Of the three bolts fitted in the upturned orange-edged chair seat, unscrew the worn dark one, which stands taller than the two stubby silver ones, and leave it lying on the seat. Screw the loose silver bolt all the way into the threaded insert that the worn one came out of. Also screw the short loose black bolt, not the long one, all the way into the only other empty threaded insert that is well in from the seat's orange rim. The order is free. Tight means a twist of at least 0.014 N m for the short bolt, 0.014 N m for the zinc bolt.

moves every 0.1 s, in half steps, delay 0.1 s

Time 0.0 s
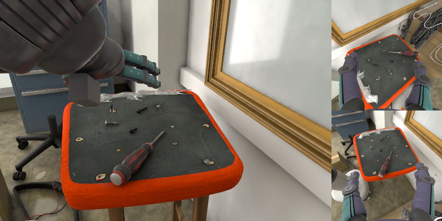C527 R485525313506556582600492498083t500450596i508549597m492549597e438472296 L455510398577558474465506407083t500550596i508451597m492451597e376487440

hold
R500506500 L500506500
R500520500e500518500 L500520500e500518500
R500536500e500536500 L500536500e500536500
R500544500e500544500 L500544500e500546500
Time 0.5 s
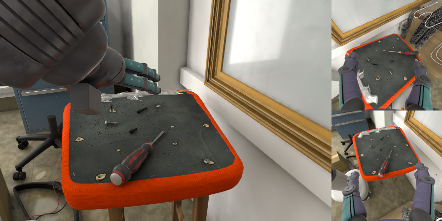C527 R485528313506556582600492498083t500450596i508549597m492549597e438474296 L455513398577558474465506407083t500550596i508451597m492451597e376488440

R500542500e500542500 L500542500e500544500
R500534500e496540502 L498534500e498540498
R498518500 L498518500e498524498
hold
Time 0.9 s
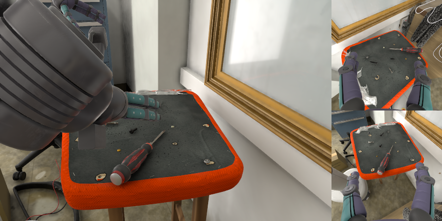C527 R485536313506556582600492498083t500450596i508549597m492549597e438483296 L455521398577558474465506407083t500550596i508451597m492451597e376497440

hold
hold
hold
R500500502489482487500t500501500i500499500m500499500 L512496509493498488500t500499500i500501500m500501500
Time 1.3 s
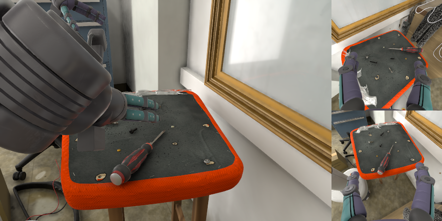C527 R485536313506556582600492498083t500450596i508549597m492549597e438484296 L455521398577558474465506407083t500550596i508451597m492451597e376498440

R502502506475462475500t500504500i500496500m500496500 L523490519487496477500t500495500i500505500m500505500
R501506512472452469500t500508500i500492500m500492500 L525490525485496473500t500492500i500508500m500508500
R499510516474450469500t500510500i500490500m500490500 L523490525485496471500t500490500i500510500m500510500
R499512520475450471500t500511500i500490500m500490500 L521490525485500471500t500492500i500505500m500505500
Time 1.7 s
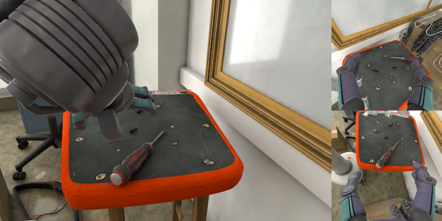C527 R485537315496569573594477527076t500456596i508543597m492543597e438484299 L459519402586543472468503405076t500544596i508457597m492457597e375501442

R499516522475448473500t500506501i500495501m500495501 L519490529485502471500t500492501i500506501m500506501
R499518526477448473500t500496500i500501500m500501500e506504538 L514494531487504471500t500504500i500501500m500501500
R499520528479446473500t500497499i500499499m500499499 L510498531487508471500t500502500i500503500m500503500
R498522530481446475500t500500499i500498499m500498499 L504504530489512471500t500500499i500502499m500502499
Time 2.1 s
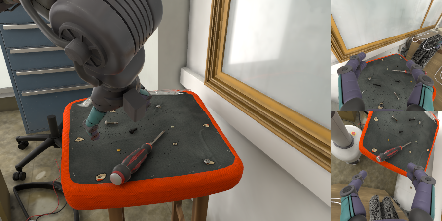C527 R484541319487582556570468563066t500460597i508538598m492538598e440485305 L463517407592521467466500406065t500539597i508462597m492462597e374509446

R498526530481446475500t500504499i500497499m500497499 L498510530493516474500t500496499
R498526532483444477500t500506500i500496500m500496500 L493520528497520480500t500492500i500505500m500505500
R498528534483442479500t500519499i500486500m500486500 L487528525497524484500t500479499i500516500m500516500
R498528532485442479500t500501500i500500501m500500501 L483532519499524490500t500499500i500499500m500499500
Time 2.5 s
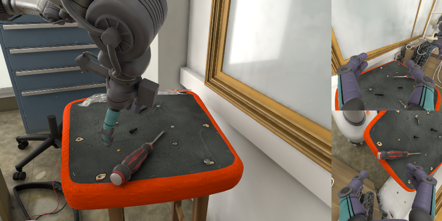C527 R484546325483590540538468587060t500463596i508534597m492534597e440486312 L463520413590505456456502410060t500536596i508465597m492465597e371515448

R498528532487442479500t500498500i500503500m500503500e500510538 L481534515502524496500t500505500i500496500m500496500
R496530530487442481500 L481534511504522500500
R496530530487440483500 L479536511504520504500
R497530528487440485500 L480538509504520508500
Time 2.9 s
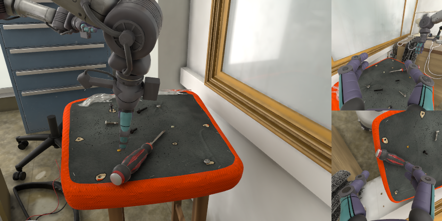C527 R484553332484596521487477596056t500466596i508534597m492534597e440488320 L459528416580502440440505420058t500535597i508466597m492466597e370514448

R499528526489440485500 L480536507504520508500
R499528524491440488500 L480534507506518508500
R497528520491440488500 L478534509505516510500
R497528516491440488500 L478534509503516512500
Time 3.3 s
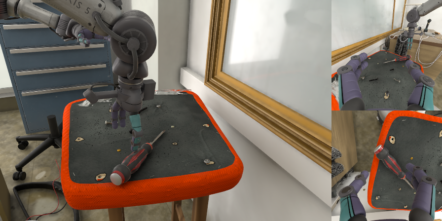C527 R483559337487599508449486585058t500466596i508534597m492534597e441490325 L455535418572508431431504428060t500536597i508465597m492465597e371513448

R497526514491438490500e497510522 L480532507503514512500
R499526510490438492500 L488520503504510508500
R500522506490442492500
R500512502494464496500 L500500500500500500500
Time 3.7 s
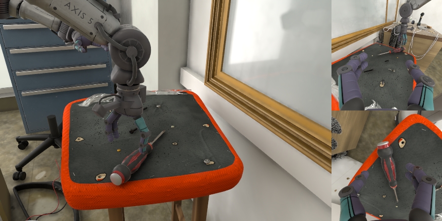C527 R483565340495600495413498550058t500465596i508534597m492534597e440492329 L450541419564515424423500436060t500536597i508465597m492465597e372513448

R498504502
R498500500500498500500
hold
hold
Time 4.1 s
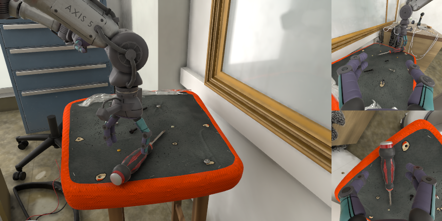C527 R483566340497600493408500540058t500465596i508534597m492534597e440493330 L451541419564515424424500435060t500536597i508465597m492465597e372513448

R500532500500502500500i500499500m500499500
R500562500
R500566500500502500500
R500552500
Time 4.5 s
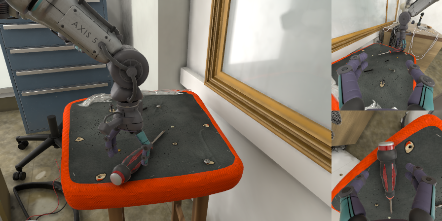C527 R483575340497600493409500540057t500466596i508534597m492534597e442496330 L451541419564515425424500435060t500536597i508465597m492465597e372513448

R500536500
R500522500
R500510500
hold
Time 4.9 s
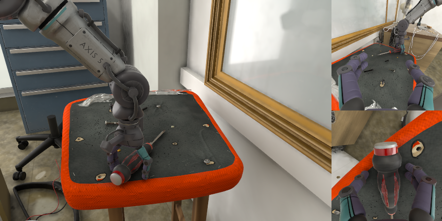C527 R483581340497600493409500541057t500466596i508534597m492534597e445501331 L451541419564515425424500435060t500536597i508465597m492465597e372513448

hold
Rt500501500i500498500m500498500
Rt500504500i500495500m500495500
hold
Rt500504500i500495500m500495500
Ri500495500m500494500
Rt500502500i500495500
Rt500502500i500495500m500494500
Rt500502500i500495500m500494500
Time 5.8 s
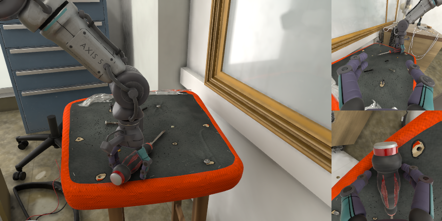C527 R483581340497600493409500541046t500470596i508526597m492530596e446501331 L451541419564515425424500435060t500536597i508465597m492465597e372513448

Rt500503500i500495500
Rt500504500i500495500m500495501
Rt500505500i500495500m500495501
Rt500505500i500495500m500495500
Rt500505500i500495500
Rt500505500i500495500m500495500
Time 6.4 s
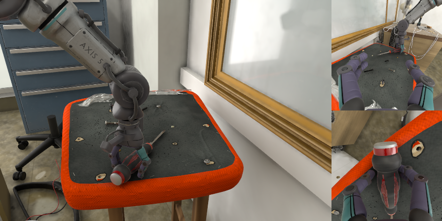C527 R483581340497600493409500541036t500475596i508519597m492526597e446501331 L451541419564515425424500435060t500536597i508465597m492465597e372513448

Rt500505500i500495500m500495500
Rt500505500i500495500
Rt500506500i500494500m500495500
Rt500501500i500499500
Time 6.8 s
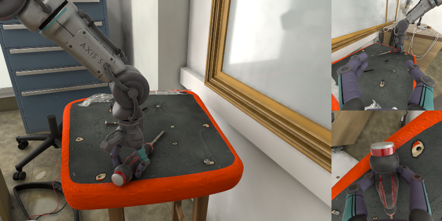C527 R483581340497600493409500541027t500481596i508514597m492524597e446501331 L451541419564515425424500435060t500536597i508465597m492465597e372513448

Rm500495500
Rm500495500
Ri500499499m500495500
hold
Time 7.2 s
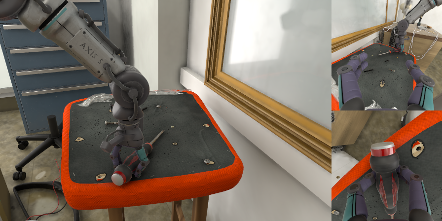C527 R483581340497600493409500541026t500482597i508514598m492523597e446501331 L451541419564515425424500435060t500536597i508465597m492465597e372513448

hold
hold
Rm500495500
hold
Rt500508497i500494498m500494499
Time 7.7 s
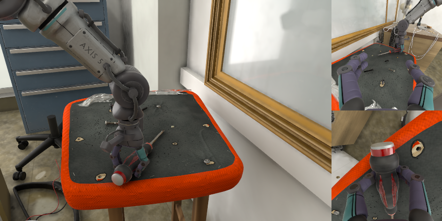C527 R483581340497600493409500541026t500482597i508514597m492523597e446501331 L451541419564515425424500435060t500536597i508465597m492465597e372513448

Rt500520491i500484494m500484496
Rt500529483i500476488m500476491
Rt500526483i500475485m500479491
Rt500517490i500481489m500483492
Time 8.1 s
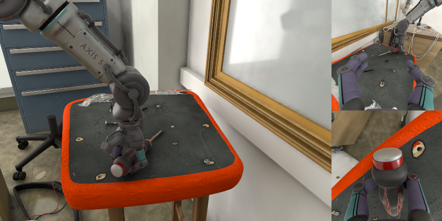C527 R483582340497600493409500541000t500500589i508501592m492507593e446501331 L451541419564515425424500435060t500536597i508465597m492465597e372513448

Rt500508498i500486494m500490497
Ri500490497m500490496
Rt500509496i500491497m500489495
Rt500512493i500490495m500487493
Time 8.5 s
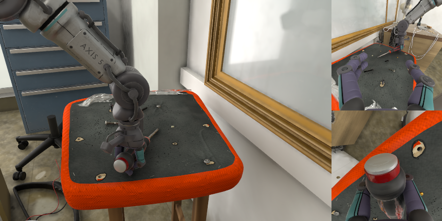C527 R483582340497600493409500541000t500503589i508495591m492502592e446501331 L451541419564515425424500435060t500536597i508465597m492465597e372513448

Rt500512493i500488494m500487493
Rt500512493i500487493
R500498504502504498500t500512493i500488493m500489494
R496496530516520495500t500512492
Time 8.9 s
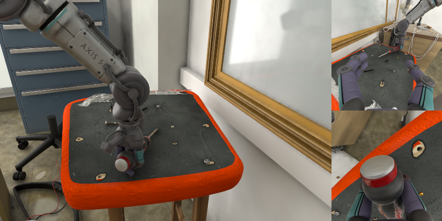C527 R483582340497600493409500541000t500506590i508491591m492497590e446501331 L451541419564515425424500435060t500536597i508465597m492465597e372513448

R493496560528538491500t500512492i500489493m500490494
R490492574534548492500t500512493i500488493m500487492e490488505
R488488575538550496500t500509496i500489494m500488493e488486503
R484482575538548500500t500505499i500493496m500491496
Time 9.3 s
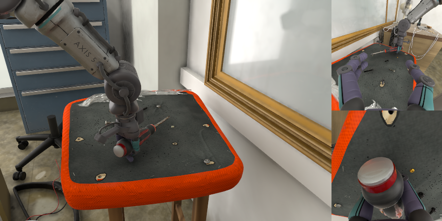C527 R482581353503599513423494564000t500508590i508490592m492497591e444499332 L451541419564515425424500435060t500536597i508465597m492465597e372513448

R482478573538548502500t500508496i500491494m500490494
R480474571538548506500t500511492i500489491m500488492
R480474569538548510500t500514489i500487490m500486490
R481470567537548514500t500515488i500486489m500485489
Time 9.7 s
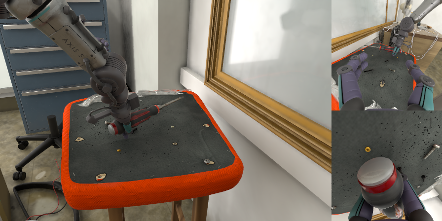C527 R478576369509592538451471582000t500508591i508490592m492497591e443497331 L451541419564515425424500435060t500536597i508465597m492465597e372513448

R479468563539546516500t500514490i500487491m500485489
R479466561539546518500i500488491
R481464557537546520500
R481462555537544522500
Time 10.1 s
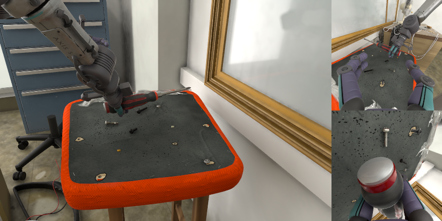C527 R474569383515580558485444582000t500508592i508490592m492495591e444495327 L451541419564515425424500435060t500536597i508465597m492465597e372513448

R481462553537542524500
R481460549537540526500
R484458547537540528500
R486458543537540528500
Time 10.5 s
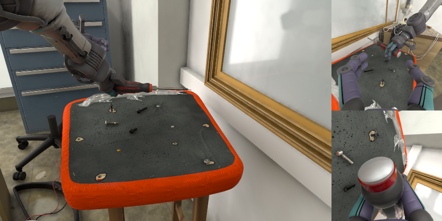C527 R470561394522566572521425563000t500508591i508490592m492495591e450499320 L451541419564515425424500435060t500536597i508465597m492465597e372513448

R488458539539538530500
R488456537538538532500m500485488
R488456535538536532500
R488458531538536532500e514554507
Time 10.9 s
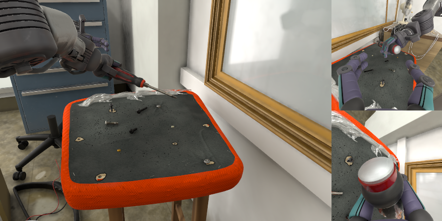C527 R468552403531551580553421531000t500508591i508490592m492495591e456511315 L451541419564515425424500435060t500536597i508465597m492465597e372513448

R491460528538534534500
R493462526538532536500
R493462524538532536500
R495464520538532536500
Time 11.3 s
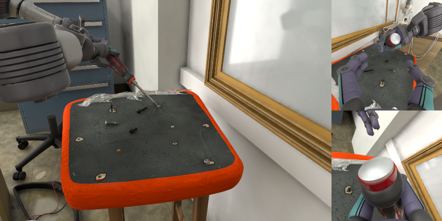C527 R466544409540537584575434493000t500509591i508490592m492495590e458521318 L451541419564515425424500435060t500536597i508465597m492465597e372513448

R495466518538532536500
R495468516540530536500t500512491i500489492
R497470512540528536500e493538526 Le500502500
R500472508540528536500e491540526
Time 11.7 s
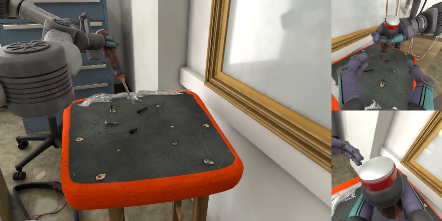C527 R466537412550526583583459463000t500509591i508490592m492495590e458528323 L451541419564515425424500435060t500536597i508465597m492465597e372513448

R500474506540528538500
R500476504540528538500
R500480504538526534500
R500488502525516521500
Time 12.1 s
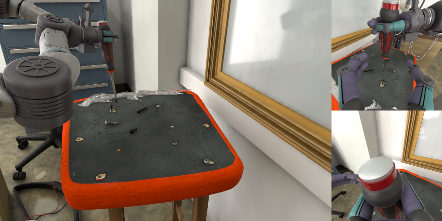C527 R466531413562517577578501437000t500509591i508490592m492494590e456535328 L451541419564515425424500435060t500536597i508465597m492465597e372513448

hold
hold
hold
R500512500502500502500
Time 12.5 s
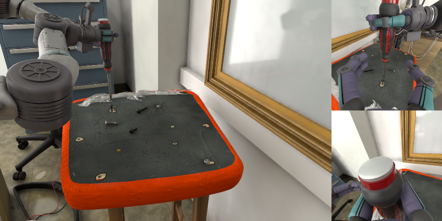C527 R466530414564515575575511434000t500509591i508489592m492494590e454537330 L451541419564515425424500435060t500536597i508465597m492465597e372513448

R502522500504500504500t500512493m500486488
R500518500
R500510500
R500506498t500513491
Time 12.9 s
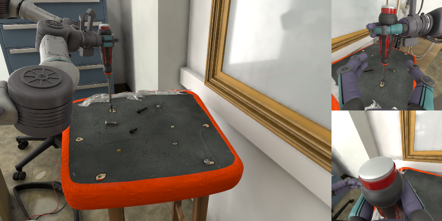C527 R466534414564515576574513435000t500508592i508490592m492494589e454540329 L451541419564515425424500435060t500536597i508465597m492465597e372513448

hold
R498502500
R498502500
R500502500
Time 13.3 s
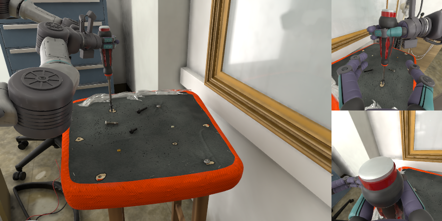C527 R466535414564515576574513435000t500509592i508490592m492494589e454540329 L451541419564515425424500435060t500536597i508465597m492465597e372513448

R500502500
R500502500
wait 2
L510498495500510500500
L521498489500522500500
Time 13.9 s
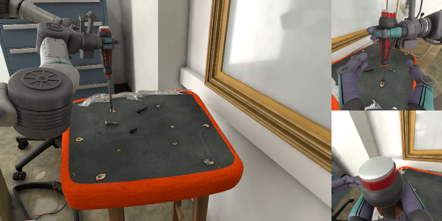C527 R466535414564515576574513435000t500509591i508490592m492494589e454540329 L451541419563515424423500436060t500536597i508465597m492465597e372513448

L527498487500526500500
L529498485500526500500
L529500477500530500500
L530504467500534500500t500499500i500501500m500501500
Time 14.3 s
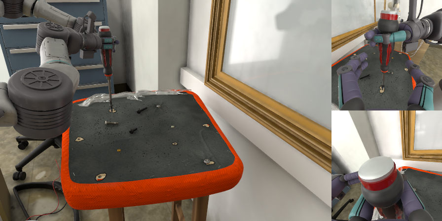C527 R466535414564515576574513435000t500509592i508490592m492494589e454540329 L456541416548515413412500452060t500536597i508465597m492465597e384512445

L528506459500536500500t500495500i500503500m500503500
Rt500513490i500490493 L522506457500536500500t500499500i500501500m500501500
L514506461500532500500t500497500i500502500m500502500
L508506466500526500500t500491499i500507500m500507500
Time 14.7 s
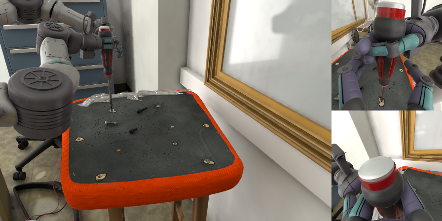C527 R466535414564515576574513435000t500509591i508490592m492494589e454540329 L461542408524515404403500476056t500534597i508467597m492467597e399515439

L505504474500520500500t500499500i500502500m500502500
L503502480500514500500t500498500i500503500m500503500
L501500490500508500500t500488498i500511499m500511499
Lt500501500i500499500m500499500
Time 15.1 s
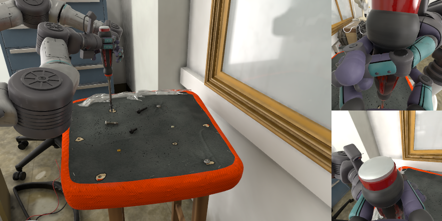C527 R466535414564515576574513435000t500509591i508490592m492494589e454540329 L462543402510515402401500490048t500530596i508470597m492470597e406517434

L500500500i500498500m500498500
Lt500499500i500501500m500501500
Li500505500m500505500
Lt500495500i500505500m500505500
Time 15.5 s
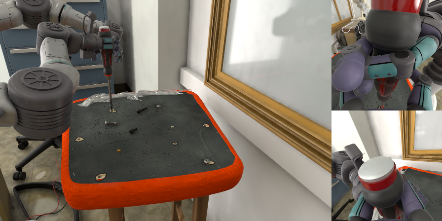C527 R466535414564515576574513435000t500509591i508490592m492494589e454540329 L462543402510515402400500490042t500527596i508473597m492473597e406517434

Lt500495500i500505500m500505500
Ri500489492m500487490 Lt500495500i500505500m500505500
Lt500495500i500505500m500505500
Lt500495500i500505500m500505500
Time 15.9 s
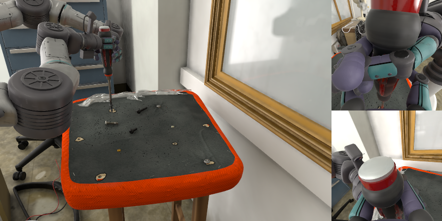C527 R466535414564515576574513435000t500509591i508490592m492494589e454540329 L462543402510515402400500490030t500521596i508479597m492479597e406517434

Lt500495500i500506500m500506500
Lt500495500i500506500m500506500
Lt500495500i500506500m500506500
Lt500495500i500506500m500506500
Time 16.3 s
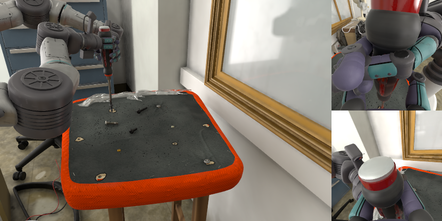C527 R466535414564515576574513435000t500509591i508490592m492494589e454540329 L462543402510515402401500490018t500515596i508485597m492485597e406517434

Lt500495500i500506500m500506500
Lt500495500i500506500m500506500
Lt500495500i500506500m500506500
Lt500495500i500506500m500506500
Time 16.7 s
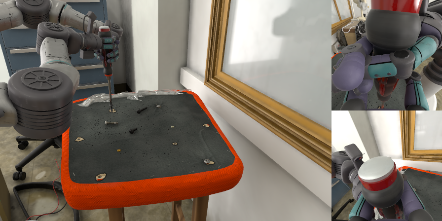C527 R466535414564515576574513435000t500509591i508490592m492494589e454540329 L462543402510515402400500490006t500509596i508492597m492492597e406517434

Lt500500499i500506500m500506500
Lt500492496i500506497m500506497
Lt500482489i500514492m500513492
Lt500474480i500520486m500519486
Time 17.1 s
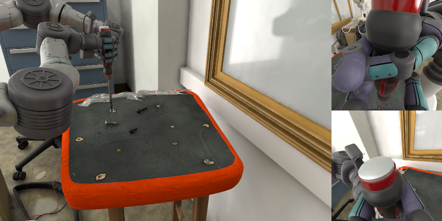C527 R466535414564515576574513435000t500509591i508489592m492494589e454540329 L462543402510515402400500490000t500507595i508497597m492497597e406517434

Lt500475480i500518487m500518487
Lt500477482i500516489m500516490
Lt500479484i500515491m500514492
Li500514492
R498502498500498500500
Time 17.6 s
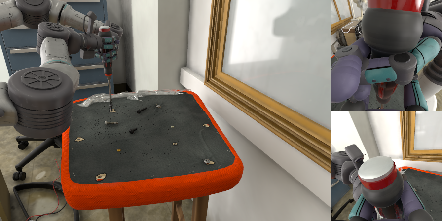C527 R466535414564515576574513435000t500509591i508489592m492494589e454540329 L462543402510515402400500490000t500502593i508501593m492501593e406517434

R498504498500494500500 L500500502500496500500m500515491
R498504500500492500500 L500502500500492500500
R498504502500490500500 L500504500500490500500
R498506502500490500500 L502504502500490500500
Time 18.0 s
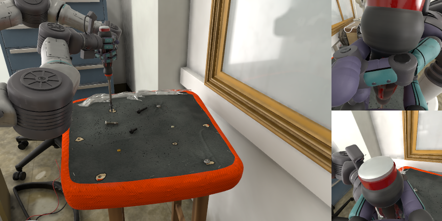C527 R466535414561515578577513438000t500509591i508489592m492494589e455540329 L462543401513515402401500486000t500500592i508502593m492502593e405517435

R498506500500492500500 L500504502500492500500t500482486i500514491
hold
L500502504i500513492
hold
R502506498500498500500 L500502504500498500500i500512493
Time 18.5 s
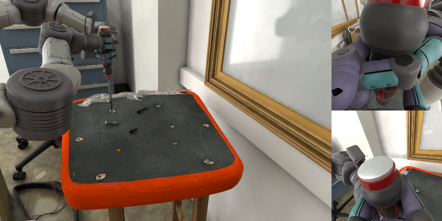C527 R466535414557515581580513441000t500509591i508489592m492494589e455540327 L462543401518515403402500482000t500499592i508503592m492503593e404516436

R500506500500490500500 L502504504500490500500
R496508500500480500500 L502506504500480500500
R494510502502472500500 L502508504500472500500
R496512502502470500500 L502508506500472500500
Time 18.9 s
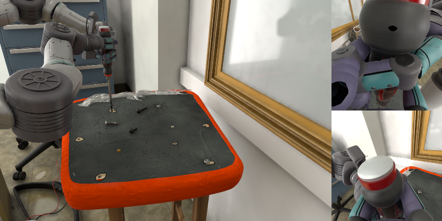C527 R465535415549516586585513449000t500509591i508489592m492494589e456539326 L463544401527515405404500473000t500498591i508504592m492504592e401515437

R496512502500472500500e507504476 L504508506500472500500t500484488i500512493
R498512500500474500500t500517484i500488490m500491496 L504508506500474500500
R500510500500482500500 L500506506500482502500m500513492
Lt500486490i500513492m500514492
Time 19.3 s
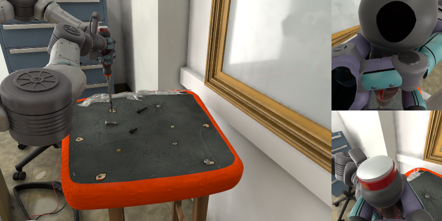C527 R463535415533516593593512465000t500510590i508488591m492494590e458538322 L464544401544515411410500456000t500494590i508505592m492505592e396513440

Rt500515486m500489493 Li500514492
Lt500485490i500515491m500516490
R504510498502496500500 L500504504500498500500t500484489m500517488
R502512498500486502500i500490493 L504506502500488502500i500516490
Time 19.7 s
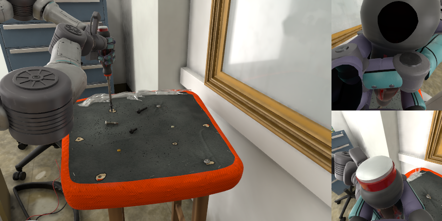C527 R463535415531516594593512467000t500510589i508488590m492494591e458537321 L464544401545515412411500454000t500494591i508506593m492505593e395513441

R500512500500476504500t500514488 L506508500500476504500m500517488
R498512500500470502500 L506510502500470504500t500483487m500516489
R496512502502470502500i500489491 L506510502500470502500i500515489
R500510502 L504508502500480500500
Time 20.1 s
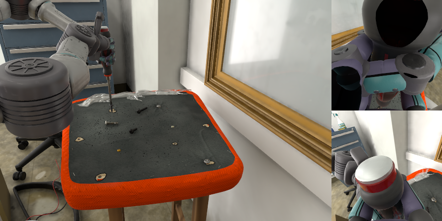C527 R462535415516517597597513482000t500510589i508488591m492494591e459533319 L465545401558517420419499441000t500494592i508507593m492507593e392512442

R502510502502492500500
hold
hold
R498512502500486502500 L502508504498486500500
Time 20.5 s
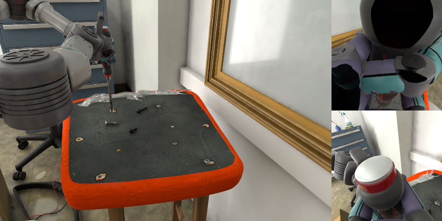C527 R462535415510517598598514487000t500510590i508488590m492494590e459530318 L466545402563517424423499436000t500494591i508508592m492507593e390513443

R494512502500474502500i500490492m500489492 L504508504498474500500
R494512502502468500500m500490494 L504510506498468500500
R496512502504470500500 L504510506498468500500
R498512500502472500500 L504510506500472500500
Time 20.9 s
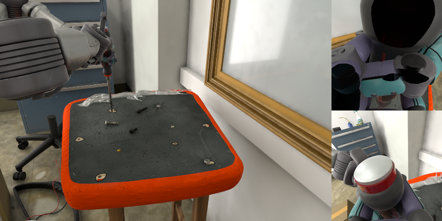C527 R460536415494517598599514504000t500510589i508487590m492494590e458520318 L466545402575516436435499424000t500493591i508508592m492507593e386516445

R498512500502476502500 L504510502500476502500t500485489
R498512500502478502500 L502508506498480502500
L497506510498488500500
R502510502502494500500 L497506510500494500500
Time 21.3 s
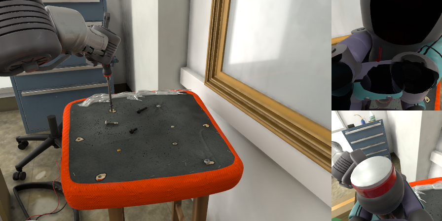C527 R459536415479517596597514519000t500511589i508487590m492494590e455513322 L467545402583517447447499416000t500493591i508508592m492507592e382527448

Rt500514487i500490492
hold
R504512500502496500500 L500506506498496500500
R502512500502490500500 L500508506498490500500m500516488
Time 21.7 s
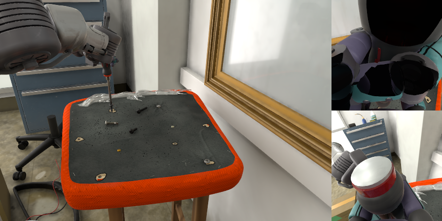C527 R459536415478517596597514519000t500510589i508487590m492494590e455513322 L467545403584517448447499415000t500493591i508508592m492507592e382529449

R500512500502484502500 L500510508498484500500
R500512500502480502500 L499512510498480500500
R500514500502478502500 L501512512498478500500t500484485i500515489m500515489
R500514500502476500500 L501512512498476500500
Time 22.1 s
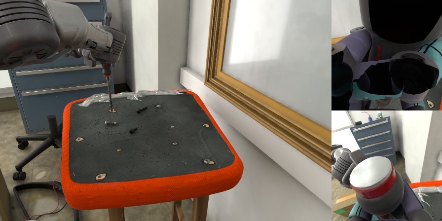C527 R458536415469518593595514529000t500511589i508486590m492494590e454512324 L467546403588517456456499410000t500492591i508508592m492507592e380539448

R500512500502478502500 L499512510498476500500
R502512500502484502500 L500510508498482500500
hold
L498510506
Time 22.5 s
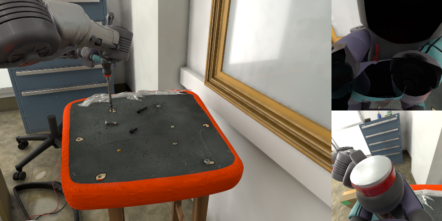C527 R457536414459518589591514539000t500510589i508486589m492494590e453512328 L468546404593517467467499406000t500491590i508508592m492508592e381546447

hold
R504512498504496502500
R502512498504488502500 L498510506500490500500
R500514498502476502500 L498512508500478500500
R500514496502470504500 L500512508498472498500
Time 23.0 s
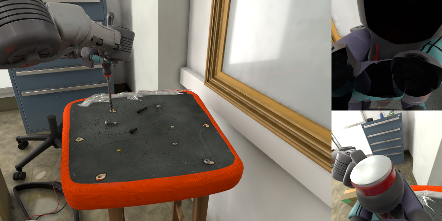C527 R457536414457518588590514542000t500510589i508486589m492494590e453513328 L468546404594518470469499405000t500492589i508509592m492508592e381547446

R500514496502470504500 L498512508498470498500
R500514496502478502500 L498512508498478498500
hold
hold
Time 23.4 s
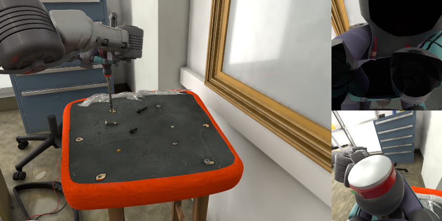C527 R456536414442518579581514556000t500510589i508486589m492494590e451517334 L468546406598517486486499401000t500492590i508509592m492508592e383552444

hold
R500512500504488504500 L500510506498482500500e506512494
R496514500504478504500 L502512508498466500500e521520485
R496514500502476504500 L501510510500462498500
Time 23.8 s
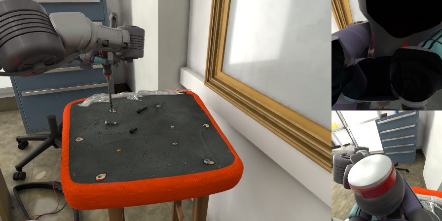C527 R455536414439518577579514560000t500510589i508486589m492494590e451518335 L469547406598517494494499400000t500491590i508509592m492509592e384553443

R496514498502478504500 L500508508500464498500
R494512496502482504500e464564548 L498508506498472498500t500486489
R492512494e479540527
L498508500500494500500
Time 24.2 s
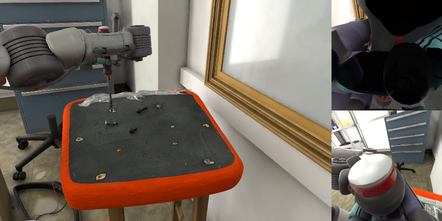C527 R455536413430518569572514568000t500511589i508486589m492494590e445529345 L469547408598517514515498401000t500491589i508509592m492509591e389556440

hold
hold
R498512500502498504500 Lt500485487m500512491
R502512504502504504500e521476471 L500506500500506498500
R502512504502512504500e539448450 L500506498500514498500
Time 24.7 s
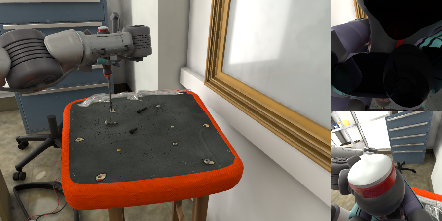C527 R454536413430518569571514569000t500510589i508486589m492494590e444530346 L469547408597517515516499401000t500491590i508509592m492509591e390556439

R500512500502516504500 L498506494500518500500
R502512502502516504500 L498506494500518500500
R504512504502522504500 L500506496498524498500
R506510506502532502500 L500506494498532500500
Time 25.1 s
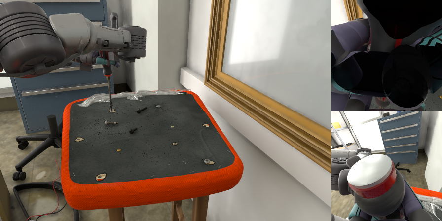C527 R455536414439518577579514560000t500511589i508486589m492494590e450519337 L469547407598517503503499400000t500491589i508509592m492509592e387554442

R506510504502536502500 L498506492500538500500
R508510504504536502500 L498504492500540500500
R510510506504536502500 L498504492500538500500
R510508506502536502500 L498504492500538498500
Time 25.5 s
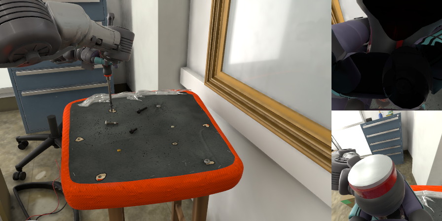C527 R457536415461518590592513537000t500511589i508486589m492494590e453512328 L468547405596517477477499403000t500491589i508509592m492509591e382548446

R508508504502532502500 L498504494498534498500
R508508502502526502500 L498502494498528500500
R508506502502524502500 L498502494498524500500
R506506504502522502500 L498502494498524498500
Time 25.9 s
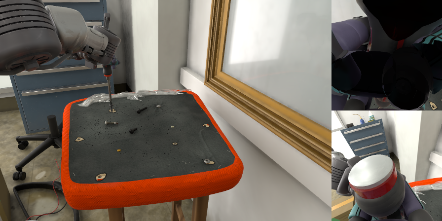C527 R459536416483517597598513515000t500511589i508486589m492494590e455513322 L468547403588517455454499411000t500490590i508509592m492509591e381538448

R506506504502522502500 L498500498498522498500
R506506504502520500500 L500500500500520500500
R506506502502520500500t500513490 L500500498500520500500t500487489i500514489
R508504500502526500500 L498500496500526500500
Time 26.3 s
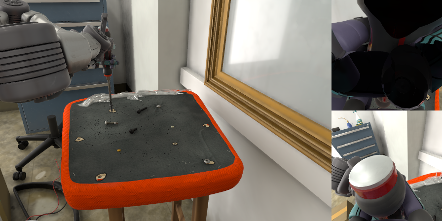C527 R461536416499517599599514499000t500511588i508486589m492494590e458523319 L467547402579517441441498419000t500490589i508509591m492509591e384522447

R510504501502534500500 L496498496500534500500t500489491i500512491m500510493
R508502500502526500500t500514488 L496498498500526500500t500495497i500504498m500504498
Lt500500499i500500501m500499500
Lt500500499i500499500
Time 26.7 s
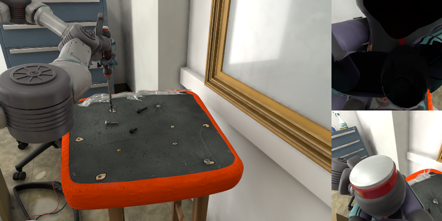C527 R462536416517517597597514480000t500511589i508486589m492494590e458536320 L466547401567517428427498432000t500491590i508509591m492509592e389515444

Lt500500499
Lt500500499i500499499m500499500
Lt500505502i500495502m500495502
Lt500511504i500486504m500486504
L500500500t500518505i500479505m500479505
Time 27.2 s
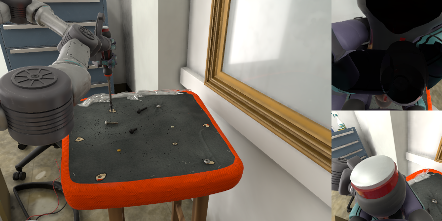C527 R463536416518517597597514479000t500511589i508486589m492494591e458536320 L466547401566516427426499433000t500493589i508507591m492508592e389515444

Lt500526506i500472505m500476505
Lt500527504i500477504m500480504
R502504500 Lt500517503i500484502m500484502
Lt500509501i500490501m500488501
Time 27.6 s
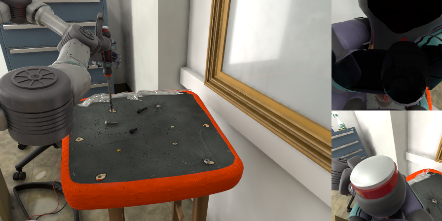C527 R462536416518517597597514480000t500512589i508486590m492494591e458537320 L466547401566516427426499433017t500514595i508485596m492488596e389515444

Lt500507500i500490500m500488500
Lt500510500i500489500m500487500
Lt500510500i500491500m500490500
Li500495500
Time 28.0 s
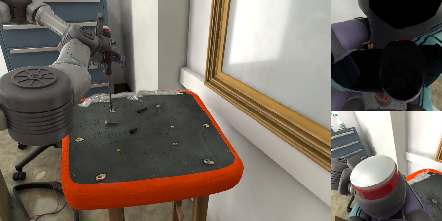C527 R463536416518517597597514480000t500511589i508486589m492494591e458536320 L466547401566517427426499433041t500526596i508473597m492474597e389515444

hold
R500502500
R500500500 L492500510t500503500i500497500m500497500
R500496500502502500500 L481498519500502500500t500502500
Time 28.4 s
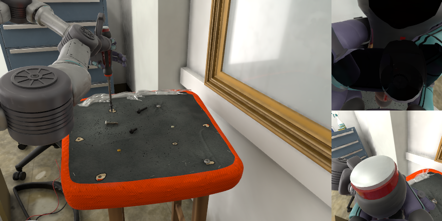C527 R463536416518517597597514480000t500512589i508486589m492494591e458536320 L466547401566517427426499433053t500533596i508468597m492468597e389515444

R502492500500514500500m500489493 L477496525498506500500
R506488498500528500500 L477494527498514498500
R508488498502534500500e489528523 L479494529498520496500
R510492497502536500500 L481492529496522496500
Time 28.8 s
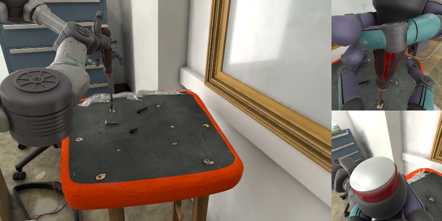C527 R463535416528517595594514470000t500512589i508486589m492494590e458538321 L462546406563515424423498436058t500535596i508466597m492466597e386514445

R508496494500536500500 L489492519496526498500
R508498494500536500500 L497492510496528498500
R508500496500536500500 L504494502496528496500
R508498496500536500500 L504494500496524496500
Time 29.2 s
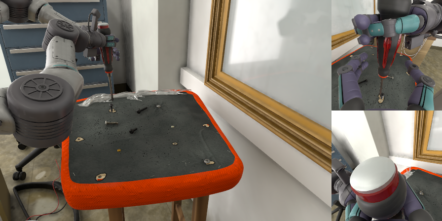C527 R466534415551516584583514447000t500512589i508486589m492494590e455542327 L459545410548512413412499452058t500535596i508466597m492466597e389515444

R506498494500536500500 L504494500496524496500
R504498492500536500500 L504494500496522498500
R504500494500524500500 L502494500498514498500
Re494504510
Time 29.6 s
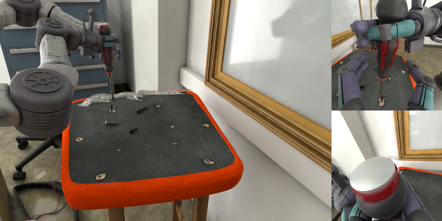C527 R468534414572516568566514427000t500512589i508486589m492494590e452542333 L460543411532508406405500468058t500535596i508466597m492466597e396517441

hold
L500500500500500500500
hold
R498498500498500500500
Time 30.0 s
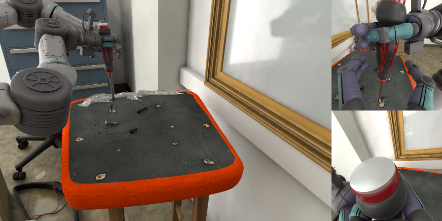C527 R468534413574516565564514424000t500512589i508486589m492494590e451542334 L460543411530508405405500470058t500535596i508466597m492466597e397518441

R498500502496500504500 L502504498494502500500
R498502502492498508500 L504510494490506497500
L507508486492510498500
R498504500 L507504478496514500500t500499500
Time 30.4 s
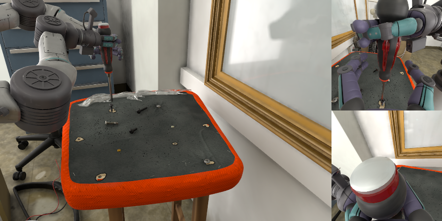C527 R468534414573521565564513424000t500512589i508486589m492494590e451541335 L461544410527504404404500473058t500535596i508466597m492466597e399520440

R500506500 L505500476500516502500i500501500m500501500
R500506500 L505500474500518500500t500499500m500500499
R500504500 L503500474500518500500t500498500m500501500
R498504500 L501500474500516500500t500491500i500505500m500505500
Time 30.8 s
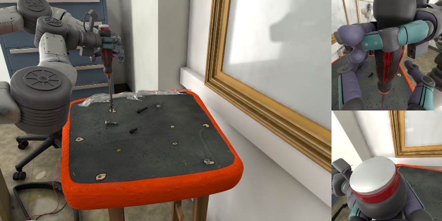C527 R468535414573521565564513424000t500512588i508486589m492494590e451542335 L462544405515503401401500485056t500534596i508466597m492466597e404522437

L501500478500514500500t500499500i500502500m500503500
R500504498 L499500480500512500500t500499500
L499500484500510500500t500490498i500510499m500510499
R500506500 L499500488500508500500t500501500i500502500m500502500
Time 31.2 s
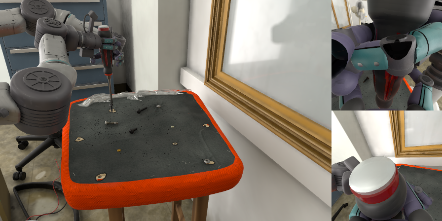C527 R468536414573521565564513424000t500512589i508486589m492494590e451542334 L462545400505503400400500495050t500530596i508469597m492469597e408523433

Lt500499500i500502500m500503500
Lt500504500m500498500
hold
Lt500501500
R502504500500500500500
R500500500
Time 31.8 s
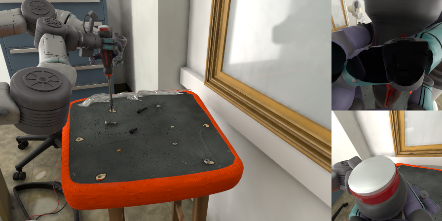C527 R468536414573521565564513424000t500512588i508486589m492494590e451542334 L462545399503503400400499497045t500529596i508472597m492472597e410523432

R500494500
R498494500
R496494500
R496498500
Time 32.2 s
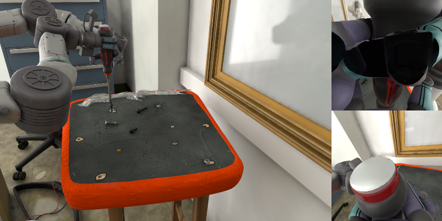C527 R468535414573522565564513424000t500512589i508486589m492494590e451542335 L462545399503503400400499497046t500529596i508472597m492472597e409523432

R498500498
R500504498
R500506500
R500506500
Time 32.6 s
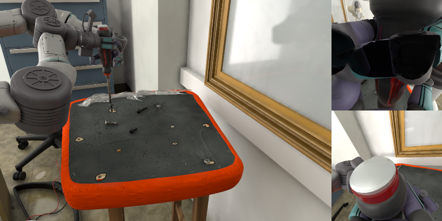C527 R467536413573521565564513424000t500512588i508486589m492494590e451542334 L462545399503503400400499497046t500529596i508472597m492472597e409523432

R500504500
hold
hold
L498500496500498500500
L498500494500496500500t500498500i500502500m500502500
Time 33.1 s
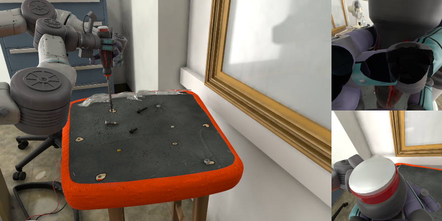C527 R467536414573522565564513424000t500512589i508486589m492494590e451542334 L462545399503503400400500497046t500529596i508472597m492472597e409523432

L498498496500496500500t500495500i500505500m500505500
Lt500495500
Rt500512490 Lt500495500i500505500m500505500
Lt500495500i500505500m500505500
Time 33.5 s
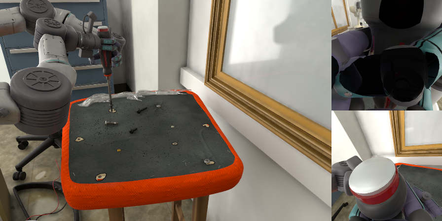C527 R467536414573522565564513424000t500512588i508486589m492494590e451542334 L461545398505503400400500495040t500526596i508475597m492474597e408522433

Lt500495500i500505500m500505500
Lt500495500i500505500m500505500
L500500500t500495500i500506500m500505500
Lt500495500i500506500m500505500
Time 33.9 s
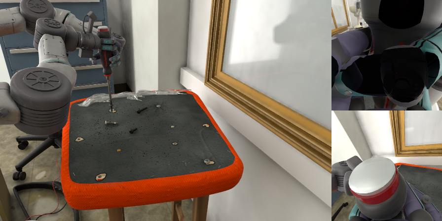C527 R467536414573522565564513424000t500512589i508486589m492494590e451542334 L461545398505503400400499495028t500520596i508481597m492480597e408522433

Lt500495500i500506500m500505500
Lt500495500i500506500m500505500
Lt500495500i500506500m500505500
Lt500495500i500506500m500505500
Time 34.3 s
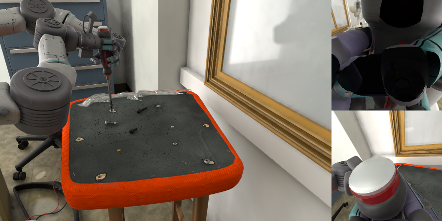C527 R467536414573522565564513424000t500512588i508486589m492494590e451542334 L461545398505503400400499495016t500514596i508487597m492486597e408522433

Lt500495500i500506500m500505500
Lt500495500i500506499m500505500
Lt500495500i500506499m500505500
Lt500495500m500505500
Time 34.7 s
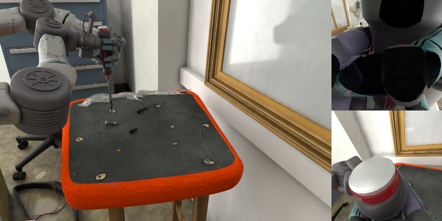C527 R467536414573522565564513424000t500512589i508486589m492494590e451542334 L461545398505503400400499495004t500509596i508494597m492491597e408522433

Lt500495500i500503500m500505500
Lt500497499i500502499m500502499
Lt500488493i500510495m500510495
Lt500479484i500518489m500517489
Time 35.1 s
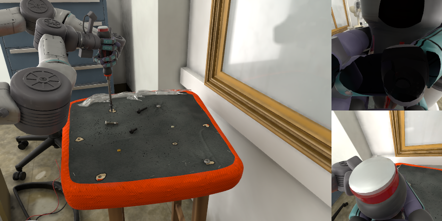C527 R467536414573522565564513424000t500512589i508486589m492494590e451542334 L461545398505503400400499495000t500504596i508497597m492496597e408522433

Lt500478483i500519488m500518489
Lt500487492i500511494m500510495
Lt500495497i500504498m500504498
Lt500489490i500509494m500509494
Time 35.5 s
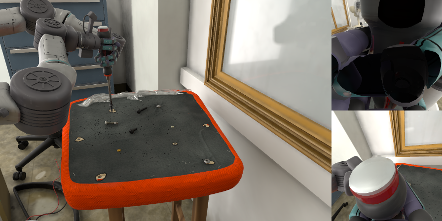C527 R467536414573522565564513424000t500512589i508486589m492494590e451542334 L461545398505503400400499495000t500492589i508508591m492506591e408522433

Lt500486486i500512491m500511491
R502506502500496502500 L504502496500496502500t500485488i500516490m500514491
R506508504500490502500 L506506492500492504500t500487491
R504508506498488502500 L508506492500490504500t500488493i500514491m500511494
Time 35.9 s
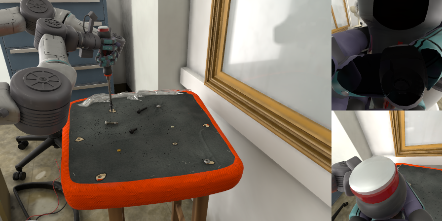C527 R468536414572522566564513425000t500512589i508486589m492494590e451542334 L461545398506503400400499494000t500490587i508509591m492508590e408522433

R502508508500488502500 L506506492500490502500t500487491i500515489m500511493
R500508508500488500500 L504506494498488500500t500486488
R500508506500490498500 L504506492498490500500t500485487m500511491
Lm500512491
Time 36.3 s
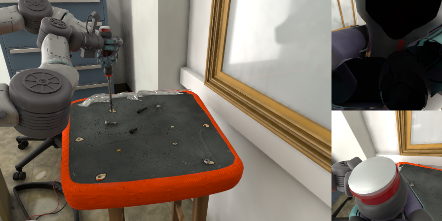C527 R468537414566524572571514431000t500512588i508486589m492494590e453542332 L463545398514503401401498486000t500491590i508509592m492509591e406521435

L502506494500498500500
L500506494
L500506494498500500500
R500508506500498500500m500488492 L502506494498498500500t500487489i500515488m500510492
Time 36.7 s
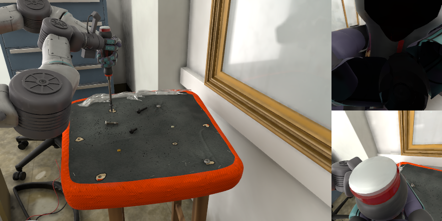C527 R468537414564524573572513432000t500512588i508486589m492494590e453542331 L463545398517504401401498483000t500490589i508509592m492510591e406521435

R498510508500484500500 L506508494498486500500
R495512512502472500500e507512480 L510510495498472500500
R493512512502466500500e507510478 L512510495498464500500e471490519
R491512512500464500500t500512489i500491493m500490494e509504478 L512510495498462500500e473492519
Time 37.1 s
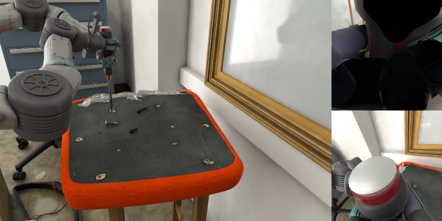C527 R467537415556524579579514440000t500512588i508486589m492494590e454542329 L464545398527503404404498473000t500490589i508509591m492510590e403520437

R491512512500462498500 L514510497498464500500
R491512512502464498500 L512510497498466500500t500486487i500514490m500510492
R494512510502478500500 L508508496498478500500
Lt500487488m500510492
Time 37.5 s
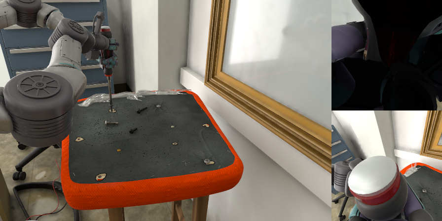C527 R464537416534524591592513462000t500512588i508486589m492494590e457540324 L467546398550504414414498450000t500489589i508510591m492511590e397518441

Lt500488490m500510493
hold
R500512506504498500500 L504506494496498498500i500514489
R498512506504492500500 L508504492492492496500
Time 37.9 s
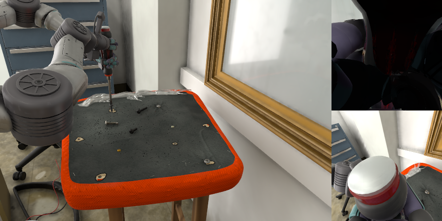C527 R464537416531525592593513465000t500512588i508486589m492494590e457539323 L467546399553503415415498447000t500488588i508510591m492511590e396518441

R498512508502488500500 L510504491488488493500
R496512508502486500500 L510504491490486494500
R494512510502486500500 L510506493494488496500t500487488i500513490
R495512510502490500500
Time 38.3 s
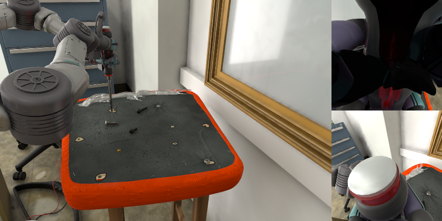C527 R464537416525525594595513471000t500512588i508486589m492494590e457538322 L468545399559497419419498441000t500488589i508510591m492511590e394520443

L506508492498496500500
R498512508
hold
R497512510504498500500
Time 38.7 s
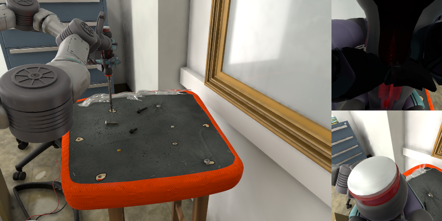C527 R463537416521525594596513475000t500512588i508486589m492494590e458537321 L468545399562497421421498438000t500487588i508510591m492511590e394521443

R496514510502490500500 L508510492496492498500
R492514510502484500500 L512512495496484498500
R492514510504480500500 L512512497498480500500
R494514510504480500500 L512510499498482500500
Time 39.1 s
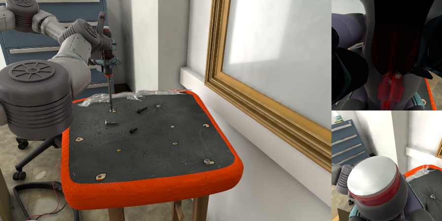C527 R462537417515525596597513481000t500512588i508486589m492494590e458535321 L469546399567496426426498433000t500487588i508511591m492512590e393522444

R496512508 L510508497498488498500
hold
hold
hold
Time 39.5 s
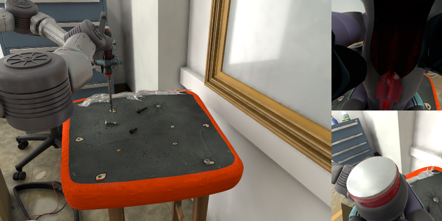C527 R462537417509524597598513488000t500513588i508486589m492494590e459531320 L469546399572497431431498428000t500487587i508511591m492512590e391523445

R492514508502488500500 L510510497496490500500
R490514507502478500500e498478504 L514512499496480498500t500490491e500518502
R490514507502476502500e498490506 L516512501498476498500e498534504
R492514510502472502500e497536512 L518512503498472498500e492548506
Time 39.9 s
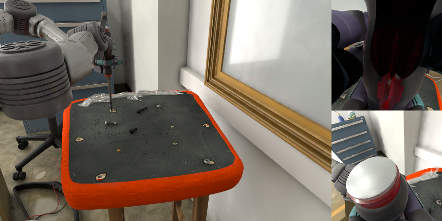C527 R461537416500525597599513497000t500513587i508486589m492495590e459527320 L470546400578496438437498422000t500486587i508511591m492512590e390525446

R488514509502466500500 L518510507498466500500e494546504
R486514507504470500500 L516512505498472500500e500530500
R488512505504482502500
L510510499498494498500
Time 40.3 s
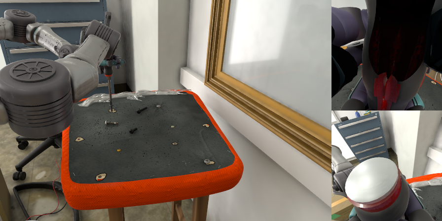C527 R460537416482525595598513515000t500513587i508486589m492495590e458535322 L472546402588497453453498412000t500487588i508512590m492512590e387531447

hold
Lt500489490
Lt500489491
R490514505502488500500 L512510499498490498500
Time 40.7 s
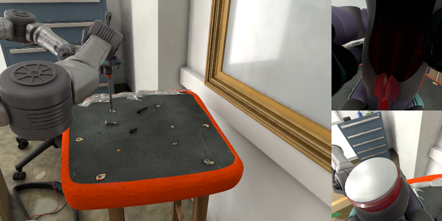C527 R459537416480524595598514517000t500513587i508486589m492495590e458536322 L472546402589497454454498411000t500487587i508512590m492513589e387531447

R486514503502474502500 L516512503498474498500
R482514503502462502500 L518512509498462498500
R480514503502458502500 L515512513498458498500
R484514503502468502500 L513512511500468498500
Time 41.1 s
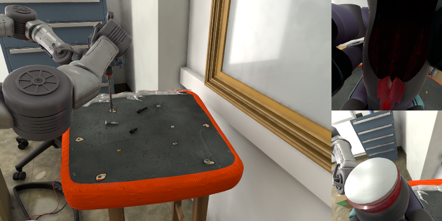C527 R458537416463525590593513535000t500513587i508486589m492495590e456539325 L473546404596497472472498404000t500487588i508512590m492513589e389528446

R488514503502484502500 L514512505t500489488
R492514506
Lt500489490
hold
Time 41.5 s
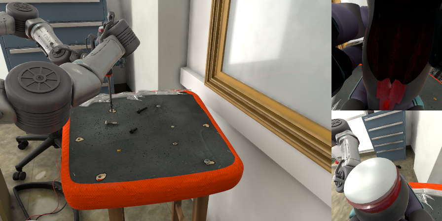C527 R457537415453525585588513545000t500513587i508486589m492495590e454539330 L473546405598497482482498402000t500486587i508512590m492513589e391526445

R494512506 L512510501498500496500
R496508504 L508508500
R496504502 L504504500
R498502500 L502502500i500511492
R500500500 L502502500t500495495i500505496m500504497
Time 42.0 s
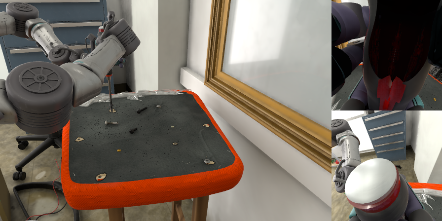C527 R456537415453525585588513545000t500513587i508486589m492495590e454539329 L473546405598497482482498402000t500486588i508512590m492513589e391526445

L502502500t500501500i500501500m500501500
Li500500499m500499500
Li500500499
Lt500500499i500500499m500500499
R498502500 Lt500503501i500498500m500498500
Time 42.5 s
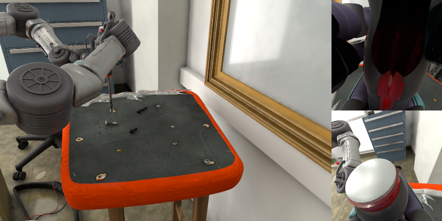C527 R457537415453524585588514545000t500513587i508486589m492495590e455539329 L472546405598496482482498402000t500488588i508509591m492510590e391527445

Lt500511505i500489504m500489504
Lt500521508i500481505m500480505
Lt500530508i500473505m500473505
Lt500534506i500468504
Lt500526503i500477502m500480503
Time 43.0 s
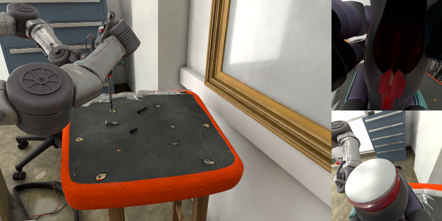C527 R457537415453524585588514545000t500513587i508486589m492495590e455539329 L472546405598496482482498402000t500506594i508494595m492495594e391527445

L502500500500500500500t500511501i500488501m500487502
Lt500505500i500493501m500489502
Lt500507500i500493501m500488501
Lt500509500i500491500m500488500
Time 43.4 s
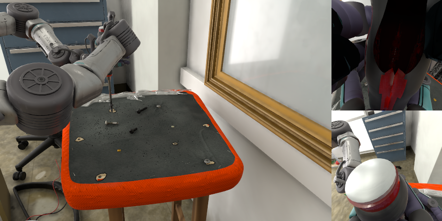C527 R457537415453524585588514545000t500513587i508486589m492495590e455539329 L472546405598496482482498402037t500524596i508475597m492477597e391527445

Lm500492500
hold
Li500498500
hold
Lm500501500
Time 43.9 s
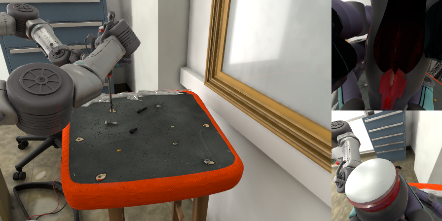C527 R457537415453524585588514545000t500513587i508486589m492495590e455539329 L472546405598496482482498402053t500532596i508468596m492468597e391527445

R498500500 L490502501500502500500t500503500i500498500m500498500
R498496500 L468504506500504500500
R500490502500504500500 L449504511502510502500t500502500
R500482502500508500500i500492494 L439500515504518502500
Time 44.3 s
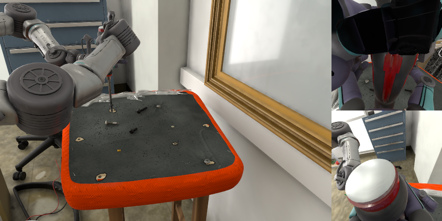C527 R457536415453524585588514545000t500513587i508486589m492495590e455539329 L468547406598496480480498402057t500535596i508466597m492466597e388527447

R502482500500510500500 L443498515502524502500
R502486500500512500500 L457494516502524502500
R504488502500514500500 L467492516504524504500
R504490502500514500500 L469492516504524504500
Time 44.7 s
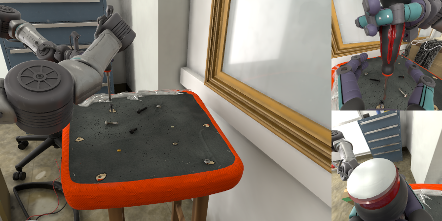C527 R457533415460524589592514537000t500513587i508486589m492494590e456537327 L458546409593498464464499407057t500535596i508466597m492466597e373529450

R504492500500514500500 L475494517504522502500
R504492500500514500500m500491495 L483496517504518502500
R502494500500512500500 L487496517502516502500
R502494502500512500500 L487494515502516502500
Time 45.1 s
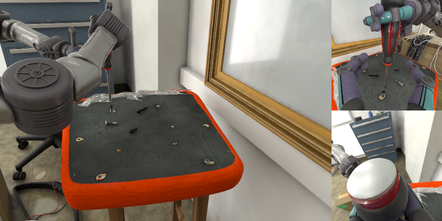C527 R458531416469523592595514528000t500513587i508486589m492494590e457536325 L453545412587502451451501413057t500535596i508466597m492466597e365530450

R504494500500512500500 L487494513502516504500
R504494500500514500500 L487494515502518504500
R504492502498524498500 L491488524504530504500e508478498
R508490502498532500500 L494484530506540506500e522476499
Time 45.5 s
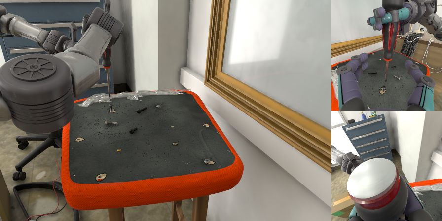C527 R459530416479523595597514518000t500513587i508486589m492495591e458534323 L450544416580504440440501420057t500535596i508466597m492466597e363526450

R508492500500532500500 L501486526508538508500e534474498
R508494498500528500500 L509488516506532506500e546470494
R504496498500524500500 L513486511504528504500e550476493
R504496500500526502500 L517484513504532506500
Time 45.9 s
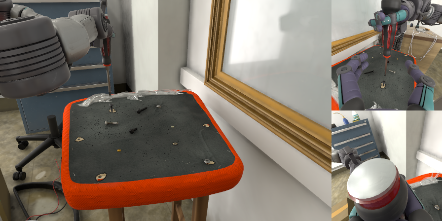C527 R461529416501524597599513496000t500513587i508486589m492495591e458520319 L451541421562511422421501438057t500535596i508466597m492466597e370521450

R508494500500530502500 L521482513506538506500
R510492499502524500500 L516488507504528504500
hold
R500498500500502500500
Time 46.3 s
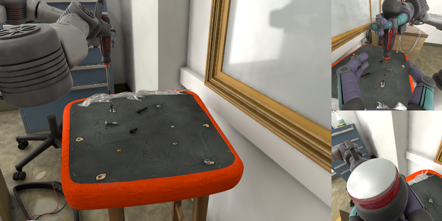C527 R463528416517523596597513480000t500513587i508486589m492495591e458523320 L454538422543515411410499456057t500535596i508466597m492466597e383517447

hold
hold
R503498486503494476500
R507496472505486450500
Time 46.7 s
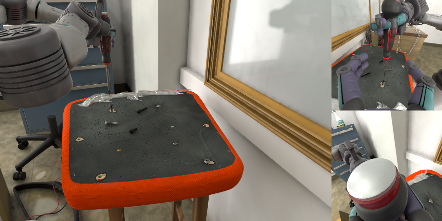C527 R463528416517523596597512480000t500513587i508486589m492495591e458523320 L454538423544515411410499456057t500535596i508466597m492466597e383517447

R512500465505480440500
R512504461503478440500
R512510455501478442500
R515512449499476442500
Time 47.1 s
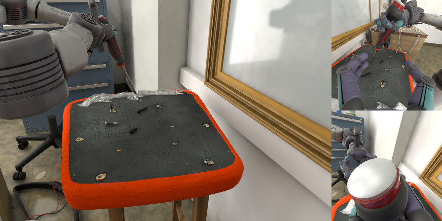C527 R465528409511514598595470494000t500513587i508486589m492495591e460523312 L454538423544515411410499456057t500535596i508466597m492466597e383517447

R515516445497474442500
R515520441495474444500
R515524439493474446500
R517526437491472445500
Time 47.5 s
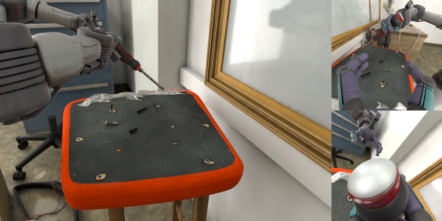C527 R468532396498514599574434511000t500513587i508486589m492495591e459519301 L454538422544515411410499456057t500535596i508466597m492466597e383517447

R517530435489470445500
R517532433485470447500
R517534433483468447500
R515534433481468449500
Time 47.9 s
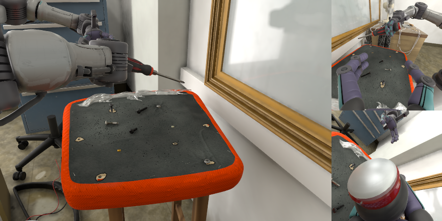C527 R472539382484527595539413531000t500513587i508486589m492494590e457515293 L454538422544515411410499456057t500535596i508466597m492466597e383517447

R515536433478468451500
R515538433476466453500
R515540433474466453500
R515540437472466455500
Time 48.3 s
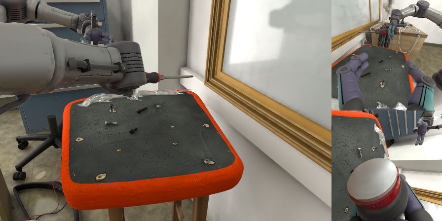C527 R475548368476548584497413549000t500513587i508486589m492495590e455513288 L454538422544515411410499456057t500535596i508466597m492466597e383517447

R513540439468466456500
R513540443466466458500
R511540446464466460500
R511542450462466462500
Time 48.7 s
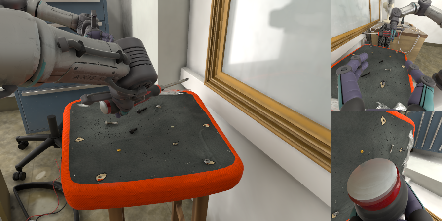C527 R478557355476573564458433561000t500513587i508486589m492495590e454510286 L454538422544515411410499456057t500535596i508466597m492466597e383517447

R508540454460468466500
R508540460458468468500
R506540468453468470500
R505538476451470470500
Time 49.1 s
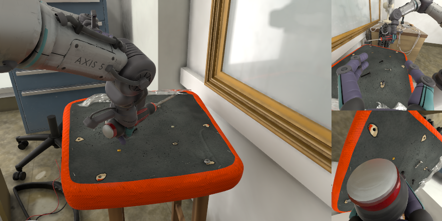C527 R480567345485593533429467562000t500513587i508486589m492495591e453505291 L454538422544515411410499456057t500535596i508466597m492466597e383517447

R503534484451472472500
R501532490453476476500
R500530496471484487500
R498526500488494495500
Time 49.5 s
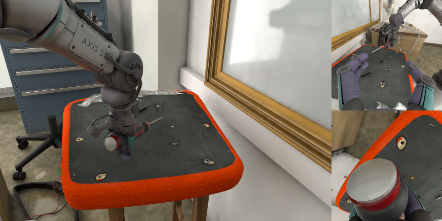C527 R481574341500600498415501553000t500513587i508486589m492495591e453500304 L454538423544515411410499456057t500535596i508466597m492466597e383517447

R498516500
hold
hold
R500498500502500500500
R500500500
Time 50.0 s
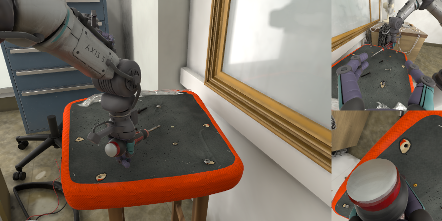C527 R481577341501600496414503552000t500513587i508486589m492495591e453501307 L454538422544515411410499456057t500535596i508466597m492466597e383517447

R500508500
R500514500
R500516500
R500512500
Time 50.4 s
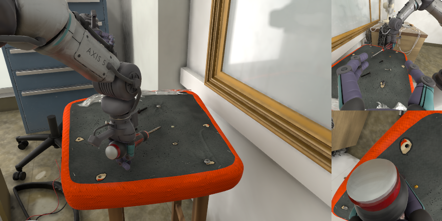C527 R481579341501600496414503552000t500513587i508486589m492495591e454502307 L454538422544515411410499456057t500535596i508466597m492466597e383517447

R500508500
R500506500t500510491i500493495m500493496
Rt500503498i500498499m500497499
Rt500501500i500501500m500501500
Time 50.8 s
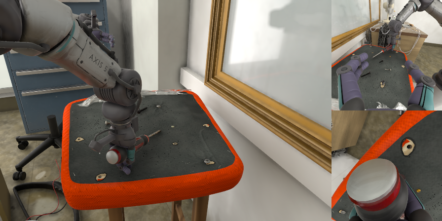C527 R481581341501600496414503552000t500513587i508486589m492495591e454504308 L454538422544515411410499456057t500535596i508466597m492466597e383517447

Rt500499500
Rt500500499i500500499
Rt500500499i500500499m500501500
Rt500492503i500509503m500507503
Rt500482507i500519506m500516505
Rt500473508i500528507m500525506
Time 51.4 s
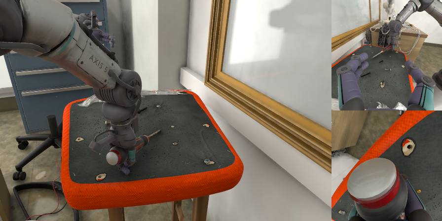C527 R481582341501600496414503552000t500510588i508489589m492497591e454504308 L454538422544515411410499456057t500535596i508466597m492466597e383517447

Rt500468506i500527506m500532505
Rt500474504i500520504m500525503
Rt500479503m500503501
Rt500487503i500493498m500486498
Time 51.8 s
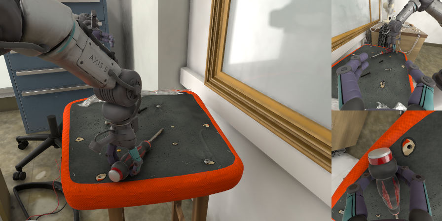C527 R481581341501600496414503552029t500480595i508515596m492524596e454504308 L454538422544515411410499456057t500535596i508466597m492466597e383517447

Rt500507501i500482493m500474493
Rt500523495i500476489m500471488
Rt500526492i500478489m500479490
Rt500527487i500476490m500475488
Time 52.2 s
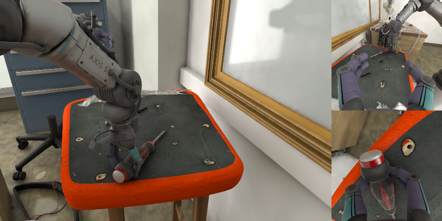C527 R481581341501600496414503552016t500477597i508503592m492507594e454504308 L454538422544515411410499456057t500535596i508466597m492466597e383517447

Rt500518492i500479493m500479492
Rt500509497i500486496m500486496
Rt500492503i500506501m500507502
Rt500489504i500513502m500514504
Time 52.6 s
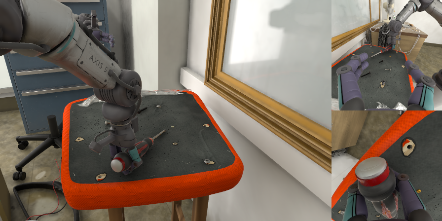C527 R481582341501600496414503552000t500489593i508491591m492494591e454504308 L454538422544515411410499456057t500535596i508466597m492466597e383517447

Rm500513503
Rt500493502i500509502m500509502
Ri500505501
Rt500496500i500505500m500505500
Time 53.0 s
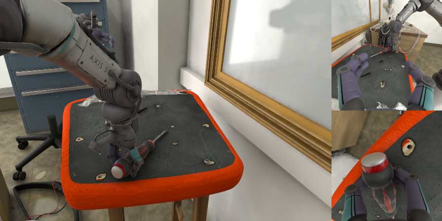C527 R481582341501600496414503552016t500478596i508504593m492508595e454504308 L454538422544515411410499456057t500535596i508466597m492466597e383517447

Rt500496500i500504500
Rt500496500i500503500
Rt500498500i500502500
R500500500m500501500
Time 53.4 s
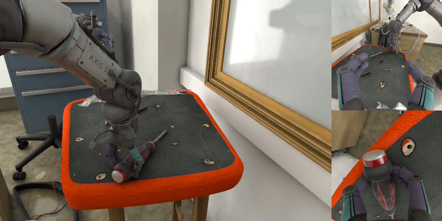C527 R481581341501600496414503552025t500474596i508509594m492512594e454504308 L454538422544515411410499456057t500535596i508466597m492466597e383517447

Rt500498500i500509502m500509502
Rt500499500i500512503m500510502
Rt500501500i500512503m500509502
Rt500501500i500509501m500506501
Rt500498500i500509501m500510501
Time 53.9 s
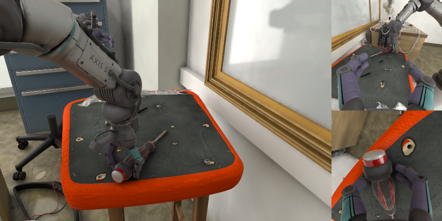C527 R481582341501600496414503552035t500473596i508519596m492519596e454504308 L454538422544515411410499456057t500535596i508466597m492466597e383517447

Rt500495500i500511500m500513500
Rt500496500i500510500m500514500
Rt500498500i500509500m500512500
Rm500509500
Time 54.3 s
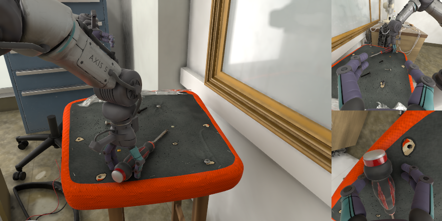C527 R481581341501600496414503552048t500470596i508529597m492529596e454504308 L454538422544515411410499456057t500535596i508466597m492466597e383517447

hold
Rm500504500
Rm500502500
Ri500501500m500501500
Ri500500499m500501500
R500500500i500500499m500500501
R502492498t500505499i500495500m500495500
R502482498t500511498i500490500m500490500
R502466498t500514498i500488500m500487499
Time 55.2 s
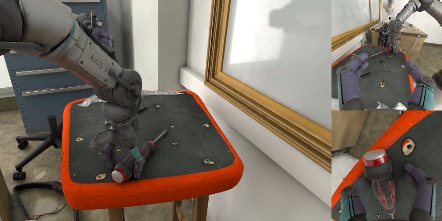C527 R481581341501600496414503552050t500471596i508531596m492533597e454504308 L454538422544515411410499456057t500535596i508466597m492466597e383517447

R500450502t500495500i500502500m500501500
R499432514
R497426526t500489501
R497450522m500503500
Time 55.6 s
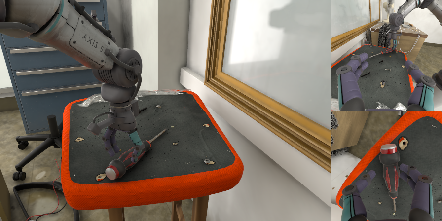C527 R481573341501600496414503552037t500477595i508525597m492526597e452499306 L454538422544515411410499456057t500535596i508466597m492466597e383517447

hold
hold
R500500500
hold
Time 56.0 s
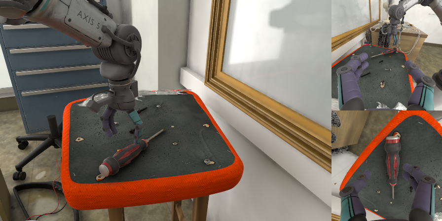C527 R481565345501600496414503552050t500469596i508530596m492530597e450496307 L454538422544515411410499456057t500535596i508466597m492466597e383517447

Rt500498501i500502501m500502501
Rt500492502i500508502m500508502
Rt500488502i500513502m500514501
Rt500486500i500514500m500516499
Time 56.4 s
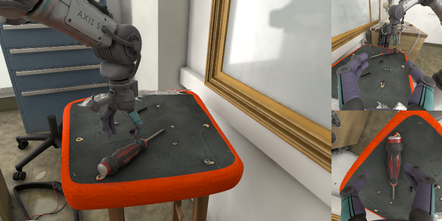C527 R481565345501600496414503552052t500468596i508531597m492531597e450496307 L454538422544515411410499456057t500535596i508466597m492466597e383517447

Rt500488498i500512498m500512498
hold
Ri500504499
Rm500501500
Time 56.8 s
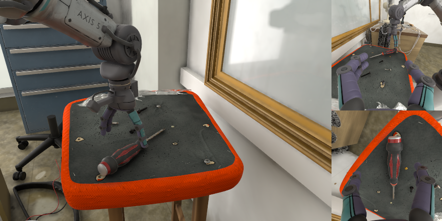C527 R481565345501600496414503552083t500452596i508548597m492548597e450496307 L454538422544515411410499456057t500535596i508466597m492466597e383517447

Rt500501500i500498500m500499500
R500498504502500500500t500505500i500494500m500495500
R499496510504498498500t500508499i500491499m500491499
R499496520504498498500t500510496i500490496m500490496
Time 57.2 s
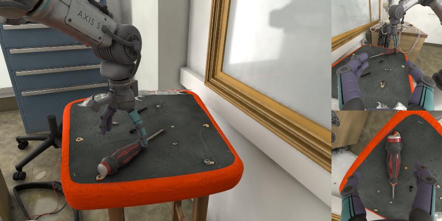C527 R481564346501600497414502551081t500453596i508545597m492546597e450496307 L454538422544515411410499456057t500535596i508466597m492466597e383517447

R498498530504498498500t500511492i500490492m500489492
R500502540504498498500t500509491i500489490m500489490
R500504548506498498500t500508491i500490491m500490491
R499508552506498498500t500509494i500490494m500490494
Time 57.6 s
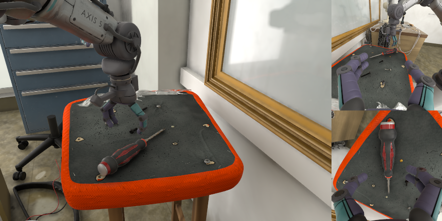C527 R481564353503600500413502550053t500466588i508531589m492531589e450497311 L454538422544515411410499456057t500535596i508466597m492466597e383517447

R499510556504498498500t500510497i500490497m500490497
R499512558504498498500t500509499i500490499m500490499
R497514560506498498500t500509500i500494500m500492500
R499516556506498498500t500504500i500495500
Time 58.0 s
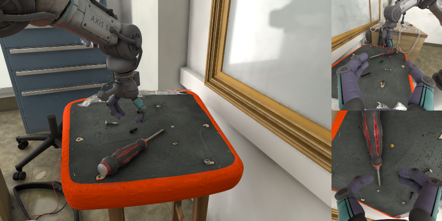C527 R481567365504600504413501549032t500477584i508520585m492520585e451501319 L454538422544515411410499456057t500535596i508466597m492466597e383517447

R499518552504498498500t500505500i500496500m500496500
R500518546504498498500t500501500i500499500m500499500
R498518538506498498500t500503498i500494498m500494498
R499520528506498498500t500499500i500498500m500499500
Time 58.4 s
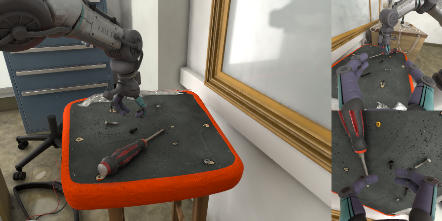C527 R480571375505600507412501548023t500482584i508516585m492516585e451507328 L454538423544515411410499456057t500535596i508466597m492466597e383517447

R499520518504496498500t500502500m500499500
R499514510t500504499i500498500m500497500
R500506504502500500500t500501500i500501500m500501500
Rt500501500
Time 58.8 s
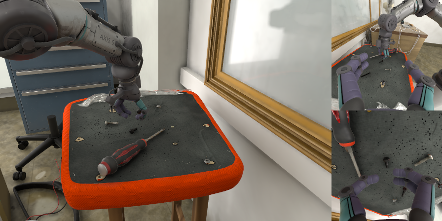C527 R480574379505599510411500546019t500483584i508514584m492513584e451511331 L454538422544515411410499456057t500535596i508466597m492466597e383517447

Rt500500501
R500500498
R500518498
R500542498500498498500
R500546500
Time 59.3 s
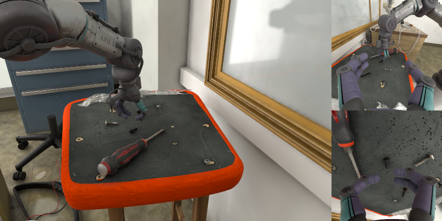C527 R480576379505599511411500546019t500485584i508515584m492515584e451511331 L454538422544515411410499456057t500535596i508466597m492466597e383517447

R500534500
R500520500
R500514500
R500508500
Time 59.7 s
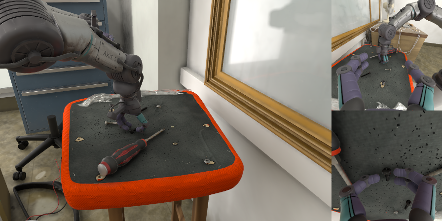C527 R480583379506599511411500546019t500485584i508515584m492515584e452516332 L454538422544515411410499456057t500535596i508466597m492466597e383517447

hold
hold
Rt500502500
Rt500505500i500496501m500496501
Rt500505500
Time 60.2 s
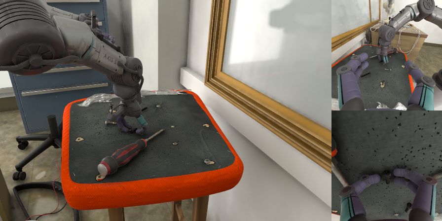C527 R480585379506599511411500546018t500486584i508514584m492515584e452516332 L454538422544515411410499456057t500535596i508466597m492466597e383517447

Rt500504500i500495500m500495500
Rt500503500i500495500m500495500
Ri500495500m500495500
Rt500503500i500495500m500495500
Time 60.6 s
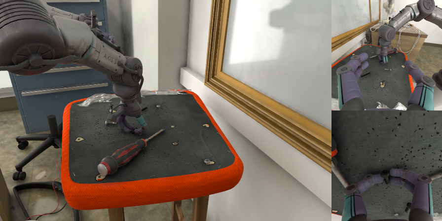C527 R480584379506599511411500546008t500490584i508509585m492509585e452516332 L454538422544515411410499456057t500535596i508466597m492466597e383517447

Rt500503500i500499500m500495500
Rt500499500i500501500m500495500
Rt500501498i500498499m500499499
Rt500502497m500499498
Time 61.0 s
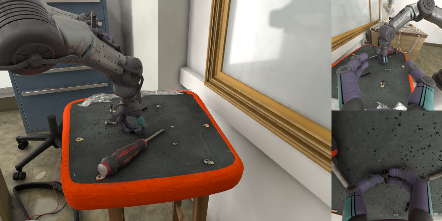C527 R480584379506599511411500546005t500491585i508508585m492505586e452516332 L454538422544515411410499456057t500535596i508466597m492466597e383517447

Rt500503498i500496499
Rm500499499
hold
hold
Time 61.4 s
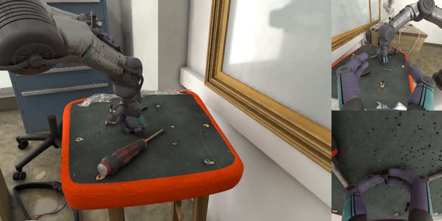C527 R480584379506599511411500546004t500491584i508508585m492506584e452516332 L454538422544515411410499456057t500535596i508466597m492466597e383517447

R500492500
R500484500
R500480500
R500480498
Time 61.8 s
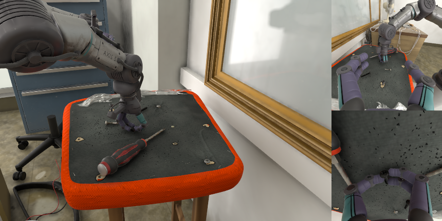C527 R480582379506599511411500546004t500491584i508507585m492506584e452515332 L454538422544515411410499456057t500535596i508466597m492466597e383517447

R500476498
R500472500
R500480500
hold
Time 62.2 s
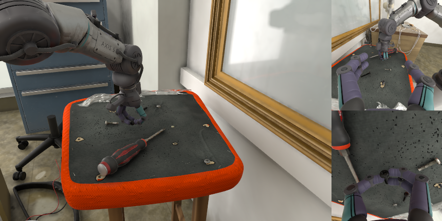C527 R481577379506599511411500546004t500491584i508507585m492506584e451512331 L454538422544515411410499456057t500535596i508466597m492466597e383517447

hold
hold
R496494506510516508500t500502500i500497498e509504488
R493488512517534519500
R493486514521542523500
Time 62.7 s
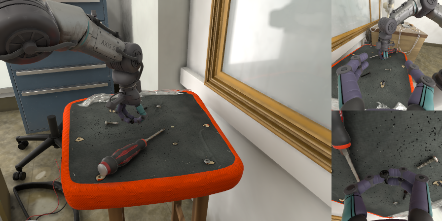C527 R480577379504599513413497549004t500491584i508507585m492506585e452512330 L454538423544515411410499456057t500535596i508466597m492466597e383517447

R493488514521542523500
R495488512519540523500
R497488510519540525500
R499486510517542525500
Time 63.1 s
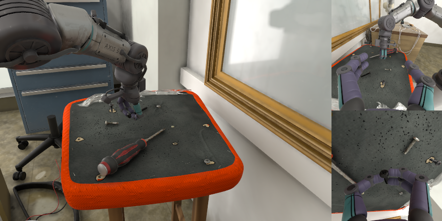C527 R479574382494596528434475571004t500491585i508507585m492506585e454513327 L454538422544515411410499456057t500535596i508466597m492466597e383517447

R502488508517542525500
R504488506517540525500
R506490506515540527500
R508490506515540527500
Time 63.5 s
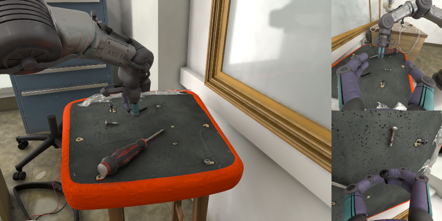C527 R479571384487590542464456582004t500491585i508507585m492506585e455514323 L454538422544515411410499456057t500535596i508466597m492466597e383517447

R508490504515540529500
R510490501513540529500
R512492501513540529500
R514494499513540529500
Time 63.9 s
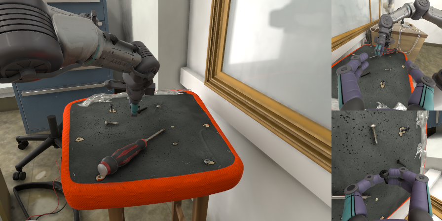C527 R481569386484582556500444583004t500491585i508507585m492506585e457515320 L454538422544515411410499456057t500535596i508466597m492466597e383517447

R516496497513540529500
R518496495512540531500
R518498493510538531500
R520500491510538531500
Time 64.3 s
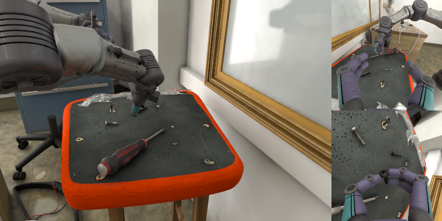C527 R484568385485572567536440572004t500491585i508507585m492506585e458517316 L454538422544515411410499456057t500535596i508466597m492466597e383517447

R522500491512538531500
R523502489512538533500
R523504485512538533500
R525506483512538533500i500497497m500499500
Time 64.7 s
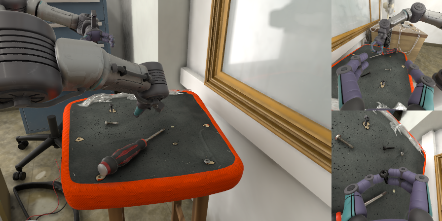C527 R489568384490563577567447553004t500491585i508507585m492506585e459520312 L454538422544515411410499456057t500535596i508466597m492466597e383517447

R527508483512536533500
R529510481512536533500
R527510477512536533500
R527512473512536533500
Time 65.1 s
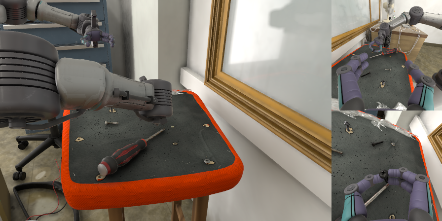C527 R495570380497554584589463527004t500491585i508507584m492506585e460524308 L454538422544515411410499456057t500535596i508466597m492466597e383517447

R529516473512536533500
R531518472512536533500t500502498i500498500
R532520470514534533500
R530520467514534535500
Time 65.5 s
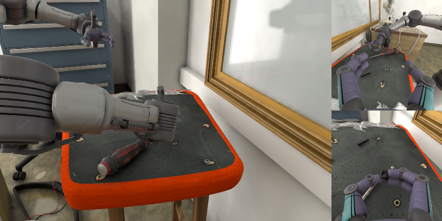C527 R501573374508547588599485499004t500491585i508507584m492506585e461529303 L454538422544515411410499456057t500535596i508466597m492466597e383517447

R528522467514532533500
R517522479509522518500
R506520492
R500514500
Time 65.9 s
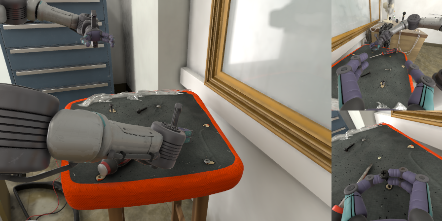C527 R507578368518541589597507477004t500491584i508507585m492506585e460534300 L454538422544515411410499456057t500535596i508466597m492466597e383517447

R500508500
R500504500
hold
hold
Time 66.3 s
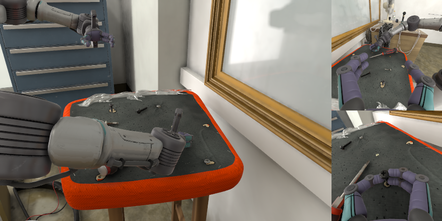C527 R507580368518541589597507477004t500491584i508507585m492506585e460536300 L454538422544515411410499456057t500535596i508466597m492466597e383517447

hold
R498500498499500510500
R498502496499500518500
R498504496499500514500
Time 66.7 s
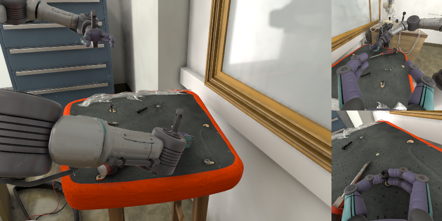C527 R507580368516542589597512477004t500491584i508507585m492506585e460536301 L454538422544515411410499456057t500535596i508466597m492466597e383517447

R498504498
hold
R500502500
R500502500
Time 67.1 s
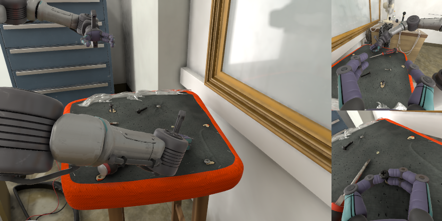C527 R507581368515543589596516477004t500491584i508507585m492506585e460536302 L454538422544515411410499456057t500535596i508466597m492466597e383517447

R500502500
hold
hold
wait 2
R500500500t500501500
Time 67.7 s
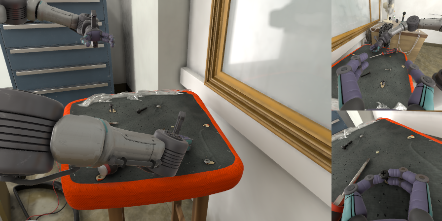C527 R507581368515543589596515477004t500491584i508507585m492506585e460536302 L454538422544515411410499456057t500535596i508466597m492466597e383517447

Ri500499500
Rt500499500i500501500m500501500
hold
Rt500499500i500501500m500502500
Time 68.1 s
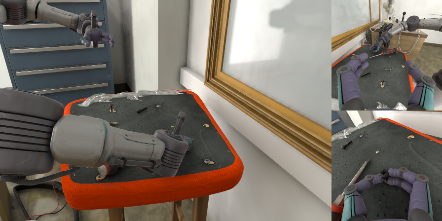C527 R507581368515543589596515477004t500491584i508507585m492506585e460536302 L454538422544515411410499456057t500535596i508466597m492466597e383517447

Rt500499500i500502500m500502500
Rt500498500m500503501
hold
Rt500499500
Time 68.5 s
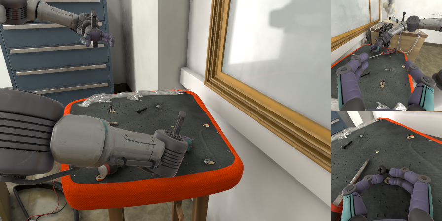C527 R507581368515543589596515477008t500489584i508509585m492507585e460536302 L454538422544515411410499456057t500535596i508466597m492466597e383517447

Rt500501500m500502500
Rt500501500m500502500
Rm500502500
Rm500502500
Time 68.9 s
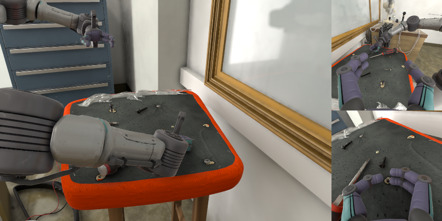C527 R507581368515543589596515477009t500489584i508510585m492509585e460536302 L454538422544515411410499456057t500535596i508466597m492466597e383517447

hold
hold
R500486506481496513500t500498500i500502500m500503501
R501474514463494522500
R505474522451498522500m500503500
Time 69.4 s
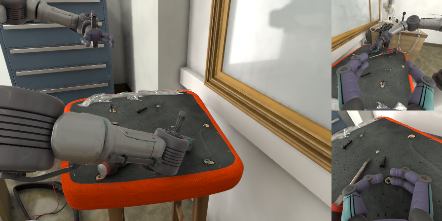C527 R507581368512548587596518477010t500489584i508510585m492510585e460534304 L454538422544515411410499456057t500535596i508466597m492466597e383517447

R505484528449504515500m500501500
R504492532448510505500
R502500534448516495500
R501506528453520486500
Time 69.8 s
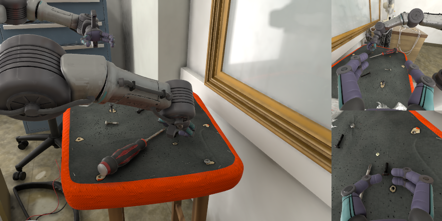C527 R508578373507577564593518468013t500488584i508512585m492512585e458527321 L454538422544515411410499456057t500535596i508466597m492466597e383517447

R499512520459520480500
R499510510475514485500
hold
hold
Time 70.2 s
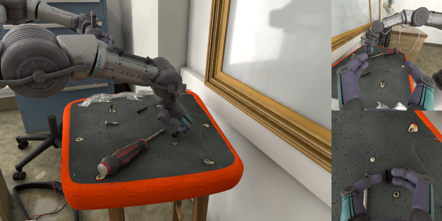C527 R508579377523590537589497454013t500488584i508512585m492512585e453525333 L454538423544515411410499456057t500535596i508466597m492466597e383517447

hold
R498510498
R498518498
R500518500
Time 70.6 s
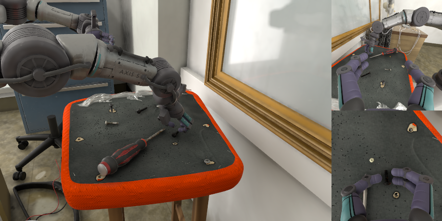C527 R508580377523590537589496454013t500488584i508512585m492512585e453525333 L454538422544515411410499456057t500535596i508466597m492466597e383517447

R500512500
R500506500
hold
hold
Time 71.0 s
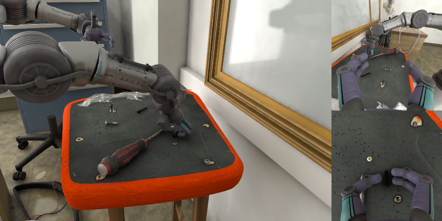C527 R508583377523590537589496454013t500488584i508512585m492512585e453528333 L454538422544515411410499456057t500535596i508466597m492466597e383517447

Rt500502500i500498500m500498500
Rt500501500i500499500
Rt500503499i500498499m500497499
Rt500501500i500498500
Ri500499500
Rt500501499i500498499m500498499
Rt500501500i500499500m500499500
hold
Rt500502500i500498500m500499500
Rt500500501i500500501m500500501
Rt500502499i500498499m500498499
Rt500501500i500499500m500499500
hold
R498500498498500502500
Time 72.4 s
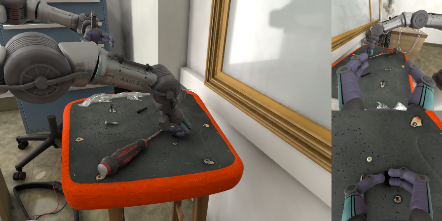C527 R508583377523590537589496454004t500492583i508507584m492507584e453528333 L454538422544515411410499456057t500535596i508466597m492466597e383517447

R496500494496500502500
R496500492496500504500
R495500490494500506500
R493500486490500507500
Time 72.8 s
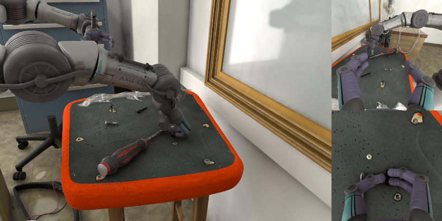C527 R508583376522591535589497454004t500492584i508507585m492507584e453528333 L454538422544515411410499456057t500535596i508466597m492466597e383517447

R491498482488500507500
R489500479488498509500
R487500477485494511500
R485502475488484509500
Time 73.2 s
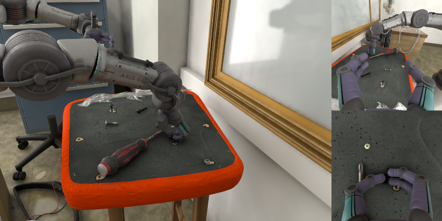C527 R506583373516595528589498455004t500492584i508507585m492507584e453527333 L454538422544515411410499456057t500535596i508466597m492466597e383517447

R487500473492472506500
R487500473492466506500
R489500473490466503500t500499500
R491500474494468502500i500501500
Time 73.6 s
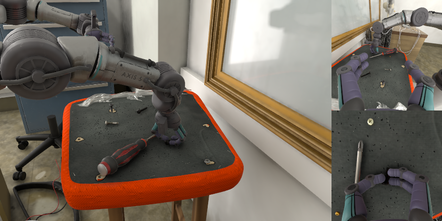C527 R503584367506597522596500471004t500492584i508507585m492507584e454525331 L454538422544515411410499456057t500535596i508466597m492466597e383517447

R493500476498470500500
R495498478500478500500
R497500480500486500500
R499500486
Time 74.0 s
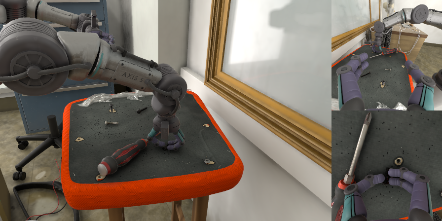C527 R501584362502598520600500491005t500491584i508508585m492507584e455522328 L454538422544515411410499456057t500535596i508466597m492466597e383517447

R498500492
R500498496
R500498498
hold
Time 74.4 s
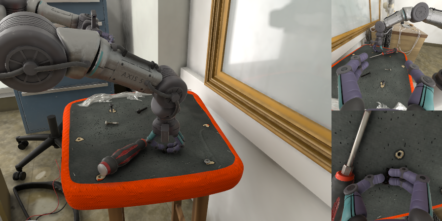C527 R501584360501598520600500494005t500491584i508508585m492507584e455521327 L454538422544515411410499456057t500535596i508466597m492466597e383517447

hold
Rt500498500i500502500m500503500
Rt500495500i500505500m500506500
Ri500505500
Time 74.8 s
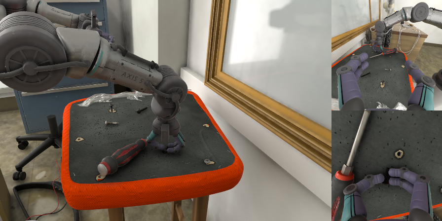C527 R501584360501598520600500494006t500491584i508508585m492508584e455521327 L454538422544515411410499456057t500535596i508466597m492466597e383517447

hold
hold
hold
Rt500499500i500501500m500501500
R500490500t500499500i500501500m500501500
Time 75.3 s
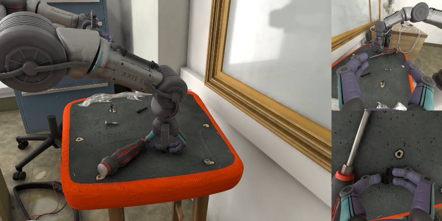C527 R501584360501598520600500494016t500486584i508513585m492513585e455521327 L454538422544515411410499456057t500535596i508466597m492466597e383517447

R500480500i500501500
R500470500
R500466498500494498500
R500470498498460492500
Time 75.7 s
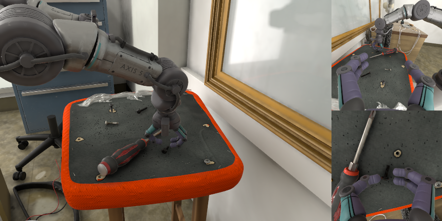C527 R501579360501598520600500494017t500486584i508514585m492514585e455518327 L454538422544515411410499456057t500535596i508466597m492466597e383517447

R498482498497424486500
R500490498497406482500
R500494500497404480500
R498496500495404482500
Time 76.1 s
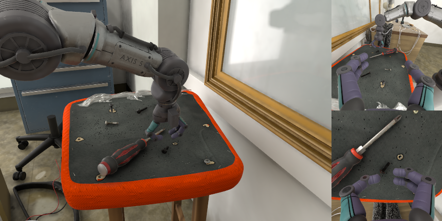C527 R501576360501598519588490547017t500486584i508514585m492514585e455516325 L454538422544515411410499456057t500535596i508466597m492466597e383517447

R498496498495402482500
R500498498495402482500
R500500498495402482500
R500502498495402484500
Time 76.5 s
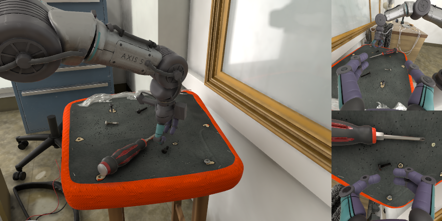C527 R501575359502599516534484593017t500486584i508514585m492514585e455516324 L454538422544515411410499456057t500535596i508466597m492466597e383517447

R498502498495402486500
R498502500495402486500
R498502500495402486500
R500504498495402486500
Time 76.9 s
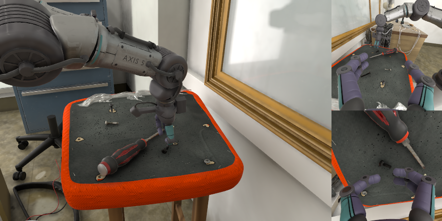C527 R501576359502599514463488592017t500486584i508514585m492514585e456517323 L454538422544515411410499456057t500535596i508466597m492466597e383517447

R500504498495402486500
R500504498495402486500
R498504498495408488500
R498504500496442492500
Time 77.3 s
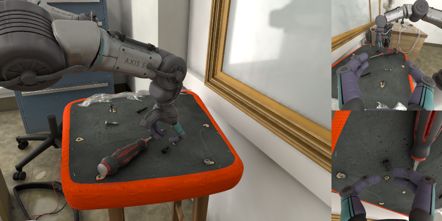C527 R501577359503599512411497546017t500486584i508514585m492514585e457518322 L454538422544515411410499456057t500535596i508466597m492466597e383517447

R500502500
R500500500500496500500
hold
hold
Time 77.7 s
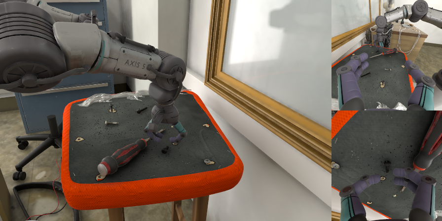C527 R501577359503599512404500529017t500486584i508514585m492514585e457519322 L454538422544515411410499456057t500535596i508466597m492466597e383517447

R498514500500512500500
R498528502500520500500
R498530502500516500500
R498524500
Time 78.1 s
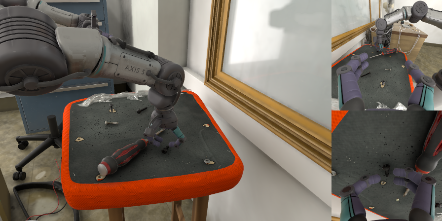C527 R501581359504599511407500537017t500486584i508514585m492514585e457520322 L454538422544515411410499456057t500535596i508466597m492466597e383517447

R498518500
R500512500
hold
hold
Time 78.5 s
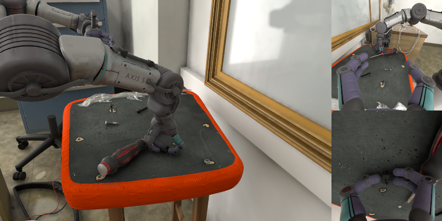C527 R500585359504599511408500539017t500486584i508514585m492514585e457522323 L454538422544515411410499456057t500535596i508466597m492466597e383517447

Rt500502500i500499500m500498500
Rt500505500i500495500m500495500
hold
Ri500495500m500495500
Rt500503500i500495500m500495500
Ri500495500m500495500
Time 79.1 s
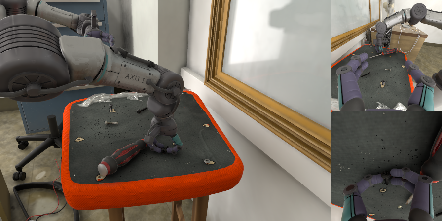C527 R500585359504599511408500539009t500490584i508510584m492509585e457522323 L454538422544515411410499456057t500535596i508466597m492466597e383517447

Rt500501500i500500501m500495500
Rt500498500i500501500m500495500
Rt500501499i500498499m500500499
Rm500500499
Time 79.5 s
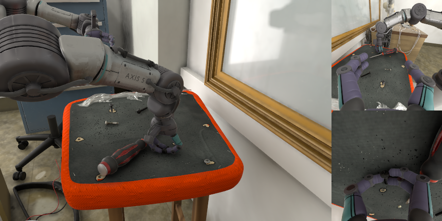C527 R500584359504599511408500539005t500490584i508509585m492504585e457522323 L454538422544515411410499456057t500535596i508466597m492466597e383517447

Rt500503498i500497499
Rt500503499m500499499
Rt500502499
hold
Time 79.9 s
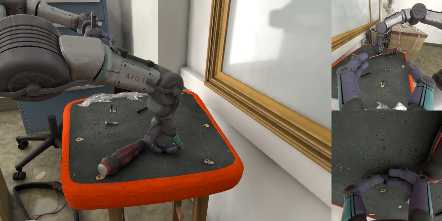C527 R500585359504599511408500539004t500491583i508508585m492505584e457522323 L454538422544515411410499456057t500535596i508466597m492466597e383517447

hold
R500494500
R500488500
R500482500
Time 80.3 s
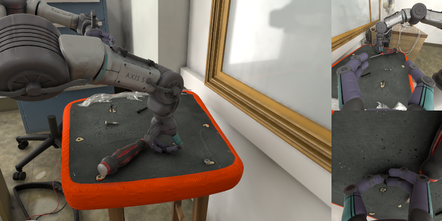C527 R501584359504599511408500539004t500491583i508508585m492505584e457522323 L454538422544515411410499456057t500535596i508466597m492466597e383517447

R500480500
R500476500
R500476500e499490490
R500482500
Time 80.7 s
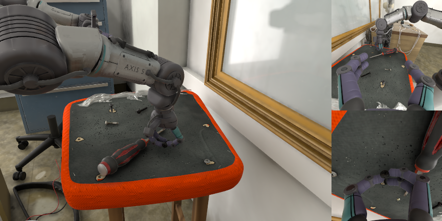C527 R501579359504599511408500539004t500491583i508508585m492505584e457519322 L454538422544515411410499456057t500535596i508466597m492466597e383517447

hold
hold
hold
R500494498512522509500
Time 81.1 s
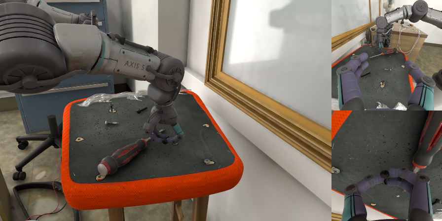C527 R501578359504599511408500539004t500491583i508508585m492505584e457519321 L454538422544515411410499456057t500535596i508466597m492466597e383517447

R502488498523542517500
R502484500527552521500
R504486502527552523500
R504486504525552525500
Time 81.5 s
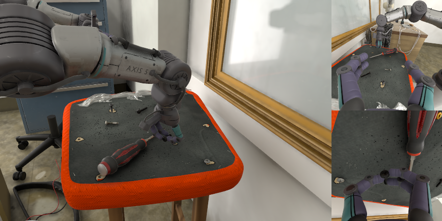C527 R501576359498597526424482562004t500491583i508508585m492505584e458519318 L454538422544515411410499456057t500535596i508466597m492466597e383517447

R506488504523552527500
R506490506523552527500
R506492506523552529500
R506494506520550531500
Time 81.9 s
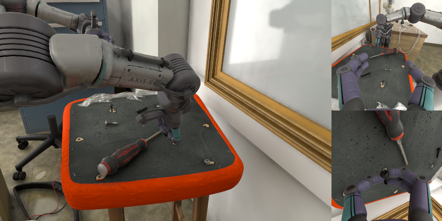C527 R502573361493589544458457580004t500491583i508508585m492505584e459521314 L454538422544515411410499456057t500535596i508466597m492466597e383517447

R508494506520550531500
R508496508520550533500
R506496508518548535500
R506498508518548535500
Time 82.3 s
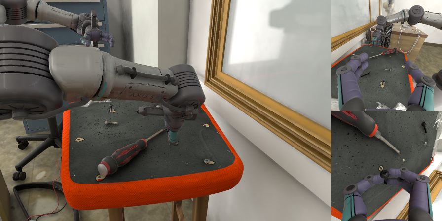C527 R504572363492580560501440580004t500491583i508508585m492505584e460523311 L454538422544515411410499456057t500535596i508466597m492466597e383517447

R508500508518548537500
R507500510518548537500
R508502508518546537500
R506504508518544539500
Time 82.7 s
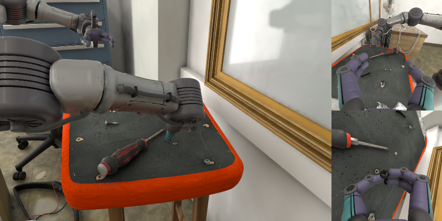C527 R505572365495569572544437564004t500491583i508508585m492505584e460526309 L454538422544515411410499456057t500535596i508466597m492466597e383517447

R506504508518544541500
R506504508518544541500
R504506506520544541500
R504508506520542543500
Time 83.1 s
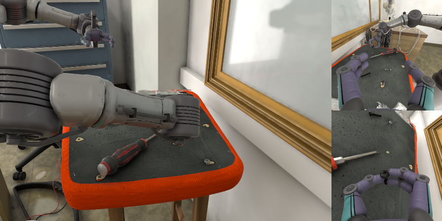C527 R507573367501558582578449535004t500491583i508508585m492505584e461528307 L454538422544515411410499456057t500535596i508466597m492466597e383517447

R504510504518542543500
R502512504520540543500
R502510504520540543500
R502512502520540545500t500501500i500497498
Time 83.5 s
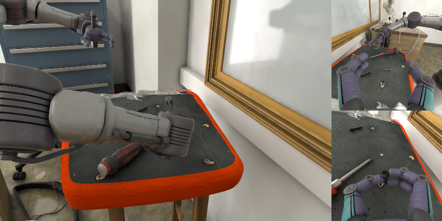C527 R507575368510547588597475502004t500491583i508508585m492505584e461531304 L454538422544515411410499456057t500535596i508466597m492466597e383517447

R500514502520536543500
R500516500513522527500
R498518500
R500514500
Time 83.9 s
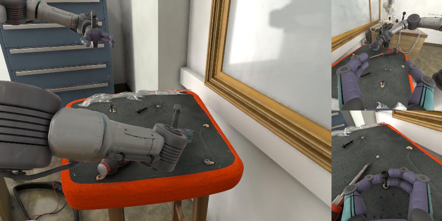C527 R508578368518541589598500480004t500491584i508508584m492505584e460534301 L454538422544515411410499456057t500535596i508466597m492466597e383517447

R500510500
hold
hold
hold
R498500502502500504500
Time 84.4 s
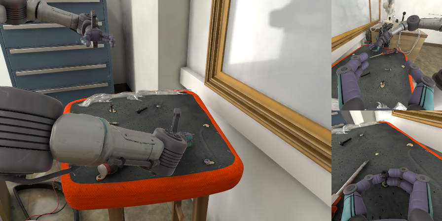C527 R508580368518541589598500480004t500491584i508508584m492505584e460535302 L454538422544515411410499456057t500535596i508466597m492466597e383517447

R498502502502500506500
hold
R498502500
R498504500
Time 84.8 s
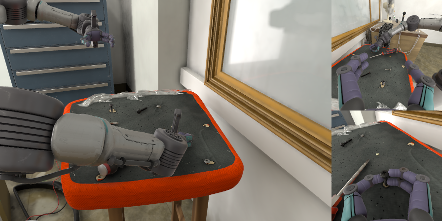C527 R507580368517541590598502480004t500491584i508508584m492505584e460536302 L454538422544515411410499456057t500535596i508466597m492466597e383517447

R500504500
R500504500
hold
Rt500502499i500499500m500498499
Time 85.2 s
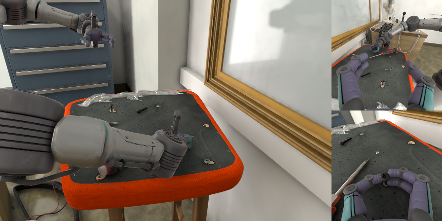C527 R507581368517541590598502480004t500491584i508507584m492505584e460536302 L454538422544515411410499456057t500535596i508466597m492466597e383517447

R500500498
hold
R498500496i500499500
hold
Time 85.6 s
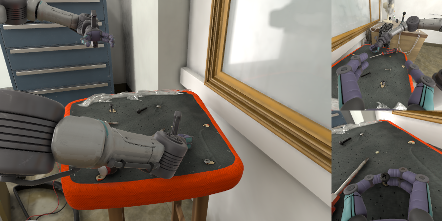C527 R507582368517541590598502481004t500491584i508507584m492505584e460537302 L454538422544515411410499456057t500535596i508466597m492466597e383517447

hold
hold
R500498500
R500498502
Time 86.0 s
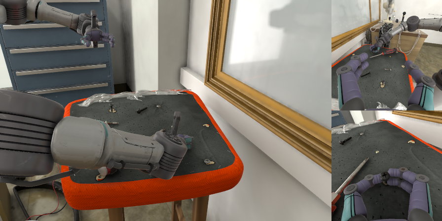C527 R507582368517541590598502481004t500491584i508507585m492505584e460537302 L454538422544515411410499456057t500535596i508466597m492466597e383517447

hold
R500500502
hold
hold
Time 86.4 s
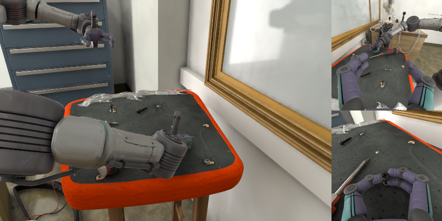C527 R507582368517541590598502481004t500491584i508507585m492505584e460537302 L454538422544515411410499456057t500535596i508466597m492466597e383517447

hold
Rt500501500m500499500
Rt500500501i500499500m500499500
Rt500499500i500501500m500501500
hold
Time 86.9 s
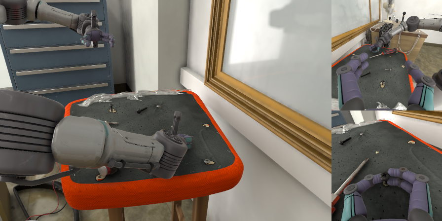C527 R507582368517541590598502481004t500491585i508507585m492505584e460537302 L454538422544515411410499456057t500535596i508466597m492466597e383517447

Rt500499499i500502500m500502500
R500498500t500498500i500502500m500502500
Rt500494500i500505500m500505500
Rt500492499i500506499m500508500
Rt500495500
Rt500499500i500503500m500505501
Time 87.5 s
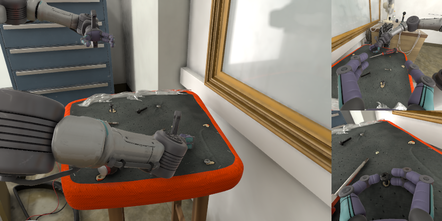C527 R507581369517541590598502481017t500484584i508513585m492511584e460537302 L454538422544515411410499456057t500535596i508466597m492466597e383517447

hold
hold
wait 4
R498496498m500501500
R498492494
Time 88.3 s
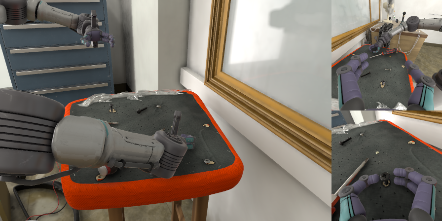C527 R507581369517541590598502481019t500484584i508515585m492515585e460537302 L454538422544515411410499456057t500535596i508466597m492466597e383517447

R497486486
R495480482
R495470478
R495460478
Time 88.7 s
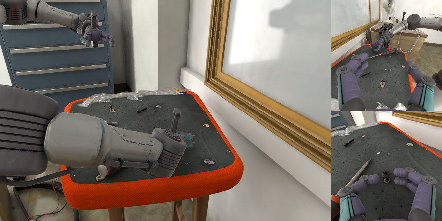C527 R507578366517541590598502481020t500484584i508515585m492515585e460534299 L454538422544515411410499456057t500535596i508466597m492466597e383517447

R497454482
R497454488
R498468494
hold
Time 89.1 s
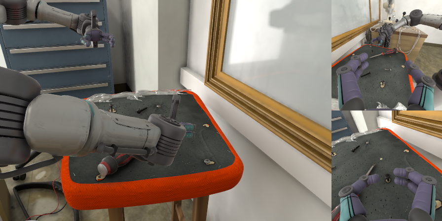C527 R506569362517541590598502480020t500484584i508515585m492515585e460527294 L454538422544515411410499456057t500535596i508466597m492466597e383517447

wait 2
Rt500499501i500502501m500501501
Rt500492508i500509508m500508508
Rt500480512i500521512m500520512
Rt500472511i500529510m500529510
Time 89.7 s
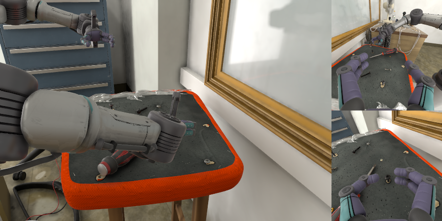C527 R506568362517541590598502480024t500482586i508517587m492517587e459526293 L454538422544515411410499456057t500535596i508466597m492466597e383517447

Rt500476505i500526504m500526504
Rt500483500i500516500m500516500
hold
hold
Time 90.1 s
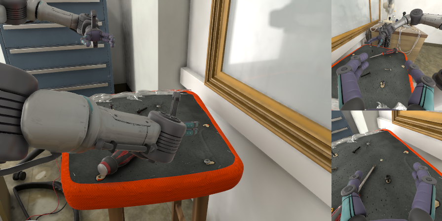C527 R506568362517541590598502481082t500454597i508547597m492547597e459526293 L454538422544515411410499456057t500535596i508466597m492466597e383517447

hold
R500494502485478471500t500504500i500496500m500496500 L502498498529516483500t500495500i500504500m500503500
R502488502471454442500t500507500i500492500m500492500 L504498494556532465500t500492500i500508500m500506500
R502488502465442430500t500510500i500489500m500490500 L506504490566542457500t500489500i500511500m500509500
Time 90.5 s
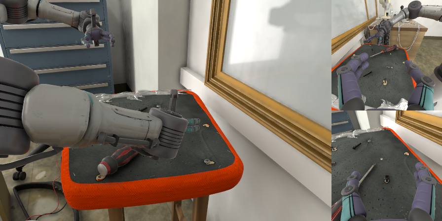C527 R506568362513545588599488491083t500452596i508547597m492547597e460525294 L454538422538524411408512464054t500533596i508468597m492467597e384516446

R502490502467438432500t500511500i500489500m500489500 L507512488564546457500t500491500i500512500m500511500
R502492504469438434500t500509500i500489500m500489500 L509522484560550457500t500494500i500512500m500512500
R502494504471438436500t500507500i500489500m500489500 L511528483556554457500t500496500i500511500m500512500
R502494506471436438500t500505500i500488500m500488500 L511534481552558457500t500495500i500505500m500506500
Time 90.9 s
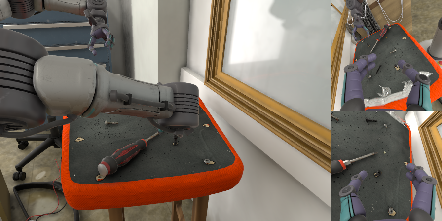C527 R506566363502561579574446540059t500464596i508534597m492534597e460522302 L456542419521554419413549510032t500523596i508481597m492479597e392511442

R502496506471434440500t500505500i500488500m500488500 L511538481550560458500t500495500i500504500m500506500
R500500506473432443500t500506500i500488500m500488500 L511540479546564460500t500495500
R500502506473432445500t500508500i500488500m500488500 L511542479544568462500t500495500i500502500
R502504506473432449500t500508500i500495500m500495500 L511542479542570464500t500493498i500505499m500506498
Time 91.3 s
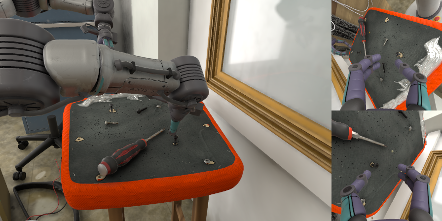C527 R507566364497577564518438576039t500470596i508521597m492521597e460522310 L458551415507577436447557563020t500518596i508486597m492486597e399510437

R502504506472432451500t500508500i500495500m500495500 L511542479540570466500t500499500i500501500m500501500
R500506506472430455500t500509500i500497500m500497500 L509542480536572468500t500499500
R500506508472430457500t500506500 L509540482533574472500
R500508508472430461500t500506500 L509538484531576476500m500499500
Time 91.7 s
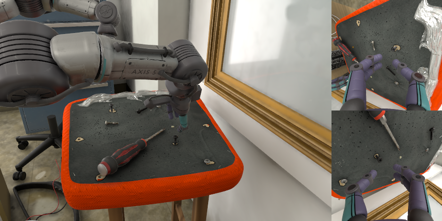C527 R507567365498589545458459581024t500480597i508515597m492515597e458523319 L460560412500591459502541591015t500514596i508487596m492488597e405509432

R500510506472430463500t500503499i500498499m500497499 L507534484529576477500
R500510504474430465500t500505498i500496499m500496499 L505530486529576479500e517506487
R500510504474432469500t500502500i500499500m500499500 L505528488527576481500
R500512504471434471500t500502500i500501500m500501500 L503524490525574485500
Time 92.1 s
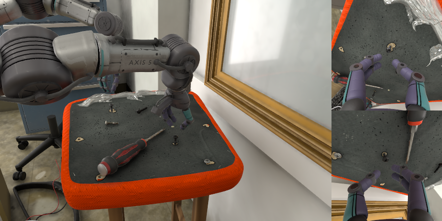C527 R507570366505596527415490552015t500485595i508512596m492512596e456526327 L461568409498598481557517580016t500514596i508487597m492487597e409510428

R498512506471434473500 L502520492523574489500
R498510504475434477500 L500516494520572493500
R500508502477440483500 L500514496516564495500
R500504502487464489500 L500506498510540497500
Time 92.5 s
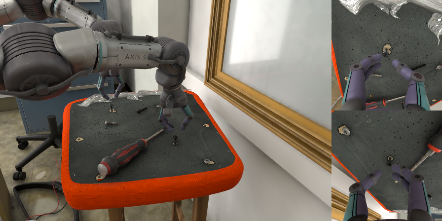C527 R507572366514598512401513507016t500486596i508513596m492513596e454526331 L462572408499600497591502541016t500514596i508487597m492487597e412510425

L500502498
R500498498500498500500
hold
hold
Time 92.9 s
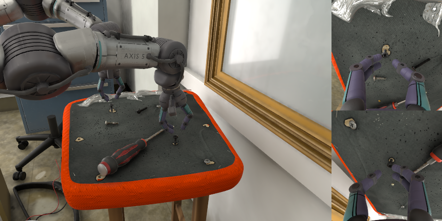C527 R507572366516598510401516495016t500486596i508513596m492513596e454526332 L462573407500600501595500530016t500514596i508487597m492487597e412510424

R498514500 L498514502
R498528502498500498500i500499500 L496526502498500500500t500499500m500501500
R498528502t500504499i500498500m500497500 L498526500m500501500
R498518500t500501500i500499500m500500501 L498518500m500501500
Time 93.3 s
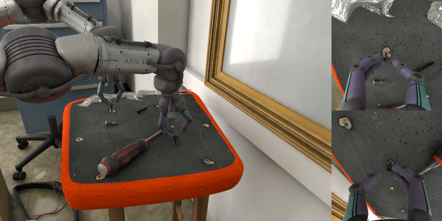C527 R507576367516598509402517495016t500486596i508513596m492513596e454527332 L462576408500600500595500530015t500514596i508487597m492487597e413512425

R500510498 L498510500m500499500
Rm500501500 Lm500499500
Rt500499500
hold
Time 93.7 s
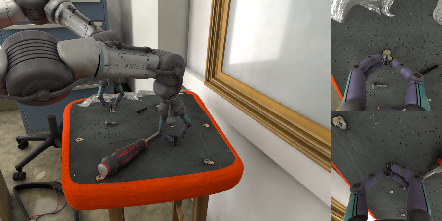C527 R507578366517598509402517495014t500488596i508512596m492513597e454528332 L461578408500600500595500530015t500513596i508487597m492487597e413513425

Rt500503500i500497500m500496500 Lt500497500i500503500m500504500
Rt500504500i500496500m500495500 Lt500495500i500505500m500505500
Rt500504500m500495500 Lm500505500
Rt500501500i500499500m500498500 Lt500498500i500501500m500502500
Rt500505498i500497499m500496498 Lt500495498i500503499m500505498
Rt500506497i500495498m500494497 Lt500496498i500502499m500503498
R500498500504524502500t500507497i500494498m500493497 L500500500500476500500t500495498i500503499m500504498
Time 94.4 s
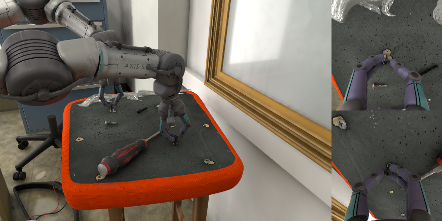C527 R507578367517598509402517495008t500491596i508510597m492509597e454528332 L461578408500600500595500530008t500510596i508491597m492490597e413513425

R500498500512564507500m500494498 L500500500500432500500m500504499
R498500498516592509500 L500498500500400500500e500492494
R498500498518602509500 L498498502500390500500t500495498i500503499m500505499
R498500498517604511500t500505498 L498500502500390500500
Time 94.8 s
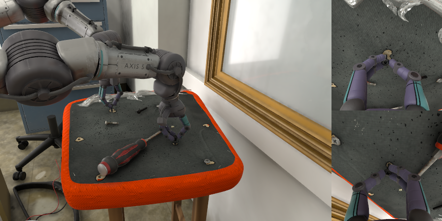C527 R507578366516598509407512534005t500492595i508508596m492508597e454528332 L462578408500600500575500566006t500509596i508492596m492491597e413512424

R498500498517604511500 L498500500500390502500
R498500500517604511500 L498498500500390502500
R498500500518604509500 L498498500500390500500
R498500500518604509500 L498500500500390500500
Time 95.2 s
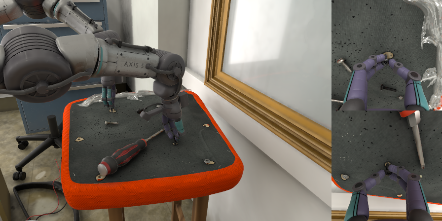C527 R507578366516598509456499590005t500492595i508508596m492509597e454527332 L461578408500600500504500600006t500508596i508492596m492491597e414508421

R498500500517604511500 L498500500500388500500e503488486
R498500500517604511500 L498498498500388500500
R498500500518604509500 L498500498500390500500
R498500502518604509500 L498500498500390500500
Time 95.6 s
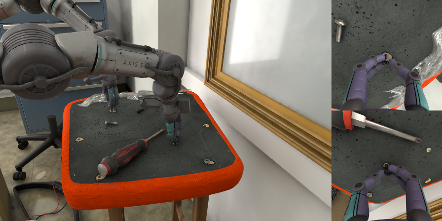C527 R506578366516598509530486594005t500492595i508508596m492509597e454525332 L461578408500600500430500572005t500508596i508492596m492491597e414505417

R498500502517604511500 L498498498500390502500
R498500502517604511500 L500498500500390502500
R498500502518604509500 L500500500500390500500
R500500502518606509500 L500500498500388500500
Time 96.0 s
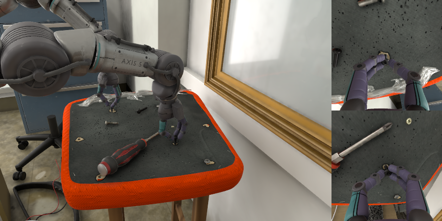C527 R506578366516598509587481546005t500492595i508508596m492509597e453525333 L461578407500600500400500500005t500508595i508492596m492491597e416502411

R500498502517606511500 L500500498500388500500t500496499m500505498
R500498502517604511500 L500500498500390500500
R500500502518604509500 L500498500500390500500e505496476
R500500502518604509500 L500498500500390500500
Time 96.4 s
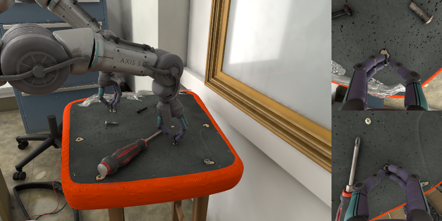C527 R506578367516598509597486479005t500492595i508508596m492509597e452525334 L461578407500600499425500434006t500508596i508492596m492491597e417500405

R500500500518604509500 L500500500500390502500
R502500500517604511500 L502500500500390502500
R502500500517604511500 L502500500500390500500
R502502502518604509500 L500500500500390500500
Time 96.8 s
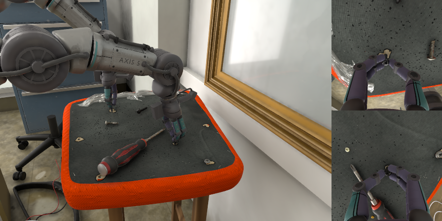C527 R506578367516598509548500412005t500492595i508507596m492508596e452526335 L461578407500600499506499400006t500509596i508492596m492492597e418500399

R500500500516604509500 L500500500500390500500e503502484
R500500500517604511500 L500500500500414502500
R502500500517604511500 L500498500500456502500
R502502500514582507500
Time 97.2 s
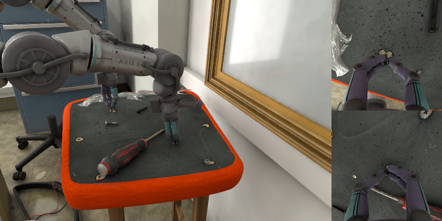C527 R506578367516598509474513404004t500492595i508507596m492508596e452527336 L461578407500600499572499430006t500509596i508492596m492492597e419501395

R500502500506540504500
hold
R500500500500502500500
hold
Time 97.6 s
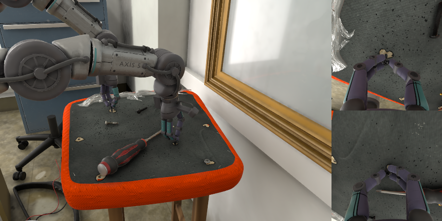C527 R507578367516598509441517421004t500493595i508507596m492508596e452529335 L462578407500600499575500434006t500509596i508492596m492492597e419501394

hold
hold
Rt500502499i500498499m500497499 Lt500497499i500501500m500502499
Rt500499500i500499500m500499500 Lt500501500i500501500m500501500
Ri500501500m500501500 Li500499500m500499500
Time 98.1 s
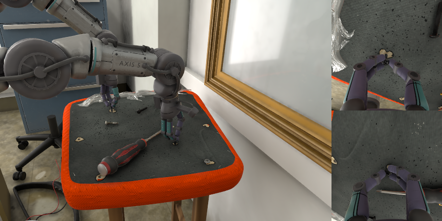C527 R507578367516598509440517421004t500493595i508507596m492508596e452529336 L461578407500600499575500434006t500509596i508492596m492492597e419501395

Rt500499500 Lt500501500
Rt500499500i500501500m500501500 Lt500501500i500499500m500499500
Rt500499500i500502500m500501500 Lt500501500i500498500m500498500
Rt500498500m500501500 L500500500t500502500i500497500m500497500
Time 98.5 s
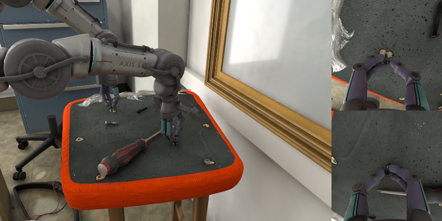C527 R507578367516598509441517421008t500490595i508510596m492511597e452529336 L461578407500600499575500434010t500511596i508490597m492489597e419501395

Rt500499500 Lm500498500
Ri500501500 Lt500502500
hold
R498500500500492498500 L500500500500508500500
R498500500498478498500 L500500500500520498500
R500500500494468498500t500499500m500501499 L498500498500530498500
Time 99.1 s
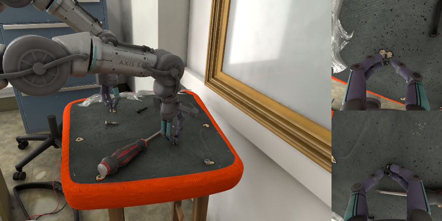C527 R507578367517598509442517420010t500490595i508511596m492511597e452527336 L462578407500600499574500433014t500513596i508488597m492488597e419501395

R500500500494464496500m500501500 L498500498502534500500
R500500500494464496500t500498501i500501500 L500500500502536500500
R498498500494464496500 L500500500500534500500
R498500500492448496500 L500500500500550500500
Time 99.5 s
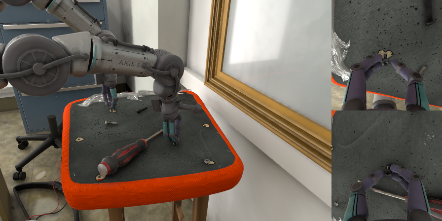C527 R507578367517598509467515407012t500488595i508511596m492512597e452527336 L461578407500600500553500415014t500513596i508488597m492488597e419501396

R498500500488422493500 L498498498500576500500
R498500500484402491500 L498498500500596500500
R498500498483394489500 L498500500500602500500
R498500498483392489500 L498500500500604500500e494502536
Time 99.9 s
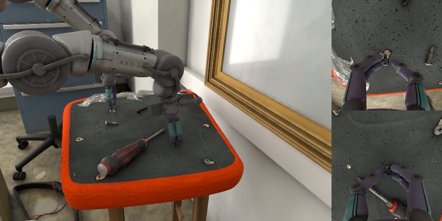C527 R506579367516598510526506404013t500487596i508512596m492512597e452526335 L461578407500600500499500400014t500513596i508488597m492488597e418500400

R498500500483392489500i500500501e504496490 L496500500500604500500
R498500500481392489500 L498500502500604500500
R500500498483392489500 L498500502500604500500
R500500498483392489500 L498498502500602500500
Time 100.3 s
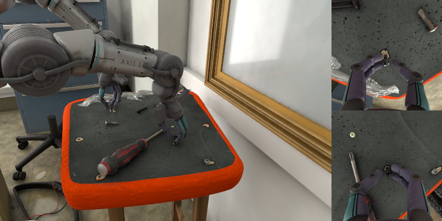C527 R506579367516598509586490451014t500487596i508512597m492512597e453525334 L461578407500600500430500429014t500513596i508488597m492488597e417501406

R500500498483394489500 L498498502500602500500
R500498498483394489500 L500500502500604500500
R500498498483392489500 L500500502500604500500
R500498498483392489500 L500500502500604500500
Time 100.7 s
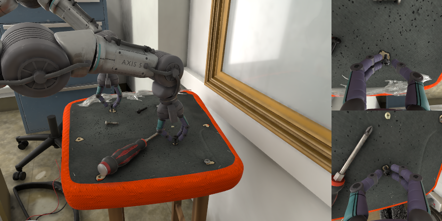C527 R506579366516598510594481527013t500487596i508512597m492512597e453525333 L461578407500600500400500497014t500513596i508488597m492488597e416502412

R500500498483392489500 L500500500500604500500
R500500498481392489500 L500498500500604500500
R500500498481392489500 L500498502500604500500
R500498500483394489500 L502500502500604500500e495518524
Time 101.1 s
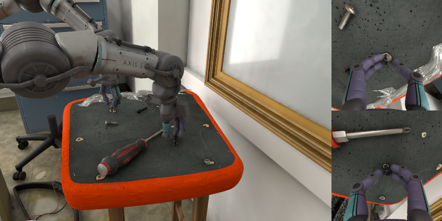C527 R506579366517598510545484588013t500487596i508512597m492512597e454525332 L461578408500600500425500567014t500513596i508488597m492488597e415505417

R502498500483394489500 L502500500500604500500
R502500500483392489500 L502500500500604500500
R502500500483392489500 L500500500502604500500
R502498500483392489500 L500500500502604500500
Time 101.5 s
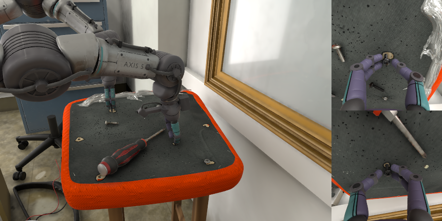C527 R507579366517598510469495595013t500487596i508512597m492512597e454526331 L461578408500600500492500600014t500513596i508488597m492488597e414508421

R500498500481392489500 L502498500500604500500
R500500500481392489500 L502498498500604500500e497520516
R500500502483394489500 L500500498500604500500
R500498502483394489500 L500500500500580500500
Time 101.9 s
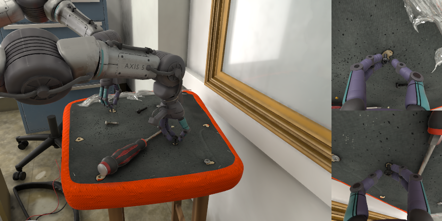C527 R507579366516598510411510544013t500487596i508512597m492512597e454527331 L462578408500600500563500578014t500513596i508488597m492488597e413511423

R500498502483392489500 L500500500500540500500
R500500500484416491500
R500500500492458496500
L500498500500500500500
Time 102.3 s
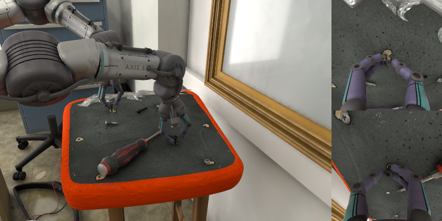C527 R507579366517598510403518483013t500487596i508512597m492512597e454528332 L462578408500600500582500558014t500513596i508488597m492488597e413513425

R500498500500498500500
Rt500503500i500495500m500496500 Lt500495500i500503500m500504500
Rt500502499i500497499m500498499 Li500505500m500505500
Rt500506498i500494498m500495498
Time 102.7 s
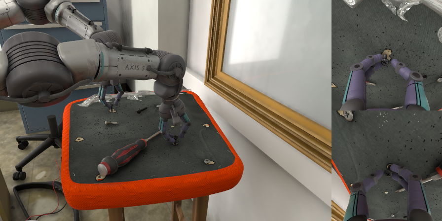C527 R507578367516598510404518478011t500489596i508510597m492511597e454529332 L462578408500600500582500558011t500511596i508489597m492489597e413513425

Rt500502500i500498500m500499500 Lt500497498i500502499m500503498
Rt500501500i500498500m500499500 Lt500495497i500503498m500504497
Rt500504498i500495498m500495498 Lm500503498
Rt500506497i500494497m500494497 Lt500494498i500505499m500505499
Ri500494498m500493498 Li500505499
R498500500504524502500t500505498 L498498500500476500500
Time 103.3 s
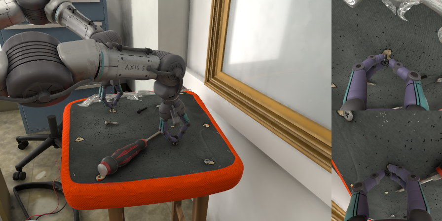C527 R507579367516598510404518478006t500492595i508507596m492509596e454529332 L462578408500600500582500558006t500508595i508491596m492491597e413513425

R498500500512566507500 L498498500500432500500m500505498
R500498498518598509500i500495498m500495498 L498500500500400500500
R500498498517608511500 L498500500500390500500i500505498
R498500498517610511500 L498498500500388500500t500494497e501486490
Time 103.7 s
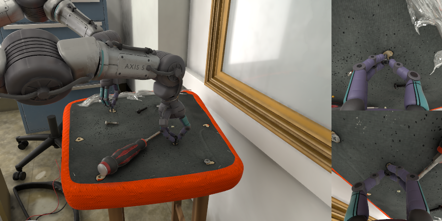C527 R507579366517598510405513529005t500492595i508507597m492509596e454528331 L461578408500600500542500591005t500508596i508491597m492492597e413511423

R498500498519610511500 L498498500500388500500m500504499
R498498498519610511500 L498500500500388500500t500493497
R498498500517610511500 L498500500500388500500
R498498500517610511500 L498498498500388500500i500505498
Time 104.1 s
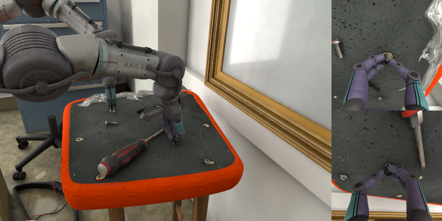C527 R507579366517598510446501584005t500492595i508507597m492509596e454526331 L461578408500600500472500596005t500508596i508491596m492492597e414508420

R498500500519610511500 L498498498500388500500e503486484
R498500500519610511500t500503500i500497499m500497499 L498500498500388500500
R498498500519610511500 L498500498500390500500m500505498
R498498500519610511500t500503499 L500498498500390500500t500492497
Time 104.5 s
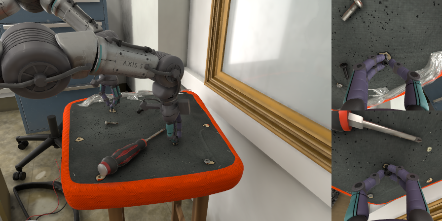C527 R506579366516598510533485593005t500491595i508507597m492509596e454525332 L461578408500600500407500536005t500508596i508491596m492492597e415505416

R498498500517610511500t500504498i500495498m500496499e500500498 L500498498500388500500i500506498
R500498502517610511500 L500498496500388498500
R500498502519610511500 L500500496500388498500
R498498500519610511500 L500498498500388500500
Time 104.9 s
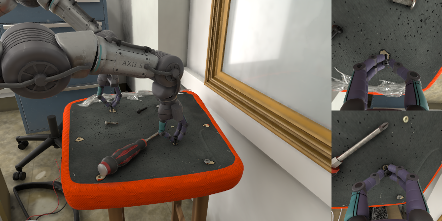C527 R506579366516598510590481539005t500491595i508507597m492508597e453525332 L461578407500600500410501457005t500508596i508492596m492492597e416502411

R500498500517610511500 L502498498500388500500
R500498502517610511500 L502500498500388500500
R500500502519610511500t500506498i500494497m500495498 L502500498500390500500e505498476
R500498500519610511500t500504499i500495498m500496499 L502498498500390500500
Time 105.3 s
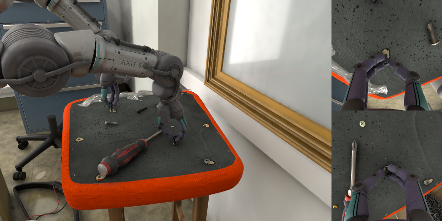C527 R506579367516598510591489459005t500491595i508507597m492508597e453525333 L461578407500600500470500404005t500508596i508492596m492492597e417500404

R500498502517610511500 L502498500500388500500
R500498502517610511500 L502500500500388500500
R500498500517610511500t500505498 L502500500500388500500
R502498500519610511500t500506498i500494498m500496498 L502498500500390500500e505502478
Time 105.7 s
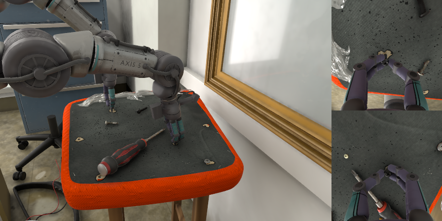C527 R506579367516598510534504406005t500491596i508507597m492508597e452526334 L461578407500600500549500413005t500508596i508491597m492492597e419500398

R502498500519610511500t500507497m500495498 L500498500500390500500
R500498500517610511500t500506498 L500500502500388500500t500494497e503504482
R500498500517610511500t500505498i500495498m500496499 L500500502500388500500m500505498
R500498500514586509500i500496498m500497499 L500498502500412500500
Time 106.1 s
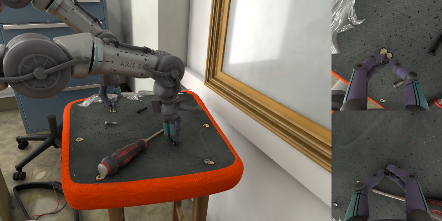C527 R507579367516598510456516412005t500491596i508507597m492507596e452528335 L462578407500600500597500476005t500508596i508491597m492492597e419501393

R500498500508544504500t500504498 L500498500500456500500
Li500507497
hold
Lt500493497
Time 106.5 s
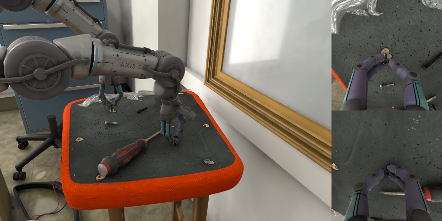C527 R507579367516598510431518430005t500491596i508507597m492507597e452528335 L462578407500600500600500506005t500508596i508491597m492492597e420502391

Rt500502499i500498499m500499499 Lt500497499i500504499m500503499
Rt500500501i500500501m500499500 Lt500501500i500500501m500501500
Rt500499500i500501500m500501500 Li500499500m500499500
Lm500499500
Rt500499499i500501499m500501500 Lt500501500i500499500m500499500
Rt500498500m500502500 Li500499500m500498500
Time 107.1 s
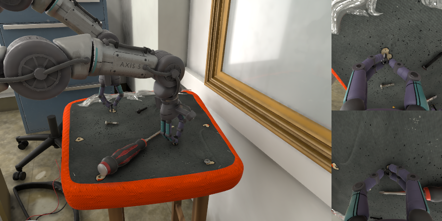C527 R507579367516598510432518429008t500490596i508509597m492509597e452528335 L462578407500600500600500505009t500509596i508489597m492490597e420502391

Rt500497500i500503500m500504500 L498500500t500503500i500497500m500497500
Rt500498500i500503500m500503500
Li500499500
hold
R500498500498492498500 L500500500500508500500t500501500
R500498500496478498500 L500500500500522500500
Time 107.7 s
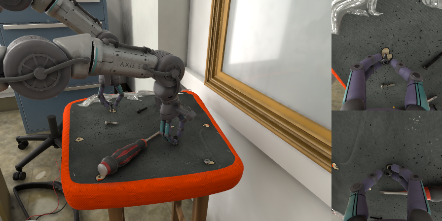C527 R507579367516598510432518429013t500488596i508512597m492512597e452528335 L462578407500600500600500505013t500512596i508487597m492488597e420502391

R500498500494468496500 L500500500500532500500
R498498500494464496500 L500498500500536500500
R498498500494464496500 L498498498500536500500
R500498500494464498500 L498500498500536500500
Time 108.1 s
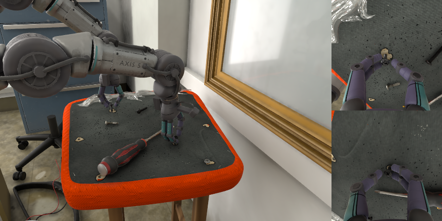C527 R507578367517598510448517416014t500488596i508512597m492512597e452527335 L462578407500600500599500485014t500513596i508487597m492487597e420502392

R500498500490448496500 L500500500500552500500
R498500500486420491500 L500500500500582500500
R498498500483398489500 L498498500500602500500
R496500500481392489500 L498498498500608500500
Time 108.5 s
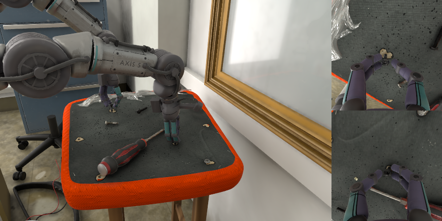C527 R507578367517598510486512402014t500488596i508512597m492512597e452527335 L462578407500600500584500446014t500513596i508487597m492487597e419501395

R498500500481390489500 L498500498500608500500
R498500500481390489500 L498500500500610500500e494500536
R498500498480390491500 L498500500500610500500
R498500498482390491500 L496500500500608500500
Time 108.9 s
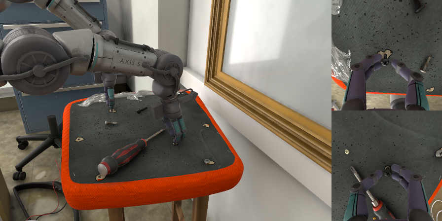C527 R506578367517598509561497421014t500488596i508512597m492512597e452525335 L461578407500600500521500402014t500513596i508487597m492487597e418500401

R498500498482390491500 L496500500500608500500
R498498498481390489500 L498498500498610500500
R500498498481390489500 L498498502498610500500
R500500498483390489500 L498500502500610500500
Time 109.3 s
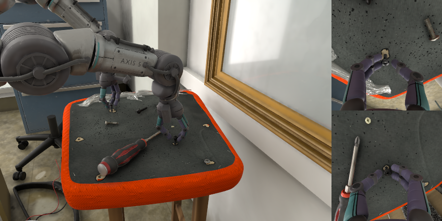C527 R506578367517598509598484490014t500488596i508512597m492512597e453524334 L461578407500600500444500417014t500513596i508487597m492487597e417501407

R500500498483390489500 L500500502500610500500
R500498498481390489500 L500498502500608500500e494514532
R502498498481390489500 L500498502500608500500
R502500498481390489500 L498500502500610500500
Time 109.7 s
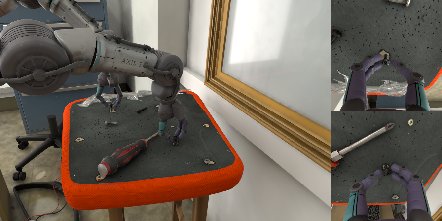C527 R506578366517598509573481566014t500488596i508512597m492512597e453524332 L461578407500600500402500483014t500513596i508487597m492487597e415503413

R502500498482390491500 L500500502500610500500
R500500500480390491500 L500500500500610500500
R500500500481390489500 L502500500500610500500
R500498500481390489500 L500500502500610500500
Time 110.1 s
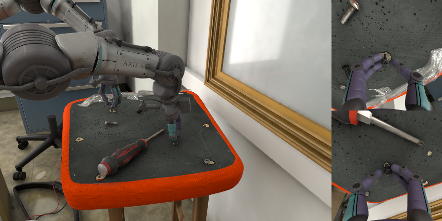C527 R506579366516598509502490600014t500488596i508512597m492512597e454526332 L461578408500600500419500559014t500513596i508487597m492487597e414506418

R502498500483390489500 L500498502500608500500e497518520
R502498502483390489500 L502498500500608502500
R500498502481390489500 L502500500500610502500
R500500502481390489500 L502500500500610500500
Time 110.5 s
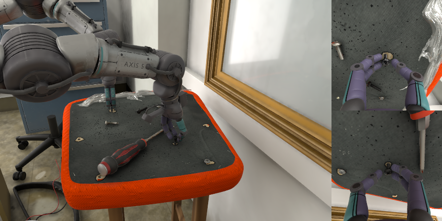C527 R507578366517598510429505570014t500488596i508512597m492512597e454526332 L461578408500600500485500599014t500513596i508487597m492487597e414509422

R500500500481390489500 L500500500498610500500
R500498502481390489500 L500500498498610500500e497518514
R500498502484414491500 L502498498500586500500
R500500500492458496500 L500498500500544500500
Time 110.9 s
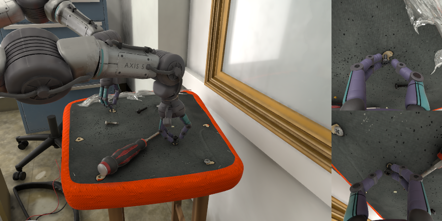C527 R507578366517598509402517497014t500488596i508512597m492512597e454528332 L461578408500600500561501579014t500513596i508487597m492487597e413513424

R500500500498488500500
L500500500
Rt500503501i500495500m500496500 Lt500496500i500505500m500504500
Rt500504501m500495500 Lt500497499i500503499m500503499
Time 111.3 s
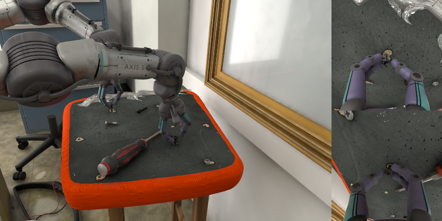C527 R507578367517598509404518477014t500488596i508512597m492512597e454529332 L462578408500600500576501566014t500513596i508487597m492487597e413513425

Rt500502499i500498499m500498499 Lt500493498i500507498m500506498
Rt500505497i500495498m500495498 Lt500498500i500503500m500503500
Rt500502499i500497499m500497499 Lt500498499i500503499m500502499
Rt500503499i500496499 Lt500495498i500505498m500505498
Rt500506498i500493497m500494498 Lt500493497i500506497m500506497
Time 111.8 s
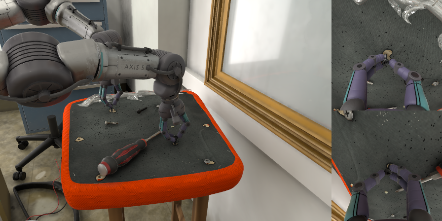C527 R507578367517598509404518478006t500492595i508510597m492509597e454529332 L462578408499600500575501566006t500509595i508492597m492491596e413513425

Rt500507498i500492497 Lm500506498
R500500498504524502500 L500500500500476500500
R500500498512566507500 L498498500502432500500
R500500498518598509500 L498498500502400500500
R500500498517608511500 L498500500500390500500e500488492
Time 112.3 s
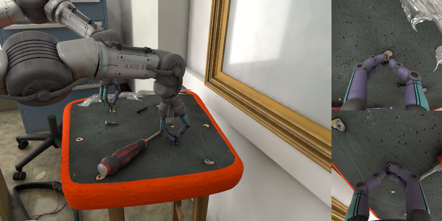C527 R507578367517598509402516509004t500493595i508509597m492508597e454529332 L461578408499600500551500586005t500508595i508492596m492491596e413512424

R498500498519610511500 L498498500500388498500
R498502498519610511500 L498498500500388500500t500495498i500503499m500505498
R498502498519610511500 L498498498500388500500t500496499m500504499
R498502500517610511500m500498499 L498500498500388500500e503488488
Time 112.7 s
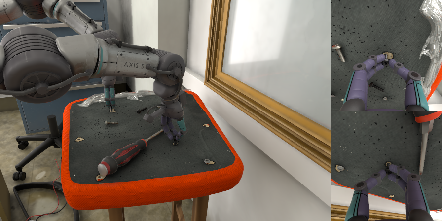C527 R507578366517598510438503578003t500493595i508509597m492506596e454527332 L461578408500600500472500596005t500508595i508492596m492491596e414509422

R496502500517610511500 L498500500500388500500
R496502500519610511500 L498500500500388500500t500495498i500502500
R498502500519610511500 L498498498502388500500
R498502502519610511500e500500498 L500500498502388500500
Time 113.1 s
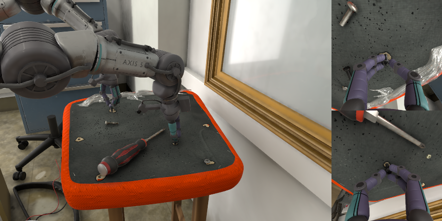C527 R506578366517598510513488598003t500493595i508509597m492506595e454525332 L461578408500600500411500546006t500509596i508492597m492491597e414506418

R498502502517610511500t500506497m500500501 L500500498500388500500
R498502502519610511500 L500500498500388500500i500504499
R498502504520610509500 L500500498500388500500
R500502504520610509500 L500500498500388500500e505492478
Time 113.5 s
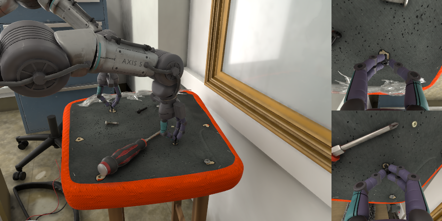C527 R506578366517598510580481556002t500494595i508508596m492505596e454525332 L461578407500600500406500466006t500508596i508492597m492491597e416503413

R500504504517610511500 L502500498500390500500
R500504504519610511500t500505498i500496498 L502500498500390500500
R500504504519610511500 L502500498500388500500t500496498m500505498
R502504502519608511500 L502500500500388500500
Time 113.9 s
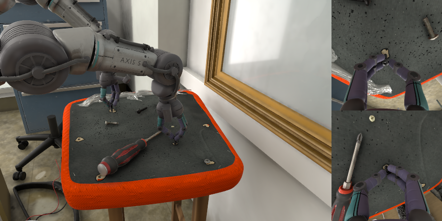C527 R506578366517598509597486478001t500494595i508507596m492505596e453524333 L461578407500600500460500408006t500508596i508492597m492491597e417501407

R502504502519608511500 L502500500502388500500i500504498
R502504502517610511500 L502500500502388500500
R502504502517610511500 L500500500500388500500
R502504502520610509500 L500500500500390500500e505500478
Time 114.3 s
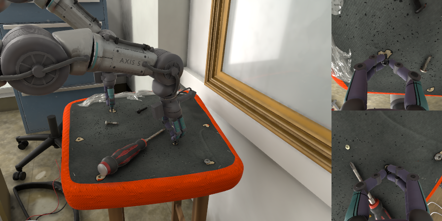C527 R506578367516598509552499415001t500494595i508507596m492505595e452525334 L461578407500600500540500408006t500508595i508492597m492491597e418500400

R504504502520610509500t500504498m500498499 L502500500500390500500
R504504500517610511500 L502500502500388500500t500494498
R504504500517610511500 L500500502500388500500t500494497i500505498
R504504500520610509500 L500500502500390502500t500496498i500503499m500503499
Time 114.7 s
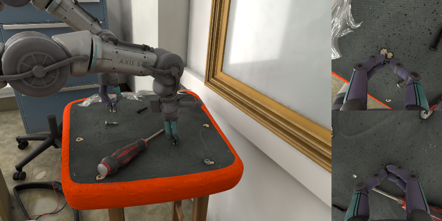C527 R506578367516598509474513404000t500495594i508506596m492506595e452527335 L462578407500600500594500467005t500509596i508492596m492492596e419501395

R502504500516586507500 L500498500500414502500
R502504498508544504500t500503499i500496499 L500500500500456500500t500495498
L500500500i500502499
Rt500502500
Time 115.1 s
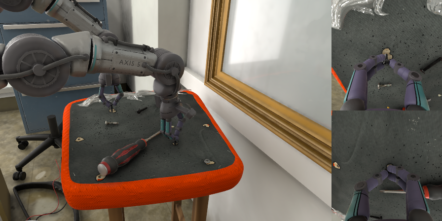C527 R507578367517598510432518430000t500497593i508506596m492506595e452527335 L462578408500600500599500516006t500509595i508492596m492492596e420502390

R500504500
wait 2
Rt500501500i500497499m500498500 Lt500498499i500501499m500501499
Rt500496501i500501500m500501500 Lt500501500i500501500m500501500
Rt500492502i500504501m500505501 Li500499500m500499500
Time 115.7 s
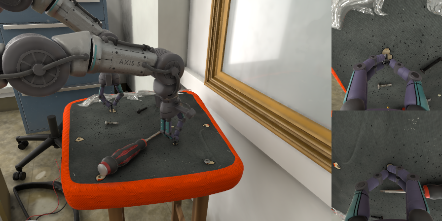C527 R507578367517598510431519430000t500497594i508506596m492506595e452527335 L462578407500600500599500515006t500509595i508492596m492492596e420502390

Rt500490502i500506501m500506501 Lt500501500
Rt500491502i500507501m500507502 Lt500501500i500498500m500498500
Rt500496501m500507502 Lt500501500
Ri500505501 Lt500501500i500498500
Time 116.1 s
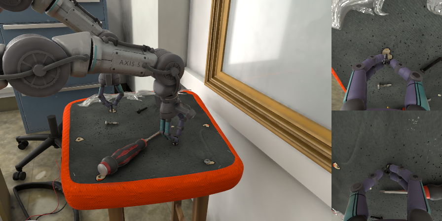C527 R507578367517598509431518430013t500487596i508511596m492511596e452527335 L462578407500600500599500515009t500511596i508490597m492490597e420502390

Ri500501500m500501500 Lm500499500
R500500500498492498500m500499500 L500498500500524500500
R500500500496478498500i500499500 L500498498500568500500m500499500
R500500500494466498500i500499500 L500500498500598500500t500501500i500499500m500499500
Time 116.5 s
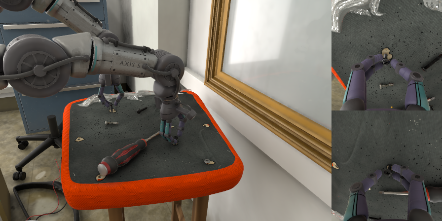C527 R507579367517598509435518426015t500487596i508513597m492513597e452528335 L462577407500600500600500502011t500512596i508489597m492489597e420502391

R500500500494464498500 L500500498500610500500m500499500
R498502500494464496500 L500500498500612500500
R498502500494464496500 L498498500500612500500e492496536
R498500502490448496500 L496500500498610500500
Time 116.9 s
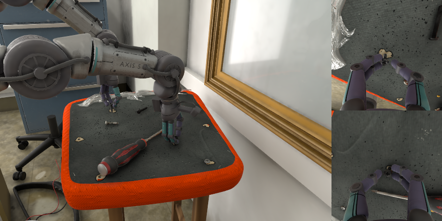C527 R507579367517598509457516411015t500487596i508513597m492512597e452528335 L462577407500600501571501430013t500513596i508488597m492488597e419501395

R498500502486420493500 L498500500498610500500
R498500500484398491500 L498500498500612500500
R498500498483390489500 L498498500500612500500
R498498500483390489500 L498500500500610500500
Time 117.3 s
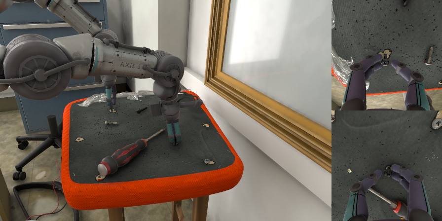C527 R506579367516598510516507402015t500487596i508513597m492512597e452528335 L461577407500600500498500400013t500513596i508488597m492488597e418500402

R498500500481390489500 L498500502500610500500
R498500498481390489500 L498500502498612500500
R498500498483390489500 L498498502498612500500
R500498498483390489500 L498498500500610500500e492510534
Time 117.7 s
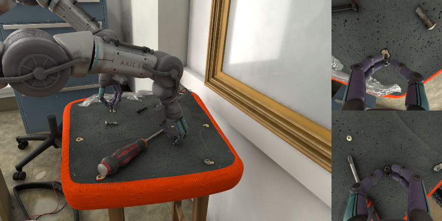C527 R506579367517598509582491443015t500487596i508513597m492512597e452526335 L461577407500600500426500433013t500513596i508488597m492488597e416501408

R500500498481390489500 L498500500500610500500
R498500498481390489500 L500500502500610500500
R498500498482390491500 L500500502500612500500
R500498498482390491500 L500498502500612500500
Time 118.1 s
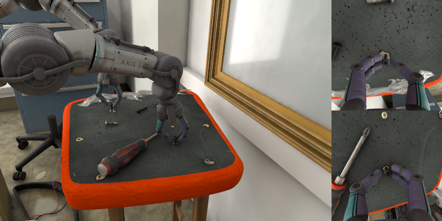C527 R506579367517598509596482521015t500487596i508513597m492512597e453525334 L461577407500600500400500507013t500513596i508488597m492488597e415504415

R502500498481390489500 L500500502500612500500
R500500498481390489500 L500500502500610500500
R500498498483390489500 L500500500500610500500
R502498500482390491500 L500500500500612502500e497520520
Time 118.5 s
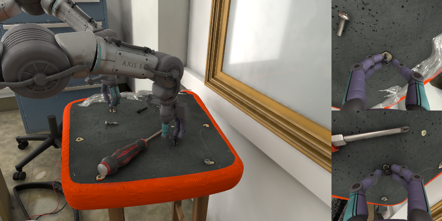C527 R506579366517598509549484585015t500487596i508513597m492512597e453526333 L461577408500600500437500578013t500513596i508488597m492488597e414506419

R502500500481390489500 L502498500500612500500
R502500500481390489500 L502500502500612500500
R500498500483390489500 L502500500500612500500
R500500500482390491500 L502500498500610500500
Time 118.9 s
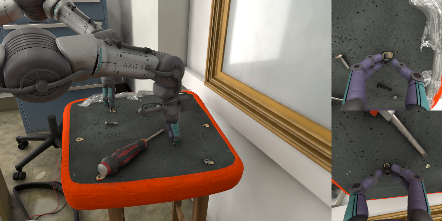C527 R507579366517598509472496596015t500487596i508513597m492512597e454527332 L461578408500600500514500599013t500513596i508488597m492488597e413510423

R502498500481390489500 L500500498500610500500e499518512
R502498502481390489500 L500498498500588500500t500497500i500503500m500503500
R500498502483390489500 L500498500500544500500t500496500i500505500m500505500
R500500502483390489500 L500500500500488500500t500496500
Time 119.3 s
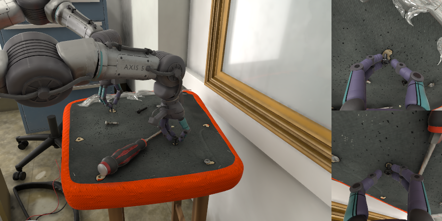C527 R507579366516598509412511546015t500487596i508513597m492512597e454529333 L462577408500600500573500568011t500511596i508489597m492489597e413513425

R500498502483390489500 L500500500500434500500t500498499i500502499m500502499
R500500502484414491500t500504500i500497500m500497500 L498498502500400500500t500495498i500504498m500504498
R500500500492456496500t500505500i500496500m500495500 L498498502500388500500e500488492
R498500500502512502500t500505500i500495500m500495500 L498498500500388500500m500504499
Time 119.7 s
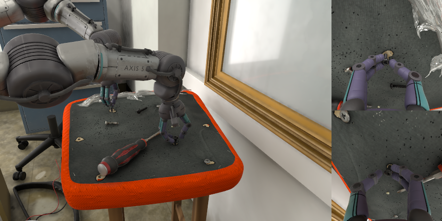C527 R507579367517598509404518479012t500488596i508512597m492511597e453530333 L461577408500600500531500595006t500509595i508491596m492491596e413511424

R498500498512566507500t500502499i500498499m500498499 L498500500500388500500i500504499
R500498498516598509500t500505497i500496498m500496498 L498498500500388500500
R500498498517608511500t500507496i500496498m500496498 L498498498500388500500
R498500498517610511500t500507497m500494498 L498500498500388500500e503486486
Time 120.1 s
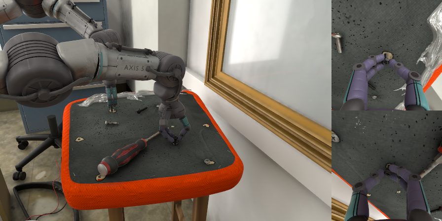C527 R507579367516598509405513528006t500491595i508509596m492509596e454529333 L461577408500600500452500588006t500509595i508491597m492492597e414508421

R498498498519610511500i500496499 L498500498500388500500
R498498498520610509500 L498498498500388500500
R498498498517610511500i500496499m500496499 L498498498500388500500
R498498500517610511500 L498500498500390500500
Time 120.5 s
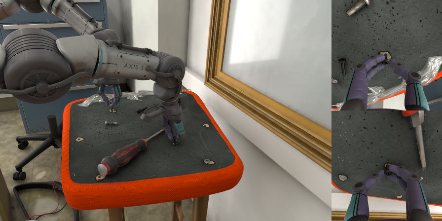C527 R507579366517598509454499589005t500492595i508509596m492508596e454527332 L461577408500600500403500525006t500509595i508491597m492492597e415505417

R496500500519610511500e502496494 L500500498500390500500e505490478
R496498500520610509500 L500498498502388500500
R498498502517610511500 L500498498500388500500
R498498502517610511500i500495498m500495498 L500498498500388500500
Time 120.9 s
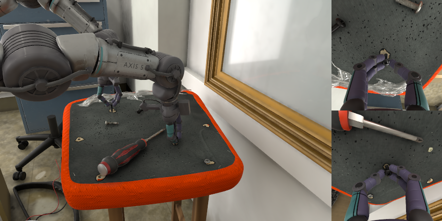C527 R506579366517598509532486593005t500492595i508509597m492508597e454526332 L461577407500600500416500447006t500509595i508491597m492492597e416502412

R498500502520610509500 L502500498500388500500
R498500502520610509500 L502500498502388500500e507496474
R498498502517610511500 L502498498502388500500
R500498502517610511500 L502500498500390500500
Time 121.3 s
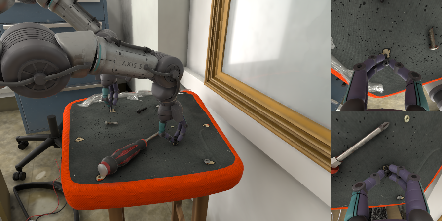C527 R506579366517598509590481539005t500492595i508509597m492508597e453525333 L461577407500600500482500402006t500509595i508491597m492492597e417501406

R500500502519610511500 L502500500500390500500
R500500502520610509500 L502498500500388500500
R500498502517610511500 L502498500500388500500
R502498502517610511500 L500500502500388500500
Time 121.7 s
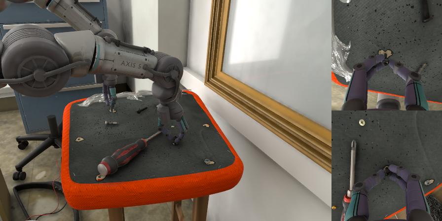C527 R506579367516598509591489460005t500492595i508509597m492507597e453526334 L462577407500600500559500419006t500508595i508491597m492492597e418500400

R502498502517610511500 L500500502502388500500
R502498502518610509500 L500500502502390500500
R502498500518610509500 L500500502500390500500
R502498500520610509500t500506498i500494497 L500498500500414500500
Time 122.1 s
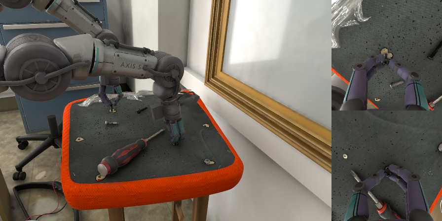C527 R506579367516598509534503406005t500492595i508509597m492507597e452528335 L462577407500600500599500487006t500509595i508491597m492492597e419501393

R502498500519610511500 L500498500500456500500
R502498500517610511500 L500500500
R500498500517610511500t500504499i500497499m500497499
R500498498514586507500
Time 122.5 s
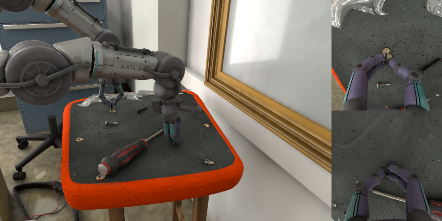C527 R507579367516598509456516412005t500492596i508508596m492507597e452530335 L462577407500600500598500517006t500508595i508491597m492492597e420502390

R500498498508544504500i500496499
hold
R500498500500502500500
R500498500
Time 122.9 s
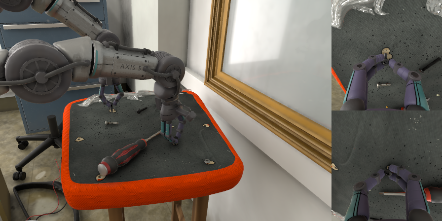C527 R507579367516598510432518429005t500492596i508509596m492508597e452530335 L462577407500600500599500517006t500508595i508491597m492492597e420502390

hold
Rt500502499i500498499m500498499 Lt500498499i500502499m500502499
Rt500499500i500499500m500499500 Lt500501500i500501500m500501500
Ri500501500m500501500 Li500499500m500499500
Rt500499500m500501500 Lt500501500m500499500
Rt500499500i500501500m500501500 Lt500501500i500499500m500498500
Rt500498500i500502500m500501500 Lt500501500i500498500
Rt500497500i500503500m500503500 Lt500501500i500498500m500498500
Lt500501500
Ri500501500 Lm500498500
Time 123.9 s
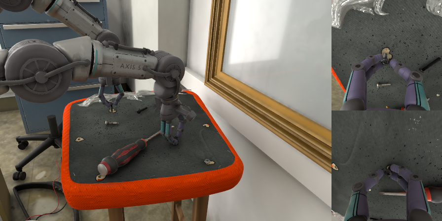C527 R507579367517598509432518429012t500488596i508512597m492511597e452530335 L462577407500600500599500517011t500511595i508488597m492489597e420502390

Ri500499500 Lt500501500
R498500500496476498500i500499500 L500500500500524500500e497496512
R498500500488434493500 L500500498500568500500t500501501
R498500502484402491500 L500498498500598500500
R498500502483392489500 L498498498500610500500t500501500
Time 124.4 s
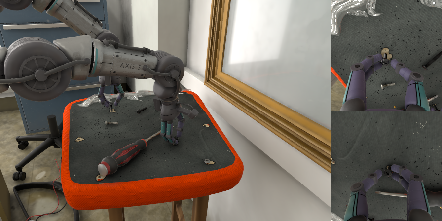C527 R507579367517598509449516416014t500487596i508512597m492512597e452529335 L462577407500600500600500495013t500512596i508488597m492488597e420501392

R498500500483390489500 L498498498500612500500
R498498500481390489500 L498500498500612500500
R498500498481390489500 L498500500500610500500
R498500500482390491500 L498500500500610500500e492500536
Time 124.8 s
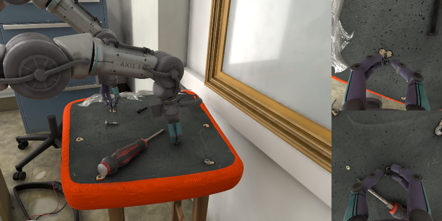C527 R506579367517598509526505404014t500487596i508512597m492512597e452528335 L462577407500600500565500424014t500513596i508488597m492488597e419500397

R498500500482390491500 L498498500498612500500
R498500498481390489500 L498498500498612500500
R498498496483390489500 L496500500500610500500
R500498498483390489500 L496500500500610500500
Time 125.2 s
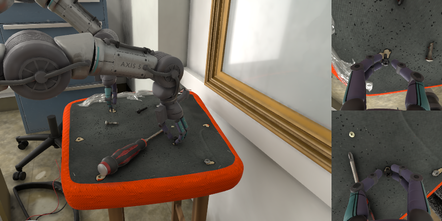C527 R506579367516598509587490452014t500487596i508512597m492512597e452527334 L461577407500600500489500401014t500513596i508488597m492488597e417500405

R500500498483390489500 L498500500500612500500
R500500498481390489500 L500500502500612500500
R500498498481390489500 L498500502500612500500
R500500498483390489500 L498498502500610500500
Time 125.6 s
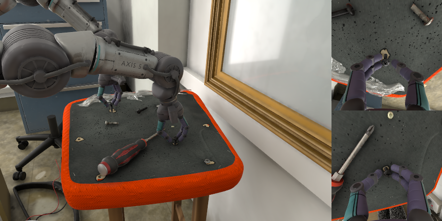C527 R506579367517598509593481531014t500487596i508512597m492512597e453526333 L461577407500600500420500440014t500513596i508488597m492488597e416502410

R500500498482390491500 L500498502500610500500e494516532
R500498498480390491500 L500500502500612500500
R502498500481390489500 L500500502500612500500
R502498500483390489500 L500500502500612500500
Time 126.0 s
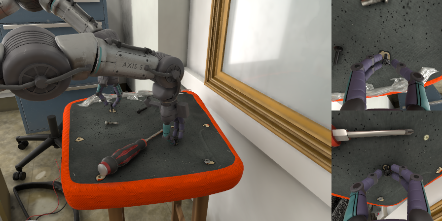C527 R506579366516598509541485590014t500487596i508512597m492512597e453526333 L461577408500600500401500517014t500513596i508488597m492488597e415505416

R502500500483390489500 L502498502500610502500
R500500500483390489500 L502498500500610502500
R500500500481390489500 L500500500500612500500
R502498500481390489500 L500500500498612500500e495520522
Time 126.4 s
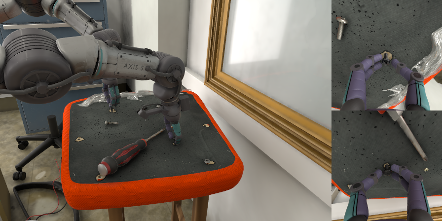C527 R507579366516598510462497593014t500487596i508512597m492512597e454527332 L461577408500600500444499583014t500513596i508488597m492488597e414508420

R500498502481390489500 L502500500500612500500
R500500502483390489500 L502500500500612500500
R500500502482390491500 L500500500500612500500
R500500502480390491500 L502500498500612500500
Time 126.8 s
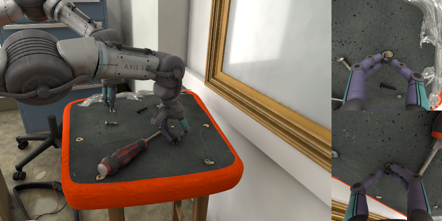C527 R507579367517598510408512537014t500487596i508512597m492512597e454528332 L461577408500600500523500597014t500513596i508488597m492488597e413511424

R500498502484414491500 L502498498500586500500
R500498500492456496500 L500498500500544500500
hold
hold
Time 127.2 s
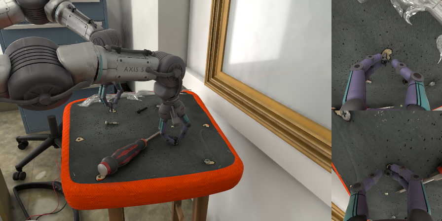C527 R507579367516598509404518478014t500487596i508512597m492512597e453531334 L462577408500600500573500568014t500513596i508488597m492488597e413513425

Rt500504500i500497500m500495500 Lt500497500i500504500m500504500
Rt500503499i500498500m500497499 Lt500496500i500505500m500505500
Rt500507497i500495498m500494498 Lt500496500
Rt500503500i500498500m500497500 Lt500498499i500502499m500502499
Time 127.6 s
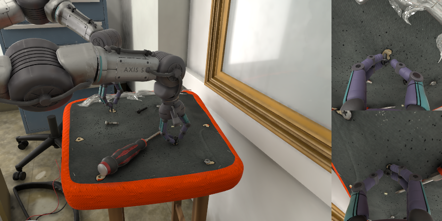C527 R507579367516598509404518477010t500490596i508511597m492510597e453531334 L462577408500600500574500567010t500511596i508490597m492490597e413513425

Rt500502500m500498500 L500500500t500495498i500505498m500505498
Rt500505498i500495498m500495498 Lt500495497i500506497m500505497
Rt500507497i500494498m500494497 Lt500494498i500507498m500507498
Rt500508497i500493498m500493498 Lm500506498
R500500498504524502500t500507497m500494498 L500498500500476500500i500506498e500502502
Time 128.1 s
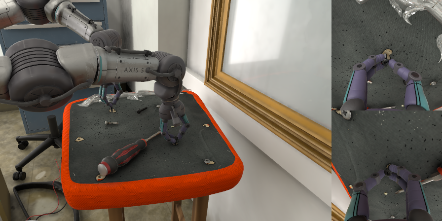C527 R507579367516598509404518478005t500492595i508509596m492508596e453532334 L462577408500600500574500568005t500508595i508491597m492492597e413513425

R500500498512566505500i500494498 L498498500500432500500
R500498498518596509500 L498500500500400500500
R498498498517608511500 L498500500500390500500m500505498
R498498498517610511500 L498498500500388500500
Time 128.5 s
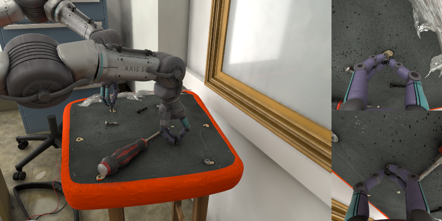C527 R507579367516598510405513528004t500492595i508508597m492507597e453530333 L461577408500600500530500595005t500508595i508492597m492492596e413512424

R498498498517610511500 L498498500500388500500e501488490
R498498498520610509500 L498498500500388500500
R498498500520610509500 L498500500500388500500
R496498500519610511500 L498500498502388500500
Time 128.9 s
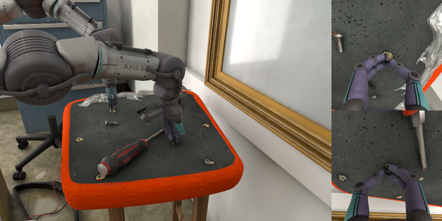C527 R507579366517598510454499589004t500492595i508508597m492507597e454528332 L461577408500600500451500587005t500509595i508492597m492493596e414509421

R496500500517610511500 L498500498500388500500
R498500500517610511500 L498498498500388500500e503486484
R498498502519610511500 L498498498500388500500t500493497m500503499
R498498502519610511500e500498496 L498500498500388500500
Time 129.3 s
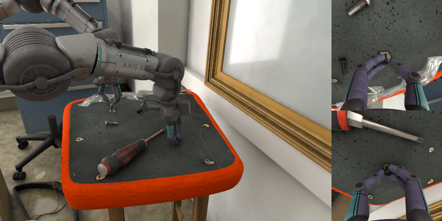C527 R506580366516598509533486594004t500492595i508508597m492507597e453527333 L461577408500600500403500524005t500509596i508492597m492493596e414505417

R498498502520610509500 L500500498500388500500t500494497i500504498m500502499
R498498502518610509500 L500498498502390500500t500496498i500503499
R498496502517610511500 L500498498502390500500
R498496502519610511500 L500500498500388500500
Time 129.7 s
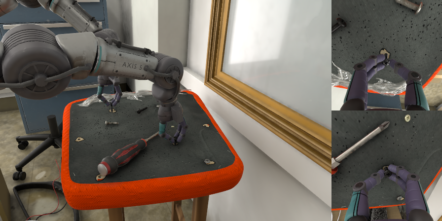C527 R506580366517598509590481539004t500492595i508508597m492507597e453526333 L461577407500600500416500446006t500509595i508492597m492492596e416502412

R500496502519610511500 L502498498500388498500e505494476
R500496502517610511500 L502498498500388500500
R500496502517610511500 L502500498500388500500
R500496502518610509500 L502500498502388500500
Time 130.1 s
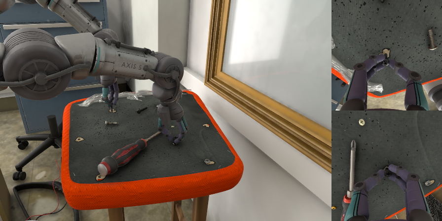C527 R506580367516598509591489460004t500492595i508508597m492507596e453527334 L461577407500600500482500402006t500509595i508492597m492492596e417501406

R502498502518610509500 L500498500502390500500
R502498502518610509500 L500498500500390500500
R502496500519610511500 L500500500500388500500
R502496500519610511500 L502500502500388500500e503502476
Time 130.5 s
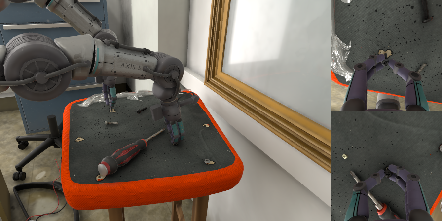C527 R506580367516598509534503406004t500492595i508508597m492507596e452528335 L462577407500600500559500420006t500508595i508492597m492491597e418500399

R502498500517610511500 L500498500500390500500
R500498500518610509500 L500500500500390500500
R500496498518610509500 L500500502502388500500
R500496498514586509500 L500498502500412500500
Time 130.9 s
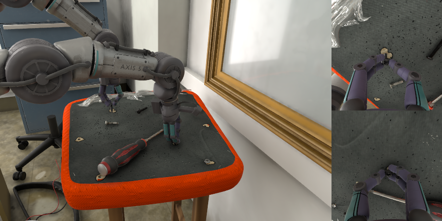C527 R507580367517598509456516412004t500493595i508508597m492507596e452530335 L462577407500600500599500488006t500508595i508491597m492491597e419501394

R500496500508544504500t500504499i500496499m500497499 L500498500500456500500
hold
Rt500505498
Rt500504498i500496498
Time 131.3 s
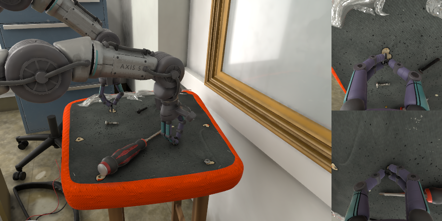C527 R507580367517598509432518429004t500492596i508508597m492507597e452530335 L462577408500600500598500518006t500508595i508491597m492491597e420502391

Ri500497498
hold
R498496498t500503499i500497499m500497499
Ri500496499
Rt500504498
R500496500i500497499
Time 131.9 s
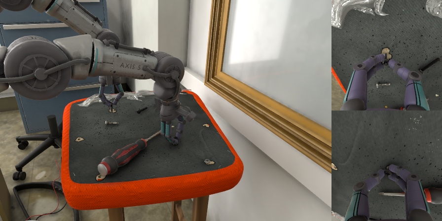C527 R507580367517598509432518429005t500491596i508509597m492507597e452528335 L462577408500600500598500518006t500508595i508491597m492491597e420502391

hold
Rt500503499i500498499m500498499 Lt500498499m500503499
R498496500t500501500i500499500m500499500 Lt500499500i500501500m500501500
Rt500499500i500500499m500500499 Lt500501500i500499500m500499500
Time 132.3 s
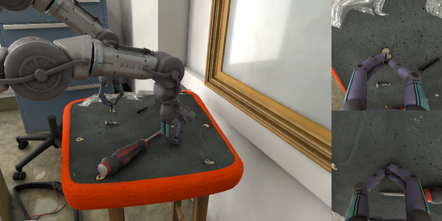C527 R507579367517598509432518429005t500492596i508509597m492507597e452529335 L462577408500600500598500518006t500508595i508491597m492491597e420502391

Ri500501500m500501500
Rt500499500 Lt500501500i500499500m500499500
R500498500t500499500i500501500m500501500 Lt500501500i500499500m500499500
Rt500497500i500503500m500503500 Lt500502500i500499500m500498500
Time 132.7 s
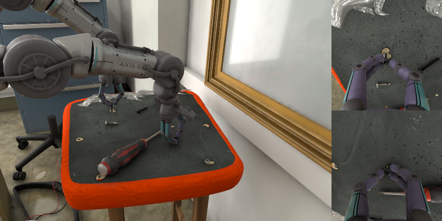C527 R507579367517598509432518429008t500490596i508511597m492509597e452528335 L462577408500600500598500518009t500510595i508490597m492489597e420502391

Rt500497500m500504500 Lt500501500i500499500m500499500
hold
hold
R500500500498494500500i500500499 L498500500500508500500
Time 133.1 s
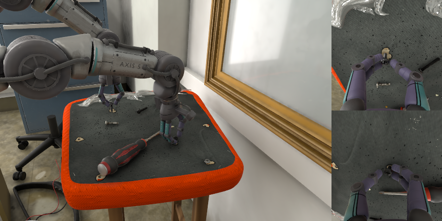C527 R507579367517598509432518429014t500487596i508513597m492512597e452528335 L462577407500600500598500518011t500511595i508488597m492488597e420502391

R500500500492456496500 L498500498500546500500
R498500500486416493500i500499500 L500500498500586500500t500501500i500499500
R496498500482396491500m500499499 L500498500500606500500
R498500502483390489500 L500498500500612500500t500502501e494494536
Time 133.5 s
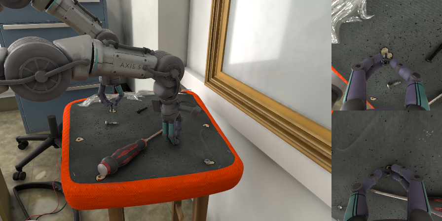C527 R506579367516598509466514407015t500487596i508513597m492513597e452529335 L462577407500600500597500476012t500511595i508488597m492488597e420501393

R498500500483390489500 L498498498500612500500
R498500500483390489500 L498500498498612500500
R498498500481390489500 L498500498498612500500
R498500500481390489500 L498500500500612500500m500499500
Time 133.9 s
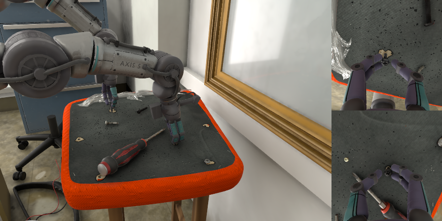C527 R506579367516598510545501411014t500487596i508512597m492512597e452527335 L462577407500600500548500413014t500513596i508488597m492488597e418500399

R498500498483390489500 L498500500500612500500
R498500498482390491500 L496500500500612500500
R498498498482390491500 L496498500500610500500
R498500498481390489500 L498498502500610500500e492508536
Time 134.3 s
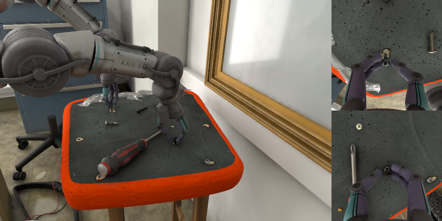C527 R506579367516598509595487471014t500487596i508512597m492512597e453526334 L461577407500600500469500405014t500513596i508488597m492488597e417500405

R500498498483390489500 L498500502498612500500
R500500498483390489500 L498500502498612500500
R500500496483390489500 L500500500500612500500
R500498498481390489500 L500498502500612500500
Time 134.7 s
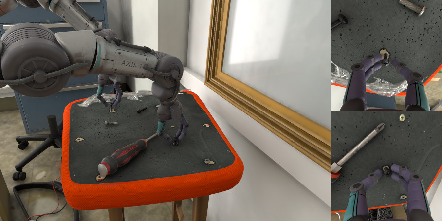C527 R506579366516598510585481549014t500487596i508512597m492512597e453525333 L461577407500600500410500457014t500513596i508488597m492487597e415502412

R502498500481390489500 L500498502500612500500
R502500500483390489500 L500500502500612500500
R502500498482390491500 L500500500500612500500
R502498498481390489500 L500500502500612500500e495520526
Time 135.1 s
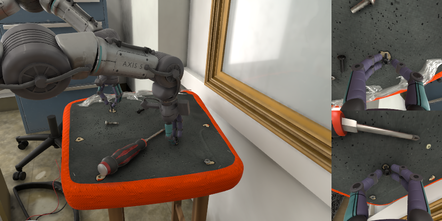C527 R506579366517598510521487597014t500487596i508512597m492512597e454526332 L461577408500600500407500537014t500513596i508488597m492487597e414505417

R500498500481390489500 L500498502500612500500
R500498502483390489500 L500500502500612500500
R502500500483390489500 L502500500500612500500
R502500500481390489500 L502500500500612500500
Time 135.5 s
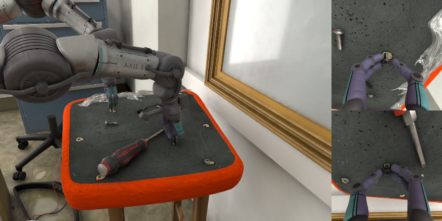C527 R507579366517598510444501583014t500487596i508512597m492512597e454527332 L461577408500600500464500593014t500513596i508488597m492487597e413508421

R500500502481390489500 L502498498500612500500
R500498502483390489500 L502498498500612502500e497520514
R500498502482390491500 L502500500500612500500
R500500502482398491500 L500500500500604500500
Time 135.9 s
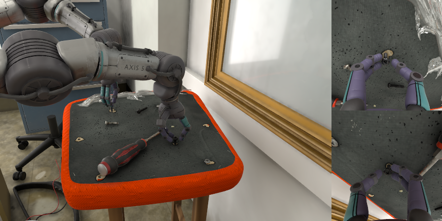C527 R507579367516598510403515517014t500487596i508512597m492512597e454528332 L462577408500600500543500590014t500513596i508488597m492487597e413512424

R500500502488436493500 L500500500500568500500
R500500500496474496500 L500498498
hold
R500498498500500500500t500502500i500497500m500499501 Lt500498500i500503500m500502500
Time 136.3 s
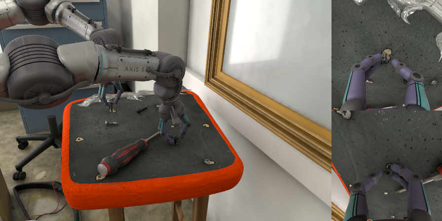C527 R507579367517598510404518477014t500487596i508512597m492512597e453530333 L462577408500600500575500566014t500513596i508488597m492487597e413514425

Rt500505500i500495500m500496501 L500500500500500500500t500495500i500505500m500505500
Rt500504500i500497500m500497500 Lt500496499i500504499m500503499
Rt500505498i500496498m500496498 Lt500499500m500501500
R498500500500508500500t500507497i500494497m500495497 L500500500500492500500t500499500i500503499m500502500
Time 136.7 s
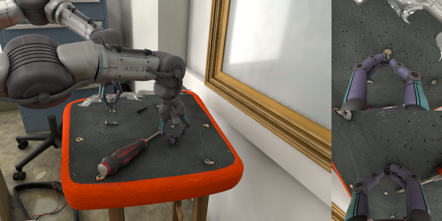C527 R507579367516598510404518478008t500491596i508510598m492510597e453530333 L462577408500600500575500566008t500509596i508490597m492490597e413514425

R498500500508544504500i500494497 L498500500500454500500t500494498i500506498m500505499
R500498498516586509500t500507497i500493498m500495499 L498498500500414500500t500495498i500505498m500504498
R500498498517606511500m500496499 L498498500500394500500e500486492
R500500498517610511500 L498498500500388500500m500503499
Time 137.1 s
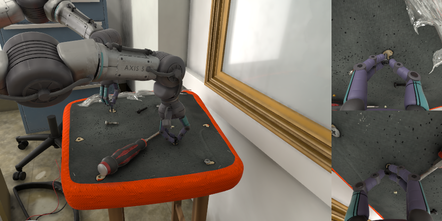C527 R507579367516598510402515509005t500492596i508509596m492508596e454529332 L461577408500600500551500586006t500509596i508492597m492491597e413512424

R498500500518610509500 L498498500500388500500t500495498i500505499m500504499
R498500500518610509500 L498498500502388500500e503488490
R498500498519610511500 L498498500500388500500
R498500500519610511500 L498500500500388500500m500503499
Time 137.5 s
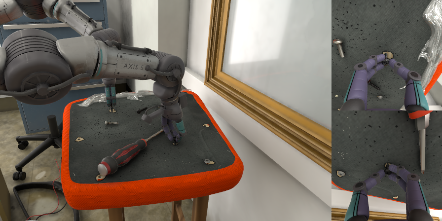C527 R507579366517598509446501584005t500492595i508509597m492507596e454528332 L461577408500600500463500593006t500509596i508492597m492491597e413509422

R496500500519610511500 L498498498500388500500
R496500500517610511500e500494494 L498498498500388500500
R498500500517610511500m500498499 L500498498500388500500
R498500502519610511500 L500500498500388500500
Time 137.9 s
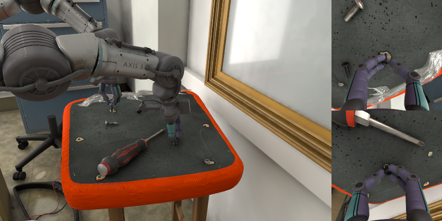C527 R506579366516598509524487596005t500492595i508508597m492507596e454526332 L461577407500600500407500536006t500509596i508492597m492491597e414506419

R498500502519610511500 L500498498500388500500
R498500502517610511500 L500498498502388500500e503488478
R498500502518610509500 L500498498502388500500
R498500502518610509500 L500500498500388500500
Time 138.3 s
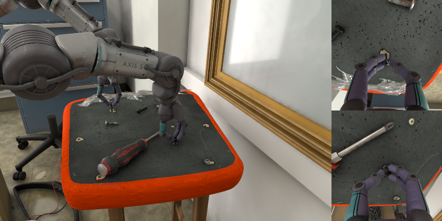C527 R506579366516598509586482548004t500492595i508508597m492507596e453526333 L461577407500600500410500457006t500509596i508493597m492491597e415503413

R500500502519610511500 L500500498500388500500
R500502502519610511500 L502498500500390500500
R500502502517610511500i500497499m500498500 L502498500500390500500
R500502502517610511500 L502500500500388500500
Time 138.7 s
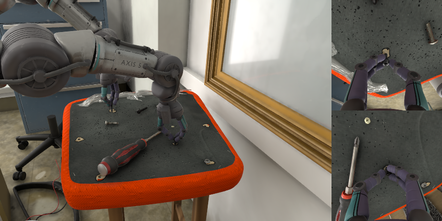C527 R506579367516598509594487469003t500492595i508506596m492508596e453525333 L461577407500600500470500405005t500509596i508492597m492491597e417501407

R502502502517610511500 L502500500502388500500
R502502502518610509500 L502498500502388500500
R502502500518610509500m500495499 L502498500500390500500e503498476
R502502500519610511500 L502500500500390500500
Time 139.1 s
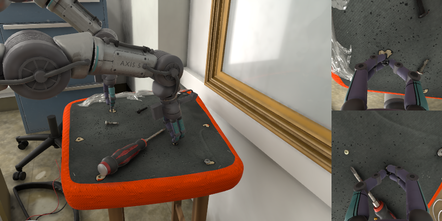C527 R506579367517598509543501410002t500494595i508506596m492509597e452527335 L462577407500600500549500413005t500509596i508492597m492491597e418500400

R502504500519610511500 L500500500500388500500
R500504500519610511500i500497499m500493498 L500498500500388500500
R500504500517610511500 L500498502500388500500t500495498i500505497m500504499
R500504500517602511500 L500500502500396500500t500494498i500506497
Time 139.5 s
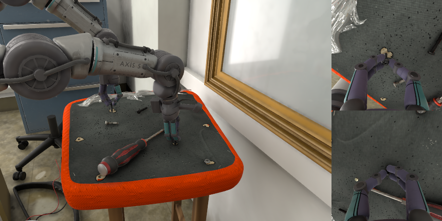C527 R507579367517598510465515408001t500494594i508505596m492508597e452528335 L462577407500600500597500476005t500508596i508492597m492491597e419500395

R500504500512566507500 L500500500500434500500
Lt500494497
Lt500493497m500504498
R500504502500500500500 Li500506497m500505498
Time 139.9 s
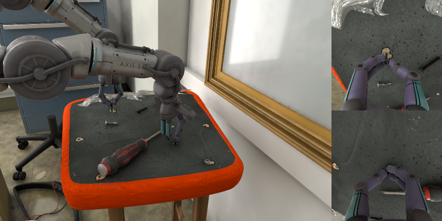C527 R507579367517598510431518430000t500495594i508505596m492507596e452528335 L462577407500600500599500516005t500508596i508492597m492491597e420501391

Rt500502500i500498500m500495498 L500498500500500500500
Rt500502499i500497499m500496498 Lm500504499
Rt500502499 Lt500495498i500505498m500503499
Rt500499500i500499499m500498499 Lt500498499i500502499m500501499
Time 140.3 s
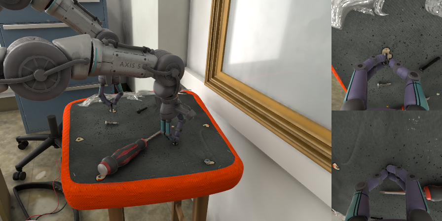C527 R507579367517598509431518430000t500496594i508506596m492507596e452529335 L462577408500600500599500516005t500508596i508492596m492492597e420501391

Rt500494501i500503500m500502500 Lt500501500i500499500m500500499
Rt500491503i500506501m500505501 Lm500499500
Rt500491503i500507502 Lt500501500i500499500
R498504500i500507502m500504501 L500500500t500501500i500499500m500499500
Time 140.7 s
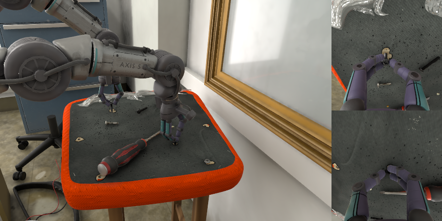C527 R507579367517598510431519430007t500490595i508507595m492510596e452529335 L462577408500600500599500516008t500510596i508491597m492490597e420501391

Rt500498500i500508502m500503500 Lt500502500i500498500m500497500
Ri500508502m500501500 Li500498500m500498500
Ri500502501 Li500498500
Ri500499500m500499500 Lt500501500
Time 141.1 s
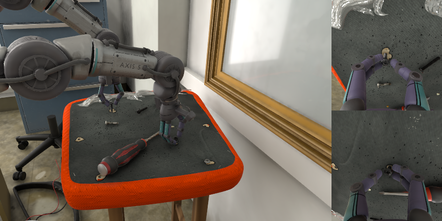C527 R507579367517598510431518430016t500487596i508515597m492513597e452528335 L462577408500600500599500516012t500512596i508489597m492488597e420501391

R500498500498492500500 L500500500500508500500t500501500
R500500500492454496500 L500500498500546500500
R498502500486414491500i500499500 L500500498500586500500e495494526
R498500500483396489500i500499500 L498498498500606500500
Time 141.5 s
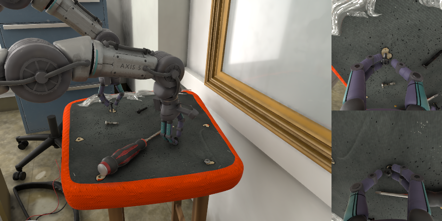C527 R507579367516598509449517416014t500487596i508513597m492512597e452529335 L462577407500600500600500493013t500512596i508488597m492488597e420501392

R498498500481392489500 L498498498500612500500
R498500500481390489500 L498500498500612500500
R498500500482388491500 L498500500500612500500
R498500500482390491500 L498500500500612500500
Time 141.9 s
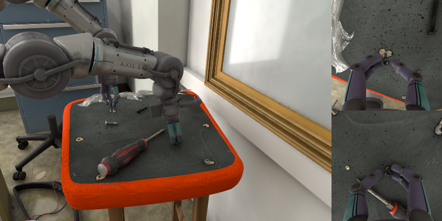C527 R506580367517598509526505404014t500487596i508513597m492512597e452527335 L462577407500600500564500423013t500513596i508488597m492488597e418500398

R498500498483390489500 L498500498500612500500
R498500498483390489500 L498500500500610500500e492502536
R498500498481390489500 L498498500498610500500
R498498498481390489500 L498498500498612500500
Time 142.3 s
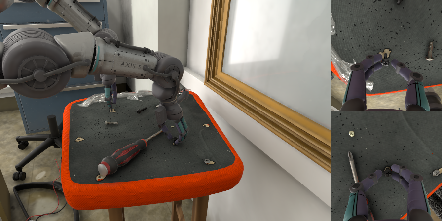C527 R506580367516598510587490452014t500487596i508512597m492512597e453526334 L461577407500600500488500401013t500513596i508488597m492488597e417500404

R500498498483390489500 L498500500500612500500
R500500498483390489500 L498500502500612500500
R500500498483390489500 L498500502500612500500
R500498498481390489500 L498500502500612500500
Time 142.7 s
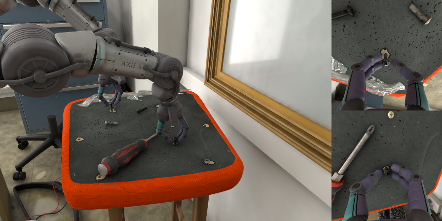C527 R506580367517598510593481531014t500487596i508512597m492512597e453525333 L461577407500600500419500441013t500513596i508488597m492488597e416502411

R500500498481390489500 L498500502500610500500e492514530
R500500498480390491500 L500500502500610500500
R502500500480388491500 L500498502500612500500
R502498500483388489500 L500498502500612500500
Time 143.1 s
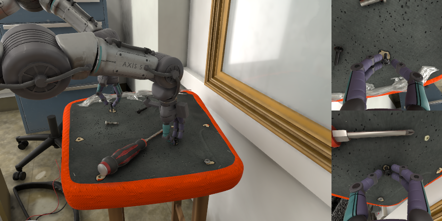C527 R506580366516598509540485590014t500487596i508512597m492512597e453526332 L461577408500600500402500519013t500513596i508488597m492488597e414504416

R500498500483390489500 L500500502500612500500
R502498500483390489500 L502500500500612500500
R502500500481390489500 L502500500500612502500e497522520
R500500500481390489500 L502498500500612502500
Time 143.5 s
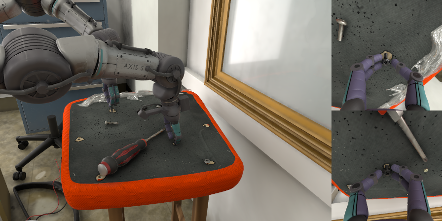C527 R507580366516598510461497592014t500487596i508512597m492512597e454527332 L461577408500600500447500585013t500513596i508488597m492488597e414507420

R500498502481390489500 L500498500500612500500
R500498502482390491500 L500500500500612500500
R500500502482390491500 L502500500500612500500
R500500500483390489500 L502500500500612500500
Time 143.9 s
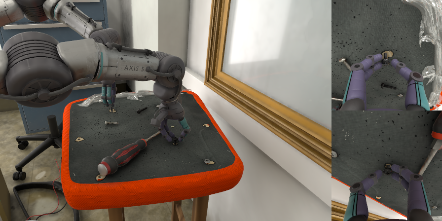C527 R507579367516598510407512536014t500487596i508512597m492512597e454529332 L461577408500600500525500597013t500513596i508488597m492488597e413511423

R500498500483396489500 L502500498500604500500e497518512
R500498502488434493500 L500500500500566500500
hold
R500500500500496500500 L500498500500504500500
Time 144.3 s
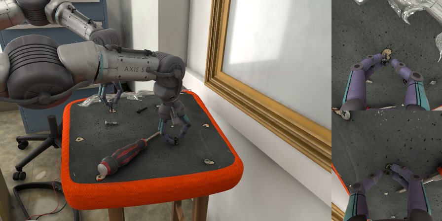C527 R507579367516598509404518477014t500487596i508512597m492512597e453530333 L462577408500600500575500566013t500513596i508488597m492488597e413514425

Rt500501500i500498500m500499500 L500498498t500498500i500502500m500502500
Rt500504500i500495500m500495500 Lt500495500i500505500m500505500
Ri500495500 Lt500495498i500504499m500503499
Rt500501500i500498500m500499500 Lt500492497i500506498m500506498
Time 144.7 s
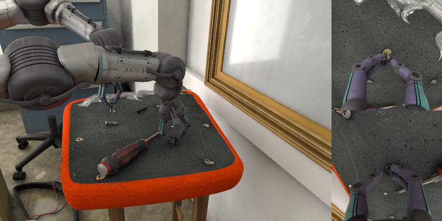C527 R507579367516598510404518477010t500489596i508510597m492510597e453531333 L462577408500600500576500565009t500510596i508489597m492490597e413514425

Rt500504498i500495498m500497498
Ri500496498 Lt500493498i500506498m500506498
R500498500500508500500t500504499m500497499 L500500500500492500500t500494498i500506498
R500498500508544504500i500496499 L498500500500454500500
R500500498514584507500i500495498 L498498502500414500500
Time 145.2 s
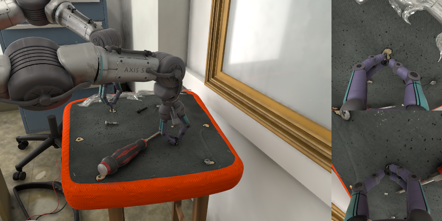C527 R507579367516598509404518479007t500491595i508509597m492509596e453531333 L462577408500600500574500567005t500508596i508491597m492492596e413514425

R498500498518604509500t500504499i500494498m500497499 L498498500500394500500i500506498
R498500498517610511500 L498500500500390500500
R498500498519610511500t500504498m500497499 L498498500500388500500e500488492
R498500498519610511500 L498498500500388500500
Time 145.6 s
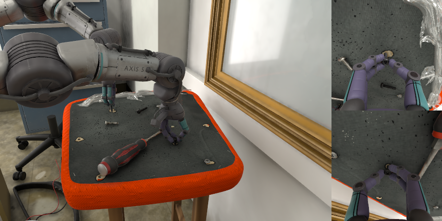C527 R507580366516598509417509555006t500491596i508508597m492508596e454529333 L461577408500600500503500600005t500508596i508491597m492492596e413511423

R498498498517610511500t500505498i500496498 L498500500500388500500
R498498500517610511500 L498500498500388500500
R496498500519610511500 L498498498500388500500
R496498500519610511500 L498498498500388500500e503486484
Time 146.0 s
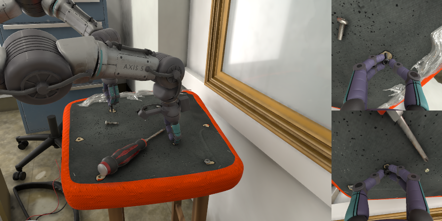C527 R507580366516598509482494598006t500491595i508508597m492508596e454528333 L461577408500600500429500571005t500508596i508491597m492493596e414508420

R498500500517610511500 L498500498500388500500
R498500502517610511500 L498500498502388500500t500493496m500503499
R498500502519610511500i500497499e502498496 L500498498502388500500t500494497i500504498m500502499
R498500502520610509500 L500498498500388500500t500495498i500503499m500501500
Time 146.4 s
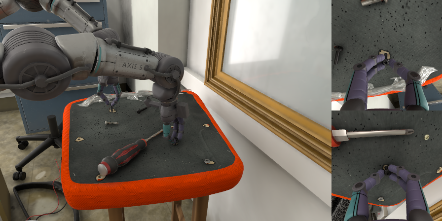C527 R506580366516598509558483579005t500491596i508508596m492508596e453526333 L461577407500600500400500497005t500508595i508491597m492492596e414504416

R498500502518610509500 L500498498500388498500e503490480
R498500502517610511500t500506498i500496499m500496499 L500500498500388500500
R500500502519610511500t500505498m500496499 L502500498500388500500m500503499
R500500502519610511500 L502498498500390500500
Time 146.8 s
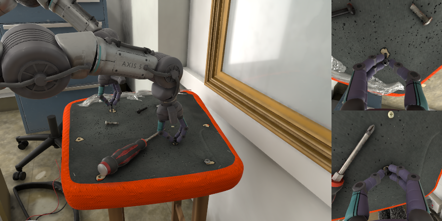C527 R506580366516598509598483510005t500492595i508508597m492508596e453526333 L461577407500600500434500425006t500508596i508491597m492492597e415502411

R500500502517610511500t500504499 L502500498500390500500
R500500502517610511500 L502500500500388500500
R500500502517610511500 L502498500502388500500
R502500502520610509500t500505498m500495499 L502500500502388500500
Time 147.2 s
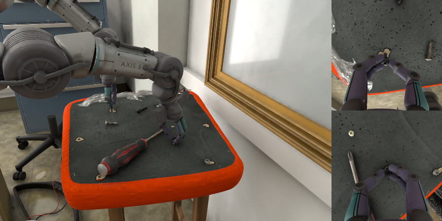C527 R506580367516598509576494435005t500492596i508508597m492508596e453526334 L461577407500600500510500400005t500508596i508491597m492492597e417500405

R502500502520610509500i500494498 L502500500500388500500e505500476
R502500502517610511500 L502498502500388500500
R502500500517610511500 L502500502500390500500
R500500500519610511500 L500500502500390500500
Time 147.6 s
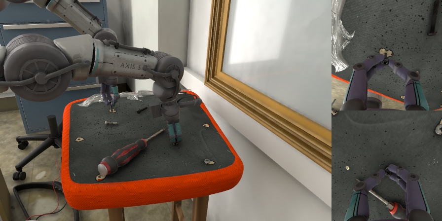C527 R506580367516598509506508401005t500492596i508508597m492508597e452528335 L462577407500600500580500439005t500508596i508491597m492492597e418500399

R500500500519610511500 L500498502500388500500
R502500500517602511500t500504498i500496498m500497498 L500500502500396500500
R500500500510566506500i500495498 L500500502500434500500
Rt500505498m500496498
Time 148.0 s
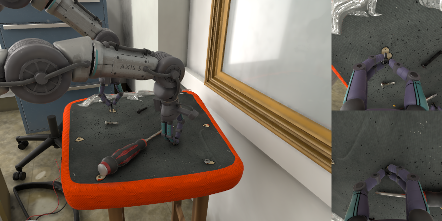C527 R507580367516598510436518425005t500492596i508508597m492508597e452529335 L462577407500600500599500510005t500508596i508491597m492492597e419501392

R500500500500504500500t500507497i500494498m500495498 L500500500500496500500
Rm500494498
Ri500493498
Lt500497499m500502499
Rt500504498i500496499m500497499 Lt500499500i500501500m500501500
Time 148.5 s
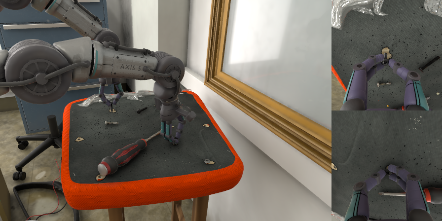C527 R507579367516598509433518428005t500492596i508508597m492508596e452530335 L462577407500600500599500515006t500508596i508490597m492491597e420501392

Rt500499500i500501500m500501500 Lt500501500i500499500m500499500
Rt500495500i500504500m500504500
Rt500495501i500505500m500504501 Lt500501500i500499500m500499500
Rt500495500m500504500 Lt500501500i500499500m500499500
Rt500498500m500502500 Lt500502500i500498500m500497500
hold
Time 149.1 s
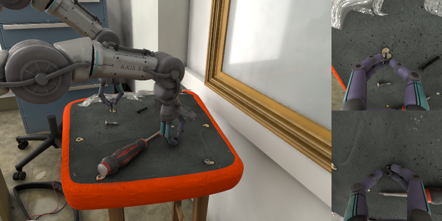C527 R507580367516598509433518428015t500487596i508513597m492512597e452530335 L462577408500600500599500515010t500510596i508488597m492490597e419501392

hold
Ri500499500 Lt500502500
R500500500500494500500 L500498500500508500500
R498500500492456496500 L500498498500546500500
R498500502486416491500 L498500498500586500500e495494526
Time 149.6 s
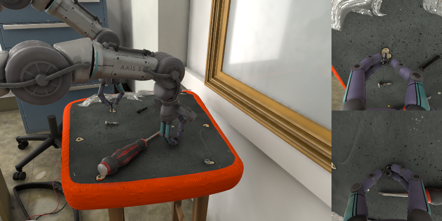C527 R507580367516598510436518425015t500487596i508512597m492513597e452530335 L462577408500600500600500509014t500512596i508487597m492488597e419501392

R498498502483394489500 L498500498500606500500
R498500500483390489500 L500500498500612500500
R498500500483390489500 L500498498500612500500
R498500500481390489500 L498498500500612500500
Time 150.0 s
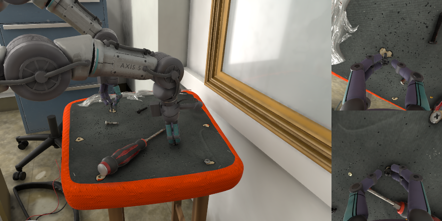C527 R506580367516598510507509401015t500487596i508512597m492513597e452528335 L462577407500600500578500437014t500513596i508487597m492488597e418500397

R498500500481390489500 L498500500500612500500
R498498498483390489500 L498500500500612500500
R498498498482390491500 L498500500500612500500e492502536
R498500498481390489500 L496500500498612500500
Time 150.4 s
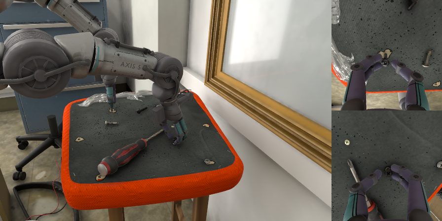C527 R506580367517598510577493436015t500487596i508512597m492513597e452527334 L461577407500600501507501400014t500513596i508487597m492488597e417500403

R500500498481390489500 L498500500498612500500
R500500498483390489500 L498498500500612500500
R500500498482390491500 L498498500500612500500
R500498498482390491500 L498500502500610500500
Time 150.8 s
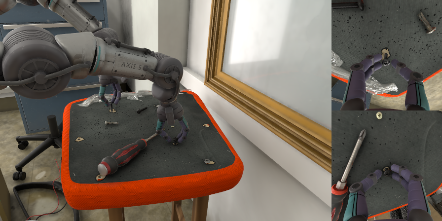C527 R506580367516598510598482512015t500487596i508512597m492513597e453526334 L461576407500600500432500427014t500513596i508487597m492488597e416501410

R500498498483390489500 L498500502500610500500
R500500498483390489500 L498500502500612500500e492516532
R500500498481390489500 L500500502500612500500
R502500498481390489500 L500500502500612500500
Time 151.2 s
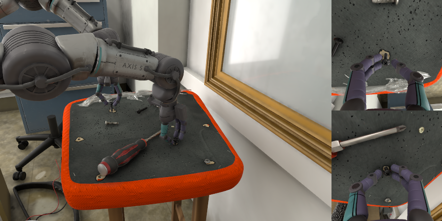C527 R506580366516598510557483580015t500487596i508512597m492513597e453526333 L461577407500600500400500500014t500513596i508487597m492488597e415504415

R502498498483390489500 L500498502500612500500
R500498500483390489500 L500498502500612500500
R500498500481390489500 L502500500500612502500
R502500500481390489500 L502500500500612502500
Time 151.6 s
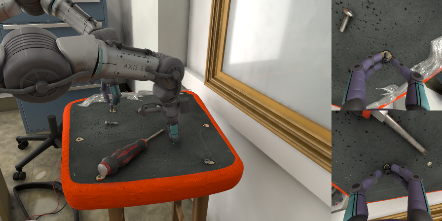C527 R506580366517598510480494598015t500487596i508512597m492513597e454527332 L461577408500600500431500573014t500513596i508487597m492488597e414507420

R502500502483390489500 L502500500500612500500e497520520
R500498502483390489500 L500500500500612500500
R500498502481390489500 L500500500500612500500
R500500502481390489500 L502498500500612500500
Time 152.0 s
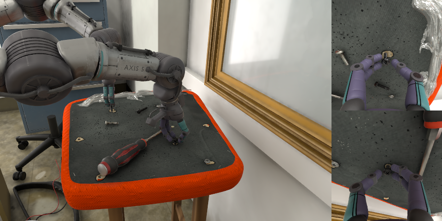C527 R507580366517598510416509554015t500487596i508512597m492513597e454528332 L461577408500600500506500600014t500513596i508487597m492488597e413510423

R500500502480390491500 L502498500500612500500
R500500500482398491500 L500500498500604500500
R500500500490434494500 L500500498500568500500
R500498500 Le500508504
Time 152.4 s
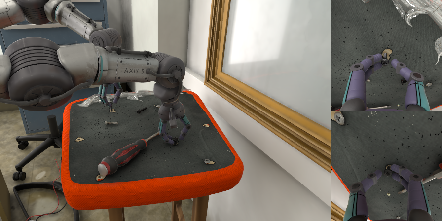C527 R507580367516598509403518481015t500487596i508512597m492513597e453531333 L462577408500600500573500568014t500513596i508487597m492488597e413513425

hold
Rt500501500i500498500m500498500 Lt500498500i500503500m500502500
Rt500504500i500495500m500495500 Lt500495500i500506500m500505500
hold
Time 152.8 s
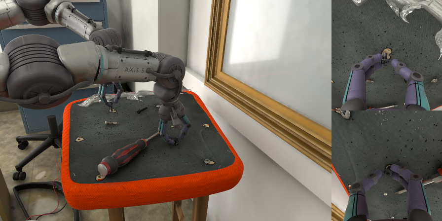C527 R507580367516598510404518477013t500487596i508511597m492512597e454530333 L462577408500600500577500564012t500512596i508488597m492488597e413514425

Rt500504500m500496500 Lt500497499i500504499m500503499
Rt500502499i500497498m500498499 Lt500495497i500505497m500504498
Rt500504498i500495497m500496498 Li500505497
R500500500500506500500 L500500500500494500500t500493497i500507497m500505498
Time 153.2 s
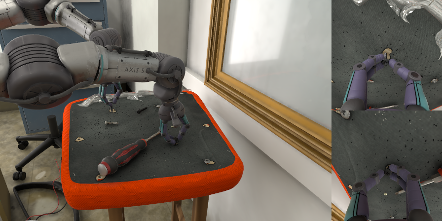C527 R507580367516598510404518477007t500491596i508509597m492509597e454530333 L462577408500600500577500564006t500508595i508491597m492491596e413514425

R500498500506544504500t500506498i500493498m500495498 L500498500500456500500t500494498
R500498498514584509500 L498498502500414500500
R498498498517606511500 L498498502500392500500i500507498
R498498498519610511500 L498498500500388500500t500494498e500490494
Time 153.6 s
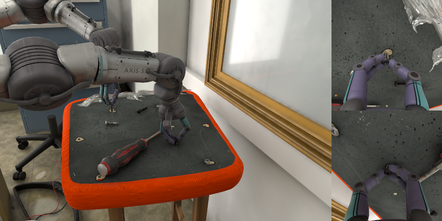C527 R507580367516598509402516508005t500492595i508509597m492507596e453531333 L462577408500600500553500585005t500508595i508491597m492492596e413512425

R498500498520610509500 L498498500500388500500
R498500498518610509500t500506497 L498500500500388500500t500493497
R498500498517610511500 L498500500500388500500
R498498500519610511500 L498498498500388500500
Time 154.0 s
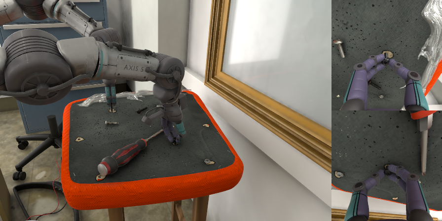C527 R507580366517598509445502584005t500491595i508508597m492507596e454528332 L461577408500600500465500594005t500508596i508491597m492493596e413510423

R496498500519610511500 L498498498500388500500
R496500500519610511500 L498498498500388500500e503486486
R498500500517610511500e500502496 L498498498500388500500
R498500502517610511500 L498500498500388500500
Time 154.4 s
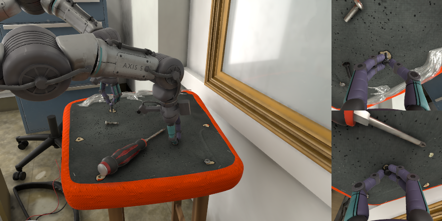C527 R506580366517598509522487597005t500491595i508508597m492507596e454526332 L461576408500600500408500538005t500508596i508492597m492493596e414506419

R498500502519610511500 L500500496502388500500
R498500502519610511500 L500498496502388500500
R498500502519610511500 L500498498500388500500
R498500502518610509500 L500500498500390500500
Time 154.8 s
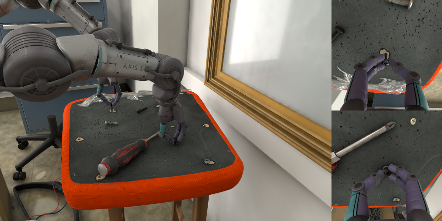C527 R506580366516598509585481549005t500492595i508508597m492507596e454527332 L461576407500600500409500459005t500508596i508492597m492492596e415503414

R498498502518610509500 L502500498500390500500e503492476
R500498504519610511500i500493497 L502498498500388500500
R500500504519610511500 L502498498502388500500
R500500502517610511500 L502498498502388500500
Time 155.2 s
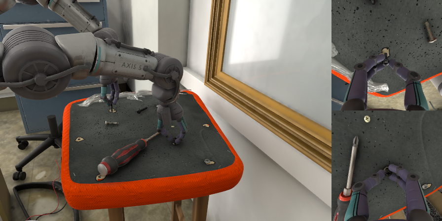C527 R506580367516598510595487470005t500492595i508508597m492508596e453526333 L461576407500600500468500405005t500508596i508492597m492492596e416501409

R502498502517610511500 L502500500500388498500
R502498502518610509500 L502500500500388498500e505498476
R502500502518610509500 L502498500500390500500
R502500502519610511500 L502498502500390502500
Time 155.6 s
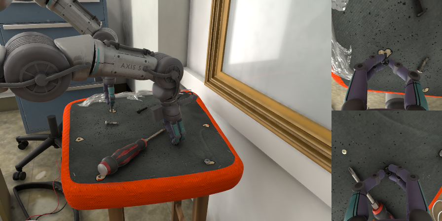C527 R506580367517598509544501410005t500492595i508508597m492508596e452528334 L461576407500600500547500412005t500508595i508491597m492492596e417500402

R502498500519610511500 L502500502500388500500
R502498500518610509500 L502500502500388500500
R500500500518610509500 L500498502500388500500
R500500500518602509500 L500498502502396500500
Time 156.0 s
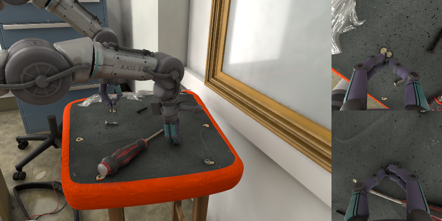C527 R507580367517598509466514407005t500492595i508508597m492508596e452530335 L462576407500600500597500474005t500508595i508491597m492492596e419500396

R500500500512566507500 L500500502502434500500
R500500500 L500500500500476500500
hold
R500500500500500500500
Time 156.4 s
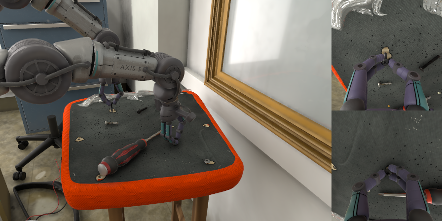C527 R507580367517598509432518429004t500492595i508508597m492508596e452530335 L462576407500600500599500514005t500508595i508491597m492492596e419501392

hold
Rt500503499i500494497m500497499 Lt500495498i500506498m500503500
Rt500501500i500498499m500499500 Lt500498499i500502499m500501500
Rt500499500i500501500m500501500 Lt500501500i500499500m500499500
hold
Rt500499500i500501500m500501500 Lt500501500i500499500m500499500
Rt500499500m500501500 Lt500501500i500499500m500499500
Rt500498500i500501500m500502500 Lt500502500i500498500m500497500
hold
Rt500500499
Rt500501500 Lt500501500
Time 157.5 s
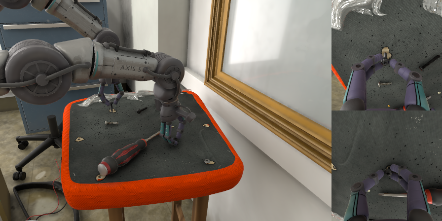C527 R507580367517598509432518429011t500489595i508511597m492511596e452530335 L462576407500600500599500513011t500511596i508488597m492488596e419501392

R498498500498492500500 L500500500500508500500t500501500
R498498500492456496500t500499501i500501500 L500500500500544500500t500502500i500500499e497496518
R498500500486416491500t500498501m500501500 L500498498500586500500
R498500502483394489500 L498498498500608500500
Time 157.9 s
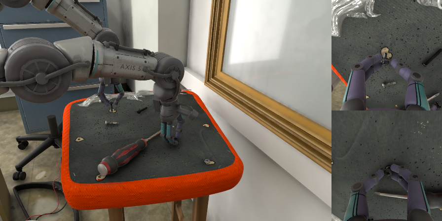C527 R507580367517598509450516415011t500490595i508512597m492511596e452529335 L462576407500600500600500491013t500512596i508488597m492488596e419501393

R498500500483390489500t500498500 L498500498500612500500
R498498500482390491500t500498500 L498500498500612500500
R498498500481390489500i500500499 L498498500500612500500
R498500500481390489500 L498498500500610500500
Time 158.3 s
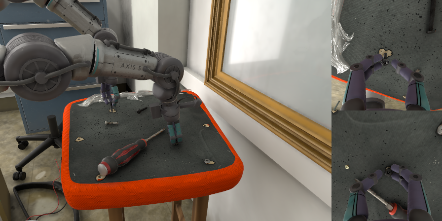C527 R506580367516598510527505404014t500487596i508512597m492512596e452528335 L462576407500600500562500421014t500513596i508488597m492488596e418500399

R498500498483390489500 L498500500498610500500e494504536
R498500498483390489500 L498500500500612500500
R498500498481390489500 L498500500500612500500
R500500498481390489500 L498500500500612500500
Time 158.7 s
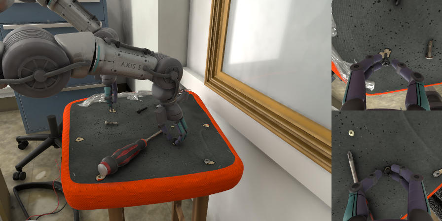C527 R506580367517598509588490453014t500487596i508512596m492512596e453526334 L461576407500600500485500401014t500513596i508488597m492488596e417500405

R500500498482390491500 L498500500500612500500
R500498498482390491500 L498498500500612500500e492512534
R500498498483390489500 L498498502500612502500
R500500498481390489500 L498500504500610500500
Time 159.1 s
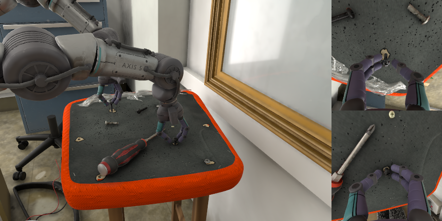C527 R506580367516598510593482532014t500487596i508512596m492512596e453526333 L461576407500600500417500444014t500513596i508488597m492488596e415502412

R500500498481390489500 L498500502500610500500
R500500498483390489500 L500500500500612500500
R502498498483390489500 L500498500500612500500
R502498500481390489500 L500500502500612500500
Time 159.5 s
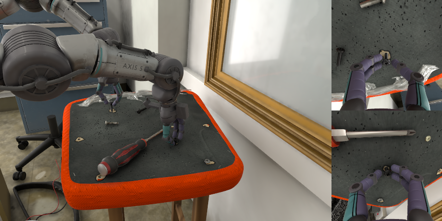C527 R506580366517598510539484591014t500487596i508512596m492512596e454526332 L461576407500600500402500521014t500513596i508488597m492488596e414504417

R500500500481390489500 L500500502500612502500e497520524
R500500500480390491500 L502500502500612502500
R502500500482390491500 L502500502500612500500
R502498502483390489500 L502500500500612500500
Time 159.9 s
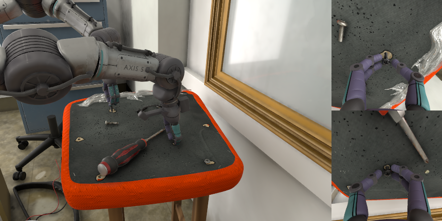C527 R506580366516598509461498592014t500487596i508512596m492512596e454527332 L461576408500600500449500586014t500513596i508488597m492488596e414508421

R500498502483390489500 L500498498500612500500
R500498502481390489500 L500498500500612500500e497518514
R500500500481390489500 L502500500498612500500
R500500502481390489500 L502500500500612502500
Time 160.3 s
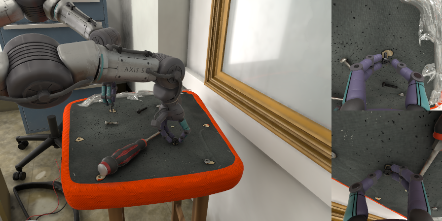C527 R507580367516598509407512536014t500487596i508512596m492512596e454529332 L461576408500600500528500596014t500513596i508488597m492488596e413511424

R500498502482396491500 L502498498500604500500
R500498502490434494500 L500500498500566500500
R500500500496474498500 L498500500500526500500
hold
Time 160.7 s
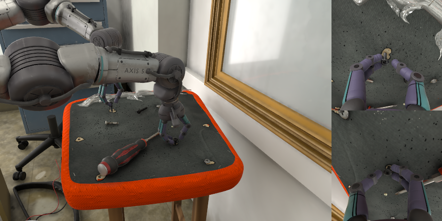C527 R507580367517598510405518477014t500487596i508512596m492512596e453531333 L462576408500600500577500564014t500513596i508488597m492488596e413514425

R500500500500500500500t500501500i500499500m500499500 L500498500t500499500i500501500m500501500
R500498500t500504500i500496500m500496500 Lt500496500i500504500m500504500
hold
Rt500504500i500496500m500496500 Lt500496500i500505500m500504500
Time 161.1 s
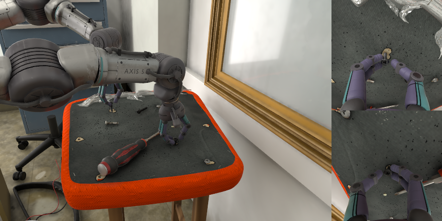C527 R507580367516598509405518476011t500489596i508511597m492510596e453531333 L462576408500600500578500563011t500511596i508489597m492489597e413513425

Rt500501499i500499499m500499499 Lt500498499i500502499m500502499
Rt500504498i500496498m500497498 Lt500495497i500505498m500504498
R500500500502508500500t500505497i500495498m500496498 L500500500500492500500t500495497
R500500500508544504500t500506498i500494498m500495499 L500500500500456500500t500494498i500506498m500505498
R500498498514584509500m500496499 L498498500500414500500e500494498
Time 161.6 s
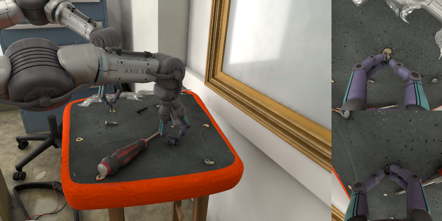C527 R507580367516598509405518476007t500491595i508510596m492508596e453531333 L462576408500600500577500564006t500508595i508491597m492491596e413513425

R498498498517606511500t500504499 L498498500500392500500
R498500498518610509500 L498500500500388500500m500504499
R498500498517610511500t500505498i500494498 L498500500500388500500
R498500498519610511500 L498498500500388500500
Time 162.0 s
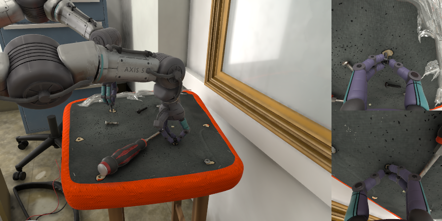C527 R507580367517598509412511546005t500492595i508509596m492507596e454529333 L461576408500600500516500599005t500508595i508491596m492492596e413511424

R498500498519610511500 L498498500500388500500e501486490
R498500498517610511500 L498500498500388500500
R496500500517610511500 L498500498500388500500
R496500500519610511500 L498498498502388500500
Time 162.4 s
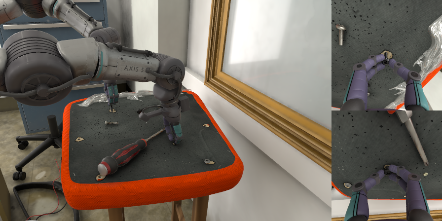C527 R507580366516598509472496596005t500492595i508509596m492507596e454528332 L461576408500600500439500579005t500509595i508491596m492493596e413508421

R498500500519610511500 L498500498502388500500e503486482
R498500502517610511500 L500500498500388500500
R498500502517610511500t500504498i500496498m500497499 L500498498500388500500
R498500502518610509500t500505498 L500498496500390500500i500504498m500502499
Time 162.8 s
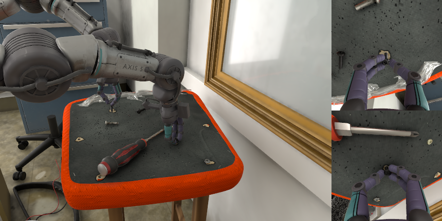C527 R506580366516598509550484585005t500492595i508508596m492508596e453527333 L461576408500600500400500510005t500509596i508492596m492493596e414505417

R498500502520610509500i500495498m500496499 L500500496500390498500
R498500504519610511500 L500500498500388498500t500493497e505490478
R500498504519610511500 L502500498500388500500i500504499m500504499
R500500504517610511500 L502500498500388500500
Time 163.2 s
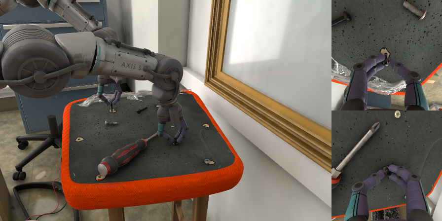C527 R506580366516598509596482521005t500492595i508509596m492508596e453526334 L461576407500600500425500434005t500508595i508492596m492492596e415502412

R500500502517610511500 L502498498500388500500
R500500502518610509500 L502500500500388500500
R500500502520610509500 L502500500500388500500
R502500502519610511500 L502500500500388500500e507498474
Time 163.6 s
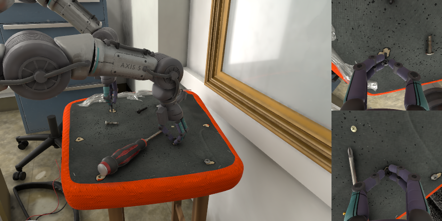C527 R506580367516598509582492443005t500492595i508508596m492508596e452527335 L461576407500600500497500400005t500508595i508491597m492491597e417500406

R502500502519610511500 L502500500500390500500
R502500502517610511500 L502500502500390500500
R502498500517610511500 L502500502500388500500
R502500500517610511500 L502500502500388502500
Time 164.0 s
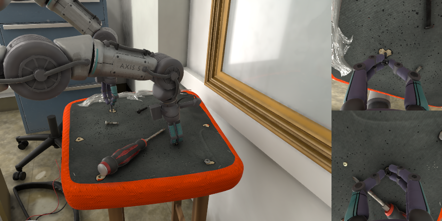C527 R506580367516598509516507402005t500492595i508509596m492508596e452529335 L462576407500600500570500429005t500508595i508491597m492492597e418500400

R502500500518610509500 L500500502500388502500
R500500500518602509500 L500500502502396500500e503504478
R500500500512566507500m500495497 L500500502502434500500
R500500500504526502500 L500500500
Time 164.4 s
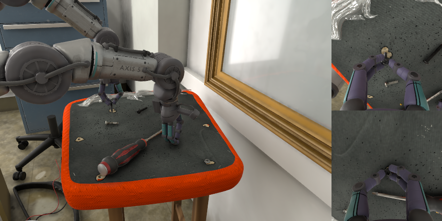C527 R507580367517598510442518421005t500492595i508509596m492508596e452530335 L462576407500600500600500501005t500508595i508491597m492492597e419500394

hold
hold
Rt500503499i500496499m500497499 L500500500500500500500t500496498m500503498
Rt500501500i500499500m500499500 Lt500499500i500502500m500501500
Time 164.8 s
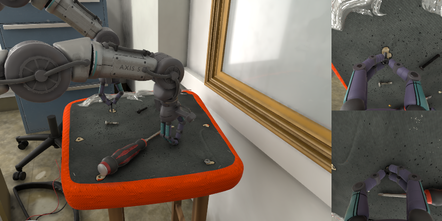C527 R507580367517598509433518428005t500492595i508509596m492508596e452530336 L462576407500600500599500512005t500508595i508491597m492492596e419501393

Rt500499500i500501500m500501500 Lt500501500i500499500m500499500
hold
Rt500499500i500501500m500501500 Lt500501500i500499500m500499500
Rt500499500m500501500 Lt500501500i500499500m500499500
Lt500502500i500498500m500498500
Lm500498500
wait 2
R500498500500492500500 L500500500500508500500t500501500
R498498500492456496500 L500500500500546500500
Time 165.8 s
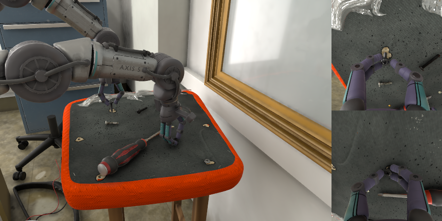C527 R507580367517598509433518428009t500490595i508511597m492510596e452530336 L462576407500600500599500512012t500511596i508488597m492488597e419501393

R498500500486416491500 L498498498500586500500t500501500
R498500502483396489500 L498498498498608500500
R498500500483392489500 L500500498498612500500t500501500
R498498500481390489500 L500500498500612500500
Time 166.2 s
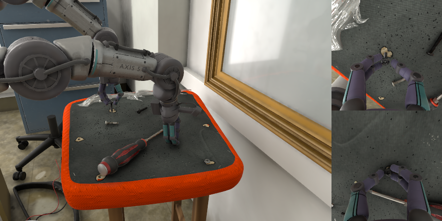C527 R506580367517598510477513404009t500490595i508511597m492510596e452529335 L462576407500600500592500461013t500512596i508487597m492488597e418500397

R498498500481390489500 L498498498500612500500
R498500498480390491500 L498498500500614500500e492500536
R498500498482390491500 L498500500500612500500
R498500500483390489500 L498500500498612500500
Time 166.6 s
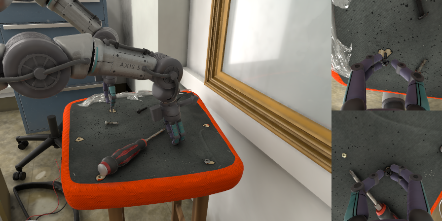C527 R506580367516598509554499416010t500490595i508511597m492510596e452527335 L462576407500600500533501406014t500513596i508487597m492488597e417500403

R498500498483390489500 L496500500498612500500
R500500498483390489500 L496500502500612500500
R500500498483390489500 L498500500500612500500
R500498498481392489500 L498500500500612500500
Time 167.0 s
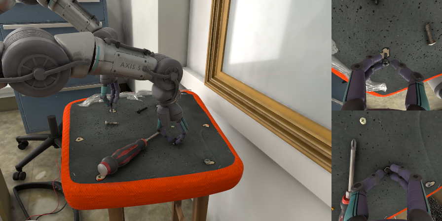C527 R506580367516598510597486482009t500490595i508511597m492510596e453526334 L461576407500600500454500411014t500513596i508487597m492488597e416501409

R500498498481392489500 L498500502500612500500e492514534
R500500498482390491500 L500498502500612500500
R500500498482390491500 L500498502498612500500
R500500498483390489500 L500500502498614500500
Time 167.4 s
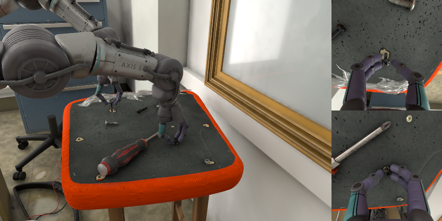C527 R506580366516598510579481558010t500490595i508511597m492510596e453526333 L461576407500600500404500474014t500513596i508487597m492488597e415504415

R500498500481390489500 L500500502500614500500
R502498500481390489500 L500500502500612500500
R502498500483390489500 L500500500500612500500
R502500500483390489500 L500500502500612500500e497520520
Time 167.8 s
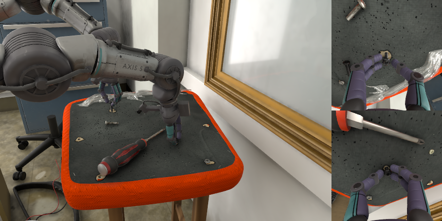C527 R506580366516598509511489599010t500490595i508511597m492510596e453527333 L461576408500600500415500553014t500513596i508487597m492488597e414506420

R502500500483390489500 L502498500500612500500
R500500500481392489500 L502498500500612500500
R500498500481392489500 L500500500500612500500
R500498502481390489500 L500500500500614500500
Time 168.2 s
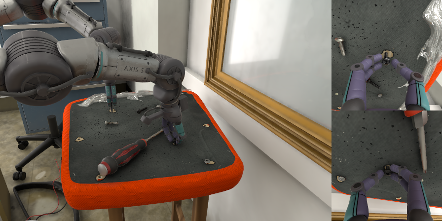C527 R507580366517598509437503577010t500490595i508511597m492510596e454528332 L461576408500600500481500598014t500513596i508487597m492488597e413510423

R500500502482390491500 L502500500500614500500e499520512
R500500502482390491500 L502498498500612500500
R500498502483398489500 L502498498500604500500
R500498502488434493500 L500500500500568500500
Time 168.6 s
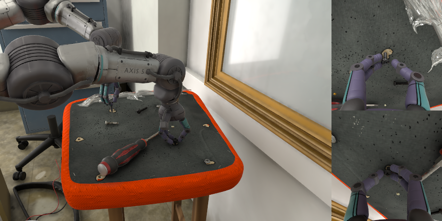C527 R507580367516598510401515507010t500490595i508511597m492510596e453530333 L462576408500600500559500581014t500513596i508487597m492488597e413513425

R500498500496474498500 L500500500
L498500500500504500500
Rt500500501i500499500m500500501 Lt500499500i500503499m500502500
Rt500502501i500496500m500497501 Lt500496500i500505499m500505500
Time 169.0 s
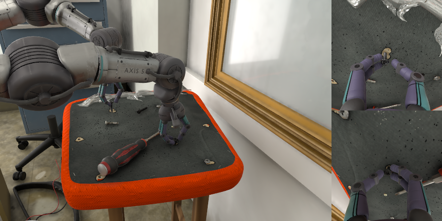C527 R507580367516598510404518477010t500490595i508511597m492510596e453530333 L462576408500600500580500559014t500513596i508487597m492488597e413514426

Rt500503499i500497499m500498499 Li500505500
Rt500507497i500494498m500495498 Lt500496500
Rt500505497i500496498m500496498 Lt500498499i500502499m500502499
Rt500505498i500495498m500496499 Lt500495497i500505497m500505497
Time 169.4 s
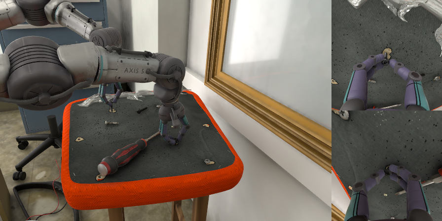C527 R507580367516598510404518478006t500492595i508509596m492509596e453530333 L462576408500600500580500560007t500509596i508491597m492491597e413514426

R500500500502508500500 L500500500500492500500
R500500500508544504500 L500500500500454500500t500494498i500507498m500507498
R500500500514584509500 L500498500500414500500i500506498e500494496
R498500498517606511500 L500498502500394500500
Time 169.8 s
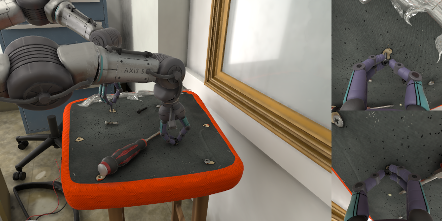C527 R507580367516598510401516499006t500492595i508509596m492509596e453530333 L462576408500600500565500576005t500508595i508491596m492492596e413513425

R498500498517610511500t500503499i500496499m500497499 L498498502500390500500m500505498
R498500498517610511500 L498498500502388500500
R498500500517610511500 L498498500502388500500
R498500500518610509500i500497499 L498500500500388500500e500488492
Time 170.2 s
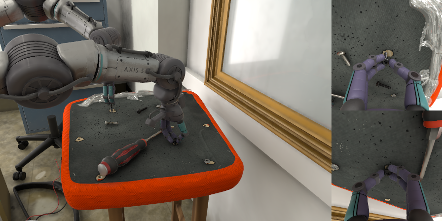C527 R507580366516598509431505572006t500491595i508508596m492509596e453529333 L461576408500600500490500600005t500508595i508491596m492493596e413511423

R498500500520610509500 L498500500500388500500
R498500500519610511500 L498500498500388500500
R498500500519610511500 L498498498500388500500
R498500500517610511500 L498498498500388500500e503486486
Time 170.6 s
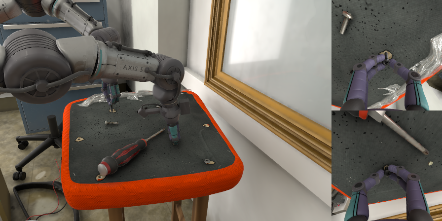C527 R506580366516598509504490599006t500491595i508508596m492508596e453527333 L461576408500600500421500561005t500509596i508492596m492493596e414508421

R498500500517610511500 L498498498500388500500
R498500502517610511500 L500500498500388500500
R498498502520610509500 L500498498502388500500
R498498502520610509500 L500498496502388500500t500493497m500504499
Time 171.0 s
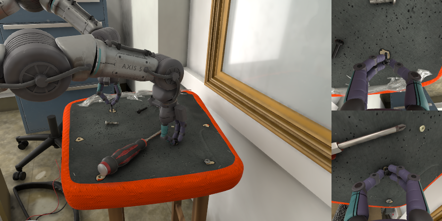C527 R506581366516598509574482564006t500491595i508508596m492509596e453527334 L461576407500600500401500484005t500509596i508492596m492493596e414504417

R498500502517610511500 L500500496500388500500
R500500502517610511500 L500500498500388498500e503490478
R500500502519610511500t500504498m500495498 L502498498500388498500
R500498502519610511500t500505498 L502498498500390500500
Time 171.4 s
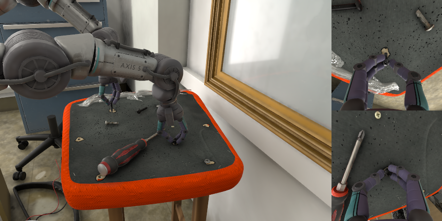C527 R506581367516598509598485489006t500491595i508508596m492509597e452527334 L461576407500600500444500417005t500509595i508492596m492492597e415502411

R500498502517610511500 L502498498500390500500
R500500502518610509500 L502500500500388500500
R500500500518610509500i500496499 L502500500500388500500i500504499m500506497
R502498500519610511500m500494498 L502498500500388500500e505498474
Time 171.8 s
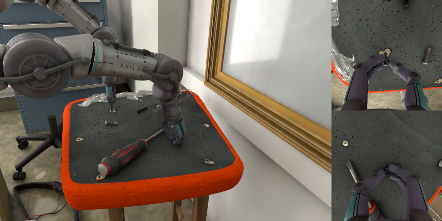C527 R506580367517598509560497420006t500492595i508508596m492509596e452528335 L461576407500600500523500403005t500508595i508492596m492492597e417500405

R502500500519610511500i500495498 L502498500502388500500
R500500500517610511500t500505498 L502500500502388500500
R500498500517610511500 L502500502500390500500i500506498
R500498500517610511500i500497499m500496499 L500498502500390500500
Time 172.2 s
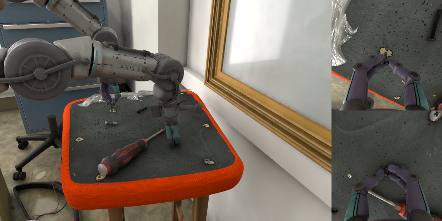C527 R506580367516598509484512402005t500491595i508507596m492508596e452529336 L462576407500600500587500450005t500508595i508491597m492492597e418500399

R500500500518602509500t500506497m500495498 L500498502500396500500
R500500500512566507500 L500500500500434500500
R500498500504526502500 L500500500500476500500
Rt500505498m500496499 L500500500500496500500
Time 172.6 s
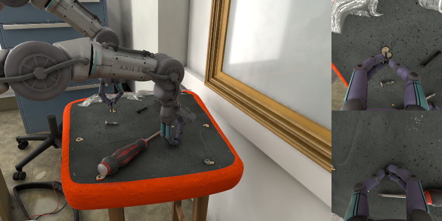C527 R507580367516598510432518429005t500492595i508507596m492508596e452530336 L462576407500600500600500507005t500508595i508491597m492492596e419500393

Rm500497499
R500500502t500503499i500498499
hold
Rt500502499i500499499m500498499 Lt500497499i500504499m500503499
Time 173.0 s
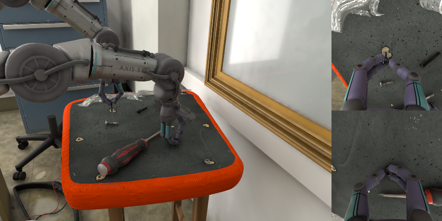C527 R507580367517598509431518430005t500492595i508508596m492509597e452530336 L462576407500600500600500508005t500508595i508491597m492492596e419501393

Rt500500499i500499500m500499500 Lt500501500i500501500m500500501
Rt500499500i500500501m500501500 Li500499500m500499500
Rt500499500i500501500 Lt500501500
Rt500499500m500501500 Lt500501500i500499500m500499500
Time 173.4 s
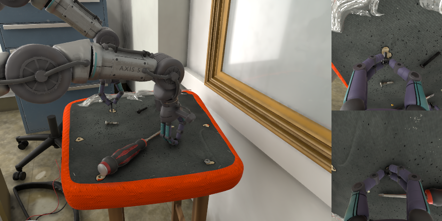C527 R507580367517598509431518429008t500491595i508509597m492510597e452531336 L462576407500600500600500508007t500509595i508490597m492491597e419501393

Rt500498500i500501499m500501500 Lt500501500i500499500m500499500
Rm500502500 Lt500502500i500498500m500498500
Rm500501500 Li500498499m500498499
Lt500501500
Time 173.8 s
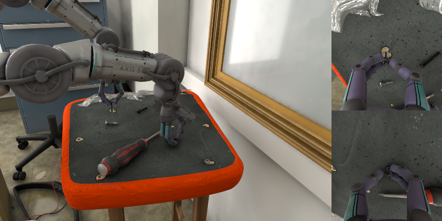C527 R507580367517598509432518429011t500489595i508511596m492511597e452531336 L462576407500600500600500507011t500511595i508488597m492489597e419501393

Lm500499500
R498500500496476498500 L500498500500524500500t500501500e497496514
R498500500490434494500 L500500500500568500500i500501500
R498498500484402491500 L498500498500600500500i500501500
R498498500483392489500 L498500498500610500500t500501500
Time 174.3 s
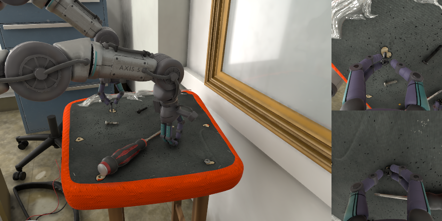C527 R506581367516598510449517416011t500489595i508511596m492511597e452529336 L462576407500600500599500485013t500512595i508487596m492488597e419500396

R498500500481392489500 L498498498500612500500
R498500500481390489500 L498500500500612500500
R498500498483390489500 L498500500500610500500
R498500498483390489500 L498500500500610500500e492504536
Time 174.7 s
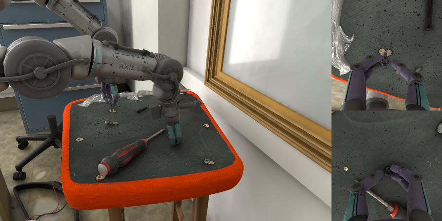C527 R506581367517598509525505403011t500489595i508511596m492511597e452528336 L462576407500600500557500418013t500513596i508488596m492488597e418500401

R498500498481390489500 L498498500498612500500
R498498500481390489500 L498498500498612500500
R498498498482390491500 L498500500500612500500
R500500498482390491500 L498500500500612500500
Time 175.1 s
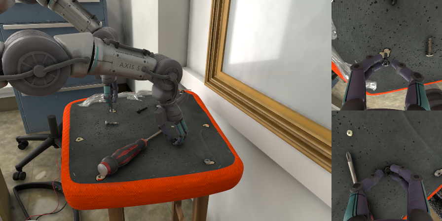C527 R506581367517598509587490451011t500489595i508511596m492511597e452526335 L461576407500600500480500402013t500513596i508488596m492488597e416501408

R500500498483392489500 L498500500500610500500
R500500498483392489500i500500501 L498500502500610500500
R500498498481390489500t500499501i500501501m500501500 L498498502500612500500e492514532
R500500498481390489500 L500498502500612500500
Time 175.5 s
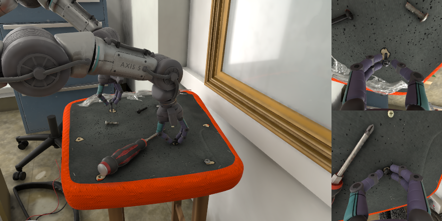C527 R506581367516598510594481529011t500489595i508511596m492511597e453526334 L461576407500600500415500448013t500513596i508488596m492488597e415502413

R500498498483390489500i500501500 L500500502500612500500
R502498498482390491500t500499500 L500500502500610500500
R502500500480390491500 L500500502500610500500
R502500500481390489500 L500500500500612502500
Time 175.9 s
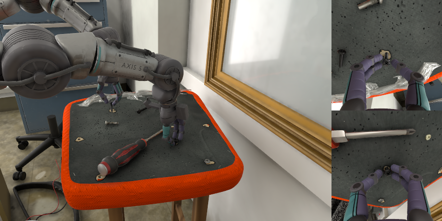C527 R506580366516598510542484589013t500488596i508512597m492512597e453526333 L461576408500600500403500526013t500513596i508488596m492488597e414506419

R500500500483390489500 L500500500500612502500e497520520
R500498500483390489500 L502498500500612500500
R500498500483390489500 L502498502498612500500
R502498500483390489500 L500500500500612500500
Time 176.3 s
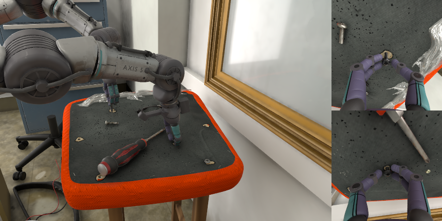C527 R506581366516598509473495596014t500487596i508512597m492512597e453528333 L461576408500600500444500583013t500513596i508488596m492488597e413509422

R502500500481392489500 L500500500500612500500
R500500502481392489500 L502500500500612500500e497518512
R500500502480390491500 L502500498500612500500
R500498502482390491500 L502498498500612500500
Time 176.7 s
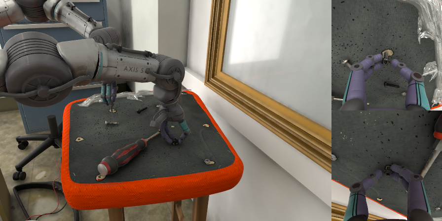C527 R507580366517598509409512539014t500487596i508512597m492512597e454529333 L462576408500600500532500595013t500513596i508488596m492488597e413512425

R500498500486414491500 L500498498500586500500
R500498500492456496500 L500500500500544500500
R500500500498488498500
hold
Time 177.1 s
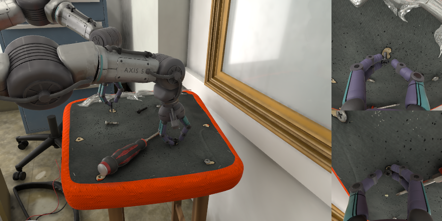C527 R507580367516598509404518480014t500487596i508512597m492512597e453531333 L462576408500600500580500560013t500513596i508488596m492488597e413514426

Rt500503500i500497500m500496500 Lt500498500i500503500m500503500
Rt500505500i500495500m500495500 Lt500496500i500504500m500505500
Li500504500
Rt500503499i500497499m500497499 Lt500501500i500501500m500501500
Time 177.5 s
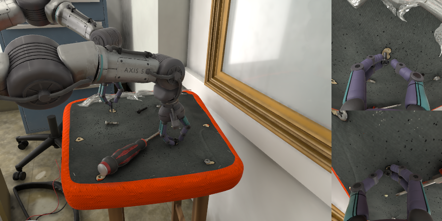C527 R507580367517598509404518480010t500489596i508510597m492510597e453530333 L462576408500600500580500560010t500511596i508489597m492490597e413514426

Rt500506497i500495498m500494498 Lt500497498i500503498m500503498
Rm500494497 Lt500495497i500505497m500505497
R500500500504524502500t500507497i500494498m500493497 L500498500500476500500i500505498
R500498500512566507500 L500498500500432500500i500506498m500505498e500496498
R498498498516598509500m500494498 L498498500500400500500t500496499i500505499
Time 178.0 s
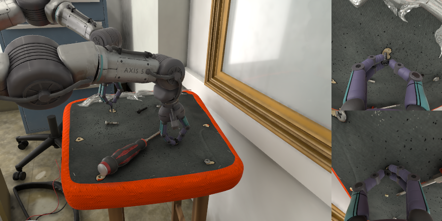C527 R507581367517598509403518486005t500492595i508508597m492508597e453530333 L462576408500600500576500565006t500508594i508491596m492492596e413514425

R498498498517608511500 L498498502500390500500m500504499
R498500498519610511500 L498498500500388500500t500495499
R498500498519610511500t500505498i500496498m500496498 L498498500500388500500e500488492
R498498498517610511500 L498498500500388500500i500506498
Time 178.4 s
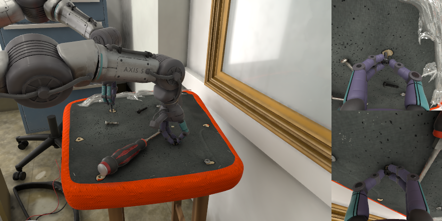C527 R507581366516598509419508558005t500492595i508507597m492507597e453529333 L462576408500600500510500599006t500509595i508491596m492493596e413511424

R498498500517610511500t500504499i500497499m500496499 L498500500502388500500t500494498
R498498500519610511500 L498498498502388500500m500504499
R496498500520610509500 L498498498500388500500t500494497e501486488
R496500500518610509500t500505498 L498500498500388500500
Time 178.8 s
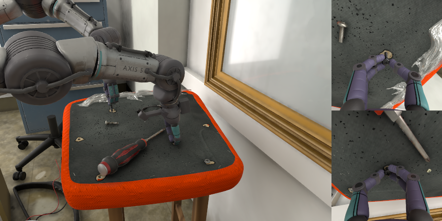C527 R506581366516598509485493599005t500491596i508508597m492508597e453528333 L461576408500600500435499576005t500509595i508492596m492493596e413508421

R498500500517610511500 L498500498500388500500
R498500502519610511500 L500498496500388498500
R498498502519610511500 L500498496500388500500t500494498i500504499m500502500
R498498502519610511500 L500498498500388500500t500495498i500503499m500501499e505488480
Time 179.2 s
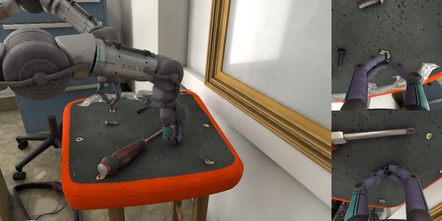C527 R506581366516598509553484583005t500492595i508508597m492508597e453526334 L461576408500600500401500514005t500509595i508492596m492493596e414505417

R498500502519610511500 L500500498500388500500t500494498m500503499
R500498502518610509500 L500500498500390500500t500493497
R500498502517610511500i500495498m500494497 L502498498502390500500m500505498
R500498502517610511500i500496498m500496498 L502498498502388500500t500493497i500504498
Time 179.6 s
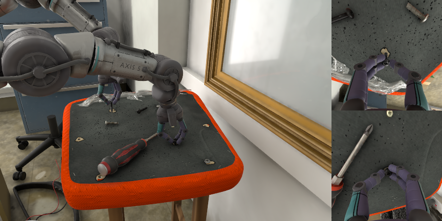C527 R506581367516598509598483507005t500492595i508508597m492508597e452526335 L461576407500600500429500430005t500509595i508492596m492492597e415502413

R500500502520610509500 L502500498500388500500e505494476
R500500502520610509500 L502500498500388500500
R502498502517610511500 L502498500500388500500i500504499m500506498
R502498500517610511500 L502498500500388500500
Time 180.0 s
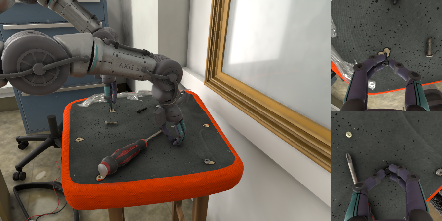C527 R506581367517598510573494432005t500492595i508509597m492509597e452527335 L461576407500600500502500400005t500508595i508492596m492491597e416500407

R500498500517610511500 L502500500500388500500
R500498500519610511500 L502500500502390500500
R502498500520610509500t500505498i500495498m500495498 L500498500502390500500e505500474
R502498500518610509500t500506497 L500498502500388500500
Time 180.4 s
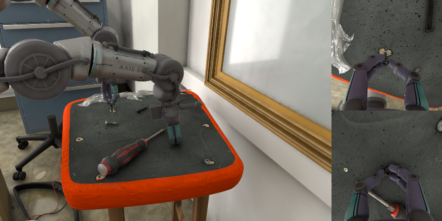C527 R506581367516598510502509400005t500492595i508508597m492508597e452529336 L462576407500600500575500433005t500508595i508492597m492491597e418500400

R500498500517610511500i500495498 L500500502500388500500
R500498498514586509500 L500500500500414500500
R500498498508544504500t500507497i500494498m500495498 L500498500500456500500
Lt500495498i500507497
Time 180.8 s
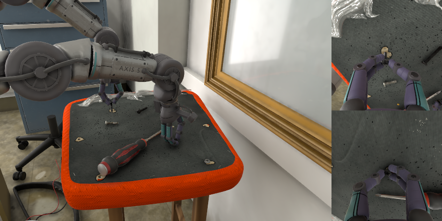C527 R507581367517598509434518427005t500492595i508508596m492508597e452530336 L462576407500600500600500502005t500508595i508491597m492492597e419500395

Ri500495498
hold
Rt500504498i500498499m500497499 Lt500497499i500503499m500503499
Rt500500499i500500501m500499500 L500500500t500499500i500500501m500500501
Rt500499500i500501500m500501500 Lt500501500i500499500m500499500
Li500499500
Rt500499500i500501499m500501499 Lt500501499m500499499
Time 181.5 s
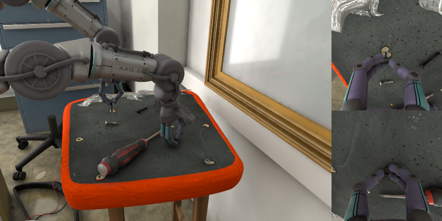C527 R507581367516598509430518431008t500490596i508509597m492509597e452530336 L462576407500600500600500508008t500509595i508489597m492490597e419500394

Rt500499500i500501500m500501500 Lt500501500i500499500
Rt500498500i500502500m500502500 Lt500502500i500498500m500498500
Ri500502500m500502500 Li500498499m500498500
R498498502496476498500t500499500 L498500500500524500500t500501500
R498498502488434493500 L498500498500568500500t500501500
R498498500484402491500t500499500m500501500 L498498498500600500500t500501501i500501500
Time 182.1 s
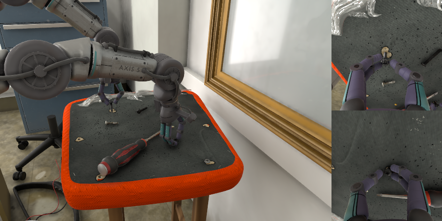C527 R507580367516598509440518422012t500488596i508511597m492511597e452530336 L462576407500600500600500495012t500511595i508487597m492488597e419500395

R498500500483392489500 L500498498500610500500t500502501i500501500
R498500500483390489500 L500498498500612500500
R498500500481390489500 L498500498500612500500
R498500498481390489500 L498500500500612500500e492500536
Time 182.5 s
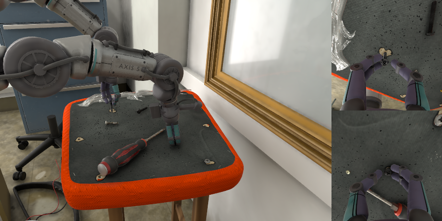C527 R506580367516598510514507401013t500487596i508512597m492512597e452528336 L462576407499600500566501424013t500512596i508488597m492488597e418500400

R498500500483390489500 L498500500498612500500
R498500500483390489500 L498500500498612500500
R498500498481390489500 L496500500500612500500
R498498498481390489500 L498498500500612500500
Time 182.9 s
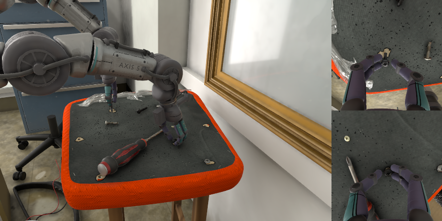C527 R506581367517598510581492442014t500487596i508512597m492512597e452527335 L461576407500600500489500401013t500512596i508488597m492488597e417500407

R500498498482392491500 L498498500498612500500
R500500498482392491500 L498500502498612500500
R500500498483390489500 L498500502500612500500e492514532
R500498498483390489500 L498500502500612500500
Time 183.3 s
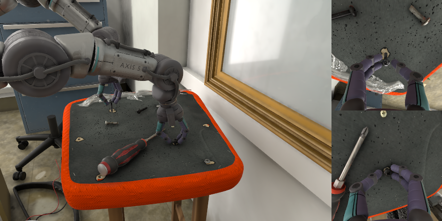C527 R506581367516598509597482518014t500487596i508512597m492512597e452526335 L461576407500600500420500440013t500512596i508488597m492488597e415502412

R500498498481390489500 L498500502500612500500
R500500498481390489500 L500498502500612500500
R500500498483390489500 L500498502500612500500
R502500498482390491500 L500500500500612500500
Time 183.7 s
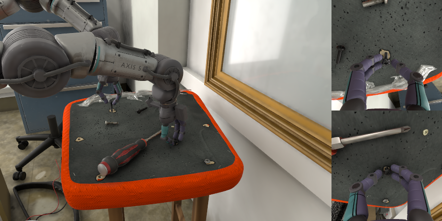C527 R506581366517598509552483584014t500487596i508512597m492512597e453526334 L461576408500600500402500518013t500512596i508488597m492488597e414505418

R502498500481390489500 L500500500498612500500e495518522
R502498500481390489500 L502500502500612500500
R500498500483390489500 L502498502500612500500
R500500500483390489500 L502500500500612500500
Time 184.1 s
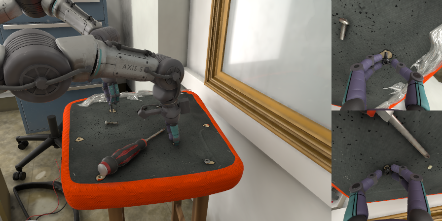C527 R506580366516598509474495597014t500487596i508512597m492512597e453527333 L461576408500600500446500584013t500512596i508488597m492488597e413508422

R500500502483390489500 L502500500500612500500e497520516
R502500502481392489500 L500500500500614500500
R502498500481392489500 L500498500500614500500
R500498500481390489500 L502498498500612500500
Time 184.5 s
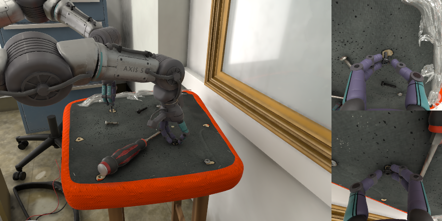C527 R507581367517598509413510549014t500487596i508512597m492512597e453529333 L461576408500600500525500597013t500512596i508488597m492488597e413512425

R500500502482390491500 L502500498500612500500
R500500502486414493500 L500500500500588500500e500514508
R500498500492456496500 L500500500500544500500
R500498500
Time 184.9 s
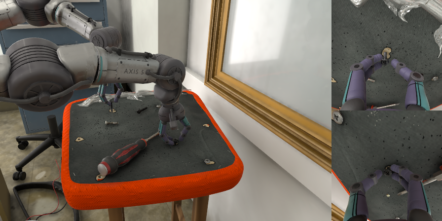C527 R507581367516598509403517483014t500487596i508512597m492512597e453531333 L462576408500600500581500559013t500512596i508488597m492488597e412514426

hold
Rt500503500i500497500m500497500 Lt500497500i500503500m500504500
Rt500504500i500495500m500495500 Lt500495500i500505500m500505500
Rt500504500
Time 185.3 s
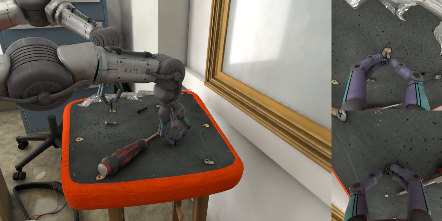C527 R507580367516598509404518481011t500488596i508511597m492511597e453531333 L462576408500600500582500558011t500511596i508489597m492489597e413515426

Rt500502499i500498499m500498499 Lt500497499i500502499m500503499
Rt500505498i500495498m500496498 Lt500494496i500505497m500505497
Rt500506497i500495497
R500498498504524502500i500493497m500495498 L500498500500476500500t500493497i500507498m500506498
R500498498512566507500t500505498 L498498500500434500500
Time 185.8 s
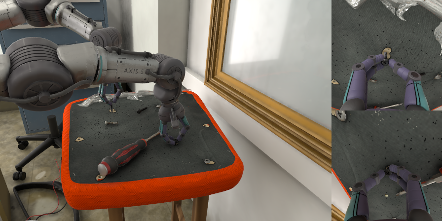C527 R507580367516598509403518481006t500491595i508509597m492508596e453531333 L462576408500600500582500558006t500508595i508490596m492492596e413515426

R498500498516598509500i500494498 L498498500500402500500
R498500498518608509500 L498498502500390500500e500488494
R498500498517610511500 L498498500500388500500
R498502498519610511500 L498498500500388500500
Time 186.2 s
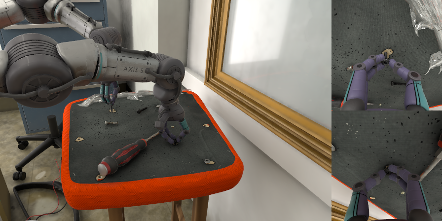C527 R507580366517598509410512541004t500492595i508508596m492507596e453529333 L462576408500600500533500594005t500508595i508491597m492493597e413512425

R498502498519610511500i500494498m500497499 L498498500500388500500
R498502498519610511500 L498498498500388500500e501486490
R498502500517610511500 L498498498500388500500
R496502500517610511500 L498498498500388500500
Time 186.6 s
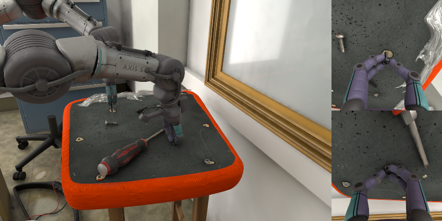C527 R507580366516598510467496594004t500493595i508509597m492507596e453527333 L461576408500600500454500589005t500508596i508491597m492493597e413509422

R496502500519610511500 L498498498500388500500
R498502502519610511500 L498498498500388500500t500494498i500504499m500503499e505488484
R498502502517610511500 L500498498500388500500
R498502502517610511500 L500498496500388500500t500495498i500503499m500502499
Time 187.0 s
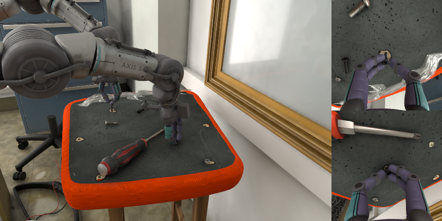C527 R506580366516598510545484588004t500493595i508508597m492507595e453526333 L461576408500600500404500527005t500509596i508492597m492493597e414506419

R498502502519610511500 L500498496500388500500
R498502502520610509500t500504499m500499500 L500500496500388500500m500503499
R498502502517610511500 L502500498500388500500t500494497i500504498m500505498e505490476
R500502502517610511500i500497499 L502498498500388500500
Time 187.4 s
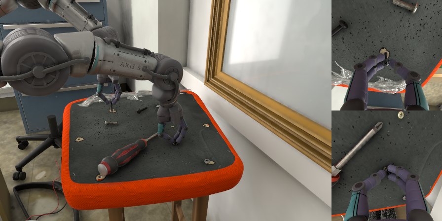C527 R506580366517598510595481526003t500493595i508506596m492507595e452525334 L461576407500600500414500448006t500509596i508492597m492491597e415502414

R500502502517610511500m500497500 L502498498500388500500m500506497
R500502502519610511500 L502500498500388500500t500494498
R500504502519610511500 L502498500500390500500
R500504502517610511500 L502498500500390500500e507496476
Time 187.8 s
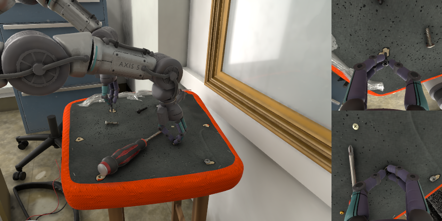C527 R506580367516598509585491447003t500493595i508506596m492507596e452527335 L461576407500600500480500402005t500508595i508492596m492491597e416500408

R502502502517610511500 L502500500500388502500m500507498
R502502502517610511500 L502500500500388502500t500494497
R502502500518610509500t500504498m500496498 L502498500502388500500i500505498
R502504500520610509500 L502498500502388500500m500507497
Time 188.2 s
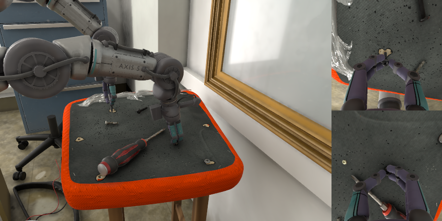C527 R506580367516598509530504405002t500493595i508506596m492507596e452529336 L462576407500600500549500413005t500508596i508492596m492491597e417500402

R500504500519610511500t500505498m500495498 L500498502500390500500
R500502500519610511500 L500500502500390500500e503502478
R500504500514586509500t500504499i500499500m500496499 L500500500500412500500
R500504500508542504500t500503499 L500498500500456500500
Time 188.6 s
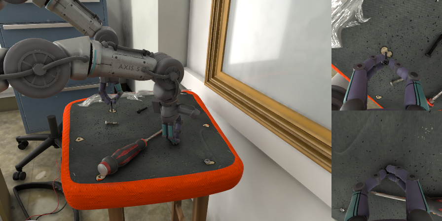C527 R507580367517598510444517419001t500494594i508505595m492507596e452529336 L462576407500600500599500485005t500508595i508492596m492492597e418500396

R500504500502512502500t500503499i500497499
hold
hold
hold
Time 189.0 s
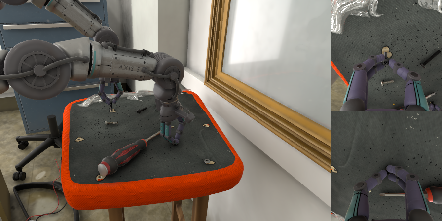C527 R507580367516598509429518432000t500494594i508505595m492506596e452530336 L462575407500600500600500505005t500508595i508492596m492492597e419500395

Rt500502499i500498500m500497499 Lt500497499i500502499m500503499
Rt500498500i500501500m500501500 Lt500499500i500501500m500501500
Rt500494501i500505501m500504501 Lt500501500i500499500m500499500
Rt500493501i500507501m500506501
Rt500494502i500508502m500506501 Lt500501500i500499500m500499500
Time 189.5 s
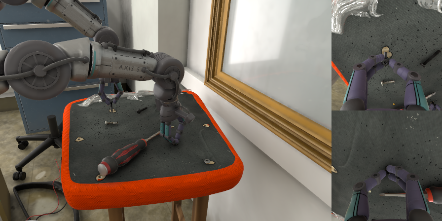C527 R507580367516598509429518432003t500492595i508506595m492507596e452530336 L462575407500600500600500505007t500509596i508491597m492491597e418500395

Rt500497501i500509503m500505501 Lt500501500i500499500m500499500
Ri500507502m500502500 L500500500t500502500i500498500m500498500
Ri500501500
Rm500499500
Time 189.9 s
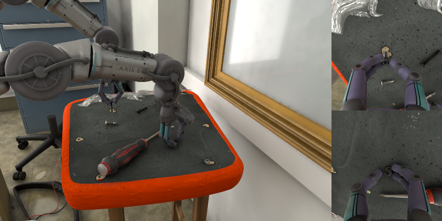C527 R507581367516598509429518432015t500487596i508514597m492513597e452530336 L462575407500600500600500504010t500510596i508489597m492489597e418500395

Ri500498500
R500500500496476498500i500498500 L500500500500524500500
R498500502488432493500 L500500498500566500500t500501500
R498498502485402489500 L498500498500598500500
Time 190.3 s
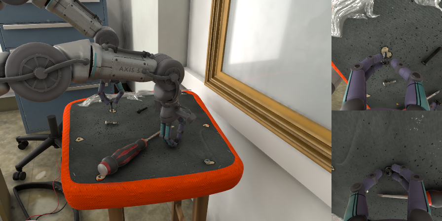C527 R507581367516598509439517423014t500487596i508513597m492512597e452531336 L462576407500600500600500492012t500512596i508488597m492488597e419500395

R498498500483392489500 L498498498500610500500
R498498500483390489500 L498498498500612500500
R498498500483390489500 L498500498500612500500
R498498500481390489500 L498500500500612500500e492502538
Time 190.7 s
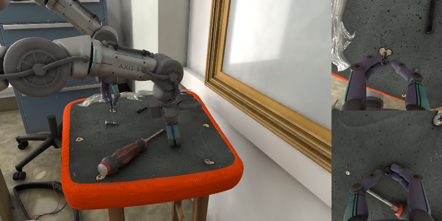C527 R506581367516598510513508401014t500487596i508512597m492512597e452528336 L462576407500600500564500423013t500513596i508488597m492488597e417500400

R498500498481390489500 L498500500498612500500
R498500498480390491500 L498498500498612500500
R498500498482390491500 L498500500500612500500
R498500498483390489500 L498500500500612500500
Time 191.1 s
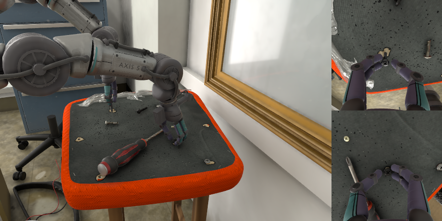C527 R506580367516598509580492441014t500487596i508512597m492512597e452527336 L461575407500600500487500401013t500513596i508488597m492488597e416500407

R500498498483390489500 L498500502500612500500
R500498498483390489500 L498498502500610500500
R500500498483390489500 L498500500500610500500
R500500498481390489500 L498500500498612500500e492516532
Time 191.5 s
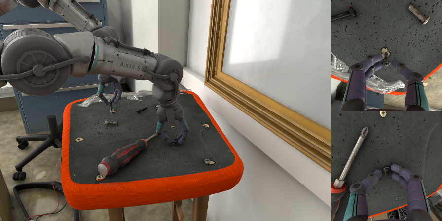C527 R506580366516598510597482517014t500487596i508512597m492512597e452526335 L461575407500600500419500442013t500513596i508488597m492488597e415502413

R500500498481390489500 L498498502500612500500
R500500498480390491500 L500498504500612500500
R500498498482390491500 L500500502500612500500
R502498500483390489500 L500500502500612500500
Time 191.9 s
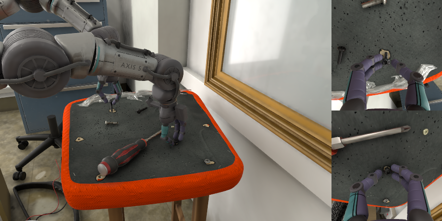C527 R506581366516598509552484584014t500487596i508512597m492512597e453526334 L461575407500600500402500520013t500513596i508488597m492488597e414505418

R502498500483390489500 L500500500500612500500e497518520
R502500500481390489500 L502500500500612502500
R500500500481390489500 L502500502500612500500
R500500500483390489500 L500498500500612500500
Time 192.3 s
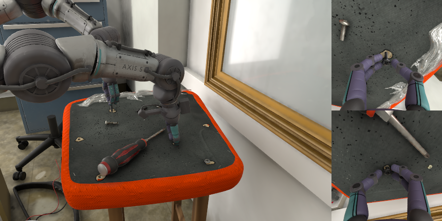C527 R506580366517598509475495597014t500487596i508512597m492512597e453527333 L461576408500600500447500585013t500513596i508488597m492488597e413508422

R500498500483390489500 L500498500500612500500
R502500502481390489500 L502500500500612500500e499520514
R502500502481390489500 L502500500500612500500
R500500502482390491500 L502500500500612500500
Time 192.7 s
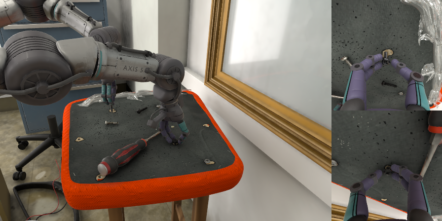C527 R507580366517598509413510549014t500487596i508512597m492512597e453528333 L461576408500600500526500597013t500513596i508488597m492488597e413512425

R500500500482390491500 L502500498500612500500
R500500500486414491500 L500500498500588500500
R500500500492456496500 L500498500500544500500
hold
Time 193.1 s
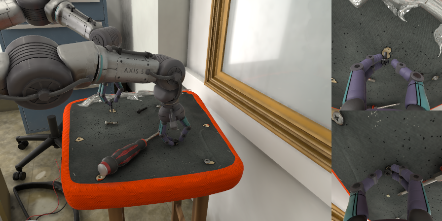C527 R507581367516598510403518483014t500487596i508512597m492512597e453530333 L462576408500600500582500558013t500513596i508488597m492488597e413514426

hold
Rt500504500i500496500m500496500 Lt500497500i500504500m500504500
Rt500502499i500498499m500498499 Lt500498499i500502499m500502499
Rt500507497i500495498m500495498 Lt500494498i500505498m500506498
Rt500502500i500497500m500497500 Lt500493498i500505498m500506498
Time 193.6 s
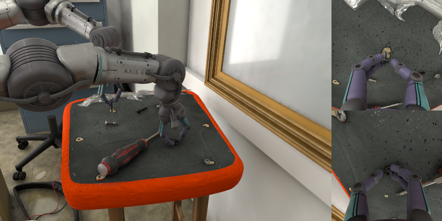C527 R507581367516598509403518481010t500489596i508510597m492511597e453531333 L462575408500600500582500557010t500511596i508489597m492490597e412514426

Rt500501500i500498500m500498500 Lt500494498i500505498m500506498
Rt500504499i500495499m500495499 Li500505498m500506498
R500500500504524502500t500506498i500495498m500495498 L500500500500476500500t500495498i500506498e500504502
R500500500512566505500t500507498i500494498m500494498 L498500500500432500500
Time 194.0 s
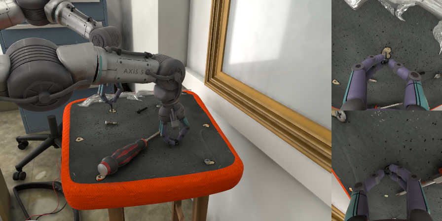C527 R507581367516598509403518481007t500491595i508509597m492509597e453531333 L462575408500600500582500557006t500508595i508490596m492491596e412514426

R498500498516596509500i500494498 L498500500500400500500i500505499
R498500498517608511500i500493497 L498498500500390500500
R498502498517610511500 L498498500500388500500e500488492
R498502498519610511500t500506497 L498500500500388500500t500496498i500504499m500504499
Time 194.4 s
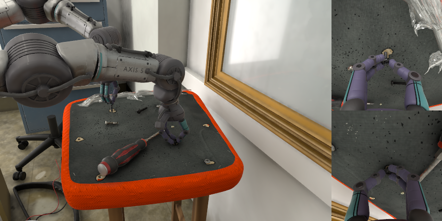C527 R507580366516598509409511541004t500492595i508508597m492507596e453529333 L461575408500600500534500594005t500508595i508491596m492492596e413512425

R498502498519610511500i500495498m500497499 L498500500500388500500
R498502500517610511500 L498500500500388500500i500503499
R498502500517610511500t500504498 L498498498500388500500t500495498e503488490
R498502500519610511500 L498500498500388500500
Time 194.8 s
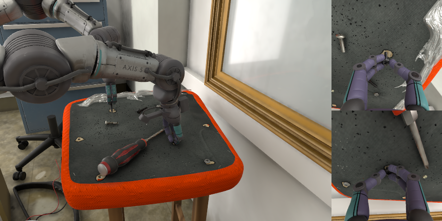C527 R507581366516598509467497594003t500493595i508508596m492507596e453528333 L461575408500600500455500589006t500509595i508491596m492492597e413509423

R498502500519610511500 L498500498500388500500
R498502502517610511500 L500500498500388500500
R498502502517610511500 L500500498500388500500
R498502502517610511500 L500500498500388500500
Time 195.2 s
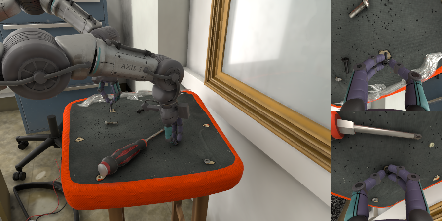C527 R506581366516598509545484588004t500492595i508508596m492507596e453527334 L461575407500600500404500528006t500509595i508492596m492492597e413506419

R498502502519610511500 L500498498500390500500e505488480
R498502502520610509500 L502498498500390500500t500494498
R500502502517610511500 L502500498500388500500m500505498
R500502502517610511500i500498499m500496498 L502500498500388500500i500504499
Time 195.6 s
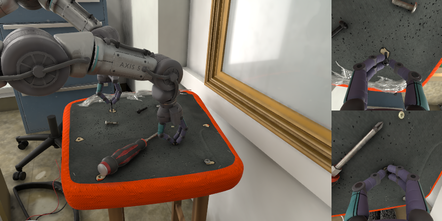C527 R506581366517598510595481526003t500492595i508506596m492507596e452525335 L461575407500600500414500449006t500509595i508492596m492492597e414503415

R500502502517610511500 L502500498500388500500e505490476
R500502502519610511500 L502500498502388500500
R500502502519610511500 L502500498502388500500
R502502502517610511500 L502500500500388500500
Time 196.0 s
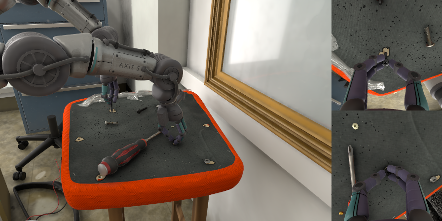C527 R506581367516598509585491448003t500493595i508506596m492507596e452527335 L461575407500600500478500402005t500508595i508492596m492492597e416501409

R502502502517610511500 L502500500500390500500
R500502502517610511500i500498500 L502500500500390500500
R500502500517610511500i500499500m500496499 L502500500500388500500e503498476
R502502500518610509500 L502500502500388500500
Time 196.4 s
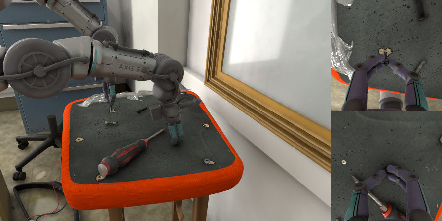C527 R506580367516598509531504405002t500493595i508506595m492507595e452529336 L461575407500600500547500412005t500508595i508492597m492491597e417499402

R502504500518610509500i500498500m500497500 L502500502500388500500
R500504500519610511500 L500500500500388500500
R500504500516586509500i500498499m500497499 L500500500500414500500
R500504500508544504500t500504499i500498500m500496499 L500500500500458500500
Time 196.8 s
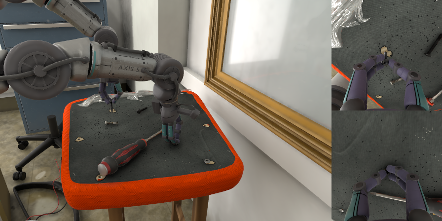C527 R507580367517598509444517419001t500494594i508505595m492507596e452530336 L462575407500600500599500485005t500508595i508491597m492492597e418500396

L500500500500488500500i500505497
Ri500498500
Lt500497499i500504499m500503499
Rt500502499m500497499 Lt500498500i500502500m500502500
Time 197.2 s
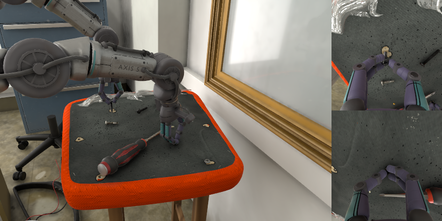C527 R507580367517598509429519432000t500494595i508505595m492507596e452529336 L462575407500600500600500504005t500508595i508491596m492492597e418500395

Rt500499500i500502500m500500499 Lt500499500i500500501m500501500
Rt500494501i500506501m500504500 Lt500500499m500499500
Rt500493502i500507502m500505501 Lt500501500i500499500
Rt500493501i500508502m500505501 Lm500499499
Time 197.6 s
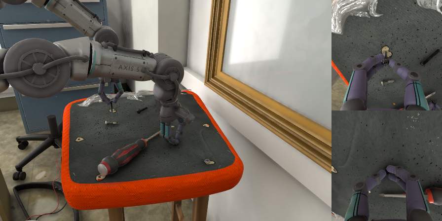C527 R507580367517598509429519432003t500493595i508506595m492508596e452529336 L462575407500600500600500504007t500509596i508490597m492491597e418500395

Rt500497501i500508503m500504501 Lt500501500i500499500m500499500
Rt500499500i500506502 Lt500502500i500498500m500498500
Ri500501500m500501500 Li500498499
Lt500501500i500499499
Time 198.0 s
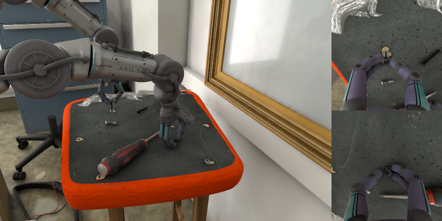C527 R507581367516598509429518432015t500487596i508513597m492513597e452530336 L462575407500600500600500504011t500511596i508488597m492489597e418500395

Lt500501500
R500498500496476498500i500499500 L500498500500524500500t500501500
R500498502488434493500 L500498498500568500500
R498498502484402491500 L498500498500600500500t500501500
R498498500483392489500 L498500500500610500500e494498536
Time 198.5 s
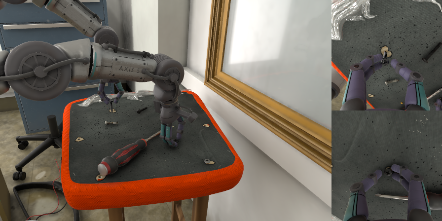C527 R507581367517598509446517417015t500487596i508513597m492513597e452530336 L462575407500600500598500482012t500512596i508488596m492488597e418500396

R498498500483390489500m500499500 L498498498500612500500
R498498500481390489500 L498498498500612500500
R498498498481390489500 L498500498500612500500
R498498498483390489500 L498500500500612500500m500499500
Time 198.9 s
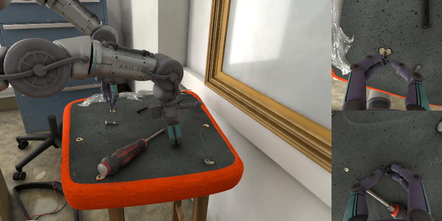C527 R506581367517598509523505403014t500487596i508512597m492512597e452529336 L462575407500600500554500416013t500513596i508488596m492488597e417499403

R498500500483390489500 L498500500500610500500
R498500498481390489500 L498500500500610500500e492510536
R500500498481390489500 L498500500500612500500
R500500498482390491500 L498498502498612500500
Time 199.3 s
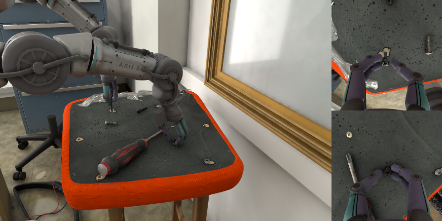C527 R506581367517598509585490449014t500487596i508512597m492512597e452526336 L461575407500600500476500403013t500513596i508488596m492488597e416501409

R500500498482390491500 L498498502500612502500
R498500498481390489500 L498500502500612500500
R498500498481390489500 L498500502500612500500
R500498498483390489500 L498500502500610500500
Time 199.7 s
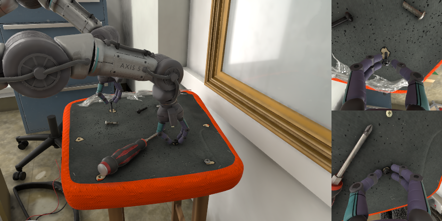C527 R506581367516598509594482528014t500487596i508512597m492512597e452526335 L461575407500600500413500452014t500513596i508488596m492487597e414503415

R502498498483390489500 L500500502500610500500e495518526
R502498498483390489500 L500498502500612500500
R500500500480390491500 L500498502500612500500
R500500500480392491500 L500500500500612502500
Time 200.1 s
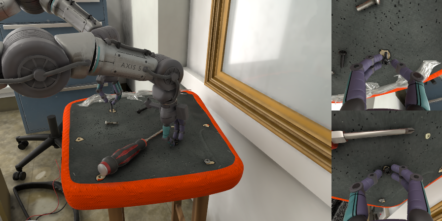C527 R506581366517598510543484589014t500487596i508512597m492512597e453526334 L461575408500600500405500530014t500513596i508488596m492487597e413506420

R502500500483392489500 L502500500500612502500
R502500500483390489500 L502500500498612500500e497520518
R500498500483390489500 L500500500498612500500
R500498500481390489500 L500500502500612500500
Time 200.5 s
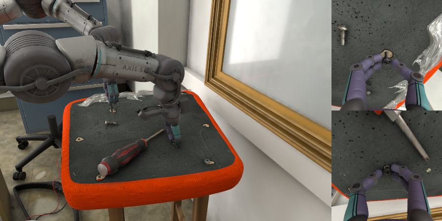C527 R507581366516598510466497594014t500487596i508512597m492512597e453528333 L461575408500600500457500590014t500513596i508488596m492487597e413509423

R502498500481390489500 L502498500500612500500
R502500502483390489500 L502500498500612500500
R500502502482390491500 L502500498500612500500e499518510
R500502502481390489500 L500498498500612500500
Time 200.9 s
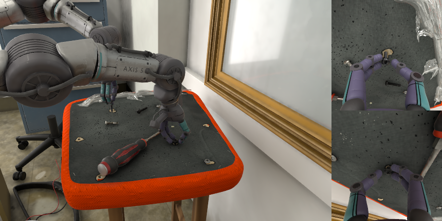C527 R507580366517598510409511540014t500487596i508512597m492512597e453529333 L462575408500600500536500593014t500513596i508488596m492487597e413512425

R500500502484414491500 L500500500500588500500
R498500500492456496500 L500500500500544500500
R498500500
hold
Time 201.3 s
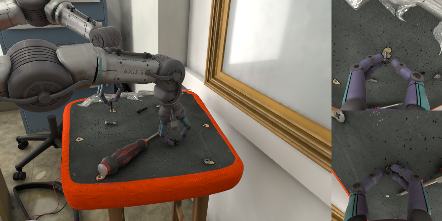C527 R507581367516598509403518482014t500487596i508512597m492512597e453531334 L462575408500600500583500556014t500513596i508488596m492487597e412515426

Rt500504500i500496500m500497500 Lt500497500i500502500m500504500
Rt500505500i500495500m500496500 Lt500496500i500504500m500505500
Rt500503500i500497500m500497500 Lm500505500
Rt500504498i500496498m500497499 Li500502500m500502499
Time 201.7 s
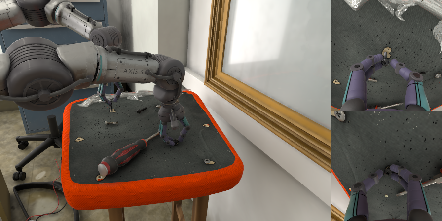C527 R507581367516598509403518481009t500490596i508510597m492510597e453531333 L462575408500600500583500556010t500511596i508489596m492490597e412514426

Rt500504498i500496498m500497499 Lt500497498i500502499m500503498
Lt500494497i500504498m500506497
R500500500504524502500t500504499i500495499m500496499 L500500500500476500500
R500500498512566507500 L500498500500432500500t500494498i500505498m500506498
R500500498518598509500 L498498500500400500500e500492496
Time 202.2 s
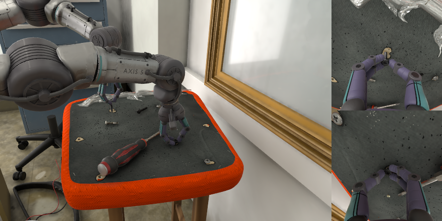C527 R507581367516598509402517494006t500492595i508509597m492508596e453531334 L462575408500600500575500566006t500508595i508491596m492492596e412514426

R500500498517608511500i500495498 L498498500500390500500
R498500498517610511500 L498498502500390500500m500504499
R498500498517610511500 L498498500500388500500m500503499
R498500498520610509500 L498498500502388500500e500488492
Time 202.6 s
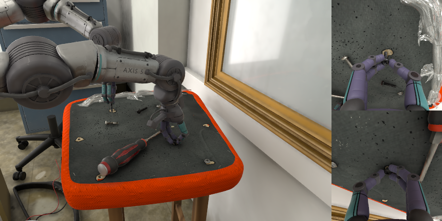C527 R507581366516598509426506567006t500491596i508508597m492508596e453530333 L461575408500600500505500600005t500508595i508491596m492492596e412512425

R498500500520610509500 L498500500502388500500
R498500500519610511500 L498500498500388500500
R498500500517610511500 L498498498500388500500
R498500500517610511500 L498498498500388500500
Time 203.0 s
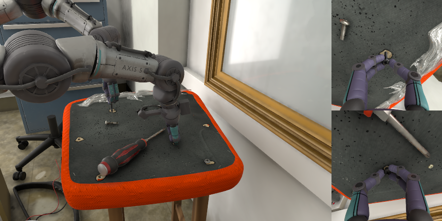C527 R506581366517598509497491600005t500491596i508508597m492507596e453528333 L461575408500600500431500572005t500508595i508491596m492492596e413509422

R498500500519610511500 L498500498500388500500
R498500502519610511500 L500498498500388498500e503486484
R498500502517610511500 L500498496500388500500
R498500502517610511500 L500500496500388500500
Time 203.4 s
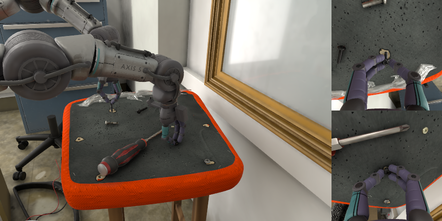C527 R506581366516598509570482569005t500491596i508508597m492507596e453527334 L461575407500600500400500498005t500508596i508491596m492492596e413505419

R498500502520610509500t500506498 L500500498500388500500
R498502502520610509500t500507497m500496499 L502498498500388500500e505488478
R500502502519610511500t500507497i500496499m500495498 L502498498500388500500
R500502502517610511500 L502498498502388500500i500503499m500503499
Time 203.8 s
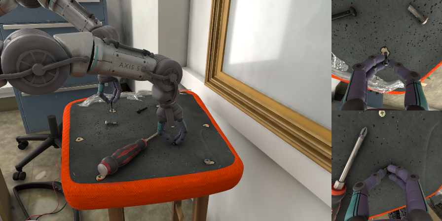C527 R506581367517598510599484495004t500492596i508507596m492508596e452526335 L461575407500600500433500426005t500508595i508491596m492492596e415502414

R502500502517610511500 L502500498502388500500t500494497
R502500502519610511500 L502500498500390500500t500495497
R502502502519610511500 L502498500500390500500e505494476
R502502502517610511500 L502498500500388500500t500495498i500504499m500504499
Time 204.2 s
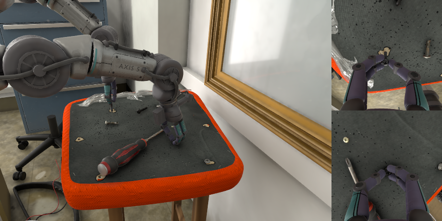C527 R506581367516598510565497424003t500493595i508506596m492507596e452528336 L461575407500600500508500400005t500508595i508491596m492492596e416500407

R502502502517610511500 L502500500500388500500
R502502500518610509500 L502500500500388500500
R502502500518610509500 L502500502502388500500
R502502500517610511500m500493497 L502500502502388500500i500506498e505502476
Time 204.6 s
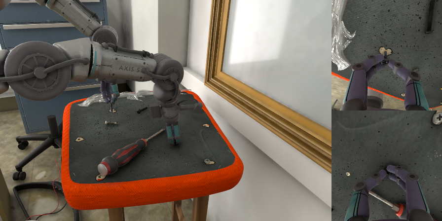C527 R506581367517598509490511401002t500494595i508506596m492508596e452530336 L462575407500600500578500438005t500508595i508490596m492492597e417499401

R502502500519610511500 L500500502500390500500
R500504500516586509500t500503499i500498500m500494498 L500500502500414500500
R500504500508544504500 L500500500500456500500
Rt500503499i500497499m500496499
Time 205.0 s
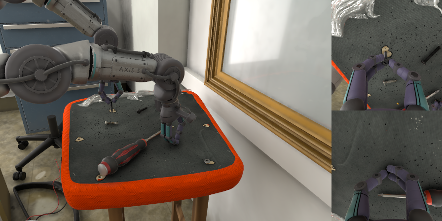C527 R507580367516598510430518431000t500495594i508506596m492507596e452531336 L462575407500600500600500501005t500508595i508491596m492492597e418499396

Ri500496499
hold
Rt500502499i500497499m500497499 Lt500497499i500503499m500502499
Rt500498500i500501500m500500501 Lt500499500i500501500m500500501
Rt500493502i500505501m500504501 Lt500501500i500499500m500499500
Rt500492502i500506501m500505501 Li500499500m500499500
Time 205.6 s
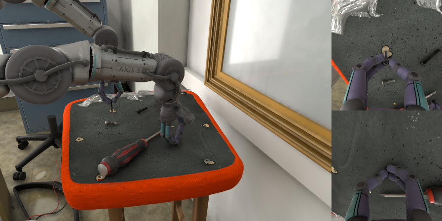C527 R507580367516598509429518432000t500496594i508506596m492507596e452532336 L462575407500600500600500503006t500508595i508491596m492492597e418499396

Rt500492502i500507502m500506501 Lt500501500i500499500m500499500
Rt500496501i500508502m500505501 Lt500501500i500499500m500498500
Ri500509502 Lt500502500i500498500m500498500
Ri500506501m500501500
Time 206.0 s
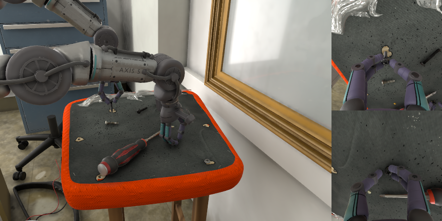C527 R507581367516598509429518432013t500487596i508510596m492512597e452532336 L462575407500600500600500503009t500510596i508489597m492491597e418499396

Ri500501500 L500498500i500499500
Ri500498500m500500501 Lt500501500m500499500
R500500500496478498500m500500501 L500500500500524500500t500501500m500499500
R498498500490440494500i500498500 L500500500500568500500m500499500
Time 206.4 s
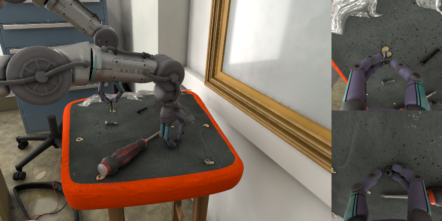C527 R507581367516598509430518431015t500487597i508514597m492512597e452532336 L462575407500600500600500501012t500512596i508488597m492489597e418499396

R498498500484412491500m500501500 L498500498500600500500t500501500
R498498500484402491500 L498498498500610500500
R498498500484402491500m500501500 L498498498500612500500
R498498500485400489500 L498500498500612500500
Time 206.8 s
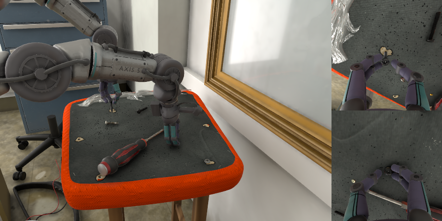C527 R506581367516598510485512402015t500487597i508512597m492513597e452530336 L462575407500600500577500436013t500513596i508488597m492488597e417499400

R498498500485400489500 L498500498498612500500e494504536
R498498500482402491500 L498500500498612500500
R500500500483402489500 L498500502500612500500
R498502498485400489500 L498500500500612500500
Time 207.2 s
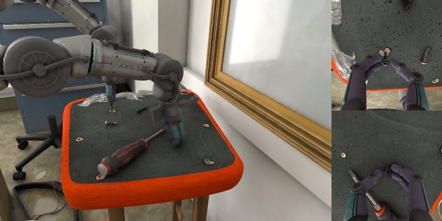C527 R506580367516598509554499416015t500487597i508512597m492513597e452528336 L461575407500600500505500400014t500513596i508488597m492488597e416500407

R498500498484400491500 L498498500500612500500
R498500498482400491500 L498498500500612500500e492512532
R500502498486422493500 L498500500500612500500
R500500500494462496500 L498500502500612500500
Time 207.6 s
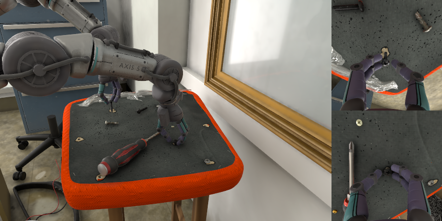C527 R506581367516598509595487473015t500487597i508512597m492513597e452527335 L461575407500600500430500428014t500513596i508488597m492488597e415502413

L498500502500614500500
L500500502500614500500
R500500500500500500500t500500499 L500498502500612500500
L500498502500612500500e497520524
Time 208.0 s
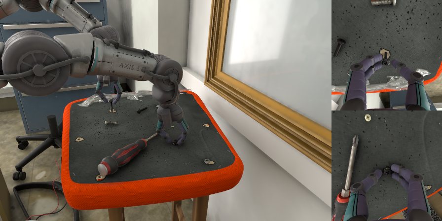C527 R506581367517598510597485482015t500487596i508512597m492513597e452527335 L461575407500600500400500503014t500513596i508488597m492488597e414504418

Rt500501499 L500500502500612500500
L500500502500612500500
L500500500500612502500
Rt500500501 L502500500500612502500
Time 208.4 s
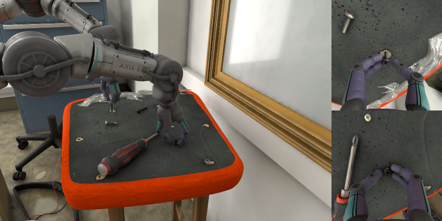C527 R506581367517598510597485482014t500487595i508512597m492513597e452527335 L461575408500600500434500575014t500513596i508488597m492488597e413508422

L502500500500612500500e499520514
L502500500500612500500
L502498500500614500500
L502498500500614500500
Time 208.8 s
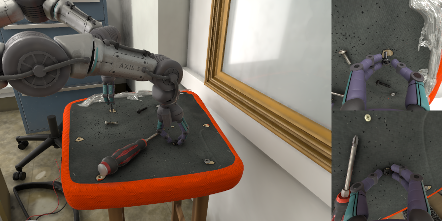C527 R506581367517598510597485482014t500487596i508512597m492513597e452527335 L461575408500600500510500600014t500513596i508488597m492488597e413511425

Rt500499500 L500500500500612500500
L500500498500612500500e499518510
L500498498500588500500
L500500500500544500500
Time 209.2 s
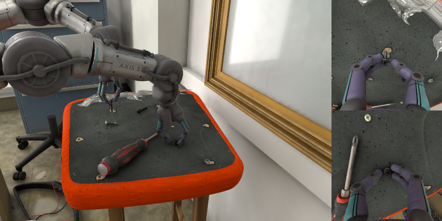C527 R506581367517598510597485482014t500487596i508512597m492513597e452527335 L462575408500600500579500562014t500513596i508488597m492488597e412514426

hold
L500500500500502500500
Rt500504500i500496500m500496500 Lt500497500i500503500m500504500
Rt500503499i500498499m500497499 Lt500496500i500505500m500505500
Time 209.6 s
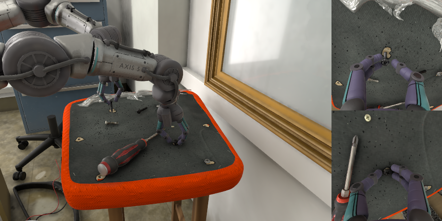C527 R506581367517598510597485482014t500487596i508512597m492513597e452527335 L462575408500600500585500552013t500513596i508488597m492488597e412515427

Rt500507497i500495498m500494498 Lt500496500
Rt500508497i500494498m500493498 Lt500498499i500502499m500503499
Rm500494498 L500498500t500495498i500504498m500505498
Rt500504499i500497500m500496499 Lt500497498i500503498m500504498
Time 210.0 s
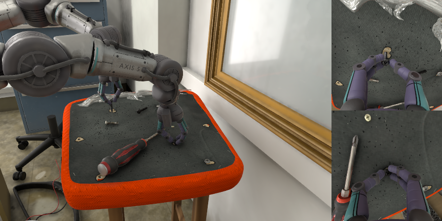C527 R506581367517598510597485482005t500492595i508507595m492509596e452527335 L462575408500600500585500552007t500509596i508490597m492491597e412515427

R500500500504522502500t500504498i500499500m500495498 L500498500500476500500t500495499i500505499m500505498
R500500500510560506500t500504499i500500501m500496499 L500498500500432500500
R500500500514586509500i500501500 L498498500500400500500
R500500500516596509500 L498500502500390500500t500495498i500505498e500488494
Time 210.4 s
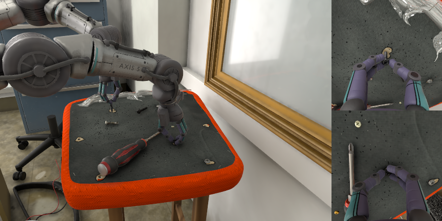C527 R506581367516598509589490455004t500492595i508506596m492509596e452527335 L462575408500600500564500577006t500509596i508491597m492492597e412514426

R500500500516598509500i500499500m500495499 L498500502500388500500
R500500502516600509500 L498500500500388500500
R502500502518600509500t500503499i500499500m500496499 L498498500500388500500e500488492
R502500500518598509500t500503499i500499500m500495498 L498498498500388500500
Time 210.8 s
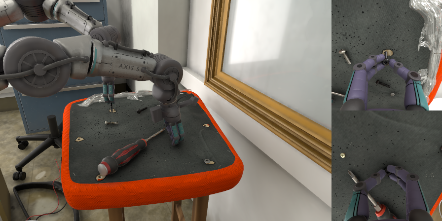C527 R506581367517598509546500411004t500492595i508506596m492509597e452528336 L461575408500600500499500600005t500508596i508491597m492492597e413511424

R502500500517598511500t500504498i500498499m500493497 L498500498500388500500
R500502500517598511500m500492497 L498500498500388500500t500494497
R500502500516598509500t500505498i500498499m500491496 L498498500500388500500e503486488
R500500500516598509500 L498498498500388500500
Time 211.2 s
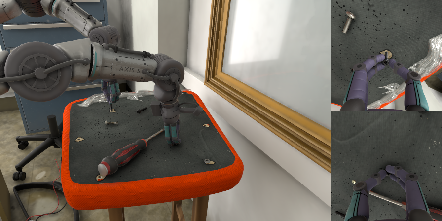C527 R507581367516598510467515407002t500494595i508504595m492509597e452530336 L461575407500600500420500560005t500508595i508491597m492492597e413508422

R500500502514578509500m500490496 L498500498500388500500
R498500502508540504500i500501501m500491497 L498500498502388500500i500506498
Ri500502501 L500498500502388500500m500505499e503488482
L500498498500388500500m500505498
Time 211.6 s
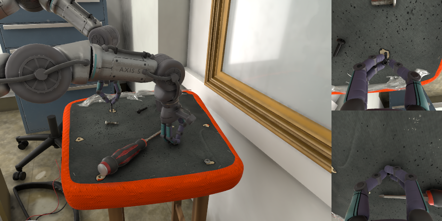C527 R507581367517598510430519431000t500495594i508502595m492510597e452531336 L461575407500600501402500482005t500508595i508491597m492492597e414504418

Rt500503499m500490496 L500500498500388500500
L502500498500388500500
L502500500500388498500
L500498500500388498500
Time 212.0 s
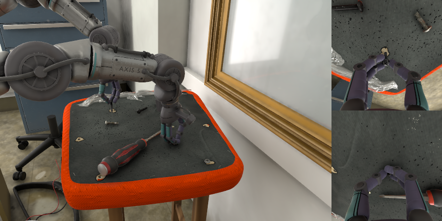C527 R507581367517598510430519432000t500494595i508502595m492510597e452530336 L461575407500600500446500416005t500508595i508491597m492493596e415502413

Ri500503501m500491496 L500498500500390500500e505492476
L502498500500390500500
L502500500500388500500
Rm500489496 L500500500500388500500
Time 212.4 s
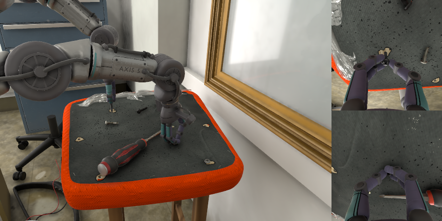C527 R507581367517598510430519432000t500494595i508502595m492510597e452530336 L462575407500600500524500403005t500508595i508491597m492493596e416500407

L500500500500388500500
L500500502500388500500e505498474
L502498502500390500500m500503499
L500498502500390500500
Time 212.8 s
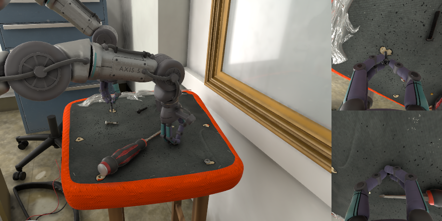C527 R507581367517598510430519432000t500494595i508502594m492510597e452530336 L462575407500600500588500452005t500508595i508491597m492493596e417499401

L500500502500414500500
L500500500500456500500
hold
hold
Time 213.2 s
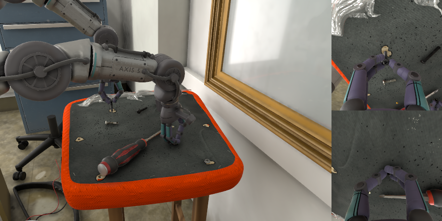C527 R507581367517598510430519432000t500494595i508502594m492510597e452530336 L462575407500600500600500499005t500508595i508491597m492492597e418499396

Ri500504502m500490496
Rt500501500i500502501m500495498 Lt500493497i500507497m500505499
Rt500499500i500500499m500499500 Lt500492496m500505498
Ri500501500m500501500
Rt500499500
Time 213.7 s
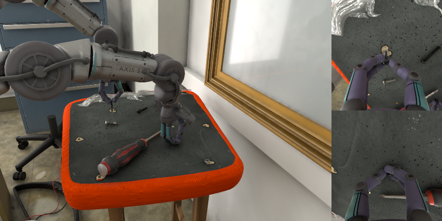C527 R507581367517598510430519432002t500494595i508502594m492511597e452530336 L462575407500600500600500499005t500508595i508492596m492493597e418499396

Rt500499500i500502501m500501500
Rt500499500i500503501
Rt500497500i500505501m500503500 Lt500500501i500501500
Rt500497500i500506501 Lt500502502i500499501m500501500
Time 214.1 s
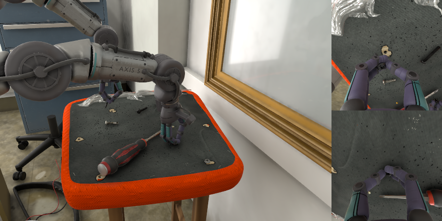C527 R507581367517598510429519432004t500492595i508502594m492512597e452530336 L462575407500600500600500499000t500502592i508496595m492496595e418499396

Rt500498500i500507501
Ri500507501m500502500 Lt500504503i500497502m500497502
R496500502496476498500 Lt500504502
R496498502488438495500i500507502 L498496502m500497501
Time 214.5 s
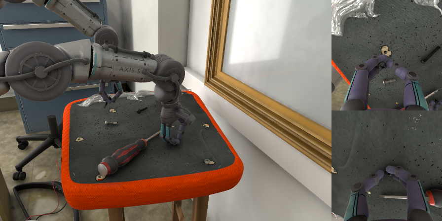C527 R507581367517598510431519430008t500490595i508505593m492513597e452530336 L462575407500600500600500499000t500505595i508495596m492495596e418499396

R496498504484408491500m500502500 L500494502
R498498502483398489500m500499500 L500492500
R498498500482396491500i500500501 L500490500
R498498498482398491500i500497500m500498500 L500490500
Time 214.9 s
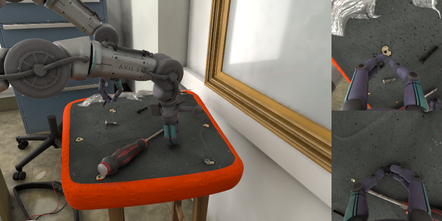C527 R506581367517598509488511401011t500490595i508511595m492514597e451529336 L462574407500600500600500499003t500508596i508493597m492493597e418499396

R498500500484398491500t500499500i500499500 L500488500
R498500500485398489500t500498501i500501501 L498486500
R498502498483398489500 L498488498
R498500498483398489500t500498501i500502501
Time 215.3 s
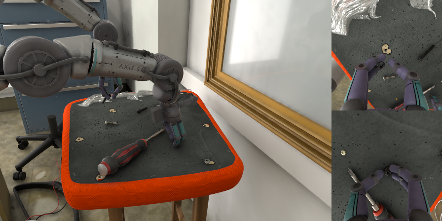C527 R506581367517598510559498419011t500489595i508510596m492513597e452528336 L462571407500600500600500499003t500508596i508493597m492493597e417498396

R500500500486420493500 L500498500
R500500500494458496500i500501500
Ri500501500
R498500500500500500500
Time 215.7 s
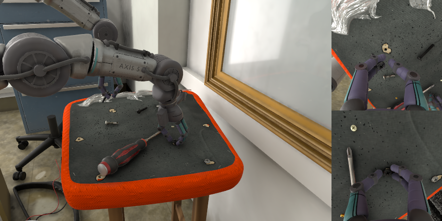C527 R506581367517598510588490454013t500488596i508511597m492513597e452527335 L462571407500600500600500499003t500508596i508493597m492493597e417497396

R500498500t500503500i500497500m500496500
Rt500505500i500495500m500495500
Rt500503500i500497500m500497500
Rt500504499i500497499m500496499
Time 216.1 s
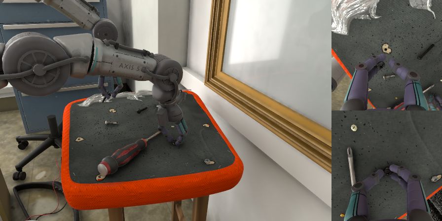C527 R506581367517598510588490454008t500490596i508509597m492510597e452527336 L462571407500600500600500499003t500508596i508493597m492493597e417497396

Rt500505497i500497498m500495497
Rt500503498i500499499m500497498
R500500500502512502500t500504499i500498500m500496499
R500500500506532504500
R500500500508548504500
R500500500508552504500m500496499
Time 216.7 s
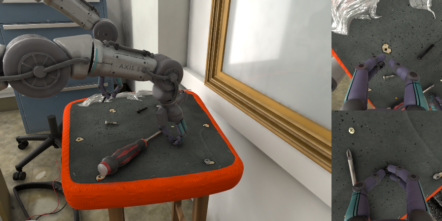C527 R506581367516598510583492445005t500492596i508506596m492509597e452528335 L462571407500600500600500499003t500508596i508493597m492493597e417497396

R500500500508554504500t500505498i500498499m500495498
R500502500508554504500m500494498
R500502502508542504500t500506498i500498499
R500500500504520502500i500497499m500494498
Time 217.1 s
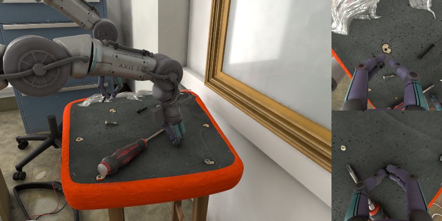C527 R506581367517598509556498417003t500493595i508506596m492509597e452528336 L462571407500600500600500499003t500508596i508493597m492493597e417497396

Rt500505498
Rm500493498
hold
R500500500t500502499i500498499m500497499 L502500498500508500500
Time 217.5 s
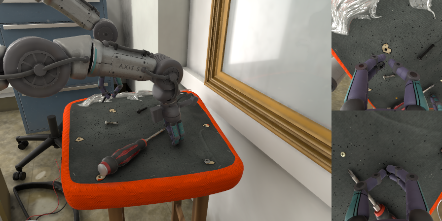C527 R506581367516598509548500412002t500494595i508505596m492509597e452528336 L462571407500600500600500499003t500508596i508493597m492493597e417497396

Rt500500501i500501500m500501500 L504502494502520498500
R500498500t500499500 L509504488502532498500
Rt500499500m500501500 L515504483502536496500
R500496500t500500499m500499500 L519506477502536496500
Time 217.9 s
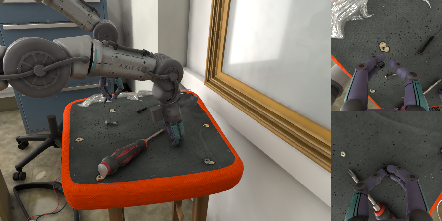C527 R506581367516598509548500412005t500492596i508506596m492510597e452528336 L463571406501600501598499482003t500508596i508493597m492493597e417498396

R500492500m500500499 L523506471502534496500
R500484498502500498500t500497500i500503500m500503499 L528504467502536496500e512518497
R498470496504500494500t500493500i500508500m500506499 L530504465502536496500
R496460492506500490500t500489501i500511501m500510501 L530504463502534496500
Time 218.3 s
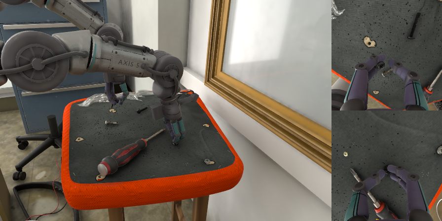C527 R506578367517598510548501412007t500491595i508507596m492511596e451526336 L469573399505600502590497457003t500508596i508493597m492493597e419500394

R493454486507500486500t500488501i500513501m500511501 L532504464502534498500
R491454480509500484500t500488500i500513500m500511500 L532504466500536498500
R489454473511500485500t500491500i500509500m500507500 L528504467500536496500
R487460471511500485500i500506500e482430469 L526504469502536496500e510526499
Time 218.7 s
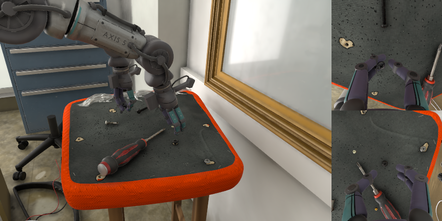C527 R505570364526595515548501412030t500479596i508519597m492521597e448509335 L475574393506600502578496438003t500508596i508493597m492493597e422506392

R487468471509500482500 L523506473502534496500e510526503
R491478478509500484500 L517506481502534496500
R495488486509500488500 L511504487502536496500
R496494494504500492500 L506504492502528498500
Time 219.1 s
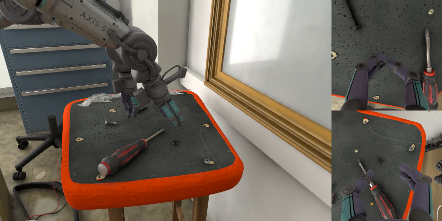C527 R503562359538590523548502412040t500474596i508525597m492525597e444496329 L480575387510600501557495418003t500508596i508493597m492493597e424511392

R498498498502500496500 L502508498500514498500
L500508500
L500506500
L500506496
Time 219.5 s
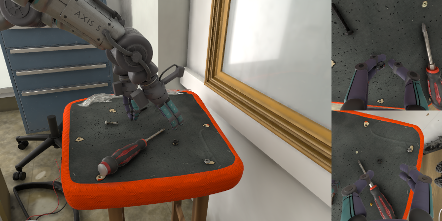C527 R503562358540588524548502412040t500474596i508525597m492525597e443495327 L480576386511599500548495413003t500508596i508493597m492493597e424512392

L502508492
L503508490
L503508490e504514502
L503508490
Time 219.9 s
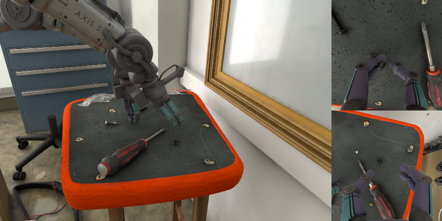C527 R503562358540588524548502412040t500474596i508525597m492525597e443495327 L481578385511599500549495413003t500508596i508493597m492493597e425514391

L502508492
L502508494
L500508496
L500506496
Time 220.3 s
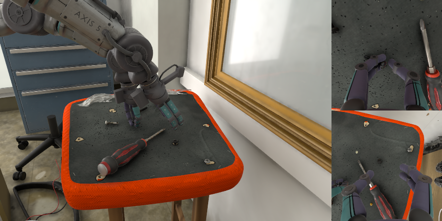C527 R503562358540588524548502412040t500474596i508525597m492525597e443495327 L481580383511599500549495413003t500508596i508493597m492493597e425517391

L500506496
hold
hold
hold
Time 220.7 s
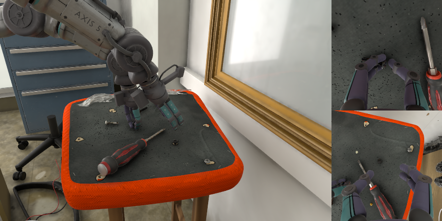C527 R503562358540588524548502412040t500474596i508525597m492525597e443495327 L481581383511599500549495413003t500508596i508493597m492493597e426518390

hold
hold
R500502500
hold
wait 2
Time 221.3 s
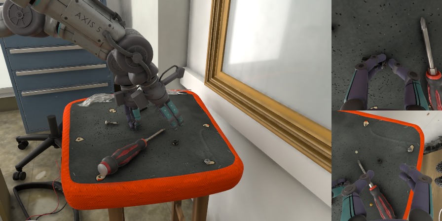C527 R503562358540588524548502412040t500474596i508525597m492525597e443495327 L481581383511599500549495413003t500508596i508493597m492493597e426518390

Lt500503500i500496500m500497500
Lt500507500i500493500m500493500
Li500493500
hold
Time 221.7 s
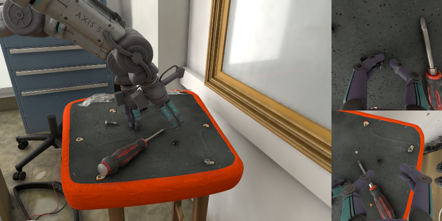C527 R503562358540588524548502412040t500474596i508525597m492525597e443495327 L481581383511599500549495413011t500512596i508489597m492489597e426518390

hold
hold
Lt500503500i500497500m500497500
R500500500 Lt500506500i500494500m500494500
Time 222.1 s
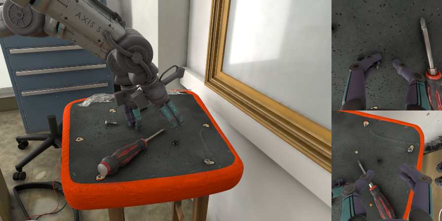C527 R503562358540588524548502412040t500474596i508525597m492525597e443495327 L481581383511599500549495413017t500515596i508486597m492486597e426518390

Lt500507500i500493500m500493500
hold
hold
Lm500498500
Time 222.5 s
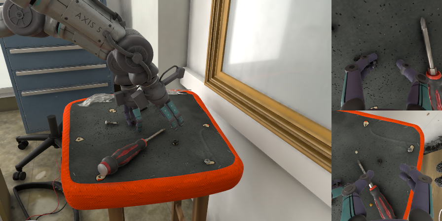C527 R503563358540588524548502412040t500474596i508525597m492525597e443495327 L481581383511599500549495413030t500521596i508479597m492480597e426518390

L500498500
L500496500
L500490500
L500484500
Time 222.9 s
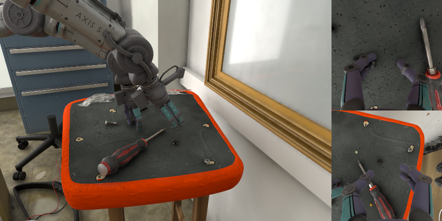C527 R503563358540588524548502412040t500474596i508525597m492525597e443495327 L482580383511599500549495413032t500522596i508479597m492479597e426517390

L500474500
L500464500
L498468500
L498484500
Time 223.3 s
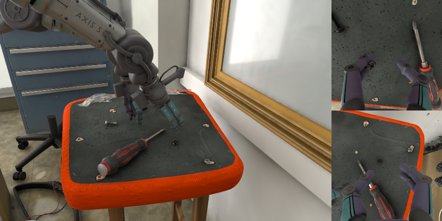C527 R503563358540588524548502412040t500474596i508525597m492525597e443495327 L482575383511599500549495413032t500522596i508479597m492478597e425514390

hold
hold
L506498494488500493500
L513498489475500487500
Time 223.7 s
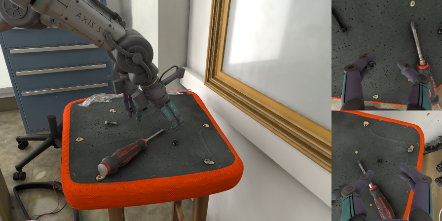C527 R503563358540588524548502412040t500474596i508525597m492525597e443495327 L482574382512599499549494413032t500522596i508479597m492478597e424513390

L513498487469500482500
L509500486469500482500
L506500490471500483500
L504502494473500485500
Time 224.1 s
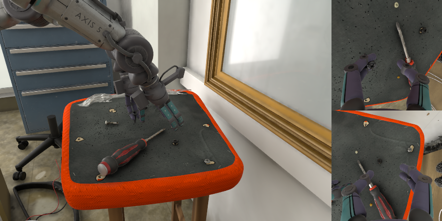C527 R503563358540588524548502412040t500474596i508525597m492525597e443495327 L484573379523595478546469417032t500522596i508479597m492478597e424512397

L502504496482500491500
L498506500
L496506506506500502500
L493506512514500507500t500502500i500498500m500499500
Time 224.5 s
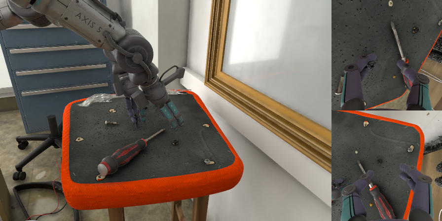C527 R503563358540588524548502412040t500474596i508525597m492525597e443495327 L484574379528591469544459421032t500522596i508479597m492478597e423512402

L491508514517500511500t500505500i500495500m500495500
L491510514521500513500t500508500i500492500m500492500
L493512512525500513500t500511500i500489500m500489500
L496514510525500513500t500510500i500490500m500490500
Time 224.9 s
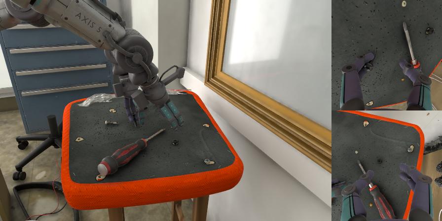C527 R503563358540588524548502412040t500474596i508525597m492525597e443495327 L483576382521596482547474416043t500528596i508473597m492474597e424512398

L496516510523500513500m500493500
L494516508521500511500
L494512508516500509500
L494506510508500504500
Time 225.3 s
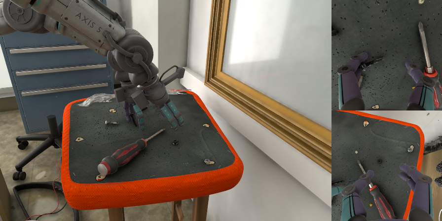C527 R503563358540588524548502412040t500474596i508525597m492525597e443495327 L482580384512599498548492413059t500536596i508465597m492465597e425516392

L493502512
L491500514502500500500
L491498514
L491498514
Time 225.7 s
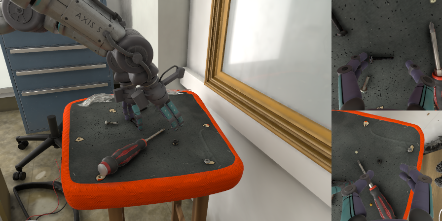C527 R503563358540588524548502412040t500474596i508525597m492525597e443495327 L480580387511599501549495413059t500536596i508465597m492465597e425515392

L493500512
L493500512
hold
hold
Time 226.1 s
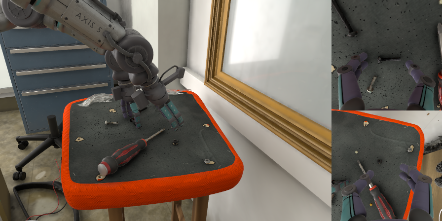C527 R503563358540588524548502412040t500474596i508525597m492525597e443495327 L479580389511599501548495413059t500536596i508465597m492465597e424513394

hold
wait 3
Lt500501500i500499500m500499500
Lt500505501i500495501m500495501
Lt500510501i500490501m500490501
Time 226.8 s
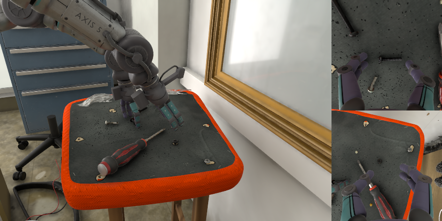C527 R503563358540588524548502412040t500474596i508525597m492525597e443495327 L479580389511599501549495413060t500536596i508465597m492465597e424513394

Lt500512500i500488500m500488500
Lt500509499i500491499m500491499
Lt500505499m500495499
hold
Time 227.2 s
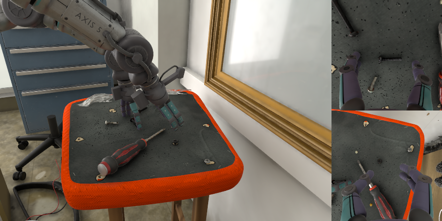C527 R503563358540588524548502412040t500474596i508525597m492525597e443495327 L479580389511599501549495413083t500548597i508453598m492453597e424513394

hold
L500496500
L500482500t500496500i500503500m500504500
L498466500500504500500t500493500i500507500m500507500e496482510
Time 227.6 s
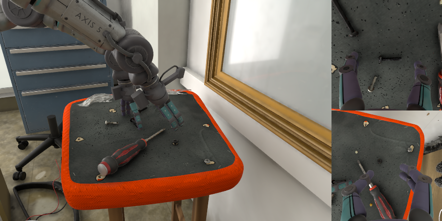C527 R503563358540588524548502412040t500474596i508525597m492525597e443495327 L479580389511599501549495413083t500550596i508451597m492451597e424513394

L496462500502532500500t500490497i500510497m500510497
L492466500506564500500t500489493i500510493m500510493
L488474497512590501500t500491492i500510491m500511491
L484482497512604501500t500492491i500510490m500510490
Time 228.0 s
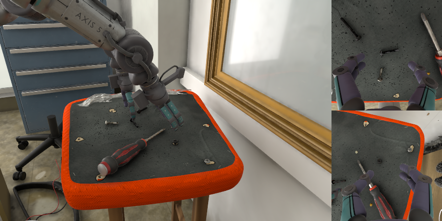C527 R503563358540588524548502412040t500474596i508525597m492525597e443495327 L478573389511599500519498402062t500537593i508464594m492464593e423509396

L480488497512610501500t500491493i500510493m500510493
L480490499512612501500t500490496i500510496m500510496
L478496497514612501500t500491497i500510498m500510498e491490528
L478502497514612501500t500492499i500510499m500510499
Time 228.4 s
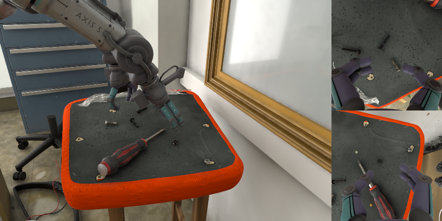C527 R503563358540588524548502412040t500474596i508525597m492525597e443495327 L474570389511599501451506413042t500528585i508474586m492475585e420504400

L480510497512610501500t500491500i500505500m500505500
L480518497514610503500t500496500i500505500m500505500
L480520499514612503500t500499500
L482520497512612503500t500499500i500503500e499514526
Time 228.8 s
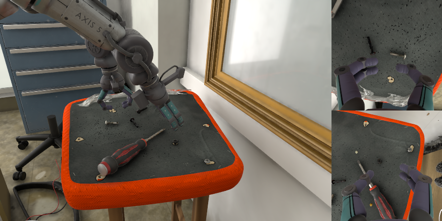C527 R503563358540588524548502412040t500474596i508525597m492525597e443495327 L469573388511599502402511487024t500518584i508483585m492484585e419504405

L484518497512612503500t500498500e499516526
L486516499514612503500e499514520
L488512499514610501500t500498499i500503499m500503499e499514518
L490510499512604503500t500499500i500501500m500501500e499514518
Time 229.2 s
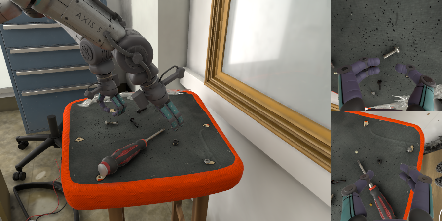C527 R503563358540588524548502412040t500474596i508525597m492525597e443495327 L466577388511599502423507564020t500517584i508486585m492485585e419507410

L494506500512592503500t500499500e499512514
L494506498510576503500t500499500i500499500
L496504498506546500500m500499500
L500500500502518500500t500499500
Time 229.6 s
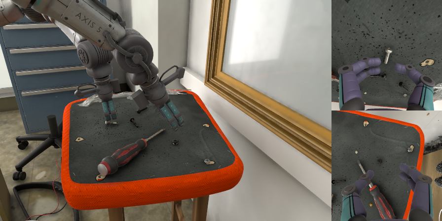C527 R503563358540588524548502412040t500474596i508525597m492525597e443495327 L465578388511599503475500597018t500516584i508486585m492486584e419509413

hold
hold
L498512500
L498522500
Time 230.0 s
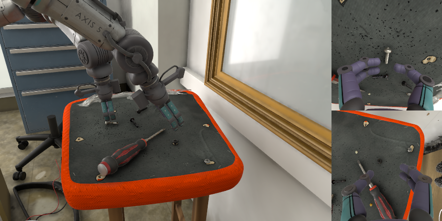C527 R503563358540588524548502412040t500474596i508525597m492525597e443495327 L465578388512599503478500598018t500515584i508486585m492486584e419510413

L500526500
L500522500
L500516500
L498510500
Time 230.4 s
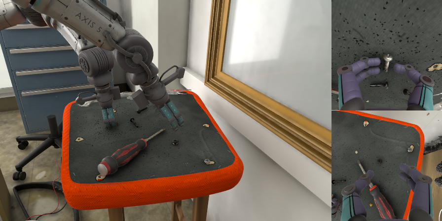C527 R503563358540588524548502412040t500474596i508525597m492525597e443495327 L465584388512599503478500598018t500515584i508486585m492486584e420512412

hold
hold
L500500500t500498500i500501500m500501500
Lt500495500i500505500m500505500
hold
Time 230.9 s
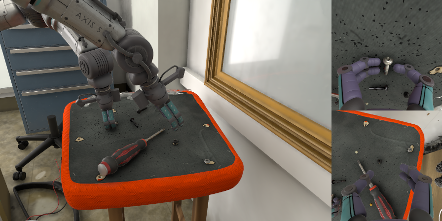C527 R503563358540588524548502412040t500474596i508525597m492525597e443495327 L465585388512599503478500598017t500514584i508486584m492486584e420513412

Lt500496500m500505500
Lt500497500i500505500m500505500
Lt500497500m500505500
Lt500497500i500505500m500505500
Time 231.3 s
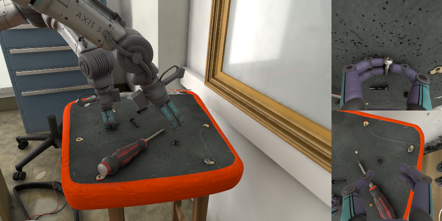C527 R503563358540588524548502412040t500474596i508525597m492525597e443495327 L465585388512599503478500598006t500510584i508492584m492492585e420513412

Lt500497500i500505500m500505500
Lt500501500m500499500
Lt500500499i500500499m500501499
Lt500498498i500501499m500502499
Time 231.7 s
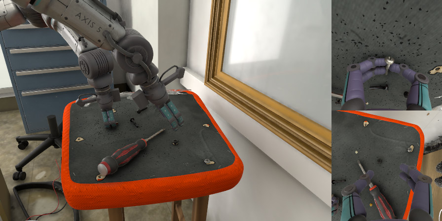C527 R503563358540588524548502412040t500474596i508525597m492525597e443495327 L465584388512599503478500598003t500509585i508495585m492494585e420513412

Lt500497498i500500499
hold
Li500501500m500502499
hold
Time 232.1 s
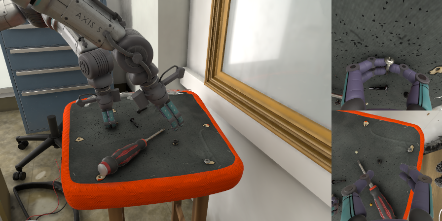C527 R503563358540588524548502412040t500474596i508525597m492525597e443495327 L465585388512599503478500598002t500508584i508495584m492494585e420513412

hold
L500492500
L500486500
L500482500
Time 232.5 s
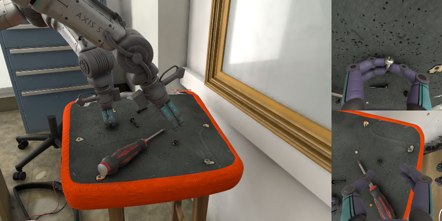C527 R503563358540588524548502412040t500474596i508525597m492525597e443495327 L465584388512599503478500598002t500508584i508495585m492495585e420512412

L500478498
L500474498
L500474500
L498484502
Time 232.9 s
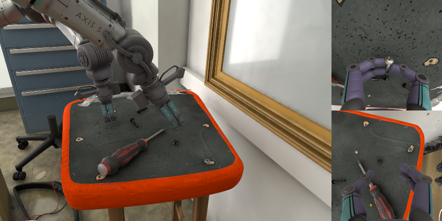C527 R503563358540588524548502412040t500474596i508525597m492525597e443495327 L465579387512599503478500598002t500508584i508494585m492495585e419510413

Li500502498
L500498500
hold
L500498498496496502500
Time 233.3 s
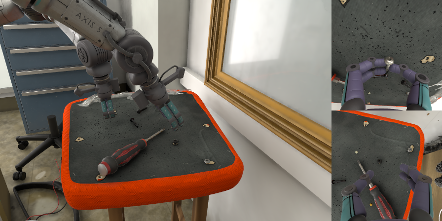C527 R503563358540588524548502412040t500474596i508525597m492525597e443495327 L465578388512599503478500598002t500508584i508495584m492495585e418509413

L500492500482478505500
L500486502465458510500
L500484506457448514500
L499486510457448514500e482522545
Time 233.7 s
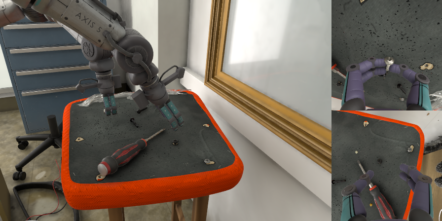C527 R503563358540588524548502412040t500474596i508525597m492525597e443495327 L465576388507599488458514590002t500508584i508495584m492495585e417510416

L497488514457448514500e478526549
L495490520455446514500
L495492524455446514500
L495494526457448514500
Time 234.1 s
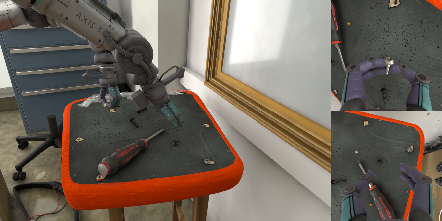C527 R503563358540588524548502412040t500474596i508525597m492525597e443495327 L464573390507593463429531564002t500508584i508495584m492495585e413515426

L495498528457448514500
L494500530457448514500
L494504530457448514500
L494506530457448514500
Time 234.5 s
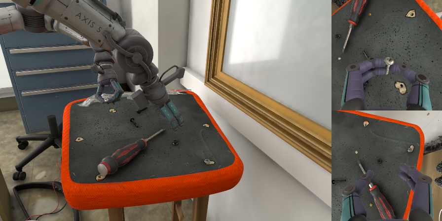C527 R503563358540588524548502413040t500474596i508525597m492525597e443495327 L463573396519576438408536515002t500508584i508495584m492495585e405521435

L494508530455446514500
L494510530455446514500
L497514526457448514500
L497516522457448514500
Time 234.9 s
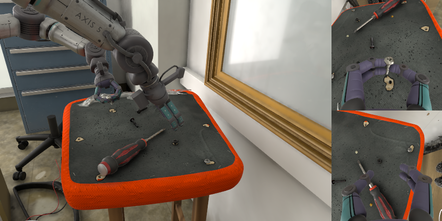C527 R503563358540588524548502412040t500474596i508525597m492525597e443495327 L463574402540556427408523468002t500508584i508495584m492495585e396528443

L499518518457448514500
L499520516459450512500
L500518508476468507500
L500512502t500498500i500501500m500503498
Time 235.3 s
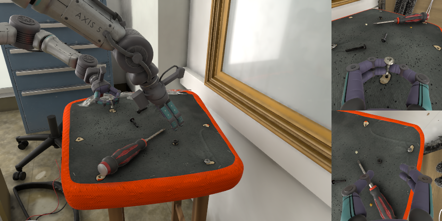C527 R503563358540588524548502413040t500474596i508525597m492525597e443495327 L463578406561540432426500433002t500508584i508495584m492495585e388536446

L500506500
L500504500
L500502500500500500500
hold
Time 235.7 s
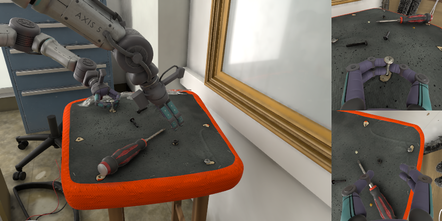C527 R503563358540588524548502412040t500474596i508525597m492525597e443495327 L463580406562539432427499432002t500508585i508495585m492495584e388538446

hold
L498500498
L498502496
L498502498
L500502500i500502498m500502499
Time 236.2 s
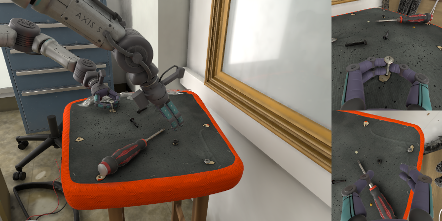C527 R503563358540588524548502412040t500474596i508525597m492525597e443495327 L463580406562539432427499432002t500508585i508494585m492495584e388538446

L500502500
hold
hold
hold
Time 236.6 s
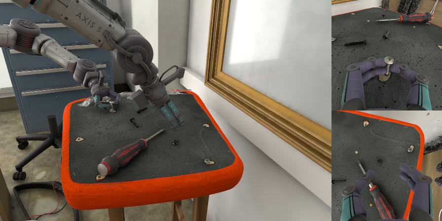C527 R503563358540588524548502412040t500474596i508525597m492525597e443495327 L463580406562539432427499432002t500508585i508495584m492495584e388538446

L498500500
hold
L500502500
L500502500
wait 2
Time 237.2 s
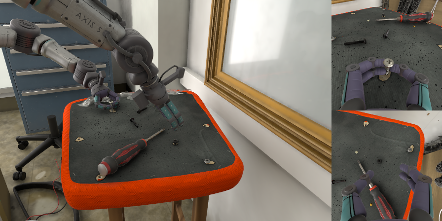C527 R503563358540588524548502412040t500474596i508525597m492525597e443495327 L463581406562539432427499432002t500508585i508495584m492495584e388539446

Lt500499499i500501500m500501500
Lt500500499i500501500m500501500
L500500500t500501500i500499500m500499500
Lt500501500
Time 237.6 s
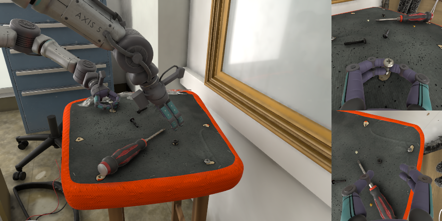C527 R503563358540588524548502412040t500474596i508525597m492525597e443495327 L463581406562539432427499432003t500509584i508495584m492495584e388539446

Lt500501500i500498500m500498500
Lt500502500i500498500m500498500
Lt500505500i500494500m500494500
Lt500506500i500492500m500492500
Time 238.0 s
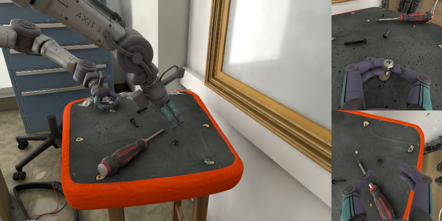C527 R503563358540588524548502412040t500474596i508525597m492525597e443495327 L463581406562539432427499432006t500511585i508493584m492493584e388539446

hold
hold
hold
hold
L498498500
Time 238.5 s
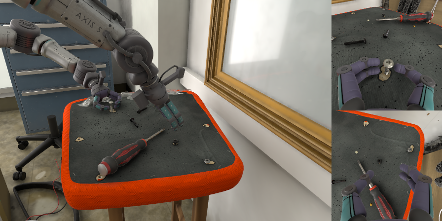C527 R503563358540588524548502412040t500474596i508525597m492525597e443495327 L463581406562539432427499432019t500516584i508485584m492485584e388539446

L498496502
L496492506
L489484511
L485474515
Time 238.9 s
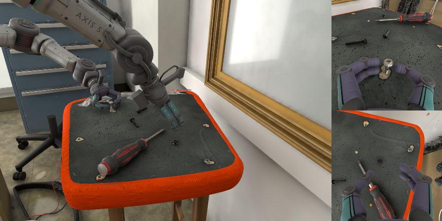C527 R503563358540588524548502412040t500474596i508525597m492525597e443495327 L462580407562539432427499432020t500516584i508485584m492485584e387538446

L483464517
L485466513
hold
hold
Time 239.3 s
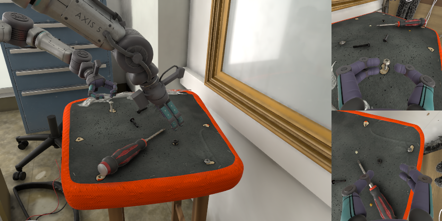C527 R503563358540588524548502412040t500474596i508525597m492525597e443495327 L459574410562539432427499432020t500516584i508485584m492485584e383534448

hold
L500498500t500501501i500499502m500499502
Lt500508508i500492508m500492508
Lt500519512i500479513m500479513
L500500500t500527510i500470510m500470510
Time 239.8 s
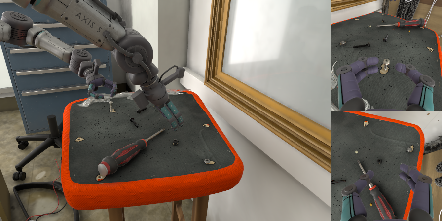C527 R503563358540588524548502412040t500474596i508525597m492525597e443495327 L459573410562539432427499432028t500520589i508481589m492481590e382533448

Lt500526504i500474504m500474504
Li500484500
hold
hold
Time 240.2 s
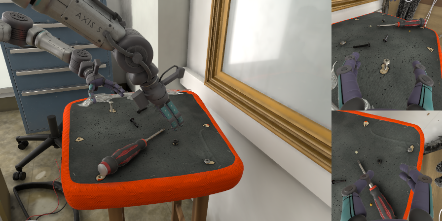C527 R503563358540588524548502412040t500474596i508525597m492525597e443495327 L459573410562539432427499432083t500549596i508451597m492452597e382533448

Lt500501500m500499500
L500494498497496514500t500494500i500504500m500504500
L502486496496486540500t500491500i500508500m500508500
L502480496497476556500t500488500i500510500m500511500
L502480496497470560500t500490500i500511500m500511500e529416479
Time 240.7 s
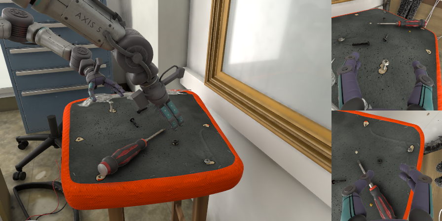C527 R503563358540588524548502412040t500474596i508525597m492525597e443495327 L459572410560546434430489429078t500544596i508455597m492455597e384529448

L502484496497466560500t500492500i500511500m500511500
L504486496499464558500t500494500i500511500m500511500
L504488496501460554500t500495500i500511500m500512500
L504490494501456552500t500495500i500511500m500512500
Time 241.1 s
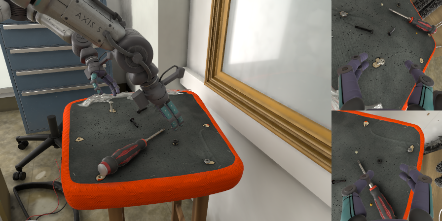C527 R503563358540588524548502412040t500474596i508525597m492525597e443495327 L460569409549569446460463416055t500534596i508467597m492468597e392511441

L504492494501454550500t500494500i500512500m500512500
L504494494504454546500t500493500i500512500m500512500
L504498494506452544500t500492500i500505500m500505500
L504502494506450540500t500492500i500505500m500505500
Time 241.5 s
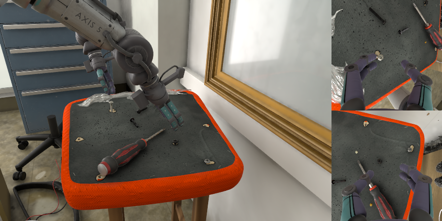C527 R503563358540588524548502412040t500474596i508525597m492525597e443495327 L460568409536585462504458409035t500528596i508480597m492482597e401497427

L504504494508448538500t500491500i500504500
L504504494510448537500t500494500
L504504494510448533500t500494500
L502508496511446529500t500496499i500504499m500503499
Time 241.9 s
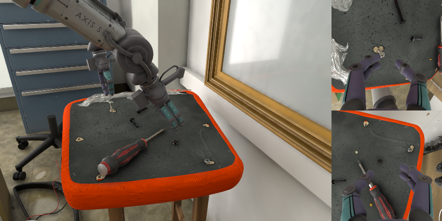C527 R503563358540588524548502412040t500474596i508525597m492525597e443495327 L461569408521595478547471417021t500518596i508486597m492486597e409493411

L502510498513444527500t500495499i500504499m500504499
L502510498515444525500t500498500i500499500m500499500
L502510498513446521500i500498500m500499500
L502508498511446515500t500501500e516518469
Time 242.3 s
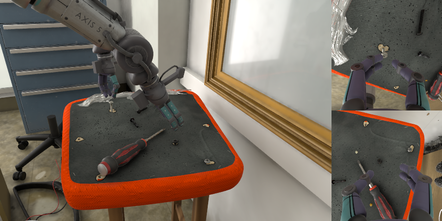C527 R503563358540588524548502412040t500474596i508525597m492525597e443495327 L461571407507599493581490442013t500513596i508489596m492489596e415495398

L500506498509456510500m500499500e509512486
hold
L500500500502494502500
hold
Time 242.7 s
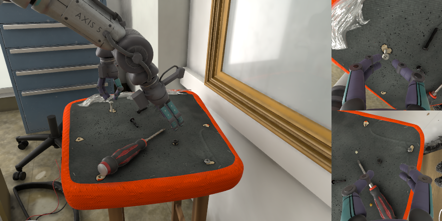C527 R503563358540588524548502412040t500474596i508525597m492525597e443495327 L462572407500600500594500467016t500514596i508487597m492487596e417498394

L500500500
L500504500
L500512500
L500518500t500498500i500501500m500501500
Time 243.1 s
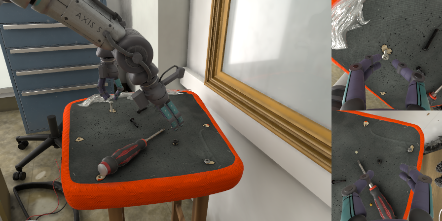C527 R503563358540588524548502412040t500474596i508525597m492525597e443495327 L462572407500600500595500468016t500514596i508486597m492487597e418498393

L500518500t500494498i500504499m500504499
L500512500t500499500i500501500m500501500
hold
Lt500503501
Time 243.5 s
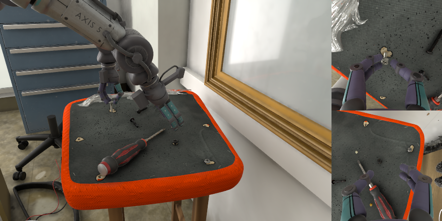C527 R503563358540588524548502412040t500474596i508525597m492525597e443495327 L462576407500600500595500468011t500511595i508489596m492489596e419500394

Lt500500501i500501501m500501501
L500500500t500496500i500504500m500504500
Li500505500
Lt500498499i500502499m500502499
Lt500495498i500504498m500504498
Lt500494497i500505498m500506498
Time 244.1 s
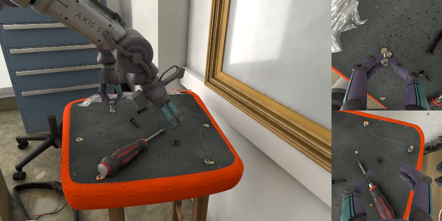C527 R503563358540588524548502412040t500474596i508525597m492525597e443495327 L462576407500600500595500468008t500510596i508490597m492490597e419501394

L500500500500508500500i500506498
L498500498500546500500
L498498498500586500500
L498498498498608500500
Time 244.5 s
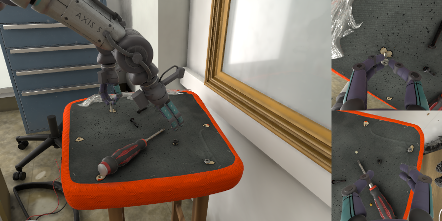C527 R503563358540588524548502412040t500474596i508525597m492525597e443495327 L462576407500600500585501447005t500508595i508491596m492492596e419500395

L498500500498612500500
L498500500500612500500
L498498500500612500500
L498500500500612500500e492502536
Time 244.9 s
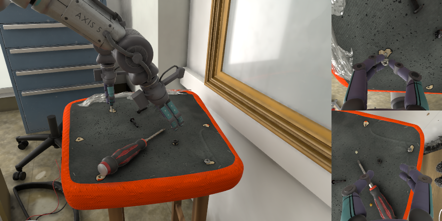C527 R503563358540588524548502412040t500474596i508525597m492525597e443495327 L461576407500600500520500402005t500508595i508491596m492492596e418500400

L498500500498612500500
L498500500498612500500
L498500500500612500500
L498500500500612500500
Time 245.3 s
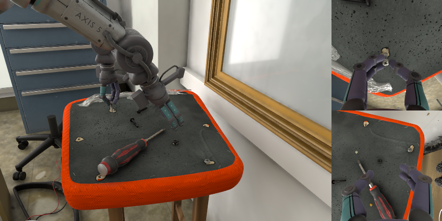C527 R503563358540588524548502412040t500474596i508525597m492525597e443495327 L461576407500600500442500419005t500508595i508491596m492492596e416501408

L500498502500612500500
L500500502498612500500
L500500502500612500500
L500500502500612500500e494516530
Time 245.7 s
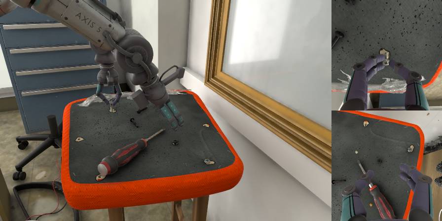C527 R503563358540588524548502412040t500474596i508525597m492525597e443495327 L461576407500600500401500487005t500509595i508492596m492492596e415502413

L500500500500612500500
L500498502500612500500
L500500500500612500500
L502500500500612500500
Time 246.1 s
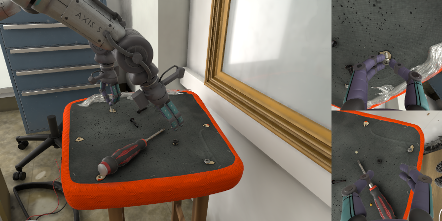C527 R503563358540588524548502412040t500474596i508525597m492525597e443495327 L461576408500600500423500564005t500509595i508492596m492492596e414505418

L502500500500612500500
L502498500500612502500e495522520
L502500500500612502500
L502500500500612500500
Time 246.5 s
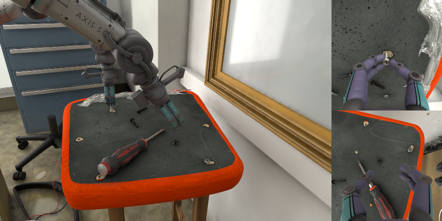C527 R503563358540588524548502413040t500474596i508525597m492525597e443495327 L461576408500600500494500600005t500509595i508492596m492493596e413509422

L500498500500612500500
L500500500500612500500
L502500500500606500500
L500500500500568500500
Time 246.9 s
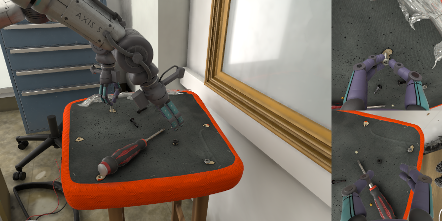C527 R503563358540588524548502412040t500474596i508525597m492525597e443495327 L462576408500600500568500573005t500508595i508491596m492492596e413512424

L500500500
hold
hold
Lt500498499i500503499m500502499
Lt500499500i500501500m500500501
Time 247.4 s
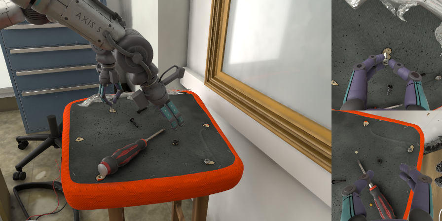C527 R503563358540588524548502412040t500474596i508525597m492525597e443495327 L462576408500600500582500558005t500508595i508491596m492492596e413513425

Lt500501500i500499500m500499500
hold
Lt500501500i500499500m500499500
Lt500501500i500499500m500499500
L500500500500476500500
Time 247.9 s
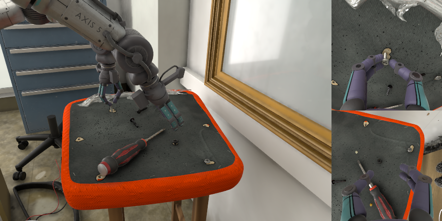C527 R503563358540588524548502413040t500474596i508525597m492525597e443495327 L462576408500600500581500558008t500509595i508490597m492491597e413513425

L498500500500432500500e500498500
L498500502500400500500
L498500502500390500500
L498498500500388500500
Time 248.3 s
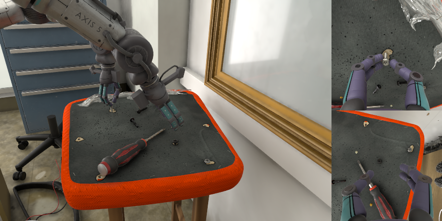C527 R503562358540588524548502412040t500474596i508525597m492525597e443495327 L461576408500600500551500586010t500510595i508489597m492490597e413512425

L498498500500388500500
L498500500500388500500
L498500500500386500500m500499500e501486488
L498498498500386500500i500499500
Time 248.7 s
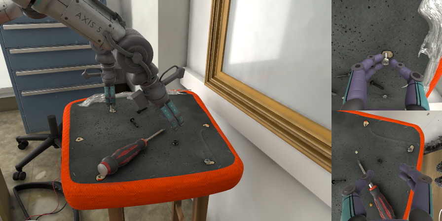C527 R503563358540588524548502412040t500474596i508525597m492525597e443495327 L461576408500600500472500596010t500510595i508489597m492490597e413508421

L498498498500388500500t500501500
L498498498502388500500t500502501m500499500
L498500498500388500500e503486482
L498500498500388500500
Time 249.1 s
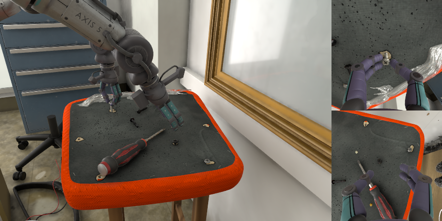C527 R503563358540588524548502412040t500474596i508525597m492525597e443495327 L461576408500600500410500545011t500511595i508488597m492489597e414505417

L500500498500388500500
L500498498502388500500t500501500
L500500498502388500500
L500500498500388500500e505492476
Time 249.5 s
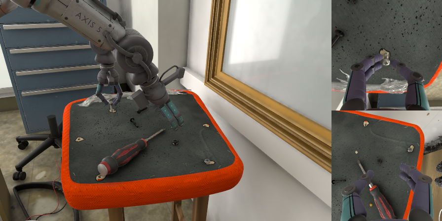C527 R503563358540588524548502412040t500474596i508525597m492525597e443495327 L461576407500600500406500465013t500512596i508488597m492488597e415502412

L502500498500388498500
L502500498500388498500
L500498498500388500500
L500498500500388500500
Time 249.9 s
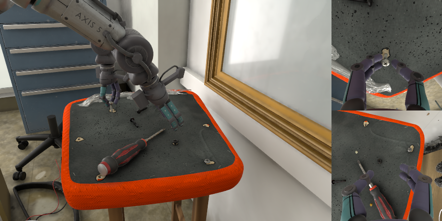C527 R503563358540588524548502412040t500474596i508525597m492525597e443495327 L461577407500600500462500408014t500513596i508488597m492488597e416500407

L502500500500388500500
L502500500500388500500e505500474
L502498500500388500500
L500498502500412500500
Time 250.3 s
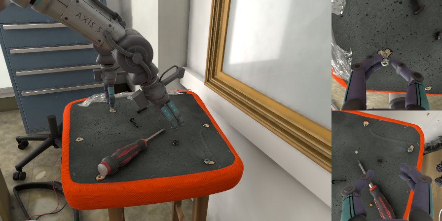C527 R503563358540588524548502412040t500474596i508525597m492525597e443495327 L462576407500600500542500409014t500513596i508488597m492488597e418500400

L500500500500456500500
L500500500
hold
Lt500497500i500504500m500504500
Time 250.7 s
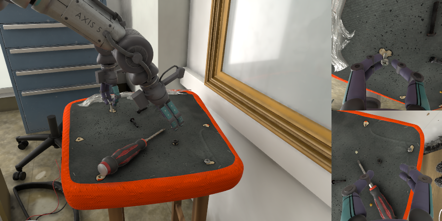C527 R503563358540588524548502412040t500474596i508525597m492525597e443495327 L462576407500600500574500433014t500513596i508488597m492488597e418500397

Lt500495500i500505500m500505500
hold
Lt500498499i500502499m500502499
Lt500495497i500504497m500505497
Li500505497
L500500498500524500500t500494498i500506498m500507498
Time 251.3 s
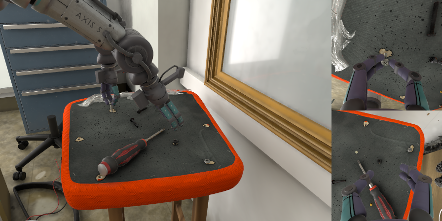C527 R503563358540588524548502412040t500474596i508525597m492525597e443495327 L462576407500600500574500433007t500509595i508491597m492491597e418500397

L498498498500566500500
L498498498500598500500
L498500500500610500500
L498500500500612500500m500507497
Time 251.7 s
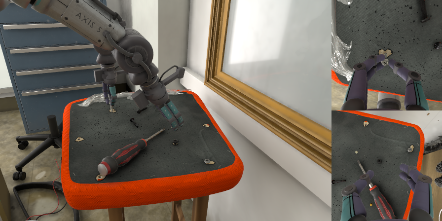C527 R503563358540588524548502412040t500474596i508525597m492525597e443495327 L461576407500600500541500409005t500508595i508492596m492491597e418500400

L498500500500612500500e492504536
L498500500500612500500
L498500500500612500500
L498500500500612500500
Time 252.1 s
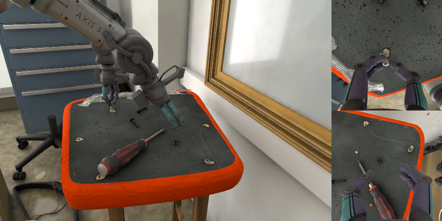C527 R503563358540588524548502412040t500474596i508525597m492525597e443495327 L461576407500600500461500408005t500509596i508493596m492492597e416501407

L498498502500610500500
L498498502500610500500
L498500502500612500500
L500500502500612500500e494518532
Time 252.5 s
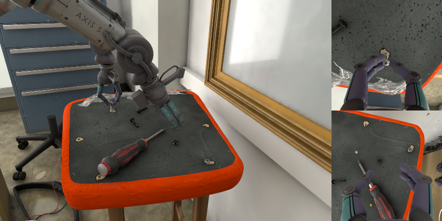C527 R503563358540588524548502412040t500474596i508525597m492525597e443495327 L461576407500600500410500456005t500509596i508493596m492492597e415502412

L500500502500612500500
L500500502500612500500
L500500502500612502500t500493497i500503499m500505498
L502498502500610502500
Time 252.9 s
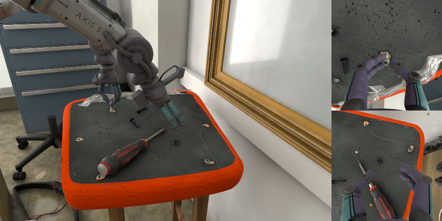C527 R503563358540588524548502412040t500474596i508525597m492525597e443495327 L461577407500600500411500545005t500509596i508493596m492492597e414505418

L502500502500610500500
L502500502500612500500
L502500500500612500500i500505498e497520518
L502500500500612500500
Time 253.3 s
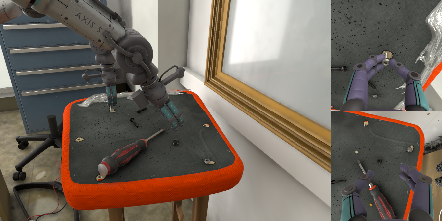C527 R503563358540588524548502413040t500474596i508525597m492525597e443495327 L461577408500600500471500596005t500508595i508491597m492492597e413509421

L500500500498612500500
L502498498500612500500
L502500498500612500500
L500500498500612500500t500495498m500504499
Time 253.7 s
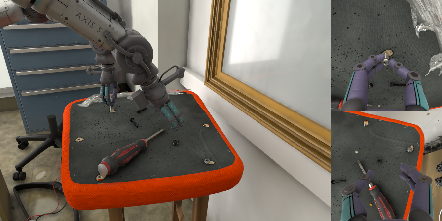C527 R503563358540588524548502412040t500474596i508525597m492525597e443495327 L462577408500600500550500586005t500508595i508491597m492492597e413512424

L500500498500612500500e497518512
L500500498500612500500
L500500498500612500500
L500498498500588500500
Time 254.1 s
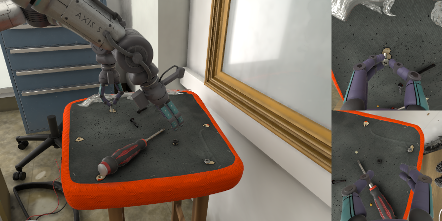C527 R503563358540588524548502412040t500474596i508525597m492525597e443495327 L462577408500600500597500522005t500508595i508492597m492492597e413515426

L500500500500544500500
L500500500t500494497m500505498
hold
hold
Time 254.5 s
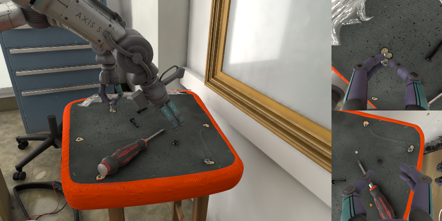C527 R503563358540588524548502412040t500474596i508525597m492525597e443495327 L462577407500600500599500483005t500508595i508492597m492492597e413516427

Lt500497499i500503499m500503499
Lt500500501i500501500m500500501
Lt500501500i500499500m500499500
Li500499500
Lt500501499i500499499m500499499
Lt500501500i500498500m500499500
Lt500502500i500497500m500498500
Li500498500m500498500
L500500500500476500500i500499500
L500498502500434500500t500501500
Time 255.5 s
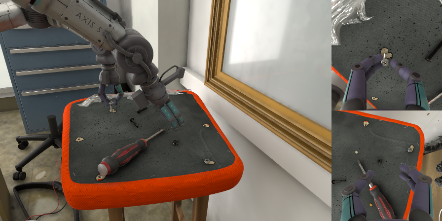C527 R503563358540588524548502412040t500474596i508525597m492525597e443495327 L462577407500600500599500483011t500511596i508488597m492489597e413516427

L500498502500402500500e500492496
L498500502500390500500t500501500
L498500502500388500500
L498498500500388500500e500488494
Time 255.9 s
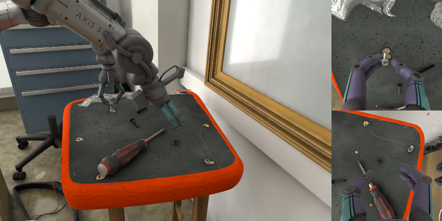C527 R503563358540588524548502412040t500474596i508525597m492525597e443495327 L462577408500600500590500543013t500512596i508488597m492488597e413514426

L498498500500390500500
L498500502500390500500
L498500500500388500500
L498500500500388500500e503488490
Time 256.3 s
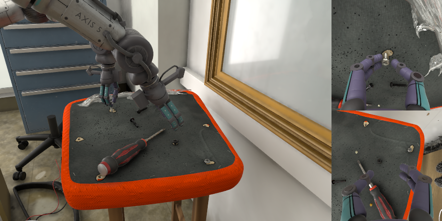C527 R503563358540588524548502412040t500474596i508525597m492525597e443495327 L461577408500600500531500595013t500513596i508488597m492488597e413511424

L498498500500388500500
L498498500500388500500
L498500498500390500500
L498500498500390500500e503488486
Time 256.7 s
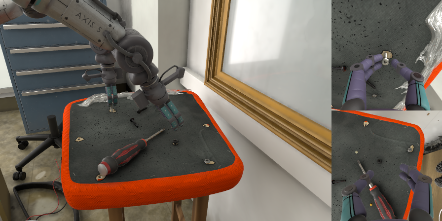C527 R503563358540588524548502412040t500474596i508525597m492525597e443495327 L461577408500600500452500588013t500513596i508488597m492488597e413508421

L498500498500388500500
L498500498500388500500
L498498498500390500500
L500498498500390500500
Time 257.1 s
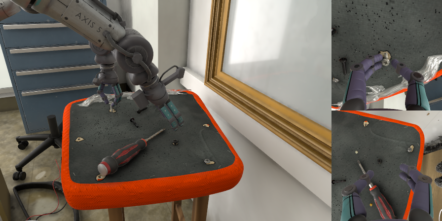C527 R503563358540588524548502412040t500474596i508525597m492525597e443495327 L461577408500600500403500525013t500513596i508488597m492488597e414505417

L500500498500388500500
L500500498500388500500e505490476
L500498498500390500500
L502498498500390500500
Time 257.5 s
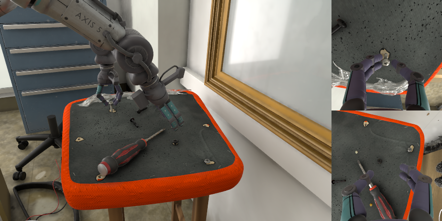C527 R503563358540588524548502412040t500474596i508525597m492525597e443495327 L461577407500600500415500447013t500513596i508488597m492488597e415502412

L502500498502388500500
L502500498500388500500
L500498500500390500500e505496476
L500500500500390500500
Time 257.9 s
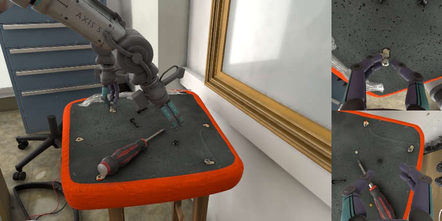C527 R503563358540588524548502412040t500474596i508525597m492525597e443495327 L461577407500600500480500402013t500513596i508488597m492488597e417500405

L502500500500390500500
L502500500500390500500
L500498500500414500500
L500498500500456500500
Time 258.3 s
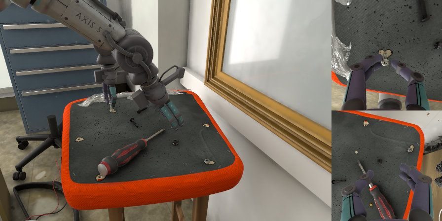C527 R503563358540588524548502412040t500474596i508525597m492525597e443495327 L462577407500600500557500418013t500513596i508488597m492488597e418500400

hold
hold
Lt500498500i500503500m500504499
Lt500496500i500504500m500505499
Li500504501m500505500
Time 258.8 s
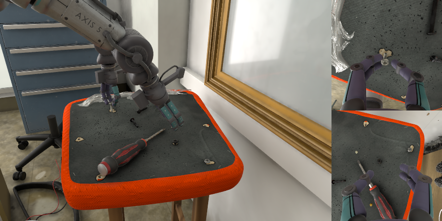C527 R503563358540588524548502412040t500474596i508525597m492525597e443495327 L462577407500600500572500430013t500512596i508488597m492488597e418500398

Lt500499500i500501500m500501500
L500500500t500497498i500503498m500503498
Lt500495497i500505497m500505497
L500500500500524500500m500505498
L498498500500568500500t500495498i500506498m500506498
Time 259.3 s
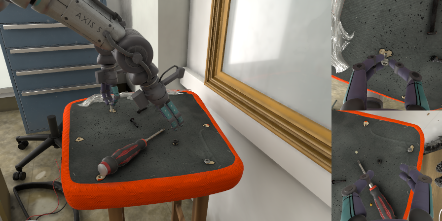C527 R503563358540588524548502412040t500474596i508525597m492525597e443495327 L462577407500600500572500430006t500509595i508491596m492491596e418500398

L498498500500600500500
L498500500500610500500m500505499e494502534
L498500500500610500500
L498500500500610500500i500505499
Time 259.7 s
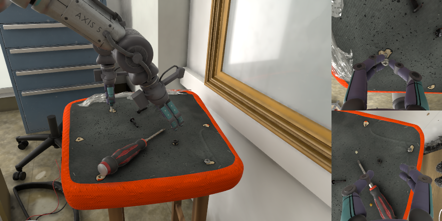C527 R503563358540588524548502412040t500474596i508525597m492525597e443495327 L461577407500600500517500402005t500509595i508492596m492492596e417500403

L498500500500612500500
L498500500500612500500
L498500500500612500500
L498500502500612500500e492512534
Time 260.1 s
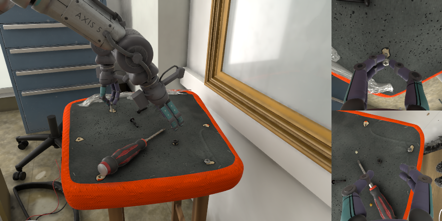C527 R503563358540588524548502412040t500474596i508525597m492525597e443495327 L461577407500600500440500420005t500509595i508492597m492492596e416501409

L500500502498612500500
L500500502498610500500
L500500502500610500500
L500500502500612500500
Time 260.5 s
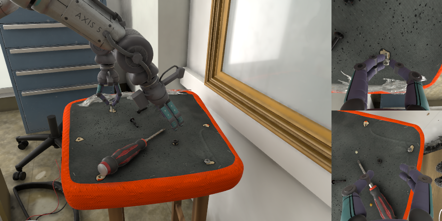C527 R503563358540588524548502412040t500474596i508525597m492525597e443495327 L461577407500600500401500489005t500509595i508492597m492493596e415504415

L500500502500612500500
L500500502500612500500
L500500502500612500500e497520522
L502500500500612500500
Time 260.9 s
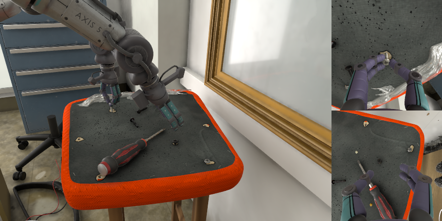C527 R503563358540588524548502412040t500474596i508525597m492525597e443495327 L461577408500600500424500565005t500509595i508492597m492493596e414507419

L502500500500612500500
L502500500500612500500
L502500500500612500500
L502500500500610500500e497518514
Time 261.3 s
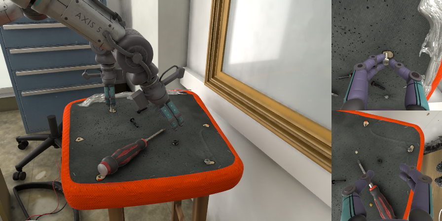C527 R503563358540588524548502413040t500474596i508525597m492525597e443495327 L461577408500600500495500600005t500509595i508492597m492493596e413510423

L502500500500610500500
L502500500500612500500
L500500500500612500500i500506497
L500500498500612500500
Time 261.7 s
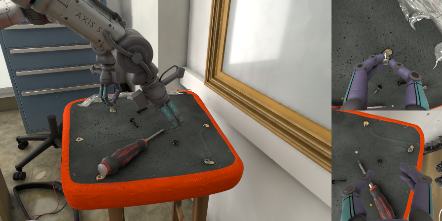C527 R503563358540588524548502412040t500474596i508525597m492525597e443495327 L462577408500600500569500572005t500508595i508491597m492492597e413513425

L500500498500612500500e500516508
L500500498500612500500
L500498500500588500500
L500500500500544500500
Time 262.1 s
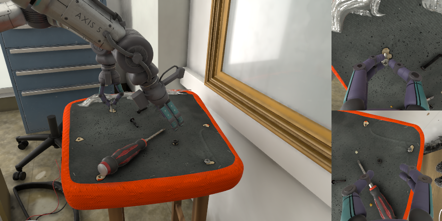C527 R503563358540588524548502412040t500474596i508525597m492525597e443495327 L462577407500600500600500499005t500508595i508492596m492492597e413516427

L500500500500512500500
hold
hold
Lt500498499i500503499m500502499
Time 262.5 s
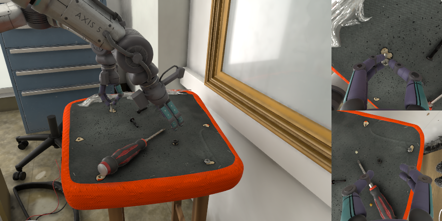C527 R503563358540588524548502412040t500474596i508525597m492525597e443495327 L462577407500600500598500480005t500508595i508492596m492492597e413516427

Lt500501500i500501500m500501500
Li500499500m500499500
hold
Lt500501500i500499500m500499500
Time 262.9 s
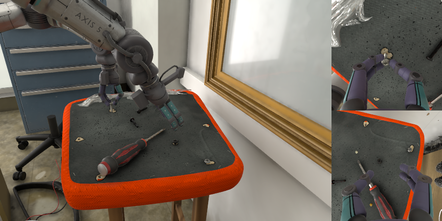C527 R503563358540588524548502412040t500474596i508525597m492525597e443495327 L462577407500600500598500480008t500510595i508490597m492491597e413516427

Li500499500m500499500
L500500500500476500500t500501500m500499500
L500500502500432500500
L500498502500402500500t500499500e500494498
L500498502500390500500t500499500
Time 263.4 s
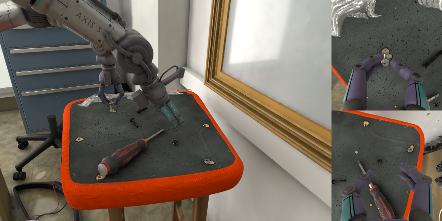C527 R503563358540588524548502412040t500474596i508525597m492525597e443495327 L462577408500600500600500502010t500511595i508490597m492489597e413515426

L498500502500388500500
L498500500500388500500
L498500500500388500500m500501499
L500498500502388500500e500490492
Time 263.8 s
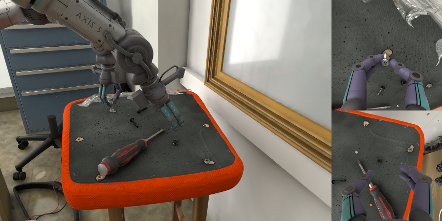C527 R503563358540588524548502412040t500474596i508525597m492525597e443495327 L462577408500600500560500580009t500510595i508489597m492489597e413513425

L498498500502388500500
L498500500500388500500
L498500500500388500500
L498498500500388500500
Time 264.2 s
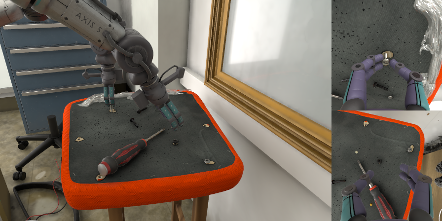C527 R503563358540588524548502412040t500474596i508525597m492525597e443495327 L461577408500600500483500599009t500510595i508489597m492490596e413510423

L498498500500388500500e501484488
L498500498500388500500
L498500498500388500500
L498500498502390500500
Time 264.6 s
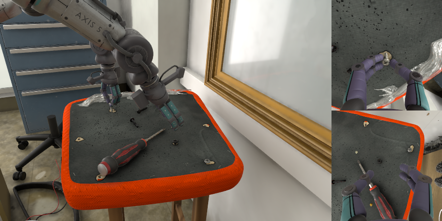C527 R503563358540588524548502412040t500474596i508525597m492525597e443495327 L461577408500600500416500555009t500510595i508489597m492490596e414507420

L498500498502390500500e503488482
L500498498500388500500
L500500498500388500500
L500500498500388500500
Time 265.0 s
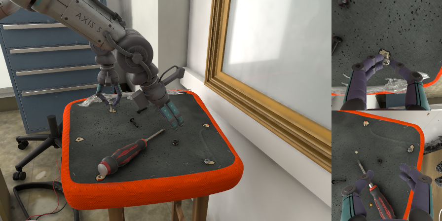C527 R503563358540588524548502412040t500474596i508525597m492525597e443495327 L461577407499600500403499477009t500510595i508489597m492490596e415504416

L500498498500388498500
L502498498500388500500
L502500498502388500500
L502500498502388500500e505494474
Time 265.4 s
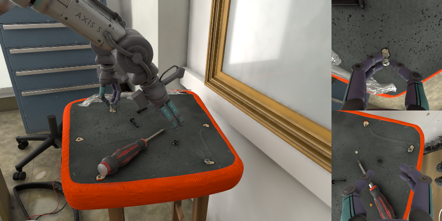C527 R503563358540588524548502412040t500474596i508525597m492525597e443495327 L461577407500600500451500413009t500510595i508489597m492490596e416501409

L500500500500390500500
L502500500500390500500
L502498500500388500500
L502498500500388500500
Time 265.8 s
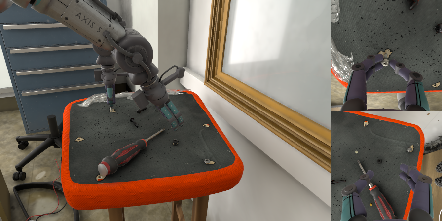C527 R503563358540588524548502412040t500474596i508525597m492525597e443495327 L462577407500600500529500404009t500510595i508489597m492489596e417500404

L500500500500414500500
L500500500500458500500
L500500500500488500500
Lm500501501
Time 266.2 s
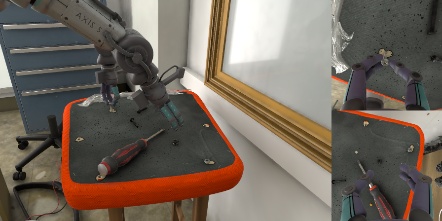C527 R503563358540588524548502412040t500474596i508525597m492525597e443495327 L462577407500600500571500430009t500510595i508489597m492489596e418500399

Lt500499501i500503500m500499500
Li500502499m500501499
Lt500496498i500505498m500504498
Lt500497499i500503499
L498498500500524500500m500503500
L498498500500568500500t500497499i500504499m500503499
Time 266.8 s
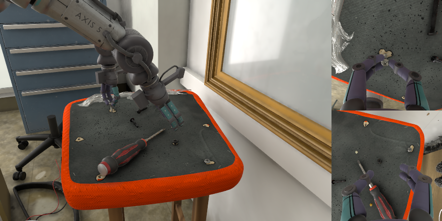C527 R503563358540588524548502412040t500474596i508525597m492525597e443495327 L462577407500600500570500429007t500509595i508491596m492490596e418500399

L498498498500600500500
L498500498500610500500t500496498m500504499e492502534
L498500500500612500500
L498500500500612500500
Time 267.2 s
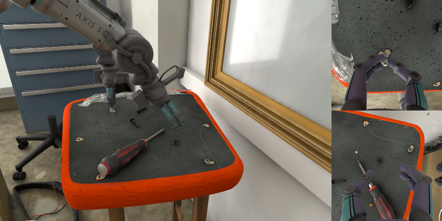C527 R503563358540588524548502412040t500474596i508525597m492525597e443495327 L461577407500600500517500402006t500509595i508492596m492490596e417500404

L498498500500612500500
L498498502498612500500
L498500502498610500500
L498500502500610500500t500495499
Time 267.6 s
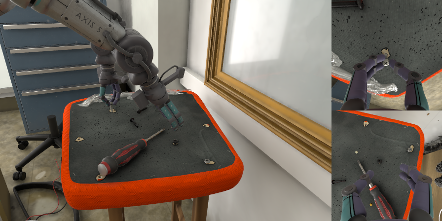C527 R503563358540588524548502412040t500474596i508525597m492525597e443495327 L461577407500600500440500420006t500509595i508492596m492491596e416502410

L498500502500612500500
L498500502500612500500t500495498e492516532
L500500502500612500500t500496498i500502499
L500500502500612500500
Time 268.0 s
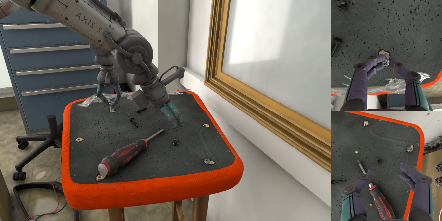C527 R503563358540588524548502412040t500474596i508525597m492525597e443495327 L461577407500600500400500499005t500508595i508492596m492491596e415504416

L500500502500612500500
L502498502500610500500
L502500502500610500500
L502500502500612500500
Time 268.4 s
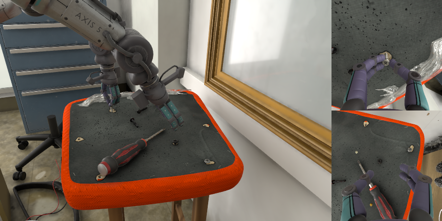C527 R503563358540588524548502413040t500474596i508525597m492525597e443495327 L461577408500600500431500572006t500509595i508492596m492491596e414507420

L502500502500612500500i500503499e497520520
L502500500500612502500t500495498i500504499m500504498
L502500500500612502500t500496499
L502500500500612500500t500497499i500503499m500503499
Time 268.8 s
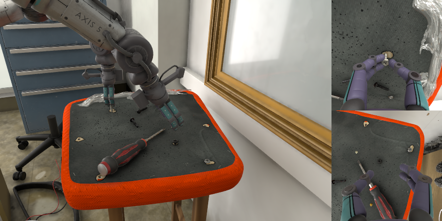C527 R503563358540588524548502412040t500474596i508525597m492525597e443495327 L461577408500600500505500600005t500508595i508492596m492491596e413511423

L502498500498612500500
L502498498500612500500e497518512
L502500498500612500500
L500500498500612500500m500504498
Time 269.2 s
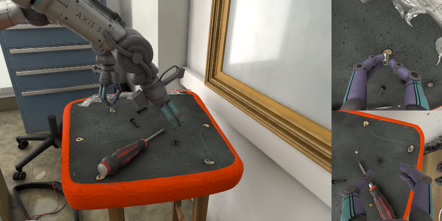C527 R503563358540588524548502412040t500474596i508525597m492525597e443495327 L462577408500600500577500564006t500508595i508491596m492491596e413514425

L500500498500612500500
L500500498500612500500
L500500498500588500500
L500498498500544500500
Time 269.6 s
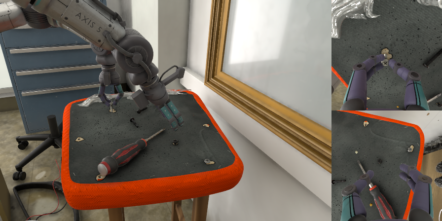C527 R503563358540588524548502412040t500474596i508525597m492525597e443495327 L462577407500600500599500490006t500508595i508492596m492491596e413516427

hold
L500500500i500504499m500505499
hold
Lt500498499i500502499m500502499
Lt500499500i500499500m500500499
Lt500501500m500499500
Li500499500m500499500
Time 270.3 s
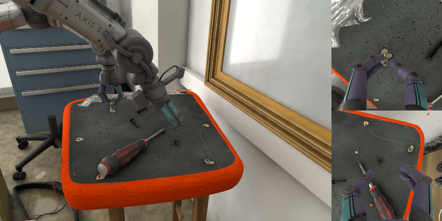C527 R503563358540588524548502412040t500474596i508525597m492525597e443495327 L462577407500600500598500479006t500509595i508491596m492490596e413516427

Lt500502500i500499500m500499500
Li500499500m500499500
L500498500500476500500i500498500
L500498502500434500500i500499500e500500500
L500500502500402500500
L498500502500390500500
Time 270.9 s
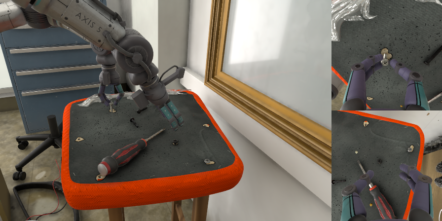C527 R503563358540588524548502412040t500474596i508525597m492525597e443495327 L462577408500600500600500501011t500511596i508489596m492488596e413516426

L498498500500388500500
L498498500500388500500e500488494
L498500502500388500500t500501500i500499500
L498500502500388500500
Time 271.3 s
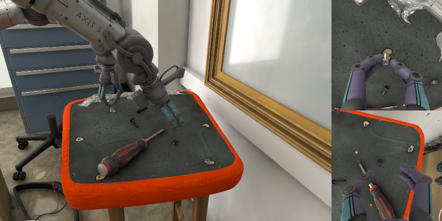C527 R503563358540588524548502412040t500474596i508525597m492525597e443495327 L462577408500600500569500573011t500511596i508489596m492488596e413514425

L498500500502388500500t500502500e500488492
L498500500502388500500
L498498500500388500500
L498498500500388500500m500499500
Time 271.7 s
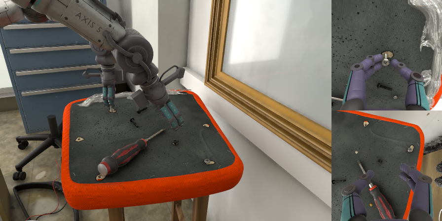C527 R503563358540588524548502412040t500474596i508525597m492525597e443495327 L461577408500600500494500600013t500512596i508488596m492488596e413511423

L498500498500388500500
L498500498500388500500e503486486
L498498498500388500500
L498500498500388500500
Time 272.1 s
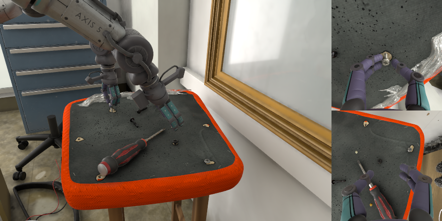C527 R503563358540588524548502412040t500474596i508525597m492525597e443495327 L461577408500600500423500564014t500513596i508488597m492488596e414507420

L500500498502388500500
L500500498502388500500e503488480
L500498498500388498500
L500500498500388500500
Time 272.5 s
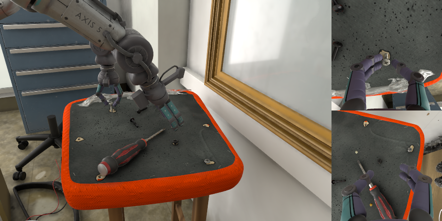C527 R503563358540588524548502412040t500474596i508525597m492525597e443495327 L461577407500600500401500487014t500513596i508488597m492487596e415504416

L500498498500388500500
L500500498500388500500
L500500498500388500500
L502498498500388500500
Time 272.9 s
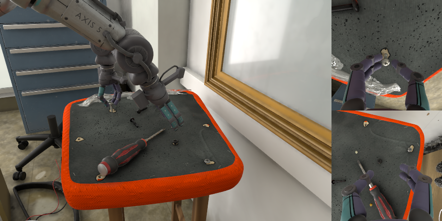C527 R503563358540588524548502412040t500474596i508525597m492525597e443495327 L461577407500600500442500419014t500513596i508488597m492487596e416502410

L502498500502390500500e505494474
L502500500502390500500
L502500500500388500500
L502498500500388500500
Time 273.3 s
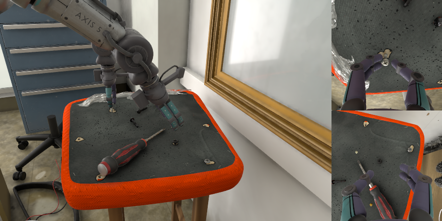C527 R503563358540588524548502412040t500474596i508525597m492525597e443495327 L461577407500600500519500402014t500513596i508488597m492487596e417501404

L500498500500414500500
L500500500500456500500
hold
hold
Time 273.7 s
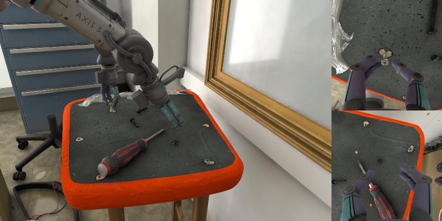C527 R503563358540588524548502412040t500474596i508525597m492525597e443495327 L462577407500600500571500430014t500513596i508488597m492487596e418500399

Lt500498500i500503500m500503500
Lt500496500i500504500m500504500
Li500504500
Lt500499500i500501500m500501500
Lt500497499i500503499m500503499
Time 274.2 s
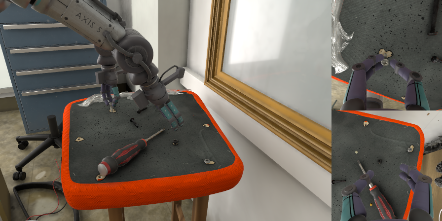C527 R503563358540588524548502412040t500474596i508525597m492525597e443495327 L462577407500600500572500430009t500510596i508490597m492490597e418500399

hold
L498500500500524500500t500497499i500504499
L498500500500568500500m500503499
L498500500500600500500t500497499m500504499
L498498498500610500500t500496499e492502534
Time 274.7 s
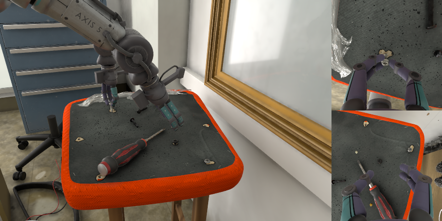C527 R503563358540588524548502412040t500474596i508525597m492525597e443495327 L462577407500600500555500416007t500509595i508492597m492491596e418500401

L498498500500612500500i500503499
L498500500500612500500i500504499
L498500500500612500500t500495498m500504499
L498500502498610500500
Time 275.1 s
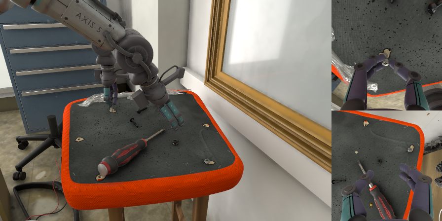C527 R503563358540588524548502412040t500474596i508525597m492525597e443495327 L461577407500600500476500403006t500509596i508492597m492491596e417501407

L498500502498610500500m500505499
L498500502500612500500i500504498
L498500502500612500500t500494497e492514532
L498500502500612500500m500504498
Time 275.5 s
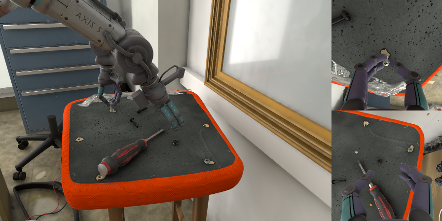C527 R503563358540588524548502412040t500474596i508525597m492525597e443495327 L461577407500600500413500450005t500509596i508492597m492492597e415503413

L500500502500612500500m500505498
L500500502500612500500
L500498502500610500500
L502498502500610500500
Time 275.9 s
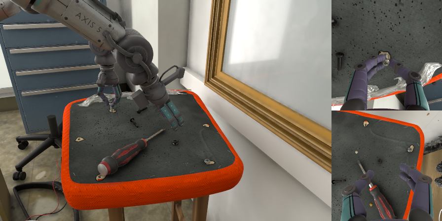C527 R503563358540588524548502412040t500474596i508525597m492525597e443495327 L461577407500600500405500530005t500509595i508492596m492492597e414506418

L502500502500612500500e497522522
L502500502500612500500t500493498i500505499
L502500502500612500500i500505498
L502500500500612500500
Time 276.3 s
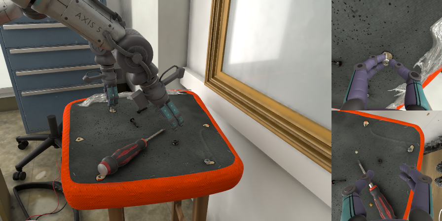C527 R503563358540588524548502413040t500474596i508525597m492525597e443495327 L461577408500600500456500590005t500508595i508492597m492492597e413510422

L502500500500612502500t500494497i500506498
L502500500500612500500
L502500500500612500500e497518512
L502500498500612500500
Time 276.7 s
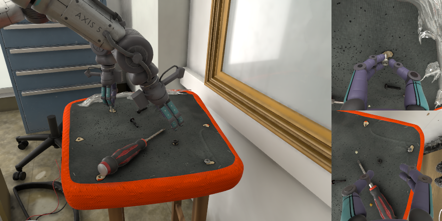C527 R503563358540588524548502412040t500474596i508525597m492525597e443495327 L461577408500600500535500594005t500508595i508492597m492491597e413512424

L502500498500612500500m500507498
L500500498500612500500
L500500498500612500500
L500500498500612500500e500516508
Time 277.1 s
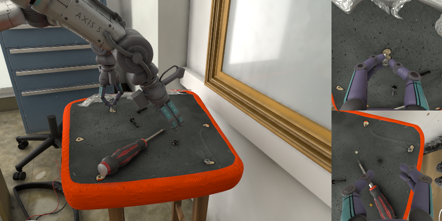C527 R503563358540588524548502412040t500474596i508525597m492525597e443495327 L462577408500600500592500538005t500508595i508492597m492491597e413515426

L500500498500588500500
L500500500500544500500
hold
L500500500
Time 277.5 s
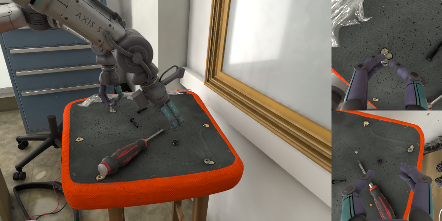C527 R503563358540588524548502412040t500474596i508525597m492525597e443495327 L462577407500600500598500479005t500508595i508492597m492491597e413517427

hold
Lt500497499i500502499m500503499
Lt500501500i500501500m500501500
Li500499500m500499500
hold
Lt500501500i500499500m500499500
Li500498500m500499500
Lt500502500i500497500m500498500
Lm500497500
Lt500501500i500499500m500498500
Li500499500
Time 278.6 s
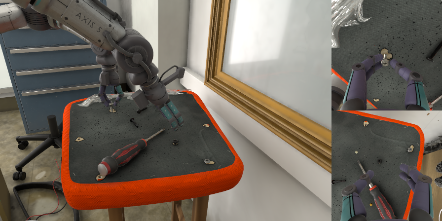C527 R503563358540588524548502412040t500474596i508525597m492525597e443495327 L462577407500600500598500479012t500511596i508489597m492488597e413517427

L500498500500476500500t500501500m500500499
L500498500500432500500
L500500502500400500500
L498500502500390500500e500490496
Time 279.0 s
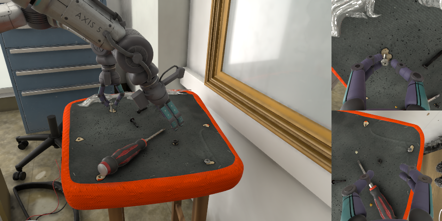C527 R503563358540588524548502412040t500474596i508525597m492525597e443495327 L462577408500600500599500511013t500512596i508488597m492487597e413516427

L498500502500390500500
L498498500500388500500
L500498500500388500500e500490494
L498500502500388500500
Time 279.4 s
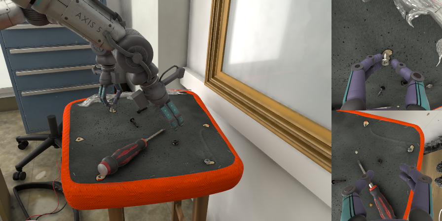C527 R503563358540588524548502412040t500474596i508525597m492525597e443495327 L461577408500600500560500580013t500512596i508488597m492487597e413514425

L498500502500388500500
L498498500502388500500
L498498498500388500500
L498500498500388500500e500490492
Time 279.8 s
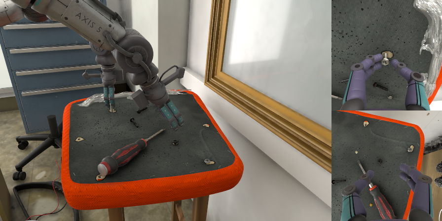C527 R503563358540588524548502412040t500474596i508525597m492525597e443495327 L461577408500600500483500599013t500512596i508488597m492487597e413511423

L498500500500388500500
L498500500500388500500
L498498498500388500500
L498500498500388500500
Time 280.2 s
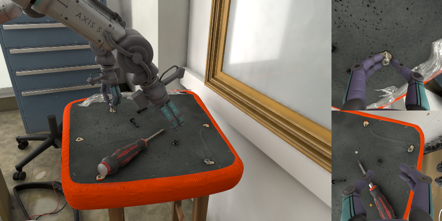C527 R503563358540588524548502412040t500474596i508525597m492525597e443495327 L461577408500600500423500563013t500512596i508488597m492487597e414508421

L498500498500390500500
L498500498500390500500e505488480
L500498498500388500500
L500498498500388500500
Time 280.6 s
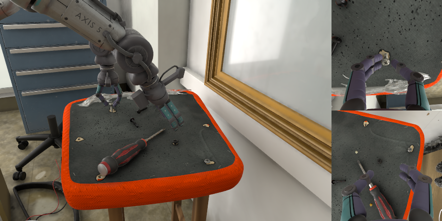C527 R503563358540588524548502412040t500474596i508525597m492525597e443495327 L461577407500600500403500478013t500512596i508488597m492487597e415505416

L502498498502388500500
L502500498502388500500e507492476
L502500498500388500500
L500500498500388500500
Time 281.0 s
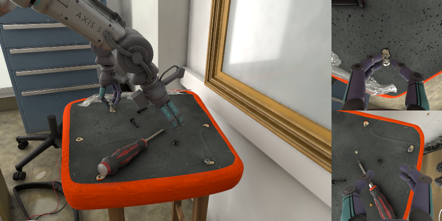C527 R503562358540588524548502412040t500474596i508525597m492525597e443495327 L461577407500600500450500413013t500512596i508488597m492487597e416502411

L500498500500390500500
L500498500500390500500
L502500500500388500500
L502500500502388500500
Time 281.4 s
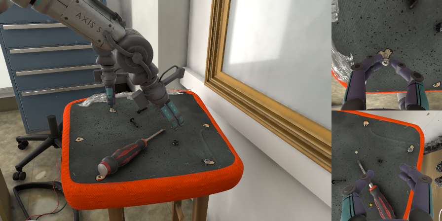C527 R503563358540588524548502412040t500474596i508525597m492525597e443495327 L461577407500600500529500404013t500512596i508488597m492487597e417501405

L502500500502414500500
L500498500500456500500
hold
hold
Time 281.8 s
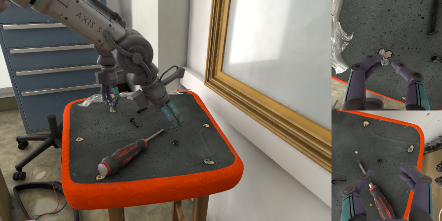C527 R503563358540588524548502412040t500474596i508525597m492525597e443495327 L462577407500600500572500430013t500512596i508488597m492487597e418500400

L500500500t500498500i500504499m500503500
Lt500496500i500505499m500504500
Li500505500m500504500
Lt500499500i500501500m500501500
Lt500496498i500503498m500503498
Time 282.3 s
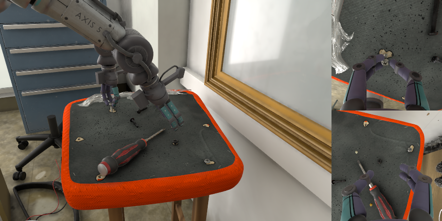C527 R503563358540588524548502412040t500474596i508525597m492525597e443495327 L462577407500600500571500430008t500510596i508491597m492490597e418500400

Lt500497498i500503498
L498500500500524500500t500496499i500504499m500504499
L498500498500568500500t500496499e495500524
L498500498500600500500i500504499
L498500500500610500500
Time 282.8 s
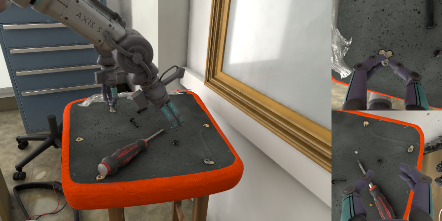C527 R503563358540588524548502412040t500474596i508525597m492525597e443495327 L462577407500600500554500416006t500509595i508492596m492491596e418501402

L498500500500612500500
L498500500498612500500m500504499
L498500500498612500500t500495498i500504499
L498500502500610500500
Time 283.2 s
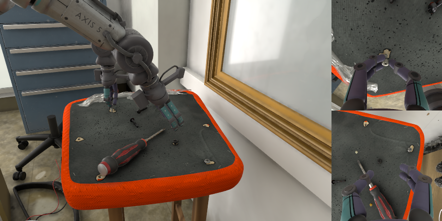C527 R503563358540588524548502412040t500474596i508525597m492525597e443495327 L461577407500600500476500403006t500509595i508492596m492491597e417501408

L498500502500610500500e492510532
L498500502500612500500t500494498
L498500502500612500500i500504498m500504498
L498500502500612500500i500505498
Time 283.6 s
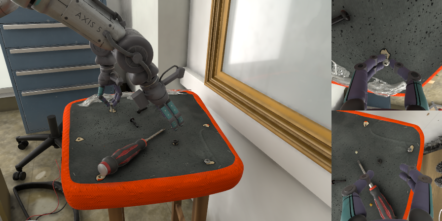C527 R503562358540588524548502412040t500474596i508525597m492525597e443495327 L461577407500600500419500442005t500509596i508493597m492491597e415503414

L500500504500612500500t500493497m500505498
L500500502498612500500e495520526
L500498502500610500500
L502500502500610500500
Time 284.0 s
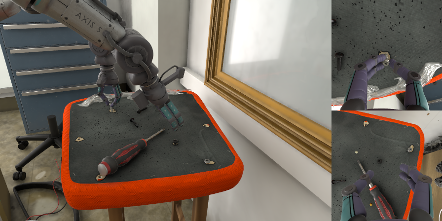C527 R503563358540588524548502412040t500474596i508525597m492525597e443495327 L461577407500600500405500530005t500508596i508493596m492491596e414506419

L502500502500612500500
L502500502500612500500
L502500502500612500500e497520518
L502500500500612500500
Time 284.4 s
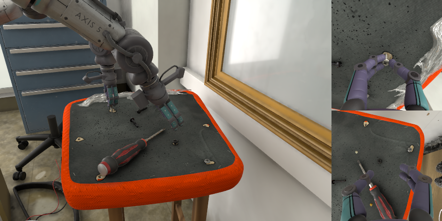C527 R503563358540588524548502413040t500474596i508525597m492525597e443495327 L461577408500600500456500590005t500508595i508492597m492491596e413509422

L502500500500612500500
L502500500500612500500
L502500500500612500500
L502500498500612500500e500516508
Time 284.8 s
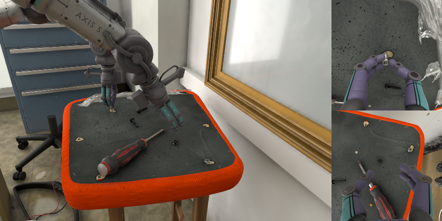C527 R503563358540588524548502412040t500474596i508525597m492525597e443495327 L461577408500600500536500593005t500508595i508492597m492491596e413513425

L502500498500612500500
L502500498500612500500
L500498498500612500500
L500500498500612500500e502516506
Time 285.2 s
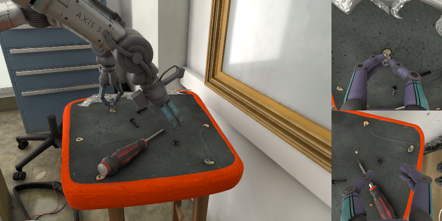C527 R503563358540588524548502412040t500474596i508525597m492525597e443495327 L462578408500600500593500538005t500508595i508492597m492491596e413515426

L500500498500588500500
L500500500500544500500
hold
hold
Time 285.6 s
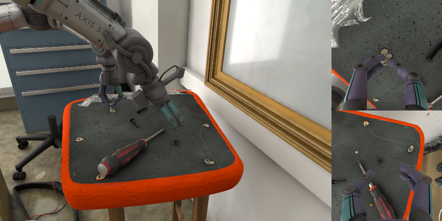C527 R503563358540588524548502412040t500474596i508525597m492525597e443495327 L462578407500600500598500479005t500508595i508492597m492491597e413518427

Lt500496498i500504498m500504498
Lt500499500i500501500m500501500
Lt500501500i500499500m500499500
hold
Lt500501500i500499500m500499500
Lt500501500i500499500m500499500
Lt500502500i500498500m500498500
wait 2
Lt500501500i500498500m500500499
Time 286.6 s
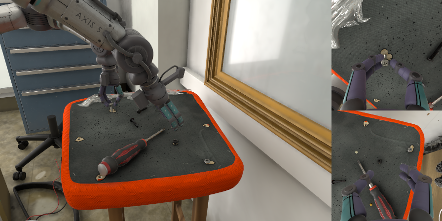C527 R503563358540588524548502412040t500474596i508525597m492525597e443495327 L462578408500600500598500479011t500511596i508490597m492488597e413518427

L500498498500492500500t500501500m500501500
L500498500500454500500t500501500
L500498502500414500500t500501500
L498500502500394500500e500490496
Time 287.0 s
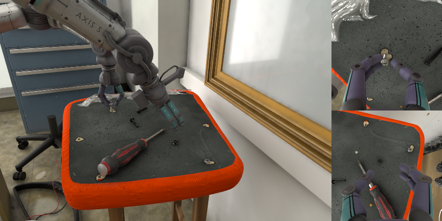C527 R503563358540588524548502412040t500474596i508525597m492525597e443495327 L462577408500600500600500501013t500512596i508488597m492488597e413517427

L498500500500390500500
L498500500500388500500e500492496
L500498502502388500500
L498498502500388500500m500499500
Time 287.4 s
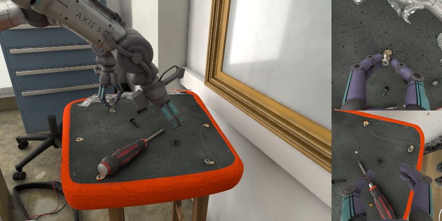C527 R503563358540588524548502412040t500474596i508525597m492525597e443495327 L462578408500600500569500573013t500513596i508488597m492488597e413515426

L498498500500388500500
L498500500500388500500e502490492
L498500500500388500500
L498500500500388500500
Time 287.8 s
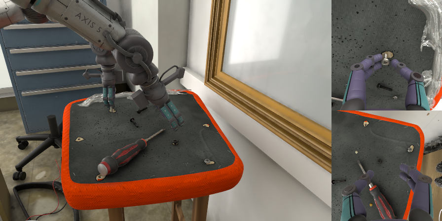C527 R503563358540588524548502412040t500474596i508525597m492525597e443495327 L461578408500600500494500600013t500513596i508488597m492487597e413512424

L498500500502388500500
L498498498500388500500e503486488
L498498498500388500500
L498500498500388500500
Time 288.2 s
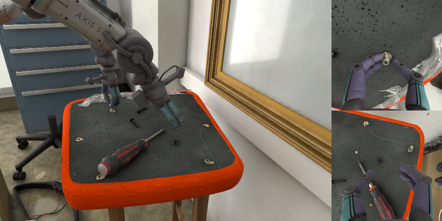C527 R503562358540588524548502412040t500474596i508525597m492525597e443495327 L461577408500600500423500564014t500513596i508488597m492487597e414509421

L498500498500388500500
L500498498500388500500e503486482
L500500498500388500500
L500500498500388500500
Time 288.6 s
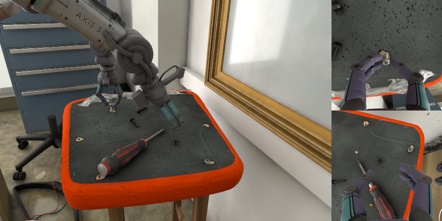C527 R503563358540588524548502412040t500474596i508525597m492525597e443495327 L461577407500600500401500487014t500513596i508488597m492487597e414505417

L500498498502388500500
L500498498502388500500
L502500498500388500500e505492478
L502500498500388500500
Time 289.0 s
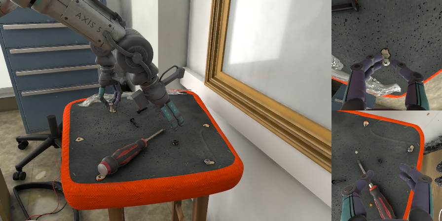C527 R503563358540588524548502412040t500474596i508525597m492525597e443495327 L461577407500600500442500419014t500513596i508488597m492487597e416502411

L502500500500390500500
L500498500500390500500
L500500500500388500500
L502500500502388500500
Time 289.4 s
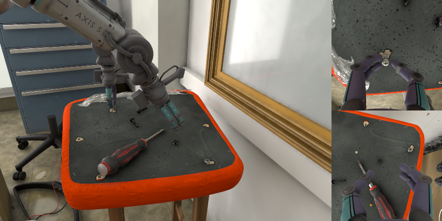C527 R503563358540588524548502412040t500474596i508525597m492525597e443495327 L461577407500600500519500402014t500513596i508488597m492487597e417501406

L502498500502396500500e505498476
L500498500500434500500
hold
L500500500500496500500
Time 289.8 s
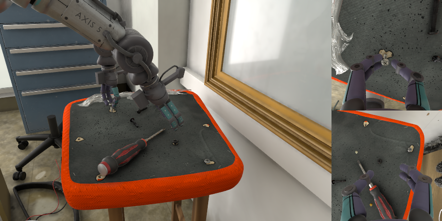C527 R503563358540588524548502412040t500474596i508525597m492525597e443495327 L462577407500600500571500430014t500513596i508488597m492487597e418501401

Lt500499500i500502500m500502500
Lt500496500i500505500m500505500
Lm500505500
Lt500499500i500501500m500501500
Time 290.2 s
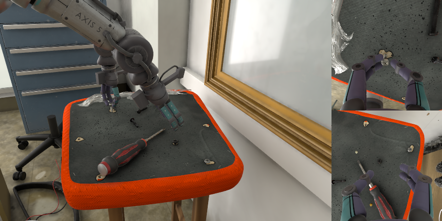C527 R503563358540588524548502412040t500474596i508525597m492525597e443495327 L462577407500600500572500430009t500511596i508490597m492489597e418501401

Lt500496498i500503498m500504498
Lt500494497i500505497m500506497
L500500500500508500500i500505498
L498500500500546500500t500494498i500505499m500506498
L498498498500586500500
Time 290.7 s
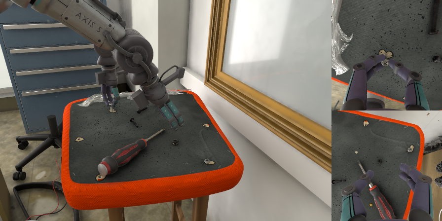C527 R503563358540588524548502412040t500474596i508525597m492525597e443495327 L462578407500600500567500426005t500508595i508492596m492491596e418501401

L498498498500606500500i500504499
L498500500500612500500
L498500500500612500500
L498500500500612500500
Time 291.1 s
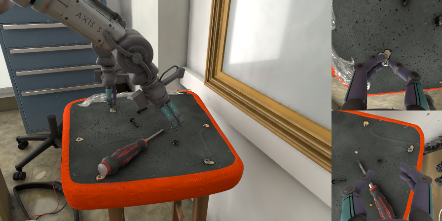C527 R503563358540588524548502412040t500474596i508525597m492525597e443495327 L461578407500600500496500400005t500509595i508493596m492491596e417501406

L498500502498612500500e490510536
L498500502498610500500
L498500502500610500500
L498500502500612500500
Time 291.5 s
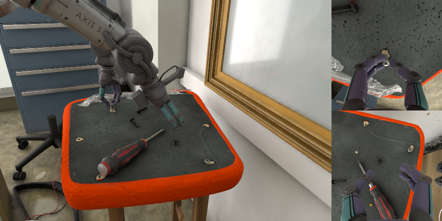C527 R503563358540588524548502412040t500474596i508525597m492525597e443495327 L461578407500600500425500434005t500509595i508493596m492492596e416503412

L498500502500612500500t500495498i500502499m500504499
L498498502500612500500t500496498i500501499m500503499e493516528
L500500502500612500500i500502499
L500500504500610500500
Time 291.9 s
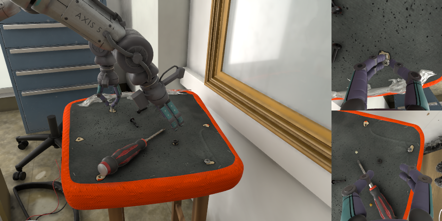C527 R503563358540588524548502413040t500474596i508525597m492525597e443495327 L461578407500600500400500510006t500509595i508492596m492491597e414506417

L500500502500610500500
L502500502500612500500
L502500502500612500500
L502498502500612500500e497520518
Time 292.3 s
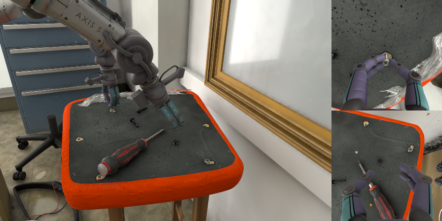C527 R503563358540588524548502413040t500474596i508525597m492525597e443495327 L461578408500600500439500579006t500509595i508492596m492491597e414509421

L502500500500612502500t500495498i500505498
L502500500500612500500m500504498
L502500500500612500500
L502500500500612500500
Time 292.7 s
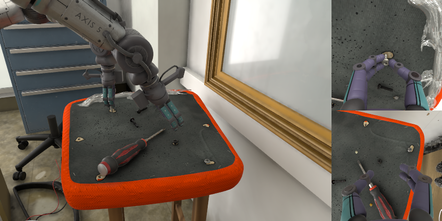C527 R503563358540588524548502412040t500474596i508525597m492525597e443495327 L461578408500600500516500599005t500508595i508491596m492492596e413512424

L502500500500612500500i500506498e499516510
L502498500500612500500
L500500498500612500500t500495498m500505498
L500500498500612500500
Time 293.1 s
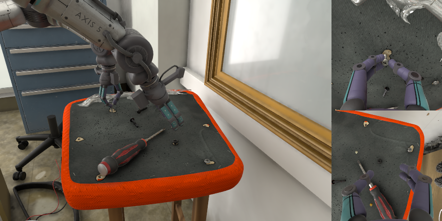C527 R503563358540588524548502412040t500474596i508525597m492525597e443495327 L462578408500600500583500556005t500508595i508491596m492491596e413515426

L500500498500612500500m500506498e500514506
L500500498500604500500
L500500498500566500500
L500500500500526500500
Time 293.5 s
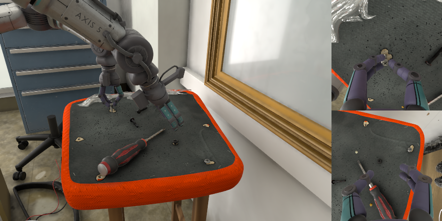C527 R503563358540588524548502412040t500474596i508525597m492525597e443495327 L462578407500600500600500490005t500508595i508492596m492491596e413517427

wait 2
Lt500496499i500504499m500504499
Lt500499500i500501500m500501500
Lt500501500i500499500m500499500
hold
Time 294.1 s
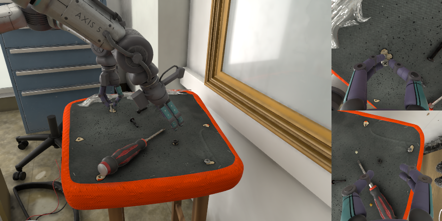C527 R503563358540588524548502412040t500474596i508525597m492525597e443495327 L462578407500600500598500479006t500509595i508492597m492490597e413518427

Li500499500m500499500
Lt500501500i500499500m500499500
Li500499500
Lt500501500
L500498500500492500500
L500498500500454500500
L500498500500414500500e500496498
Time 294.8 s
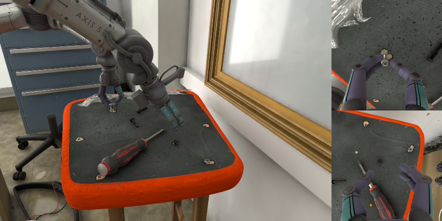C527 R503563358540588524548502412040t500474596i508525597m492525597e443495327 L462578408500600500598500481010t500510595i508490597m492488597e413517427

L500500502500394500500
L498500502500390500500
L498498500500388500500
L498500500500388500500e500488494
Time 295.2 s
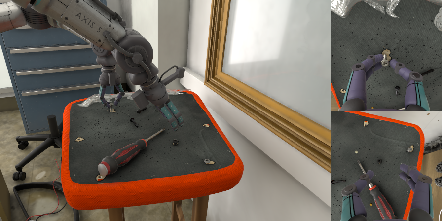C527 R503563358540588524548502412040t500474596i508525597m492525597e443495327 L462578408500600500587500549010t500510595i508490597m492488597e413516426

L498500502500388500500
L498500502500388500500
L498498500500388500500e502488492
L498498498500388500500
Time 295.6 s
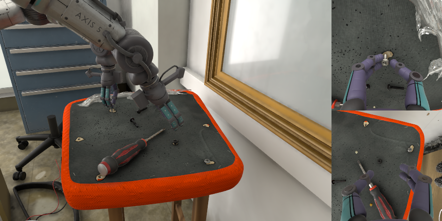C527 R503563358540588524548502412040t500474596i508525597m492525597e443495327 L461578408500600500524500597010t500510595i508490597m492488597e413513425

L498500500500388500500
L498500500500388500500
L498500500500388500500e503488488
L498498498500388500500
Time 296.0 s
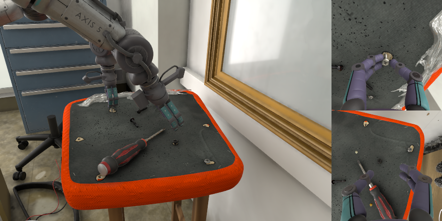C527 R503563358540588524548502412040t500474596i508525597m492525597e443495327 L461578408500600500446500584010t500510595i508489597m492488597e413510422

L498498498500388500500
L500498498500388500500
L500500498500388500500e505488482
L500500498500388500500
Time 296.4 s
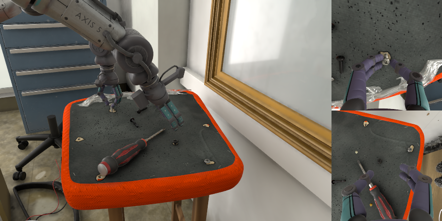C527 R503563358540588524548502412040t500474596i508525597m492525597e443495327 L461578408500600500402500518010t500511595i508489597m492488597e414506419

L500500498500388500500
L500500498500388500500
L500500498500390500500e505490478
L500498498500390500500
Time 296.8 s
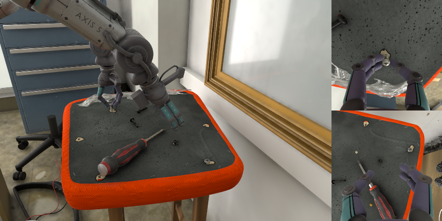C527 R503563358540588524548502412040t500474596i508525597m492525597e443495327 L461578407500600500420500440010t500511595i508489597m492488597e415504414

L500498498500388500500
L502500498500388500500t500501500i500499500
L502500500500388502500
L502500500500388500500t500502501
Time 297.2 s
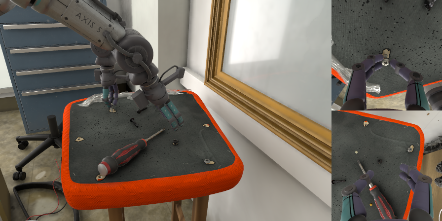C527 R503563358540588524548502412040t500474596i508525597m492525597e443495327 L461578407500600500488500401011t500511595i508489597m492488597e417502408

L502498500502388500500i500499500e505496476
L500498502502396500500m500499500
L500500502500434500500
hold
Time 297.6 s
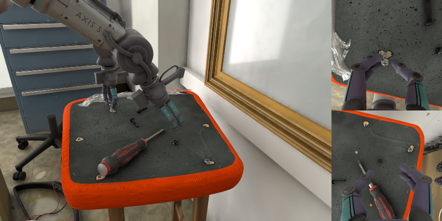C527 R503563358540588524548502412040t500474596i508525597m492525597e443495327 L462578407500600500563500423013t500513596i508488597m492488597e418501403

hold
L500500500500500500500t500498500i500502500m500502500
Lt500495500i500505500m500505500
Lm500505500
Lt500495498i500503499m500504499
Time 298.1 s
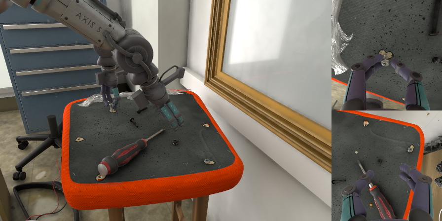C527 R503563358540588524548502412040t500474596i508525597m492525597e443495327 L462578407500600500571500430011t500511596i508490597m492489597e418501402

L500498500500508500500t500493497i500504498m500505498
L498498498500546500500t500494497
L498500498500586500500t500493497i500505498m500507497
L498500500500608500500
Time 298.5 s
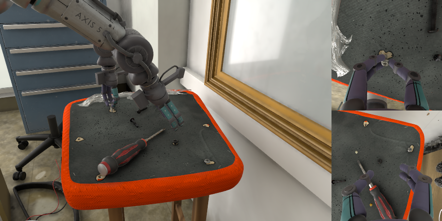C527 R503563358540588524548502412040t500474596i508525597m492525597e443495327 L462578407500600500561500421006t500508596i508492596m492491597e418501403

L498498500500612500500m500506498
L496498500500612500500i500504499
L496498500500610500500
L498500500500610500500e492512534
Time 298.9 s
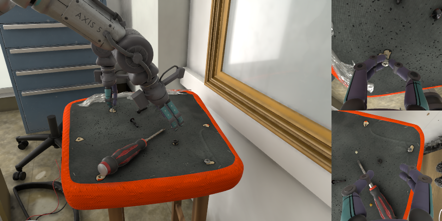C527 R503563358540588524548502412040t500474596i508525597m492525597e443495327 L461578407500600500486500401005t500508596i508493596m492491597e417502408

L498500502500612500500t500495498i500503499m500505498
L498498502500612500500
L498498502500612502500t500494498
L500498502500612502500t500493497
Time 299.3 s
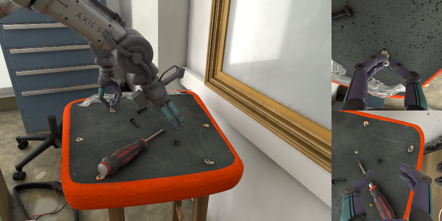C527 R503563358540588524548502412040t500474596i508525597m492525597e443495327 L461578407500600500418500442005t500509596i508493596m492491597e415504414

L500500502498612500500t500494498m500504499
L500500504498612500500t500493497
L500498504500612500500e495518524
L500498502500610500500i500504499m500505498
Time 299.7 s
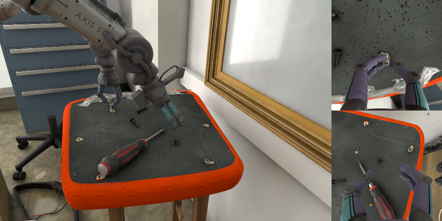C527 R503563358540588524548502413040t500474596i508525597m492525597e443495327 L461578408500600500402500520005t500509596i508493596m492492597e414507419

L502500502500610500500t500492497i500506498
L502500502500612500500i500507497
L502500500500612500500
L502500500500612500500e497520516
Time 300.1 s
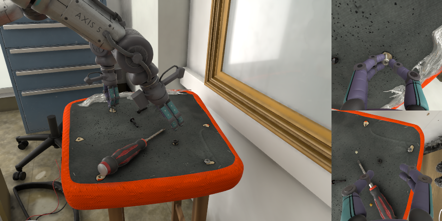C527 R503563358540588524548502412040t500474596i508525597m492525597e443495327 L461578408500600500439500579005t500508596i508491597m492492596e413510422

L502500500500612500500
L502500500500612500500
L502500500500612500500
L502500500500612500500
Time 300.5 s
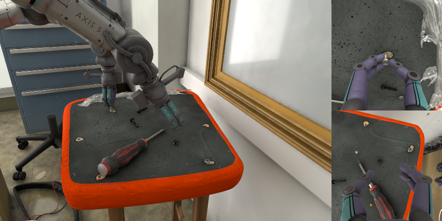C527 R503563358540588524548502412040t500474596i508525597m492525597e443495327 L461578408500600500526500597005t500508596i508491597m492492597e413514425

L502500498500612500500
L500498498500612500500e500516508
L500498498500612500500
L500500498500612500500
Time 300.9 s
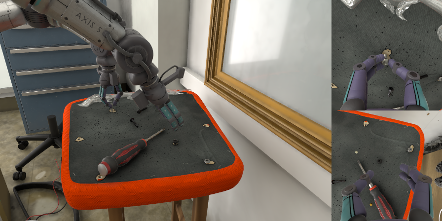C527 R503563358540588524548502412040t500474596i508525597m492525597e443495327 L462578408500600500588500547005t500507596i508491597m492492597e413516426

L500500498500604500500
L500500500500566500500
L500500500500526500500
hold
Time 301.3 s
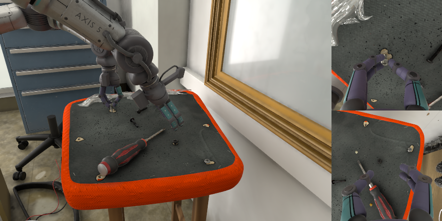C527 R503563358540588524548502412040t500474596i508525597m492525597e443495327 L462578407500600500598500481005t500507596i508492597m492491597e413518427

hold
Lt500495498i500505498m500504499
Lt500498499i500502499m500502499
Lt500501500i500499500m500499500
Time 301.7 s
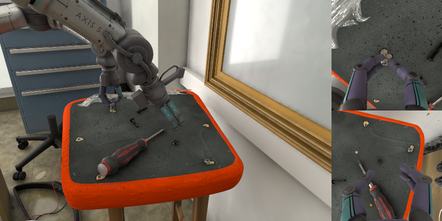C527 R503563358540588524548502413040t500474596i508525597m492525597e443495327 L462578407500600500598500478005t500508596i508491597m492491597e413518427

hold
Lt500501500i500499500m500499500
Lt500501500i500499500m500499500
Lt500503500i500497500m500497500
hold
L498498500
Lt500502500i500500499
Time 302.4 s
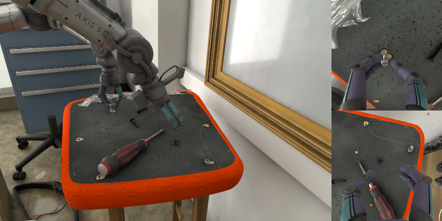C527 R503563358540588524548502412040t500474596i508525597m492525597e443495327 L462578407500600500598500479012t500511596i508488597m492488597e413518427

L500500500500492500500i500501500m500501500
L500500500500454500500e500500500
L500500502500414500500i500500501
L500498502500394500500
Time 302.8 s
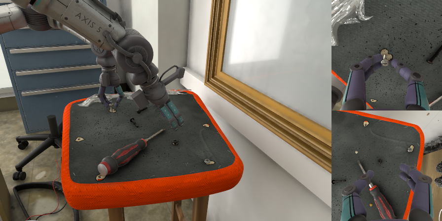C527 R503563358540588524548502412040t500474596i508525597m492525597e443495327 L462578407500600500600500492014t500513596i508488597m492487597e413518427

L500498502500390500500e500490496
L498498500500388500500
L498500500500388500500
L498500500500388500500e500490494
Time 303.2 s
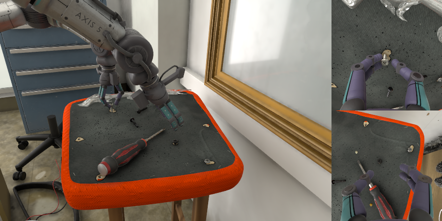C527 R503563358540588524548502412040t500474596i508525597m492525597e443495327 L462578408500600500576500565014t500513596i508488597m492488597e413515426

L498500502500388500500
L498500500500388500500
L498498500500388500500
L498498500500388500500e502488492
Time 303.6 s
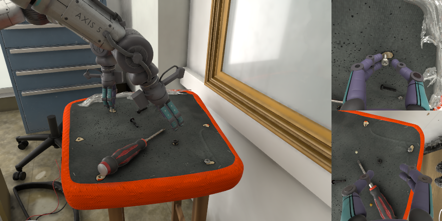C527 R503563358540588524548502412040t500474596i508525597m492525597e443495327 L461578408500600500504500600014t500513596i508488597m492488597e413513424

L498498500500388500500
L498500498500388500500
L498500498500388500500
L498500498500388500500e503488486
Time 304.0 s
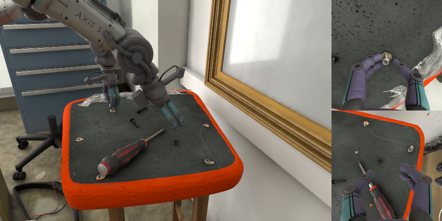C527 R503563358540588524548502412040t500474596i508525597m492525597e443495327 L461578408500600500430500571014t500513596i508488597m492488597e414509422

L498500498500388500500
L498500498500388500500
L500498498500388500500
L500498498500388500500
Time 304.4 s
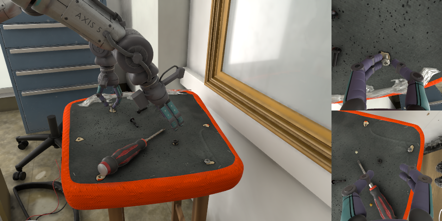C527 R503563358540588524548502412040t500474596i508525597m492525597e443495327 L461578408500600500400500498014t500513596i508488597m492488597e414506418

L500498498500388500500e505488478
L500500498500388500500
L502500498500388500500
L502500498502388500500
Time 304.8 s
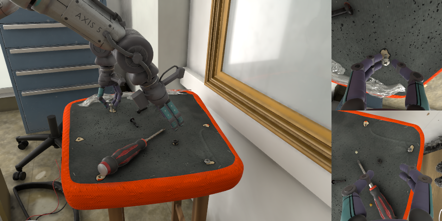C527 R503563358540588524548502412040t500474596i508525597m492525597e443495327 L461578407500600500433500425014t500513596i508488597m492488597e415503413

L502500500502388500500e505492476
L502498500500388500500
L500498500500388500500
L502500500500390500500
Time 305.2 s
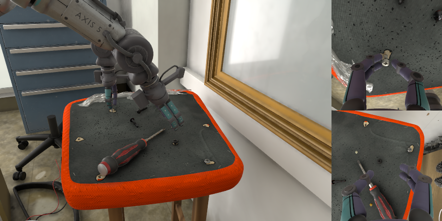C527 R503562358540588524548502412040t500474596i508525597m492525597e443495327 L461578407500600500499500400014t500513596i508488597m492488597e417502408

L502500500500396500500
L500498500500434500500
L500498500500476500500
hold
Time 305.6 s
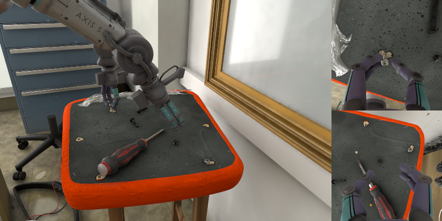C527 R503563358540588524548502412040t500474596i508525597m492525597e443495327 L462578407500600500570500429014t500513596i508488597m492488597e418501402

L500500500500500500500t500498500i500503500m500502500
Lt500495500i500505500m500505500
Lt500495499i500504499m500504499
Lt500492496i500507497m500507497
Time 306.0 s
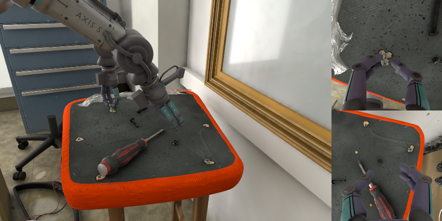C527 R503563358540588524548502412040t500474596i508525597m492525597e443495327 L462578407500600500571500430011t500511596i508490597m492489597e418501402

L500500500500508500500t500495498i500505498m500505498
L498500500500546500500t500495498m500505498
L498498498500586500500m500505499
L498498498500606500500e492504532
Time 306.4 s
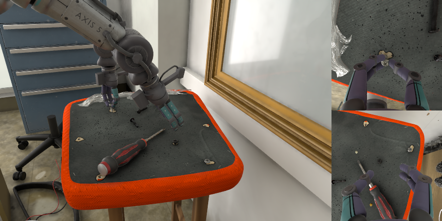C527 R503563358540588524548502412040t500474596i508525597m492525597e443495327 L462578407500600500561500421006t500509595i508492596m492491596e418501403

L498500500500612500500
L498500500500612500500
L498500500500612500500
L498500502498612500500
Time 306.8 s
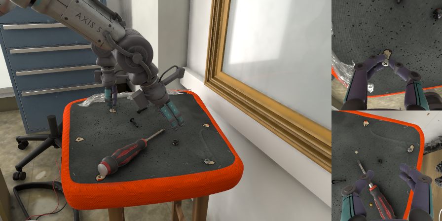C527 R503563358540588524548502412040t500474596i508525597m492525597e443495327 L461578407500600500486500401006t500509596i508492597m492491597e417502409

L498500502498612500500
L498500502500610500500e492512530
L498498502500610500500
L498500502500612500500
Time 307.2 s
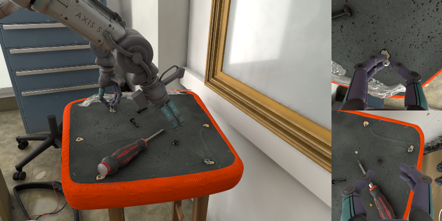C527 R503563358540588524548502412040t500474596i508525597m492525597e443495327 L461578407500600500418500442006t500509596i508492597m492492597e415504415

L500500502500612500500
L500500502500612500500
L500500502500612500500e495520524
L500498502500612500500
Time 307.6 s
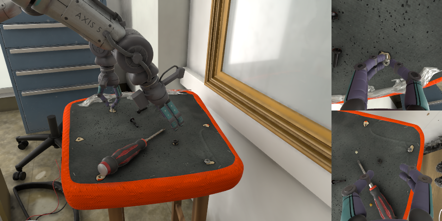C527 R503563358540588524548502412040t500474596i508525597m492525597e443495327 L461578407500600500402500520006t500509596i508492597m492492597e414507419

L502500502500610500500m500503499
L502500502500612500500
L502500502500612500500t500494498
L502500502500612500500i500506498m500504498
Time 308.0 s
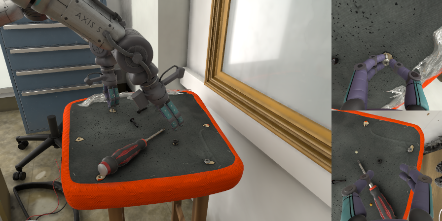C527 R503563358540588524548502413040t500474596i508525597m492525597e443495327 L461578408500600500447500585006t500509596i508492597m492492597e413511423

L502500500500612502500t500493497i500507497m500505498e497518512
L502500500500612500500
L502500500500612500500t500496498i500505498m500503498
L502498498500612500500i500505498m500504498
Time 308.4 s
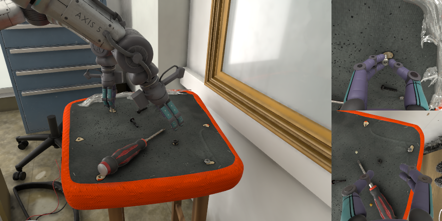C527 R503563358540588524548502412040t500474596i508525597m492525597e443495327 L461578408500600500526500597004t500508595i508492597m492492597e413514425

L502500498500612500500t500497499e500518508
L500500498500612500500m500504499
L500498498500612500500
L500498498500612500500
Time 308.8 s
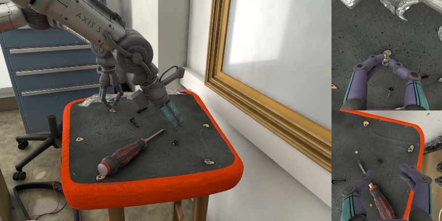C527 R503563358540588524548502412040t500474596i508525597m492525597e443495327 L462578408500600500588500547005t500508596i508492597m492491596e413517427

L500500498500604500500
L500500500500566500500
L500500500500526500500
hold
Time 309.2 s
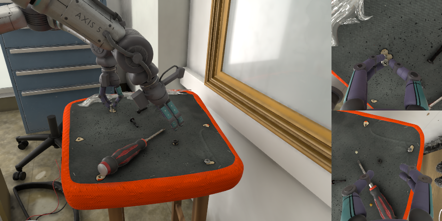C527 R503563358540588524548502412040t500474596i508525597m492525597e443495327 L462578407500600500598500481005t500508596i508492596m492491597e413518427

Lt500495498m500505498
Lt500496498i500503499m500504498
Lt500499500i500501500m500501500
Lt500501500i500499500m500499500
hold
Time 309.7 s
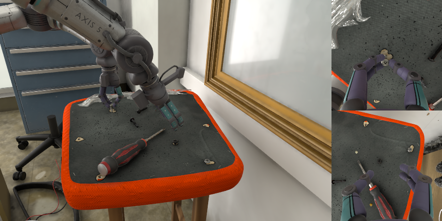C527 R503563358540588524548502412040t500474596i508525597m492525597e443495327 L462578407500600500598500478006t500509596i508491597m492491597e413518427

Lt500501500i500499500m500499500
Lt500501500i500499500m500499500
Lt500502500i500498500m500498500
Lt500502500m500498500
Lm500498500
Lm500499500
L500498500500492500500t500501500
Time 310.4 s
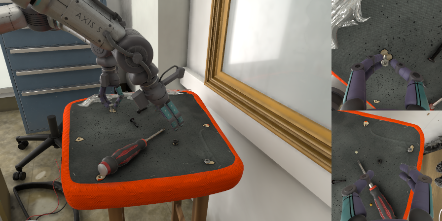C527 R503563358540588524548502412040t500474596i508525597m492525597e443495327 L462578407500600500598500479012t500512596i508489597m492488597e413518427

L500498500500454500500e500504502
L500500500500414500500t500501500i500499500
L498500502500394500500
L498498502500388500500
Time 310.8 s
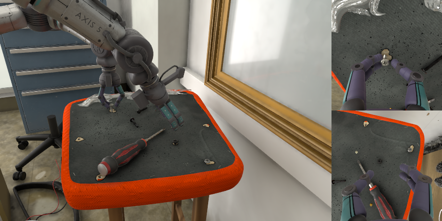C527 R503563358540588524548502412040t500474596i508525597m492525597e443495327 L462578408500600500598500520013t500513596i508488597m492487597e413518427

L498498502500388500500
L500500502500388500500e500492496
L498500500500388500500
L498500500500388500500
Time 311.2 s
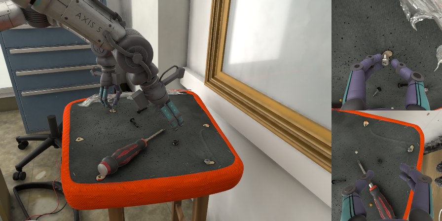C527 R503563358540588524548502412040t500474596i508525597m492525597e443495327 L462578408500600500552500585014t500513596i508488597m492487597e413515426

L498498500500388500500
L498498500500388500500e500486492
L498498500500388500500
L498500498500388500500
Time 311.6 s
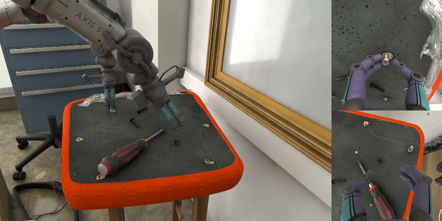C527 R503563358540588524548502412040t500474596i508525597m492525597e443495327 L461578408500600500474500596014t500513596i508488597m492487597e413512424

L498500498502388500500e503488488
L498500498500388500500
L498500498500388500500
L498498498500388500500
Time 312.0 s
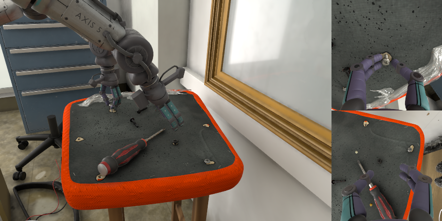C527 R503563358540588524548502412040t500474596i508525597m492525597e443495327 L461578408500600500412500547014t500513596i508488597m492487597e414509422

L500498498500388500500
L500500498500388500500e505488482
L500500498500388500500
L500500498500388500500
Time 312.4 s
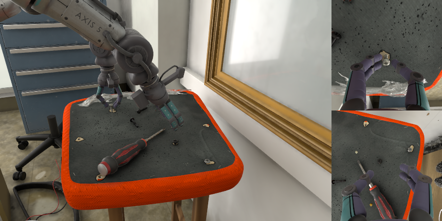C527 R503563358540588524548502412040t500474596i508525597m492525597e443495327 L461578407500600500405500467014t500513596i508488597m492487597e415506417

L500498498502390500500
L500498498502390500500
L502500500500388500500e505492478
L502500500500388500500
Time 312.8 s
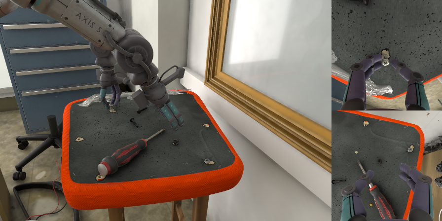C527 R503563358540588524548502412040t500474596i508525597m492525597e443495327 L461578407500600500459500409014t500513596i508488597m492487597e416503412

L502500500500388500500
L502498500502388500500
L502498500500388500500
L500500500500396500500e503496478
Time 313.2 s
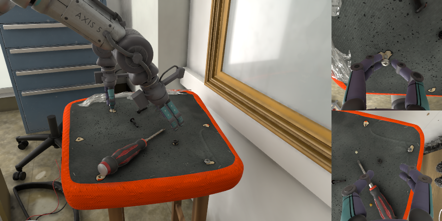C527 R503563358540588524548502412040t500474596i508525597m492525597e443495327 L462578407500600500539500408014t500513596i508488597m492487597e417502406

L500500500500434500500
hold
hold
Lt500498500i500502500m500502500
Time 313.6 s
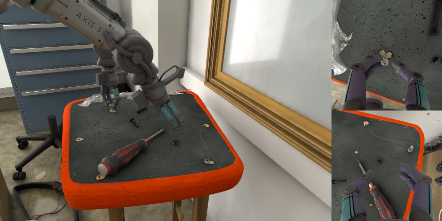C527 R503563358540588524548502412040t500474596i508525597m492525597e443495327 L462578407500600500571500430014t500513596i508488597m492487597e418501403

Lt500495500i500505500m500506500
Lt500498500i500502500m500502500
Lt500495498i500504498m500505498
Lt500494498i500505498m500505498
Lt500497499i500503499m500503499
L500498500500506500500t500497499i500503499m500504499
L498498500500544500500t500496499i500504499
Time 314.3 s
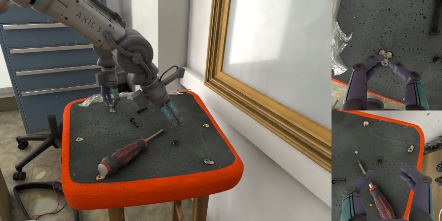C527 R503563358540588524548502412040t500474596i508525597m492525597e443495327 L462578407500600500571500430006t500509595i508491596m492491597e418501403

L498500498500586500500m500505498
L498500500500608500500t500496498
L498500500500612500500
L498500500500612500500e492508534
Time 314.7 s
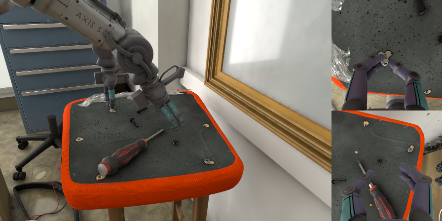C527 R503563358540588524548502412040t500474596i508525597m492525597e443495327 L461578407500600500527500404006t500508596i508492596m492491597e417502406

L498500500500612500500
L498498500498612500500
L498500502498610500500
L498500502500610500500
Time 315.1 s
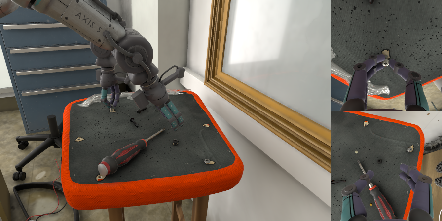C527 R503563358540588524548502412040t500474596i508525597m492525597e443495327 L461578407500600500448500415006t500509595i508492596m492491596e416503413

L498498502500612500500
L498500502500612500500i500502499m500503499e493516528
L500500502500612500500
L500500502500612500500
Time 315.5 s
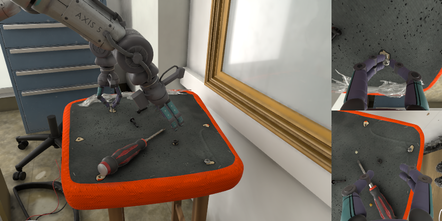C527 R503563358540588524548502412040t500474596i508525597m492525597e443495327 L461578407500600500402500479006t500509595i508492596m492492596e415506418

L500498502500612500500
L500500502500612500500
L502500502500612500500e495518518
L502498502500610500500
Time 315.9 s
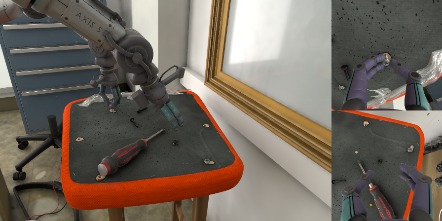C527 R503563358540588524548502412040t500474596i508525597m492525597e443495327 L461578408500600500418500558006t500509595i508492596m492491596e414509421

L502498502500610502500
L502500500500612502500t500495498i500504499
L502500500500612500500t500496499e497520514
L502500500500612500500
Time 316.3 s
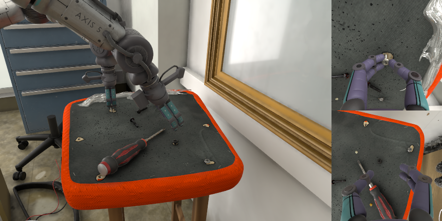C527 R503563358540588524548502412040t500474596i508525597m492525597e443495327 L461578408500600500485500599006t500508595i508491596m492491596e413512424

L502500500500612500500
L502500498500612500500
L500500498500612500500
L500500498500612500500
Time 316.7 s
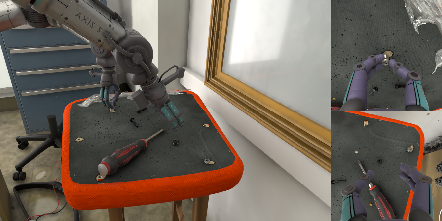C527 R503563358540588524548502412040t500474596i508525597m492525597e443495327 L462578408500600500562500578006t500508595i508491597m492491597e413515426

L500500498500612502500e498516508
L500500498500612502500
L500500498498604500500
L500500500500566500500
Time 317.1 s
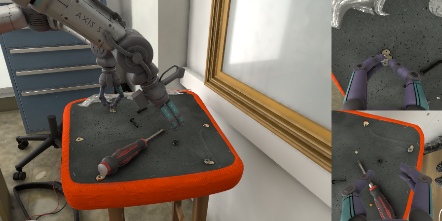C527 R503563358540588524548502412040t500474596i508525597m492525597e443495327 L462578407500600500600500508006t500508596i508492597m492491597e413518427

L500500500500526500500
hold
hold
Lt500497499i500502499m500503499
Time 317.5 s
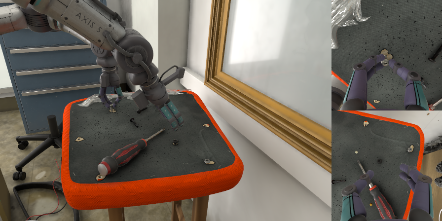C527 R503563358540588524548502412040t500474596i508525597m492525597e443495327 L462578407500600500598500479006t500508596i508492596m492491597e413519427

Lt500499500i500501500m500501500
Lt500501500i500499500m500499500
hold
Lt500501500i500499500m500499500
Lt500501500i500499500m500499500
Lt500502500i500498500m500498500
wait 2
Lt500501500i500499500
L500498500500494500500t500501500
L500498500500456500500t500501500
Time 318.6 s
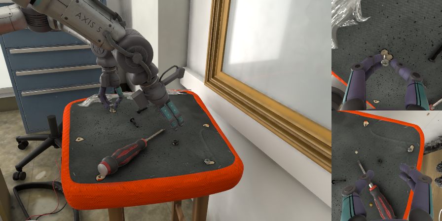C527 R503563358540588524548502412040t500474596i508525597m492525597e443495327 L462579407500600500598500479012t500512596i508489597m492488597e413519427

L500498502500414500500t500501500e498496500
L498500502500392500500
L498500502500388500500
L498498500502388500500
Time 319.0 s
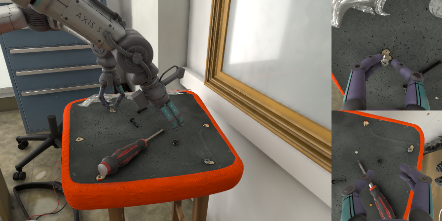C527 R503563358540588524548502412040t500474596i508525597m492525597e443495327 L462578408500600500595500530013t500513596i508488597m492488597e413518427

L498498500502388500500e502490494
L498500500500388500500
L498500502500388500500
L498500502500388500500
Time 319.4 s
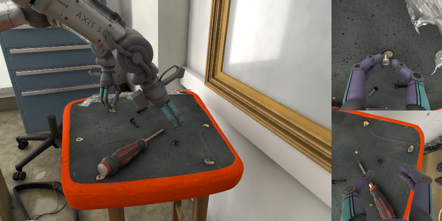C527 R503563358540588524548502412040t500474596i508525597m492525597e443495327 L461578408500600500544500590013t500513596i508488597m492488597e413515426

L498500500500388500500e500490494
L498498498500388500500
L498498498500388500500
L498498500502388500500
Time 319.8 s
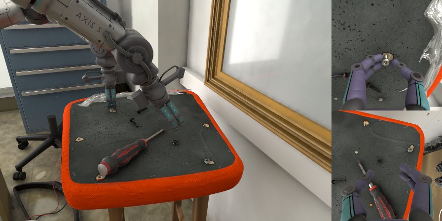C527 R503563358540588524548502412040t500474596i508525597m492525597e443495327 L461578408500600500464500593013t500513596i508488597m492488597e413512424

L498500498502388500500e503486488
L498500498500388500500
L498500498500390500500
L500500498500388500500
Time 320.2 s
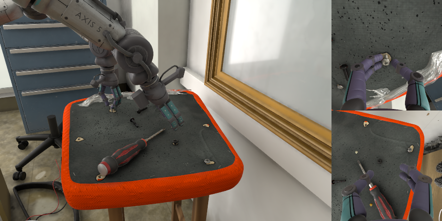C527 R503562358540588524548502412040t500474596i508525597m492525597e443495327 L461578408500600500407500538013t500513596i508488597m492488597e414509421

L500498498500388500500
L500498498500388500500e503488482
L500500498502388500500
L500500498502388500500
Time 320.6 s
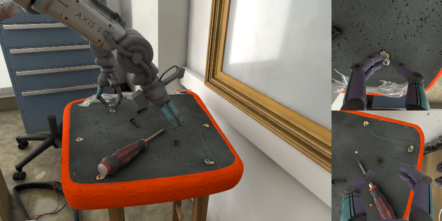C527 R503563358540588524548502412040t500474596i508525597m492525597e443495327 L461578407500600500409500458013t500513596i508488597m492488597e415506417

L502498498500390498500
L502500498500390500500
L502500500500388500500e505492476
L502500500502388500500
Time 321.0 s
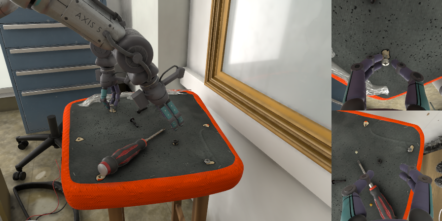C527 R503563358540588524548502412040t500474596i508525597m492525597e443495327 L461578407500600500468500405014t500513596i508488597m492488597e416503411

L500498500500388500500
L502498500500388500500
L502500500500396500500
L500500500500434500500e503498488
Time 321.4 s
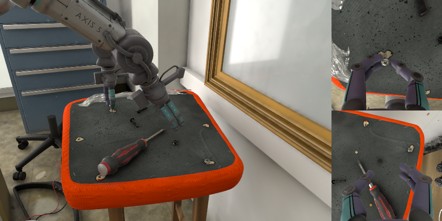C527 R503563358540588524548502412040t500474596i508525597m492525597e443495327 L462578407500600500547500412014t500513596i508488597m492488597e417502405

hold
hold
Lt500499500i500502500m500502500
Lt500495500i500505500m500505500
Lm500505500
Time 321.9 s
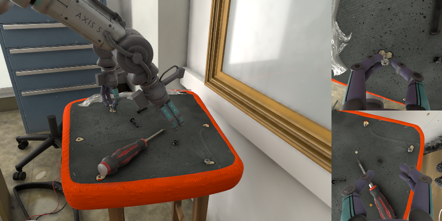C527 R503563358540588524548502412040t500474596i508525597m492525597e443495327 L462578407500600500571500429013t500513596i508488597m492488597e418501404

Lt500497499i500503499m500503499
Lt500495498i500504498m500504498
Lt500497498i500503498m500503498
L500500500500506500500t500495498i500505498m500505498
L500498500500544500500
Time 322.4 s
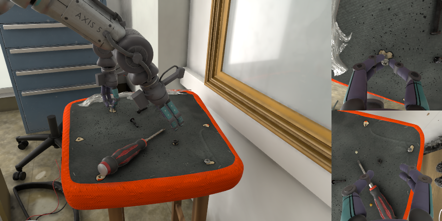C527 R503563358540588524548502412040t500474596i508525597m492525597e443495327 L462578407500600500571500429006t500509596i508491597m492491597e418501404

L498498498500586500500
L498500498500608500500i500504499m500504499
L498500500500612500500
L498498500500612500500e492508534
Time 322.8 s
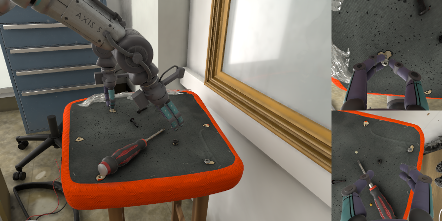C527 R503563358540588524548502412040t500474596i508525597m492525597e443495327 L461579407500600500526500404006t500509595i508492596m492491596e417502407

L498498500500612500500
L498500500500612500500
L498500500500612500500
L498498502498610500500
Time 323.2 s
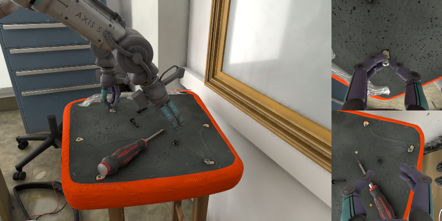C527 R503563358540588524548502412040t500474596i508525597m492525597e443495327 L461579407500600500447500415006t500509595i508492596m492491597e416504413

L498500502498610500500
L498500502500612500500e493518528
L500498502500612500500
L500498502500612500500
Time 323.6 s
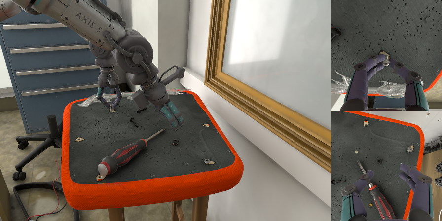C527 R503563358540588524548502412040t500474596i508525597m492525597e443495327 L461579407500600500405500470006t500509595i508492596m492491597e415507418

L500500502500612500500
L500500502500612500500t500495498i500503499
L502498502500612500500t500494498m500504498
L502500502500612500500e497520516
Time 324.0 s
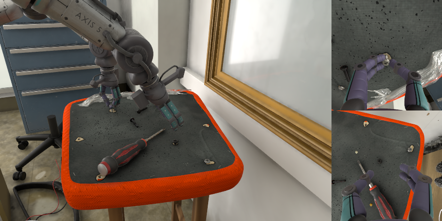C527 R503563358540588524548502412040t500474596i508525597m492525597e443495327 L461579408500600500418500558006t500509596i508492596m492492597e414510422

L502500502500612500500i500504499
L502500500500612500500i500505498
L502500500500612500500t500496498i500505498m500504499
L502500500500610500500
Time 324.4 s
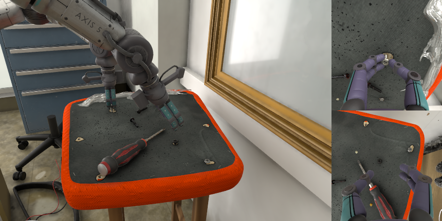C527 R503563358540588524548502412040t500474596i508525597m492525597e443495327 L461579408500600500487500599005t500508596i508491597m492492596e413513425

L502498500500612500500i500504499e500514508
L502500498500612500500
L502500498500612500500
L500500498500612500500e498514508
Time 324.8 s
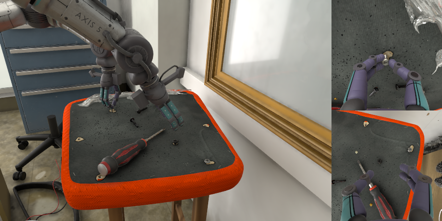C527 R503563358540588524548502412040t500474596i508525597m492525597e443495327 L462579408500600500563500578006t500508595i508491597m492491597e413516426

L500500498500612500500
L500500498500612500500
L500498498500604500500
L500498500500566500500
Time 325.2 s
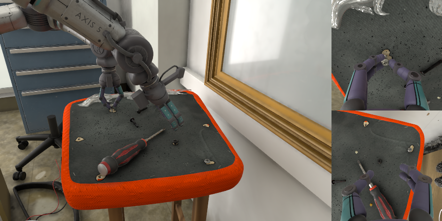C527 R503563358540588524548502412040t500474596i508525597m492525597e443495327 L462579407500600500600500507006t500508595i508492597m492491597e413518427

L500500500500526500500
hold
hold
Lt500497499i500503499m500503499
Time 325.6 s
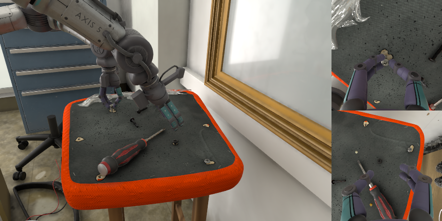C527 R503563358540588524548502412040t500474596i508525597m492525597e443495327 L462579407500600500598500478006t500508595i508492597m492491597e413518427

Lt500499500i500501500m500501500
Lt500501500i500499500m500499500
hold
Lt500501500i500499500m500499500
Lt500501500i500499500m500499500
Lt500502500i500498500m500498500
Li500498500
hold
Li500498500
L500498500500492500500t500501500i500499500e500506502
L500498500500454500500e500500500
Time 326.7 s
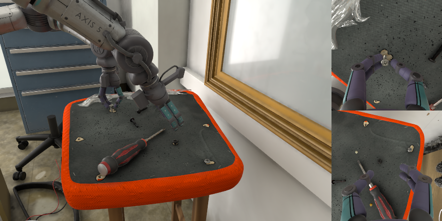C527 R503563358540588524548502412040t500474596i508525597m492525597e443495327 L462579407500600500598500479012t500512596i508488597m492488597e413518427

L498500502500414500500
L498500502500394500500
L500500502500388500500e502494496
L500500500502388500500
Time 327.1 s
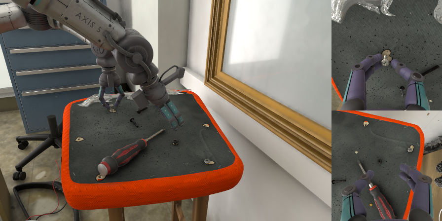C527 R503563358540588524548502412040t500474596i508525597m492525597e443495327 L462579408500600500592500539013t500512596i508488597m492488597e413517427

L498498500500388500500
L498498500500388500500e500490496
L498500502500388500500
L498500502500388500500
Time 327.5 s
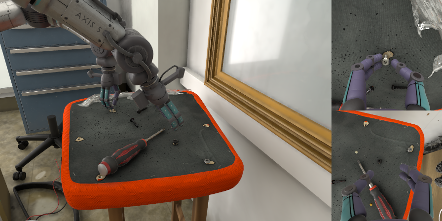C527 R503562358540588524548502412040t500474596i508525597m492525597e443495327 L461579408500600500535500594013t500512596i508488597m492488597e413515426

L498498500500388500500
L496500498500388500500e500488492
L498500498500388500500
L498500498500388500500
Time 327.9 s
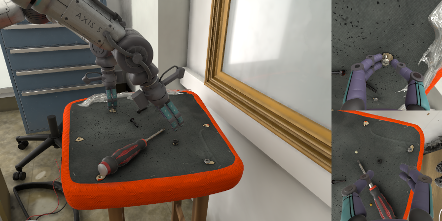C527 R503563358540588524548502412040t500474596i508525597m492525597e443495327 L461579408500600500455500589013t500512596i508488597m492488597e413512424

L498498498500388500500
L498498498500388500500e503486488
L498498498500388500500
L500500498500388500500
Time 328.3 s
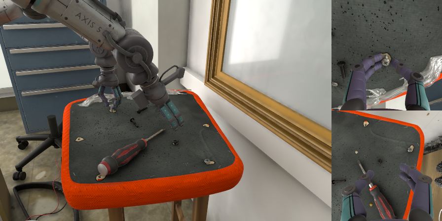C527 R503562358540588524548502412040t500474596i508525597m492525597e443495327 L461579407500600500404500528013t500512596i508488597m492488597e414509421

L500500498502388500500
L500500498502388500500e505488482
L500498498500388500500
L500500498500388500500
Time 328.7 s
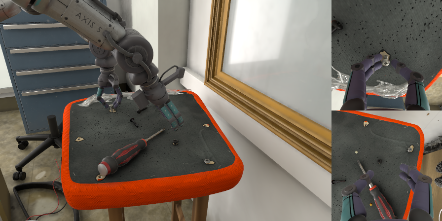C527 R503563358540588524548502412040t500474596i508525597m492525597e443495327 L461579407500600500414500449013t500512596i508488597m492488597e415506417

L502500500500388500500
L502498500500388500500
L502498500500388500500
L500500498502388500500
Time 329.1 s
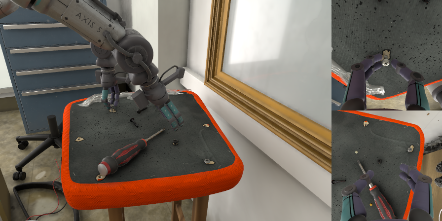C527 R503563358540588524548502412040t500474596i508525597m492525597e443495327 L461579407500600500478500402013t500512596i508488597m492488597e416504412

L500500498502390500500e505494476
L502498500500390500500
L502498502500396498500
L502500500500434500500
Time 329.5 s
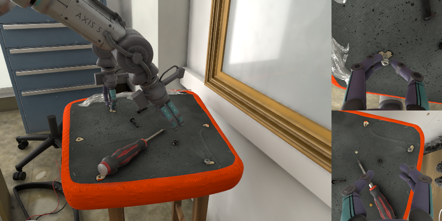C527 R503563358540588524548502412040t500474596i508525597m492525597e443495327 L462579407500600500556500417013t500512596i508488597m492488597e417502407

L500500500500474500500
hold
Lt500499501i500503500m500503500
Lt500496501i500505500m500505500
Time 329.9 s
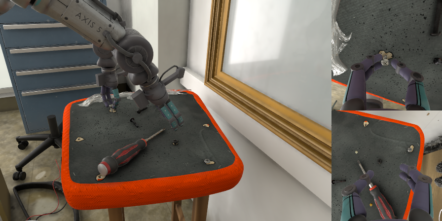C527 R503563358540588524548502412040t500474596i508525597m492525597e443495327 L462579407500600500571500430013t500512596i508488597m492488597e418502404

Lt500497500i500503499m500503499
Lt500495498i500505498m500505498
L500500500500508500500t500493496i500506497m500507497
L498500498500546500500t500495497i500505498m500506498
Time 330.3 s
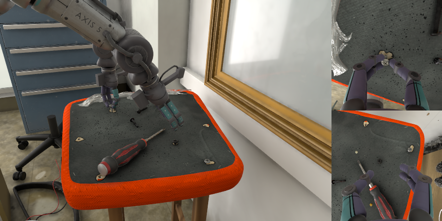C527 R503563358540588524548502412040t500474596i508525597m492525597e443495327 L462579407500600500571500429007t500509596i508491596m492491597e418502404

L498498498500586500500t500495498
L498498500500608500500i500505499m500506498
L498500500500612500500e492508532
L498500500500612500500t500494498
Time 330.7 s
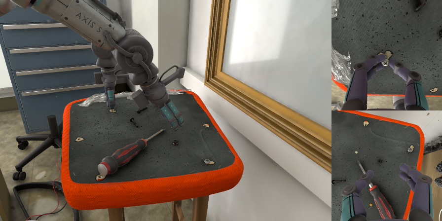C527 R503563358540588524548502412040t500474596i508525597m492525597e443495327 L461579407500600500516500401006t500509595i508492596m492492597e417502407

L498498500500610500500
L496498500500610500500
L498500500500612500500
L498500502500612500500e494516530
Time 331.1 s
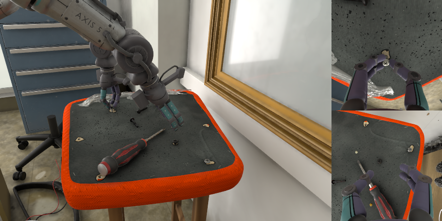C527 R503563358540588524548502412040t500474596i508525597m492525597e443495327 L461579407500600500440500420005t500509596i508493597m492492597e416504413

L498500502500612500500
L498498502500612502500
L500500502500612502500t500496498i500503499m500504499
L500500502498612500500
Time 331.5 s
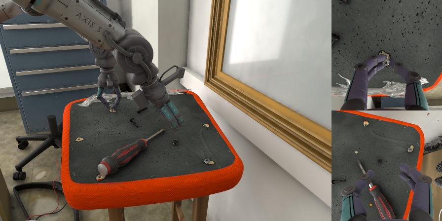C527 R503563358540588524548502412040t500474596i508525597m492525597e443495327 L461579407500600500401500490005t500509596i508493597m492492597e415507418

L500500502498612500500m500503499e493518522
L500500502500610500500
L500498502500610500500
L500498502500612500500
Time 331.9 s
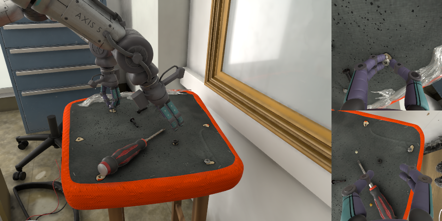C527 R503563358540588524548502412040t500474596i508525597m492525597e443495327 L461579408500600500424500565006t500509596i508492597m492492597e414510422

L502500502500612500500e497518514
L502500500500612500500
L502500500500612500500
L502500500500612500500i500505498m500505498
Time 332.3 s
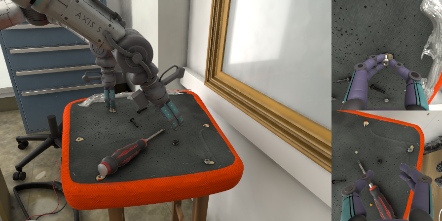C527 R503563358540588524548502413040t500474596i508525597m492525597e443495327 L461579408500600500496500600006t500509595i508492597m492491597e413514425

L502500500500612500500e500516508
L502500500500612500500
L502498500500612500500
L502498498500612500500t500495499i500505498
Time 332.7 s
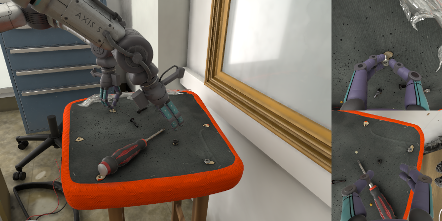C527 R503563358540588524548502412040t500474596i508525597m492525597e443495327 L461579408500600500562500578006t500509595i508492597m492491597e413516426

L500500498500612500500m500506498e500514506
L500500498500612500500t500495498i500506497
L500500498500604500500
L500500498500566500500t500494497
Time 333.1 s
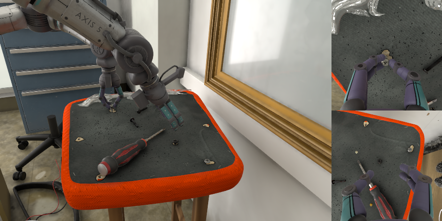C527 R503563358540588524548502412040t500474596i508525597m492525597e443495327 L462579408500600500600500499005t500509596i508493596m492491597e413519427

L500498498500526500500i500505498
L500498500
Lt500496499i500504499
Lt500498499i500503499m500504498
Lt500499500i500501500m500501500
Lt500500499i500500499m500499500
Li500499500
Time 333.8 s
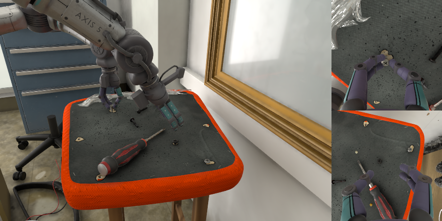C527 R503563358540588524548502412040t500474596i508525597m492525597e443495327 L462579407500600500598500479007t500509596i508492597m492490597e413519427

Lt500501500m500499500
Lt500501500i500499500m500499500
Lt500502501i500498500m500498500
Lt500502500i500498500
hold
Li500499500
L500500500500492500500t500501500i500499500
L500500500500456500500i500499500
L500500500500414500500e498498500
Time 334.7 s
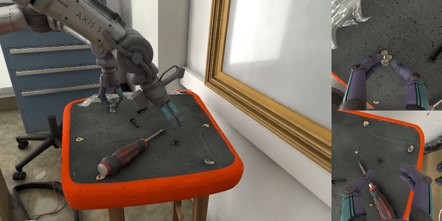C527 R503563358540588524548502412040t500474596i508525597m492525597e443495327 L462579407500600500598500481012t500512596i508489597m492488597e413519427

L498500502500394500500i500499500
L498500502500388500500
L498498502500388500500
L500498502500388500500e500492496
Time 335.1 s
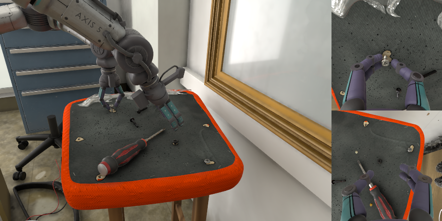C527 R503563358540588524548502412040t500474596i508525597m492525597e443495327 L462579408500600500587500548013t500512596i508488597m492488597e413517427

L498498502500388500500
L498500500500388500500
L498500500502388500500
L498500500502388500500e502490494
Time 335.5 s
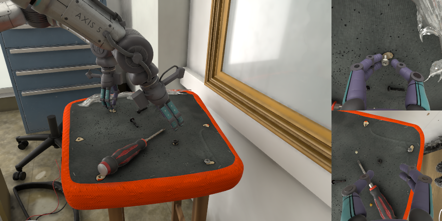C527 R503563358540588524548502412040t500474596i508525597m492525597e443495327 L461579408500600500525500597013t500512596i508488597m492488597e413515426

L498500500500388500500
L498498500500388498500
L498498498500390500500
L498500498500390500500
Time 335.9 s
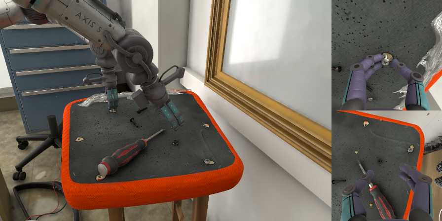C527 R503563358540588524548502412040t500474596i508525597m492525597e443495327 L461579408500600500446500584013t500512596i508488597m492488597e413512424

L498500498500388500500e503488488
L498498498500388500500
L498500498500388500500
L500500498500388500500
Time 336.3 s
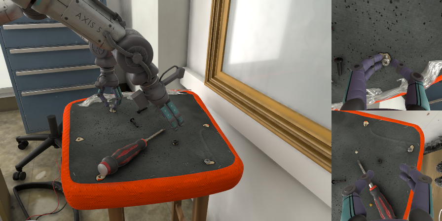C527 R503563358540588524548502412040t500474596i508525597m492525597e443495327 L461579408500600500402500519013t500512596i508488597m492488597e414509421

L500500498500388500500e505488482
L500498498500388500500
L500498498500388500500
L502500498502390500500
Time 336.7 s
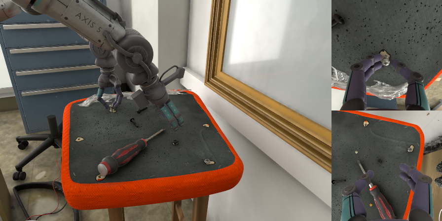C527 R503563358540588524548502412040t500474596i508525597m492525597e443495327 L461579407500600500414500450013t500512596i508488597m492488597e415506417

L502500498502390500500e505490478
L502500498500388500500
L500498500500388500500
L502498500500388500500
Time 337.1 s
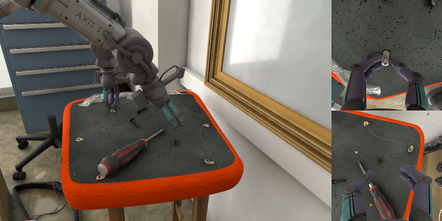C527 R503563358540588524548502412040t500474596i508525597m492525597e443495327 L461579407500600500487500401013t500512596i508488597m492488597e416504412

L502500500500388500500
L502500502502396500500
L500498500502434500500
hold
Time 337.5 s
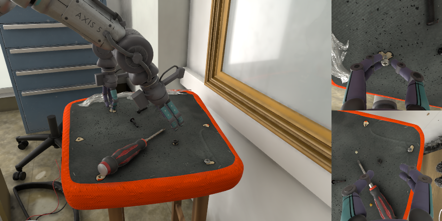C527 R503563358540588524548502412040t500474596i508525597m492525597e443495327 L462579407500600500555500417013t500512596i508488597m492488597e418502405

hold
Lt500499500i500502500m500503499
L500500500t500496500i500505500m500505499
Lm500505500
Lt500497499i500502499m500503499
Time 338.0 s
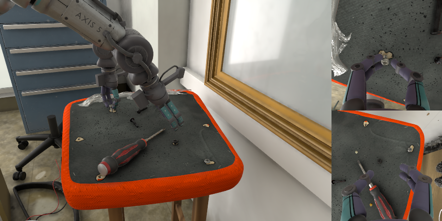C527 R503563358540588524548502412040t500474596i508525597m492525597e443495327 L462579407500600500570501429011t500511596i508489597m492490597e418502404

Lt500494497i500504498m500505498
Lt500496498
L500500500500506500500t500495498i500505498m500506498
L498500500500544500500e495504520
L498500500498586500500t500495498
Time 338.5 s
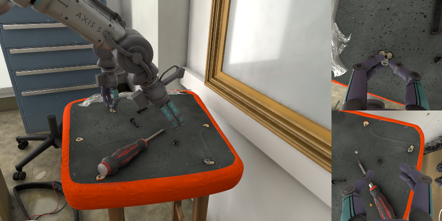C527 R503563358540588524548502412040t500474596i508525597m492525597e443495327 L462579407500600500569501428006t500509595i508491596m492491596e418502404

L498498500498608500500
L498498500500612500500t500494498
L498500500500612500500
L498500500500612500500
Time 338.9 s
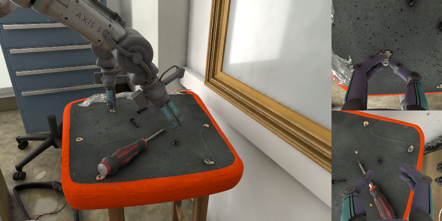C527 R503563358540588524548502412040t500474596i508525597m492525597e443495327 L461579407500600500505500400005t500509595i508491596m492492596e417503410

L498500500500612500500e492512530
L498500500500612500500
L498500502498610500500t500496498i500504499m500504499
L500498502498610500500
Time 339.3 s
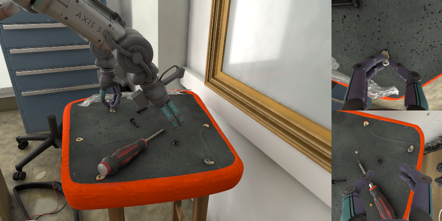C527 R503563358540588524548502413040t500474596i508525597m492525597e443495327 L461579407500600501431500428005t500508595i508491596m492492596e415505416

L500500502500612500500
L500500502500612500500t500495498
L500500502500612500500e495518522
L500500502500612500500
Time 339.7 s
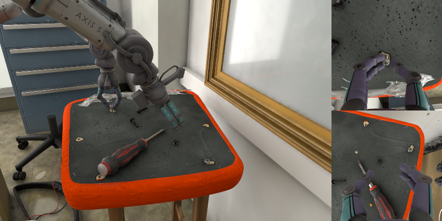C527 R503563358540588524548502412040t500474596i508525597m492525597e443495327 L461579408500600500400500501006t500509595i508491596m492493597e414508420

L500500502500612500500
L500500500500612500500
L500500502500612500500e497518514
L502500500500612500500
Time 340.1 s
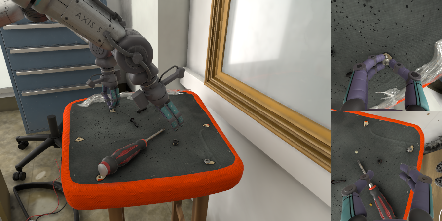C527 R503563358540588524548502412040t500474596i508525597m492525597e443495327 L461579408500600500432500574005t500509595i508491596m492493597e413511423

L502498500500612500500m500504498
L500500500500612502500t500495498i500505498
L502500500500612500500e499518510
L502500500500612500500t500494498
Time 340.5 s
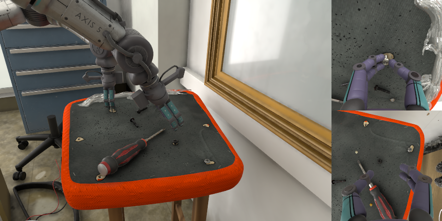C527 R503563358540588524548502412040t500474596i508525597m492525597e443495327 L461579408500600500508500600005t500509595i508491597m492492597e413514425

L500498500500612500500
L500500498500612500500
L500500498500612500500m500505498e500514506
L500500498500612500500
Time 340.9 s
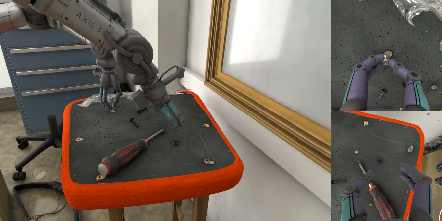C527 R503563358540588524548502412040t500474596i508525597m492525597e443495327 L462579408500600500578500563005t500508595i508491596m492492596e413517427

L500500500500612500500
L500500500500604500500
L500500500500566500500
hold
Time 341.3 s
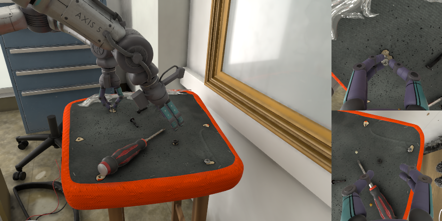C527 R503563358540588524548502412040t500474596i508525597m492525597e443495327 L462579407500600500599500488005t500508596i508491596m492492596e413519428

L500498500500504500500
hold
hold
Lt500496498i500503499m500503499
Lt500499500i500501500m500501500
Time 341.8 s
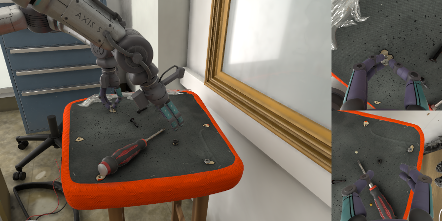C527 R503563358540588524548502412040t500474596i508525597m492525597e443495327 L462579407500600500597500477005t500508596i508491596m492492596e413519428

Lt500501500i500499500m500499500
hold
Lt500501500i500499500m500499500
Lt500501500i500499500
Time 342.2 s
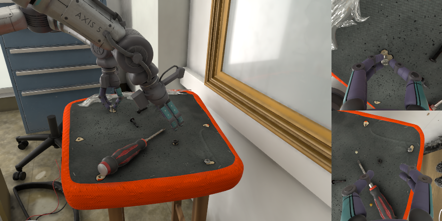C527 R503563358540588524548502412040t500474596i508525597m492525597e443495327 L462579407500600500597500477009t500510596i508489597m492490597e413519428

Lt500502500i500498500m500498500
hold
Li500499500m500499499
hold
L500500500500492500500
L500500500500454500500e500502500
L500500500500414500500
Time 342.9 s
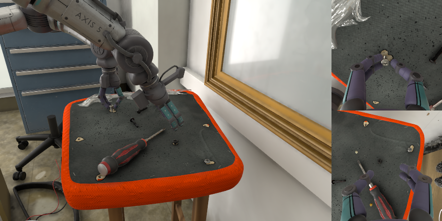C527 R503563358540588524548502412040t500474596i508525597m492525597e443495327 L462579407500600500599500483012t500512596i508488597m492489596e413519427

L498500502500394500500
L498498502500390500500t500501500m500499501e500492498
L498498502500388500500
L500500502500388500500
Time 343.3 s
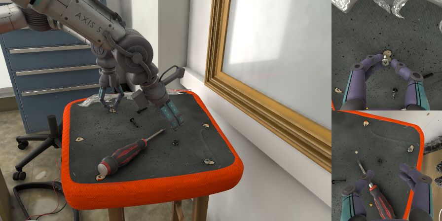C527 R503563358540588524548502412040t500474596i508525597m492525597e443495327 L462579408500600500588500547012t500512596i508488597m492489596e413518427

L498500500502388500500
L498498500502388500500e500490496
L498500500500388500500
L498500500500388500500
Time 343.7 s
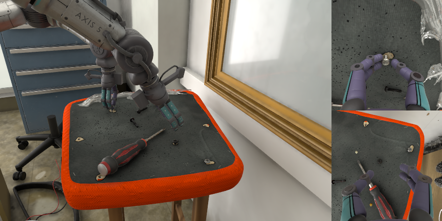C527 R503562358540588524548502412040t500474596i508525597m492525597e443495327 L461579408500600500516500599013t500513596i508488597m492488597e413515426

L498498500500388500500
L498498500500388500500e500488492
L498500500500388500500
L498500498500388500500
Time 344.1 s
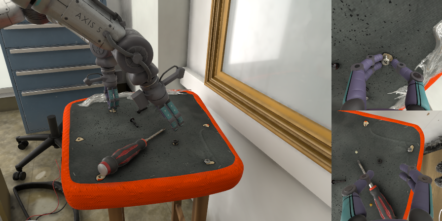C527 R503563358540588524548502412040t500474596i508525597m492525597e443495327 L461579408500600500439500579013t500513596i508488597m492488597e413513424

L498498498502388500500
L498500498502388500500e503486488
L500500498500388500500
L500500498500388498500
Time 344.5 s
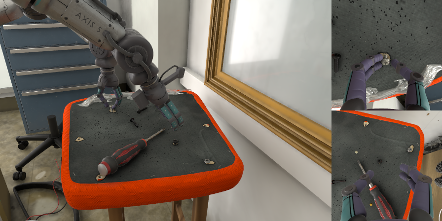C527 R503562358540588524548502412040t500474596i508525597m492525597e443495327 L461579408500600500400500509013t500513596i508488597m492488597e414509421

L500500498500388500500
L500498498500388500500
L500498498500388500500e505488480
L500500498500388500500
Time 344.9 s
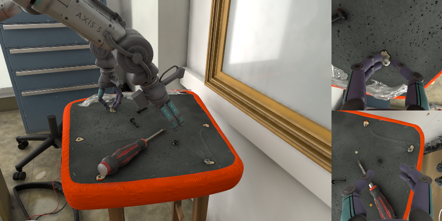C527 R503563358540588524548502412040t500474596i508525597m492525597e443495327 L461579407500600500425500434013t500513596i508488597m492488597e415506417

L502500498500388500500
L502498498502388500500
L500498500502388500500e505492476
L502500500500388500500
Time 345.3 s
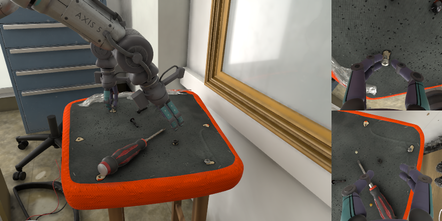C527 R503563358540588524548502412040t500474596i508525597m492525597e443495327 L461579407500600500498500400013t500513596i508488597m492488597e416504411

L502500500500388500500
L502498500500396500500
L500498500500434500500
hold
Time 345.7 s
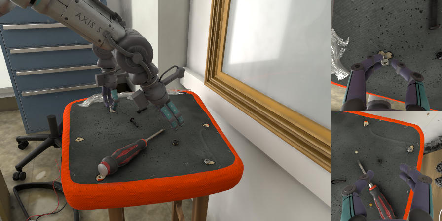C527 R503563358540588524548502412040t500474596i508525597m492525597e443495327 L462579407500600500567500426013t500513596i508488597m492488597e418502406

L500500500500496500500
Lt500499500i500502500m500502500
Lt500495500i500505500m500505500
Lt500497500i500503500m500503500
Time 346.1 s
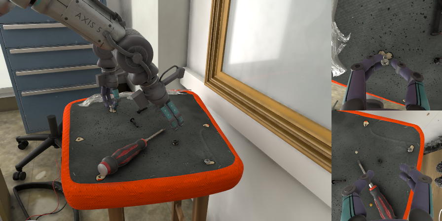C527 R503563358540588524548502412040t500474596i508525597m492525597e443495327 L462579407500600500571500429012t500512596i508489597m492488597e418502405

Lt500496499i500503499m500503499
Lt500495497i500505497m500505497
hold
L500500500500508500500t500494498i500506498m500507498
L498500500500546500500
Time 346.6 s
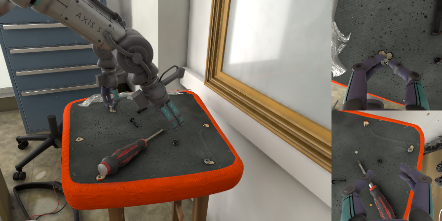C527 R503563358540588524548502412040t500474596i508525597m492525597e443495327 L462579407500600500570500429006t500508595i508491596m492491596e418502405

L498498500500586500500m500505499
L498498500500608500500e492506532
L498500500500612500500t500494497
L498500500500612500500
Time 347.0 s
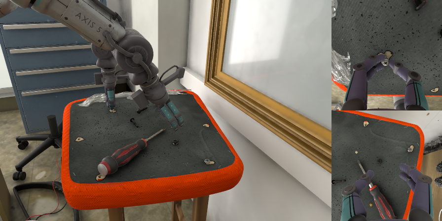C527 R503562358540588524548502412040t500474596i508525597m492525597e443495327 L461579407500600500516500401005t500509596i508492596m492492597e417503409

L498500500500610500500
L498500500498610500500
L498500500498612500500e492514530
L498500502500612500500
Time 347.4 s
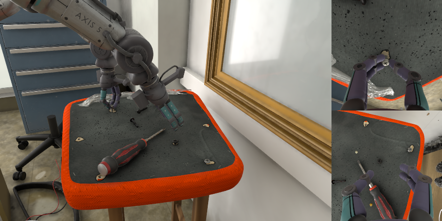C527 R503563358540588524548502412040t500474596i508525597m492525597e443495327 L461579407500600500439500421005t500508595i508492596m492492597e416505414

L498498502500612500500
L500500502500612500500
L500500502500612500500e493518524
L500500502500612500500
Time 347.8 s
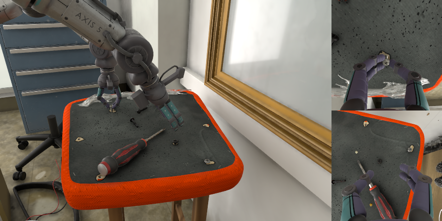C527 R503563358540588524548502412040t500474596i508525597m492525597e443495327 L461579407500600500400500491005t500509595i508492596m492492596e415508419

L500500502498612500500
L500500502500612500500
L500498502500612500500
L502498500500610500500e497518514
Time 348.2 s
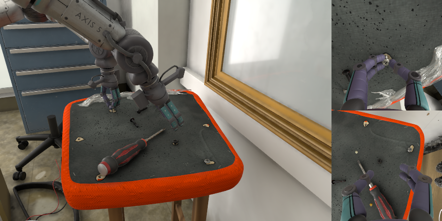C527 R503563358540588524548502412040t500474596i508525597m492525597e443495327 L461579408500600500425500566005t500508595i508492596m492492596e414511423

L502500500500610500500
L502500500500612500500
L502500500500612500500
L502500500500612500500
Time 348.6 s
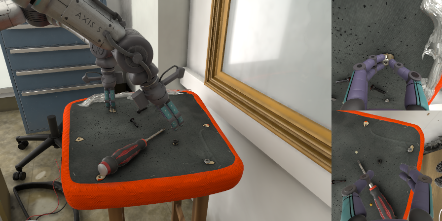C527 R503563358540588524548502413040t500474596i508525597m492525597e443495327 L461579408500600500497500600005t500508595i508492596m492492597e413514425

L502498500500612500500e502516506
L502500500500612500500
L500500500500612500500
L500500498500612500500e502514504
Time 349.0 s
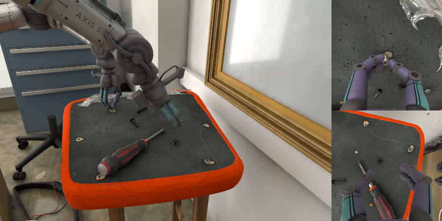C527 R503563358540588524548502412040t500474596i508525597m492525597e443495327 L462579408500600500570500571005t500508595i508492596m492492597e413517427

L500500498500612500500
L500500498500612500500
L500500498500606500500
L500500498500568500500
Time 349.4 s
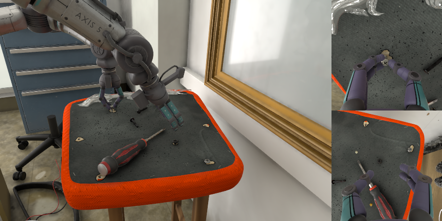C527 R503563358540588524548502412040t500474596i508525597m492525597e443495327 L462579407500600500600500498005t500508595i508492596m492492597e413519428

hold
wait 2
Lt500497499i500503499m500503499
Lt500499500i500501500m500501500
Lt500501500i500499500m500499500
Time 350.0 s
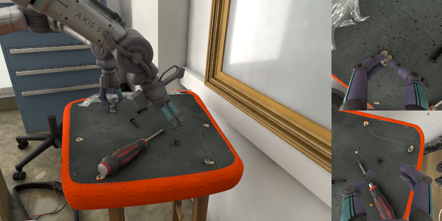C527 R503563358540588524548502413040t500474596i508525597m492525597e443495327 L462579407500600500598500478005t500508595i508491596m492492597e413519428

Lm500499500
Lt500501500i500499500m500499500
Lt500501500i500499500m500498500
Lt500501500i500499500
hold
L500498502500478500500e500504502
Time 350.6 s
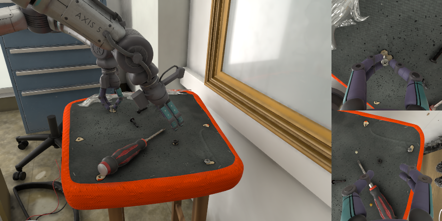C527 R503563358540588524548502412040t500474596i508525597m492525597e443495327 L462579407500600500598500478010t500510595i508489597m492489597e413519428

L500498502500436500500
L500500502500406500500t500501500i500499500m500499500
L498500500500396500500e502492496
L498500502500396500500
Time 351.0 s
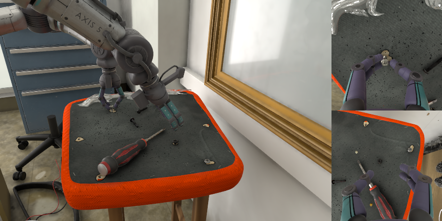C527 R503563358540588524548502412040t500474596i508525597m492525597e443495327 L462579408500600500599500517011t500510595i508489597m492488597e413519427

L498498502500394500500t500501501
L498498500502394500500t500501501e500492496
L498500500500394500500
L498500500500394500500t500501500
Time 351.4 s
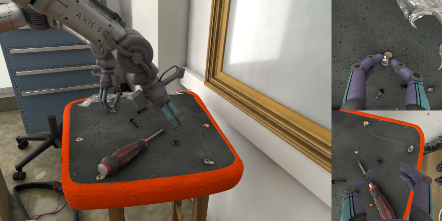C527 R503563358540588524548502412040t500474596i508525597m492525597e443495327 L461579408500600500559500581013t500512596i508488597m492488597e413517427

L498498500500394500500
L498498500500396500500
L498500500500396500500e502494496
L498500500500394500500
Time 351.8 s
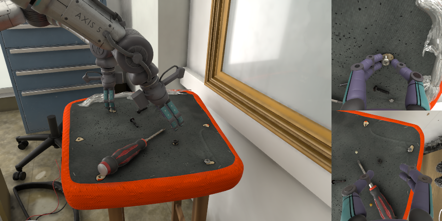C527 R503563358540588524548502412040t500474596i508525597m492525597e443495327 L461579408500600500486500599013t500513596i508488597m492488597e413514425

L498500500500394500500
L498498498500418500500
L500498498500458500500
L500500500
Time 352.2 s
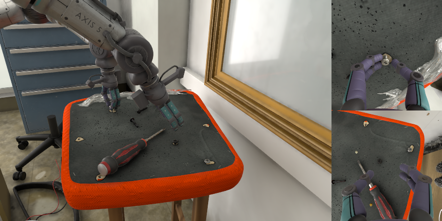C527 R503563358540588524548502412040t500474596i508525597m492525597e443495327 L461579408500600500425500566014t500513596i508488597m492488597e413512424

hold
Lt500497500i500504500m500504500
Lt500498500i500502500m500502500
Lt500494498i500505498m500505498
Lt500498500i500503500m500503500
Lt500499500i500502500m500502500
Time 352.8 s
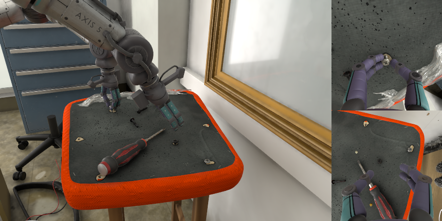C527 R503563358540588524548502412040t500474596i508525597m492525597e443495327 L461579408500600500422500562008t500510595i508490596m492491596e414512423

Lt500495499i500505499m500504499
Lt500493497i500506497m500505498
Lt500492497i500507497m500506498
L500498500500522500500i500507497
L500498500500564500500
L500498500500594500500
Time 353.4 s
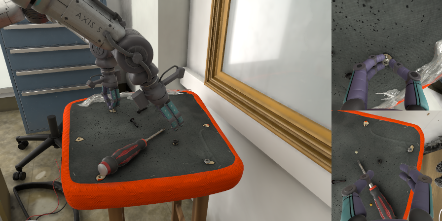C527 R503563358540588524548502412040t500474596i508525597m492525597e443495327 L461579408500600500430500571005t500508596i508491597m492492597e414512423

L502498500500604500500e497518512
L502500500500606500500
L502498500500606500500
L500498500500606500500
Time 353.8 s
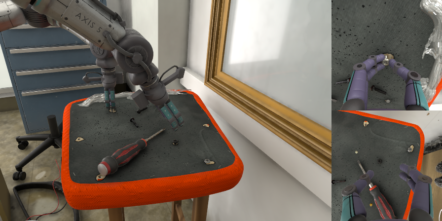C527 R503563358540588524548502412040t500474596i508525597m492525597e443495327 L461579408500600500498500600005t500508596i508491597m492493597e413515425

L500500500500606500500
L502500500500606500500e498514508
L502498500500604500500
L500498498500604500500
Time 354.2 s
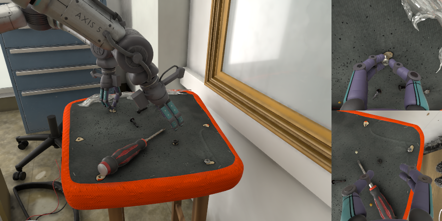C527 R503562358540588524548502412040t500474596i508525597m492525597e443495327 L462579408500600500568500573004t500508596i508491597m492492597e413517427

L500500498500606500500
L500500498500606500500t500496498i500506498m500504498e500516506
L500498500500606500500t500495498m500503499
L500500500500584500500m500501500
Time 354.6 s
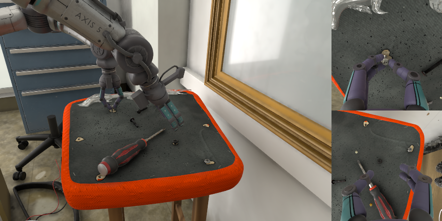C527 R503563358540588524548502412040t500474596i508525597m492525597e443495327 L462579407500600500600500506004t500508596i508491597m492494596e413519428

L500500502500542500500i500508498
Lt500494498i500510497
Lt500493497i500511496m500501500
Li500510496
Lt500497499i500505498m500500499
Lt500501500i500499500m500499500
hold
Lt500501500i500499500m500498500
Lt500501500
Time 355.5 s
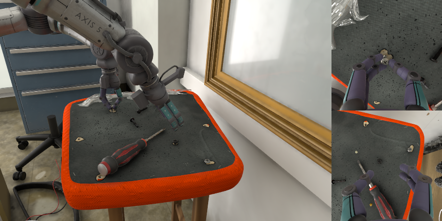C527 R503563358540588524548502412040t500474596i508525597m492525597e443495327 L462579407500600500597500477006t500509596i508488598m492495595e413520428

Lt500501500i500499500m500497501
Lt500503500i500497500m500495501
Lm500494501
Li500498500m500494501
Lm500497500
L500498500500482500500
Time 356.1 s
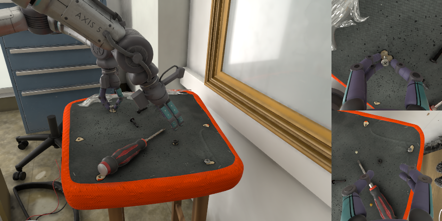C527 R503563358540588524548502413040t500474596i508525597m492525597e443495327 L462579408500600500597500477013t500512596i508486598m492489597e413520428

L500498500500450500500
L500500500500428500500m500502500
L498500500500420500500
L498498500500436500500e500498500
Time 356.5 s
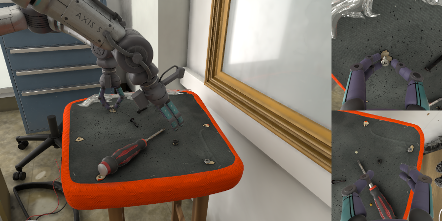C527 R503563358540588524548502412040t500474596i508525597m492525597e443495327 L462579408500600500600500508014t500512596i508486598m492488597e413519427

L500498500500468500500
L500500500500490500500
hold
Lt500497500i500506499m500499500
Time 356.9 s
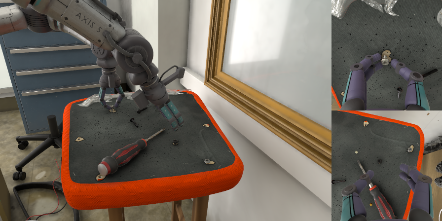C527 R503563358540588524548502412040t500474596i508525597m492525597e443495327 L462579408500600500593500537013t500512596i508486598m492490597e413519427

Lt500498500i500504499m500502500
Lt500494498i500507498m500505499
Lt500490496i500509497m500509497
Lt500492496i500507497
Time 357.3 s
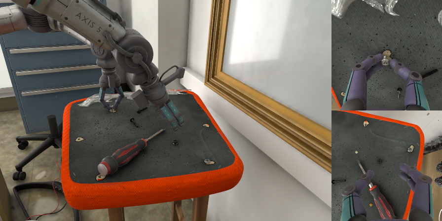C527 R503563358540588524548502412040t500474596i508525597m492525597e443495327 L462579408500600500593500537008t500510596i508490597m492491597e413519427

Lt500494498i500505498m500506498
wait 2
L500498500500512500500
L500498500500530500500
L500500500500544500500t500494497i500505498
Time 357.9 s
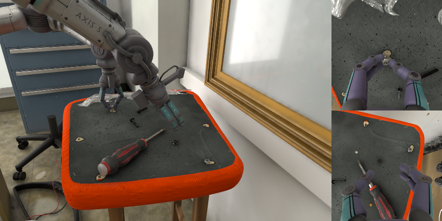C527 R503563358540588524548502412040t500474596i508525597m492525597e443495327 L462579408500600500594500534005t500508595i508491596m492492597e413519427

L500500500500548500500i500506498
L500498500500548500500t500493497m500506498
L500498500500546500500
L500500500500534500500t500492496i500507497m500507497
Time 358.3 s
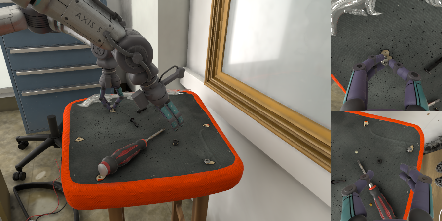C527 R503563358540588524548502412040t500474596i508525597m492525597e443495327 L462579407500600500600500505005t500508595i508491596m492493596e413519427

L500500500500516500500i500508497m500508497
hold
Lm500507497
hold
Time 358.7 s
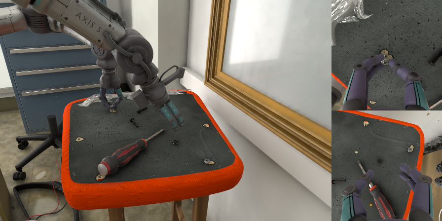C527 R503563358540588524548502413040t500474596i508525597m492525597e443495327 L462579407500600500599500485006t500509596i508490597m492492597e413520427

Lt500496499i500504499m500503499
Lt500500501i500501500m500500501
Lt500501500i500499500m500499500
hold
Lt500501499i500499499m500499499
hold
Lt500504500i500496500m500496500
Lm500496500
Lt500502500i500498500
Lt500501500i500499500
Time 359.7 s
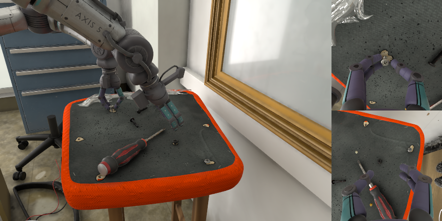C527 R503563358540588524548502413040t500474596i508525597m492525597e443495327 L462579407500600500599500486014t500513595i508486597m492487597e413519427

L498492500t500503500i500498500m500496500
L498478500t500507501i500494500m500493500
L496462500500500492500t500510501i500491500m500490500e485482511
L490446497503502480500e471470523
L482438497506500470500t500506500e456458530
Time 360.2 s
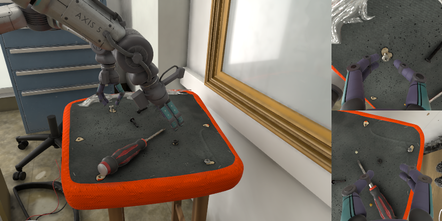C527 R503563358540588524548502412040t500474596i508525597m492525597e443495327 L462575407502600500599498486025t500518596i508482597m492482597e411517428

L474436495508500464500m500498500e448458531
L470446494508500464500e444462529
L470456494506500466500
L476472495503500474500
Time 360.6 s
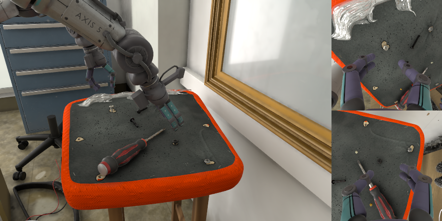C527 R503563358540588524548502412040t500474596i508525597m492525597e443495327 L457563407526597505596475485035t500524596i508477596m492477597e401509435

L488488497
hold
hold
hold
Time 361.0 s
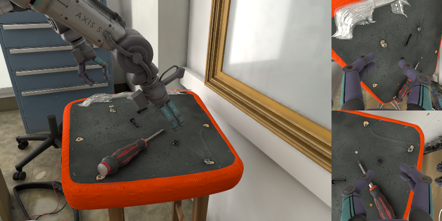C527 R503563358540588524548502412040t500474596i508525597m492525597e443495327 L454559406537593507592465484036t500524596i508477596m492477597e396506437

hold
hold
hold
hold
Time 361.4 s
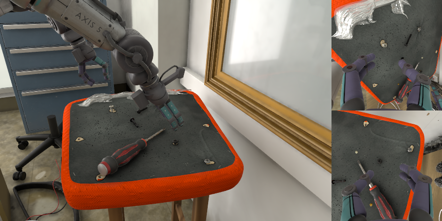C527 R503563358540588524548502412040t500474596i508525597m492525597e443495327 L454559406536593506592465484036t500524596i508477596m492477597e396506437

hold
hold
hold
hold
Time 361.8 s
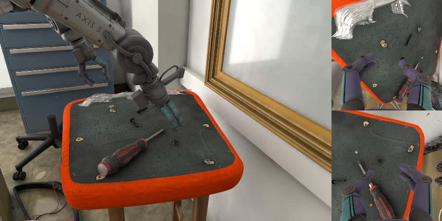C527 R503563358540588524548502412040t500474596i508525597m492525597e443495327 L454559406536593506592465484036t500524596i508477596m492477597e396506437

done
